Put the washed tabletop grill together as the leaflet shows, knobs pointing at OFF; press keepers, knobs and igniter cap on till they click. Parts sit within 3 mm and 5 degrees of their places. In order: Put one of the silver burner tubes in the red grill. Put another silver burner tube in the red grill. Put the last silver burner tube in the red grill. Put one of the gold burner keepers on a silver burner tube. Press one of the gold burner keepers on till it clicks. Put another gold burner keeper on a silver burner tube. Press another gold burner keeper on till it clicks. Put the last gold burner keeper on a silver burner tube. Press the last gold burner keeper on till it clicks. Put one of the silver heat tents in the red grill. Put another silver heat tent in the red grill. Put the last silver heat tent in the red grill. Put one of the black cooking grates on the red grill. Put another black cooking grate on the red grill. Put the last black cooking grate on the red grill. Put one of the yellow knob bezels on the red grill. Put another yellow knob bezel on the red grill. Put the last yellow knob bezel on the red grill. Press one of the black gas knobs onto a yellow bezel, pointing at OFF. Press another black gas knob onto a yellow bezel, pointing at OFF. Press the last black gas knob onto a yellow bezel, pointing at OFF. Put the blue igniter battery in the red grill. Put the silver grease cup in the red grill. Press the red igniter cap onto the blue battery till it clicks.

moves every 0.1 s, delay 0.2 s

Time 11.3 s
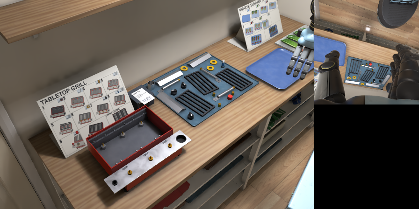C543 R664698525500600500439500420152t500408676i530590678m500590678r470590678e676565429

hold
B500500497
B500500490
B500500480
R501500500 B500500470
B500500460
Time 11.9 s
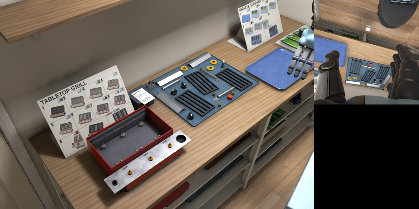C543 R666698525500600500438500422152t500408676i530590678m500590678r470590678e677565429

R501500500 B500500450
B500500442
R501500500 B500500435
B500500430
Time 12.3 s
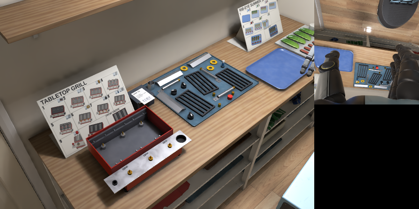C543 R685698524500600500429500429152t500408676i530590678m500590678r470590678e683565427

R501500499 B500500424
B500500421
B500500419
B500500418
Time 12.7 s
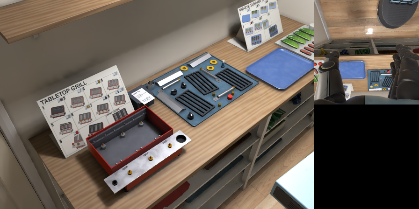C543 R714698516500600499416500445152t500408676i530590678m500590678r470590678e693565423

B500500418
B500500421
B500500425
B500500429
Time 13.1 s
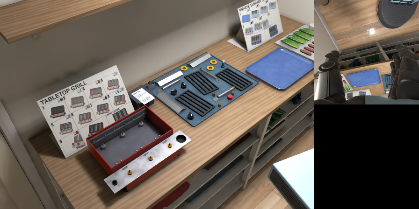C543 R745698501500600500406499466152t500408676i530590678m500590678r470590678e703565415

B500500435
B500500442
B500500451
R499499501 B500500460
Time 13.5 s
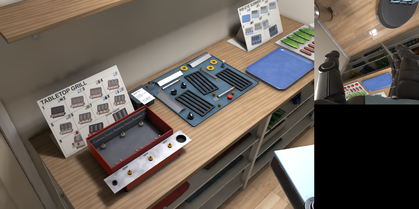C543 R768698483499600500401499484152t500408676i530590678m500590678r470590678e710565406

B500500470
R499500501 B500500479
hold
R499500501 B504500503
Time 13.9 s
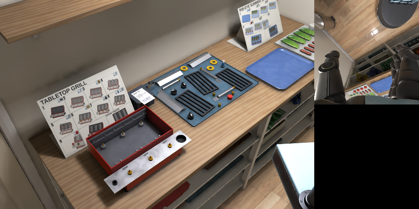C543 R779698471499600500400499495152t500408676i530590678m500590678r470590678e713565400

B511500517
B520501532
R499500503 B529501545
R498500502 B537502556
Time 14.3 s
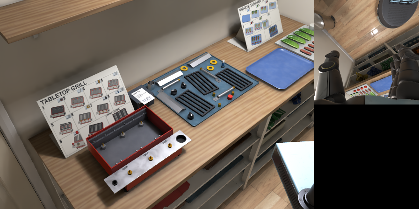C543 R777698476499600500400499493152t500408676i530590678m500590678r470590678e713565402

B544502565
B547503572
R499500501 B549503574
B549503574
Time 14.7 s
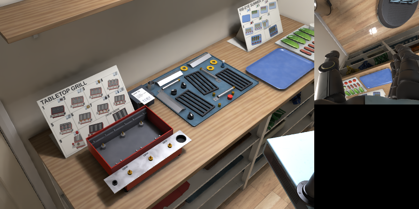C543 R757698509499600500403499477152t500408676i530590678m500590678r470590678e707565423

B547503569
B542503563
B536502553
R501499498 B528501540
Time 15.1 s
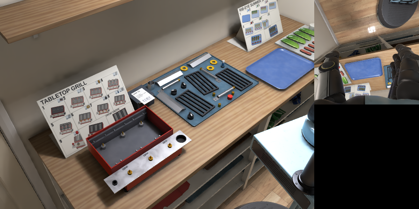C543 R725698544500600499409499458152t500408676i530590678m500590678r470590678e693565450

B518501527
R502500498 B509501514
hold
R502500499
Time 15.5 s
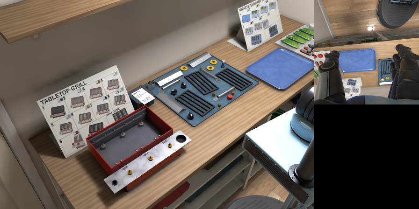C543 R706698560500600499414500449152t500408676i530590678m500590678r470590678e683565465

hold
hold
hold
hold
R488499501 B500500500
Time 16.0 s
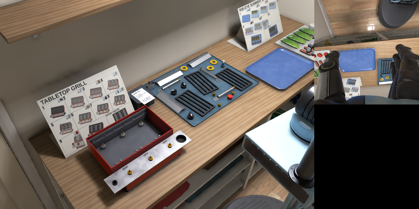C543 R706698560500600500414500448152t500408676i530590678m500590678r470590678e682565466

R474499502500499500500
R457499503500498500500
R448499503500498500500
R443500504500498500500
R442500505500498500500
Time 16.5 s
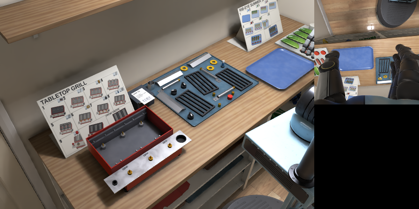C543 R697698561500600500415500447152t500408676i530590678m500590678r470590678e678564466

R442500505500498500500
R442499504500498501500
R442500503500498501500
R442499504500498501500
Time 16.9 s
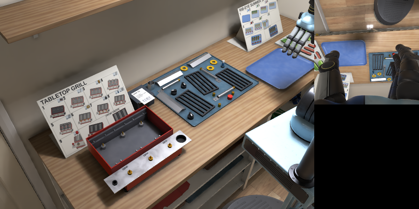C543 R674698562501600500416500445152t500408676i530590678m500590678r470590678e670562467

R442499504500498500500
R442499504500498501500
R442500504500498501500e492503512
R443500505500498501500e493504514
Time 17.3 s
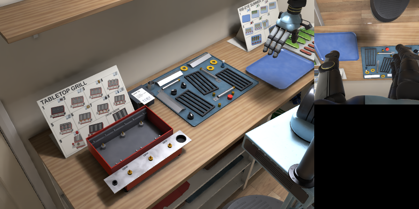C543 R650698564501600500418500443152t500408676i530590678m500590678r470590678e664562470

R443500505500498500500e491504516
R442500504500498501500
R442500504500497501500
R443500504
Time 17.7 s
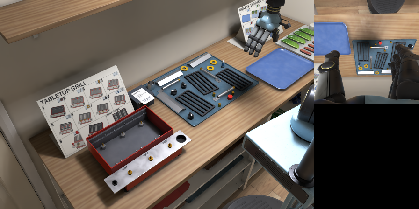C543 R627698566501600500419500441152t500408676i530590678m500590678r470590678e660563476

R443500504501498500500
R442499504501498500500
R443499504500498501500
R446500504500498501500
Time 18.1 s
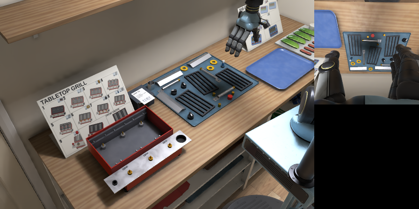C543 R604698567501600500421500439152t500408676i530590678m500590678r470590678e654566484

R457501503
R468501502
R483500501
R495500500500499501500
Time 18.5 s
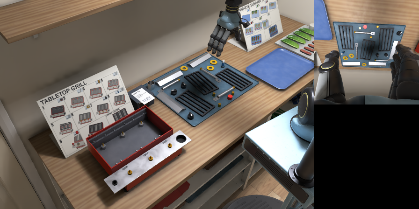C543 R582698569501600500423500437152t500408676i530590678m500590678r470590678e647569493

hold
hold
R500500500
R500501502t500503500i500497500m500497500r500497500
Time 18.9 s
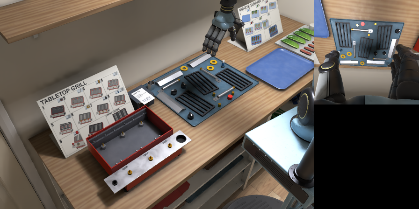C543 R578698569500600500423500436152t500408676i530590678m500590678r470590678e645570495

R500503504t500507500i500493500m500493500r500493500
R500505508t500510500i500490500m500490500r500490500
R500508511t500511500i500490500m500490500r500490500
R500511513t500509499i500490499m500490499r500490499
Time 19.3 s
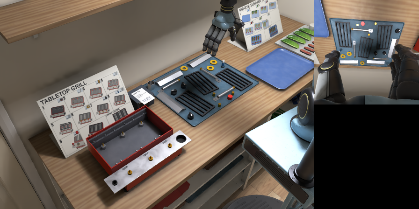C543 R578698570500600500423500436152t500411676i530587679m500587679r470587679e645571495

R500514515t500508499i500490499m500490499r500490499
R500516517t500506500i500489500m500489500r500489500
R500516518t500506500i500489500m500489500r500489500
R501516518t500507500i500489500m500489500r500489500
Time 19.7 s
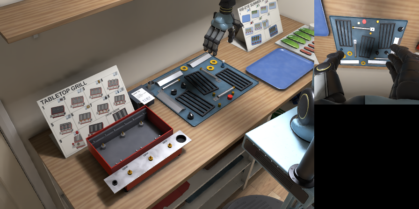C543 R578702575500600499423500436127t500423676i530573678m500573678r470573678e645574501

R501516519t500508500i500489500m500489500r500489500
R501517519t500508499i500489500m500489500r500489500
R500517519t500509499i500488500m500488500r500488500
R499516519t500509500i500488500m500488500r500488500
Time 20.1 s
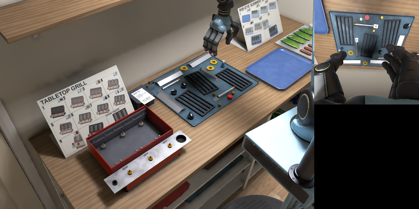C543 R578709582500600499423500436107t500430676i530560678m500560678r470560678e645580509

R500516519t500510500i500488500m500488500r500488500e500516518
R501517518t500510500i500488500m500488500r500488500e500516518
R501518518t500511500i500488500m500488500r500488500e499515517
R500518517t500510500i500488500m500488500r500488500e498515516
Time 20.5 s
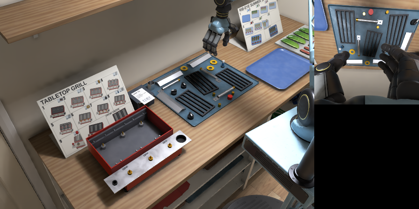C543 R578716590500600499423500436084t500439676i530547678m500547678r470547678e644586516

R500518517t500511500i500488500m500488500r500488500
R500519516t500511500i500488500m500488500r500488500
R500520515501501500500t500512500i500489500m500489500r500489500
R500521514t500512500i500495500m500495500r500495500
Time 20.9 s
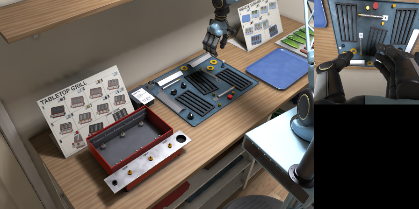C543 R578723597500600499423500436059t500451676i530533678m500533678r470533678e643593523

R501521513t500512500i500495500m500495500r500495500
R500521512t500512500
R500522511t500512500i500498500m500498500r500498500
R500523511t500503499i500498499m500498499r500498499
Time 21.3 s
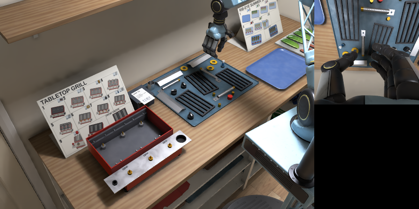C543 R578732603500600500423500437037t500463676i530523678m500523678r470523678e642599529

R501523509t500510496i500494498m500494498r500494498
R501523509t500502500i500500501m500500501r500500501
R500524507t500501500i500501500m500501500r500501500
R500525506t500507498i500497499m500497499r500497499
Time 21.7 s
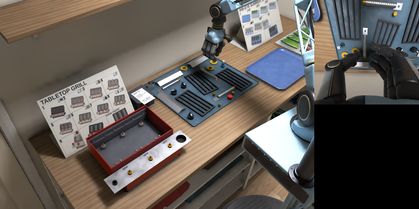C543 R578741607500600500423500437024t500473675i530520677m500520677r470520677e640606534

R500524505t500499501i500501500m500501500r500501500
R500524504
R500525503t500503500i500499500m500499500r500499500
R500524503t500510497i500495499m500495499r500495499
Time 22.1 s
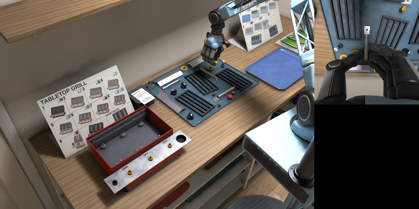C543 R579751610500600500423500437017t500478674i530518677m500518677r470518677e639613539

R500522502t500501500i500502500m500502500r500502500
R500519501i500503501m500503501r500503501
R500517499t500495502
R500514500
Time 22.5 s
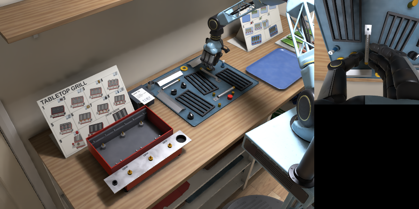C543 R579761611500600500423500437012t500482674i530517677m500517677r470517677e637619542

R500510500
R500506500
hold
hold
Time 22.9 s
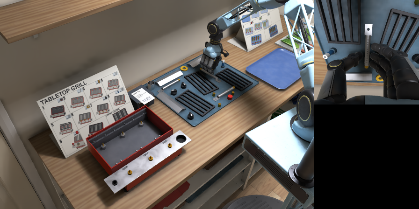C543 R578767611500600500423500437020t500477675i530521678m500521678r470521678e636622544

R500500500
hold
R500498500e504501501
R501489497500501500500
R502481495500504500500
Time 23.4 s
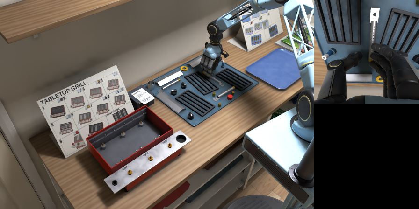C543 R579767611500600500423500437020t500477675i530521678m500521678r470521678e636622544

R501483495500513501500
R500492497499523501500
R501499498498530501500
R501499499499531500500
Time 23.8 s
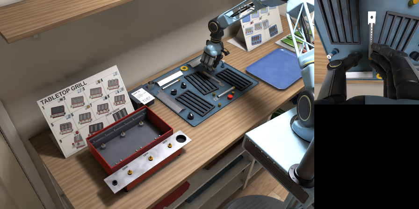C543 R579762610500600500418500443020t500477675i530521678m500521678r470521678e637618542

R501499498499531500500
R500499497499531501500
R501501497499531501500
R502500498499530500500
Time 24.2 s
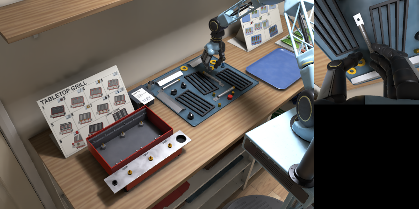C543 R579761609499600499402499482020t500477675i530521678m500521678r470521678e633615540

R501500497498530500500
R500500497498531500500
R501500497498531501500
R501500497499530500500
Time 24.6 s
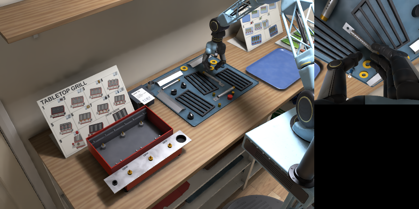C543 R580762608498600498403498525020t500477675i530521678m500521678r470521678e628613538

R502501497498530500500
R500502496498531500500
R501501497498531500500
R501501496498530500500
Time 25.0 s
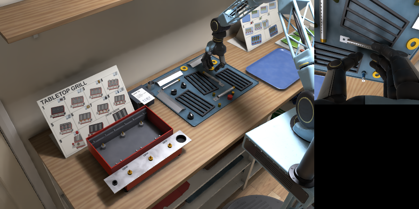C543 R580762607497600497423499564020t500477675i530521678m500521678r470521678e623611536

R502501497498530500500
R501501496498531500500
R501501497498531500500
R501501496498530499500
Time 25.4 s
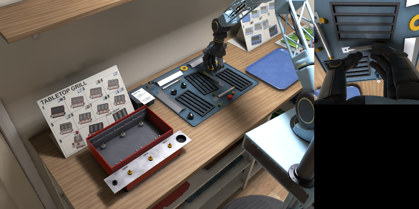C543 R581762605495600496457502590020t500477675i530521678m500521678r470521678e619610535

R502502496497530499500
R501502496497530499500
R501502497497531499500
R501502497498531499500
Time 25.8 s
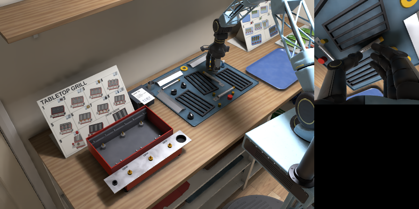C543 R581763604494600495500505600020t500477675i530521678m500521678r470521678e614609533

R501502497498530499500e492500497
R501502497497530500500
R501502498497530500500
R500503498497528499500
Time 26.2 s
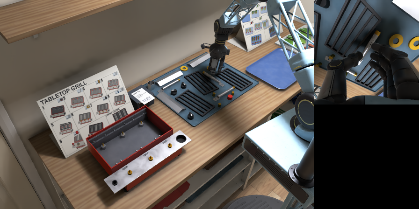C543 R581764603493600495542508590020t500477675i530521678m500521678r470521678e609609531

R501506497498521499500
R501510497499513499500
R502508498
R500503499500501500500
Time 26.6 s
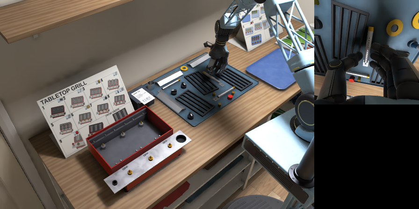C543 R582765602492599494573510568020t500477675i530521678m500521678r470521678e606610531

hold
hold
hold
R501508500499500500500
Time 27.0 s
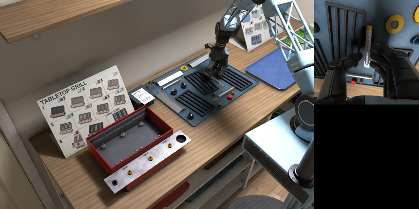C543 R582767601492599494576510564020t500477675i530521678m500521678r470521678e605611531

R502514499
R502517500
R501513500
R501510500
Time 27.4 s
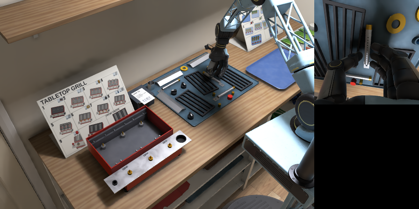C543 R582770601492599493576511564020t500477675i530521678m500521678r470521678e605613532

R500508500501500499500t500499500i500501500m500501500r500501500
R500505500504500495500
R499502499506500492500t500498500i500502500m500502500r500502500
R499500500505500493500
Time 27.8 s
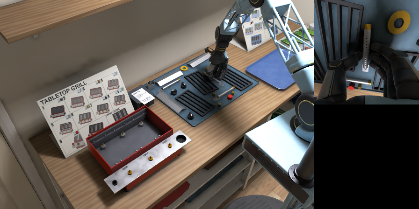C543 R583775601492599493576510564020t500477675i530521678m500521678r470521678e605616534

R501501500t500497501
R502503501501500499500t500496501
R501504500
Rt500497501
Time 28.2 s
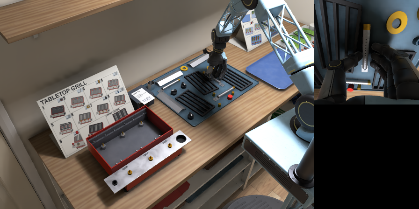C543 R583775601500600499577501564022t500477675i530523678m500522678r470522678e597615531

Rr500502501
Ri500498500m500500501r500500501
Rt500498501i500495500m500496501r500496501
Ri500495500
Ri500495500m500495500r500495500
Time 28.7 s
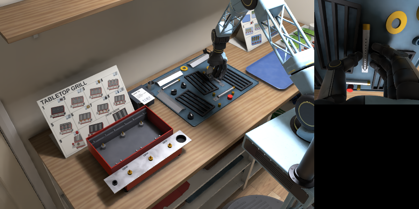C543 R583775601501600499577500564021t500476675i530523678m500521678r470521678e596616530

Ri500495500m500494500r500494500
Ri500495500m500494500r500494500
Ri500495500m500495500r500495500
Ri500495500m500494500r500500499
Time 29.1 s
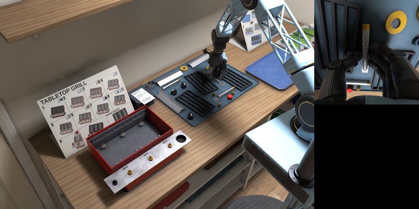C543 R583775602500600500577500564017t500476675i530517678m500516678r470516678e597616531

Ri500495500m500499500
Rt500501500i500499500m500499500r500499500
Rt500506498i500498498m500497498r500496499
Rt500511496i500495497m500494497r500493498
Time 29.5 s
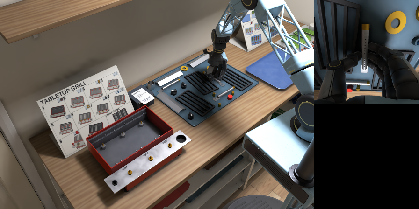C543 R584775602501600500577500564014t500475676i530512679m500512679r470514678e597616530

R499502499t500515495i500492497m500491497r500491497
R500495499t500514495
R500487499m500492497
R500481500
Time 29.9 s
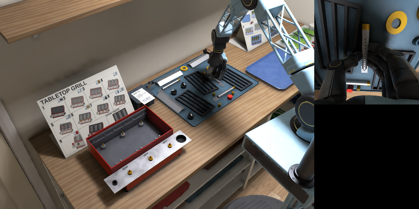C543 R583775602500600499576500564011t500477675i530512678m500512678r470512678e597616531

R500482500i500493497r500493497
R500489500
hold
hold
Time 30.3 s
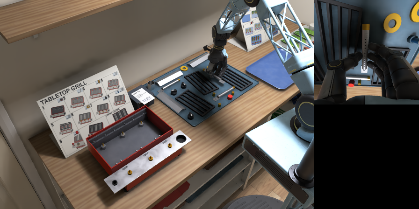C543 R583769601500600499576500564011t500477675i530511678m500512678r470512678e597612528

hold
R499486499
R496474495500499500500
R488467486500491500500
R478473475500483500500
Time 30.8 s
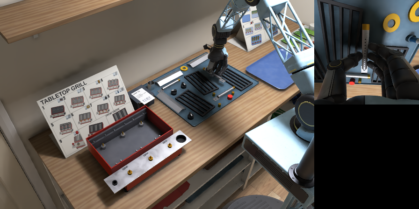C543 R583765601500600499576500564011t500477675i530511678m500512678r470512678e597610527

R468481466500475500500
R463488459500471499500
R460492456499470499500
R459494456499470500500
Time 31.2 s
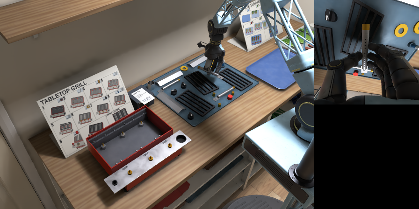C543 R573756590500600500557500582011t500477675i530511678m500512678r470512678e597600519

R460494456499470500500
R461493456500470500500
R460493455500470500500
R460493455499470500500
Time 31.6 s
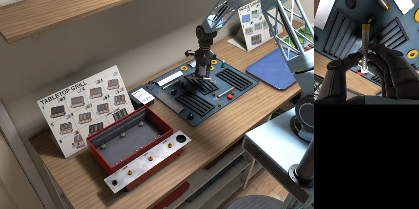C543 R557753573501600500518500598011t500477675i530511678m500512678r470512678e593594510

R459493456499470500500
R460493456499470500500
R460493456499470500500
R460493456500470500500
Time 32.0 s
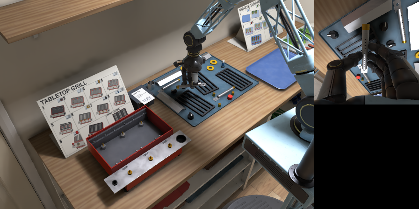C543 R541750555501600500476500597011t500477675i530511678m500512678r470512678e589590502

R460494456500470500500
R460493455499470500500
R460493456499470500500e492499491
R461493457499470501500
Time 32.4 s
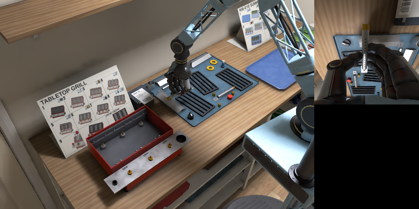C543 R524748537501600501437500578011t500477675i530511678m500512678r470512678e584588496

R460493456499470501500
R460493456500470500500
R460493456500470500500
R460494456500470501500
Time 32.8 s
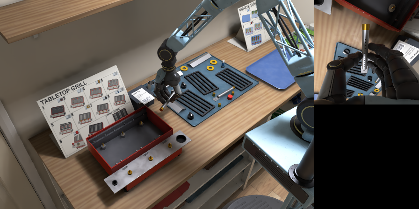C543 R508745519501600500411501545011t500477675i530511678m500512678r470512678e580588492

R460493456499470501500
R460492456499470500500
R460493456500470500500
R461494456500470501500
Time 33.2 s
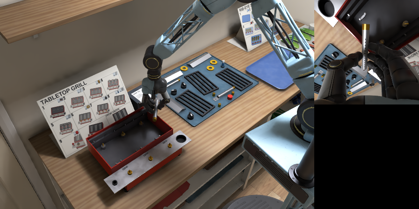C543 R492742501501600500400501504011t500477675i530511678m500512678r470512678e573590488

R461493456500470501500
R462493457499470500500
R464498460500472500500
R469504467500476501500
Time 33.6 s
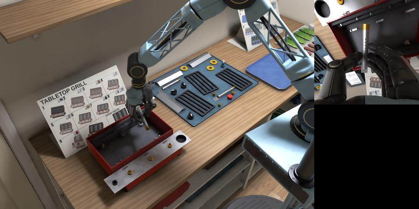C543 R476740483500600500408500462011t500477675i530511678m500512678r470512678e566595484

R480513478500485501500e483518501
R491519490
R498516497
R500507499
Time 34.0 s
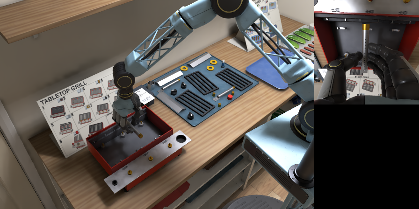C543 R465742472500600500422501437011t500477675i530511678m500512678r470512678e557602483

hold
hold
hold
R500500500500499500500
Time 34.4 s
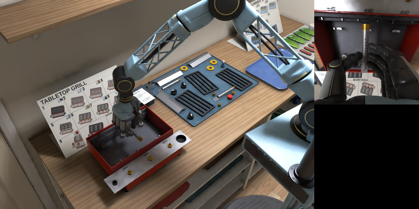C543 R465746471500600500422500437011t500477675i530511678m500512678r470512678e555604483

hold
hold
R500507498499500501500
R499515496498500502500
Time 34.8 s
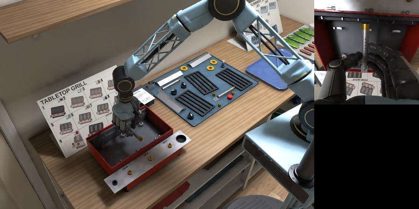C543 R465746471500600500423500437011t500477675i530511678m500512678r470512678e555605483

R499523496
R499525498499500501500
R500522499
R501518500
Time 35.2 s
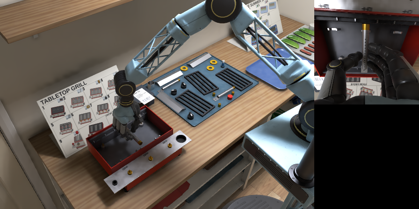C543 R464752470498600498423498437011t500477675i530511678m500512678r470512678e554607484

R500510501
R500505500
hold
hold
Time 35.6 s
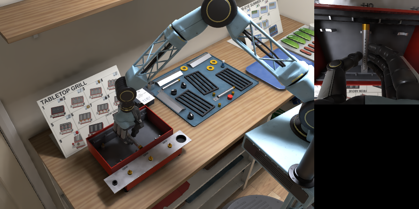C543 R464759470498600498423497437011t500477675i530511678m500512678r470512678e551611485

hold
R501503499
R501506499
R501508500
R500506500
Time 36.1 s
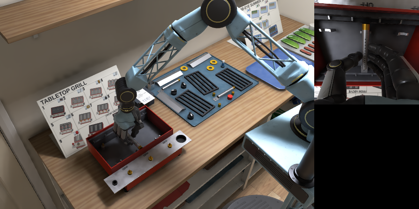C543 R464760470498600498423497437011t500477675i530511678m500512678r470512678e550612485

R500503500
hold
hold
hold
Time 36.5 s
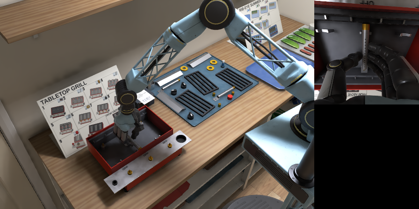C543 R464762470498600498423497437011t500477675i530511678m500512678r470512678e549613485

R501503500t500513496r500492497
R501507500
R500509500
R500508501
R500505500
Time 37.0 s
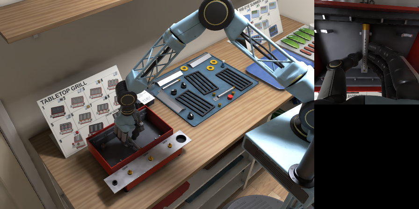C543 R464764469498600498423497437011t500477676i530511678m500512678r470512678e549614485

R501502500t500510497i500495498m500494498r500494498
Rt500503499i500498499m500498499r500498499
Rt500499500i500501500m500501500r500501500
hold
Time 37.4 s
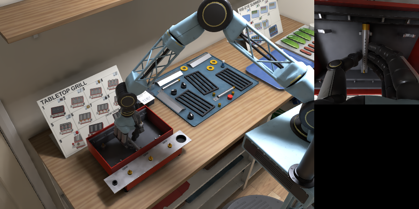C543 R464766470498600498423497437011t500477676i530512678m500512678r470512678e548615485

Rt500499500i500501500m500501500r500501500
Rt500499500i500501500m500501500
Rt500497500i500503500m500503500r500503500
Rt500496500i500503500
Rt500497500
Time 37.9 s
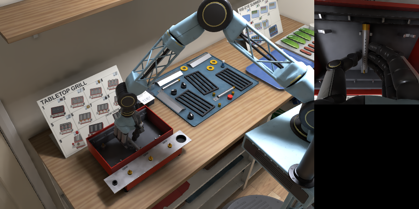C543 R464766470498600498423497437016t500475676i530514678m500514679r470514678e548615485

Rt500499500i500504500m500504500r500504500
R500498500t500501500i500505500m500506500r500505500
R500487501t500502500
R502473502t500503500i500503500m500503500r500503500
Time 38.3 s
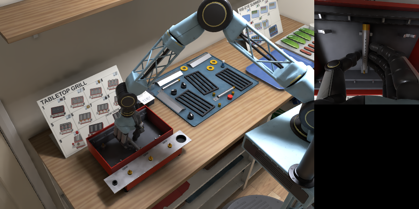C543 R464766470498600498423497437022t500472676i530517678m500517678r470517678e548615485

R508457506t500503500
R516451511500499500500t500503500
R527457520499492500500
R537469528499485499500
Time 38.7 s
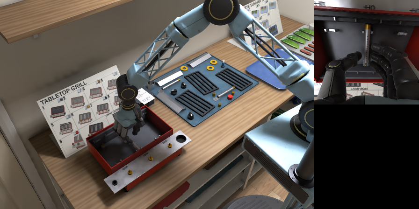C543 R466754471498600498423497437023t500475676i530521678m500521678r470521678e552609485

R544485534499482498500
R547496536499482498500
R549503537499482499500e537494532
R548504537499482499500
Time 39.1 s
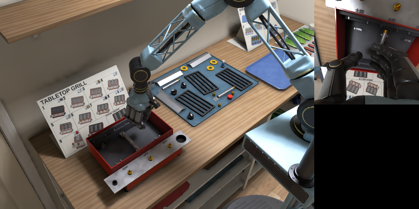C543 R481743482499600497436497423022t500476676i530521678m500521678r470521678e567598492

R549505537499483499500
R548505536499483499500
R548506536499484499500
R548505537499484499500
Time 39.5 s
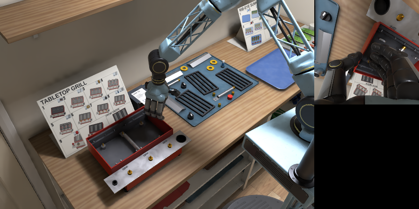C543 R501745497500600496458496410021t500476676i530521678m500521678r470521678e582595503

R548505537499483499500
R548505536499483499500
R548505536499484499500
R548505536499484500500e542504522
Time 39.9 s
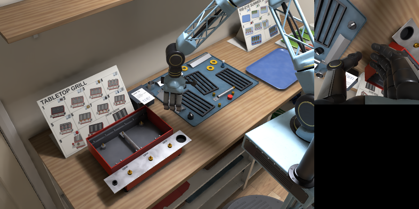C543 R520747512502600494480495402021t500476676i530521678m500521678r470521678e598594513

R548505536499483500500
R548505537498483500500
R548505537499484499500
R547506536499484499500
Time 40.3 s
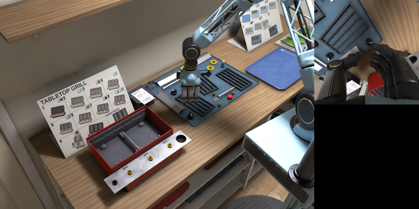C543 R539749526503600493504493400021t500476676i530521678m500521678r470521678e615595521

R548505535499483500500
R548505536499483500500
R549505536499484500500
R548505536499484500500e543512510
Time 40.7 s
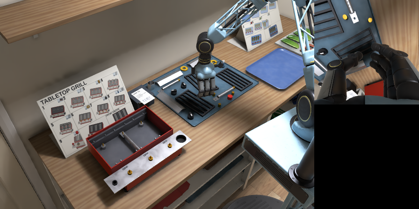C543 R559751541504600492527491404021t500476676i530521678m500521678r470521678e632598527

R548505536499483500500e543513509
R547508535499483500500e539515508
R542518532499485500500e531519510
R534528526499488500500e522525514
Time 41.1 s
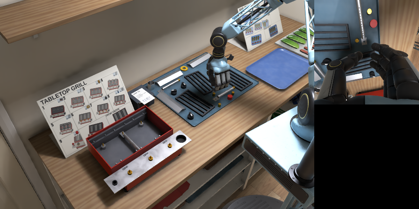C543 R578753555505599491549490414021t500476676i530521678m500521678r470521678e650602531

R521532517500493499500e509524515
R510529507e499518513
R501518500e495509507
R499506499501500500500e496502502
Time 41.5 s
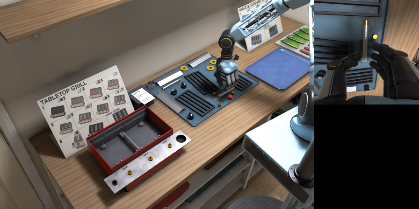C543 R590764564507599490561488422021t500476676i530521678m500521678r470521678e660611536

hold
R500499500
hold
R499504500
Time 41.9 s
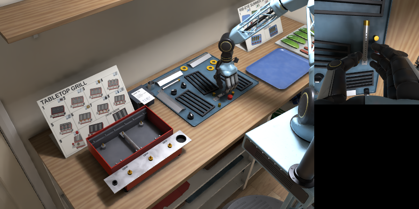C543 R590766564507599491561489422021t500476676i530521678m500521678r470521678e659614538

R498511500
R497515500
R498515501500501501500
R499511500
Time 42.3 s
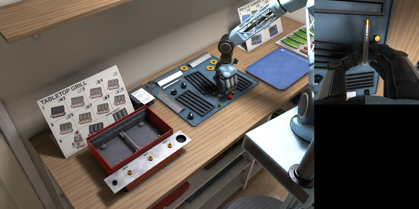C543 R590769564507599491561489422021t500476676i530521678m500521678r470521678e658615539

R500510499
R499507500503500502500i500501500m500501500r500501500
R499504502508500505500
R499500502509500506500t500498501i500502500r500502500
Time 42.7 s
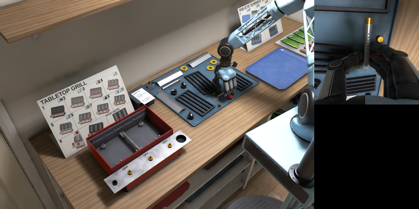C543 R589774564506599491561489421021t500476676i530521678m500521678r470521678e657618541

R498500502r500501500
R498501503t500499500
R499503502
R500503500
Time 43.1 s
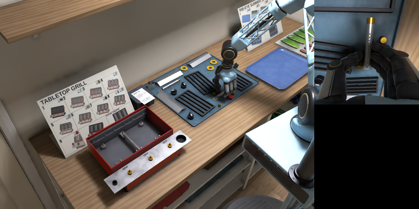C543 R588775566500600500561500421023t500475676i530523678m500522679r470523678e656615539

Rm500501500
hold
Rt500504500i500496500m500496500r500496500
Rt500505500i500494500m500495500r500495500
Rr500495500
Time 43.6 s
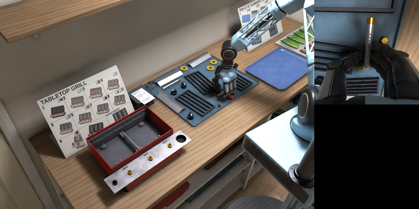C543 R588775566500600500561500421023t500475676i530523678m500522678r470522678e656615540

Rt500505500i500494500m500494500r500495500
Rt500505500i500494500m500495500r500495500
Rt500501500i500494500m500494500r500495500
Rt500503499i500498499m500498499r500499499
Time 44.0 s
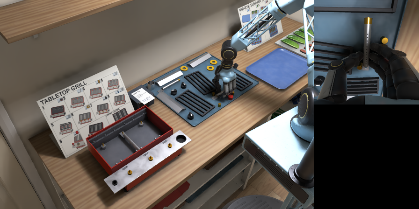C543 R588775566500600500561500421014t500479676i530517678m500517678r470517678e656615540

Rt500509496i500496498m500496498r500497498
R500503500t500515494i500494497m500494497r500494497
Rt500515494m500493497
R500498499i500493497r500493497
R500490499
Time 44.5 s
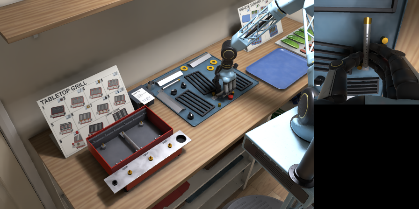C543 R588775566500600500561500421012t500480676i530516678m500516678r470516678e656615539

R500483500
R501481500r500493498
R500486500
R500493500
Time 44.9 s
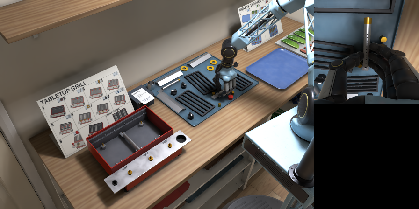C543 R588772566500600500561500421011t500481675i530516678m500516678r470516678e657613538

hold
hold
hold
R499487499
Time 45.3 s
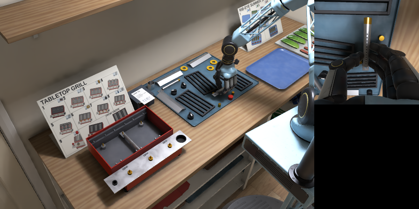C543 R588768566500600500561500421011t500481675i530516678m500516678r470516678e658611536

R497473497
R489463492500502500500e504479484
R480464484499505501500
R467474476499510501500
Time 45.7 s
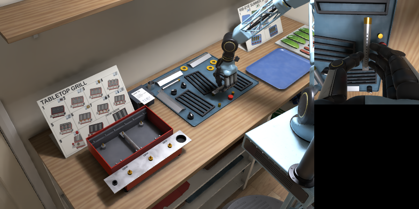C543 R588761565500600500561500420011t500481675i530516678m500516678r470516678e659607534

R458484469499513501500
R452492465499514501500
R452495464498514501500
R454495464498514501500
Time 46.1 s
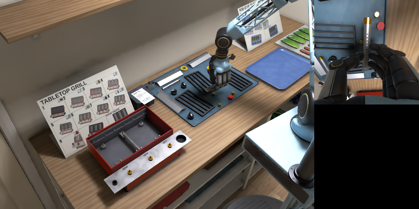C543 R574752555498600499548500413011t500481675i530516678m500516678r470516678e652599529

R453495465498514501500
R453495465499514501500e462496494
R453495465499514501500e462497493
R453495465498514501500e462497491
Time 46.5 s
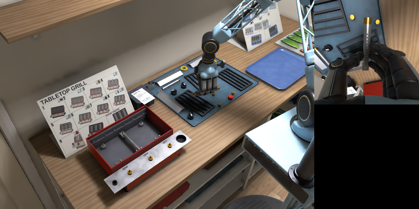C543 R555750540497600498530498405011t500481675i530516678m500516678r470516678e636596526

R453495464498514501500e461498489
R453496464498514501500
R454496464498514501500
R453495465498514501500
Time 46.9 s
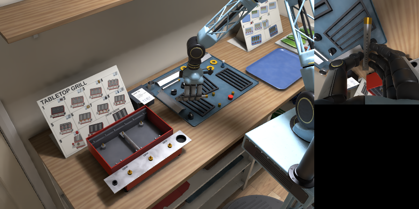C543 R536748526496600496510497401011t500481675i530516678m500516678r470516678e620595522

R453495464498514501500
R453495465498514501500
R454495465498514501500
R453495465498514501500
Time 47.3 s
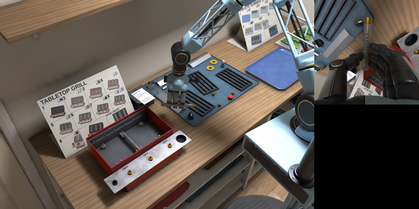C543 R517747512494600495490494401011t500481675i530516678m500516678r470516678e604595516

R453495464498513501500
R454495464498514501500
R454495464498514501500
R453495464498514501500
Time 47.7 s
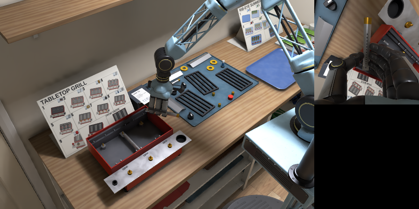C543 R498745497493600494471492405011t500481675i530516678m500516678r470516678e589596509

R453495465498514501500e467509481
R454495465498514501500e468510480
R454495465498514501500e468511478
R453494464498513500500
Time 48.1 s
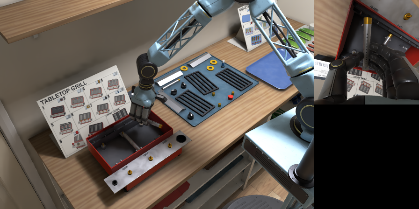C543 R479743483491599492452489413011t500481675i530516678m500516678r470516678e575599501

R453495464498513500500
R454497464498514501500
R456500466497515501500
R461509471497513501500
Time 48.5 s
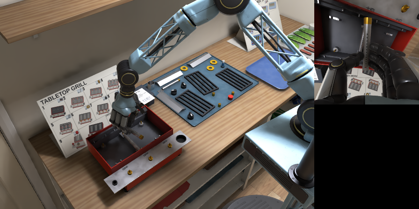C543 R460741469490599491436487424011t500481675i530516678m500516678r470516678e561604492

R469518477498511500500
R479527484
R487530490500502501500
R495531497
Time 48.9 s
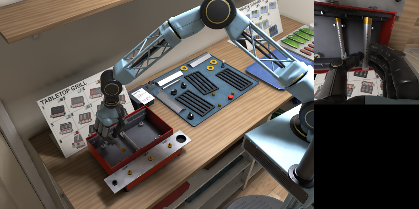C543 R445746457489599490424486437011t500481675i530516678m500516678r470516678e549612483

R499527500
R500517500
R500506500
hold
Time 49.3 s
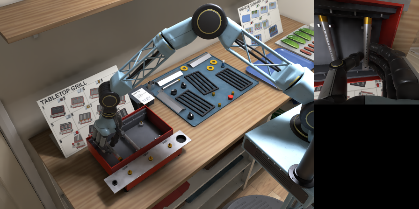C543 R442758455489599490424485437011t500481675i530516678m500516678r470516678e543620481

R501500500
hold
hold
hold
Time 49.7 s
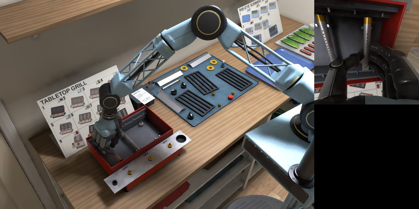C543 R442759455488599490424485437011t500481675i530516678m500516678r470516678e542621480

hold
R500503500499501502500
R500506500498501503500
R501509500498501502500
R501508500
R500505500
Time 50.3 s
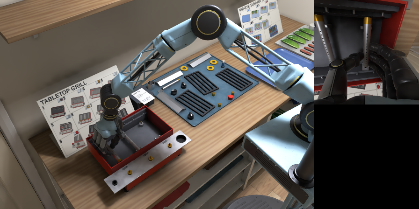C543 R442760455486598489424482438011t500481675i530516678m500516678r470516678e542622481

hold
hold
hold
hold
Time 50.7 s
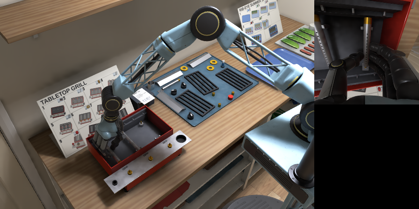C543 R442763455486598488423482438011t500481675i530516678m500516678r470516678e542623482

R500503500
R501506500
R501508500
R500507500
R500504500
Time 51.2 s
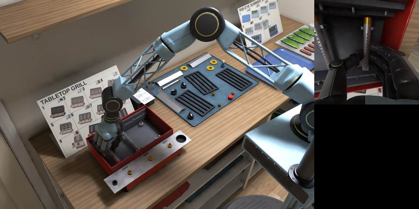C543 R442764455486598488423482438011t500481675i530516678m500516678r470516678e541624482

Rt500510496i500495498m500494498r500494498
Rt500503499i500498499m500498499r500498499
Rt500499500i500501500m500501500r500501500
hold
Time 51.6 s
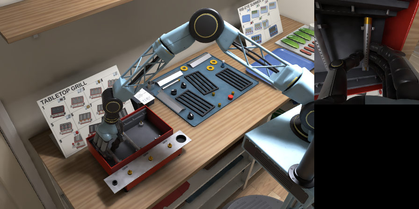C543 R442766455485598489423481438011t500481675i530516678m500516678r470516678e541625482

Rt500499500m500501500r500501500
Rt500499500i500501500m500501500r500501500
Rt500497500i500503500m500503500r500503500
Rt500497500
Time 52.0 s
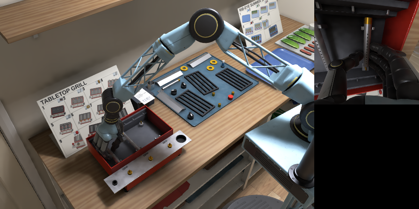C543 R442766455485598489423481438015t500479676i530517678m500518678r470518678e541625482

hold
Rt500499500i500502500
R500498500m500501500r500501500
R501487501
R502473502
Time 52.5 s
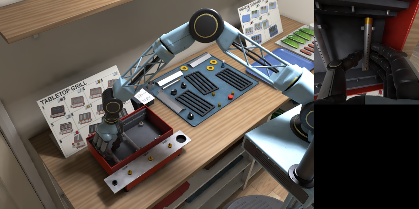C543 R442766455486598488423481438020t500477676i530520678m500520678r470521678e541625482

R505458508
R509452515500499500500e523473513
R515456528501492501500e529475522
R522466538503485502500
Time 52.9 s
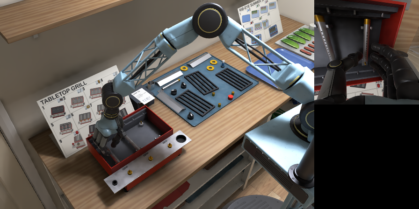C543 R443757456485598489424481438021t500477676i530521678m500521678r470521678e544619482

R527481547504481502500
R528492550504481502500
R529500552504481501500
R529502552504482501500
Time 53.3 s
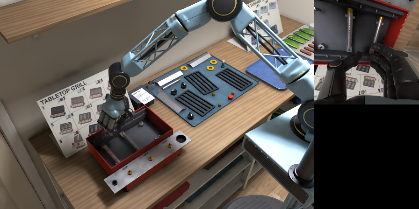C543 R451742470484598490436482426021t500477676i530521678m500521678r470521678e557609492

R530503551505482501500
R529503551505483501500
R529503551505483500500
R529502551505483500500
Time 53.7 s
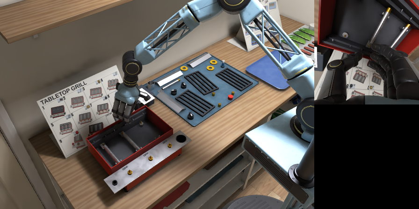C543 R462743491484598491458486410021t500477676i530521678m500521678r470521678e568608505

R530502551505482500500e530504528
R530502551506483500500e530505527
R529503552506483500500e529505524
R529503551506483500500
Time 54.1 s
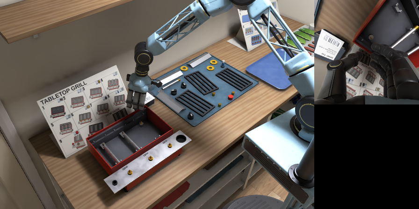C543 R474744511485599494481492402021t500477676i530521678m500521678r470521678e580609516

R529503550506483500500
R529502550506483499500
R529503551507483499500
R529502551507483499500
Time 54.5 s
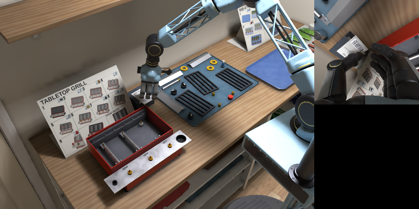C543 R486745532486599499506500400021t500477676i530521678m500521678r470521678e592611525

R530502551507484499500
R530502551507484499500
R529503550507484498500
R529504550508483498500e525510514
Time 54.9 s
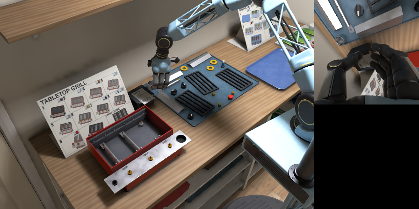C543 R498746553486599504530508405021t500477676i530521678m500521678r470521678e602613531

R528508549509482498500
R527516546509482498500
R522530537506487498500
R515541526504494499500
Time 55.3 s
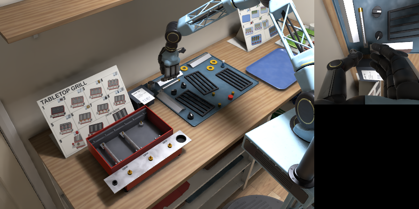C543 R509747573487598511552517416021t500477676i530521678m500521678r470521678e612617537

R508541514
R503532505501500500500
R500517500
R500507499
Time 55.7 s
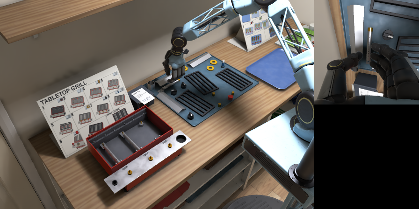C543 R516762585487598515562520424021t500477676i530521678m500521678r470521678e614626542

hold
hold
hold
R500508501497500497500
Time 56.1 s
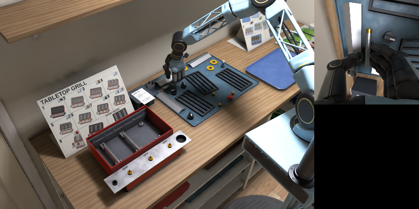C543 R516766585487598516562521424021t500477676i530521678m500521678r470521678e613628543

R500515501494499495500
R499518502493499495500
R499514501496500497500
R500511500
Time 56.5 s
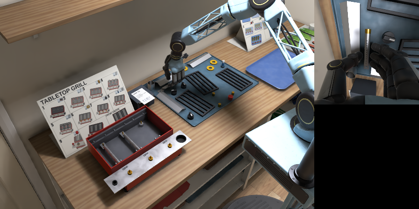C543 R516769585490599512563515424021t500477676i530521678m500521678r470521678e611633545

R501510499499500499500t500499500i500501500m500501500r500501500e498511504
R501506500495500496500
R501502500492500493500t500498500m500502500
R501500498494500495500t500499500r500501500
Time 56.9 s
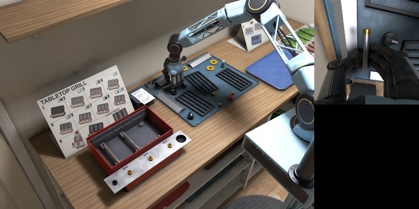C543 R516774585493599508564510424021t500477676i530521678m500521678r470521678e610638547

R501501497497500498500
R502502498
R501503500
R500503500
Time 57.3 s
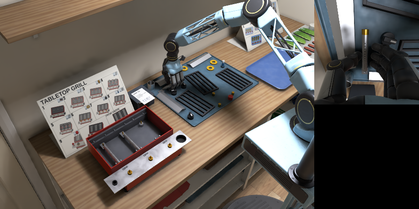C543 R517775585499600500564500423024t500475676i530522678m500523678r470522678e608643548

hold
R500502500i500496500m500496500r500496500
Ri500495500m500495500r500495500
Ri500495500m500495500r500494500
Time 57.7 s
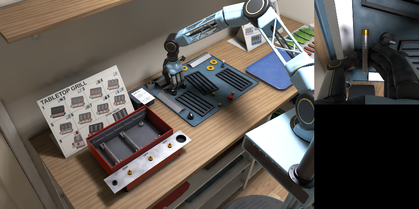C543 R517775585500600500564500423024t500475676i530522678m500523678r470522678e608644548

Ri500495500m500495500r500494500
Ri500495500m500495500r500495500
Ri500495500m500495500r500495500
Ri500495500m500495500r500494500
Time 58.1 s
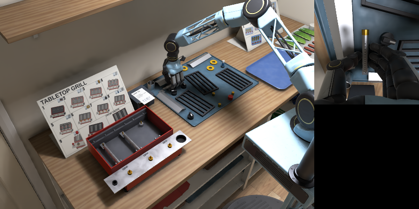C543 R517775585500600500564500423019t500475676i530517678m500518678r470516678e608644548

Ri500495500m500495500r500499500
Ri500495500m500495500
Ri500499500m500494500
Rt500504499i500499499m500499499r500497499
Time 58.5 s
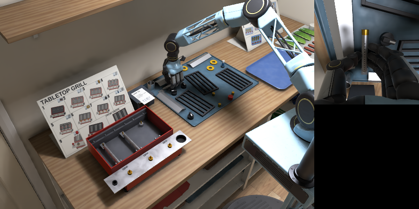C543 R517775585499600500564500423014t500474676i530512678m500512678r470513678e608644548

Rt500510497i500497498m500497498r500494498
Rt500515495i500494497m500494497r500491497
Rt500515495i500493497m500493497
R500497500
R500490500m500493497
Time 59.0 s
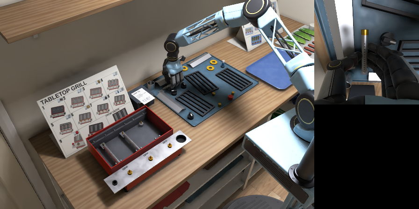C543 R517776585499600500564500423012t500476676i530511678m500511678r470512678e608644548

R500483500
R500480499
R500485499
hold
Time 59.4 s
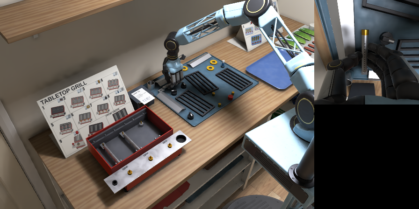C543 R517772585499600500564500423011t500476675i530511678m500511678r470512678e609642547

hold
hold
hold
R500487499
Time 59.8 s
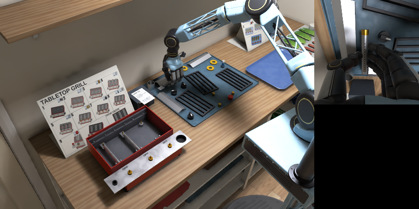C543 R517768585499600500564500423011t500476675i530511678m500511678r470512678e609639547

R499474497
R497464489500503499500
R494465479501507499500e499473489
R489471466501515498500
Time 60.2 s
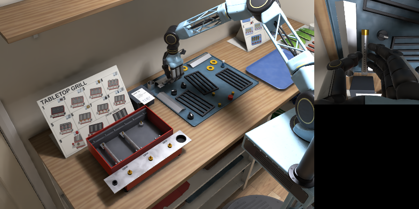C543 R517762584499600500564500423011t500476675i530511678m500511678r470512678e610636546

R487479456502522498500
R484486448502525498500
R483490445503525498500
R484492445503525498500
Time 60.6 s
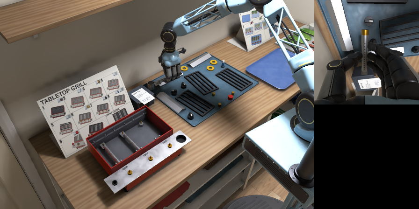C543 R513751570502600502544501410011t500476675i530511678m500511678r470512678e607624539

R483492445503525498500
R483492445503525498500
R483491445503525498500
R484491445503525499500e473482469
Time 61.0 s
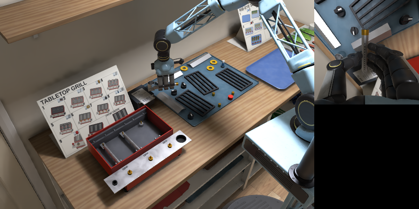C543 R506748547506600506510505401011t500476675i530511678m500511678r470512678e596612527

R484492445504524499500e474484469
R484492445504524499500e473485466
R483492444504524499500
R483491445504525500500
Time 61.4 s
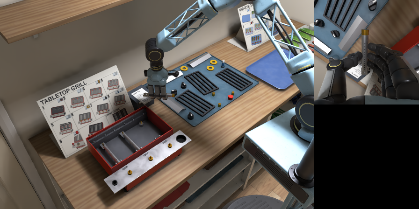C543 R500745525510599509476511404011t500476675i530511678m500511678r470512678e584604514

R484493445505525500500
R485495447505525500500
R485500449505524500500
R488508459505520500500
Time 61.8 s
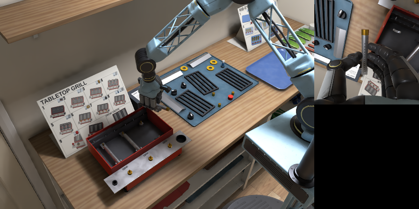C543 R493742503513598511444517419011t500476675i530511678m500511678r470512678e573598499

R491516469504515500500
R494524480502509500500
R496529487
R498530493
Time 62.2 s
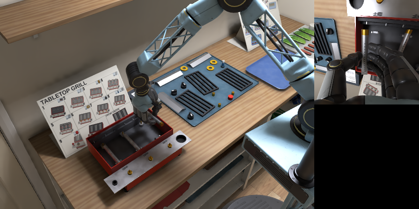C543 R489746488517598514425522437011t500476675i530511678m500511678r470512678e563599486

R499526497
R500516500
R501507500
hold
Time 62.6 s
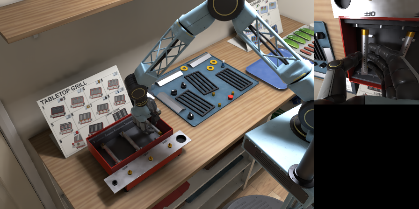C543 R488758485517597514424522438011t500476675i530511678m500511678r470512678e556605485

hold
hold
Ri500494498r500491496
R500499500
R499500500500500501500e502501504
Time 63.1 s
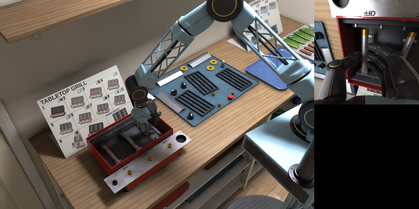C543 R488759485517598514425522438011t500476675i530511678m500511678r470512678e555606486

R497503498499501502500
R497505498499501503500
R498505499
R500504500
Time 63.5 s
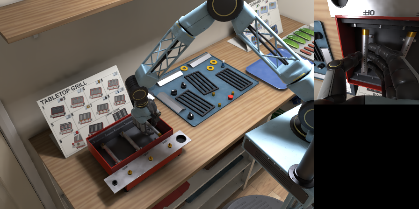C543 R487759485516598513424521438011t500476675i530511678m500511678r470511678e556607487

R500504500
R500505500
R500505500
hold
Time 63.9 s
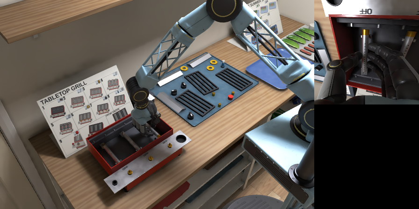C543 R487761484514598513423519439011t500476675i530511678m500511678r470511678e555608487

hold
hold
R500498500
R500497500
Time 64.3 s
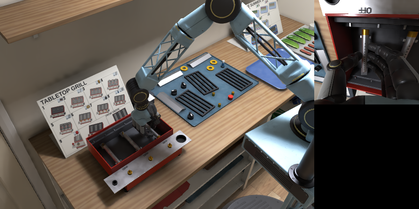C543 R487762484514598513423519439011t500476675i530511678m500511678r470511678e554608487

R501497500499500499500
R501498500498500498500
R500501500
R500503500
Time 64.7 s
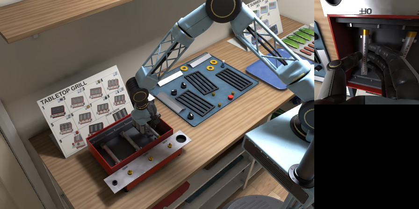C543 R487762484515598512424519438011t500476675i530511678m500511678r470511678e555608487

R500503500
hold
hold
hold
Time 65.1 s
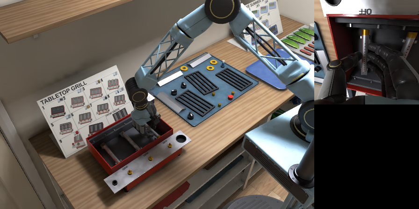C543 R487763484516598511424519438011t500476675i530511678m500511678r470511678e554609488

R500502500i500493497r500493497
R500506500
R500508500
R500507500
hold
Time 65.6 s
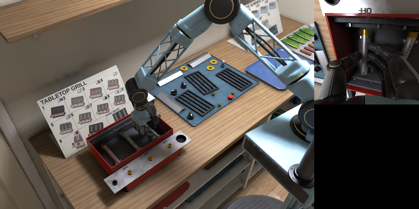C543 R487764484516598511424519438011t500476675i530511678m500511678r470511678e554610488

R501502500t500510496i500495498m500495498r500494498
Rt500504499i500498500m500498500r500498500
Rt500499500i500501500m500501500r500501500
hold
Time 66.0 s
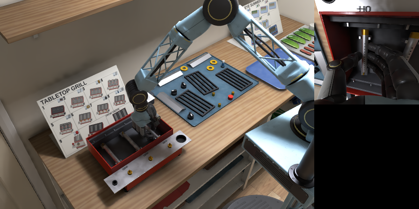C543 R487766484516598511424519438011t500476675i530511678m500511678r470511678e553611488

R500500500t500499500m500501500r500501500
Rt500499500i500501500m500501500r500501500
Rt500498500i500503500m500503500r500503500
Rt500498500
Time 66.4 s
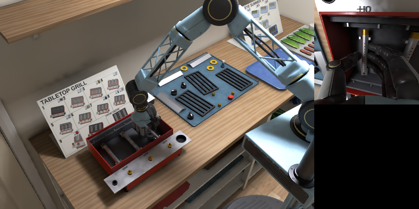C543 R487766484516598511424519438015t500474676i530512678m500513678r470513678e553611488

Rt500498500
hold
R501498500i500501500m500501500r500501500
R501491500t500501500i500505500m500504500r500505500
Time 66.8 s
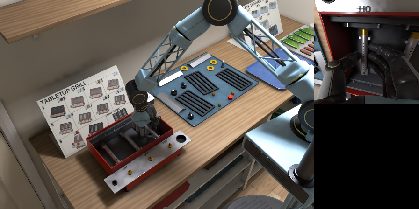C543 R487766484516598511424519438019t500472676i530514678m500515678r470515678e553611488

R500482500i500506500m500506500
R500471500t500502500r500505500
R500466500t500503500i500503500
R501470500t500503500
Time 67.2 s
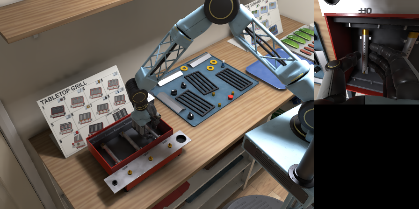C543 R487762484516598511424519438022t500472676i530518678m500518678r470519678e554609488

R501478500t500503500
R500489500
R500496500
hold
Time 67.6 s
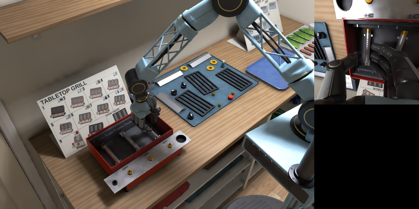C543 R487751484515598511424519438023t500475676i530521678m500521678r470521678e559602487

hold
Rt500497501i500506502m500503501r500505502
Rt500482506i500522505m500520505r500523505
Rt500460507i500559503m500545506r500559503
Rt500442502i500582488m500558501r500582488
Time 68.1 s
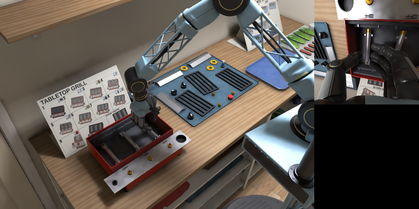C543 R487750484516598511424519438022t500476676i530522678m500522678r470522678e560602487

Rt500448496i500572481m500551494r500572480
Rm500530493r500542481
Rt500480494i500518489r500518489
Rt500489496i500515489r500513491
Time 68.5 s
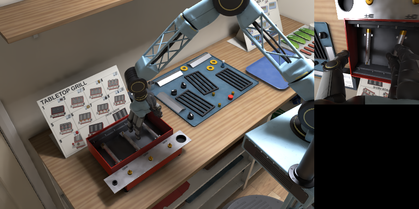C543 R487750484516598511424519438127t500427682i530598675m500577683r470599674e560602486

Rt500494498r500510493
R500496500t500502499m500497500r500508494
R501489500t500507500m500493500
R504482502t500510500m500490500
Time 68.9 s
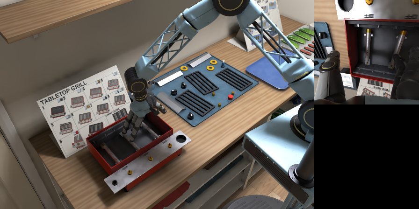C543 R487750484516598511424519438152t500408676i530622659m500590678r470622660e560602487

R509476505500499500500t500510499m500490499
R517479510499498500500t500509499m500490499
R525487515498497501500t500508499m500490499
R531496519498496501500t500507499m500489500
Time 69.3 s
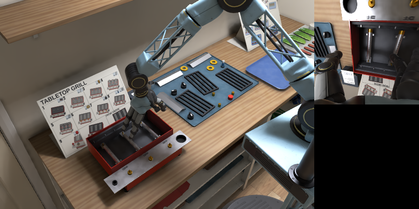C543 R488744485516598511424519438138t500417677i530624657m500579678r470625657e563598486

R532501520498496501500t500507500m500489501e526489515
R533504519498497501500t500507500m500489501
R533505520498497501500t500507500m500488500
R532505520498496502500t500508500m500489500
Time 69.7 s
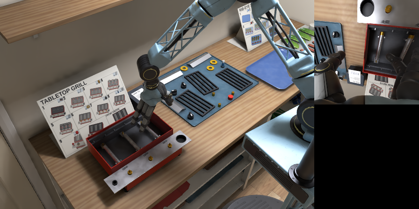C543 R499741492513599510427516433117t500426676i530625657m500566678r470625657e574591490

R532506520498496501500t500509500m500489500
R533505520498497501500t500509500m500489500
R533505520498497501500t500509500m500489500
R533505519498497502500t500509500m500488500
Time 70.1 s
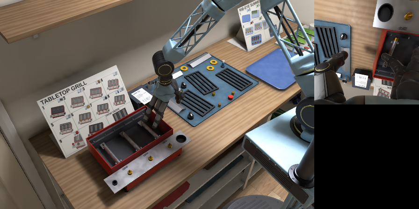C543 R512743500511599508430513429096t500434676i530625657m500553678r470625657e583588495

R533505520498496501500t500509500m500488500
R533505520498496501500t500509500m500488500
R533506520498497501500t500509500m500488500
R533506520498497502500t500510500m500488500
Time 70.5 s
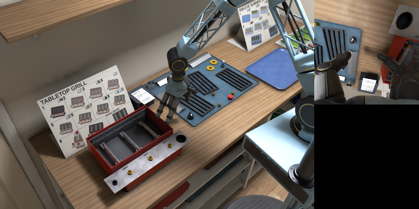C543 R526745507508600505434509426073t500444676i530625657m500540678r470625657e593585499

R533505520498497502500t500511500m500488500
R533505520499496501500t500512500m500494500e526498513
R533505520499496501500t500512500m500494500
R533506520498497501500t500512500
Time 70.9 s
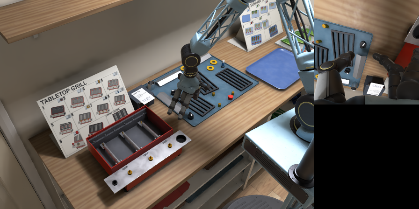C543 R539747515505600502437505422048t500454676i530625657m500526678r470625657e603584504

R533505519498497502500t500513500
R533505519498497502500t500513500
R533505519499496502500t500502499m500497499
R533506520499496502500t500505498i500496503m500490496r500497502
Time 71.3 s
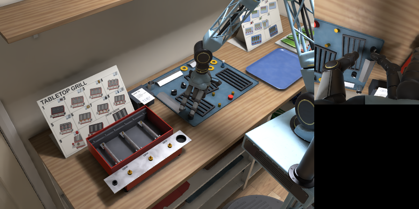C543 R552749523503600500441502419030t500467676i530625657m500521678r470625657e614584509

R533506520498497501500t500503500i500501500m500500499r500500499
R533506520498497501500t500502500i500501500m500499500r500500499
R533506520499497502500t500506498i500498502m500494498r500498502
R531510519499496502500t500511496i500493506m500485494r500496504
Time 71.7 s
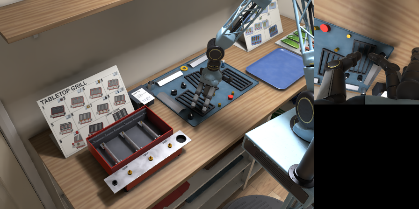C543 R565751531500600498445499416017t500474675i530622659m500514676r470622659e625585513

R528516517499496502500t500502500i500499500m500504501r500501499
R522523513t500499502i500505496r500503498
R515526509499499501500i500510491
R507524504
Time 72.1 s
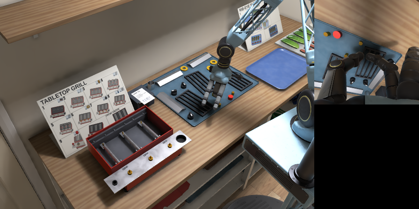C543 R578756539498600496450495413002t500482673i530616664m500508673r470621660e636588519

R504520502i500505496
R501512500i500504496
R500505499i500503498
Ri500501499
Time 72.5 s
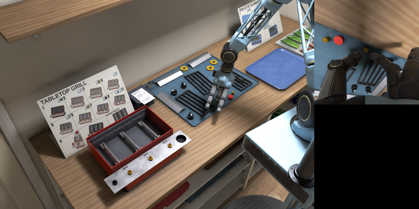C543 R582765541497600495451494413018t500478676i530623659m500519678r470624657e636595525

hold
hold
R499507500
R499515500
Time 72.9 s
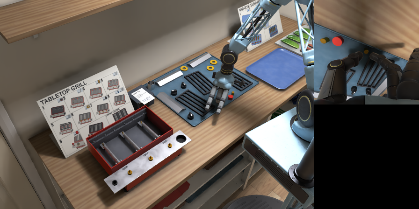C543 R582767541497600495451494413018t500478676i530624657m500519678r470624658e635595525

R499518500500501500500
R500515500
R500511500
R500510499
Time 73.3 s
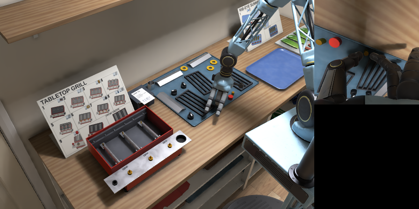C543 R581772541497600495451494413018t500478676i530623659m500519678r470624658e632598528

R500507500
hold
R500504500500500500500
hold
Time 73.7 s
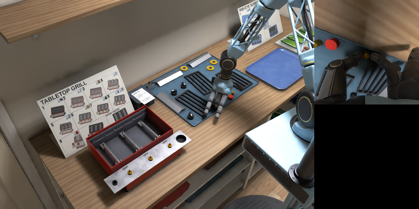C543 R582775541497600495450495413018t500478675i530623659m500519678r470624658e629600529

R499503499t500498501
Rt500501501m500498500
R499502499t500503501m500496501
R499494499
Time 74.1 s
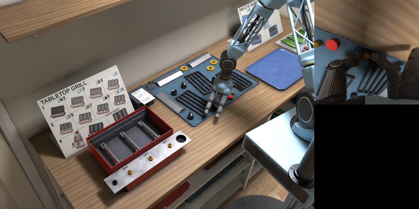C543 R582775541498600496450495413017t500479675i530623659m500519678r470624658e628600528

R499482498t500504500m500495500
R498468498t500502499m500496498
R496458497t500507497i500499501m500488495r500498502e526477482
R489455494t500512495i500495504m500480491r500494505
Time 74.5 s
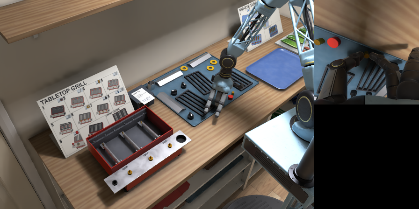C543 R581770541497600496450495413012t500481676i530623659m500517679r470624658e630598527

R482457491t500514494i500491507m500478490r500490508
R473462486i500491507r500491507
R463468482499501500500i500492506r500492506
R454477478499502500500i500492505r500492505
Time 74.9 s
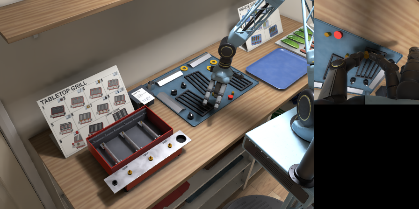C543 R576753538497600496450495413009t500482675i530617664m500515678r470617663e637588518

R449486475499503500500i500492505r500492505
R447494473i500492505r500492505
R447498473500502500500i500492505r500492505
R447500473500502500500i500493504r500492504
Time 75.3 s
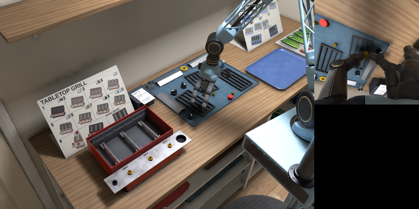C543 R558745529497600495448495415009t500482675i530607670m500515678r470608670e629583512

R447501473500502500500
R447501473
R447500473500502501500i500498501r500496502e464511497
R447500473
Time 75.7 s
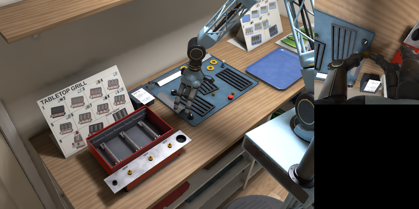C543 R536745518498600496445495416009t500482675i530600675m500515678r470599674e613586511

R447501473500502501500
R447501473500502501500
R447501473
R448500474500502500500
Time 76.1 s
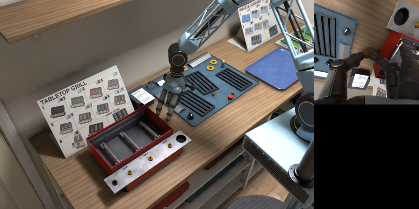C543 R515745507497600496443495418009t500482675i530598675m500515678r470596676e598590509

R448500474
R447500473500502501500
R447500473500502501500
R447500473500502501500
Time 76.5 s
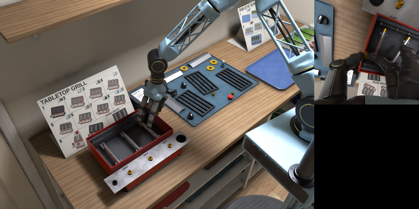C543 R493746497498600496441495419009t500482675i530598675m500515678r470595676e582596505

R447501473
R448501473500502501500e465524486
R448500473500502501500e466525485
R448500474500502501500e466525482
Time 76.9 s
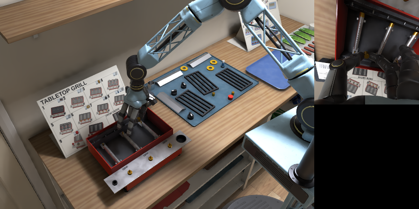C543 R472746486498600496439495421009t500482675i530598675m500515678r470595676e567605499

R447500473500502501500e465526479
R448502473e465529478
R449504474501502501500e465532477
R456511478e469533479
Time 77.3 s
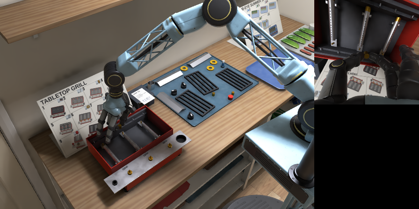C543 R450746475498600495436495423009t500482675i530598675m500515678r470595676e552615492

R468520484500501501500e475530483
R481527491500501501500e482527490
R491527497
R497521499
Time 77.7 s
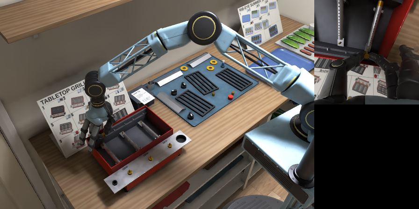C543 R434752466498600496435495424009t500482675i530598675m500515678r470595676e539629484

R500512500
hold
hold
hold
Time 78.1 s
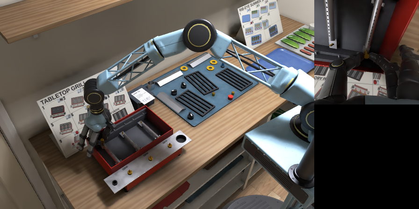C543 R433759466497600496435495424009t500482675i530598675m500515678r470595676e536635482

hold
R500503500499500500500
R500506500497500499500
R500509500
R500508500
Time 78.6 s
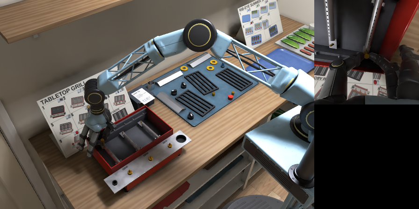C543 R433760466497600496435495424009t500482675i530598675m500515678r470595676e536636483

R500505499
hold
hold
hold
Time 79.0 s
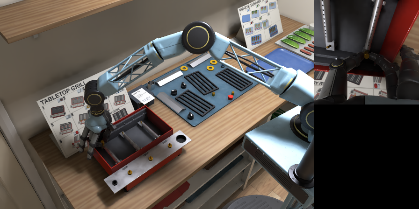C543 R432763466498600493435494424009t500482675i530598675m500515678r470595676e535639484

hold
hold
Rt500507498m500489496
Rt500499500m500499500
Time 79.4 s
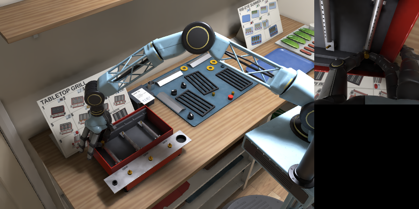C543 R432763466498600493435494424009t500482675i530598675m500515678r470595676e535639484

Rm500501500
hold
Rt500499499m500500499
Rt500499500m500500499
Rt500498500m500501500
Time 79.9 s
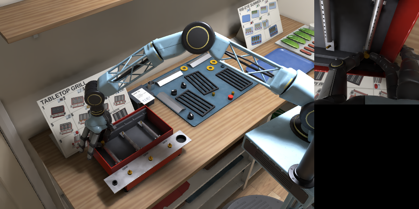C543 R433763466498600493435494424013t500481675i530598675m500517678r470595676e535639484

Rm500501500
R501496500
R501491500
R500486500i500509495m500501500r500510495
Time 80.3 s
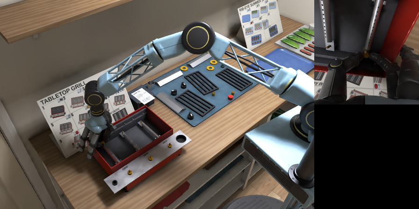C543 R433763466498600493435494424015t500479675i530598675m500518678r470595676e535639484

R500485500i500515491m500502500r500517491
R501489500i500520487r500517490
R501495500i500517488r500515490
Ri500511491r500511492
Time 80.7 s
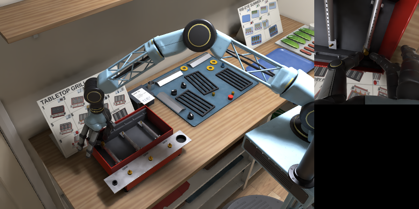C543 R433759466498600493435494424017t500479675i530605672m500519678r470604672e536636484

Ri500507493m500499500r500512490
Rt500504500m500495500
hold
Rm500495500
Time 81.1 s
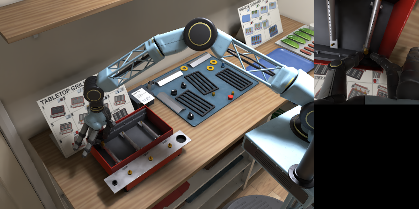C543 R433757466498600493435494424018t500479675i530620661m500520678r470620661e537635484

Rt500504500m500495500
Rm500495500
Rt500504501m500495500
Rt500504501m500495500
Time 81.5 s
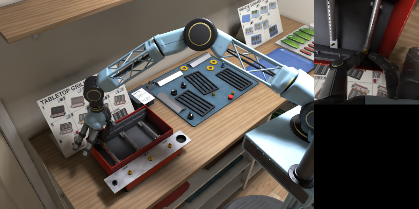C543 R433757466498600493435494424008t500483675i530619662m500514678r470621660e537635484

Rt500504500m500495500
Rt500505500
Rt500503499m500496498r500503497
R501505501t500511495i500502498m500483492r500501499
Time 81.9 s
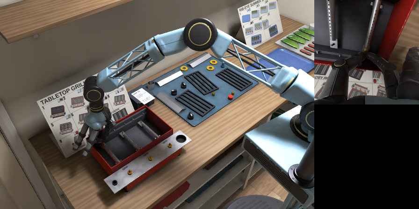C543 R433757466498600493435494424000t500487676i530619662m500509678r470621660e537635484

R501510501t500507497i500493505m500489495r500492507
R500512500t500503499m500495499
R499509500t500502499i500498502m500496499r500496503
R500509500i500505497m500497499r500501499
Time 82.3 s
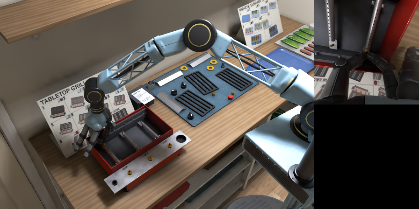C543 R433760466498600493435494424000t500489676i530613666m500507678r470616664e536636484

R500512500i500507495
R501515501t500507497i500506495m500492497r500505496
R501517501t500517492i500502498m500478489
Rt500526487i500498501m500466480r500502498
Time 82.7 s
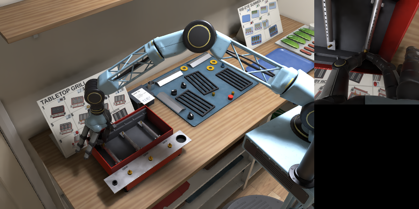C543 R433761466497600493435493424000t500487676i530614666m500506676r470612668e536637484

Rt500526486i500492505m500465479r500499500
Ri500492505r500498501
Ri500492505r500499500
Rt500525487i500492505
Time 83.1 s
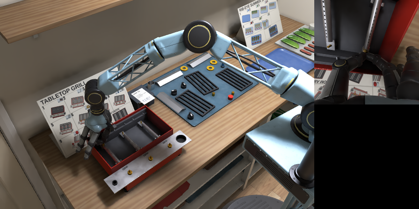C543 R432761465497600493435493424000t500489675i530611667m500505675r470608670e536638484

R501511502t500522489i500496502m500468483r500503498
R501501502t500512495i500507496m500484493r500515489
R502490502t500499500i500516489m500502501r500514490
R502477502t500494501i500518487m500509502r500520485
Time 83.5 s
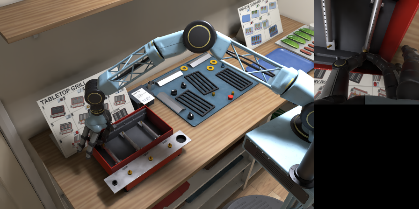C543 R432761465497600493435493424000t500489675i530603672m500506675r470603673e536638483

R508463504t500495501i500514489m500508502
R517455509500502500500t500493501m500509502
R530460517500506500500t500493500m500508501r500505496e528459515
R541473524500510499500t500494500r500504496
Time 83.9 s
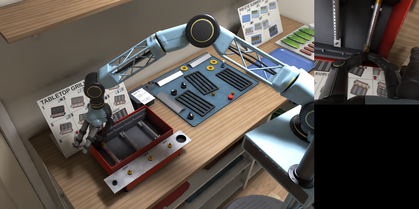C543 R434751467497600494435493425005t500485676i530622659m500513678r470621661e538632484

R550489529500513499500r500502498
R552499531500513499500
R553503531500512499500
R552504531499512499500
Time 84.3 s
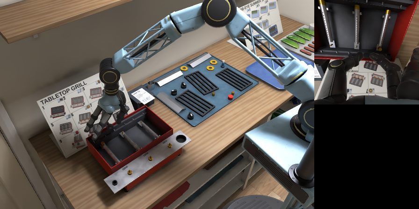C543 R451742477496600495424494435017t500478676i530625657m500519678r470624657e551615490

R552505531499512499500
R552505530500512499500
R553504529500512499500
R553504530500512499500e531481510
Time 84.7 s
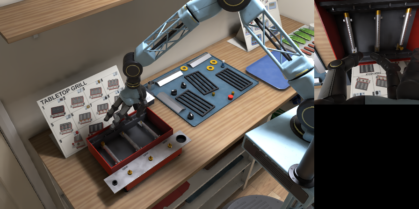C543 R472743489496600495415493448018t500478676i530625657m500520678r470625657e565603495

R552504531500512499500e531483511
R552505531500512499500
R552505530500512499500
R552504530500512499500
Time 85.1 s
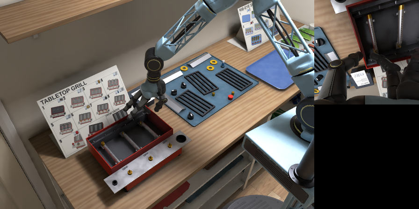C543 R494745501495600496407494464018t500478676i530625657m500520678r470625657e578595499

R552504530500512499500
R552504530500512499500
R552504530500511499500
R553504530501511499500
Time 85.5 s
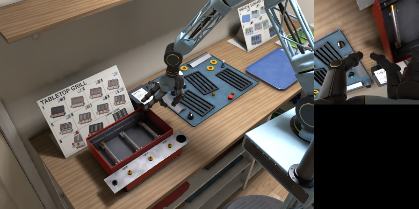C543 R515747513495600497402495480018t500478676i530625657m500520678r470625657e589589501

R553505530501512500500
R552504529500512500500
R553505530500512499500
R552504531500512499500
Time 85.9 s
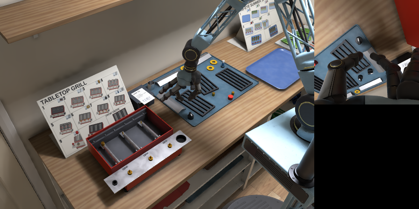C543 R536748525494600498400494497018t500478676i530625657m500520678r470625657e600584503

R552504530500512499500
R552504530501512500500
R553505530501512500500e529499508
R553505530501512499500
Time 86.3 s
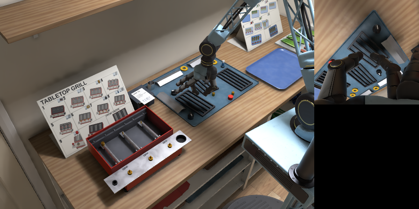C543 R557750537495600499401495514018t500478676i530625657m500520678r470625657e612582506

R552504530500512499500
R552504530500512500500
R553504530500512500500
R553504530501512499500
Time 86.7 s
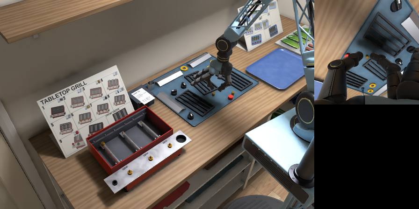C543 R578752550495600500405495530018t500478676i530625657m500520678r470625657e623582510

R548511528501512499500
R542523525501510500500
R531531518500507500500
R518532510
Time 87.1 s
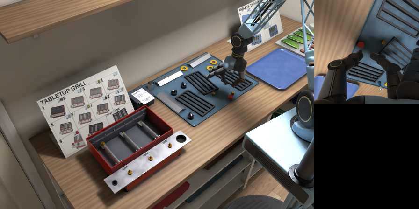C543 R598755561495600502411495546018t500478676i530625657m500520678r470625657e634584514

R505523503
R500511500
hold
hold
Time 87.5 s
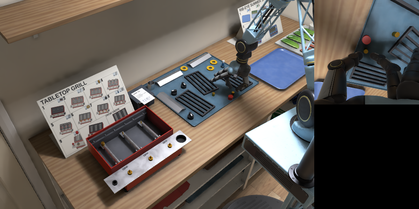C543 R605767565495600501413495550018t500478676i530625657m500520678r470625657e637592523

R499500499
hold
hold
R501508500
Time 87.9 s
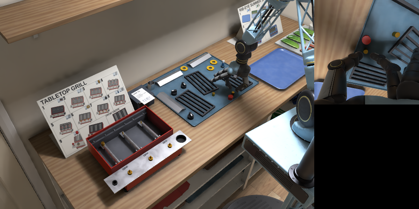C543 R604767565495600502413495549018t500478676i530625657m500520678r470625657e636592523

R501515501
R501518501
R501514501
R500511500
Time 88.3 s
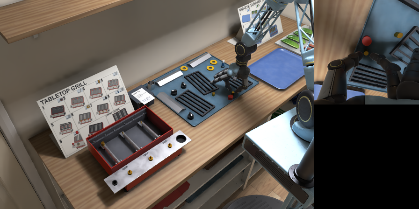C543 R605770565495600502413495549018t500478676i530625657m500520678r470625657e635594525

R500510500
R500507500
Rt500502500m500498500
R500502500501500500500t500504501m500495500
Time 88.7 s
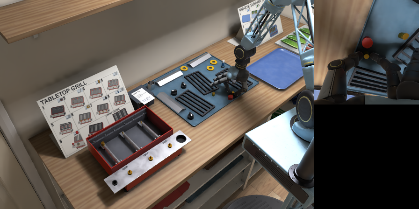C543 R605775565495600502413495549018t500479675i530625657m500520678r470625657e633598528

Rm500495500
Rt500504501m500494500
Rt500502499m500496498
Rt500507497i500496504m500488495r500495504
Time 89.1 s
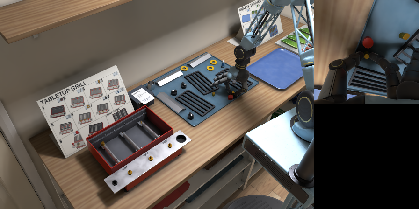C543 R605775565496600502413495549013t500480676i530625657m500517679r470625657e632598527

Rt500512495i500493506m500480491r500493506
Rt500514494i500493506m500479490r500493506
R498500501t500514495i500492506r500492506
R496489499500501500500i500492506m500480491r500492506
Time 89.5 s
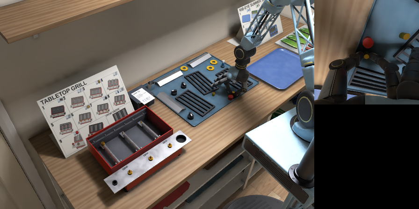C543 R605775565496600502413496549010t500481675i530620661m500514678r470620661e632598527

R490478496500503500500t500514495i500492506r500492506
R475473487500510500500i500492505r500492505
R460478479500517500500i500492505r500492505
R449485475500521500500i500493504r500492505e462486478
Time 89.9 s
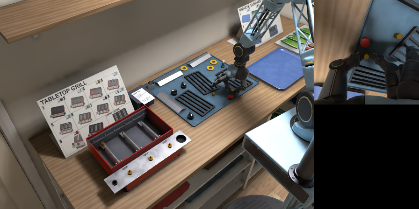C543 R602769564496600502415495552009t500482675i530611668m500514678r470611668e632595525

R446487474500521500500i500492504r500492505e467490481
R449488474500521500500e470492483
R448488474500521500500i500494503r500497502e466492480
R448490474500521500500i500494503r500499500e461493476
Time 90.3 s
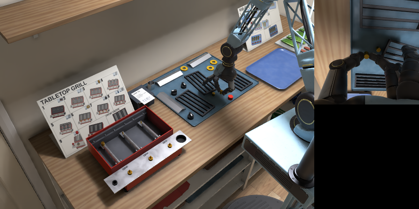C543 R583763554497600504433495574009t500482675i530602673m500514678r470602674e618589516

R449489474500520501500e459494473
R449489474500520501500e460495471
R448488474500521500500r500498501e461496470
R446489473500521500500
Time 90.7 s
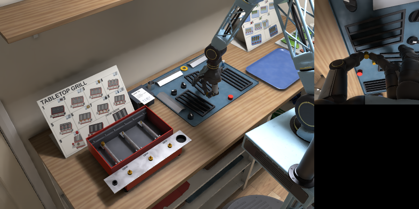C543 R562759544498600505458495590009t500482675i530596676m500514678r470599675e603586506

R446488474500521500500
R447488473500521500500
R447488474500521500500
R447488473500521501500
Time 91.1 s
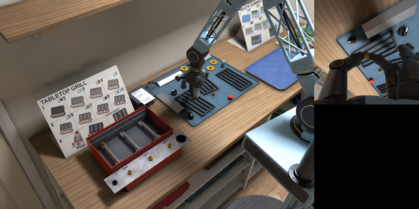C543 R541754534500600505487495599009t500482675i530595676m500514678r470597676e587585494

R447489473500521501500
R447489473500521500500
R447489473500521500500
R447488473500521500500
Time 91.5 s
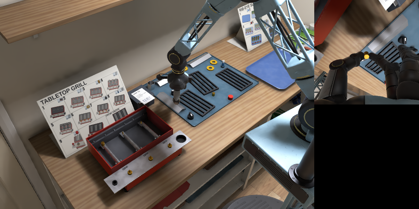C543 R519749523501600505517495598009t500482675i530595676m500514678r470597676e575585481

R448488474500521500500
R447489474500522500500
R447492474500522500500e474515476
R452499476500521500500e474519480
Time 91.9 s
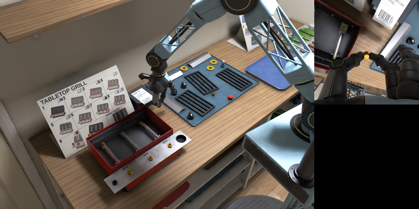C543 R498745512503600504546495589009t500482675i530595676m500514678r470597676e563589469

R459510479500519501500e473523484
R471522485501513501500e475524490
R481529491
R492531496
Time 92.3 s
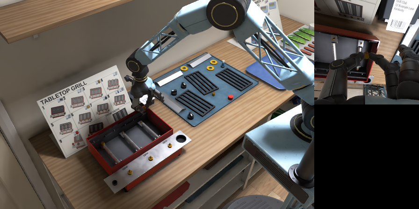C543 R479746503505600503569494572009t500482675i530595676m500514678r470597676e552597460

R497529499
R499520499
R500509500
hold
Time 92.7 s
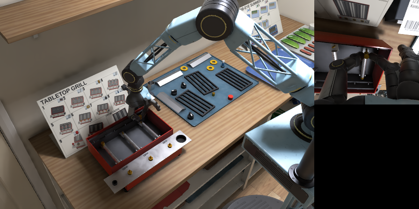C543 R476758501505600504571494570009t500482675i530595676m500514678r470597676e545605460

hold
R500500500500501500500
hold
hold
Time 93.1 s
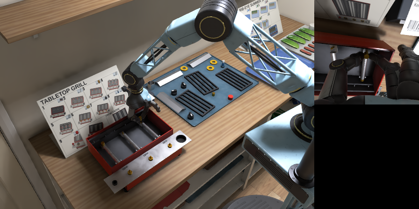C543 R476759501504600504571494570009t500482675i530595676m500514678r470597676e544606460

R502501501500500501500
R503502501501501503500
R503503501
R502504500
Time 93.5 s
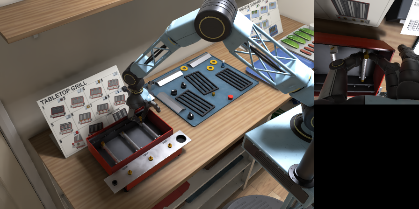C543 R476760501504600504571495570009t500482675i530595676m500514678r470597676e544607460

R501507500
R500508500
R500505500
hold
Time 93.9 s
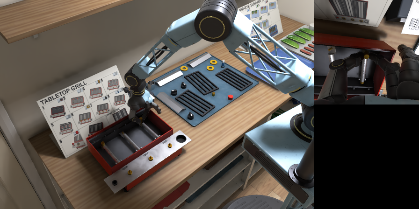C543 R477762502502600505572495569009t500482675i530595676m500514678r470597676e544606460

hold
hold
R500500500t500507497m500490496
Rt500499500m500499500
Rm500501500
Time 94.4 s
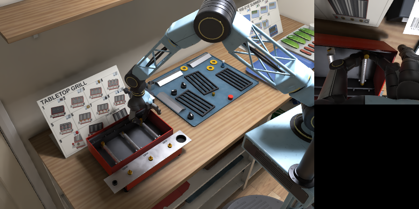C543 R477763501502600505572495569009t500482675i530595676m500514678r470597676e543607460

Rt500499500
hold
Rt500499500m500501500
Rt500498500m500502500
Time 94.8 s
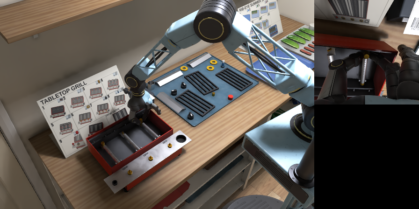C543 R476763501502600505572495569013t500480676i530595676m500516678r470597676e543607460

Rm500502499
Rt500498499m500503499
Rt500499500
R501496501
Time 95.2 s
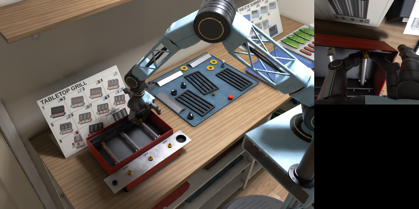C543 R476763501502600505572495569015t500478676i530595676m500516678r470597676e543608460

R501491501t500501500m500504501
R501486501
R500485499
R500489499i500513493r500512493
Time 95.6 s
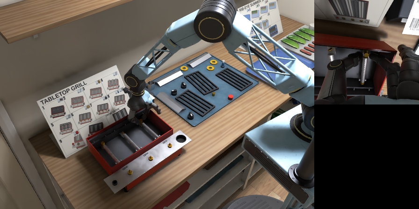C543 R476761502502600505572495569017t500478676i530595676m500518677r470597676e544607460

Ri500517491r500517490
R500499500i500521487r500516490
Ri500520485m500499500r500519486
Rt500504500m500496500
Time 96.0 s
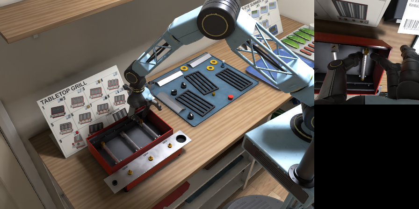C543 R476757501502600505572495569018t500478675i530605672m500520678r470606671e546604459

hold
Rm500496500
Rt500504500m500496500
Rt500504500m500496500
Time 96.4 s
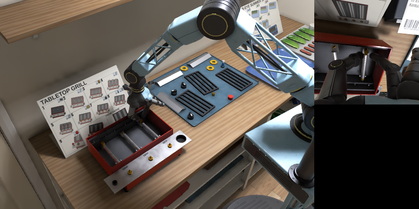C543 R476757501502600505572495569013t500481675i530624658m500517678r470624658e545604459

Rt500504500m500496500
Rt500504500m500496500
Rt500504500m500496500
Rt500504500m500496500
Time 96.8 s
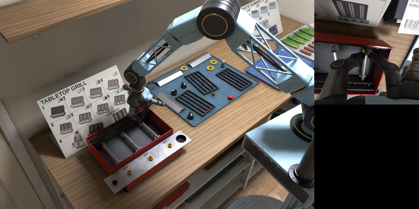C543 R476757501502600505572495569005t500485675i530625657m500513678r470624657e545604459

R500500500t500504500m500496500
R500505500t500501500m500497499
R500510500t500509496i500496504m500485493r500498502
R500512500t500513494i500493506m500480490r500492507
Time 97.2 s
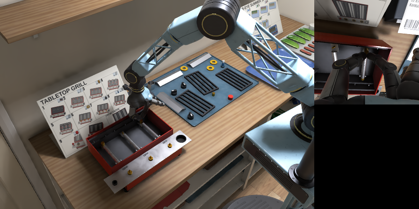C543 R476757501502600505572495569000t500488676i530625657m500510678r470624657e545604459

R500509500t500507497i500493506m500490496r500491508
R501509500t500502500i500492506m500497500r500490508
R500512500t500501500i500492506m500498500r500493505
R500514499t500505497i500492506m500492497r500498501
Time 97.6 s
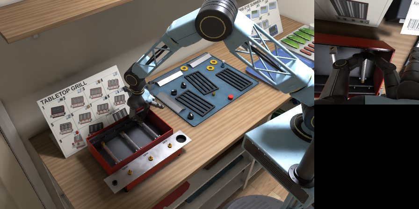C543 R476760501502600505572495569000t500489675i530619662m500507677r470619662e544606460

R500517499t500515492i500492505m500478489r500499500
R500517499t500525487i500493504m500466481r500496502
Rt500525487i500493504m500465481r500492505
Ri500492505r500492505
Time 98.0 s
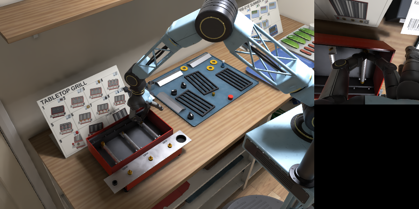C543 R476761502502600505572495569000t500489675i530610668m500507675r470613667e543607460

Ri500492505r500492505
Ri500493504r500492505
R500511499t500521490i500498501m500469484r500496502
R500501499t500510495i500511493m500483493r500509495
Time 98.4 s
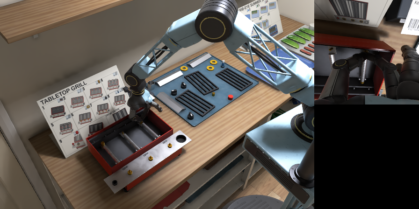C543 R476761502502600505572495569000t500490674i530601674m500507674r470605672e543607460

R500490499t500498500i500521487m500501501r500520486
R501479500t500493502i500522485m500507503r500521485
R507466503500499500500t500493501i500515488m500508502r500515488
R514459508500497500500t500491501i500507494m500510502r500508493
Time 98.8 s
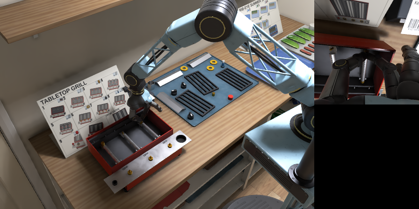C543 R476760501502600505572495569000t500489675i530608670m500507676r470609669e544606459

R524464515500490500500t500492500m500508501
R532477521500481500500
R540493526500474499500t500497500i500504496
R544504528500472499500
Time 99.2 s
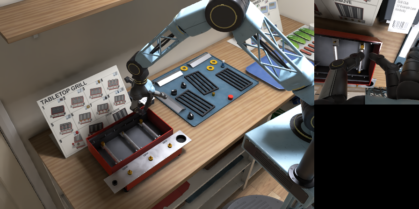C543 R481745504501600505568495573013t500481676i530621661m500517678r470624657e553596459

R547509529501473499500
R548511530501473500500i500504496e527491534
R548511530500474500500i500503497e529493536
R548511530500474499500e529495536
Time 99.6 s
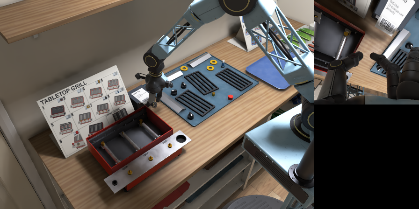C543 R498745515500600506536494593018t500478676i530621660m500520678r470624657e563589470

R547511530500474499500
R547511530500474499500i500503497
R548511530500474499500
R548511530500474500500i500503497
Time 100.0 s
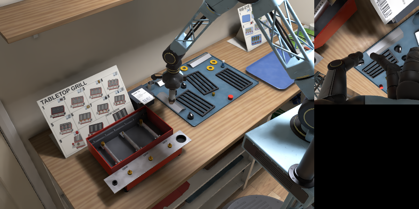C543 R517750527498600506499494600018t500478676i530620661m500520678r470624657e575587484

R548511529500474500500i500503497
R548511530500474499500i500503497
R548511530500474499500i500506494
R547511530500474499500
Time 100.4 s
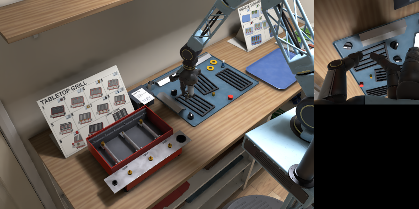C543 R536754539496600505462494593018t500478676i530618663m500520678r470624657e588587498

R548511530500474499500
R548512530500474499500
R547511529500474500500e547511531
R546511529500475500500e548512529
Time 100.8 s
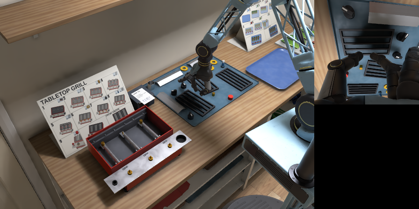C543 R555759551496600504431495572018t500478676i530618662m500520678r470624657e604589511

R540512524500479500500e539513524
R526515516500486499500e523514518
R513513508501493499500
R504507504501497500500
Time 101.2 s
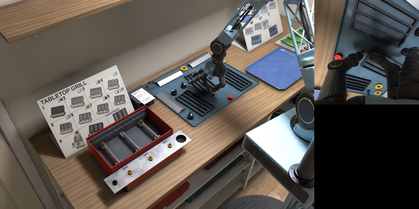C543 R574763562495600502410495544018t500478676i530619662m500520678r470624657e622594522

hold
hold
hold
R500508500
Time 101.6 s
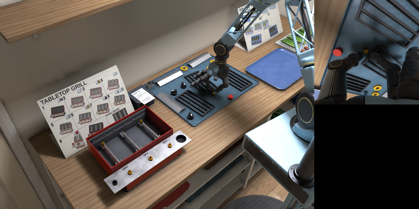C543 R577767564495600502407495538018t500478676i530619662m500520678r470624657e625597525

R501516500
R501518500
R500514500500500499500
R500511499
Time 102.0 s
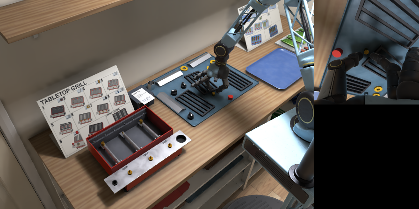C543 R577770564495600502408495538018t500478676i530619662m500520678r470624657e623599527

R500511500
hold
hold
Rt500502500m500497500
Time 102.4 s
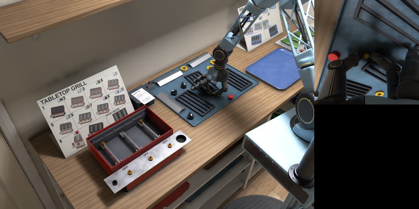C543 R577775564496600502408496538017t500478676i530619662m500519678r470624657e620602529

Rt500504500m500496500
hold
Rm500499500
R499502500t500503499i500505496m500493497r500499502
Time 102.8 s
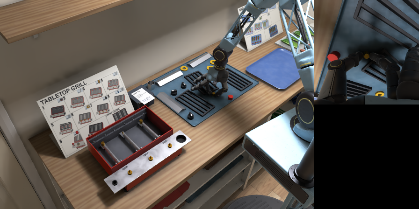C543 R577775564496600502408496538014t500479675i530619662m500517678r470624657e620602529

Rt500508497i500501499m500485494r500496504
Rt500513495i500497503m500478490r500493506
Ri500493506m500480491r500493506
R499495500t500513495i500493505r500492506
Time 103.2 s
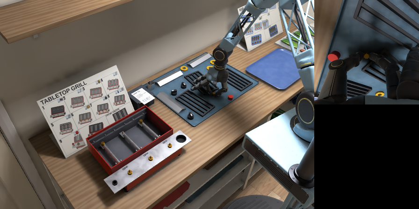C543 R577775564496600502408496538011t500481675i530620661m500515677r470624658e620602529

R499482500i500493505r500492506
R496468497r500492506
R490458493i500499500r500492505
R480460486500498500500r500492505
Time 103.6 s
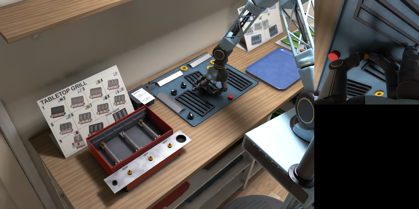C543 R577773564496600502408496538009t500482675i530609670m500514677r470614665e621600528

R468465479500494500500r500492505
R458475473499491500500r500492505
R453485469499489500500
R450492468499490500500
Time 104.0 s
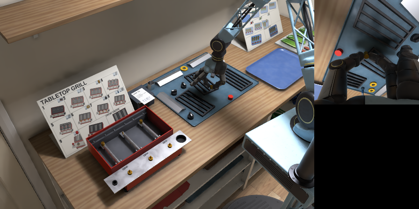C543 R569757559496600502406495535009t500482675i530603674m500514677r470605671e622590518

R450494467500490500500
R449493467500491500500e475501492
R450493467499490500500e476503493
R450494468499491501500e475504493
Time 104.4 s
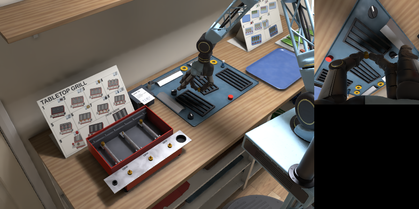C543 R550752546496600501402496521009t500482675i530602674m500514677r470599675e612588513

R450494467500490501500e473504491
R450493466500491501500e473505491
R450493467500491500500e473506492
R450493467500491500500
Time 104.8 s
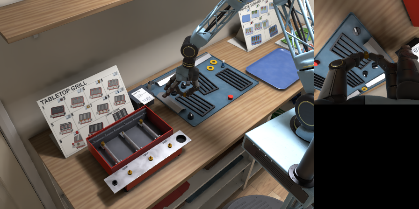C543 R530750533495600500400495508009t500482675i530602674m500514677r470599675e601589510

R450494467500490501500
R450493467500490501500
R450493467500490501500
R450494467500491500500
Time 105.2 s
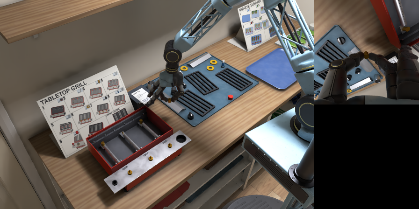C543 R509747520495600500400495494009t500482675i530602674m500514677r470599675e590592506

R450494468500491500500
R450493467500491501500
R451493467500490501500
R451494467500490501500e471520492
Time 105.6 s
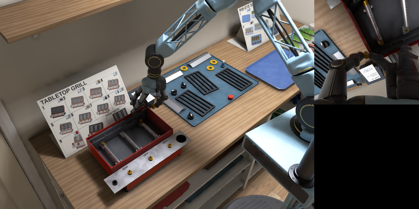C543 R489745506496600499402496481009t500482675i530602674m500514677r470599675e578597502

R450496468500490500500
R454502470499491500500
R460511474500492501500
R471522480500494501500
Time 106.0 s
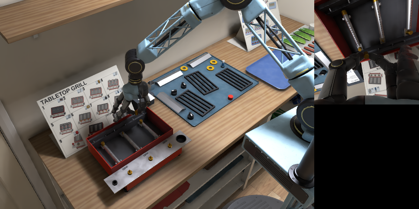C543 R469742493496600498405496468009t500482675i530602674m500514677r470599675e566605498

R481529487
R490532494500499501500
R496530498
R499522500
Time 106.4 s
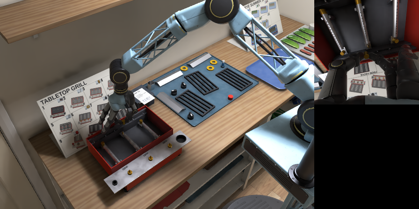C543 R456750485496600497409496460009t500482675i530602674m500514677r470599675e554615495

R500512500
hold
hold
hold
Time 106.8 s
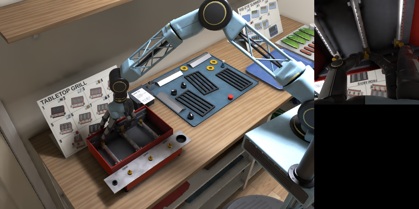C543 R455759484496600497409495460009t500482675i530602674m500514677r470599675e551621495

hold
R500501499
R500503498500499499500
R499504499
R499504500
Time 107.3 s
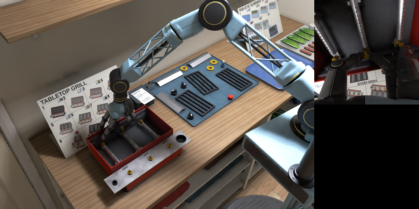C543 R455759484495600498409495460009t500482675i530602674m500514677r470599675e551621495

R500506500
R501508500
R501506500
hold
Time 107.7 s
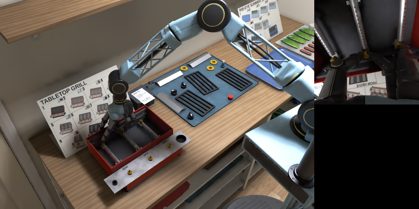C543 R454761483496600497409496459009t500482675i530602674m500514677r470599675e549623495

hold
hold
hold
Rt500506498i500501500m500490497
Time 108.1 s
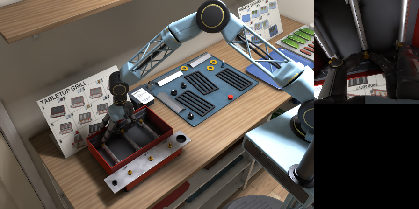C543 R454763483496600497409495459009t500482675i530602674m500514677r470599675e549623495

Rt500501500m500499500
Rt500499500m500501500
hold
R500500500t500499500i500499501m500500499
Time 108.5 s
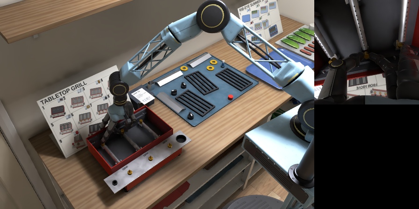C543 R454763483496600497409495459010t500481675i530603674m500515678r470599675e549623495

Rt500498499i500500501m500500499r500502499
Rt500498500i500503498m500502500r500505497
Rm500502500
R500496500i500504498m500501500r500503498
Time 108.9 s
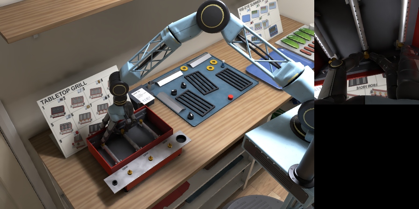C543 R454763483496600497409496459014t500480675i530603674m500517677r470599675e549623495

R500491500i500508495m500501500r500508495
R501486500i500511492r500514491
R502486501i500511491r500515490
R501489501i500508494m500501501r500512491
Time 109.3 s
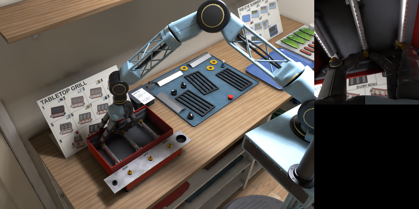C543 R454761483496600497409496459016t500478675i530608670m500518677r470605672e549622495

Rr500507494
R500498500t500499501i500505496r500505495
Ri500505496r500505496e501503505
Rt500502501i500508493m500496500
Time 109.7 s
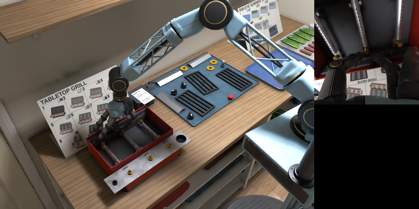C543 R455757484496600497409495459018t500478675i530616665m500520678r470620661e551620494

Rt500505500m500494500
hold
Rt500506500m500494500
Rt500505500m500494500
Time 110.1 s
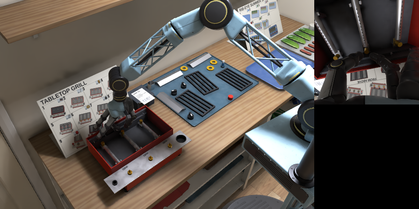C543 R455757484496600497409496459014t500479676i530622659m500517678r470622660e551620496

Rt500505500i500501499m500494500
Rt500505500m500494500
Rt500505500
R500503500t500501500m500497499
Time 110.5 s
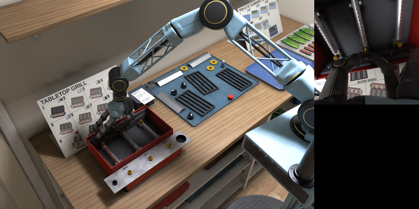C543 R455757484496600497409496459002t500485676i530624658m500510679r470622659e551620496

R500508500t500508497i500499500m500487494r500501499
R500511500t500504498i500494505m500494497r500495504
R500510500
R500509500m500495498r500496503
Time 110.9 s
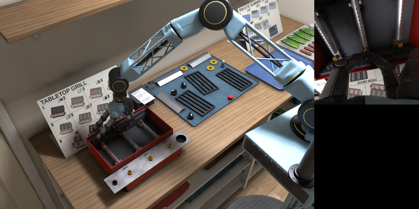C543 R455758484496600497409496459000t500488676i530622659m500507678r470622659e551621496

R501511500
R501514500t500503499m500496499
R502516501t500507497m500491497r500504497
R502517501t500517492m500477489r500504497
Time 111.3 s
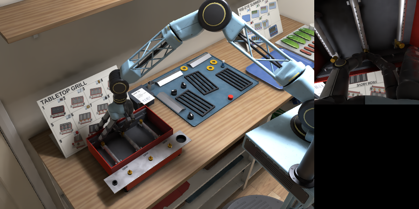C543 R454760484496600497409495459000t500488676i530615665m500506677r470613667e550623496

Rt500526486i500499500m500465479r500501499
Rt500526486i500497502m500464479r500497502
Ri500496503r500496503
Rt500525487i500499501r500498501
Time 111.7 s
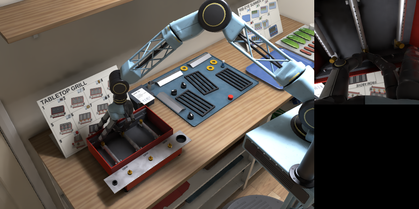C543 R454761483495600497409494459000t500489675i530614666m500506675r470614666e550623496

R503515501i500502499m500465480r500501499
R503506501t500518492i500504497m500474487r500504497
R503496501t500505498i500505496m500493498r500511492
R502486501t500495501i500513489m500507502r500511491
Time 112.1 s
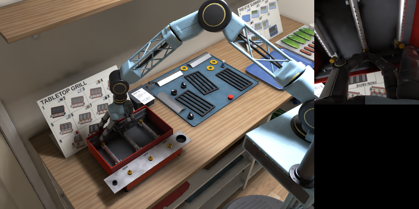C543 R454761483495600497409495459000t500489675i530609670m500506675r470609670e550623496

R501477500t500494501i500514489m500508502r500509492
R500473499i500512490r500505496
R500477499r500509492
R500486500i500505495
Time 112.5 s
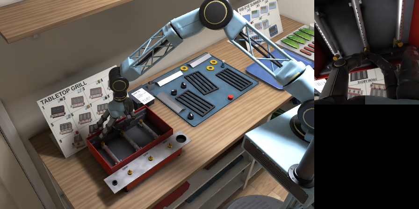C543 R455756484496600497409495459001t500486675i530615665m500510677r470617663e552620495

Rr500505496
Rr500503497
Rr500501499
hold
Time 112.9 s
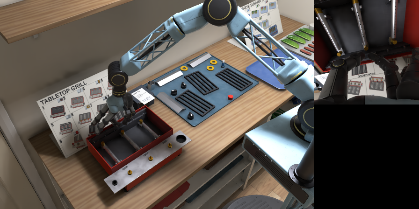C543 R455750484496600498409495459007t500483676i530624658m500514678r470624658e553616495

Rt500496501m500504501
Rt500478507m500522506
Rt500455507m500548506
Rt500435501m500561501
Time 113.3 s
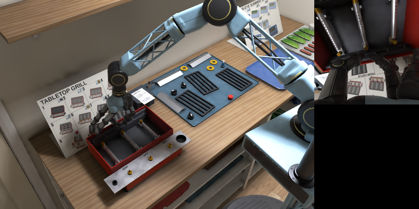C543 R455750484496600497409496459011t500482676i530624657m500516679r470625657e553616495

Rt500441494m500557494
hold
hold
hold
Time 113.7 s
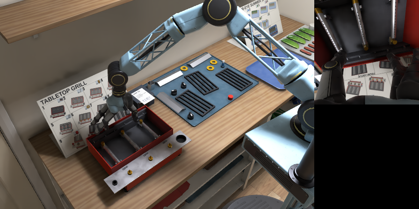C543 R455750484496600497409496459137t500420681i530624657m500580681r470625657e553616495

Rt500496499
R501493501t500501499m500496500
R502481503t500506500m500493500
R507474513500496500500t500510500m500490500
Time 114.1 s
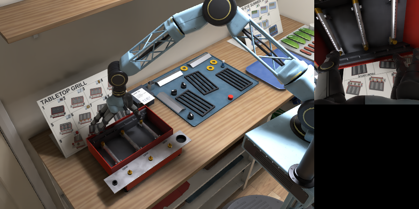C543 R455750484496600497409496459152t500408676i530624657m500590678r470625657e553616495

R515477529500488500500t500510500m500490500
R522488543500481500500t500510499m500489500
R526500550500478500500t500508499m500489500
R527507551500478500500t500507499m500489499e526510537
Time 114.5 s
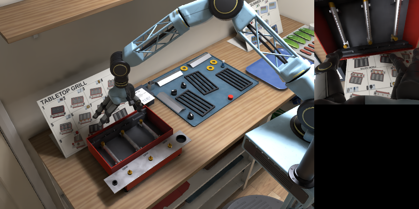C543 R458741491496600498414496449136t500419677i530625657m500578678r470625657e559612497

R526509552500478500500t500506500m500489500
R526509553501478500500t500507500m500489500
R527509551501479500500t500507500m500489500
R527509551501479499500t500508500m500488500
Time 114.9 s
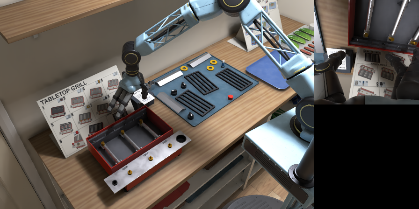C543 R469743512497600496434495425114t500427676i530625657m500565678r470625657e570614511

R526508552501479499500t500509500m500488500
R526509552501478500500t500509500m500488497
R526509552501478500500t500509500m500488492e527517528
R527509552501478500500t500509500m500488487
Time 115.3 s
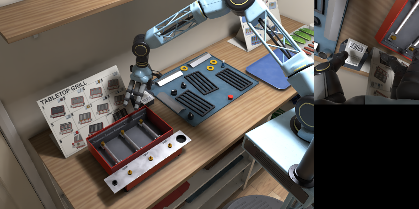C543 R479747533498600497460496408092t500435676i530625657m500551678r470625657e579619523

R527509552501479500500t500509500m500495493
R526509551501479500500t500510500m500496493
R526508551501478500500t500509497m500497494
R527509551501478500500t500510492
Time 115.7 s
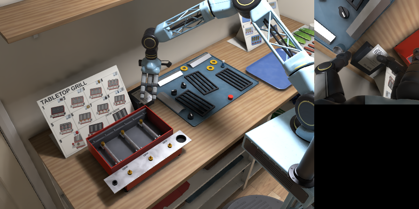C543 R490750553499600497491497401070t500445676i530625657m500538667r470625657e590626533

R527509552502479500500t500511487e522520518
R527509551502479500500t500511486m500501500e521521517
R526508551502478500500t500510496i500498502m500493497r500498502e519522516
R526508551501478500500t500498501i500501500m500500499r500500499
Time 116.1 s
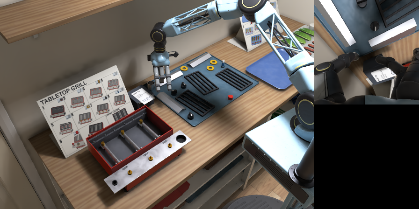C543 R501754574499600498521498402053t500458668i530625657m500535661r470625657e599634541

R527509551501478499500t500498499m500501500
R524516547502480500500t500499495
R521527540502483500500r500505496
R514534528502488500500r500505496
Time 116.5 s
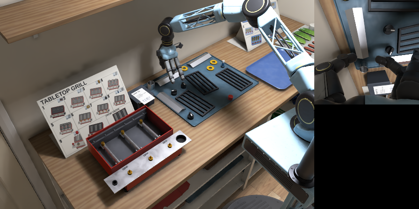C543 R511758595500600498551498414049t500462663i530625656m500534660r470621660e606643547

R507533515501494500500
R501523504e498516503
R500511500e501509502
Re502501500
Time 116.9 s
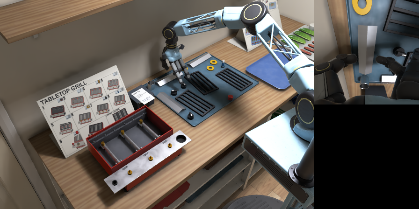C543 R516770605500600499563499422049t500463659i530625656m500535661r470624657e608654551

hold
hold
R498506499
R497512498
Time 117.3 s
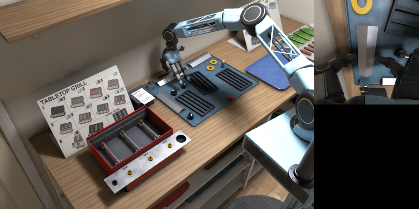C543 R516771605500600500563500422049t500463659i530625656m500535661r470625657e608656551

R497516498
R498512499
R499506500
R500502500
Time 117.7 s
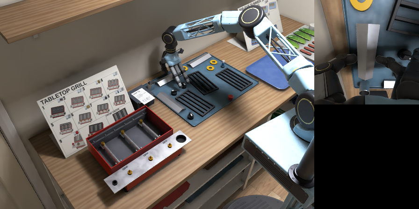C543 R515776605500600500563500422049t500463659i530625656m500535661r470625657e607659551

hold
hold
hold
R499501499
R499503500
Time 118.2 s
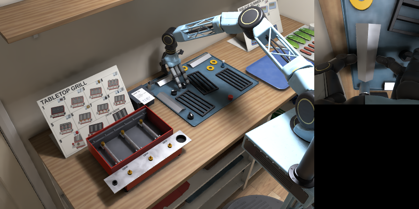C543 R515777605500600500563500422049t500463659i530625656m500535661r470625657e606660551

R499504500
R500503500
hold
Rt500501499
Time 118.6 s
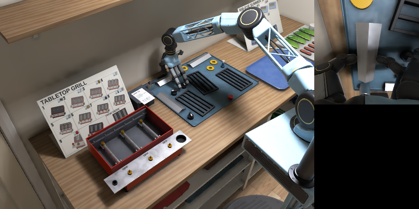C543 R515778605500600500563500422049t500463659i530625656m500535661r470625657e606660551

Rt500505499
hold
hold
Rt500500501i500499501m500496499r500499501
Ri500496503m500493498r500497503
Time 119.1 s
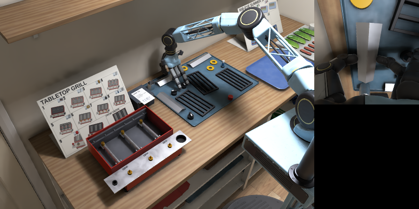C543 R515778605500600500563500422047t500465658i530625656m500536661r470625657e606660551

Rt500503499i500495504m500491497r500496503
Rt500504498i500495504r500496504
Rt500505497i500493505m500492497r500497503
Rt500506497i500494505m500491497r500494505
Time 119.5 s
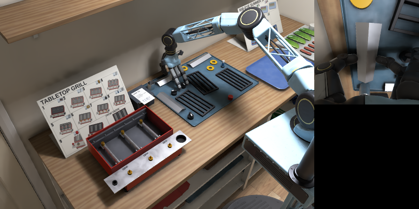C543 R515778604500600500563500422046t500465659i530621660m500534661r470622660e606660551

R500499500i500494505m500490497r500496503
Rt500507497i500495504m500489496
R500498500i500494504m500488496r500501499
hold
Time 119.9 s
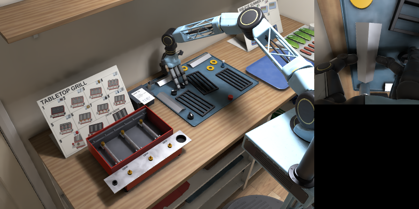C543 R515778604500600500563500422046t500465659i530615665m500534661r470614666e606660551

R500496500t500508496i500495503m500487495r500502498
R500490500
R500483500t500509496i500496503m500485495r500502499
R500480500t500510496i500496502m500484494r500503498
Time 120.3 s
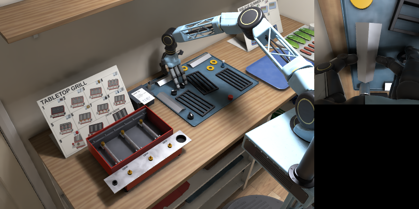C543 R515778605500600500563500422046t500465659i530609668m500534661r470611668e606660551

R500482499i500496502r500503498
R500489499t500511495i500496502m500483493
Ri500497502m500482493r500499501
Rt500512495i500496502m500481493r500498501
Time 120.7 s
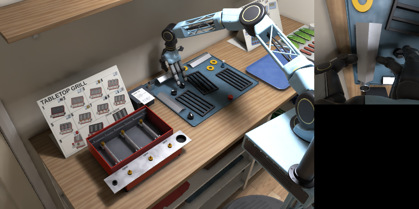C543 R515771604500600500563500422046t500465659i530604671m500534661r470613667e607656550

hold
Rt500513494i500496502m500480491r500498501
R500492499i500497502m500479491r500495503
R499480498t500514494i500496502m500478491r500493504e506490499
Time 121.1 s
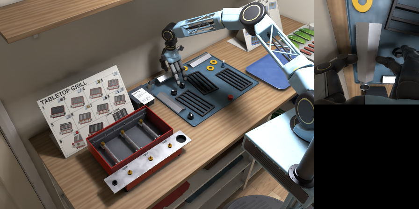C543 R515770604500600500563500422046t500465659i530600673m500534661r470611668e607655550

R496469489500503501500r500493504
R492467475500508500500i500497501r500494503
R486472460500513500500i500498501r500494503
R482479450500516500500
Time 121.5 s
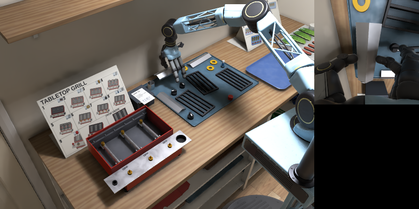C543 R514762602499600500560500420046t500465659i530596675m500534661r470604672e609651550

R481485446499518500500r500495503
R480487445499518500500
R480488445499518500500e485475485
R480487444499518500500e484477484
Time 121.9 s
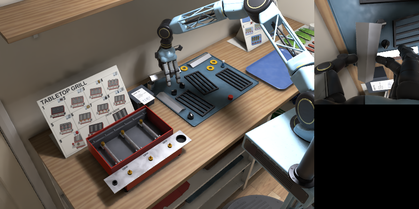C543 R507754582499600500540501409046t500465659i530595676m500534661r470598675e606637545

R480487445499518500500e483477482
R480487445499517500500e481477481
R480487445499517500500e480478480
R480487445499518500500e479479478
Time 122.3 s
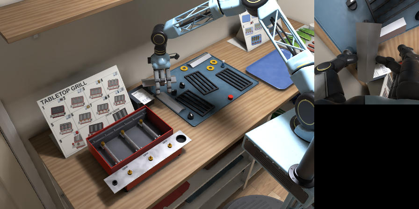C543 R499749560499600501516501401046t500465659i530595676m500534661r470596676e600626538

R480488445500518500500e478480476
R480488444500518500500
R480487445499517500500
R481486446499517500500
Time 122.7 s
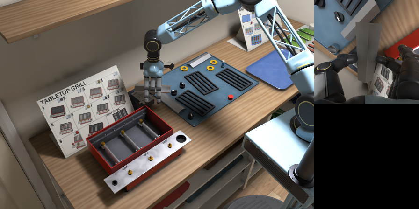C543 R491745537500600501490501400046t500465659i530595676m500534661r470596676e592617529

R481487445499518500500
R480487444500518500500
R480488444500518500500
R480487445499518500500e478489472
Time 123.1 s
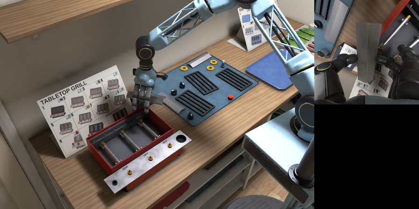C543 R483740515500600501465500406046t500465659i530595676m500534661r470596676e583609517

R481487445499518500500e479491473
R481488445499518500500e479491471
R481494446500518500500e477494469
R481502449500520500500
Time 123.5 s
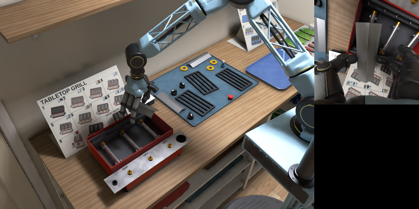C543 R475735493500600500442501418046t500465659i530595676m500534661r470596676e573604505

R485513457500517500500
R489522468499510500500
R493528480
R496532489
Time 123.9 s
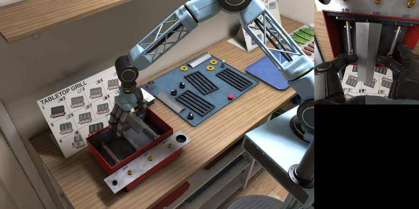C543 R468737473501600501424501435046t500465659i530595676m500534661r470596676e563603493

R498533493500500501500
R499530497
R500522499
R501511500
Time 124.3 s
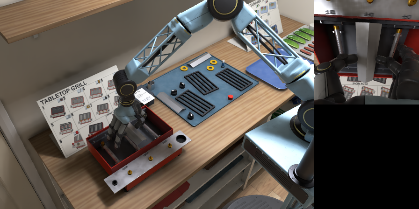C543 R467751469501600500423501437046t500465659i530595676m500534661r470596676e556609491

hold
hold
hold
hold
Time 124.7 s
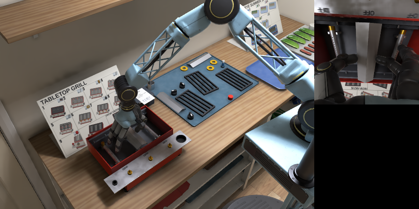C543 R467755468501600500423501436046t500465659i530595676m500534661r470596676e554612490

R500502501
R500505502499500501500
R500508502
R500508501
R500509500
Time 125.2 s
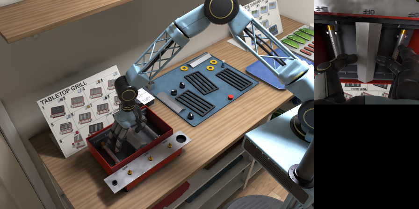C543 R466756469500600499423499437046t500465659i530595676m500534661r470596676e553613491

R500509500
R500509500e497507504
R500508500
hold
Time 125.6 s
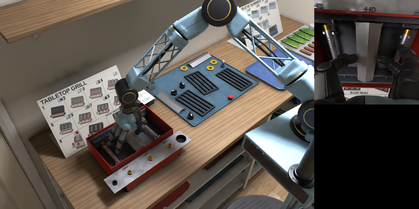C543 R466760469500600499423499436046t500465659i530595676m500534661r470596676e552615492

R500501500
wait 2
R500501500t500507497m500489496
Rt500499500m500499500
R501494500t500499501m500500501
R501482501m500501502
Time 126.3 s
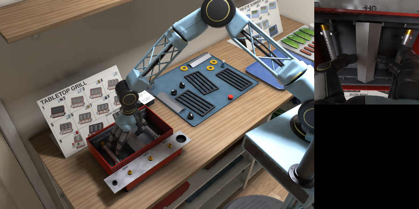C543 R466762469500600499423499437046t500465659i530595676m500534661r470596676e552617493

R503466505t500499502
R506454511t500499502i500513493m500502502r500513493
R511455522t500496505i500520489m500504504r500520487
R517464535t500493510i500522486m500507509r500520487
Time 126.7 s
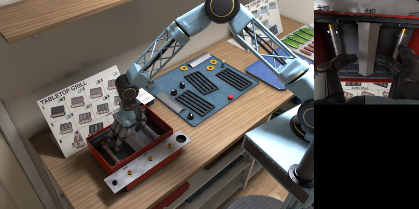C543 R467753470499600499423499437048t500463660i530595676m500535663r470597676e555612492

R522479546t500490514i500517488m500508513r500516488
R524492551t500488511i500511491m500508510r500511492
R525502552500499499500t500489506i500507494m500510506r500507494e525500527
R525506553t500493502i500504497
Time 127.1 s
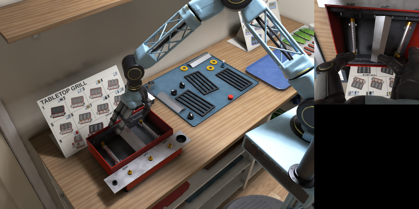C543 R474740485499600499423499436066t500455672i530619662m500544674r470619662e566603497

R525508553
R525508553i500501499r500503497
R525508552
R526508552500499500500r500504496
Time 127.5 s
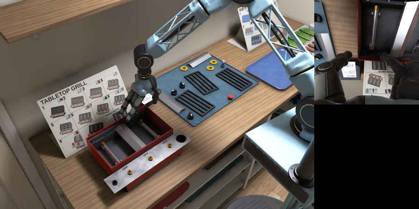C543 R484743506500600499424499436083t500445676i530625657m500552678r470622660e576603507

R526507552
R525507552r500504496e523509522
R525507552501500500500r500503497e522510522
R525508553
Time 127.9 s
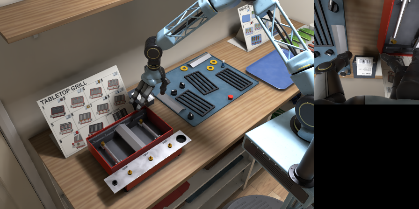C543 R494746527499600499424499435083t500446676i530624657m500552678r470622660e585605516

R525508552
R525508552
R525507552
R526507552r500503497
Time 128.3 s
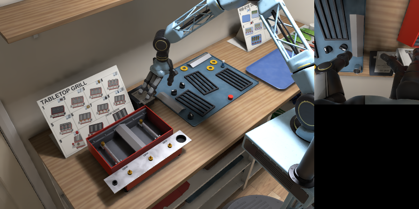C543 R504749548499600499424499435083t500446676i530624657m500552678r470621660e594610525

R526508552501499500500
R525508552e519518519
R525508552r500503497
R525507553
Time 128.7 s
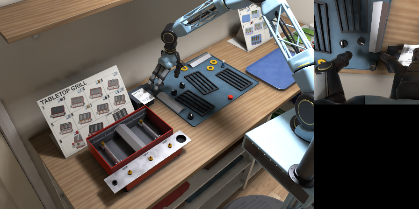C543 R514752569499600500425499434083t500446676i530624657m500552678r470620661e602615532

R526507552
R525507552r500503497
R525508552500499499500
R525508552r500503497
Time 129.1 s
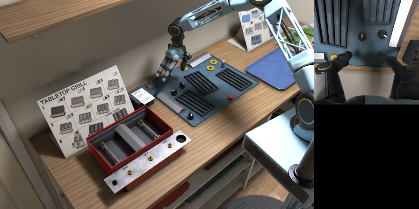C543 R524755590499600499425499434083t500446676i530625657m500552678r470619662e609623540

R525508552t500504500m500496500r500507494
R526507552t500505500m500495500e511528513
R525507551t500501500m500499500e509531513
R525508551t500506500i500498502m500492500r500502498
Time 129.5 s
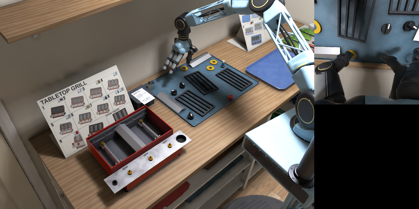C543 R535758612500600499426499433080t500447676i530625657m500551678r470619662e613634546

R525508551502499500500t500501500i500501500m500499500r500501499
R524508551t500504500i500499501m500494500
R520509543t500501500i500501499m500501500
R514513530
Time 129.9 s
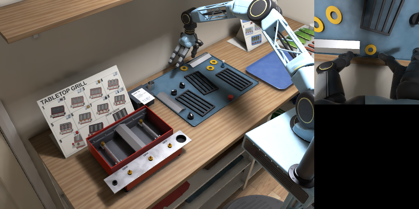C543 R545761633500600499426499432071t500451676i530624657m500546678r470624658e615648551

R507513515
R503507506
hold
hold
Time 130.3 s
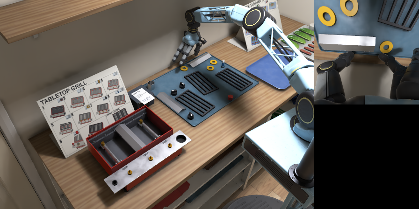C543 R550766643500600500426500432071t500451676i530625657m500546678r470624657e613661553

R499500499500500500500
hold
hold
R507502508501500501500
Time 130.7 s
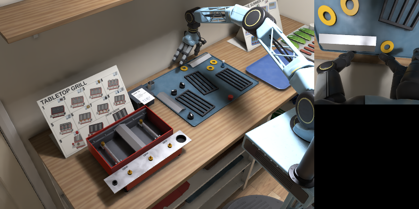C543 R550766644500600500426500432071t500451676i530625656m500546678r470624657e613661553

R514504517502500502500
R521506523503500502500
R520506523503500503500
R517506520503500502500
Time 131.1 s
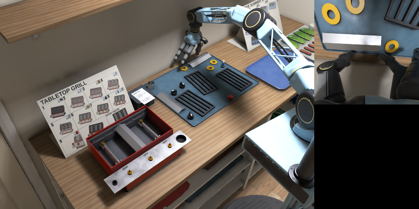C543 R553767648498600502426500432071t500451676i530625656m500546678r470624657e614663554

R512507515503500502500
R507510508
R503510503
R501510501
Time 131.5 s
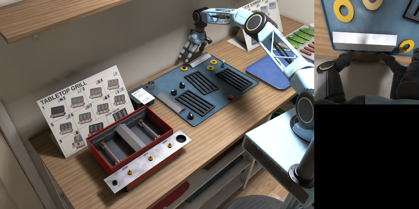C543 R559770655495600505426500432071t500451676i530625656m500546678r470624657e617668555

R500510500
R501507499500502500500
R502504497500504500500
R504504495500506500500
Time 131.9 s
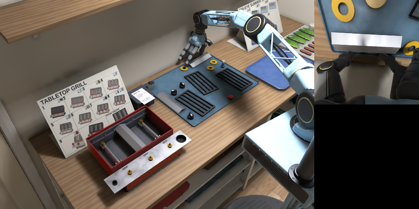C543 R560773656495600506426500432071t500451676i530625656m500546678r470624657e617670555

R505504493500508500500
R506504492499510500500m500501501e511492501
R505504492499510500500
R505504492499510500500
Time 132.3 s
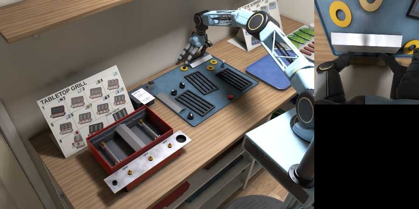C543 R561773654496600507420501439071t500451676i530625656m500546677r470624657e619667555

R504504492499509500500
R503503493499508501500t500500501m500499500
R503502495499506501500
R502496497t500500501
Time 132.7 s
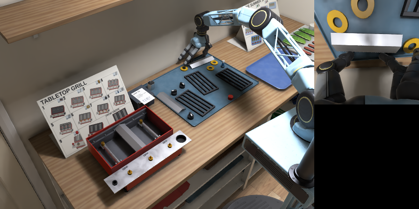C543 R563774652497600507413501450073t500451676i530625656m500547678r470624657e621663555

R500489499
R499483501
R500483501
R500490500
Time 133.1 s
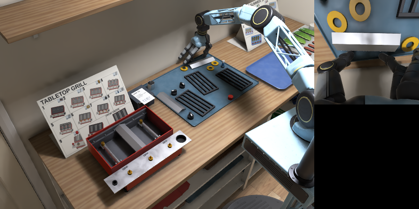C543 R563771651497600507411501453072t500451676i530625656m500547678r470624657e623660555

hold
hold
hold
R501488498t500503495m500496495
R502479496500498500500t500505492m500495492
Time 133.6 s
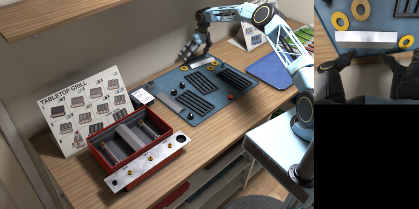C543 R563767651497600507411500454072t500451676i530625656m500547678r470624657e623657555

R503480497501488499500
R502492496500478499500t500502497m500501500
R502500498500472498500t500505499i500497503m500493499r500498502
R502500497500471498500t500501499i500500501m500499498r500500499
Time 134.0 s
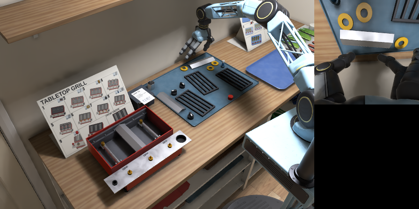C543 R564761650497600507417501444062t500456670i530625656m500541671r470624657e625652554

R503500496500471498500t500502500i500499501m500495499r500499500
R502501496500472499500t500506498i500496504m500491497r500497503e510505503
R503502497500472499500t500499498i500500499m500502499r500503497
R503502497500472499500t500501499i500502498m500499499r500504496
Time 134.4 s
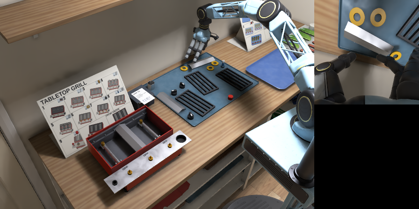C543 R565761649497600505446503416056t500458669i530623658m500538671r470620661e627653554

R502502496500471498500t500496499m500507500r500504496
R502503495499471498500t500498498i500502498m500503498
R503504496499471498500t500502493m500499493
R503503497499472498500t500504492m500497493
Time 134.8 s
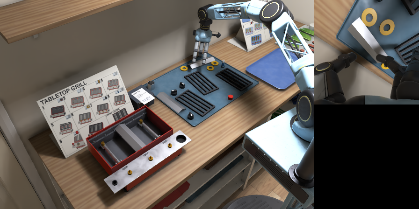C543 R566762647497600504484504401055t500460667i530624657m500538669r470624658e631654555

R502503497499472498500t500504496m500499500
R502504497499472498500t500504500i500497503m500493500r500497503
R503507496499473498500t500499500i500501500m500499497r500501500e504509502
R503510496500477498500t500501501i500500501m500497499r500501500e504508502
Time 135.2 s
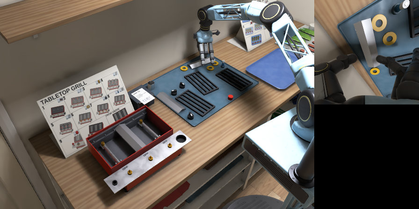C543 R567764646498600501524502403050t500463660i530624657m500537665r470624657e632656555

R502517496500486499500t500504501i500496504m500492496r500496503e502511503
R501520498t500499499i500500499m500502499r500500499
R500516499t500502499i500499500m500497498r500499501
Rt500499498i500504496m500504499r500503497
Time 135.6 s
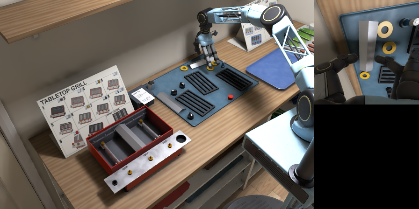C543 R568769644500600501550501413041t500465661i530622660m500530662r470622659e633660556

Rt500498499i500503497m500504500
Ri500503497m500504500
Ri500503497
R500504499i500506495
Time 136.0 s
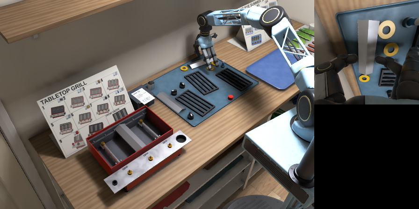C543 R568771644500600501550501413045t500464659i530619662m500533661r470624657e633662556

R499510499r500501500
R499514499
R499513500
R500509500
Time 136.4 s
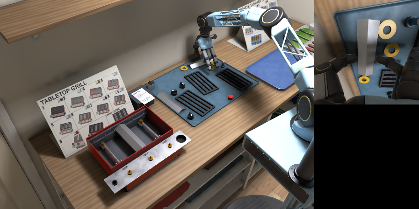C543 R568774644500600501549501413048t500463659i530623659m500535661r470625656e633663557

hold
hold
hold
hold
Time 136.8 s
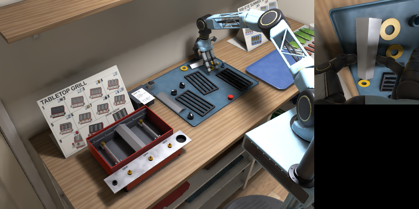C543 R567777644500600501549501413048t500463659i530624657m500535661r470625657e632666557

hold
R500502500
R500504500
R500504500
R500503500
hold
Rt500501499
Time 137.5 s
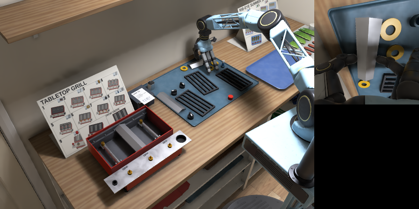C543 R567778644500600501549501413048t500463659i530624657m500535661r470625657e632666557

Rt500505499
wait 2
Rt500502500i500499501m500492498r500498501
Rt500506498i500495504m500484495r500495504
Rt500509496i500491507m500479492r500492506
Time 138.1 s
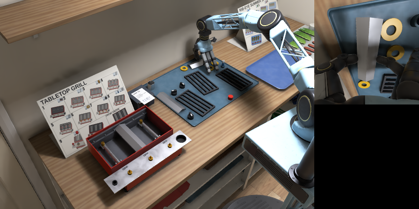C543 R567779644500600501549501413047t500465658i530624657m500536661r470625657e632667557

R500500500i500492507m500482493r500492506
Rt500510496i500492506m500481493r500492506
Rt500511495i500492506r500492506
R500499500i500492505m500480492r500492505
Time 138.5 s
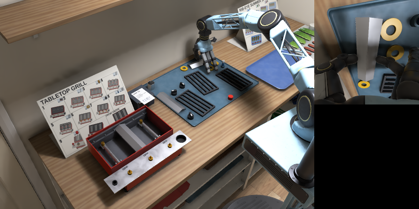C543 R567779644500600501549501413046t500465659i530617663m500534661r470618662e632666557

Ri500492505r500492505
Ri500492505r500492505
R500499500i500492505r500492505
R500497500i500492505r500492505
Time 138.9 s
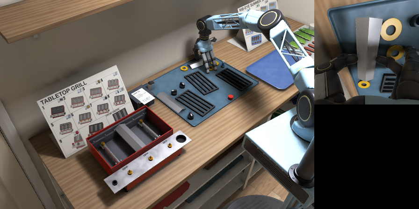C543 R567778644500600500549500413046t500465659i530609669m500534661r470609668e632666557

R500491501t500512495r500492505
R500485501r500492504
R500481500
R500482499
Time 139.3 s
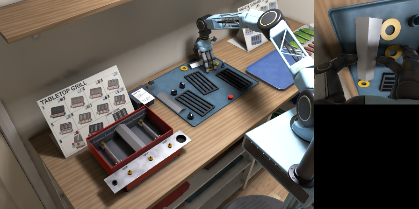C543 R567777644500600500549500413046t500465659i530603673m500534661r470602673e632666557

R500488500r500497501
hold
hold
hold
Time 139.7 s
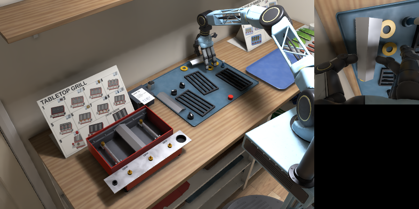C543 R567770644500600501549501413046t500465659i530601674m500534661r470596676e633661556

R500499499
R499493498
R497482495
R490475485499502500500e505481497
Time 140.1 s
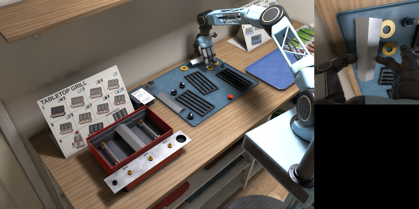C543 R567771644500600501549501413046t500465659i530601674m500534661r470595676e633661556

R481477471499506501500
R473486458498509502500
R470491453498511502500
R469493452498511501500
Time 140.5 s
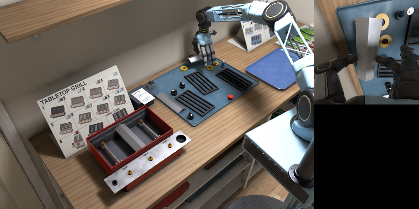C543 R564763638499600500546500411046t500465659i530600674m500534661r470595676e635654555

R468493452498510501500
R468493451497510501500
R468493451497510502500e492481493
R469494452498510502500e491482493
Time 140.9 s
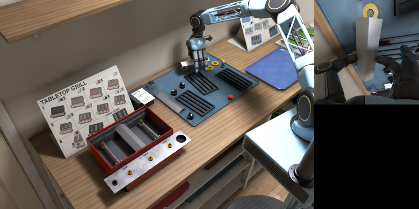C543 R551760619497600499532500405046t500465659i530600674m500534661r470595676e633641552

R469494452498509501500
R468493452497509501500
R468493452497510501500
R470494453497510502500
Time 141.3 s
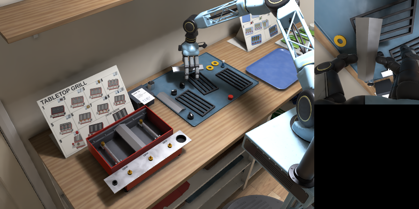C543 R539758599495600497518498402046t500465659i530600674m500534661r470595676e629633548

R469493452497510502500
R469494452497509501500e482487490
R468493452498510501500e480487489
R469494451497510501500
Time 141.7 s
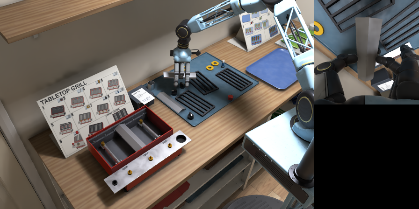C543 R526755580493600494504495400046t500465659i530600674m500534661r470595676e622625544

R469493451497510501500
R469494452497509501500
R468494452497509501500
R469493452497510501500
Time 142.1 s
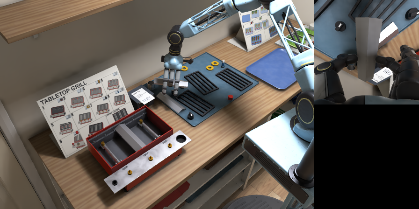C543 R513753560491599493490492401046t500465659i530600674m500534661r470595676e613620539

R469493452497510501500
R469493451497509501500
R469493452498509501500
R469493452497510500500t500512494m500481493e474493483
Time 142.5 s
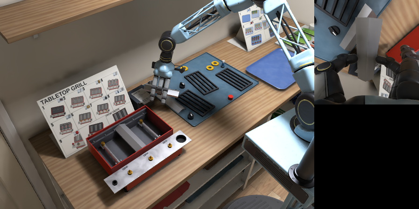C543 R501751540489599491476488404046t500465659i530600674m500534661r470595676e602615532

R469494452497510500500
R469494452497509501500
R470493451497509501500
R469493451497510501500
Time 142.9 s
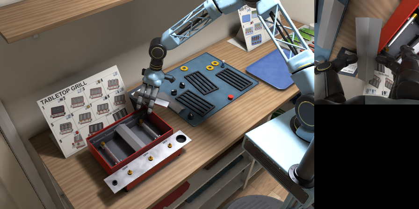C543 R488748521487599489463485408046t500465659i530600674m500534661r470595676e590611524

R469494452497510501500
R469494452497510500500
R469493452497509500500
R469492452497509501500
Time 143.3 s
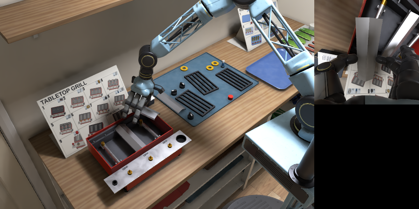C543 R475746501484598487450481415046t500465659i530600674m500534661r470595676e579609515

R469493452497509501500
R470493451496510501500
R470493451496510500500e476504476
R470495453497510500500e476505475
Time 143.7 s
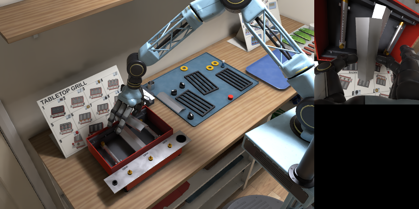C543 R463744482483597485440478424046t500465659i530600674m500534661r470595676e568608504

R470497453497510500500e475506474
R474504458497508501500e476508476
R481515469498506501500e478512482
R489524483e482515490
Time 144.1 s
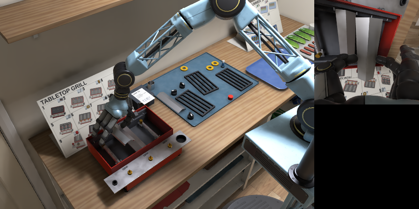C543 R450742462481597484429475434046t500465659i530600674m500534661r470595676e558610494

R494526493499501501500e486515496
R499520498e492511500
R501511500
R501502500
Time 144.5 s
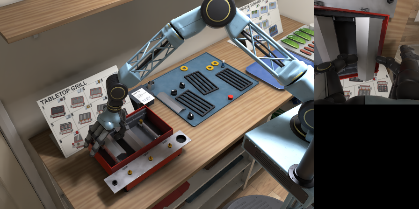C543 R444750453480596483425473439046t500465659i530600674m500534661r470595676e550616488

hold
hold
hold
R500503501
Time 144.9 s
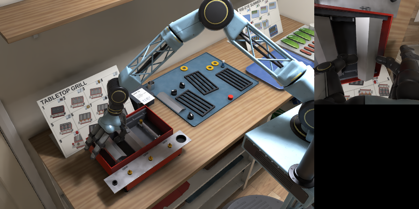C543 R444753453479596482426473439046t500465659i530600674m500534661r470595676e549617489

R500506501500500501500
R500509501
R501508500
R501508500
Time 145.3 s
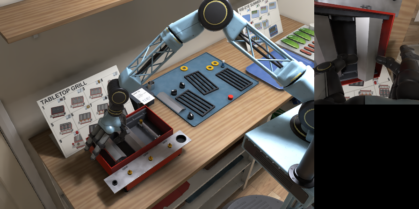C543 R444755453479596482426472439046t500465659i530600674m500534661r470595676e549618489

R500508500
R500509500
R500508500
hold
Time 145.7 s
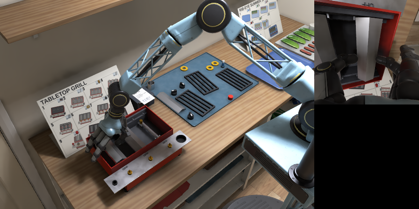C543 R444759454479596482426472439046t500465659i530600674m500534661r470595676e547620489

R501501500
hold
hold
hold
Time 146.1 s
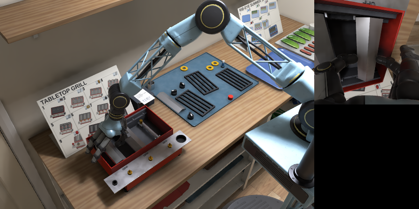C543 R444760453478596482426472439046t500465658i530600674m500535662r470595676e547621489

R501500501
hold
Rt500508496m500484494
Rt500503499m500494498
Rt500500501m500500501
Rt500499501m500501501
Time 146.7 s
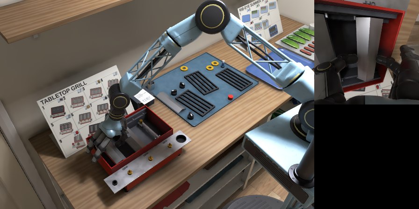C543 R444760454478596482426472439046t500465658i530600674m500535662r470595676e547621489

Rt500498503m500501502
Rt500498502i500508495r500510495
Rt500498502i500513491m500501501r500519489
R500495500t500498500i500518488r500520489
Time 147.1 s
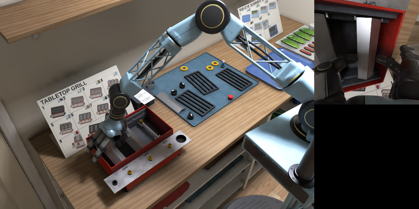C543 R444760454478596482426472439047t500465659i530600674m500535663r470595676e547621489

R501489500t500498500i500515490m500501500r500519487
R501486500i500512491r500512491
R500488499t500499501r500509493
R499493500t500499501i500504496
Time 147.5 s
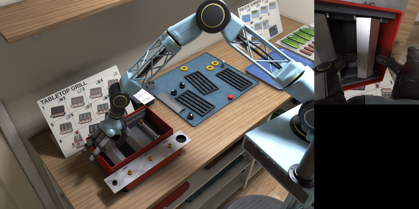C543 R444759454478596482426472439050t500462661i530618663m500536664r470615665e547620489

hold
Ri500502498r500501499
R501500500i500505496
hold
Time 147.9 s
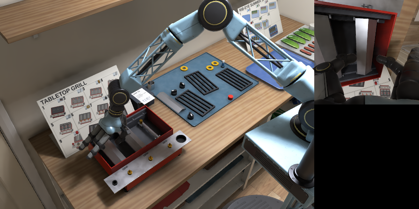C543 R444755454478596482426472439052t500461662i530622660m500537664r470624657e549618489

R501493500i500503497
R501480501
R505467504500501500500t500496505m500504505
R512459511499504500500t500494509m500507510
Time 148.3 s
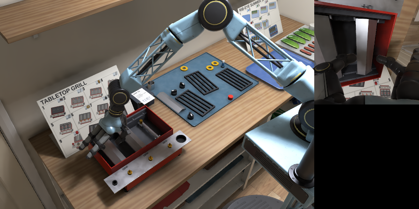C543 R445755454478596482426472439052t500461662i530625657m500537664r470625657e549617489

R518463516499510501500t500490513m500508512
R522474518498519501500t500489510m500510509
R525487520497525502500t500488506m500510505
R528496523496528502500t500491502m500509502
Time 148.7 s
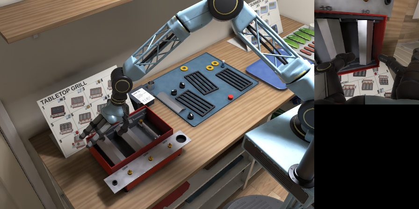C543 R448741457476596483422471444066t500455670i530625657m500544673r470625657e557607489

R531500527496528501500
R532502528497528501500
R532504528497528501500
R533504528496528501500
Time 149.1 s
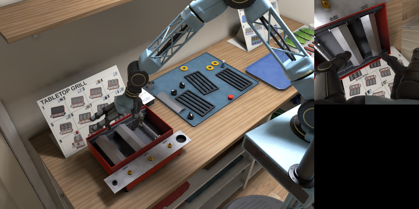C543 R459737467469594489408467478089t500442676i530625657m500555678r470625657e566594484

R534504530496527500500
R534504530496527500500
R533505528496528499500
R532505528495528499500
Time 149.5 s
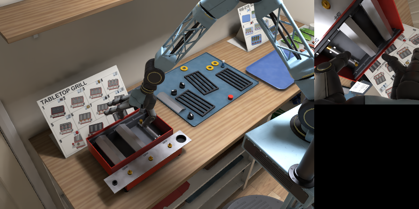C543 R472739479465593497408465517090t500442676i530625657m500555678r470625657e572586478

R532504529495527499500
R533504530495527499500
R533504529495527499500
R532504528494528499500
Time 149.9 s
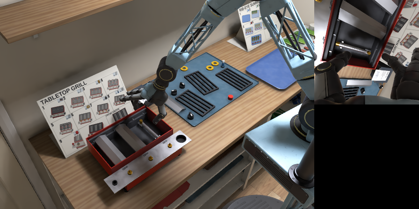C543 R486741491465594504422469554090t500442676i530625657m500555678r470625657e576581474

R532504529494528498500
R532504530494527498500
R532504529494527498500
R533504530493527498500
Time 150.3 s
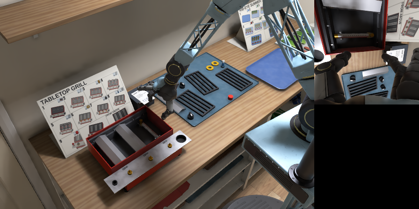C543 R499742503469595509449475582090t500442676i530625657m500555678r470625657e579579473

R532504530493527497500
R532504530492527497500
R531504530492527497500
R532504530492527497500
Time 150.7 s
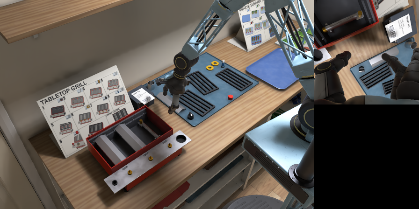C543 R512744515476596511483485597090t500442676i530625657m500555678r470625657e581578476

R533504530492526496500
R533504530492526496500e504505514
R532505531492526496500t500504500m500496500
R531506530491527496500t500502500
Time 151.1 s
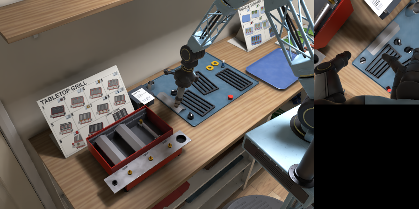C543 R525746526483598507521496598090t500442676i530625657m500555678r470625657e583579480

R528509527491526496500t500509500i500496504m500487500r500496504
R524513524491526495500t500502500i500501500m500498500r500499500
R521523521492521496500t500505500i500499501m500494500r500499501
R518536517495512498500t500499500i500501499m500503500r500502498
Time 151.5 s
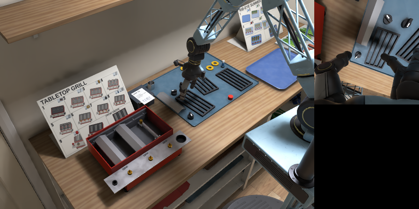C543 R538748538490599500556506583082t500445676i530624657m500551678r470624657e584583487

R514542512498505499500i500501499
R508537507t500499500m500503500
R502524502
R500511500
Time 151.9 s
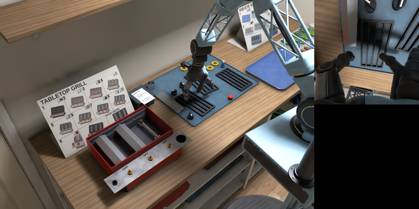C543 R545761545493600493572509569078t500448676i530623659m500549678r470624657e580592498

hold
hold
hold
R502506500
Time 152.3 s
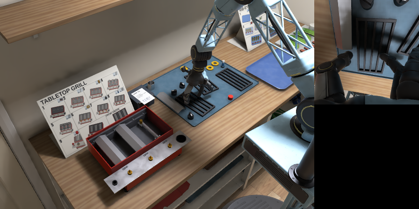C543 R546767546493600494572509569079t500447676i530623659m500550678r470625657e579596502

R504512501
R505514501
R503511501
R501508501
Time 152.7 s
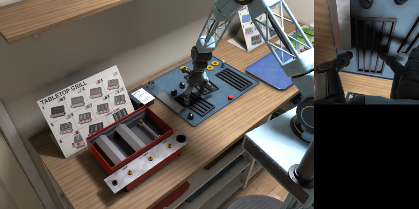C543 R547770546493600494572509569079t500447676i530623659m500550678r470625657e578598503

R501508501
R505506505
R510503508
R513502511m500504501
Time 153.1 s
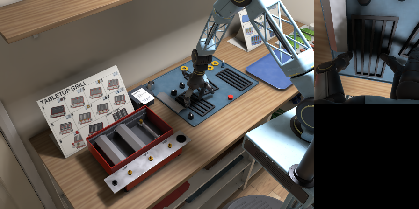C543 R547773546493600494572509569078t500447676i530623659m500549678r470625657e578600506

R513502512499500500500m500509501
R508500507m500510501
R502496502t500501500m500510501
R497486499t500498500m500512501
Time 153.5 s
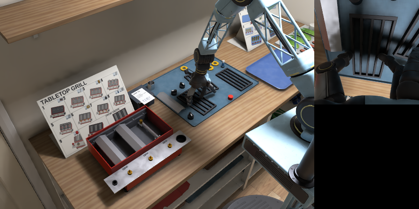C543 R551774550494600494572508569073t500447676i530623659m500544677r470625657e580601508

R490477497m500510501
R473478492501501499500m500503500
R455485487501502498500t500502500m500499500
R444493484501502497500t500505500m500494499
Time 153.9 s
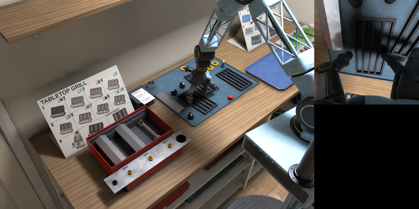C543 R550769550494600494572509569086t500447676i530623659m500556679r470625657e581598505

R442496484502502498500m500491500
R444497484502501498500t500503500i500501499m500496500r500499501
R443497484502501498500t500510499i500499501m500487499r500495505
R443498484502501498500t500501500i500502498m500499500r500501500
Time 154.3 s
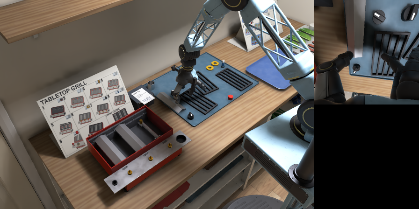C543 R530765545496600496574505567079t500449676i530623659m500552678r470625657e568599493

R447498485502502498500t500503500i500502498m500496500r500501499
R460503488t500497500i500503497m500502500
R475509493502501500500i500503497
R489509497501500500500t500498500r500503497
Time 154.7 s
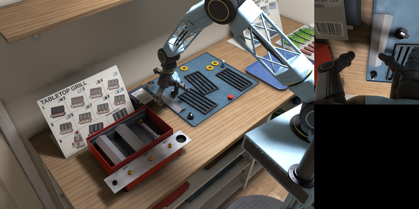C543 R508764538500600498576501565069t500454676i530622659m500546678r470624658e554605482

Ri500504496
hold
hold
hold
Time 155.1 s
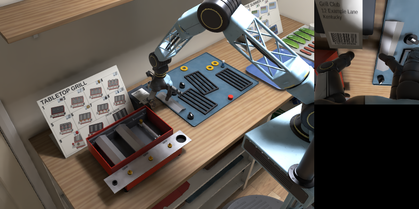C543 R501766537501600499576500565071t500452676i530622659m500546678r470622660e550609479

R500506501
R500512501
R500515501
R500511500
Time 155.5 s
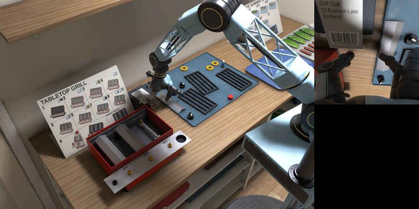C543 R501767537500600500576500565071t500452676i530622659m500546678r470622659e550609479

R501508500
R502508501
R506506505
R509502508
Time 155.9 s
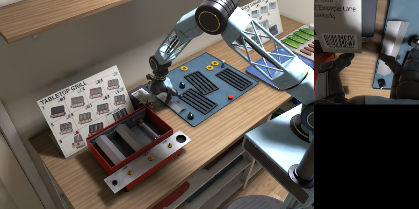C543 R501772537500600499576500565071t500452676i530622659m500546678r470622659e548612481

R508498507
R503495502
R501488500
R504482502501500500500t500501497i500503497m500499497r500503497
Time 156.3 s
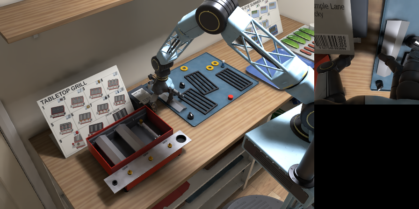C543 R504773539500600500576500565070t500452676i530622659m500545678r470622659e549613483

R514483512t500505492m500495492
R523490521t500508487m500492487
R530499527t500509486i500503497m500496492r500503497
R530505526t500504493m500496493
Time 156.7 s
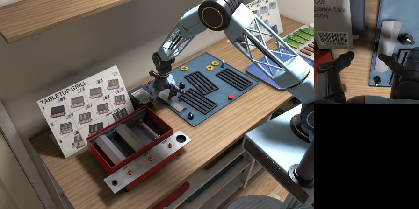C543 R506767540500600501576500565067t500453673i530621660m500544675r470622660e551608482

R522510518500501500500m500497494
R512513510t500499500
R504510504t500500499
R501504501500500500500t500501497
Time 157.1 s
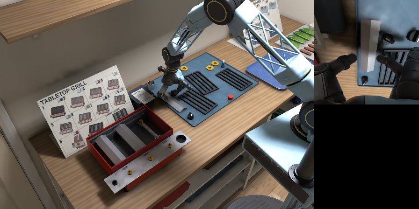C543 R517768550500600500576500565051t500462662i530621661m500537664r470621660e556608490

Rt500501503i500503497m500496499r500503497
Rt500499502i500504496m500499500r500504496
Rt500500501m500499500
R500504500t500501497i500503497m500502500r500503497
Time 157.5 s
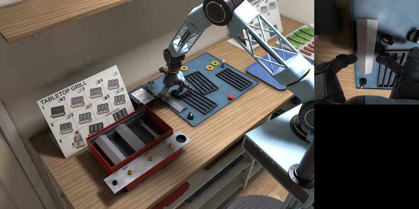C543 R518771551500600500577500564049t500462659i530620661m500535661r470621661e556610491

R499510499
R498515499500499500500i500503497
R498514499i500503497r500503497
R500509499i500503497r500503497
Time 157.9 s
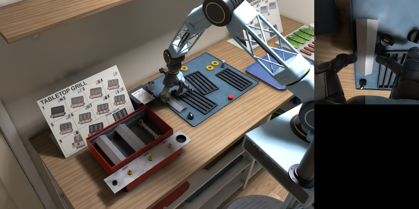C543 R518773551500600500577500564048t500463659i530619662m500535661r470619662e555611492

R501504499i500503497r500506494
hold
R500500500i500505496r500508493
Rr500507494
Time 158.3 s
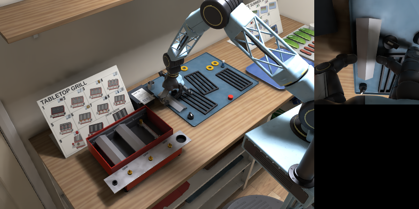C543 R517777551500600500576500565048t500463658i530616664m500535660r470618663e554614493

Rr500503497
R500502500i500505496r500503497
R500503500i500505496
R500504500
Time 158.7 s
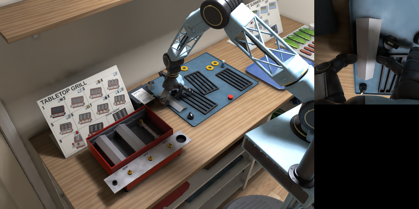C543 R517777551500600500576500565048t500463658i530620661m500535660r470623658e554614493

hold
R500501500
Rt500501500m500498500
Rt500504500m500495500
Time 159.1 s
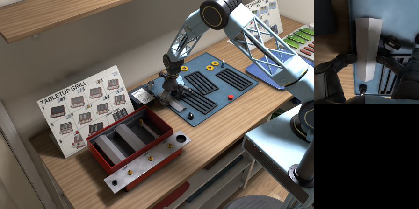C543 R517778551500600500576500565048t500463658i530624657m500535660r470624657e554615494

hold
Rt500499500m500501500
Rt500503499i500497502m500494497r500497502
Rt500508497i500493506m500486494r500493506
Rt500512496i500493506m500480492r500493506
Ri500492506r500492506
Rt500513494i500492506m500480491r500492506
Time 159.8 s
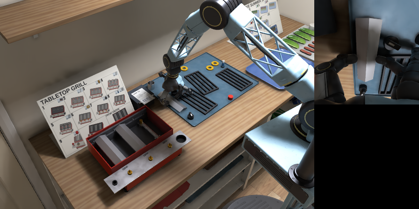C543 R517778551500600500576500565046t500464659i530621660m500534661r470621660e554615494

R500500500i500492506
Ri500492505r500492506
Ri500492505
R500499500i500492505
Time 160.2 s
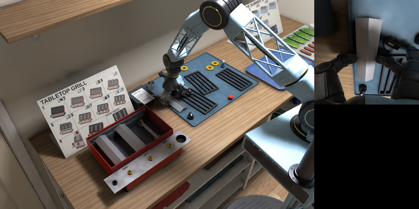C543 R517778551500600500576500565046t500464659i530612667m500533660r470618662e554615493

Ri500492505r500492506
R499497499i500492505
R499491499i500494503r500492505
R499484499r500492505
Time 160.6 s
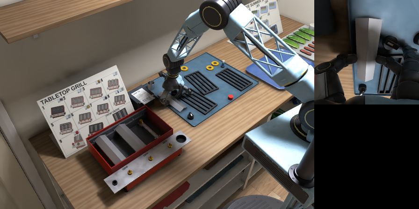C543 R518778551501600501576499565046t500464659i530604672m500533661r470616664e554615493

R500481500i500498501r500492505
R501483500i500497501r500492505
R500488500r500492505
Rr500492505
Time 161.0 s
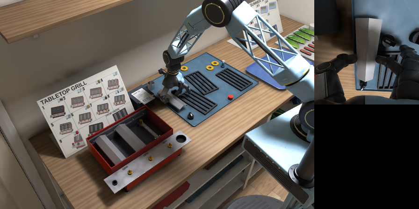C543 R517772551500600500576500565046t500464659i530599675m500533661r470608669e555611491

Ri500498501r500492504
hold
hold
R500487500r500497501
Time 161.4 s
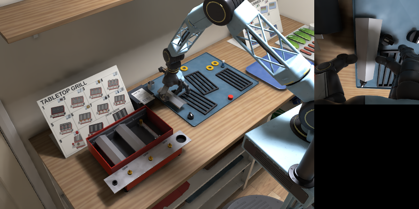C543 R517770551500600500576500565046t500464659i530596676m500533661r470598675e556609491

R500474498
R497462493
R494460485
R487463474501500497500
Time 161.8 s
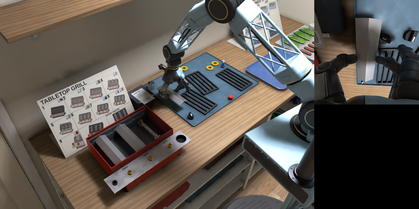C543 R517763550500600500576500565046t500464659i530595676m500533661r470594676e557606489

R482470463503501495500
R476480453504500494500
R474489449505500494500
R474495447504500494500
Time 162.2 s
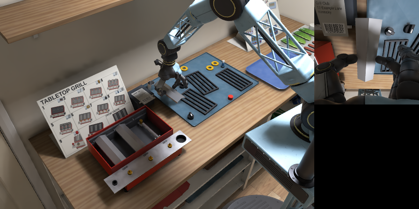C543 R511750539503600503577496564046t500464659i530595676m500533660r470594676e558597476

R474496447504500494500
R474495447504500494500
R474495448505500494500
R474496447505501494500
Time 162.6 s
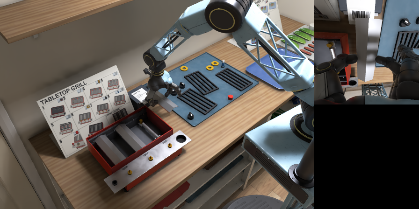C543 R501747518511599509576486564046t500464659i530595676m500533660r470594676e551596456

R474497448504500495500
R476500452504500495500
R480506459503500495500
R487515473502500497500
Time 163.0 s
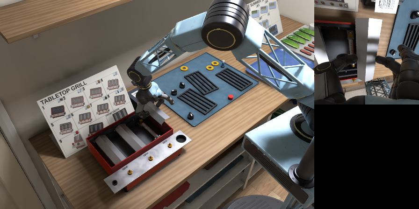C543 R491746497518597515575476562046t500464659i530595676m500533660r470594676e546599436

R494520488
R499515497
R500507500
hold
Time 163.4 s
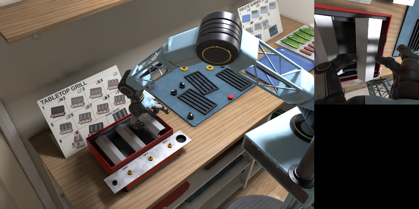C543 R486752488522596518574472561046t500464659i530595676m500533660r470594676e541606427

hold
hold
R501499500
hold
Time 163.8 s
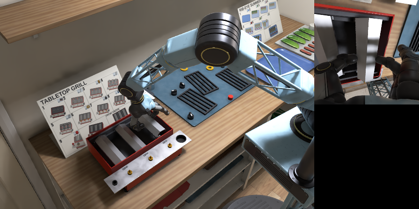C543 R486753488522596518574472561046t500464659i530595676m500533660r470594676e540607427

R501499500
R501499500
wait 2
R501499501499501501500
R502500502499501502500
R502501503499500502500
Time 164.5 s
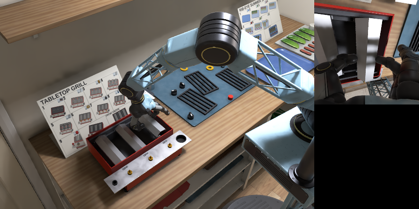C543 R486753488522596517574472561046t500464659i530595676m500533660r470594676e540606427

R501502501
R500505499
R500508499
R500511500
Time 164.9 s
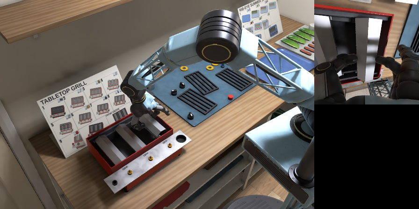C543 R487753488520597516575474561046t500464659i530595676m500533660r470594676e541606429

R500511501
R500510501
R501509500
R501506500
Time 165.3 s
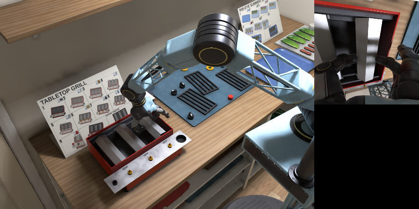C543 R487758488520597516575474561046t500464659i530595676m500533660r470594676e539608429

hold
hold
hold
R500500500
hold
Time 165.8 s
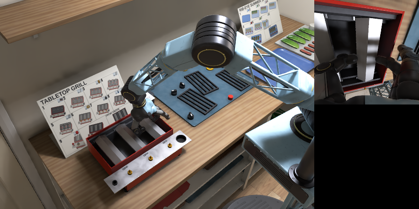C543 R487760488520597516575475561046t500464658i530595676m500534661r470594676e538610429

R499500499
Rt500510496m500485494
R500500500t500503499m500494499
R500499500t500500501m500500501
R500492500t500499500m500501501
R500484500t500499501m500501502
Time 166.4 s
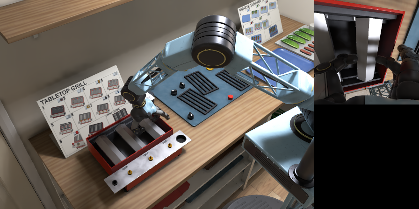C543 R487760488520597516575475561046t500464658i530595676m500534661r470594676e538610429

R501475500t500498502i500510495m500502502r500510495e511484501
R501471500t500497503i500517491m500502502r500517491
R500473501i500519489r500517491
R501480500i500516489r500516490
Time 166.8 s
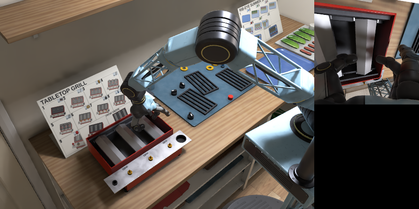C543 R486753488520597516575475561049t500463660i530599675m500535663r470598674e541606429

R500490500i500512491m500501500r500514489
Ri500510492r500512491
Ri500507494
Ri500504496r500504497
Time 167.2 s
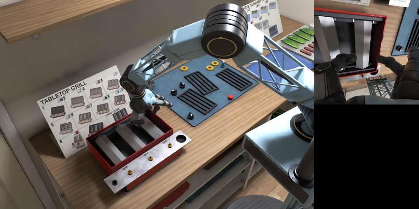C543 R487746488520597516575475561052t500461662i530619662m500537664r470618662e544601429

Rr500501499
hold
Ri500501499
R500500500
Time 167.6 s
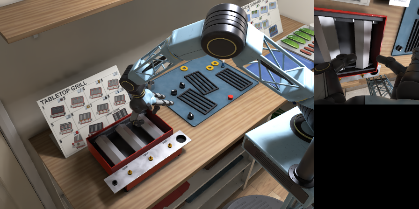C543 R486746488520597516575474561052t500461662i530624657m500537664r470624658e544601429

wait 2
Rt500497502i500499501m500502502r500499501
Rt500486511i500491508m500514510r500491508
Rt500466516i500479515m500533515r500479515
Rt500458513i500472518m500545512r500471518
Rt500463506i500474515m500539505r500475514
Rr500484507
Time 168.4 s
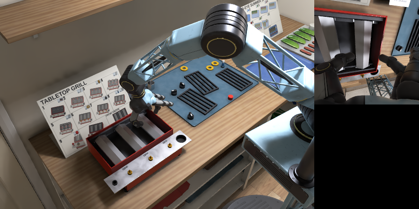C543 R486746488520597516575474561079t500449671i530617663m500551674r470617664e544601429

Rt500490499m500508499
Rt500493498i500497501r500497501
hold
R501493501
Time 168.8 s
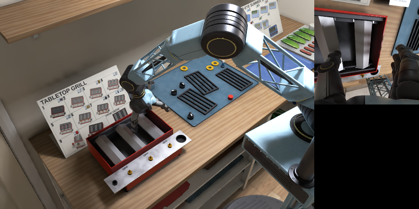C543 R486746488520597516575474561152t500412677i530592678m500590679r470591677e544601429

R503480502
R510473508500495500500t500504500i500497500m500497500r500495501
R520476517501486499500t500508500i500493500m500493499r500492500
R531488527501477498500t500510500i500490500m500491499r500489500
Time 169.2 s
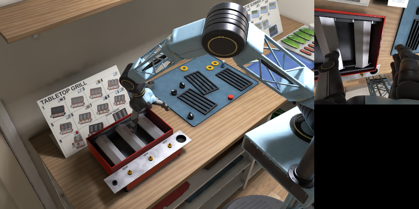C543 R487743488520597516575474561152t500407676i530591678m500590678r470591678e546599429

R538499533501472498500t500511500i500489500m500490500r500490500
R542507536501471498500t500502501i500501500m500501500r500501500
R543509536501470498500t500507502i500498501m500497501r500497501
R543508537501470498500t500498500i500499500m500497500r500497500
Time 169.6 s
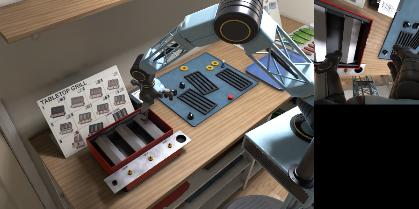C543 R497737498516596522554473579139t500417676i530580679m500580678r470579678e554590433

R543508537501470497500t500502499m500496500r500496500
R543508537501471497500t500501498i500498499m500497499r500498499
R543509537501471497500t500503499i500498499
R543508537500471498500t500505501i500498500m500497500r500497500
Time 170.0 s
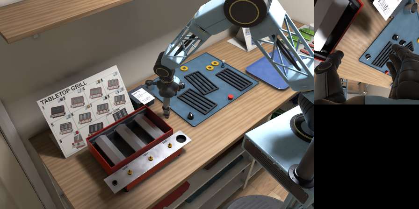C543 R515741513508596528516471594134t500419677i530578679m500577679r470576679e562584444

R541508535500472497500t500499500i500500499m500499500r500499500e522492538
R538507533500474497500t500501500i500499500r500499500e520495535
R534507529499477497500t500500499m500501500r500501500e518497532
R532505528499478498500e521497533
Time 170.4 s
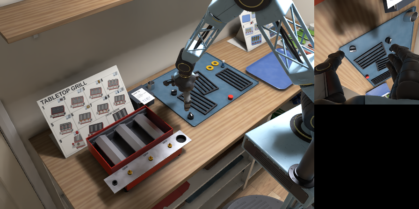C543 R531744527500595530475471592129t500423677i530576678m500575678r470575678e570580459

R531505527499480498500e523498534
R529505525500481498500e524498534
R527505523499482498500e525499534
R526505523499482498500e527500534
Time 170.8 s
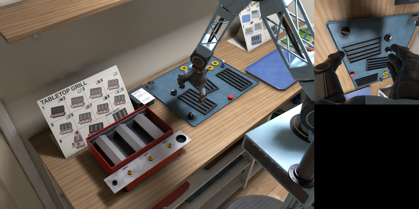C543 R544747539494596528446474580129t500423676i530576678m500576678r470575678e578579472

R526505524499483498500
R526505523499483497500
R526504522499483497500e531503532
R526505522499482497500e532504531
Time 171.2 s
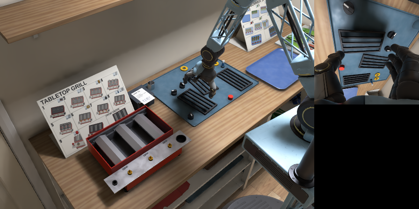C543 R555749548491596525427476564129t500423676i530575678m500576678r470575678e589579486

R526505523499482498500e533505531
R527505525498482498500e534506530
R528505526498481497500e534507529
R531506527498479497500e535510529
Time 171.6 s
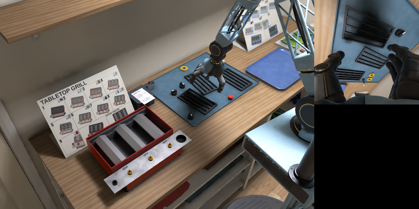C543 R565751557489597521412481543129t500423676i530575678m500576678r470575678e601580498

R533506529498477497500e535511528
R536507531498476496500e534513527
R537508533498474495500e536515528
R539508536497473495500e539518529
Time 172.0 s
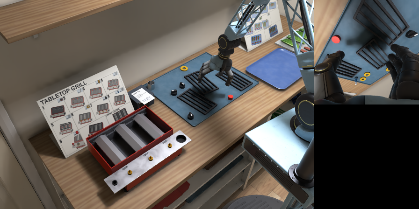C543 R577754568488598515402486517129t500423676i530575678m500576678r470575678e615584509

R542508537497472495500
R542509538497471495500
R541509537497471494500
R539511536497472494500
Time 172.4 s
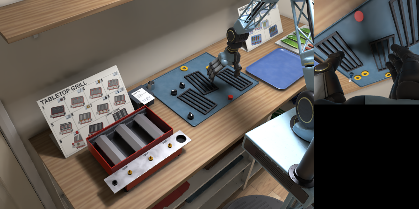C543 R593757581491599507403492479129t500423676i530575678m500576678r470575678e630591521

R535514532497473494500
R525520522498482496500
R513524512499492498500
R504519503
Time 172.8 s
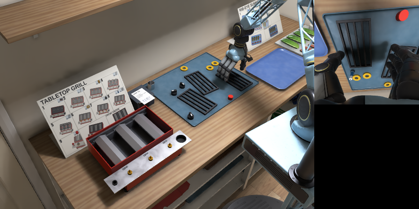C543 R609761595497600499418497442129t500423676i530575678m500576678r470575678e643601531

hold
R500501500
hold
R500500500
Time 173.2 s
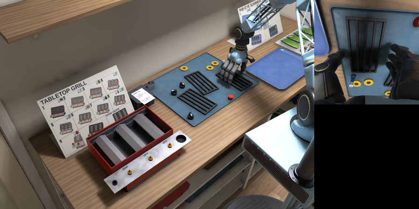C543 R612769599499600498423498436129t500423676i530575678m500576678r470575678e644608536

R499502500
R497508500
R496514500
R497515500
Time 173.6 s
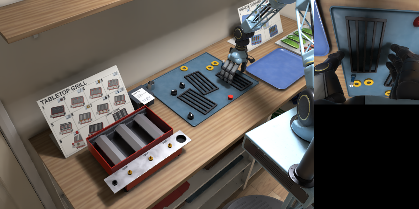C543 R612769599499600498423498437129t500423676i530575678m500576678r470575678e644608536

R499513499
R500511500
R500510500
hold
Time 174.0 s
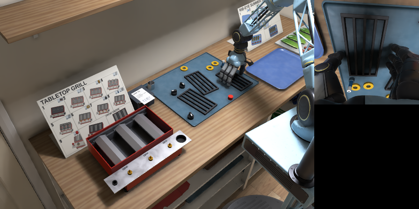C543 R611774599499600498423498437129t500423676i530575678m500576678r470575678e643612538

Rt500503500i500497500m500497500r500498500
Rt500506500i500495500m500495500r500495500
hold
Rt500506501i500495500m500495500r500495500
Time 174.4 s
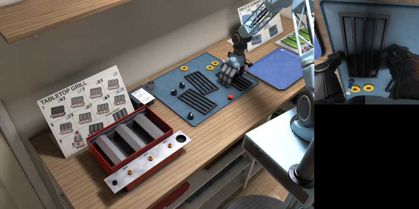C543 R611776599499600499423499437130t500422675i530575678m500576678r470576678e642612539

Ri500494500m500494500r500495500
Ri500494500m500494500r500494500
Rt500506501i500494500m500494500r500494500
Ri500493501m500494501r500494501
Rt500507501i500493501m500493501r500494501
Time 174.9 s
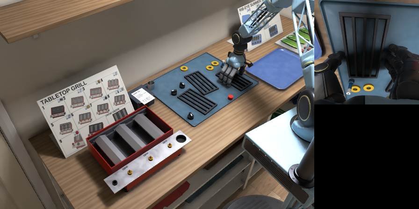C543 R611776599499600499423499437122t500424675i530569677m500569678r470569678e642612539

Rt500507501i500493501r500494501
Rt500502501m500494500r500495500
Ri500495500r500495500
Ri500495500m500495500r500495500
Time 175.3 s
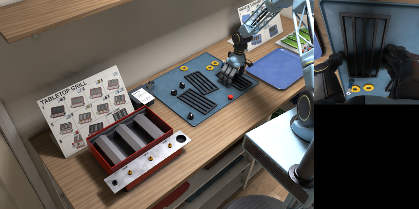C543 R611776599499600499423498437115t500426675i530564678m500564678r470565678e642613539

Ri500495500m500494500r500495500
Ri500494500r500495500
Rm500494500r500494500
Ri500494500m500494500r500494500
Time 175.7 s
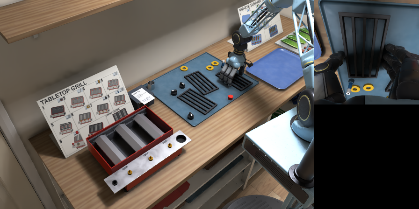C543 R611776599499600498423498437111t500425676i530561678m500560678r470561678e642613539

Ri500494500r500494500
Rm500494500r500494500
Ri500494500r500494500
Rm500499500
Ri500494501m500500501r500499501
Rt500518501i500495501m500495501r500495501
Rt500529500i500490500m500489500r500490500
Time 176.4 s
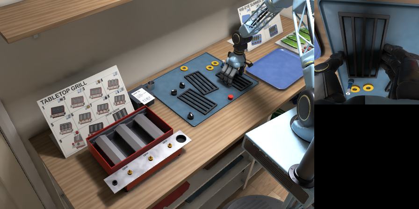C543 R611776599498600498423498437107t500424676i530555677m500555677r470555677e643613539

Rt500539499i500484499m500483499r500483499
Ri500482499m500482499r500482499
Rt500537499i500480499m500480499r500480499
R500502499
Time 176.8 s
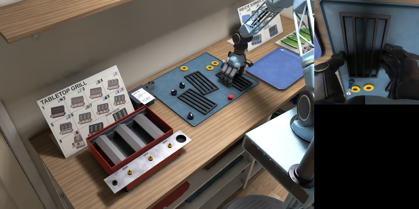C543 R611776599498600498423497437104t500428675i530556678m500556678r470556678e643613539

R500496498
R499484498
R495470495
R486459488
R476460479
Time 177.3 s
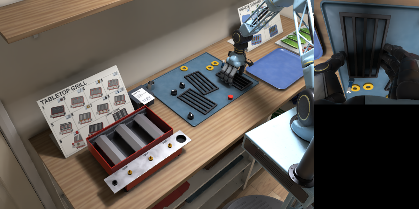C543 R611773598498600498423498437103t500429675i530555678m500555678r470555678e643611538

R465471471500500500500
R458482465499500501500
R455489461
R455491461
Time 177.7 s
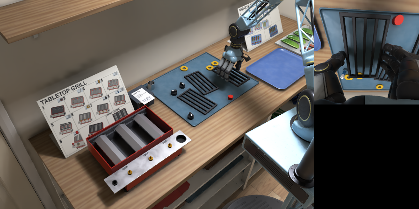C543 R600760589498600499423498437103t500429675i530555678m500555678r470555678e639600529

R454492460
R454492461499500501500
R455492461
R456492461
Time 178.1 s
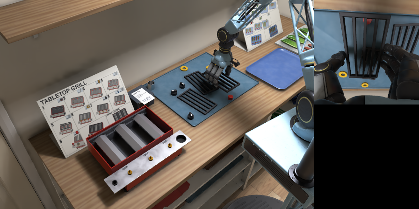C543 R582757573498600498422497437103t500429675i530555678m500555678r470555678e628594523

R455491460e468491481
R454491461e469492481
R455492461499500501500e471493482
R456492461
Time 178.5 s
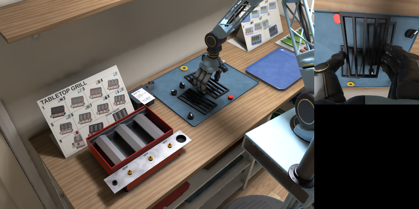C543 R564754558497600497422496437103t500429675i530555678m500555678r470555678e616590516

R456492460
R455491460
R455491461499499501500
R455491461
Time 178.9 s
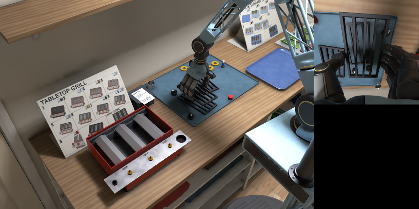C543 R546752542496600497422495437103t500429675i530555678m500555678r470555678e604587509

R456492461499500501500
R455492460
R455492461499500501500
R455491461
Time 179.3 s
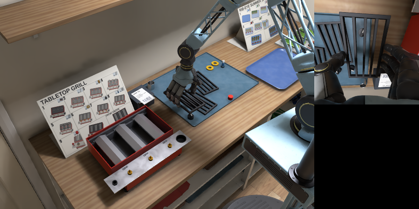C543 R527750526495600496422494437103t500429675i530555678m500555678r470555678e594586501

R456491461
R456491460
R455491461500500501500
R455492461
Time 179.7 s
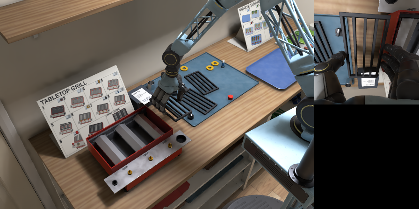C543 R509747510495600495422493437103t500429675i530555678m500555678r470555678e583587494

R456492461499499501500
R456492461
R456491461499500501500
R455491461
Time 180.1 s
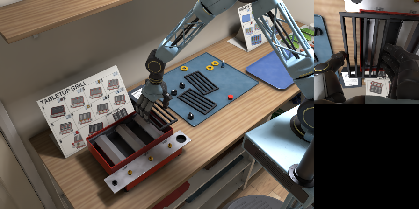C543 R491745494494600494423492437103t500429675i530555678m500555678r470555678e573589486

R456491460500500502500
R456491461e476510475
R456491461
R456491461499500501500
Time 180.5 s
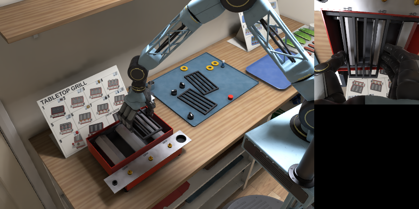C543 R473742478493600494423491437103t500429675i530555678m500555678r470555678e563593478

R456491461
R458493462
R460497464
R467505470
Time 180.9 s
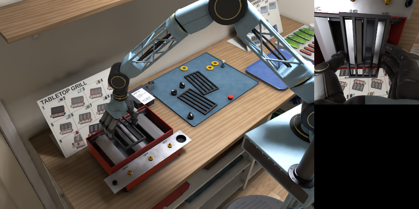C543 R455740463493600493423490437103t500429675i530555678m500555678r470555678e553599469

R480513483
R492516493
R499511500
hold
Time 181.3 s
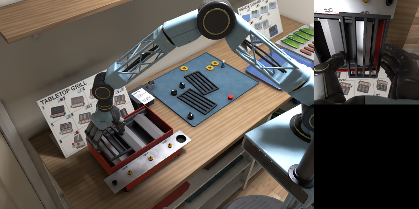C543 R443744452493600493423490437103t500429675i530555678m500555678r470555678e544607462

R501498501500500501500
hold
hold
hold
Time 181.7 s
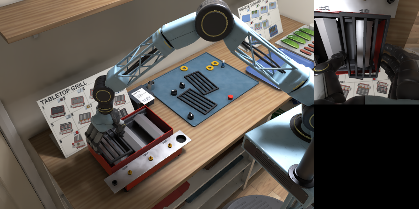C543 R443746452492599493423489437103t500429675i530555678m500555678r470555678e543609462

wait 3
R501500500
R501504500499500499500
R500507500t500538499i500481498m500481498r500481498
R500507501
hold
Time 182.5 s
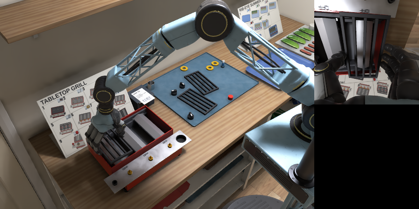C543 R443747452492599493423489437103t500429675i530555678m500555678r470555678e542610463

R501499500
hold
hold
hold
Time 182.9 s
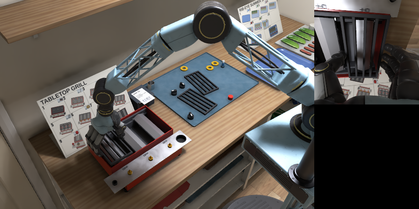C543 R443749452493599492423489437103t500429675i530555678m500555678r470555678e541612463

R501499500
R501502500
R501504500500499501500
R501504500
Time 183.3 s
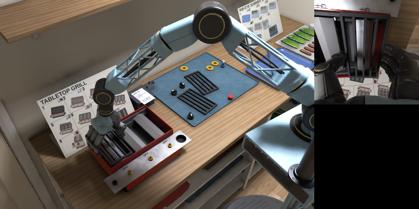C543 R443750452493599492423489437103t500429675i530555678m500555678r470555678e541612463

R501501500
R501501500t500529501i500486499m500485499r500486499
Rt500510501i500495500m500495500r500495500
Rt500499500i500501500m500501500r500501500
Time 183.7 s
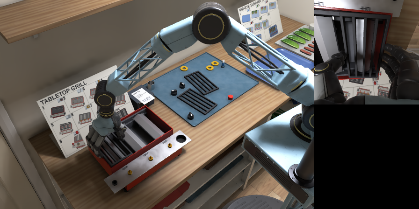C543 R443752452491599492423488437103t500429675i530555678m500555678r470555678e541613464

hold
Ri500501500m500501500r500501500
Rt500499500i500502500m500502500r500502500
Rt500497500i500504500m500504500r500504500
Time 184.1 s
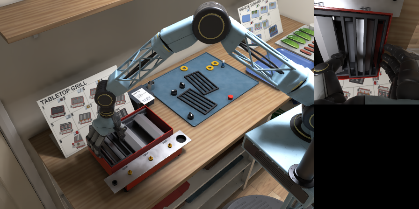C543 R443752452491599492423488437106t500427675i530556678m500556678r470556678e541613464

Rt500495500i500511500m500511500r500511500
Ri500513500m500514500r500515500
Rt500494500i500513500m500513500r500514500
Ri500510500m500510500r500510500
Rt500498501
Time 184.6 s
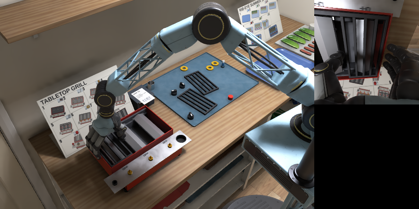C543 R443752452492599492423489437122t500423675i530567678m500568678r470568678e541613464

Rt500501501
Rt500502501
R501497500t500502500
R501487500
R502474502500501500500
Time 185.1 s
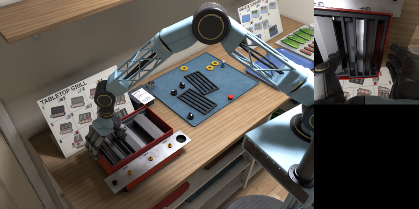C543 R443752452492599492423489437130t500421676i530575678m500575678r470575678e541613464

R507463509500503500500
R514459516499506500500
R522468524499514500500
R527482530499523500500
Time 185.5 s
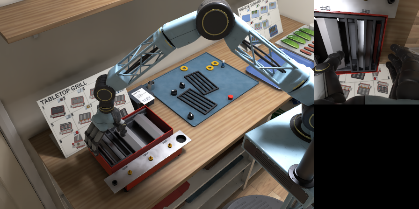C543 R444743454491599493422489438129t500422676i530575678m500575678r470575678e544607464

R532497536499529500500
R535505541499530500500
R538508544499529500500
R538508544499528500500
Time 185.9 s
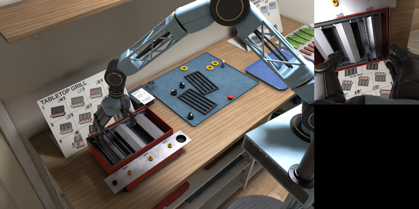C543 R454735465489599494408487462129t500422676i530575678m500575678r470575678e554596465

R537509542499528500500
R537509542499529500500
R537509543499529500500
R537508544499528500500
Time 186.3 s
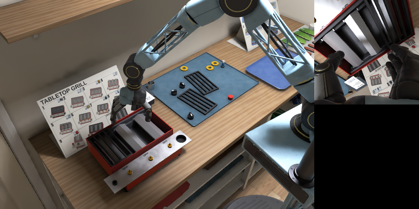C543 R469738483486599498401487502129t500422676i530575678m500575678r470575678e561590467

R537509543499528499500
R537509543499528499500
R537509543499528499500
R537508543499528500500
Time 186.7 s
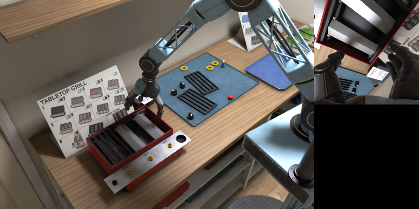C543 R484742500486599501410487542129t500422676i530575678m500575678r470575678e566587470

R537509543499529500500e503501506
R536509543499529500500e501502507
R537509542498528499500
R537508543498528499500
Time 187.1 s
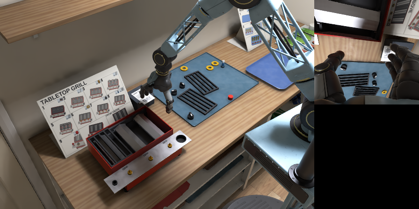C543 R499746518488599505434488574129t500422676i530575678m500575678r470575678e568587474

R537509544499528499500
R536509543499529499500
R536509543498529499500
R537508544498528500500
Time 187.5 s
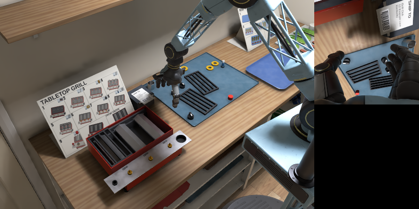C543 R514749535491599507469491594129t500422676i530575678m500575678r470575678e569589479

R537509544498528500500
R537509543499528499500
R537509543498528499500
R537509543498528499500
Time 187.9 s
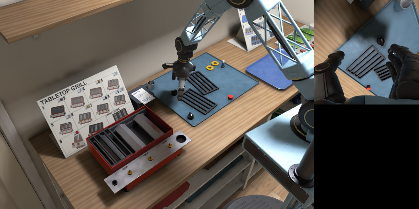C543 R529753553494600507509494599129t500422676i530575678m500575678r470575678e570592487

R537509544498529499500
R536509544498529499500
R536508544498528499500
R537509543498528499500
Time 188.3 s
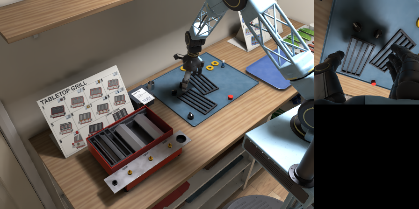C543 R544756570498600505547497588129t500422676i530575678m500575678r470575678e570599496

R535513540498527499500
R530517535498524499500
R520522524499515499500
R509523512500506500500
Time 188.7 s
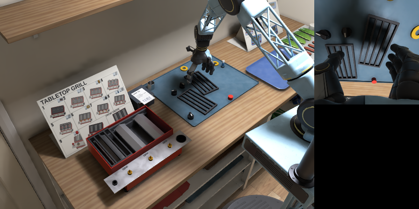C543 R558760587501600502578498563129t500422676i530575678m500575678r470575678e570608506

R502515502501501500500
R500505500
hold
hold
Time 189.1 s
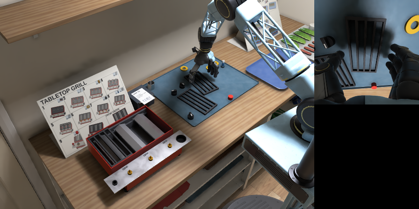C543 R564769594502600500586499551129t500422676i530575678m500575678r470575678e570616513

hold
R500500499
hold
R500501499
R499501499
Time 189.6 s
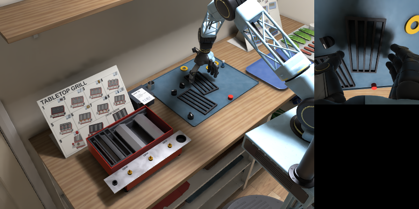C543 R564769594502600501586498551129t500422676i530575678m500575678r470575678e570616513

hold
hold
hold
R502506500
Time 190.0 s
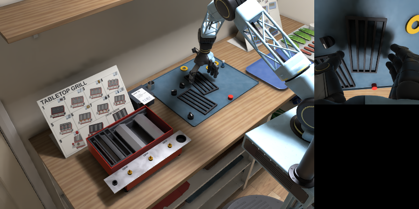C543 R563769593502600501586498551129t500422676i530575678m500575678r470575678e569616513

R504511500e497508503
R504514499e496509503
R502512500e497507503
R501511500e499507504
R500510500e499507504
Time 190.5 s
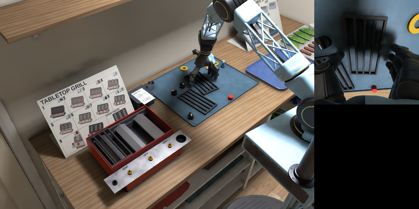C543 R565773593502600501586498551129t500422676i530575678m500575678r470575678e568619514

R500507500e500504502
Rt500502500i500499500m500499500r500499500e499502501
Rt500505500i500496500m500496500r500496500
hold
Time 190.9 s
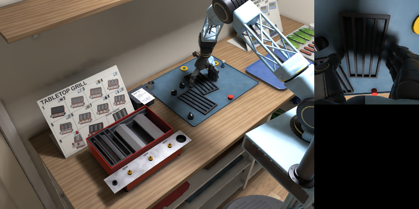C543 R565776593501600500586499551130t500422676i530575678m500575678r470575678e569621515

Rt500506501i500495500m500495500r500495500
Rt500506501i500495500m500495500r500495500
R500503500i500495500m500495500r500495500
Ri500495500m500495500r500495500
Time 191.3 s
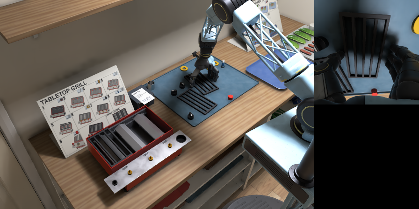C543 R565776593501600501586498551126t500423675i530572678m500572678r470573678e568621515

Ri500494500m500494500r500494500
Rt500506500i500494500m500494500r500494500
Ri500494500m500494500r500494500
Rt500505501i500494501m500494501r500493501
Rt500501501i500494501m500493501r500493501
Ri500494501r500493501
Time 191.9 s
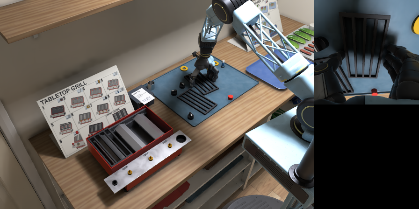C543 R565776593502600501586498551117t500425675i530565677m500565677r470566677e568621515

Ri500495500m500495500
Ri500495500m500495500r500495500
Ri500495500m500495500r500495500
Ri500495500m500495500
Ri500495500m500495500r500494500
Ri500495500m500495500
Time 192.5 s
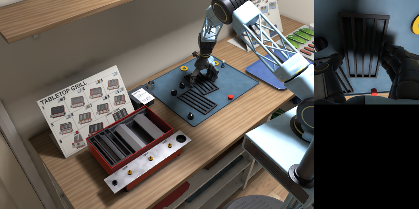C543 R565776594502600501586497551111t500424675i530558678m500558678r470559678e568621515

Ri500495500m500494500r500494500
Ri500495500r500494500
Ri500495500m500494500
Ri500499500m500499500r500494500
hold
Rt500508501r500499501
Rt500521501i500494500m500493500r500494500
Rt500532500i500488500m500487500r500488500
Rt500539499i500482499m500482499r500482499
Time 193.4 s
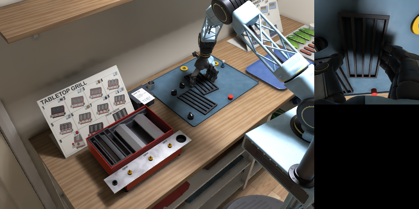C543 R565776594502600501586497551107t500425675i530555678m500555678r470555678e568621515

Ri500481499m500481499
R500501499r500481499
R500498499
R500487499
R498475497
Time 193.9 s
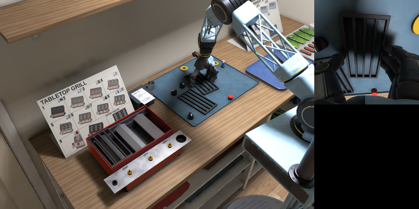C543 R565776593503600501586497551103t500428675i530555678m500555678r470555678e567621514

R493462491
R487458481
R479464470500499499500
R472474461501498499500
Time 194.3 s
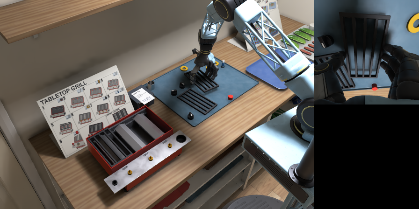C543 R564768592502600501586498551103t500428675i530555678m500555678r470555678e568615511

R467483456501498499500
R466486455500498499500
R467488454500498498500
R466489454500498499500
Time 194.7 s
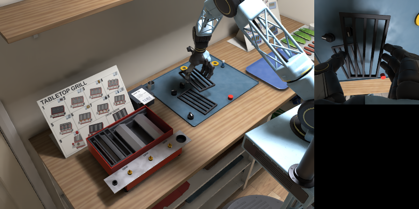C543 R553757578503600503585497553103t500428675i530555678m500555678r470555678e564604496

R466489454500498499500
R467488455500498499500
R467488454500498499500
R466488454500498499500
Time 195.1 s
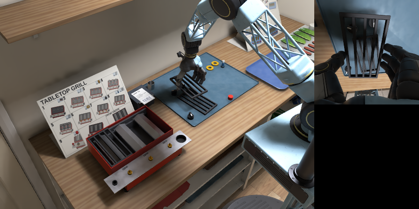C543 R540753560504600503583495555103t500428675i530555678m500555678r470555678e559599481

R466488454500498499500
R467488454500498499500
R467488454500498499500e491496460
R467488454500498499500
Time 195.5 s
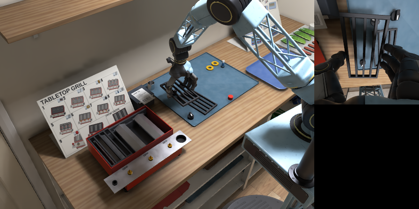C543 R526749541506600504582493557103t500428675i530555678m500555678r470555678e555596465

R467488454500498499500
R467488455501498499500
R467488455501498499500
R467488454500498499500
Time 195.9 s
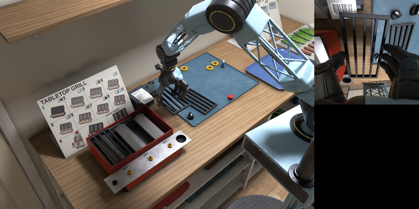C543 R513745523507600505580491559103t500428675i530555678m500555678r470555678e551594449

R467488454500498499500
R467489455500498499500
R470494458500498500500
R473500463500498500500
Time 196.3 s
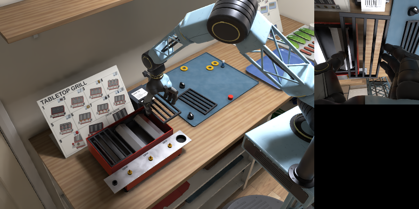C543 R499741504509599506579489561103t500428675i530555678m500555678r470555678e550594435

R483510477
R492516489
R499513497
R501505500
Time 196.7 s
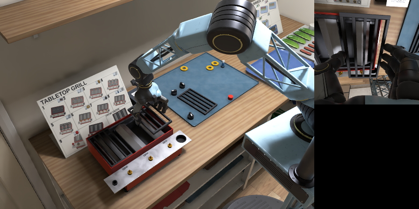C543 R488742490509599507577488563103t500428675i530555678m500555678r470555678e548597426

hold
hold
hold
hold
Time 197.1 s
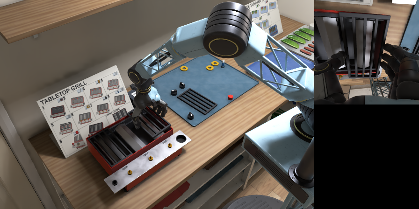C543 R488746489509599507577488563103t500428675i530555678m500555678r470555678e546599427

hold
R501497501
hold
hold
hold
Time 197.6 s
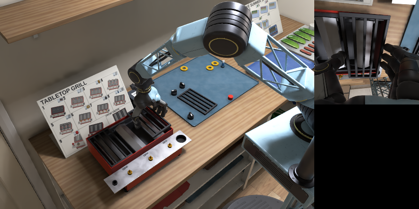C543 R488746489509599507577488563103t500428675i530555678m500555678r470555678e546599427

R501501500
R501504500501500500500
R501507500
R500506500
R501503500500500501500
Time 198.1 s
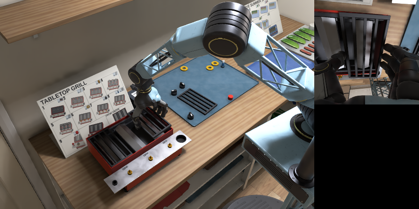C543 R488747490509599507577488563103t500428675i530555678m500555678r470555678e545600427

hold
hold
hold
R500497500
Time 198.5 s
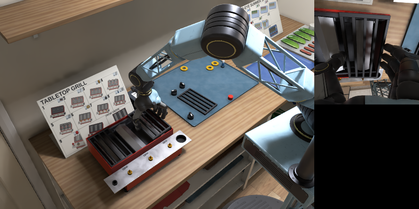C543 R488749490509599508577488563103t500428675i530555678m500555678r470555678e544601427

hold
hold
R500500500
R500503500
R500504500
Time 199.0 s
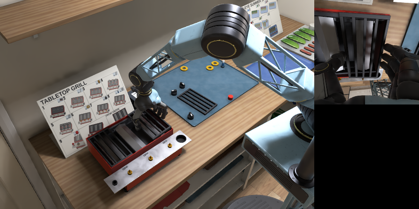C543 R488749489509599508577488563103t500428675i530555678m500555678r470555678e545601427

R500504500
hold
R501501500t500527501i500486499m500486499r500486499
R501501500499500500500t500509501i500495500m500495500r500495500
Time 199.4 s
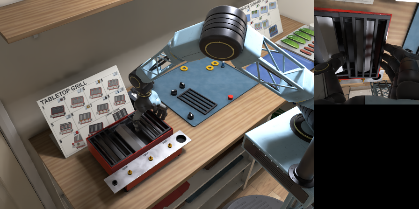C543 R488751490509599508577488563103t500428675i530555678m500555678r470555678e544602427

Rt500499500i500501500m500501500r500501500
hold
Ri500501500m500501500r500501500
Rt500499500i500502500m500502500r500502500
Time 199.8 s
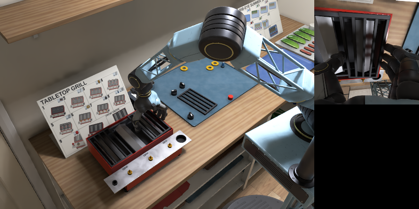C543 R488752489510599508577487563105t500427675i530555678m500555678r470555678e543603427

Rt500497500i500504500m500504500r500504500
Rt500496500i500511500m500511500r500511500
Rt500495500i500516500m500517500r500517500
Ri500515500m500515500r500515500
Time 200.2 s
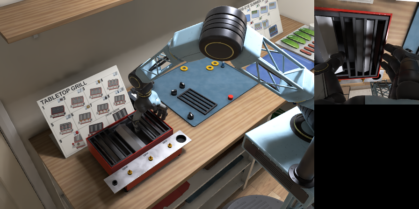C543 R488752489509599508577488563109t500425675i530558678m500558678r470558678e543602427

Rt500494501i500511500m500511500r500511500
Rt500497501m500505500r500505500
Rt500500501i500502500m500502500r500502500
Rt500503500
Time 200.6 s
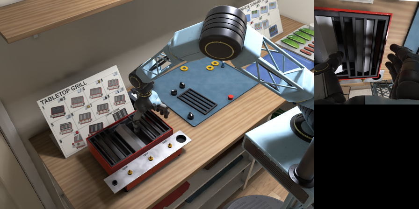C543 R488752489509599507577488563132t500419675i530574678m500575678r470575678e543602428

R501498500t500503500
R502488501t500502500
R505477504
R515473515
R526478526499499501500
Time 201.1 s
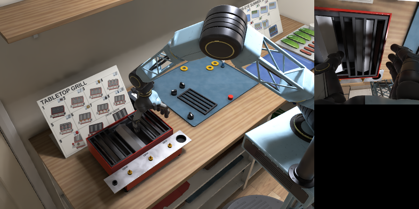C543 R488750490509599507577488563130t500422676i530575678m500575678r470576678e544601428

R535490535499498501500e515484521
R539499538499498501500
R540505538499499501500
R540506539499499501500
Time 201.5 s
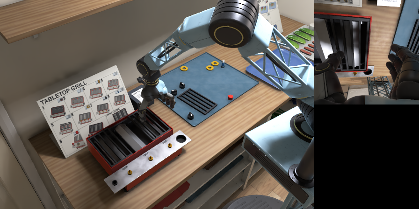C543 R497742498508599507576490564130t500422676i530575678m500576678r470576678e551594433

R541505540499499501500
R541505538499498501500
R540505538499498501500
R541505539499499501500
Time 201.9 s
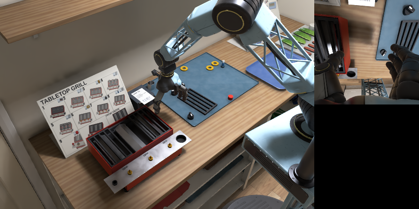C543 R514744514506600505575492565130t500422676i530575678m500576678r470576678e555590446

R540505539499499501500
R541505538499499501500
R540506539499498501500
R540507539
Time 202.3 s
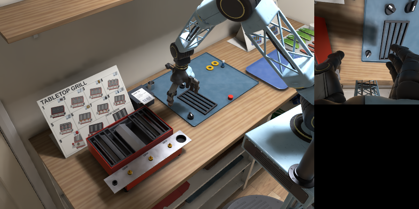C543 R530746529504600503574494567130t500422676i530575678m500576678r470576678e561588460

R538513537499499502500
R535522533499499502500
R528533526
R518541518
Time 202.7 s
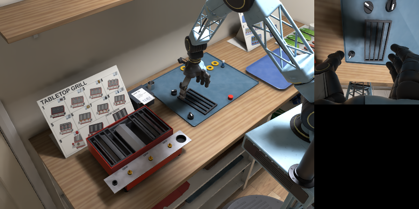C543 R546750544503600502572497569130t500422676i530575678m500576678r470576678e567589476

R509538509
R504530503
R501516500
hold
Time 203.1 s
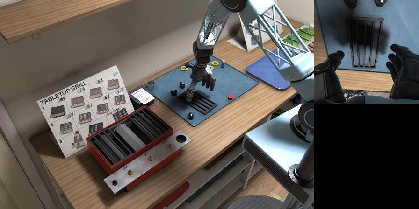C543 R554764553502600501572498570130t500422676i530575678m500576678r470576678e567598491

hold
hold
hold
hold
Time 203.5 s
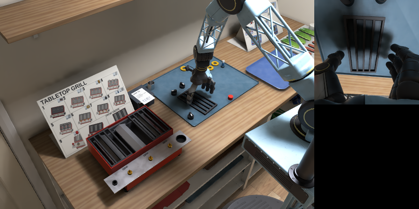C543 R554769553502600501572498570130t500422676i530575678m500576678r470576678e566600493

R499500499
hold
hold
hold
R501507501
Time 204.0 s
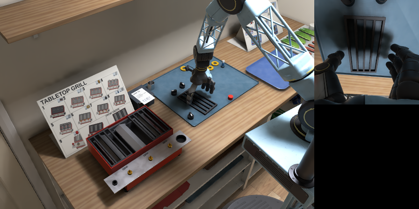C543 R554769552502600501572498570130t500422676i530575678m500576678r470576678e566600493

R501513501500499500500
R501516501
R500512501
R501511500
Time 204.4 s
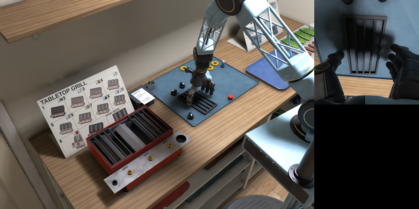C543 R554772553502600501571498570130t500422676i530575678m500576678r470576678e566602494

R500510500
R500507500
Rt500502500i500499500m500498500r500498500
Rt500505500i500495500m500495500r500495500
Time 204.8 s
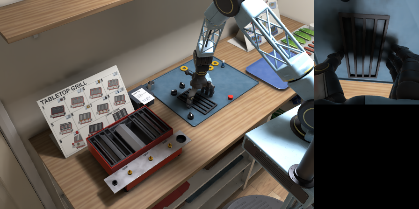C543 R554776553501600501571499570130t500422676i530575678m500576678r470576678e565605497

hold
Rt500506500i500495500m500494500r500494500
Rt500506501i500494500m500494500r500494500
Rt500506501i500494500m500494500r500493500
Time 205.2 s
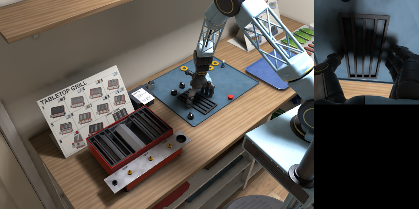C543 R554776553501600501571499570128t500422675i530573678m500573678r470573678e565605498

Rt500506501i500494500m500493500r500493500
Rt500507501i500494501m500493501r500493501
Rt500508501i500493501m500493501r500492501
Rm500493501
R500504499t500503501i500494500r500493500
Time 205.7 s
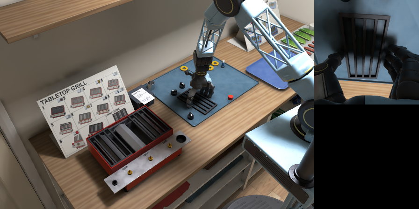C543 R554776553501600501571498570120t500423675i530567678m500567677r470567677e565605498

Ri500495500m500494500r500494500
Ri500495500m500494500r500494500
Ri500494500r500494501
Rm500494501r500493501
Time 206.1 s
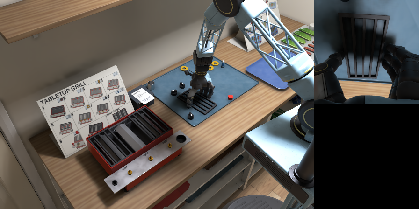C543 R554776553502600501571498570115t500424675i530563678m500563678r470561677e565605497

Ri500494501m500494501
Ri500494501
Ri500494500m500495500
Ri500495500m500495500r500495500
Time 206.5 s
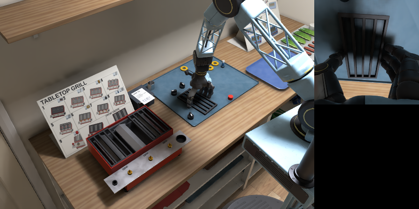C543 R555776553502600502571497570112t500424675i530558678m500559678r470559678e565605497

Ri500495500m500495500r500495500
Ri500499500m500495500
Rm500495500r500495500
Rm500495500r500495500
Rm500495500r500494500
Rm500499500
Rt500508501r500499500
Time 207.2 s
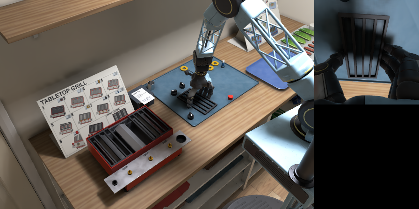C543 R555776553502600502571497570107t500424675i530555678m500555678r470555678e564605497

Rt500522501i500494500m500494500r500494500
Rt500533501i500488500m500488500r500488500
Rt500540499i500483499m500482499r500483499
R500502500i500482499r500482499
R501499500t500538499i500481499m500480499r500481499
R500488500
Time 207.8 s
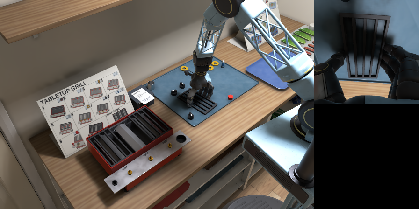C543 R554776553502600502571497570104t500428675i530555678m500555678r470555677e564605497

R500475499
R497460497e506475477
R495452494e507472471
R489452490e505473467
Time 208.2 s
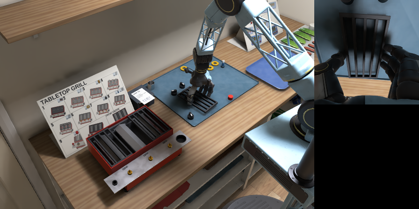C543 R554770553502600502571498570103t500428675i530555678m500555678r470555678e565602494

R486457487500498500500e505477467
R483466484500489500500
R482474483500479500500
R480481481500473499500
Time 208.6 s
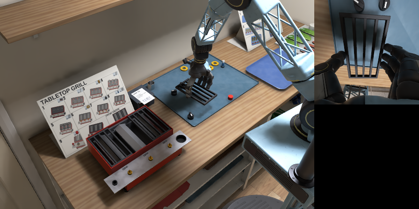C543 R550752548501600502570498572103t500428675i530555678m500555678r470555678e568591482

R478484480500470499500
R475488477500469500500
R474491476499470500500
R472494473499470500500
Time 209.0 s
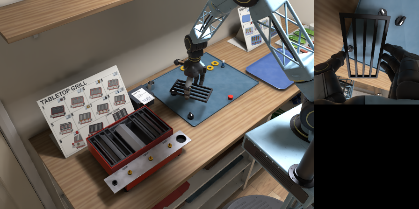C543 R541746541501600503537497593103t500428675i530555678m500555678r470555678e571585475

R469496472500470500500
R468497470500470500500
R469497471499471500500
R469497471499471500500
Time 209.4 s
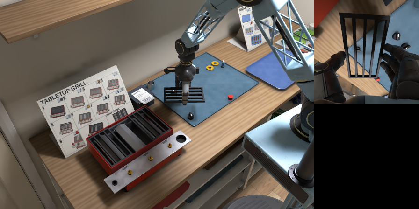C543 R529744530501600503495497600103t500428675i530555678m500555678r470555678e572583471

R469498471499470500500
R469498470500470500500
R469498471500470500500
R469497470500470500500
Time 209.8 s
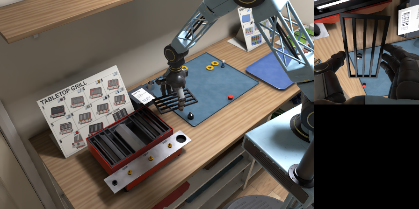C543 R517744518500600502454498589103t500428675i530555678m500555678r470555678e570583469

R469497471499470500500
R469497471499470500500
R469497472499470500500
R469497471500470500500
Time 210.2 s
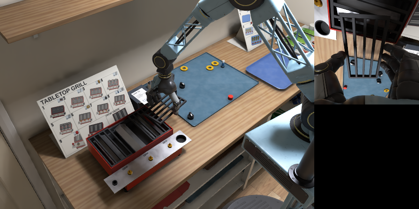C543 R504744506500600502421499561103t500428675i530555678m500555678r470555678e568585467

R469497471500471500500
R469498471500471500500
R469497471499470500500
R469497471499470500500
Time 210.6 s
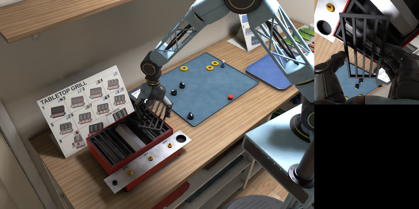C543 R491744494500600501403499523103t500428675i530555678m500555678r470555678e564587466

R469497471499470500500
R469497471500470500500
R469498471500470500500
R469497472500471500500
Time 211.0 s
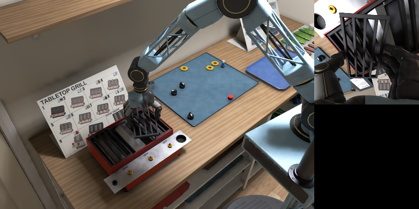C543 R478744483500600500402500480103t500428675i530555678m500555678r470555678e560591467

R472498474499473500500
R479503480499480500500
R488508488500488500500
R495507495500495501500
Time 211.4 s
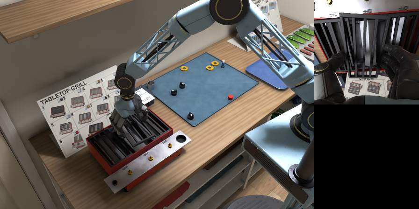C543 R466744472500600500418500443103t500428675i530555678m500555678r470555678e554597467

hold
R501498501
hold
hold
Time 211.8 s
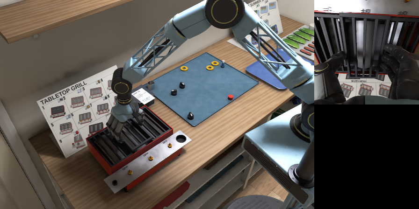C543 R464747470500600500422500437103t500428675i530555678m500555678r470555678e551601467

R501498500
hold
hold
hold
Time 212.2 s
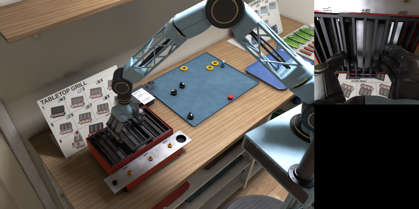C543 R464747470500600499422499437103t500428675i530555678m500555678r470555678e551601467

R501497500500499499500
hold
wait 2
R501501500
R500505500
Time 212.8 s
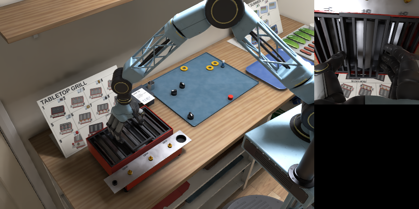C543 R464747470500600499423500437103t500428675i530555678m500555678r470555678e551601468

R500508500499500500500
R500507500
R501503500
hold
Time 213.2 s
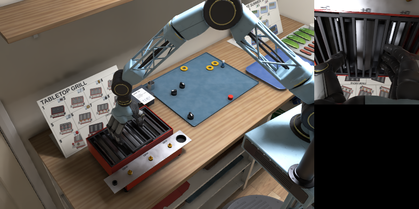C543 R464750470500600499422499437103t500428675i530555678m500555678r470555678e550602468

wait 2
R501500500t500529500i500485499m500485499r500485499
Rt500510501i500495500m500495500r500495500
Rt500499500i500501500m500501500r500501500
hold
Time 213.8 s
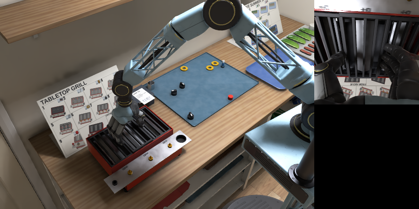C543 R464751470500600498422499437103t500428675i530555678m500555678r470555678e550603469

Rt500499500i500501500m500501500r500501500
Rm500501500r500501500
R500501500t500497500i500503500m500503500r500504500
Rt500496500i500509500m500510500r500510500
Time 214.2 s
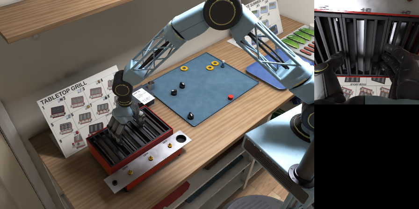C543 R464751470500600498422499437106t500427675i530556678m500556678r470556678e550603469

Ri500512500m500516500r500516500
Rt500496501i500514500m500518500r500517500
Rt500493501i500512500
Rt500495501
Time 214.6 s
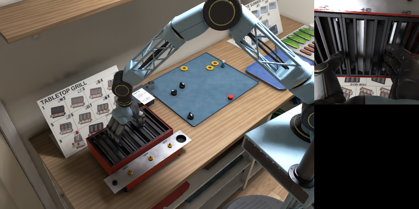C543 R464751470500600498423499437117t500424675i530564678m500565678r470565678e549603469

Rm500506499r500505500
Rt500496499i500504499m500506499r500506499
Rm500507499
Ri500505499r500507499
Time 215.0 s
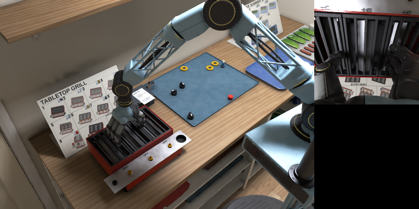C543 R464751470500600499422499437127t500421677i530572679m500572679r470572678e550603469

R499499499i500505499m500508498r500507499
R499493499t500496498i500506499
R499487499m500508498r500508498
R499488499t500498499i500502500m500504499r500505499
R500494500t500502500i500498500m500498500r500498500
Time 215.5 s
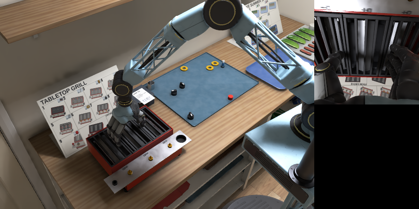C543 R464750470500600499422499437132t500421676i530575678m500576678r470575679e550603469

Rt500504501m500496501
Rm500496501
Rr500498501
Rt500500501i500503500m500500501r500501500
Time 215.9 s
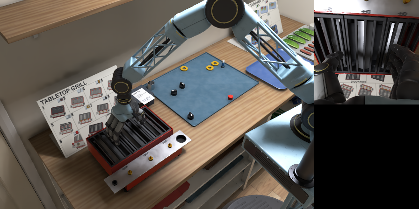C543 R464747470500600498423499437134t500420675i530576678m500578677r470578678e551601468

Rt500496501i500510498m500504501r500511498
Rt500492501i500530491m500509500r500530491
Rt500492502i500541483m500512500r500540484
Rt500491500i500534484m500510499r500532485
Rt500493499r500518489
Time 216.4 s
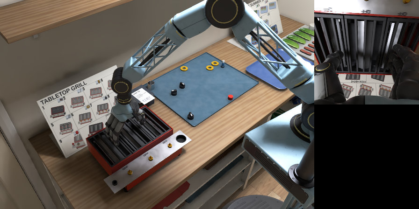C543 R464747470500600498423499437139t500418676i530587676m500581679r470588676e551601468

Ri500507495r500510492
Rt500497499i500505496
Ri500505497
R501493501t500504500m500496500r500502498
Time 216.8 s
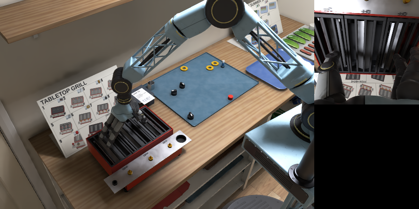C543 R464747470500600498422499437152t500409676i530620660m500590678r470620661e551601468

R502481503t500508500m500492500
R507474514500499501500t500510500m500490500
R515478530t500510500m500489500
R522489545500499500500t500509500m500489500e518489517
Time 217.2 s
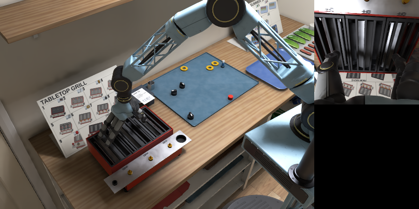C543 R464744470500600499423499437151t500412676i530625657m500586678r470624657e553599468

R524500551t500508500m500489500
R525507552t500507499m500489500
R526510553t500506499m500489500
R526510554501499500500t500506499m500489500
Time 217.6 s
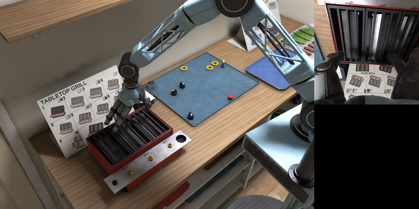C543 R471738485499600499424499436126t500423677i530624658m500572678r470625657e560594474

R525509553t500507500m500489500
R525509552t500508500m500488500
R526510553500499499500t500509500m500488500
R526510553t500509500m500488496
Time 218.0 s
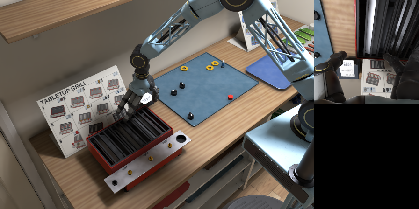C543 R481742507499600499424499435106t500430676i530624658m500559678r470625657e565595485

R525510553500499500500t500509500m500488491
R525509553t500509500m500489486
R525509553501499500500t500510500m500490486
R526509552t500510500m500496493
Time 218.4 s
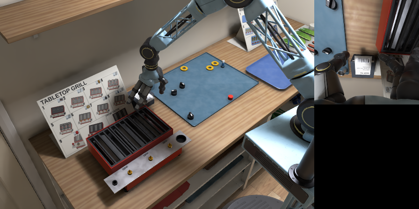C543 R492746528500600499425499434081t500439676i530624658m500544674r470625657e571599497

R525509552t500510496m500496495
R525509553500499500500t500510491
R526510552t500511486
R525510552501499500500t500511485
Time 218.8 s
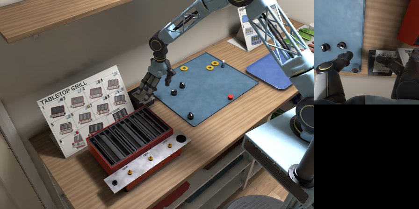C543 R502750549500600499426499433061t500450675i530624658m500535662r470625657e577603508

R525509552t500508494m500497499r500499501
R525509553501499500500t500505502i500498502m500489496r500496504
R526510553t500496503i500501499m500501501r500501500
R526509553t500499496i500501499m500503501r500501499
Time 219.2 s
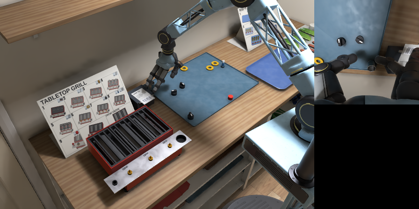C543 R512754570500600499427500432045t500464660i530624658m500532660r470624657e584610519

R525509552501499500500t500500496
R525509552r500501499
R525510552t500501498i500502498r500503498
R526509552501499500500t500501499
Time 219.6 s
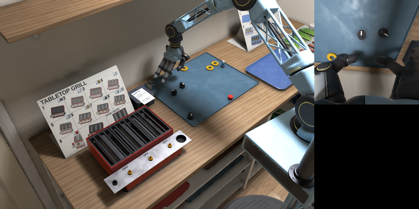C543 R522758592500600499428500431044t500464659i530623658m500532660r470622659e590619529

R526509552
R525511551
R524516550501499500500
R518521539
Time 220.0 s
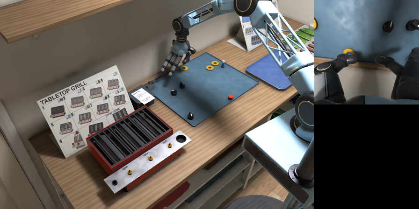C543 R532762613500600499429500430044t500465658i530623659m500532660r470624657e596630538

R511524522
R503520507
R500511501
hold
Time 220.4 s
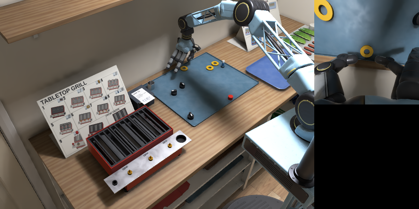C543 R540769629500600499429500429044t500465658i530623659m500532660r470624657e598646545

hold
hold
hold
hold
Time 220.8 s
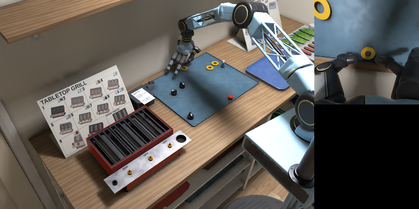C543 R540772629500600500429500429044t500465658i530623659m500532660r470625657e598647545

hold
R499499500
hold
R499500500
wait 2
R498506499
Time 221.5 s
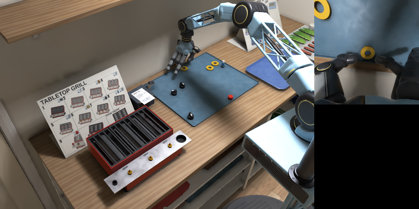C543 R540772629500600500429500429044t500465658i530623659m500532660r470625657e598647545

R497512499
R497516499
R499513500
R500507500
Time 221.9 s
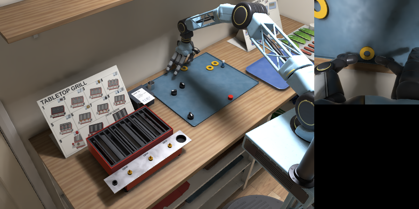C543 R539774629500600500429500429044t500465658i530623659m500532660r470625657e597649546

hold
hold
hold
R501501500
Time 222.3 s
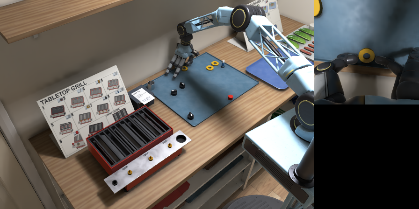C543 R539778629500600500429500429044t500465658i530623659m500532660r470625657e596652546

R501503500
R500504500
R500503500
hold
Ri500502498m500499500
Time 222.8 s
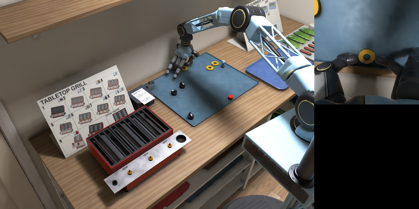C543 R539779629500600500429500429044t500465658i530623659m500532660r470625657e596652546

Rt500503500m500495500
hold
Rt500504500
Rt500506500m500495500
Rt500502499m500498499
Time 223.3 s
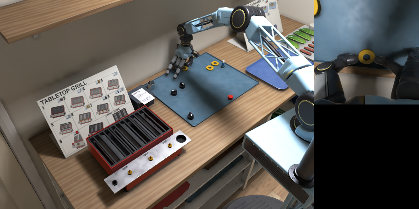C543 R539779629500600500429500429039t500466658i530622659m500529660r470625657e596652546

Rt500504498i500499500m500493497r500495504
Rt500506497i500496504m500489495r500493506
Ri500493506m500489495r500493506
Rt500508497i500493505m500488495r500492506
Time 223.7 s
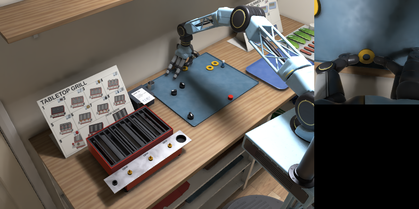C543 R539779629500600500429500429036t500468658i530621660m500528660r470624657e596652546

Ri500493505r500492506
R500499500i500493505r500492506
Ri500492505r500492505
Rr500492505
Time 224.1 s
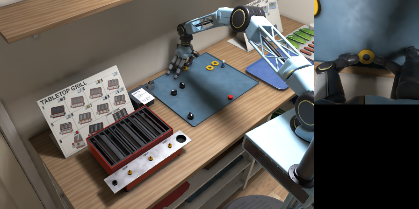C543 R539779629500600500429500429036t500468658i530613666m500528660r470614665e596652546

R500500500r500492505
R501500500i500493504r500492505
R501498500i500492504r500492505
R501492501
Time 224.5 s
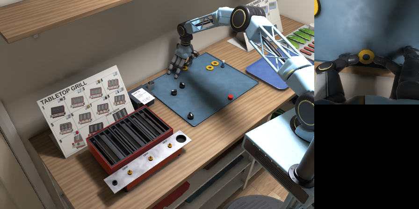C543 R539779629500600500429500429036t500468658i530609669m500528660r470608670e597652546

R500485501i500493504r500494503
R500481500i500493504r500496502
R500482499
R500490499r500497501
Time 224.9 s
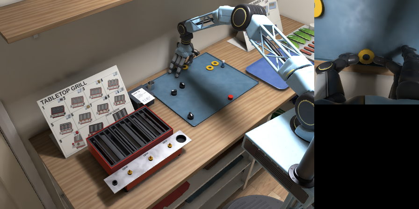C543 R539776629500600500429500429036t500468658i530601673m500528660r470601674e597650546

hold
hold
Rr500498501
hold
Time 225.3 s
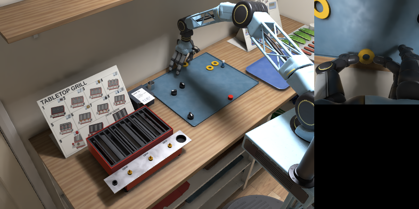C543 R539771629500600500429500429036t500468658i530596676m500528660r470597676e597647545

R500492500
R500480500
R499467497
R498459491
R494458483
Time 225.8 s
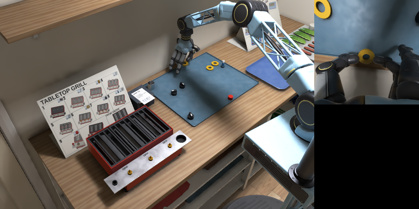C543 R539768629500600500429501429036t500468658i530596676m500528660r470595676e598644544

R491461473
R487470462499499500500
R484479453
R482489447
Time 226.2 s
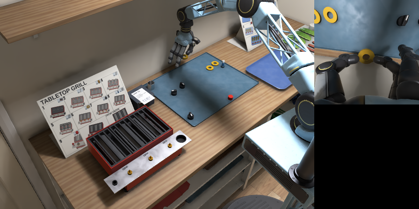C543 R537752622500600501429501429036t500468658i530596676m500527660r470595676e599630539

R480496445499500501500
R480500445
R481500445
R480500444
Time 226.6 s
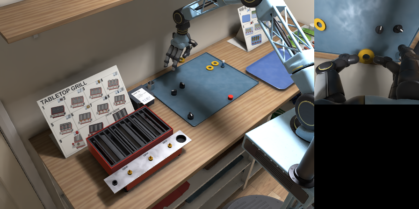C543 R530746602500600500430500429036t500468658i530596676m500528660r470595676e597615530

R480500444498500500500
R481500445
R481500446
R480500444499499501500
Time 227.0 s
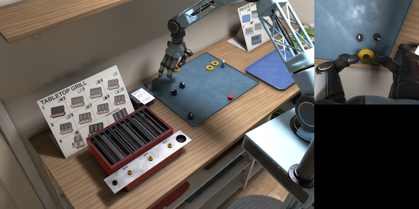C543 R522746580499600500430499429036t500468658i530596676m500527660r470595676e593606521

R480500443
R481499445
R481500445
R480500444
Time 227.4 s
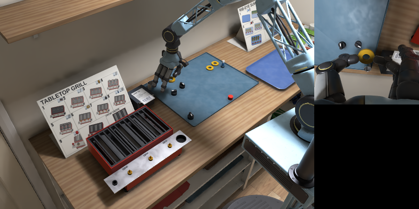C543 R514746557498600499430498428036t500468658i530596676m500527660r470595676e588599512

R481501444
R481500445499499501500
R481500445
R481500444e483493473
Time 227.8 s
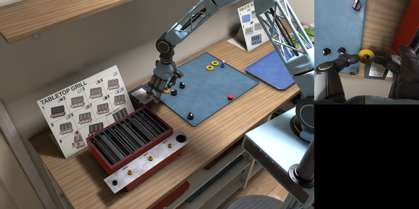C543 R506747535498600499430498428036t500468658i530596676m500527660r470595676e582594502

R480500444499500500500e482494472
R480499444
R482500445499500500500
R482500445499499501500
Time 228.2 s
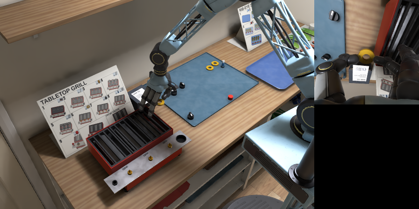C543 R498747512497600498431497428036t500468658i530596676m500527660r470595676e575591491

R480500445
R480500445
R481500444499500500500
R481500444
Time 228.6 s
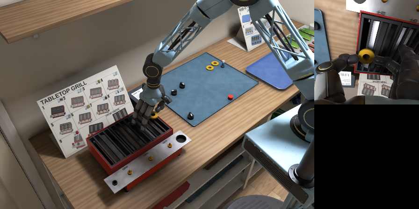C543 R491747490497600497431496428036t500468658i530596676m500527660r470595676e569590481

R481500444499500501500
R481500445t500508496m500488496
R481500445
R481500445
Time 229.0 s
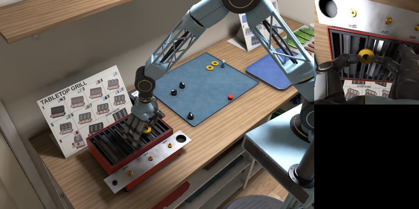C543 R483747467496600497431495428036t500468658i530596676m500527660r470595676e562590470

R481500444499499501500
R482501444
R482503446
R484510454
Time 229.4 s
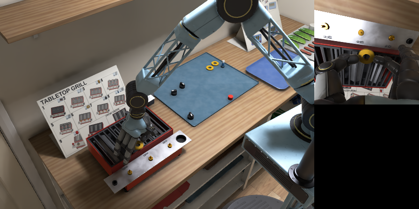C543 R475747445496600496431495427035t500469658i530596676m500528660r470595676e556592458

R488520466
R493526480499500501500
R497527491
R499521497
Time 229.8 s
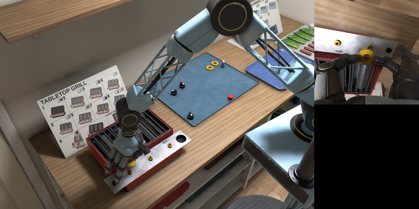C543 R468751426496600496432494427035t500469658i530596676m500528660r470595676e549597448

R501512500
hold
hold
hold
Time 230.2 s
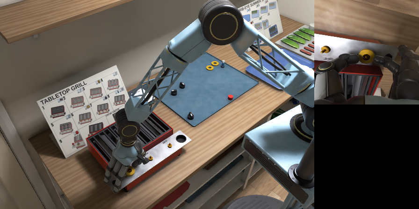C543 R467760424495600495432493427035t500469658i530596676m500528660r470595676e544603446

hold
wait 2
R501500501
hold
hold
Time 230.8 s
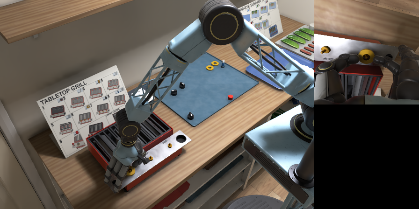C543 R468760424495600495432493427035t500469658i530596676m500528660r470595676e544602447

hold
R500501500501500501500
R500503500501500502500
R500505499
R500505499
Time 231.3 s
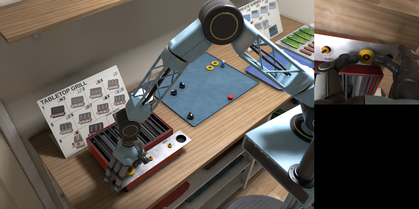C543 R468760424494600496432493427035t500469658i530596676m500528660r470595676e544602446

R500504500
hold
hold
Rt500506497m500490496
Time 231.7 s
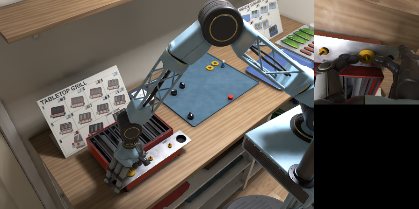C543 R468762424493600496432493427035t500469658i530596676m500528660r470595676e544603445

Rt500502499m500497499
Rt500499500m500501500
hold
Rt500498500m500501500
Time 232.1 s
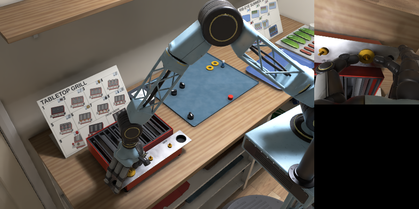C543 R468762424493600496432492427036t500469658i530596676m500528661r470595676e544603446

R500500500t500498500m500502500
Rt500496500m500504500
Rt500497500m500503500
hold
hold
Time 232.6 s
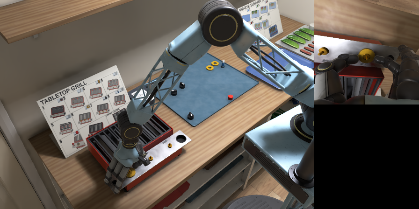C543 R468762424493600496432492427039t500467658i530596676m500530661r470595676e544603446

R500498500
R500487501
R502473503t500497501i500507496m500504500r500507497
R508460512t500494506i500516491m500507505r500517491
R514456524500499500500i500521487r500519489
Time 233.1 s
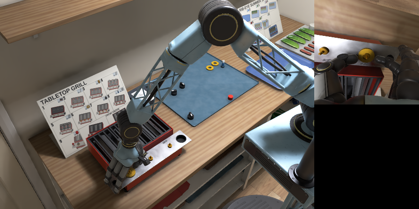C543 R468760424493600496432492427043t500465658i530596676m500532661r470595676e544602446

R521468538500498499500i500519487r500516490
R526483547500498499500i500512490r500512491e524481524
R529497552500498499500i500508493r500510492
R529503553501497499500i500505495r500508493
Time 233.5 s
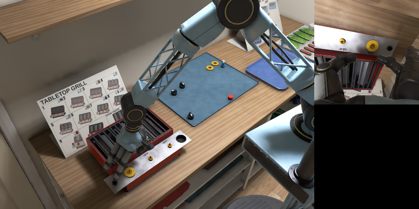C543 R472745432493600496433492426056t500459663i530615665m500539665r470613666e555591451

R530506554501497499500i500504497
R530506553501498499500
R530505553500498499500
R530505553501498499500
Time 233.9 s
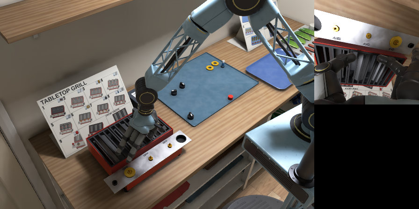C543 R484745453493600497436493424056t500459664i530624657m500539666r470623658e563587462

R530506553501497499500
R529506552
R530505552500498499500
R530505553500498499500
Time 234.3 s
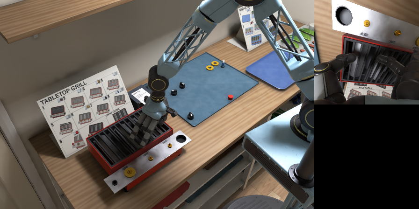C543 R496747475494600497438494421056t500459664i530625657m500539666r470624657e570585474

R530505553501497499500
R530506552
R529506552501498499500
R530506553501498499500
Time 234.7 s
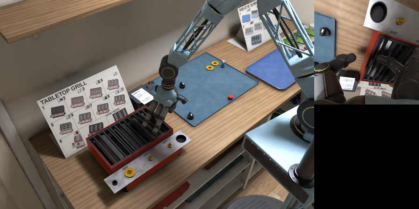C543 R508749496495600497441495419056t500459664i530625657m500539666r470624657e578586487

R529505553501497500500
R530505552
R530505553500498499500
R530505553501498499500
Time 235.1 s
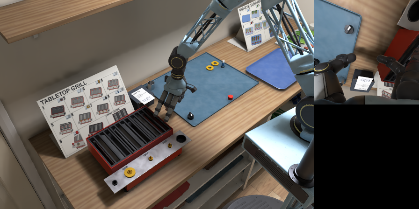C543 R520752517496600498444496417056t500459664i530625657m500539666r470624657e587588498

R529505553501497499500
R530505552
R530506552501498500500
R529505553501498500500
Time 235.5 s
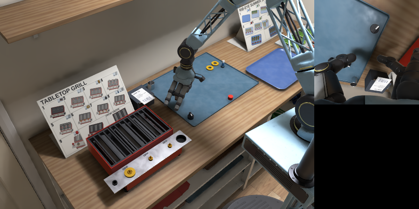C543 R532754538497600498447496415056t500459664i530625657m500539666r470624657e597591510

R530505552501497499500e520513521
R530505553e519514520
R530506552501498499500
R530505552501498500500
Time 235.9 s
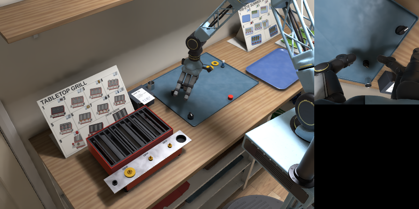C543 R544756559497600498450497413056t500459664i530625657m500539666r470624657e606597520

R530505552501497500500
R529505552
R529506552501498499500
R530505552501498499500
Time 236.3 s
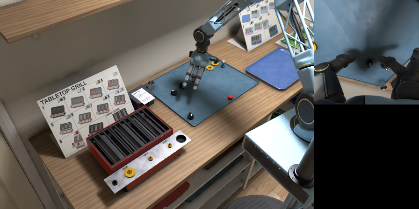C543 R556758580498600498453497412056t500459664i530625657m500539666r470624657e616603529

R530505552501497499500
R530505552t500502497m500498497
R530506552501498500500t500505494m500494494
R529505552501498500500
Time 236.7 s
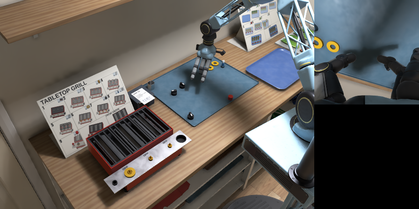C543 R568760602499600498456498410056t500459664i530625657m500539666r470624657e624613537

R529505552502497499500
R529506552t500500502m500499500
R528509550501498499500t500501502i500497503m500495498r500497503
R527513546501498500500t500499500i500500499m500500501r500500499
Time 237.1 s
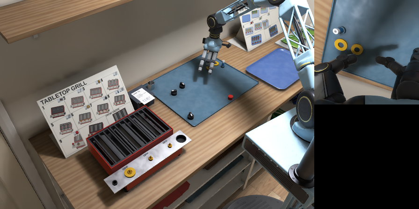C543 R580763623499600499459498409046t500464658i530625657m500533660r470624657e631625545

R518520532t500500501i500500499m500498499r500500499
R508524516t500501499m500502501
R501517504i500505496r500505496
Ri500505496r500505496
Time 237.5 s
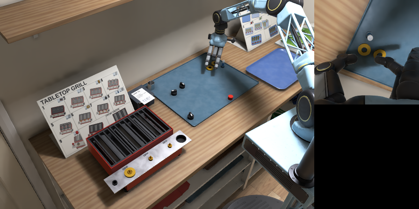C543 R590768641499600499462499408044t500464659i530622660m500531660r470622660e634640551

hold
hold
hold
hold
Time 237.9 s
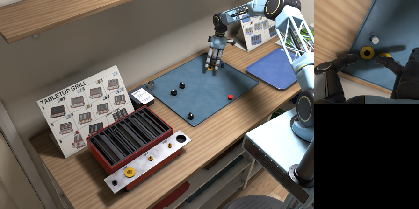C543 R591772642500600500462500408044t500465658i530624658m500532660r470624658e634643552

hold
R499500499
hold
hold
hold
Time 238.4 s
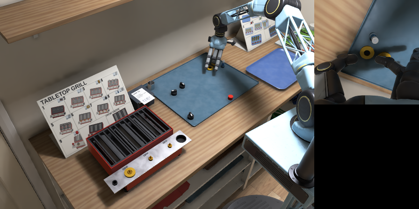C543 R590772642500600500462500408044t500465658i530625657m500532660r470625657e634643552

R500506500
R499512500
R499515500
R499512500
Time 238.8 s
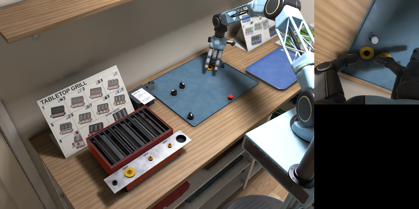C543 R590774642500600500462500408044t500465658i530625657m500532660r470625657e633643552

R500506499
R500502500
hold
hold
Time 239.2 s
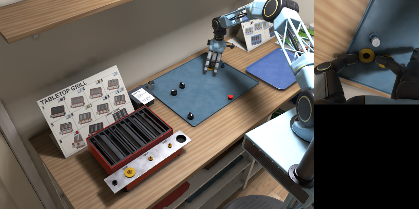C543 R590778642500600500462500408044t500465658i530625657m500532660r470625657e633647553

hold
R500501499
R501503499
R501504499
R500503500
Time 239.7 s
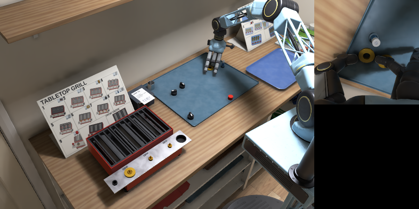C543 R590778642500600500462500408044t500465658i530625657m500532660r470625657e633647553

hold
hold
hold
Rt500502500m500496500
Rt500503500m500495500
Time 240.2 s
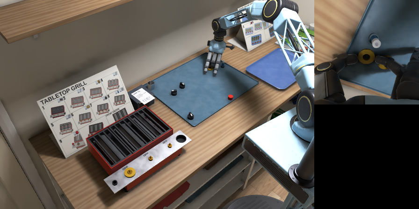C543 R590779642500600500462500408044t500465658i530625657m500532660r470625657e633648553

Rm500495500
Rt500505500m500495500
Rt500506500m500495500
Rt500501499m500499499
Rt500503498i500498502m500494497r500498501
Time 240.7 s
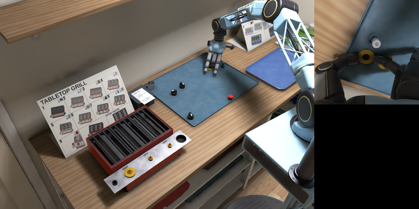C543 R590779642500600500462500408037t500467658i530625657m500528660r470625657e633648553

R500501500t500505496i500494505m500490495r500494505
Rt500507497i500492506m500488495r500493506
Rt500507497i500492506r500492506
Rt500508497i500492506m500487495r500492506
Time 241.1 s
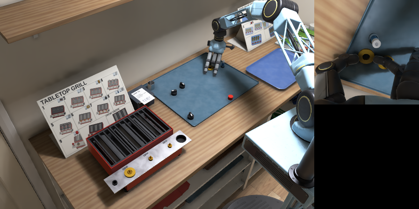C543 R590779642500600500462500408036t500468658i530623658m500527660r470622659e633648553

Ri500492505r500492506
Ri500492505r500492505
Ri500492505r500492505
R501499500i500492505r500492505
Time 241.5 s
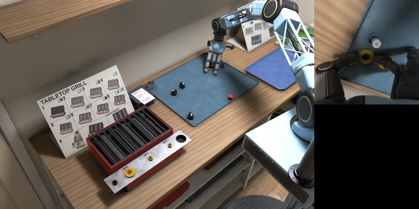C543 R590779642500600500462500408036t500468658i530613666m500527660r470613666e633648553

Ri500492505r500492505
Ri500492505r500492505
R500500500i500492505r500492505
R499493499
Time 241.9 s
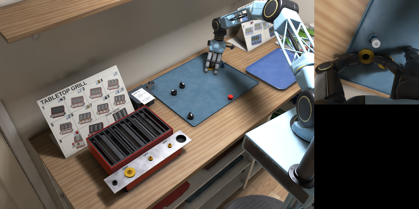C543 R590779641499600499462499408035t500468658i530607669m500527660r470607670e633647553

R498482496i500492505r500493504
R493476485
R486477467501501499500
R479483454500503500500
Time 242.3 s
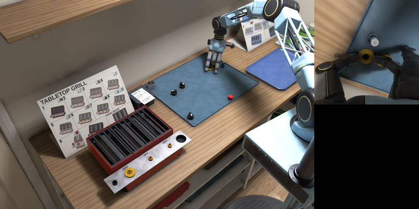C543 R590776641499600499462499408035t500468658i530601674m500527660r470601674e633645553

R477487448499503500500m500488495r500498500
R478490447499503500500
R477491447499503500500r500498501
R476491447499503501500r500497501
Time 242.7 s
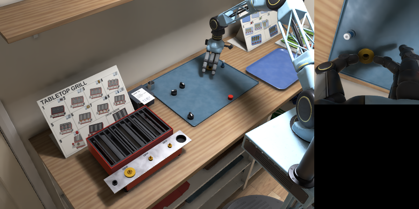C543 R583768625500600500459500409035t500468658i530598675m500527660r470598675e631628546

R476491447498503501500
R477491447498503500500
R477491447498503500500
R476491446499503500500
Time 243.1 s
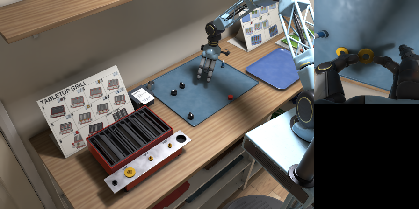C543 R573765603499600500455500411035t500468658i530598676m500527660r470595676e626614538

R477491447499503501500
R477491447499503501500
R477491448499503500500
R477491447499503500500
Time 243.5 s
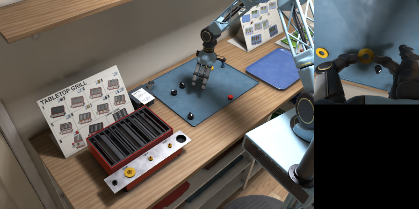C543 R564761582498600500451499413035t500468658i530598676m500527660r470594676e618603529

R476491447498503500500
R477491447498503501500
R477491447
R477491446499502500500
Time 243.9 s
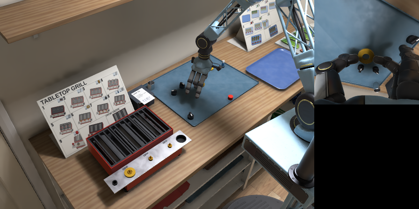C543 R555757560498600499447498415035t500468658i530598676m500527660r470594676e611594519

R476491447499503500500
R477491447499503500500
R477491447499503501500
R477490447499503501500
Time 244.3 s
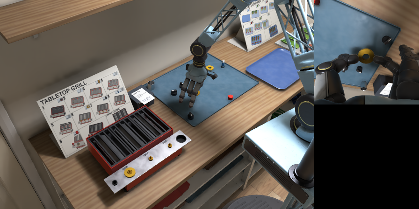C543 R545754539497600498444497417035t500468658i530598676m500527660r470594676e603588508

R477491447499503500500
R477491447499503500500
R476491447499503500500
R477491446498503501500
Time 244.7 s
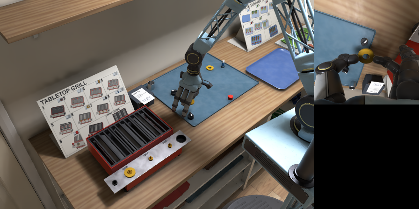C543 R536750517497600498440497420035t500468658i530598676m500527660r470594676e596582496

R477491447e484492470
R478491447499502500500e484492469
R477491446499503500500e485493469
R477492446499503500500e486495472
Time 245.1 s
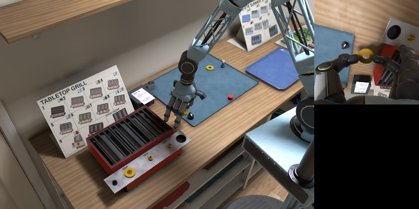C543 R527746496496600497437495422035t500468658i530598676m500527660r470594676e589578484

R477493448499503501500e486497472
R479500451499503501500
R482510458499503501500
R486521468
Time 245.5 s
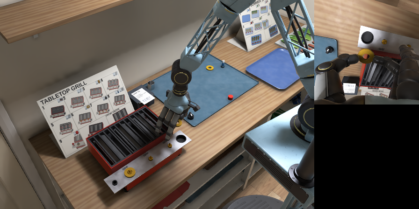C543 R518743474496600497434495425035t500468658i530598676m500527660r470594676e583576472

R491528480
R496531489
R498529496
R500521499
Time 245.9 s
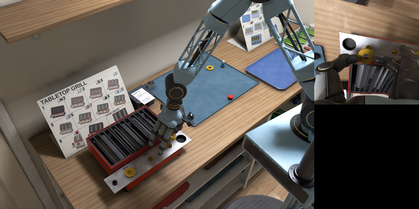C543 R512750461495600496432494427035t500468658i530598676m500527660r470594676e573580465

R500511500
R500503500
hold
hold
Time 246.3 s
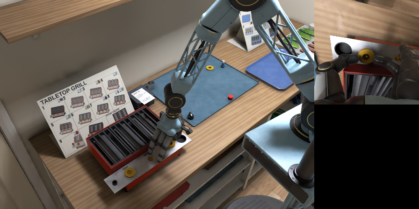C543 R511759459495600496432494427035t500468658i530598676m500527660r470594676e566586466

R500500499
R499501498501501500500
hold
R499501499
R500503501
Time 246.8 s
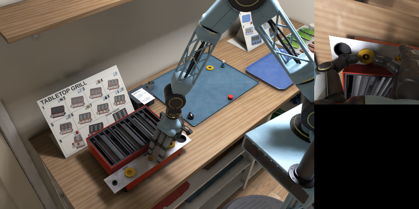C543 R511760459495600497432494427035t500468658i530598676m500527660r470594676e565586465

R501506501
hold
R500502500
R500500500
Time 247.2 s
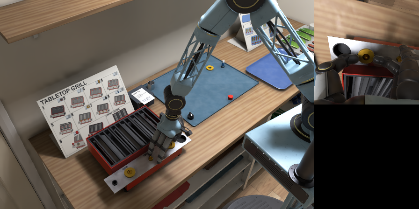C543 R511761459495600497431494428035t500468658i530598676m500527660r470594676e564587464

hold
hold
Rt500504498m500494498
Rt500499500m500499500
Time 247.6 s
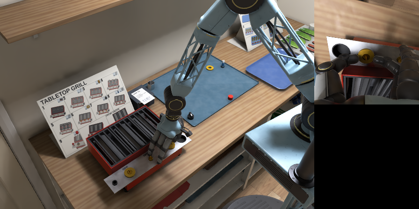C543 R511761459495600497431494428035t500468658i530598675m500527660r470594676e563587464

Rm500501500
hold
Rt500498500m500502500
Rm500502500
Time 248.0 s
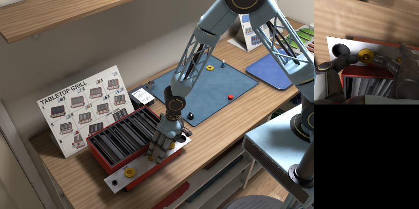C543 R511761459495600497431494427036t500467658i530598675m500527660r470594676e563587464

Rt500497500m500504500
Rm500503500
hold
hold
R500493501
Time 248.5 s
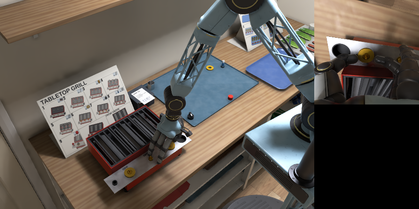C543 R511761459495600497431494427043t500465658i530598675m500531660r470594676e563587464

R501481502
R505470510t500496503i500512493m500505503r500514493
R511466523t500495505i500515491m500507506r500517491
R516474538500500499500t500496504i500515490r500521488
R519488548i500513491r500518488
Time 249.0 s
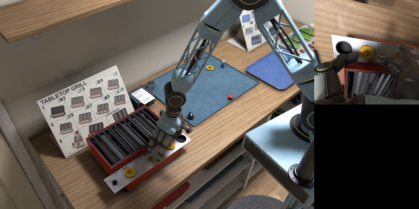C543 R511755460495600497431494427044t500464659i530600675m500532661r470596675e569583465

R521500553i500512491m500501501r500513490
R522505554i500510492r500508493
R522506555500501499500
R522506554501501499500t500499500i500503497r500505496
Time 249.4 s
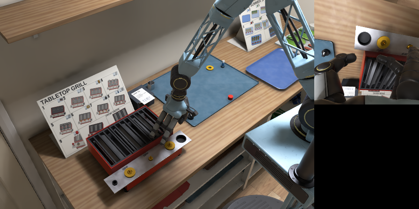C543 R518748478495600497432495427055t500460663i530619662m500538666r470621660e580579475

R522506554r500505496
R523506553
R522505554i500503497r500503497
R522505554501500499500
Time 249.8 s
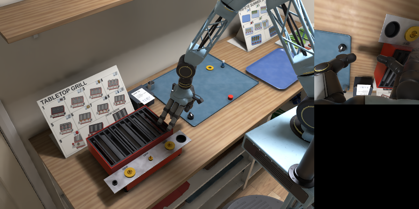C543 R527751499496600497431495428056t500459664i530622659m500538666r470621660e586581487

R522506553
R522506554i500505496
R522505554
R522505554501501499500i500503497
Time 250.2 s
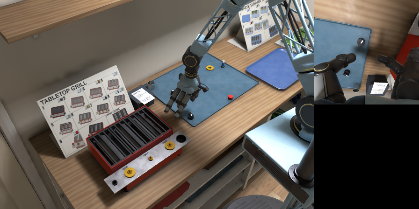C543 R536753521497600498431496428056t500459664i530621660m500538666r470624657e594585499

R522505553
R522506553e514513522
R522506554
R522506554
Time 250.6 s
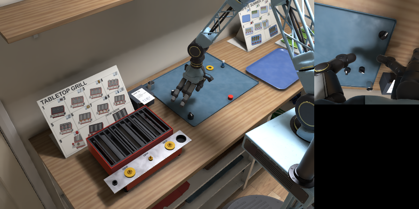C543 R545755543498600498431497428056t500459664i530625657m500538666r470624657e601590510

R522505553501501499500
R522506553
R522505553
R522506553501500500500
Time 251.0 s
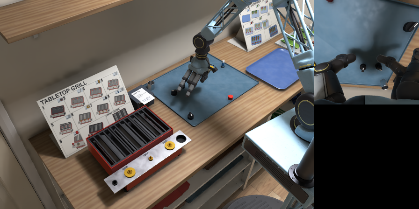C543 R554758565498600498430497428056t500459664i530625656m500538666r470624657e608596520

R522505554
R522505553
R522505553501501499500t500504495m500497495
R522506553t500505494m500495494
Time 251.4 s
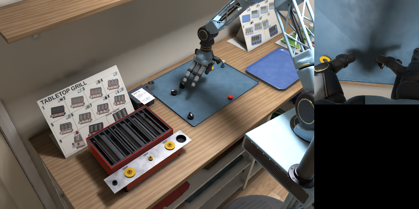C543 R562760586499600498430498428056t500459664i530625656m500538666r470624657e616605530

R521506553t500505495
R522506553502500500500m500501500
R522508552t500499503i500498502m500498500r500499501
R521511550t500497503i500500501m500499500r500501500
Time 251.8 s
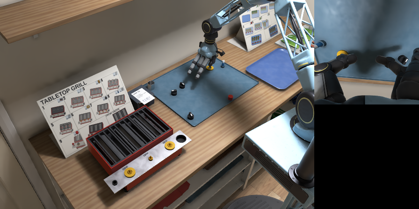C543 R571762608499600498430498429047t500463659i530625656m500534661r470624657e621615538

R516517539501500499500t500501500m500498499
R509523523t500502500i500498501m500497499r500498501
R503520508t500502498i500499500m500500499r500499500
R500511502t500501499i500502498r500502498
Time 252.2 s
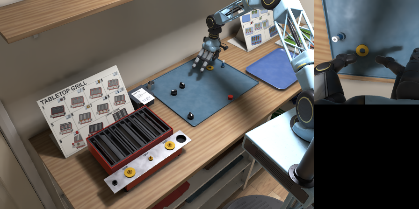C543 R579767627500600499430499429047t500462660i530625657m500533661r470625656e625629546

R500502500i500503497r500503497
Ri500503497r500503497
Ri500505496r500505496
R500501499i500505496r500505496
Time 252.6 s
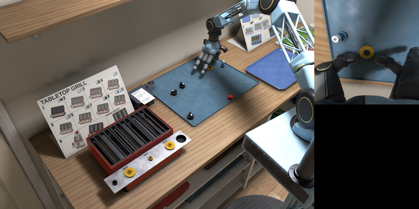C543 R580772630500600500430500429045t500465658i530621661m500533660r470621660e624634548

R500506500
R500512500
R500514500
R500511500i500501499
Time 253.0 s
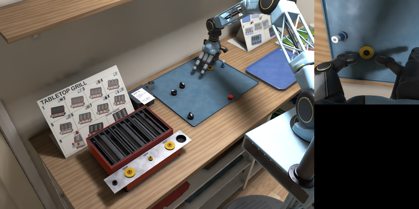C543 R580773630500600500430500429045t500465658i530623658m500533660r470624658e624634548

R500506500
hold
hold
hold
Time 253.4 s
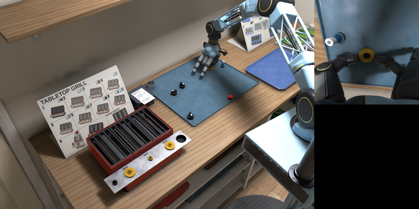C543 R580778630500600500430500429045t500465658i530625657m500533660r470625657e624637549

R500501499
R500503499
R500504499
R500503500
hold
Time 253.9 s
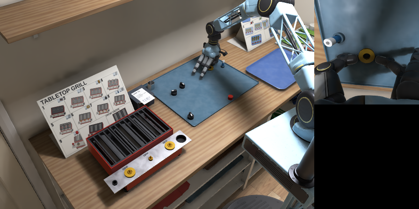C543 R580778630500600500430500429045t500465658i530625657m500533660r470625657e624637549

hold
Rm500498500
Rt500503500m500495500
hold
Rt500503500m500495500
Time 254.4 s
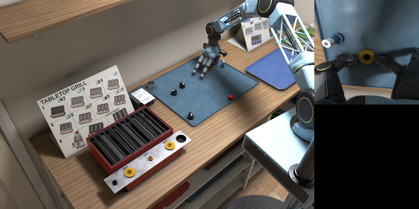C543 R580779630500600500430500429044t500465658i530625657m500532660r470625657e624638550

Rt500506500m500495500
Rm500495500
Rt500500499m500499500
Rt500502498i500498502m500495498r500498501
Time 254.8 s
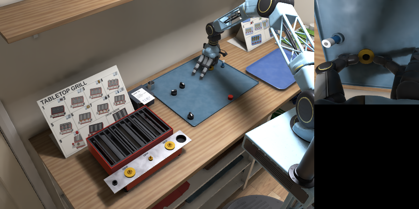C543 R580779630500600500430500429036t500468658i530625657m500527660r470625657e624638550

Rt500505497i500494505m500490496r500494505
Rt500507497i500493506m500488495r500493506
Ri500493506r500492506
Rt500509497i500492506m500487495r500492506
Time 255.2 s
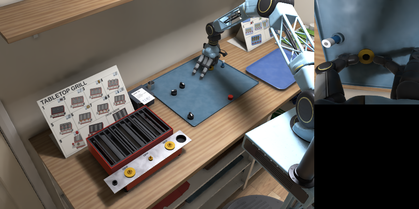C543 R580779630500600500430500429036t500468658i530622660m500527660r470621660e624638550

Ri500492506r500492506
Ri500492506r500492505
R500499500i500492505r500492505
R500499500500501500500r500492505
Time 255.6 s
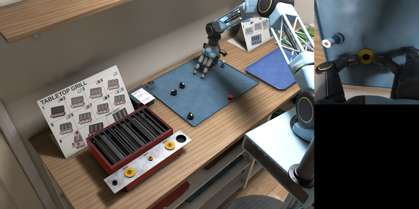C543 R580779630500600500430500429035t500468658i530613666m500527660r470613667e624638550

Ri500496503r500492505
R500500500i500493504r500492505
R500498500r500492505
R499487497i500499500r500492505
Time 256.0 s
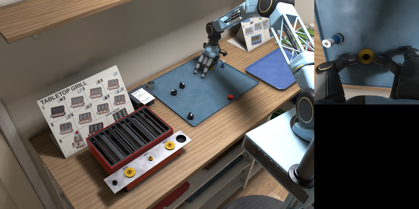C543 R580779629500600499429499429035t500468659i530609670m500527661r470607670e624638550

R496478492
R488475476
R480479459500500500500
R475484449m500486494r500501499
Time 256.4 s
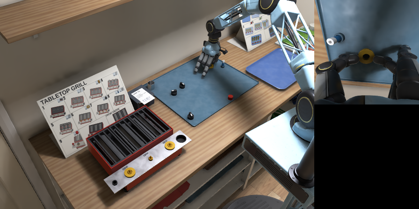C543 R579773627500600500429500429035t500468659i530601675m500527661r470599675e624634548

R474487447499501500500
R474489447
R474490447499501500500r500498500
R475490447499501501500
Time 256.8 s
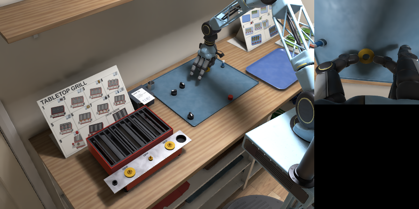C543 R569766607499600500429500430035t500468659i530601674m500527660r470599675e620619540

R475490447r500497501
R474490447r500497501
R474489447499501500500
R474489447498501500500
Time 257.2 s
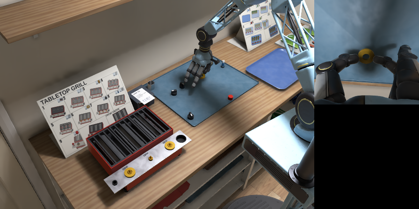C543 R559762586499600500428499431035t500468659i530601674m500527660r470596675e613607531

R475489447
R474490447
R474490447499501501500
R474490446
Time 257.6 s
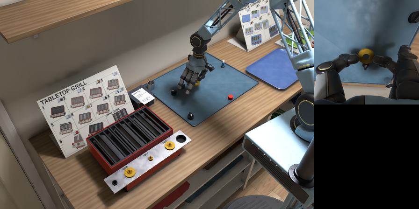C543 R549758564499600499427498431035t500468659i530601674m500527660r470594676e606598521

R475489447499501500500
R474490447499501500500
R474490447
R474490447
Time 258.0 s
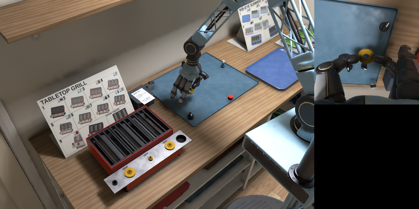C543 R538754543498600499426498433035t500468659i530601674m500527660r470594676e598591510

R475489446499501501500
R474489446
R475489447
R474489447498500500500e484491471
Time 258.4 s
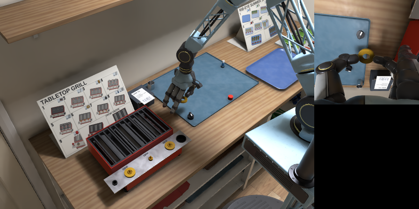C543 R528750521497600498425497434035t500468659i530601674m500527660r470594676e591585498

R474490447e485492471
R474490447499501500500e486493472
R475490447e487494472
R475489446499501501500e488494473
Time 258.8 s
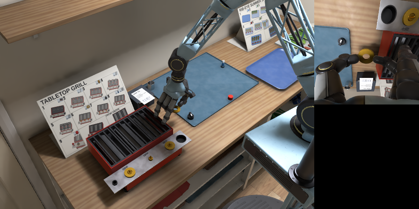C543 R517746500497600497425496434035t500468659i530601674m500527660r470594676e585582486

R475490446e488495473
R474489447
R474489447499500501500
R474490446499501501500
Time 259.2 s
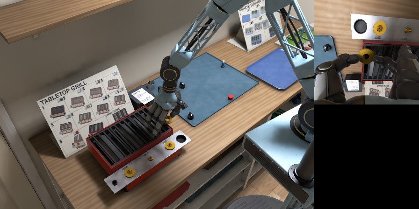C543 R507741478496600497424495435035t500468659i530601674m500527660r470594676e579579474

R475493447
R476501449499501500500
R478510454
R483519465499501501500
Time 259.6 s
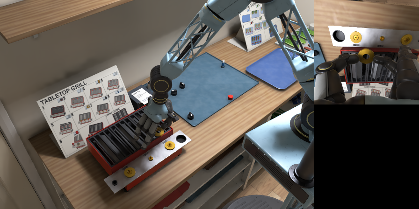C543 R497738456496600496423494436035t500468659i530601674m500527660r470594676e574579463

R488526475499500501500
R493531485
R496534491
R498532496
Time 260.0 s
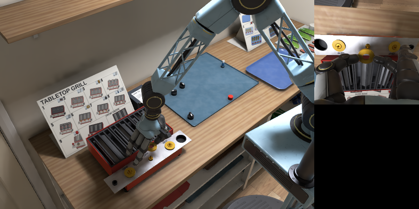C543 R490746443496600496423494437035t500468659i530601674m500527660r470594676e564584457

R500527499
R501517501
R500507500
hold
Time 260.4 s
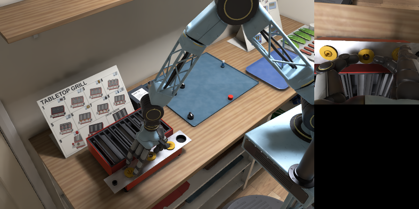C543 R489759441495600495423494437035t500468659i530601674m500527660r470594676e556592456

hold
hold
R500501501501500502500
R500503501501501503500
R500504500
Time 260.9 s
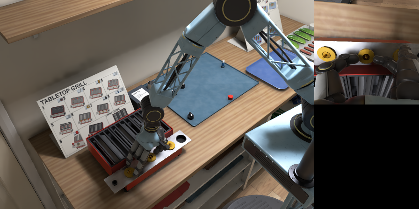C543 R489760441495600495423493437035t500468659i530601674m500527660r470594676e555593456

R500505501
R499504501
hold
R500501501
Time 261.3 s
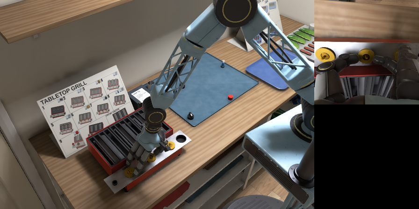C543 R489761441492600496423492437035t500468659i530601674m500527660r470594676e554593454

hold
hold
Rt500504498i500500501m500493497
Rt500501500m500499500
Rt500499500m500501500
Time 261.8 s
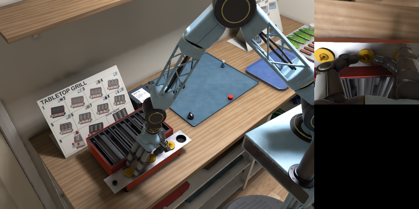C543 R489762441492600496423491437035t500468659i530602674m500527660r470594676e554593454

Ri500498501
Rt500498500m500502500
Ri500501500m500503500r500502499
R500500500t500496500m500505500r500506498
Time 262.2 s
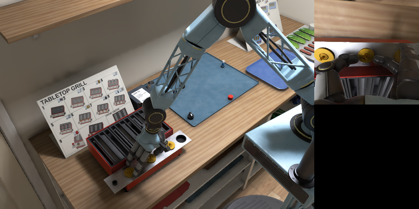C543 R489762442492600496423491437036t500468659i530602674m500528661r470594676e554593455

Rt500497500i500501499
Rt500498500i500505497
Ri500506496
R500494501
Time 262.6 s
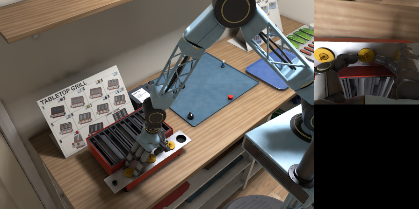C543 R489762442492600496423491437044t500465659i530601675m500532661r470600674e554593455

R500481500i500506496
R500472500i500507495r500503498
R501470500t500501500i500512492r500513492
R501478500i500509494m500499499r500516490
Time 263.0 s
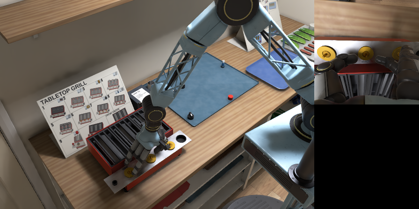C543 R489757442492600496423492437045t500464659i530604673m500533661r470600674e556591455

R500489500t500501499i500514489r500516489
R500497500i500508494r500513490
hold
Ri500505496r500506495
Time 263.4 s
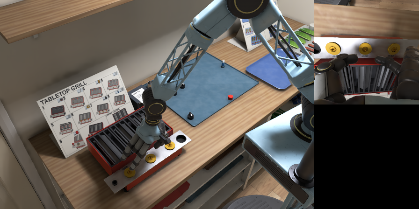C543 R489750442492600496423492437043t500465658i530614666m500532660r470617663e561586455

Ri500505495m500500501
Rt500494507i500505495m500507507
Rt500477518m500525517
Rt500458520i500509492m500545518
Rt500451512m500549510
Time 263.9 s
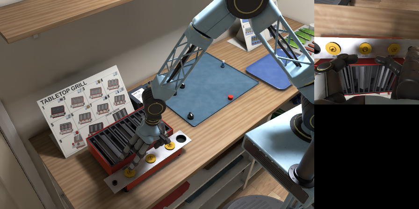C543 R489750442492600496423492437045t500465659i530618663m500533662r470624657e561586455

Rt500462502m500534502
Rt500479498i500504496m500516499
Rt500491498i500502498
Rm500501500
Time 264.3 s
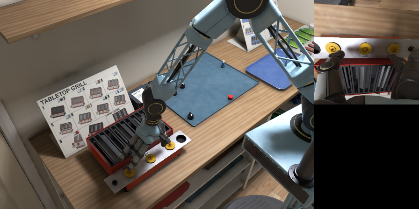C543 R489750442492600496423492437145t500416678i530623658m500585679r470624657e561586455

R500498500t500500499i500502498m500498500
R500492501t500505500m500495500
R501484502t500508500m500492500
R503477509500498500500t500510500m500490500
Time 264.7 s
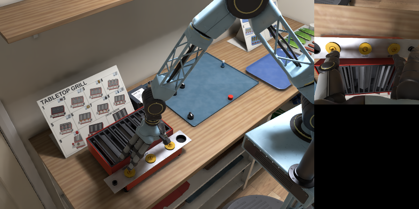C543 R489750442492600496423492437152t500408676i530623659m500590678r470624657e561586455

R505475517500496500500t500510499m500490499
R507483528501493500500t500509499m500490499
R509493536501490499500t500507499m500490499
R509501539501489499500t500506500m500489500
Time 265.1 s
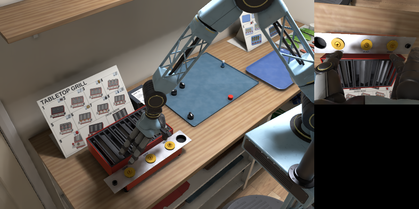C543 R490742445492600496424492435136t500419677i530622659m500578679r470624657e567582457

R509503541501490500500t500506500m500489500
R510504540501490500500t500507500m500488500
R511504540501490500500t500508500m500488500
R510505540501490499500t500508499m500488500
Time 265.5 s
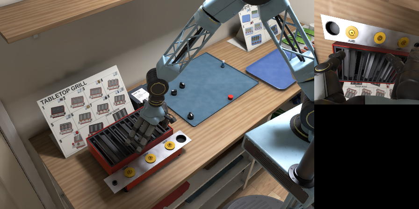C543 R493740460493600497434493425115t500427676i530622659m500565678r470624657e572581466

R510505540501490500500t500508500m500489501
R510504540501490500500t500509500m500489500
R510504541501490500500t500509500m500488500
R510504540501490499500t500510500m500488500
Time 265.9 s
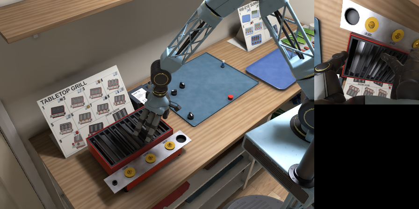C543 R497742476494600497446494416093t500435676i530622659m500551678r470624657e575583477

R510505539501490499500t500510500m500488500
R510505540501490500500t500509500m500488500
R510504540501490500500t500510500m500488500
R510504540501490500500t500511500m500488500e510507521
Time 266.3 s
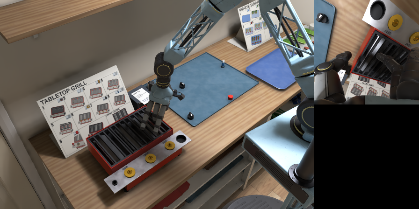C543 R501744492495600497459495409069t500445676i530622659m500538678r470624657e579586488

R510504540501490499500t500512500m500489500
R510504540501490499500t500512500m500495500
R510504540501490499500t500512500m500496500
R510505540501490500500t500512500
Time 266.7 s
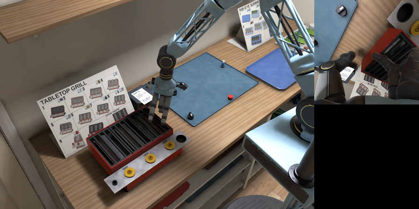C543 R505746508496600497472496404044t500456676i530622659m500524678r470624657e584589497

R510505539501490500500t500513500
R510504540501490500500t500505500
R511504540501490499500t500503499i500502498m500494498r500499501
R510504540501490499500t500502500i500503497m500499500r500500499
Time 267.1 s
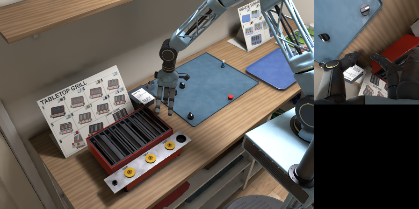C543 R509748524497600497487497401027t500470676i530622659m500520678r470624657e588594507

R509504539501490499500t500505500m500501500
R510504540501490500500t500503499i500503497m500497499r500500499
R510504540502490500500t500507498i500499500m500490497r500497503
R511505540502490500500t500502500i500503497m500501500r500501500
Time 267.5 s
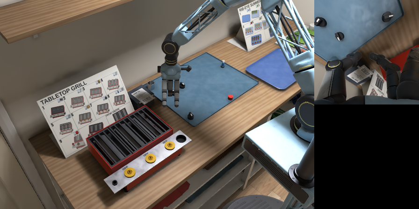C543 R513749540498600498501498400021t500474676i530621660m500518678r470623658e593599515

R509505539501490499500t500502500m500499500r500500501
R509510538501489499500t500500501i500509492m500507502r500502498
R508516534501489499500i500505496
R507524525i500505496
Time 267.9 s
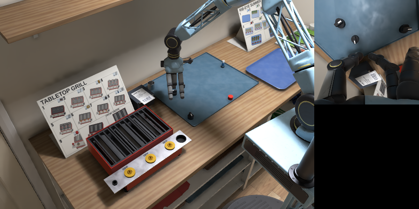C543 R517751556499600499516499401014t500478675i530619662m500516677r470624658e598605523

R504528516501498500500
R502526508i500501499r500503497
R501518503r500503497
R500509500i500502498r500503497
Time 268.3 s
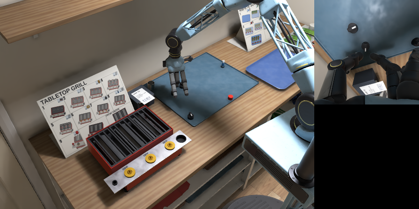C543 R520760567500600499526499403018t500478676i530624658m500519678r470620661e599614530

Rr500503497
Rr500506495
hold
hold
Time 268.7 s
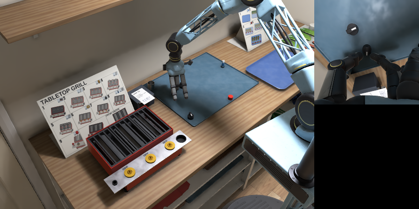C543 R520765568500600500526500403018t500478676i530623658m500519678r470618663e597617532

R500506500500498500500
R500513499500496500500
R500515499
R500513499
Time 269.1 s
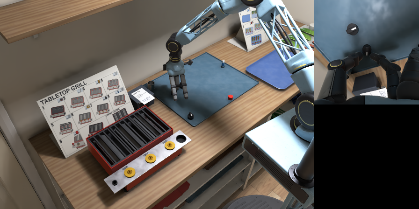C543 R520765568500600500527500404018t500478676i530623659m500519678r470624658e597617532

R500510500
R500509500
R500505500
hold
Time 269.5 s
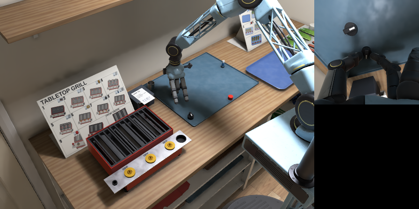C543 R520771568500600500529500404018t500478676i530623659m500519678r470624657e596621533

R501500500
Rt500503500i500502498m500497500
Rt500505500m500495500
hold
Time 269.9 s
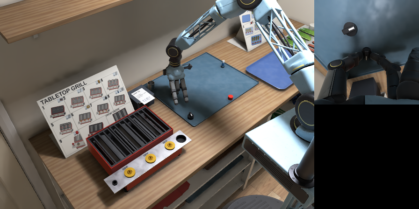C543 R520772568500600500529500404018t500478676i530623659m500520678r470624657e595622534

Rt500505500m500495500
Rt500501500m500499500
Rt500507497i500501499m500488495r500499501
Rt500515493i500497502m500476488r500495504
Rt500521490i500493505m500468483r500491507
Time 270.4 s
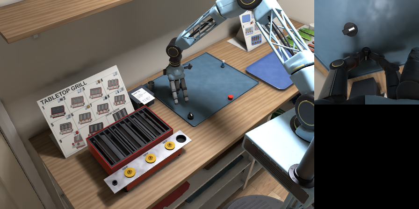C543 R520772568500600500529500404013t500481676i530622659m500517679r470624657e596621534

R500494500t500519491i500492506m500468483r500492507
R500482499t500519491i500494504r500492506
R498468497i500498502m500467483r500492506
R497459493r500492505
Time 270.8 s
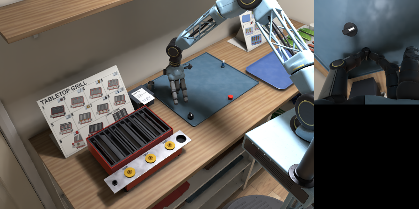C543 R520772568500600500529500404010t500483675i530612668m500517679r470617663e596621533

R495458485500501500500i500502499r500492505
R492460476500504500500r500492505
R487466466500508499500r500492505
R484474456499512499500
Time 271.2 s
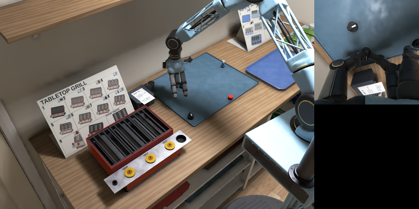C543 R519757565500600500529500404010t500483675i530609670m500517679r470608670e599611529

R481484450499513500500
R481490447500513500500
R481494446500513500500
R479495445499513500500
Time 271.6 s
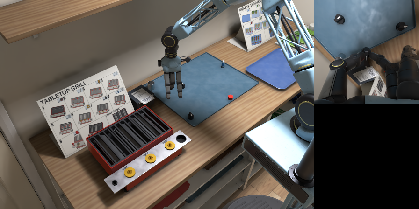C543 R513746549500600500514500401010t500484675i530607671m500517679r470600674e595600518

R480496446499513500500
R480496446499512500500
R480495445500512500500
R480495445500512500500
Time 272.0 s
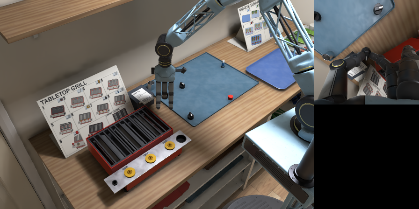C543 R505744527500600500496500400010t500484675i530607671m500517679r470600675e587594506

R481495446500512500500
R481495446499512500500
R480495446499512500500
R480496446499513500500
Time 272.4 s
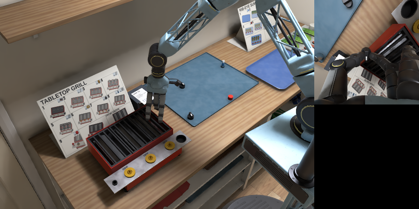C543 R497742505500600501478501402010t500484675i530607671m500517679r470600675e578590494

R480495445500513500500
R481495445500512500500
R481495445500512500500
R481496446499512500500
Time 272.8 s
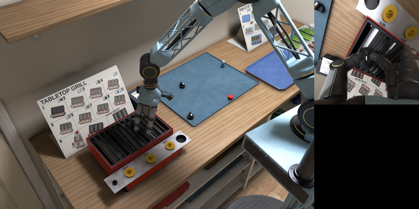C543 R489741483500600500461500408010t500484675i530607671m500517679r470600675e571588481

R480495446499512500500
R481495446500512500500
R481495446500513500500
R481495445500513500500
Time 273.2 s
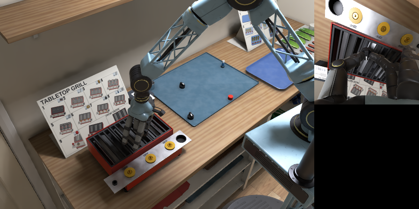C543 R481739461500600500446500416010t500484675i530607671m500517679r470600675e564588468

R481497447499512500500
R481499448500512501500
R483506454500511501500
R488517465500508500500
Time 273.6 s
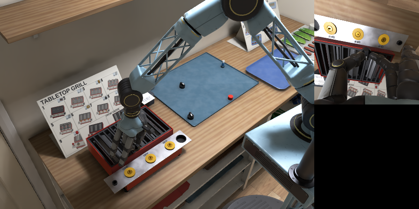C543 R473737439501600500431501427010t500484675i530607671m500517679r470600675e557590455

R493525480499504500500
R497527492
R499520497500500501500
R500511500
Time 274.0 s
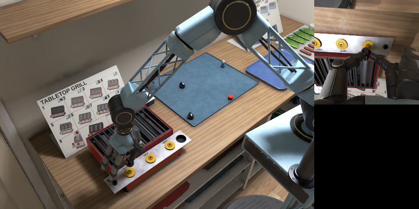C543 R468743424501600501423501436010t500484675i530607671m500517679r470600675e550595446

R500503500
hold
hold
hold
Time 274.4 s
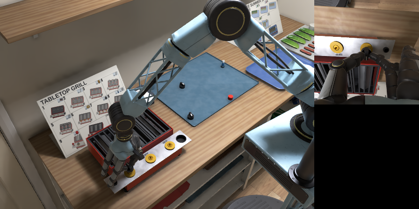C543 R468749424501600501423501436010t500484675i530607671m500517679r470600675e547598445

hold
R501502500499501504500
R502504500499501507500
R502507500499500506500
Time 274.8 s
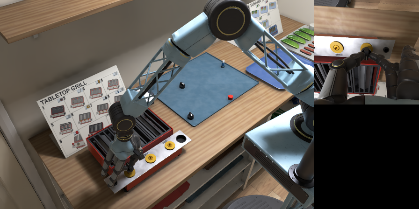C543 R468749424500600500423500436010t500484675i530607671m500517679r470600675e548598445

R501509500500500503500
R500511500
R500510500
R501506500
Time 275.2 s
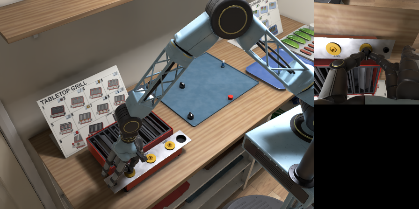C543 R468752424493600500423495437010t500484675i530607671m500517679r470600675e549597445

hold
hold
hold
R500505500t500522489i500501499m500462478
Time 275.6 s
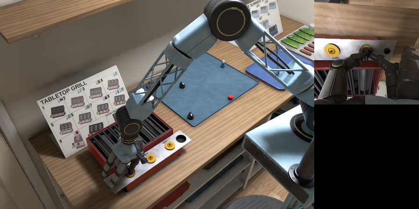C543 R468753424493600500423494437010t500484675i530607671m500517679r470600675e548598444

R500509500t500523489m500460477
R500512500t500524489
R500514500
hold
hold
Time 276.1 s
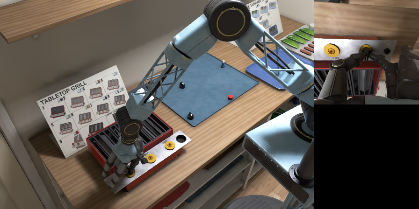C543 R468754424493600500423494437010t500484674i530604673m500517679r470600675e547598444

R500509500
R500504500
R500500500
R500498500
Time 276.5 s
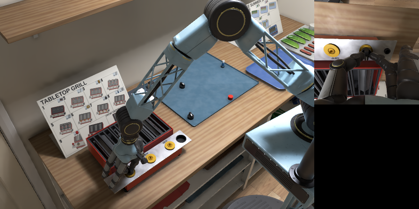C543 R468754424493600500423494437010t500484675i530603673m500517679r470600675e547598444

R500497500
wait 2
R500499500
R500500500t500523488i500506496r500501499
R500501500t500517492m500469484r500507496
Rt500504498i500512492m500487494r500514491
Rt500495501i500519486m500501499r500516489
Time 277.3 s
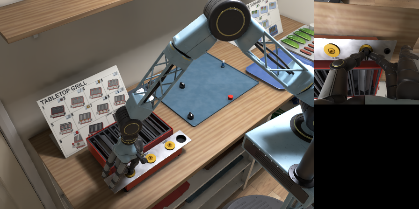C543 R468754424493600500423495437010t500484675i530604673m500517679r470600675e547598445

Rt500494501m500503499r500519486
Rt500493501i500510492
R501501500t500494501i500505496
Rt500494501i500504496
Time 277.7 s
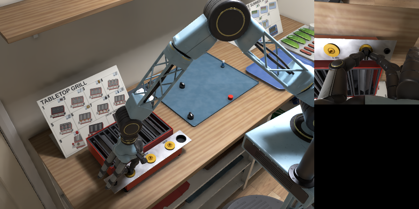C543 R468754424493600500423495437014t500481675i530620662m500518678r470620661e547598444

R501499500r500501499
R502488502t500497501i500504497
R504476505t500499501i500503497
R514471518500502500500t500502500i500504496
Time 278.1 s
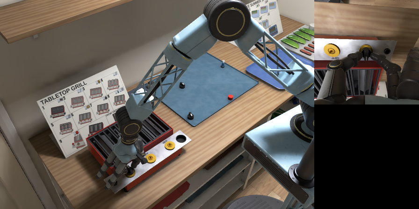C543 R468753424493600500423495437021t500476676i530621660m500520678r470624658e547598444

R524477531500504499500i500502498
R531487541499505499500i500501499
R534496545499506499500t500502500
R535501546500506498500
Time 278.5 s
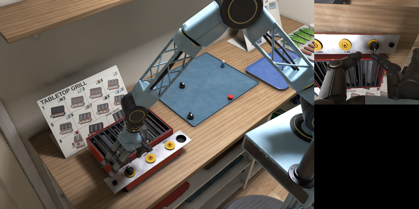C543 R474743432493600500421495439020t500476676i530625657m500520678r470623658e555590448

R534502546500506498500
R534502546500506498500
R535502547500506499500
R535502547500506499500
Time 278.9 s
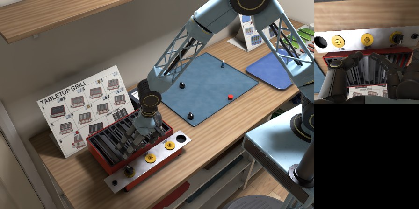C543 R488744450495600500416495446019t500478676i530625657m500520678r470623658e564585457

R535502546500505499500
R535502546500506498500
R535502546500506498500
R535502547500506498500
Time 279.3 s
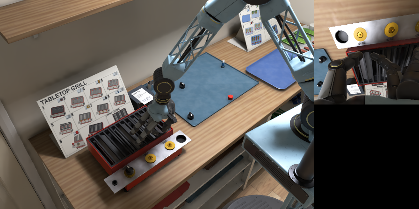C543 R502744469495600500412496453019t500478676i530625657m500520678r470623658e572581465

R535502547500505499500
R535501546500506499500
R535501546500506498500
R534501546500506498500
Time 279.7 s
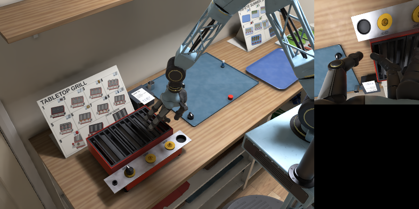C543 R516745488497600500408497460019t500478676i530625657m500520678r470623658e580579474

R534503546500506498500e516500517
R534509545500506499500e511503518
R532517542500506499500e506509522
R525531533500504499500e495517527
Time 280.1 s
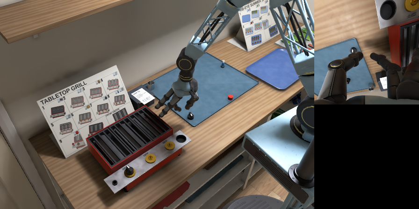C543 R530746506499600500405499468019t500478676i530625657m500520678r470623658e588578483

R518540524501502499500e485524526
R509540512
R503531504
R501516500
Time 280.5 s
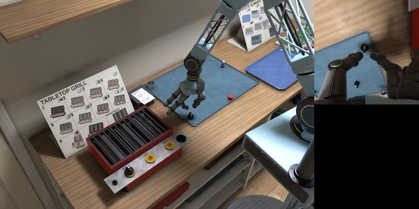C543 R540759519500600499404500473019t500478676i530625657m500520678r470623658e587584493

R500505499
R500500500
hold
hold
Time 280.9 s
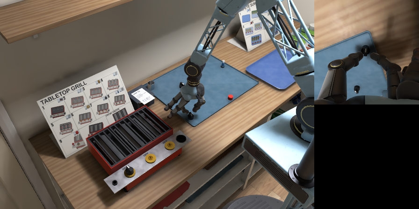C543 R540765519500600500404500473019t500478676i530625657m500520678r470623658e582590497

hold
R501506502500501500500
R502512503
R502514503500501500500
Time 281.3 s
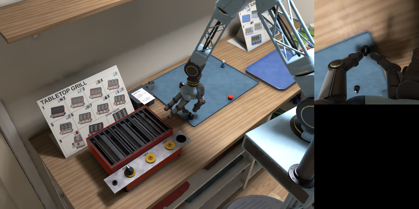C543 R540765519500600500404500473019t500478676i530625657m500520678r470623658e582590496

R501512502
R500510500
R500510500
hold
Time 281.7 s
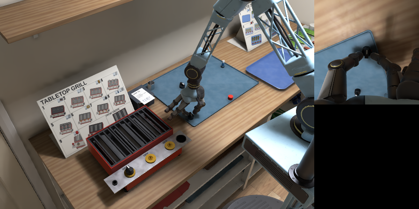C543 R541770520500600500403500474019t500478676i530625657m500520678r470623658e579593499

Rt500502500m500499500
Rt500506500m500496501
hold
Rt500506500m500495500
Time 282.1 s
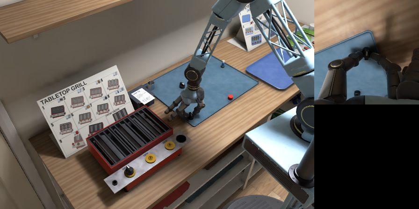C543 R541772520500600500403500474018t500478676i530625657m500520678r470623658e578595499

Rt500506499m500493499
Rt500502499
Rm500493499
Rt500503499m500497499
Rt500511496i500496503m500486494r500499500
Rt500519492i500493506m500475488r500496503
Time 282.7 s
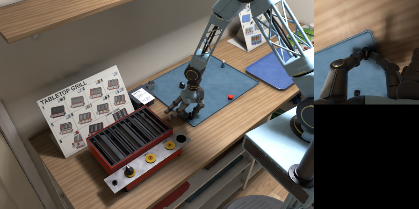C543 R541772520500600500403500474012t500482676i530625657m500518679r470623658e578595499

R501500500t500523489i500493506m500467483r500492506
R501489499t500522490i500492506r500493505
R500476498t500520491i500492506m500466483r500495504
R497462495t500520491i500492506r500498501
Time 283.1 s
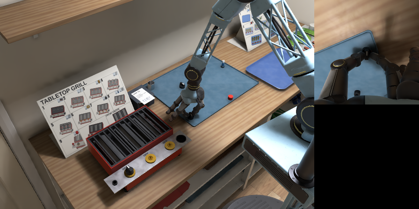C543 R541772520500600500403500474010t500485675i530618662m500518679r470613667e578595499

R496458491500501500500i500492505
R493462486500506500500i500492505r500501500
R492470482499512500500i500492505
R491478482499520500500i500492505r500503498
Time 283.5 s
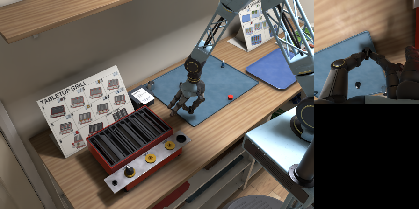C543 R540757518500600501403500475010t500485675i530609669m500519679r470605672e585586493

R492484484499527500500i500492504r500499500
R492489484500531500500i500494503r500497502
R491490482500531499500
R491492480499531499500i500496502r500496502
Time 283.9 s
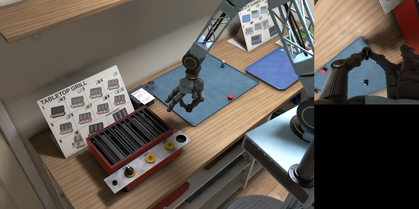C543 R536749511500600500400499506010t500485675i530599674m500519679r470606671e587579483

R490493479499531500500r500499500
R490495478500531500500
R488496476500531500500r500498501
R488497475500531500500r500495502
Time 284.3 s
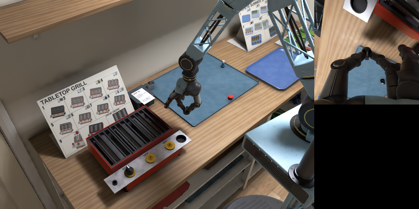C543 R532745503500600500413500548010t500485675i530595676m500519679r470603673e583576473

R488497475500531500500
R488497475500530500500
R488497475500530500500r500495502
R488497476500531500500
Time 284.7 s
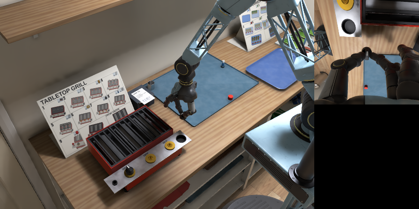C543 R528744493500600500442500581010t500485675i530595677m500519679r470599675e578575462

R488497476500531500500
R488497475500531500500
R488497475500531500500
R489497475500531501500
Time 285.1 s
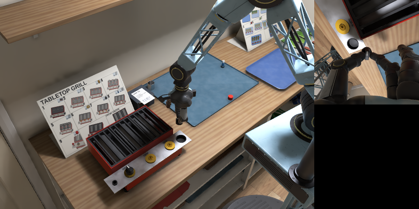C543 R523743483501600500482500598010t500485675i530595677m500519679r470595676e575575451

R489497475500531501500
R489497475500531500500
R488497475500531500500e493504467
R488498476500531500500
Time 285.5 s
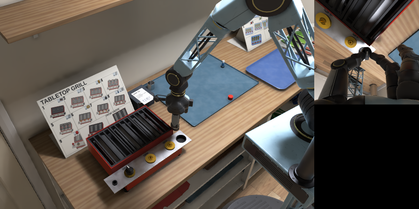C543 R518742473500600500526500597010t500485675i530595677m500519679r470594676e572576440

R488499477500530500500
R490502480500528500500
R492507484500524500500
R495515489500515500500
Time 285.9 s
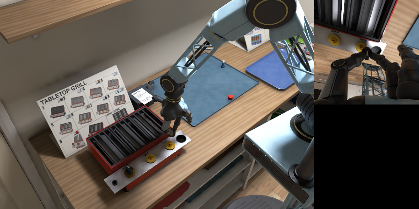C543 R513741464500600501565499576010t500485675i530595677m500519679r470594676e570577427

R497520493
R499516497
hold
R501500500
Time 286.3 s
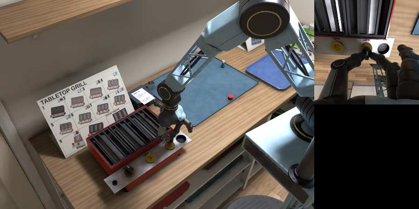C543 R511747459501600501577499563010t500485675i530595677m500519679r470594676e565581422

R501500500
hold
hold
hold
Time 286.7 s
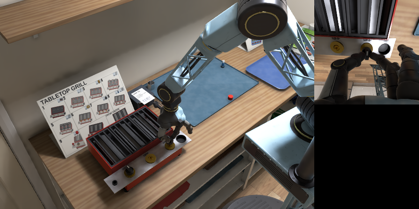C543 R511748459500600501577499564010t500485675i530595677m500519679r470594676e564582422

R500502499501501497500
R500506498502501495500
R499509498502500496500
R499509499
R501510501
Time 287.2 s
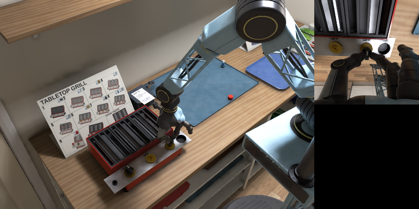C543 R511749459504600502578496563010t500485675i530595677m500519679r470594676e562584419

R501511500
R500506500
hold
hold
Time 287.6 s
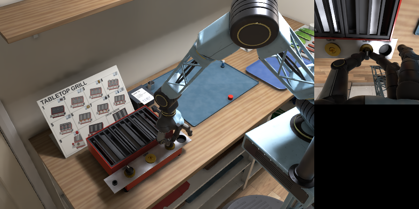C543 R511753459505600503577494563010t500486675i530595677m500519679r470594676e559587419

R500505500t500522489m500462479
R500508500t500524488m500459477
R500512500t500525487m500458476
R500515500
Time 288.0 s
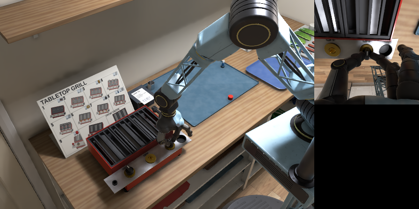C543 R511753459505600503577494563010t500485675i530595677m500519679r470594676e558587419

hold
hold
R500509500
R501504500
R501501500
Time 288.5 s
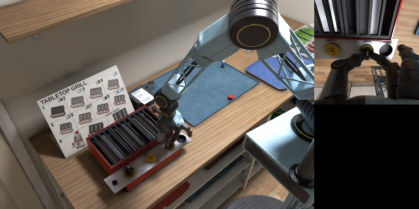C543 R511753459505600503577494563010t500486675i530595677m500520679r470594676e558587418

R501498500
hold
hold
R500499500
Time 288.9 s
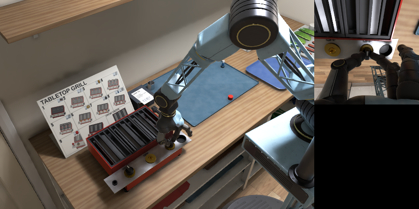C543 R511753459505600503577494563010t500486675i530595677m500519679r470594676e559587418

R500501500t500524488m500458477r500501500
Rt500517492i500508496m500467484r500508496
Rt500503498i500517491m500485494r500520489
Rt500493500i500528482m500499498r500522487
Rt500492501m500501499r500522485
Rt500491501i500512491r500514489
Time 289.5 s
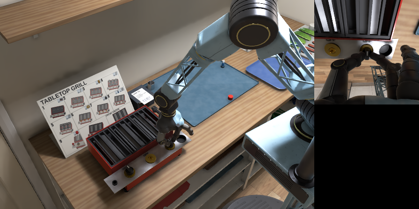C543 R511753459505600503577494563010t500485675i530606671m500519679r470607670e558587419

Rt500492502i500506495
Rt500494501
R501498501t500499501
R501487501t500501500
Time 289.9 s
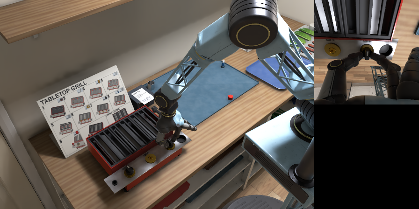C543 R511753459505600503577494563020t500477676i530623659m500520678r470624658e558587419

R501475505t500502500
R503468518500501500500
R507471534500503500500
R508485548500504500500
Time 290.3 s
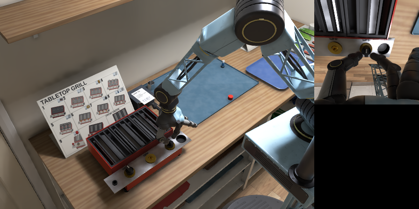C543 R511747460505600503577494563020t500477676i530623658m500520678r470625657e562584418

R510499554500503500500
R510509557500503500500
R509510557500503501500
R510510557500504501500
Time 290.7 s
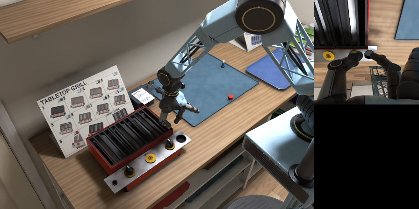C543 R515742479505600502580495560020t500477676i530623658m500520678r470625657e564581427

R510510557500504501500
R510510557500504501500
R510510557500503501500
R510510556501503501500
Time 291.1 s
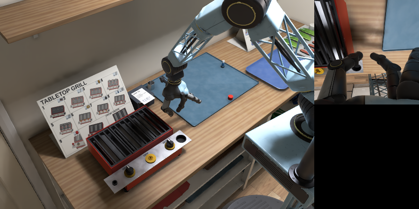C543 R519746502504600501583496555020t500477676i530623658m500520678r470625657e560585442

R511511556501504501500
R510510556500504502500
R511510557500503502500
R511510557500503501500
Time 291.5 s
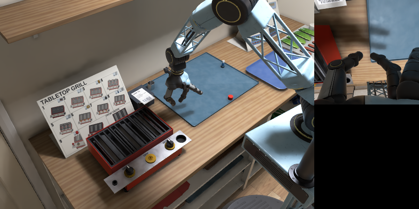C543 R523751524503600501586497551020t500477676i530623658m500520678r470625657e557591457

R510510556500504501500e496521535
R509510556500504501500
R510510556501503501500
R511510556501503501500
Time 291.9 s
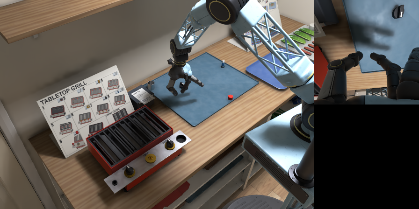C543 R527755547502600500588498547020t500477676i530623658m500520678r470625657e555599474

R511510556500503501500
R510510556500504501500
R509510552500504501500
R507513538
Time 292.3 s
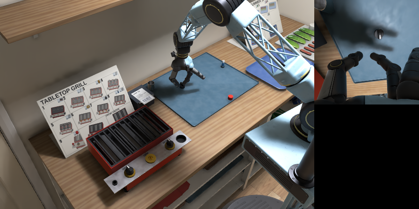C543 R531759570501600500590499543020t500477676i530623658m500520678r470625657e555608489

R505514524501501501500
R502511511
hold
hold
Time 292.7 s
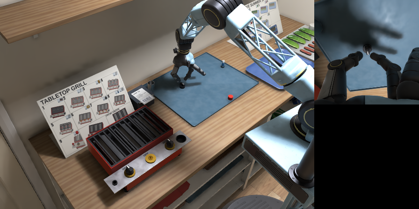C543 R533764584501600499591500541020t500477676i530623658m500520678r470625657e557618500

hold
R500489499
R500480499500499500500
R501478499500492501500
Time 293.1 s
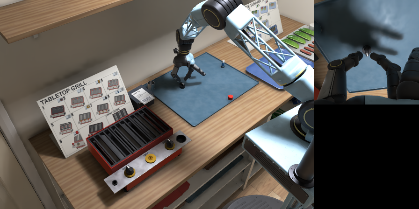C543 R533765585500600500591500541020t500477676i530623658m500520678r470625657e557619501

R502487499500484500500
R502499499500481500500
R501509499500483500500
R501517499500489500500
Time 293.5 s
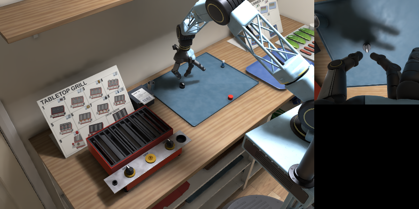C543 R534758584500600500585500553020t500477676i530623658m500520678r470625657e559613500

R501520500
R500514499
hold
hold
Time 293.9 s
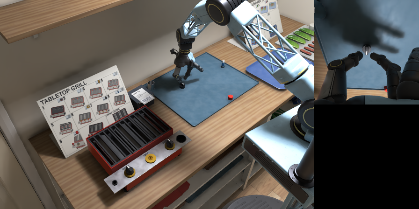C543 R534764584500600500577500564020t500477676i530623658m500520678r470625657e560616503

hold
hold
R500506501
R501512501500499500500
R501515500
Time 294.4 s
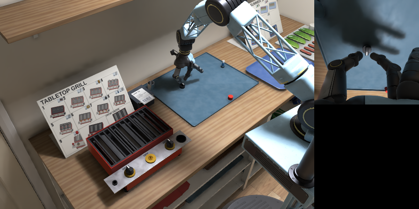C543 R534765584500600500577500564020t500477676i530623658m500520678r470625657e560616503

R500512500
R500510500
R500509500
R500506500
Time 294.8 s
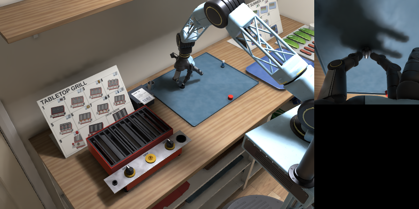C543 R534770584500600500576500565020t500477676i530623658m500520678r470625657e559619505

Rt500503500m500498500
Rt500506500m500495500
hold
Rt500506500m500495500
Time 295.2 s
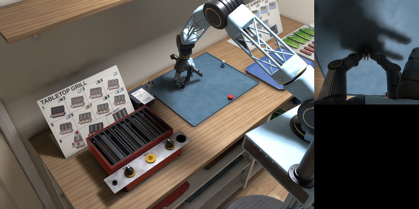C543 R534772584500600500576500564018t500478676i530623658m500520678r470625657e559621506

Rt500503500m500494500
Rt500505498i500501499m500494498r500499500
Rt500512495i500498501m500482492r500496504
Rt500519491i500494505m500471486r500493506
R500499500t500521490i500492507m500467483r500492506
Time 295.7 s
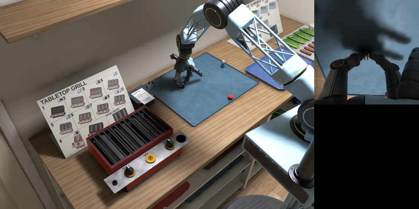C543 R534772584500600500576500564012t500481677i530623658m500517679r470624657e559621506

R500489499t500521490i500493505r500490508
R499476498i500494504r500493505
R498463492i500495503r500496502
R496459485500498500500i500493505
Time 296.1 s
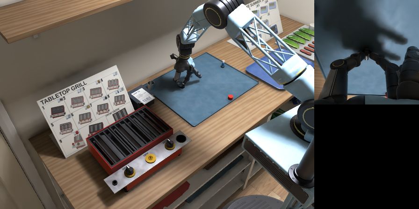C543 R534771584500600500576500565010t500484675i530614666m500518679r470613667e559620505

R493464478500489499500i500492505r500501499
R491472472500479499500
R489481464499472499500i500499500
R488487458499469500500i500499500
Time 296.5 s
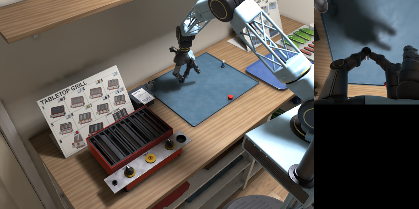C543 R532756579500600501573500569010t500484675i530607671m500518679r470603673e562608498

R486491453500468500500i500498501r500505497
R485493451500469500500i500496502
R484494450500469499500i500496502e502483477
R484494450499469499500e502484478
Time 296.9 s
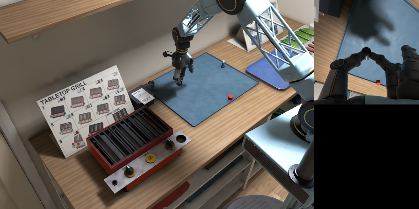C543 R527750563500600501538500592010t500484675i530603673m500518679r470603673e566598490

R484494450499469499500i500497501
R485494451499469500500
R485494451500469500500i500497501
R485493450500469500500i500497501
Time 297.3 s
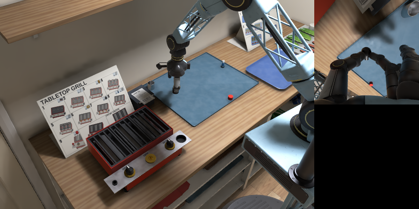C543 R521747542500600500495500600010t500484675i530599675m500518679r470608670e567591481

R484494449499470499500
R485494450499470499500
R485494451499469500500
R485494450499469500500
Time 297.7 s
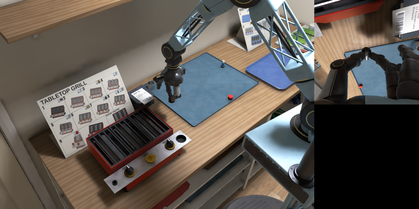C543 R515745522500600501453500588010t500484675i530595676m500518679r470608670e570586473

R484493450500469500500
R485494450500469500500
R484494450499469500500
R485494451499469500500
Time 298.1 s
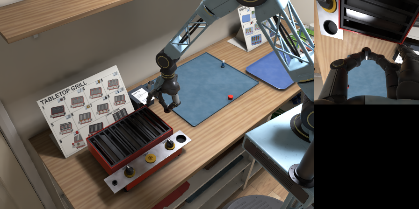C543 R508743502500600500420500560010t500484675i530595676m500518679r470608670e571582467

R485494451500469500500
R485494450500469500500
R485493450499469500500
R485494451499469500500
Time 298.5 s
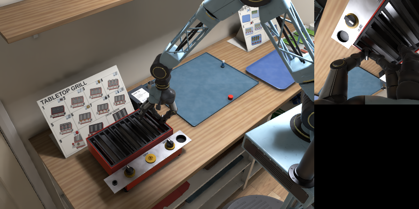C543 R502740482500600500402500519010t500484675i530595676m500518679r470608670e571580461

R485494451500470500500
R485494450500470500500
R485497453500470500500
R487502459499471500500
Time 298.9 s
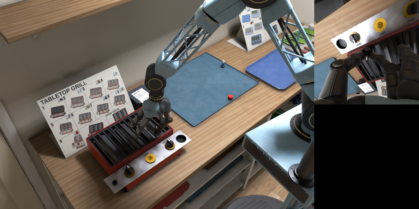C543 R496738462500600500403500476010t500484675i530595676m500518679r470608670e570579457

R490512469499479500500
R493520478499487500500
R496525488
R499524494
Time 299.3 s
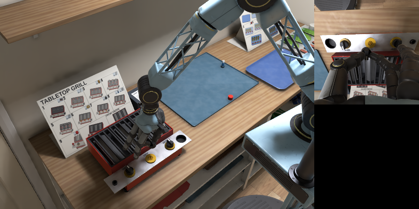C543 R491739445501600500419500441010t500484675i530595676m500518679r470608670e566582454

R500516499
R500507500
R500501501
hold
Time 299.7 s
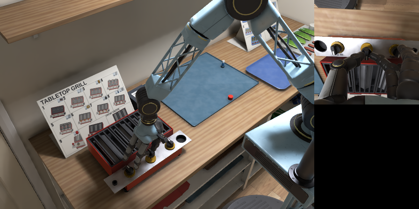C543 R490748441501600499422500437010t500484675i530595676m500518679r470608670e560587453

hold
hold
R501502500500500504500
R501505500499500507500
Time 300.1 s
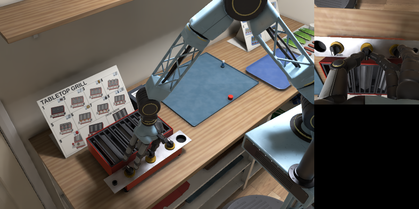C543 R490748442501600499422500437010t500484675i530595676m500518679r470608670e560587453

R502508500499500506500
R501509500
R500511500
R500510500
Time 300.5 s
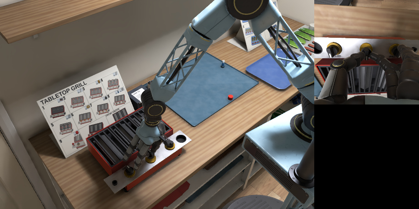C543 R490750442494600499422494437010t500484675i530595676m500518679r470608670e560586453

R500506500
hold
hold
hold
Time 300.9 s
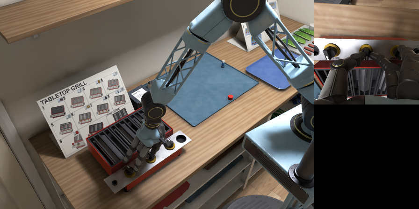C543 R490753442494600498422494437010t500484675i530595676m500518679r470608670e559588453

R501505500t500524489m500461478
R500509500t500525488m500459477
R500512500
R500514500m500459476
R500515500
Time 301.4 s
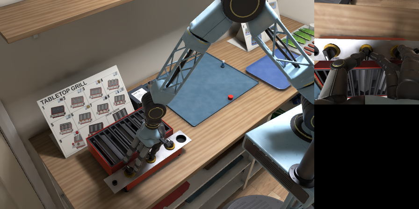C543 R490754442493600498422494437010t500484675i530595676m500518679r470608670e558588453

R500514500
R500509500
R500504500
R500501500
R500498500
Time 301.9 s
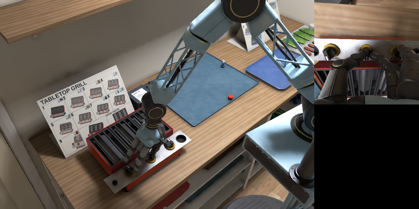C543 R490754442493600498422494437010t500484675i530595676m500518679r470608670e558589454

hold
R500497500
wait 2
R500499500
R500500500m500460477
R500501500t500518492i500508496m500468484r500504497
Rt500504498i500520489m500487494r500510493
Rt500495500i500522487m500501498r500509493
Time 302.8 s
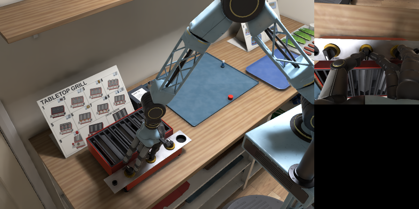C543 R490753442494600498422494437010t500484675i530595676m500518679r470608670e558588454

Rt500493501i500520487m500502499r500516487
Rt500493501i500514489m500503499
Rt500493501
Rt500494501m500501500r500504496
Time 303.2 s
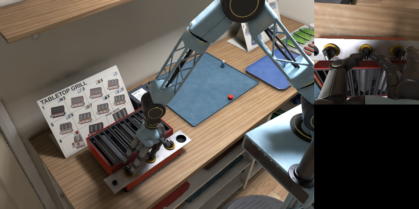C543 R489753442494600498422494437012t500482675i530616664m500518678r470615665e558588453

R501498501t500495501i500504497
R502487502r500501499
R504475506t500500501i500503497m500499500
R513473521t500503499i500500499m500497499r500503497
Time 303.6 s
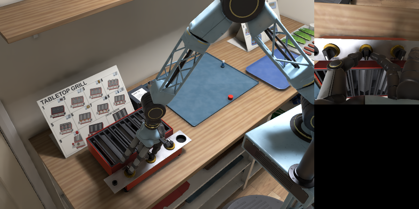C543 R489754442494600499422494437021t500476676i530622659m500520678r470622659e558588453

R522479537t500508498i500495504m500490497r500499500
R528490549t500502499i500500501m500501500r500502498
R530498552t500505498i500499502m500495498r500502498
R531503552t500499501i500503498m500505502r500505496
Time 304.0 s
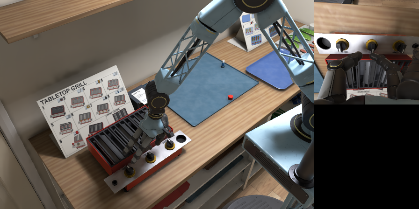C543 R494744449493600499422494437016t500477676i530623658m500517677r470621660e567582458

R530505553i500501499r500505496
R530504553
R531504552500501499500
R531503552
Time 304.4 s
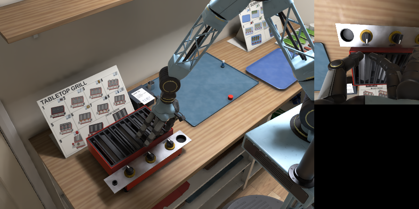C543 R506745470493600498422494437015t500479675i530624657m500518677r470621660e576579469

R531504552r500501499
R531504552
R531504552
R530503553e520503524
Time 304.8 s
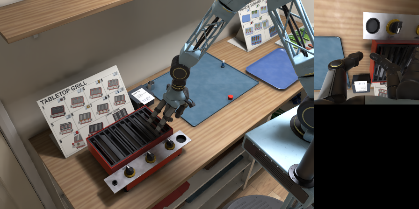C543 R518746491494600498422494438017t500478676i530624657m500519678r470624657e585579481

R530504553
R531504552500500499500
R531504552
R531503552
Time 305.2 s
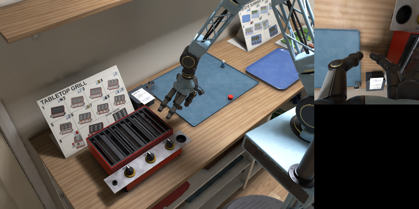C543 R531747512494600498422494438017t500478676i530624657m500519678r470625657e593580492

R530503552
R531504552
R531504552500501499500
R531504552
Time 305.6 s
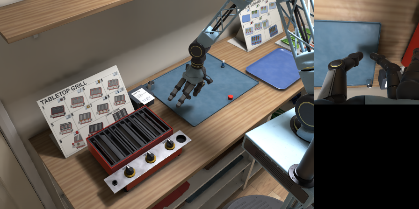C543 R543749533494600497422494438017t500478676i530624657m500519678r470625657e604583503

R530504551
R530504552
R531503552
R531503552
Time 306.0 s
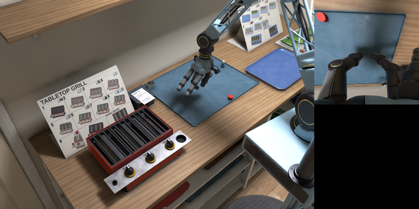C543 R555751554495600497422494438017t500478676i530624657m500519678r470625657e613588514

R531503552
R530504552
R530504552
R531504551500501499500
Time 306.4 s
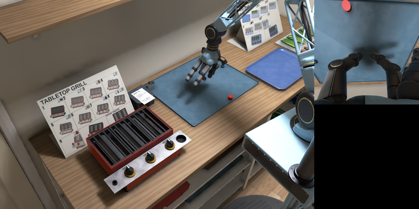C543 R568752575495600497422494438017t500478676i530624657m500519678r470625657e623594523

R531503551
R530503551
R530503552
R531504552
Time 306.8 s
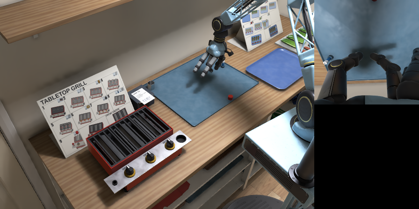C543 R580754596496600496421494439017t500478676i530624657m500519678r470625657e631603532

R531504551
R530504551
R528504548
R522509537
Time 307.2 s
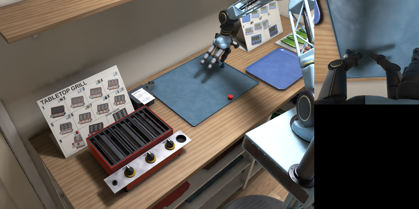C543 R592755617496600496421494439017t500478676i530624657m500519678r470625657e638614540

R514512524
R506509510
R501503503
R500500500
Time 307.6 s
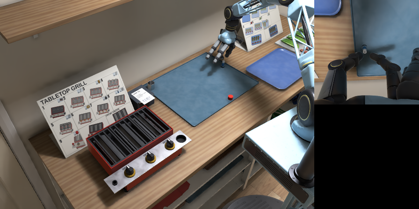C543 R602758633496600496421494439017t500478676i530624657m500519678r470625657e642626546

hold
hold
R498507500
R497514500
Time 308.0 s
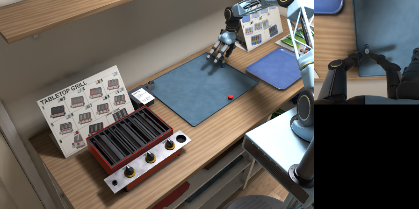C543 R602759634496600497421495439017t500478676i530624657m500519678r470625657e642626546

R497517500
R499513500
R500510499
R500509499
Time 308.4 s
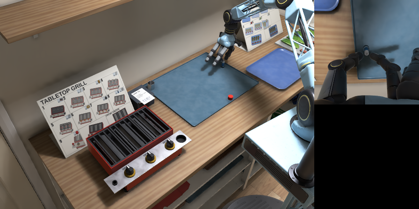C543 R601764634496600497421495439017t500478676i530624657m500519678r470625657e641629548

R499506500
R500502500
hold
Rt500502500m500498500
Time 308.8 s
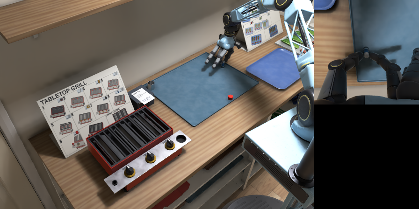C543 R601768633496600497421495439017t500478676i530624657m500519678r470625657e641631548

Rt500506500m500495500
hold
Rt500506500m500495500
Rt500502499m500496499
Rt500507497i500495504m500488495r500496504
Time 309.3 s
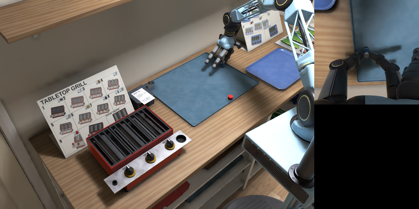C543 R601767633496600497421495439011t500482676i530624657m500517678r470625657e641631548

Rt500511495i500493506m500481491r500493506
Rt500513494i500492506m500479490r500493506
R500499500t500514494i500492506m500479491r500492506
R500492500i500492506r500492506
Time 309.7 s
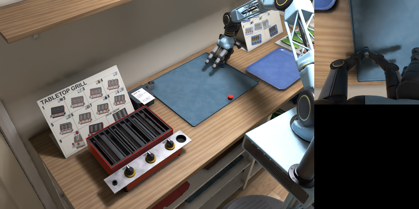C543 R601767633496600497421495439009t500483676i530621660m500515678r470622660e641631548

R500484500t500513495i500492505r500492506
R500480500i500492505r500492505
R500483499i500492505r500492505
R500490500i500492505r500492505
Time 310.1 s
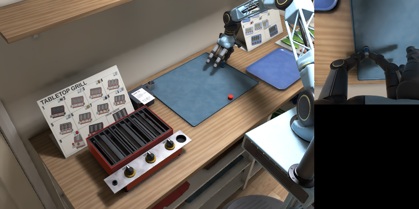C543 R601765634496600497421495439008t500484676i530612667m500515678r470613667e641629548

Ri500492504r500492505
Ri500492504
Ri500493504r500497502
hold
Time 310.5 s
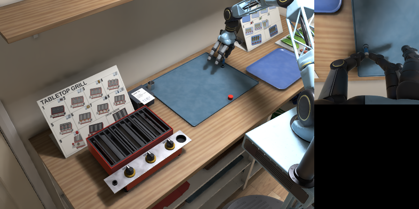C543 R601760634496600497421495439008t500484676i530602672m500515678r470603673e642627546

R498493498
R496481495i500498501r500501499
R489475484
R479479468
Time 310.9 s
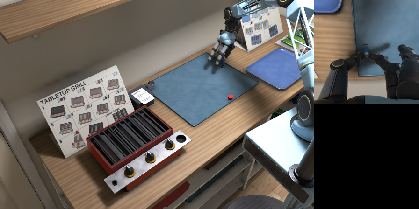C543 R601759633496600497421495439008t500484676i530596676m500515678r470600675e641626546

R470488456r500498500
R467492451
R467494450r500496502
R467494450r500496502
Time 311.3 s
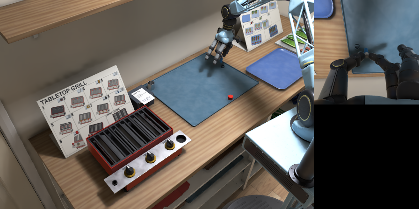C543 R593751623496600497421495439008t500484676i530595677m500515678r470601674e639615540

R467495450
R466494450
R466494450
R466494450499499500500
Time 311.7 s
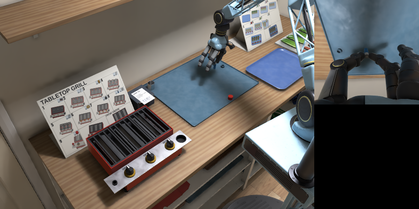C543 R580749602496600498421495439008t500484676i530595677m500515678r470596676e632603532

R467495450
R467495451
R467495450
R466494450
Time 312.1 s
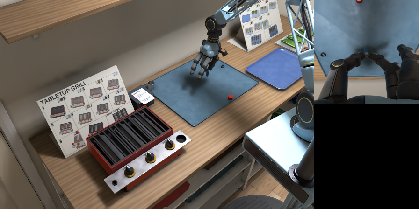C543 R567747582496600497421495438008t500484676i530595677m500515678r470595676e624595523

R467494450
R467494450
R467495450
R466495450
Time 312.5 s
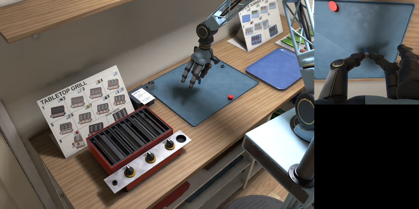C543 R553745562496600497421495438008t500484676i530595677m500515678r470595676e615588515

R466494451
R467494450
R467494450500499500500
R467495450
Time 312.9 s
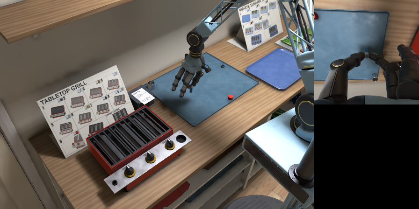C543 R540743542496600497421495438008t500484676i530595677m500515678r470595676e606584505

R467495450
R467494450
R467494450
R467494450
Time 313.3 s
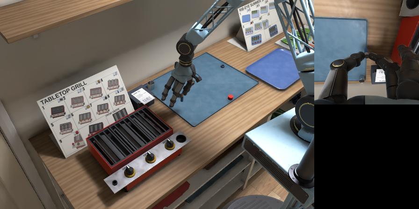C543 R526741522496600498422496438008t500484676i530595677m500515678r470595676e597581496

R467495450
R466494451
R466494450
R467495450499499500500
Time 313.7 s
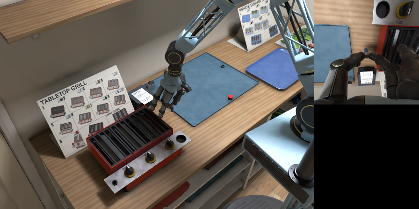C543 R513738501497600498422496438008t500484676i530595677m500515678r470595676e588580486

R468495450
R467494450
R467494450
R467494450500500501500
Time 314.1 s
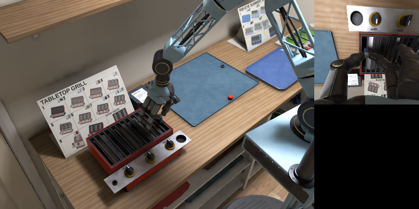C543 R499736481497600497422496437008t500484676i530595677m500515678r470595676e579581477

R467494450
R468494450
R467495450
R467495451e478510473
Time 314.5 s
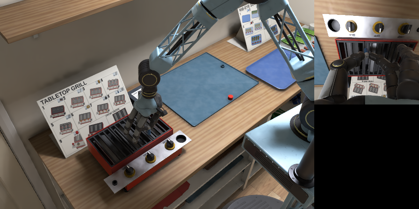C543 R486734461496600497422496437008t500484676i530595677m500515678r470595676e571583468

R467494450
R467494450
R467495450
R467496451
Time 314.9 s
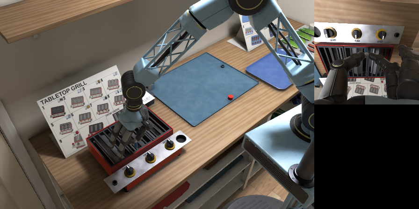C543 R473732441497600497422496437008t500484676i530595677m500515678r470595676e562587457

R470502454500499501500
R474512460
R481523471
R488530482
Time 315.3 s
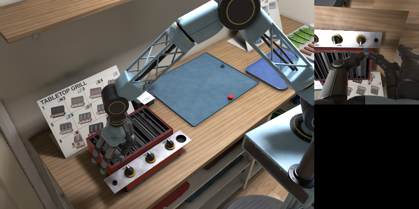C543 R459731421497600498422496437008t500484676i530595677m500515678r470595676e552593447

R494531491
R498530496
R499522499
R500512500
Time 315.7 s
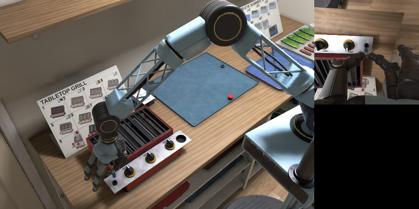C543 R453742412497600498423496437008t500484676i530595677m500515678r470595676e544602442

hold
R501500500
hold
hold
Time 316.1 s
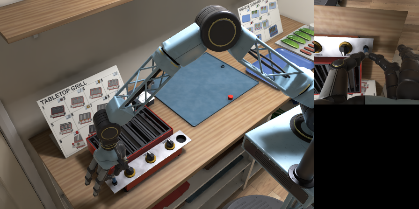C543 R453748412496600498423495437008t500484676i530595677m500515678r470595676e542605442

hold
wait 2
R501502501499500500500
R501505501498500501500
R501508501
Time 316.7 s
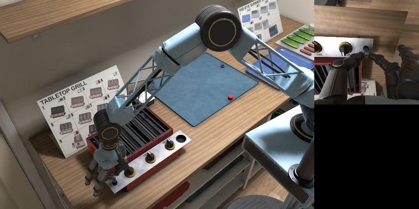C543 R453748412496600497423495437008t500484676i530595677m500515678r470595676e542605442

R500508500
R500505500
hold
hold
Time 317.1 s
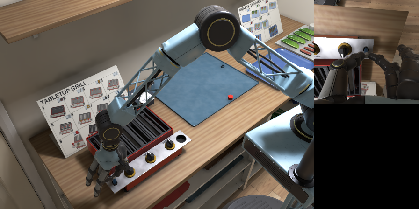C543 R453751412495600496423493437008t500484676i530595677m500515678r470595676e541606443

hold
hold
R500506500
R500513500
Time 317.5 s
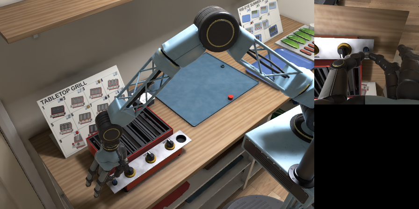C543 R453751412495600496423493437008t500484676i530595677m500515678r470595676e541607443

R500517500
R500515500
R501509500
Rt500509496m500484493
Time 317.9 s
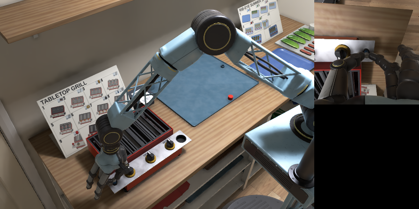C543 R453756412495600496423494437008t500484676i530595677m500515678r470595676e539609443

R500500500t500503499m500494498
Rt500499500m500501500
hold
Rt500499500m500501500
hold
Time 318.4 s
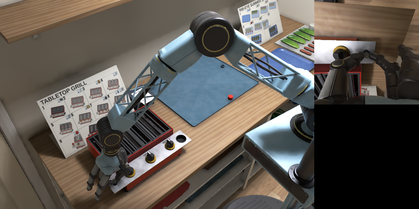C543 R453758412495600496423493437011t500482676i530595677m500516678r470595676e538610443

Rt500498500m500502500
Rt500497499m500502499
hold
Rt500498500i500512493m500501500r500512494
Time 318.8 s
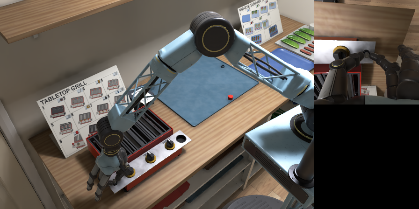C543 R453758412495600496423493437014t500481676i530595677m500518678r470595676e538610443

R500497501i500519490r500517491
R501486501i500520488r500521487
R501473504t500497500i500517488m500502500r500518487
R503460513500498500500t500494500i500507494m500506500
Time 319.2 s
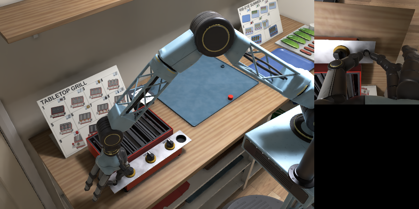C543 R453757412495600496423493437017t500479676i530609669m500519678r470608670e538610443

R505457526500496500500t500491500i500507495m500509500r500508493
R508466541500490500500t500489500m500511500r500505496
R511481552500485499500t500491500i500506495m500509500
R512495558500483499500i500507494
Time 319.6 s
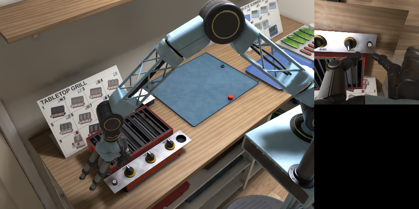C543 R454742419494600496426493434030t500473676i530617664m500526678r470622659e545602446

R511502560500484499500
R512504559500485500500t500498500
R512504559500485500500
R512504560501485500500
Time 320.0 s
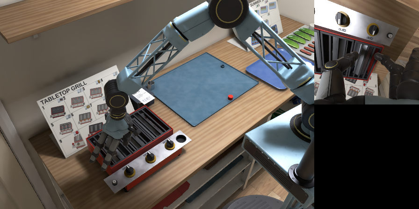C543 R459740442496600495443493418044t500465676i530624658m500533678r470625657e551599462

R511504560501485499500
R512504559501486499500
R512503560500486500500
R512503559500485500500
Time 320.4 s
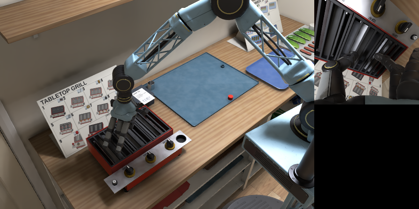C543 R464741466498600494462494408045t500465676i530625657m500533678r470625657e556600478

R512504560500485500500
R511505558501485500500
R511503559501485500500
R512503559501485500500
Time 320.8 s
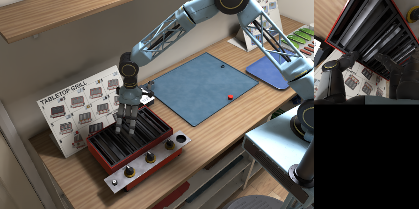C543 R468743489499600494482493402045t500465676i530625657m500533678r470625657e562604493

R512504559500485500500
R512504559500485500500
R512504559500486500500
R512503559501486500500
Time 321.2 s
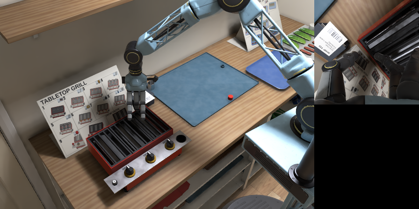C543 R473744513500600494504494400045t500465676i530625657m500533678r470625657e568609506

R512504559501485500500
R512504558501485500500
R512504559501485500500
R512504559501485500500
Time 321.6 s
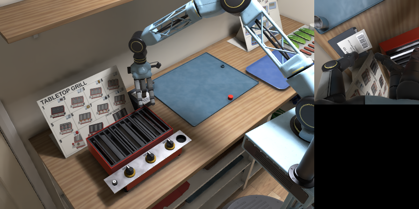C543 R478746537501600494525494403045t500465676i530625657m500533678r470625657e574617517

R512504559501485500500
R512504558501485500500
R511506557501486500500
R510516552501487500500
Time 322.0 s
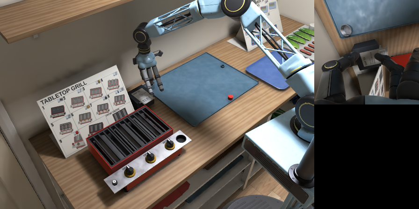C543 R482747561502600495546494411045t500465676i530625657m500533678r470625657e578627527

R509528543501489500500
R506533526501493500500
R502529512
R500517502
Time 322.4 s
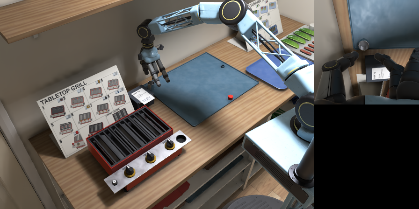C543 R486755581503600495561494421045t500465676i530625657m500533678r470625657e579640534

hold
hold
hold
hold
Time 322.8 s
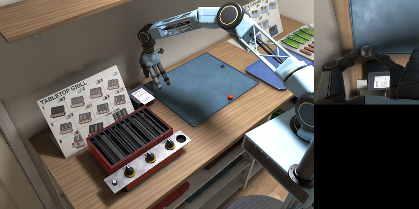C543 R487761582503600496561495421045t500465676i530625657m500533678r470625657e578646535

R499508499
R499514499
R500517499
R500514499
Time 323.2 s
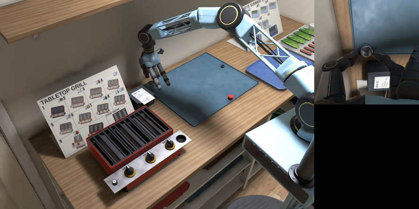C543 R487763582503600496561495421045t500465676i530625657m500533678r470625657e578646535

R501511499
R500510500
hold
Rt500502500m500498500
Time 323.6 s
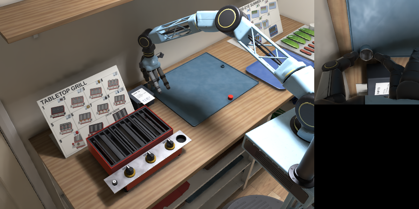C543 R487768582503600496561495421045t500465676i530625657m500533678r470625657e577649535

R501500500t500505500m500495500
hold
Rt500505500m500495500
Rt500502499m500496499
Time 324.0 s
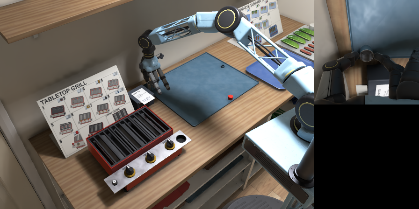C543 R487770582503600496561495421040t500467676i530625657m500530678r470625657e577650535

R500500500t500508498i500497503m500487496r500497503
Rt500513496i500493506m500478493r500493506
Rt500515495i500491508m500476492r500491508
R500498500t500516495i500492507r500492507
R500487499i500492506r500492506
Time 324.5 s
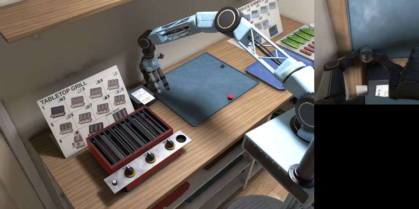C543 R487770582503600496561495421036t500468676i530621661m500528678r470621661e577650536

R501474498i500492506m500477492r500492506
R502462495i500494504r500494504
R504458490500501500500i500495503r500495504
R506459480499505500500e514464495
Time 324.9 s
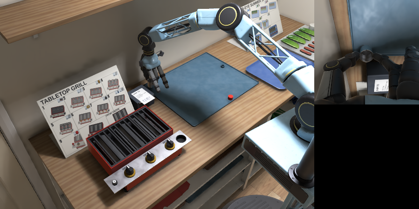C543 R487763581503600496561495421036t500469675i530611668m500528678r470611668e578647535

R510462471499511500500i500496502e517458492
R514470461499517500500i500495503r500499500e517454488
R516479453500522499500i500494503r500502499e515453483
R518489447499523499500e512457481
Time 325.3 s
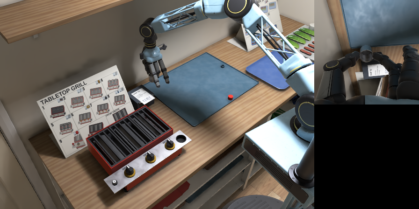C543 R490747573502600496553495415035t500469675i530606671m500528678r470606672e583632533

R518494446499523499500e510459478
R519496446499522500500i500496502
R518496446499521500500
R519497445499521500500
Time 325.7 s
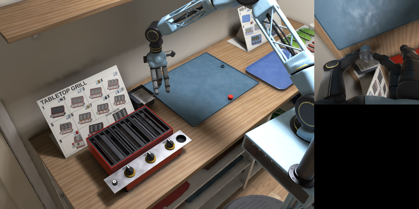C543 R497743552501600496523496403035t500469675i530600674m500528678r470606672e589613525

R518497445499521500500i500497501
R519497446499521499500
R518496446499521499500
R519496446499521500500
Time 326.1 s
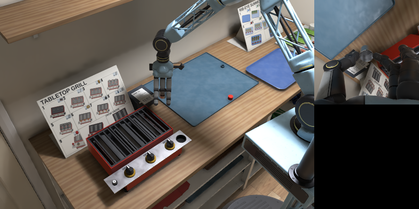C543 R504742530499600496493496400035t500469675i530596676m500528678r470606672e591598513

R518496445499521500500
R519497445499521500500
R518497445499521499500
R518497446499521499500
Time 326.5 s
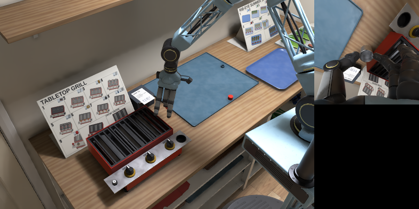C543 R512740508498600496464495407035t500469675i530595676m500528678r470606672e591586499

R518496446500521500500
R518499447500522500500
R517503449499521500500
R513513460499516500500
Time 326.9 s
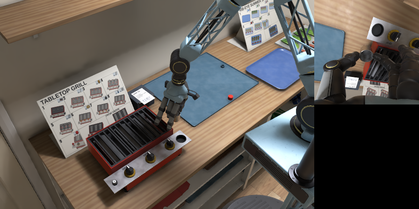C543 R519739486497600497437496422035t500469675i530595676m500528678r470606672e590577483

R509522474499510500500
R505527487
R502525495
R501516498
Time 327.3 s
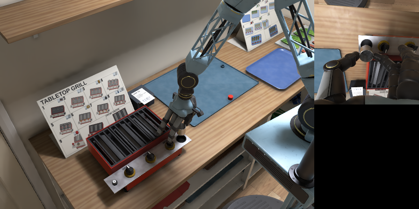C543 R524745471496600497423495437035t500469675i530595676m500528678r470606672e586575472

R501507499
R500501500
hold
hold
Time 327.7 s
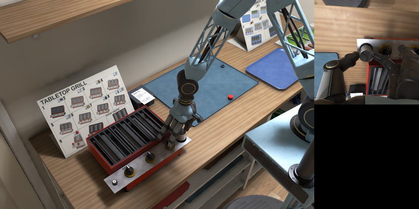C543 R525751470496600497423495437035t500469675i530595676m500528678r470606672e580578473

hold
R500503499
R500506498
R500509499500501500500
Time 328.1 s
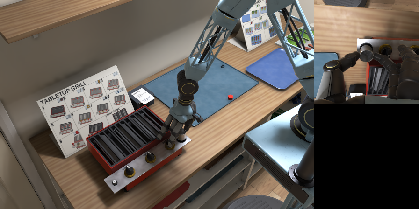C543 R525751471496600497423495437035t500469675i530595676m500528678r470606672e580578473

R500508500
R500505500
R500502500
hold
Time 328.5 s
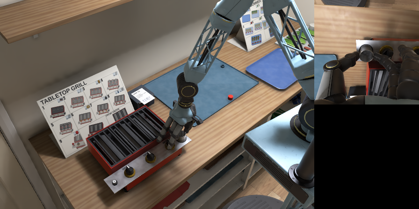C543 R524754470496600497422495437035t500469675i530595676m500528678r470606672e577580473

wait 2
R500504500
R500509500
R500511500
R500510500
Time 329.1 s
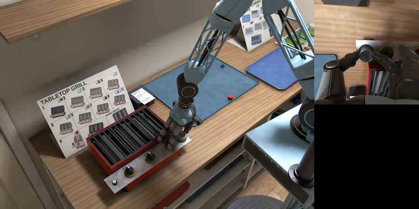C543 R524755470496600497422495437035t500469675i530595676m500528678r470606672e576581473

R500506500
Rt500512497i500499500m500483495r500501499
Rt500504499i500499500m500494499r500501500
R500501500t500499500i500501500m500501500
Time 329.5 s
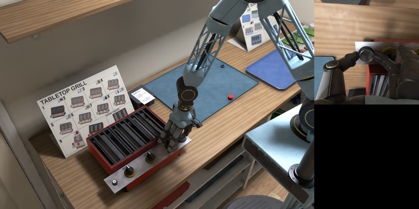C543 R524759470496600497422495437035t500469675i530595676m500528678r470606672e573583473

Ri500501500r500501499
Rt500499500m500501500
Rt500499500m500501500
Rt500498500m500503500
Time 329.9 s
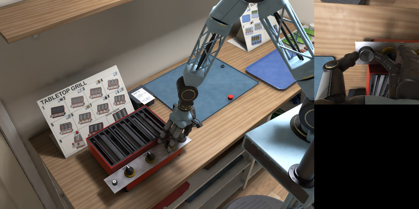C543 R524759470496600497422495437039t500467675i530596676m500529678r470606672e573583474

Rt500498500
Rt500498500
Rt500498500m500504500
R500499500
R501488500m500505500
R503476503t500501500i500529481m500501501r500517488
R513468514t500504501m500497501r500519485
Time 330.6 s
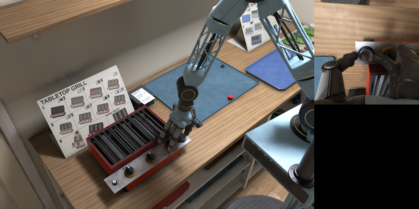C543 R524758470496600497422495437044t500464675i530596676m500531677r470606672e573583474

R523470525t500504500
R531483536t500504500m500495500
R536498542t500502500m500499500
R538508544t500504499i500499500m500493498r500504496
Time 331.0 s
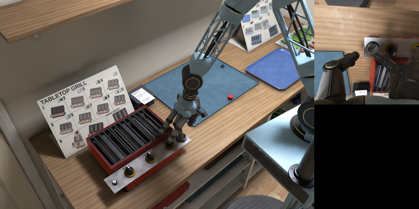C543 R530747477496600497422495437039t500467676i530623658m500530678r470619662e585576475

R538510544t500501500i500500499m500498500r500505495
R539510544i500501499
R539510543501501500500t500506499i500498502m500492498r500504497
R538510544t500501500i500501500m500500501r500506495
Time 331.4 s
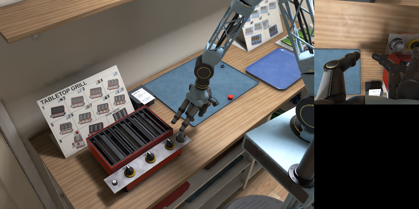C543 R545749494496600496422494437033t500470675i530623658m500526678r470619662e596575485

R538509543t500502500m500497500
R537509543500501499500m500504501
R538509543
R538510543
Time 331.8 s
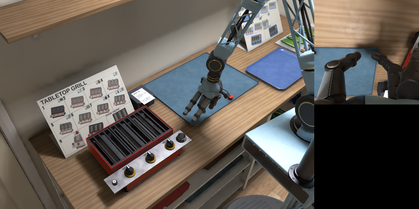C543 R561753512495600497422494438028t500472675i530625657m500523678r470624658e606577496

R538510543
R538510543
R538509543
R538509543
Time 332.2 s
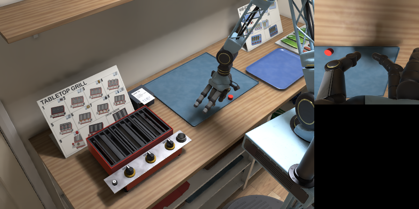C543 R576757529496600496422494438031t500472675i530625657m500526678r470624657e617581507

R538509543501501500500
R538509543
R536510540
R526512530
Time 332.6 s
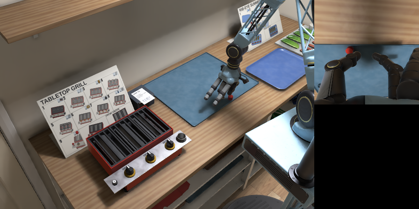C543 R591761546496600496421494439031t500472675i530625657m500526678r470624657e631586516

R516514518
R506510508
hold
hold
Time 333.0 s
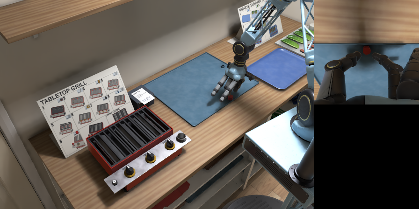C543 R601766557495600496421494439031t500472675i530625657m500526678r470624657e640592523

R500500499
hold
hold
R497506498
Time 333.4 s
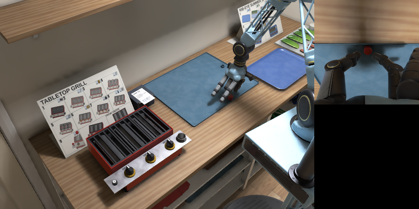C543 R601767558496600497421495439031t500472675i530625657m500526678r470624657e640593524

R495512497
R495515497
R498513499
R500511500
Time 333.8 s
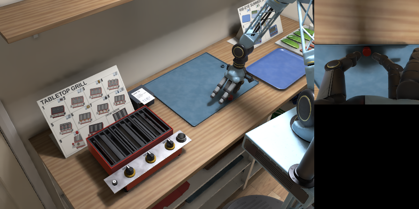C543 R600770557496600497421495439031t500472675i530625657m500526678r470624657e638594525

R500510500
R500507500
hold
hold
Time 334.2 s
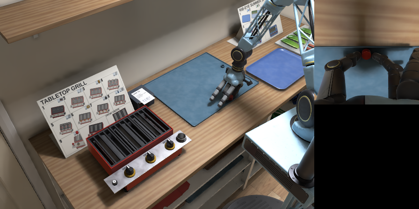C543 R599774557496600497421495439031t500472675i530625657m500526678r470624657e635598528

Rt500501500m500499500
Rt500504500m500495500
hold
Rt500504500m500495500
Rt500499500m500499500
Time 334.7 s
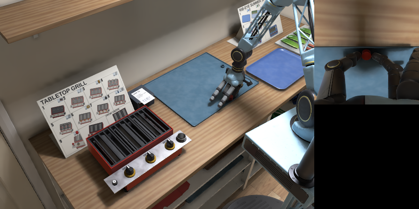C543 R600775557496600497421495439029t500473675i530625657m500525678r470624657e635598528

Rt500509497i500498502m500485494r500498501
Rt500518493i500495505m500471487r500495504
Rt500526489i500491508m500462480r500492506
R500498500i500491507m500464482r500492506
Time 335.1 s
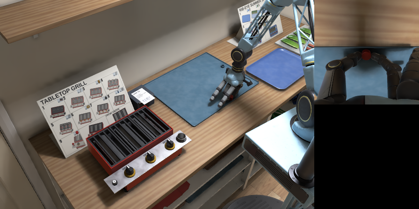C543 R600775557496600497421495439022t500475675i530624658m500521677r470623659e635598528

R499487500t500525489i500492506m500464482r500492506
R499474499i500492506r500492505
R496462495i500492505r500492505
R492457490i500492505r500492505
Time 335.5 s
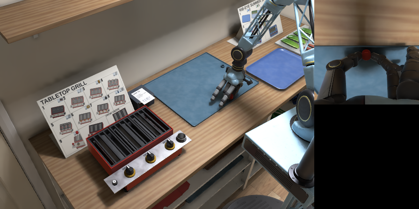C543 R599771557496600497421495439020t500476675i530614666m500520677r470614665e636597527

R483458484r500492505
R476463477i500494503r500492505
R468473469i500494503r500492504
R462482463499500500500i500494503r500491504
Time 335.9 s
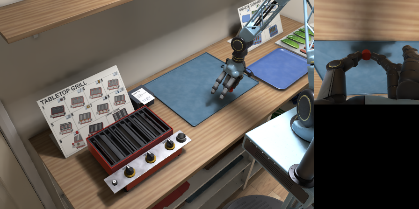C543 R595755552496600498421495439020t500476675i530605671m500520677r470604671e639586516

R458491459i500494503
R457496458
R457497458
R458497458i500497501
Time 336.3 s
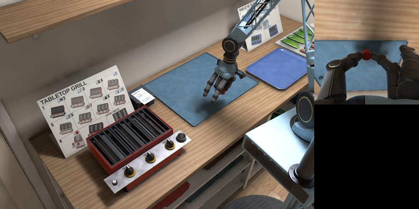C543 R580748537496600497421495439020t500476675i530598675m500520677r470595676e630578506

R458497459
R458497459
R458497458
R458497458
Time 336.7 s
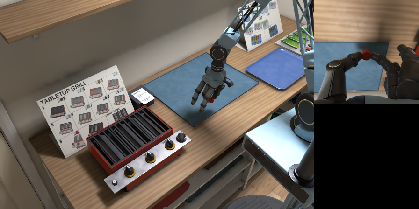C543 R563747520496600497421495439020t500476675i530595676m500520677r470595676e617576499

R458498458499499501500
R458498459
R458497459
R458497458
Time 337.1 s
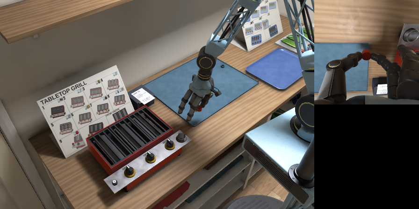C543 R546746503496600497421495439020t500476675i530594676m500520677r470595676e604575492

R458497458
R458497458
R458496459
R458497458500499500500
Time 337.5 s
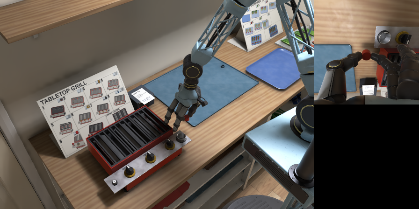C543 R529745487496600497421495439020t500476675i530594676m500520677r470595676e593576484

R458497458
R458497458e473507478
R458497458e474508478
R458496458e475509479
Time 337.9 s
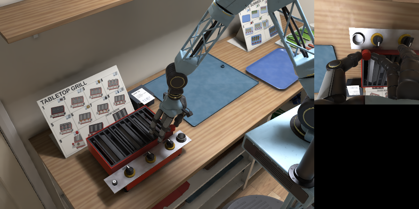C543 R512744470497600497422496438020t500476675i530594676m500520677r470595676e581579476

R459497459e475511481
R459497459e476511481
R458497459e475513480
R458497458499499501500e475514480
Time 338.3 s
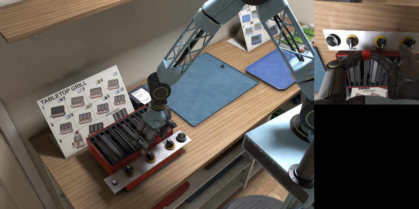C543 R495743453497600497422496438020t500476675i530594676m500520677r470595676e570582467

R458497458e476515480
R459497459e476516480
R459497459e476518479
R459497459e476519479
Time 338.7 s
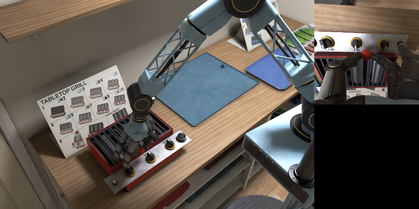C543 R478742436497600496422495437020t500476675i530594676m500520677r470595676e560588459

R459499459
R461502461
R469512469
R479522479
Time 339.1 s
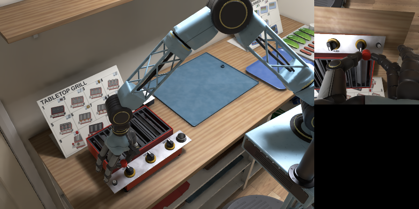C543 R461741420497600496422495437020t500476675i530594676m500520677r470595676e550597450

R489527490
R496525496
R499517499
R500507500
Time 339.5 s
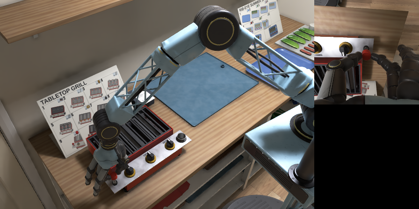C543 R453750412497600497422495437020t500476675i530594676m500520677r470595676e541606444

hold
hold
hold
hold
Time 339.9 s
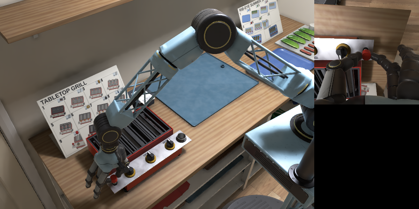C543 R453753412496600496422495437020t500476675i530594676m500520677r470595676e539609444

R502503500500500501500
R502506500500500502500
R502509499
R501509500
R500510500
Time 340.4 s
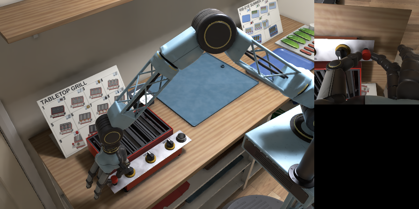C543 R453754412494600496422493437020t500476675i530594676m500520677r470595676e539609444

R500509500
R501505500
R501501500
hold
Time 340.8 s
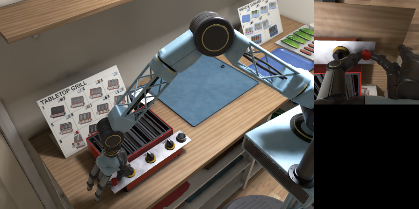C543 R453758412494600496423493437020t500476675i530594676m500520677r470595676e538611443

hold
hold
R500502500
R500505500
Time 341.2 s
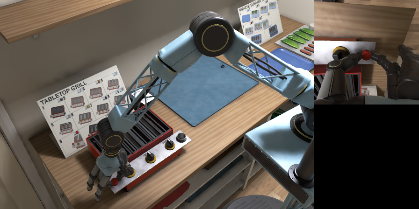C543 R453758412494600496423493437020t500476675i530594676m500520677r470595676e538611443

R500507500
R500509500
R500509500
hold
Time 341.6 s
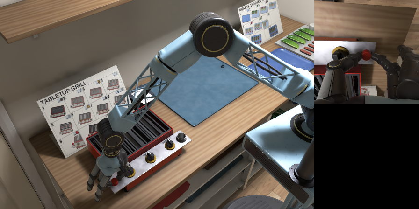C543 R453759412494600497423493437020t500477674i530594676m500521677r470595676e537611443

R500505499
R500501499
R501498499
R501496500
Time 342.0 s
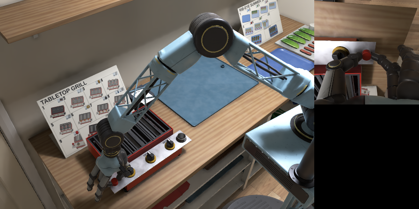C543 R453759412495600497422494437020t500477674i530594676m500521677r470595676e537612443

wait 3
R500498499t500518493m500471487
Rt500506498m500489497
Rt500499500m500500501
R501499500m500501500
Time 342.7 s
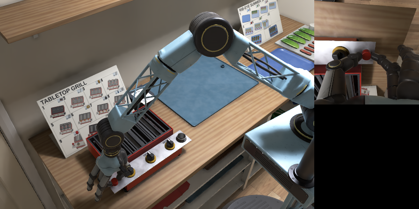C543 R453759412494600496423493437021t500476674i530594676m500521677r470595676e538611443

hold
Rt500500499m500501499
Rt500499499i500502499m500501499r500502499
hold
R500498500
R500488500
R500477500
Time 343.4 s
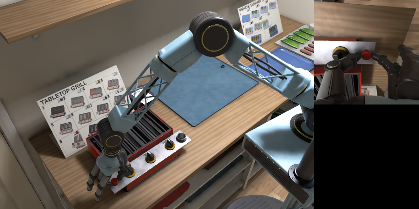C543 R453758412494600496423493437027t500474674i530595676m500524678r470596675e538611443

R501466502
R502461504t500496501i500514493m500504500r500513494
R502455509t500492502i500520488m500508501r500516491
R503453513t500488502i500519488m500511501r500520488
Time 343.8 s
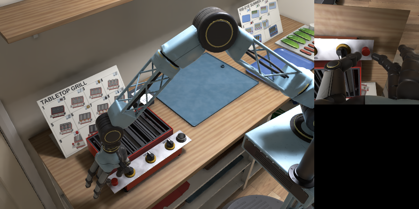C543 R453751412494600496423493437027t500473674i530596676m500524677r470596675e541606444

R504453517t500487501i500515489m500512500r500516489
R504456519t500487500i500511492m500512500r500512491
R504464516t500487500m500512500r500507494
R503474511t500487500i500504497m500512500r500504496
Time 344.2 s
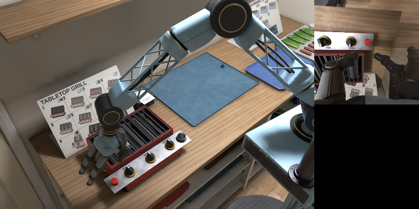C543 R454732416494600496423493437046t500464676i530617663m500534678r470617663e549596447

R502487506t500487500m500513500
Rt500488500m500511500
Rt500493500
Rt500496500m500504500
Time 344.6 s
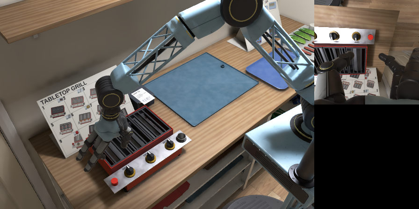C543 R455721421494600496423493437075t500450676i530624657m500548678r470624657e555591450

hold
hold
hold
hold
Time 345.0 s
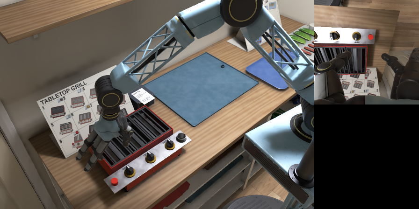C543 R455721421494600496423493437088t500443676i530624658m500555678r470624657e555591450

hold
hold
hold
Ri500501499
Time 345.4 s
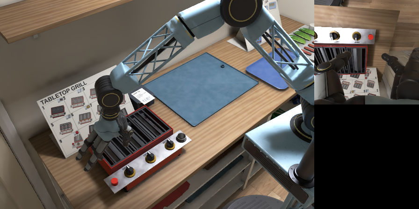C543 R455721421494600496423493437089t500443676i530624658m500555678r470624657e555591450

hold
hold
hold
hold
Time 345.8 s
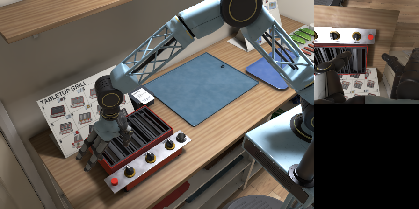C543 R455721421494600496423493437089t500443676i530624658m500555678r470624657e555591450

done
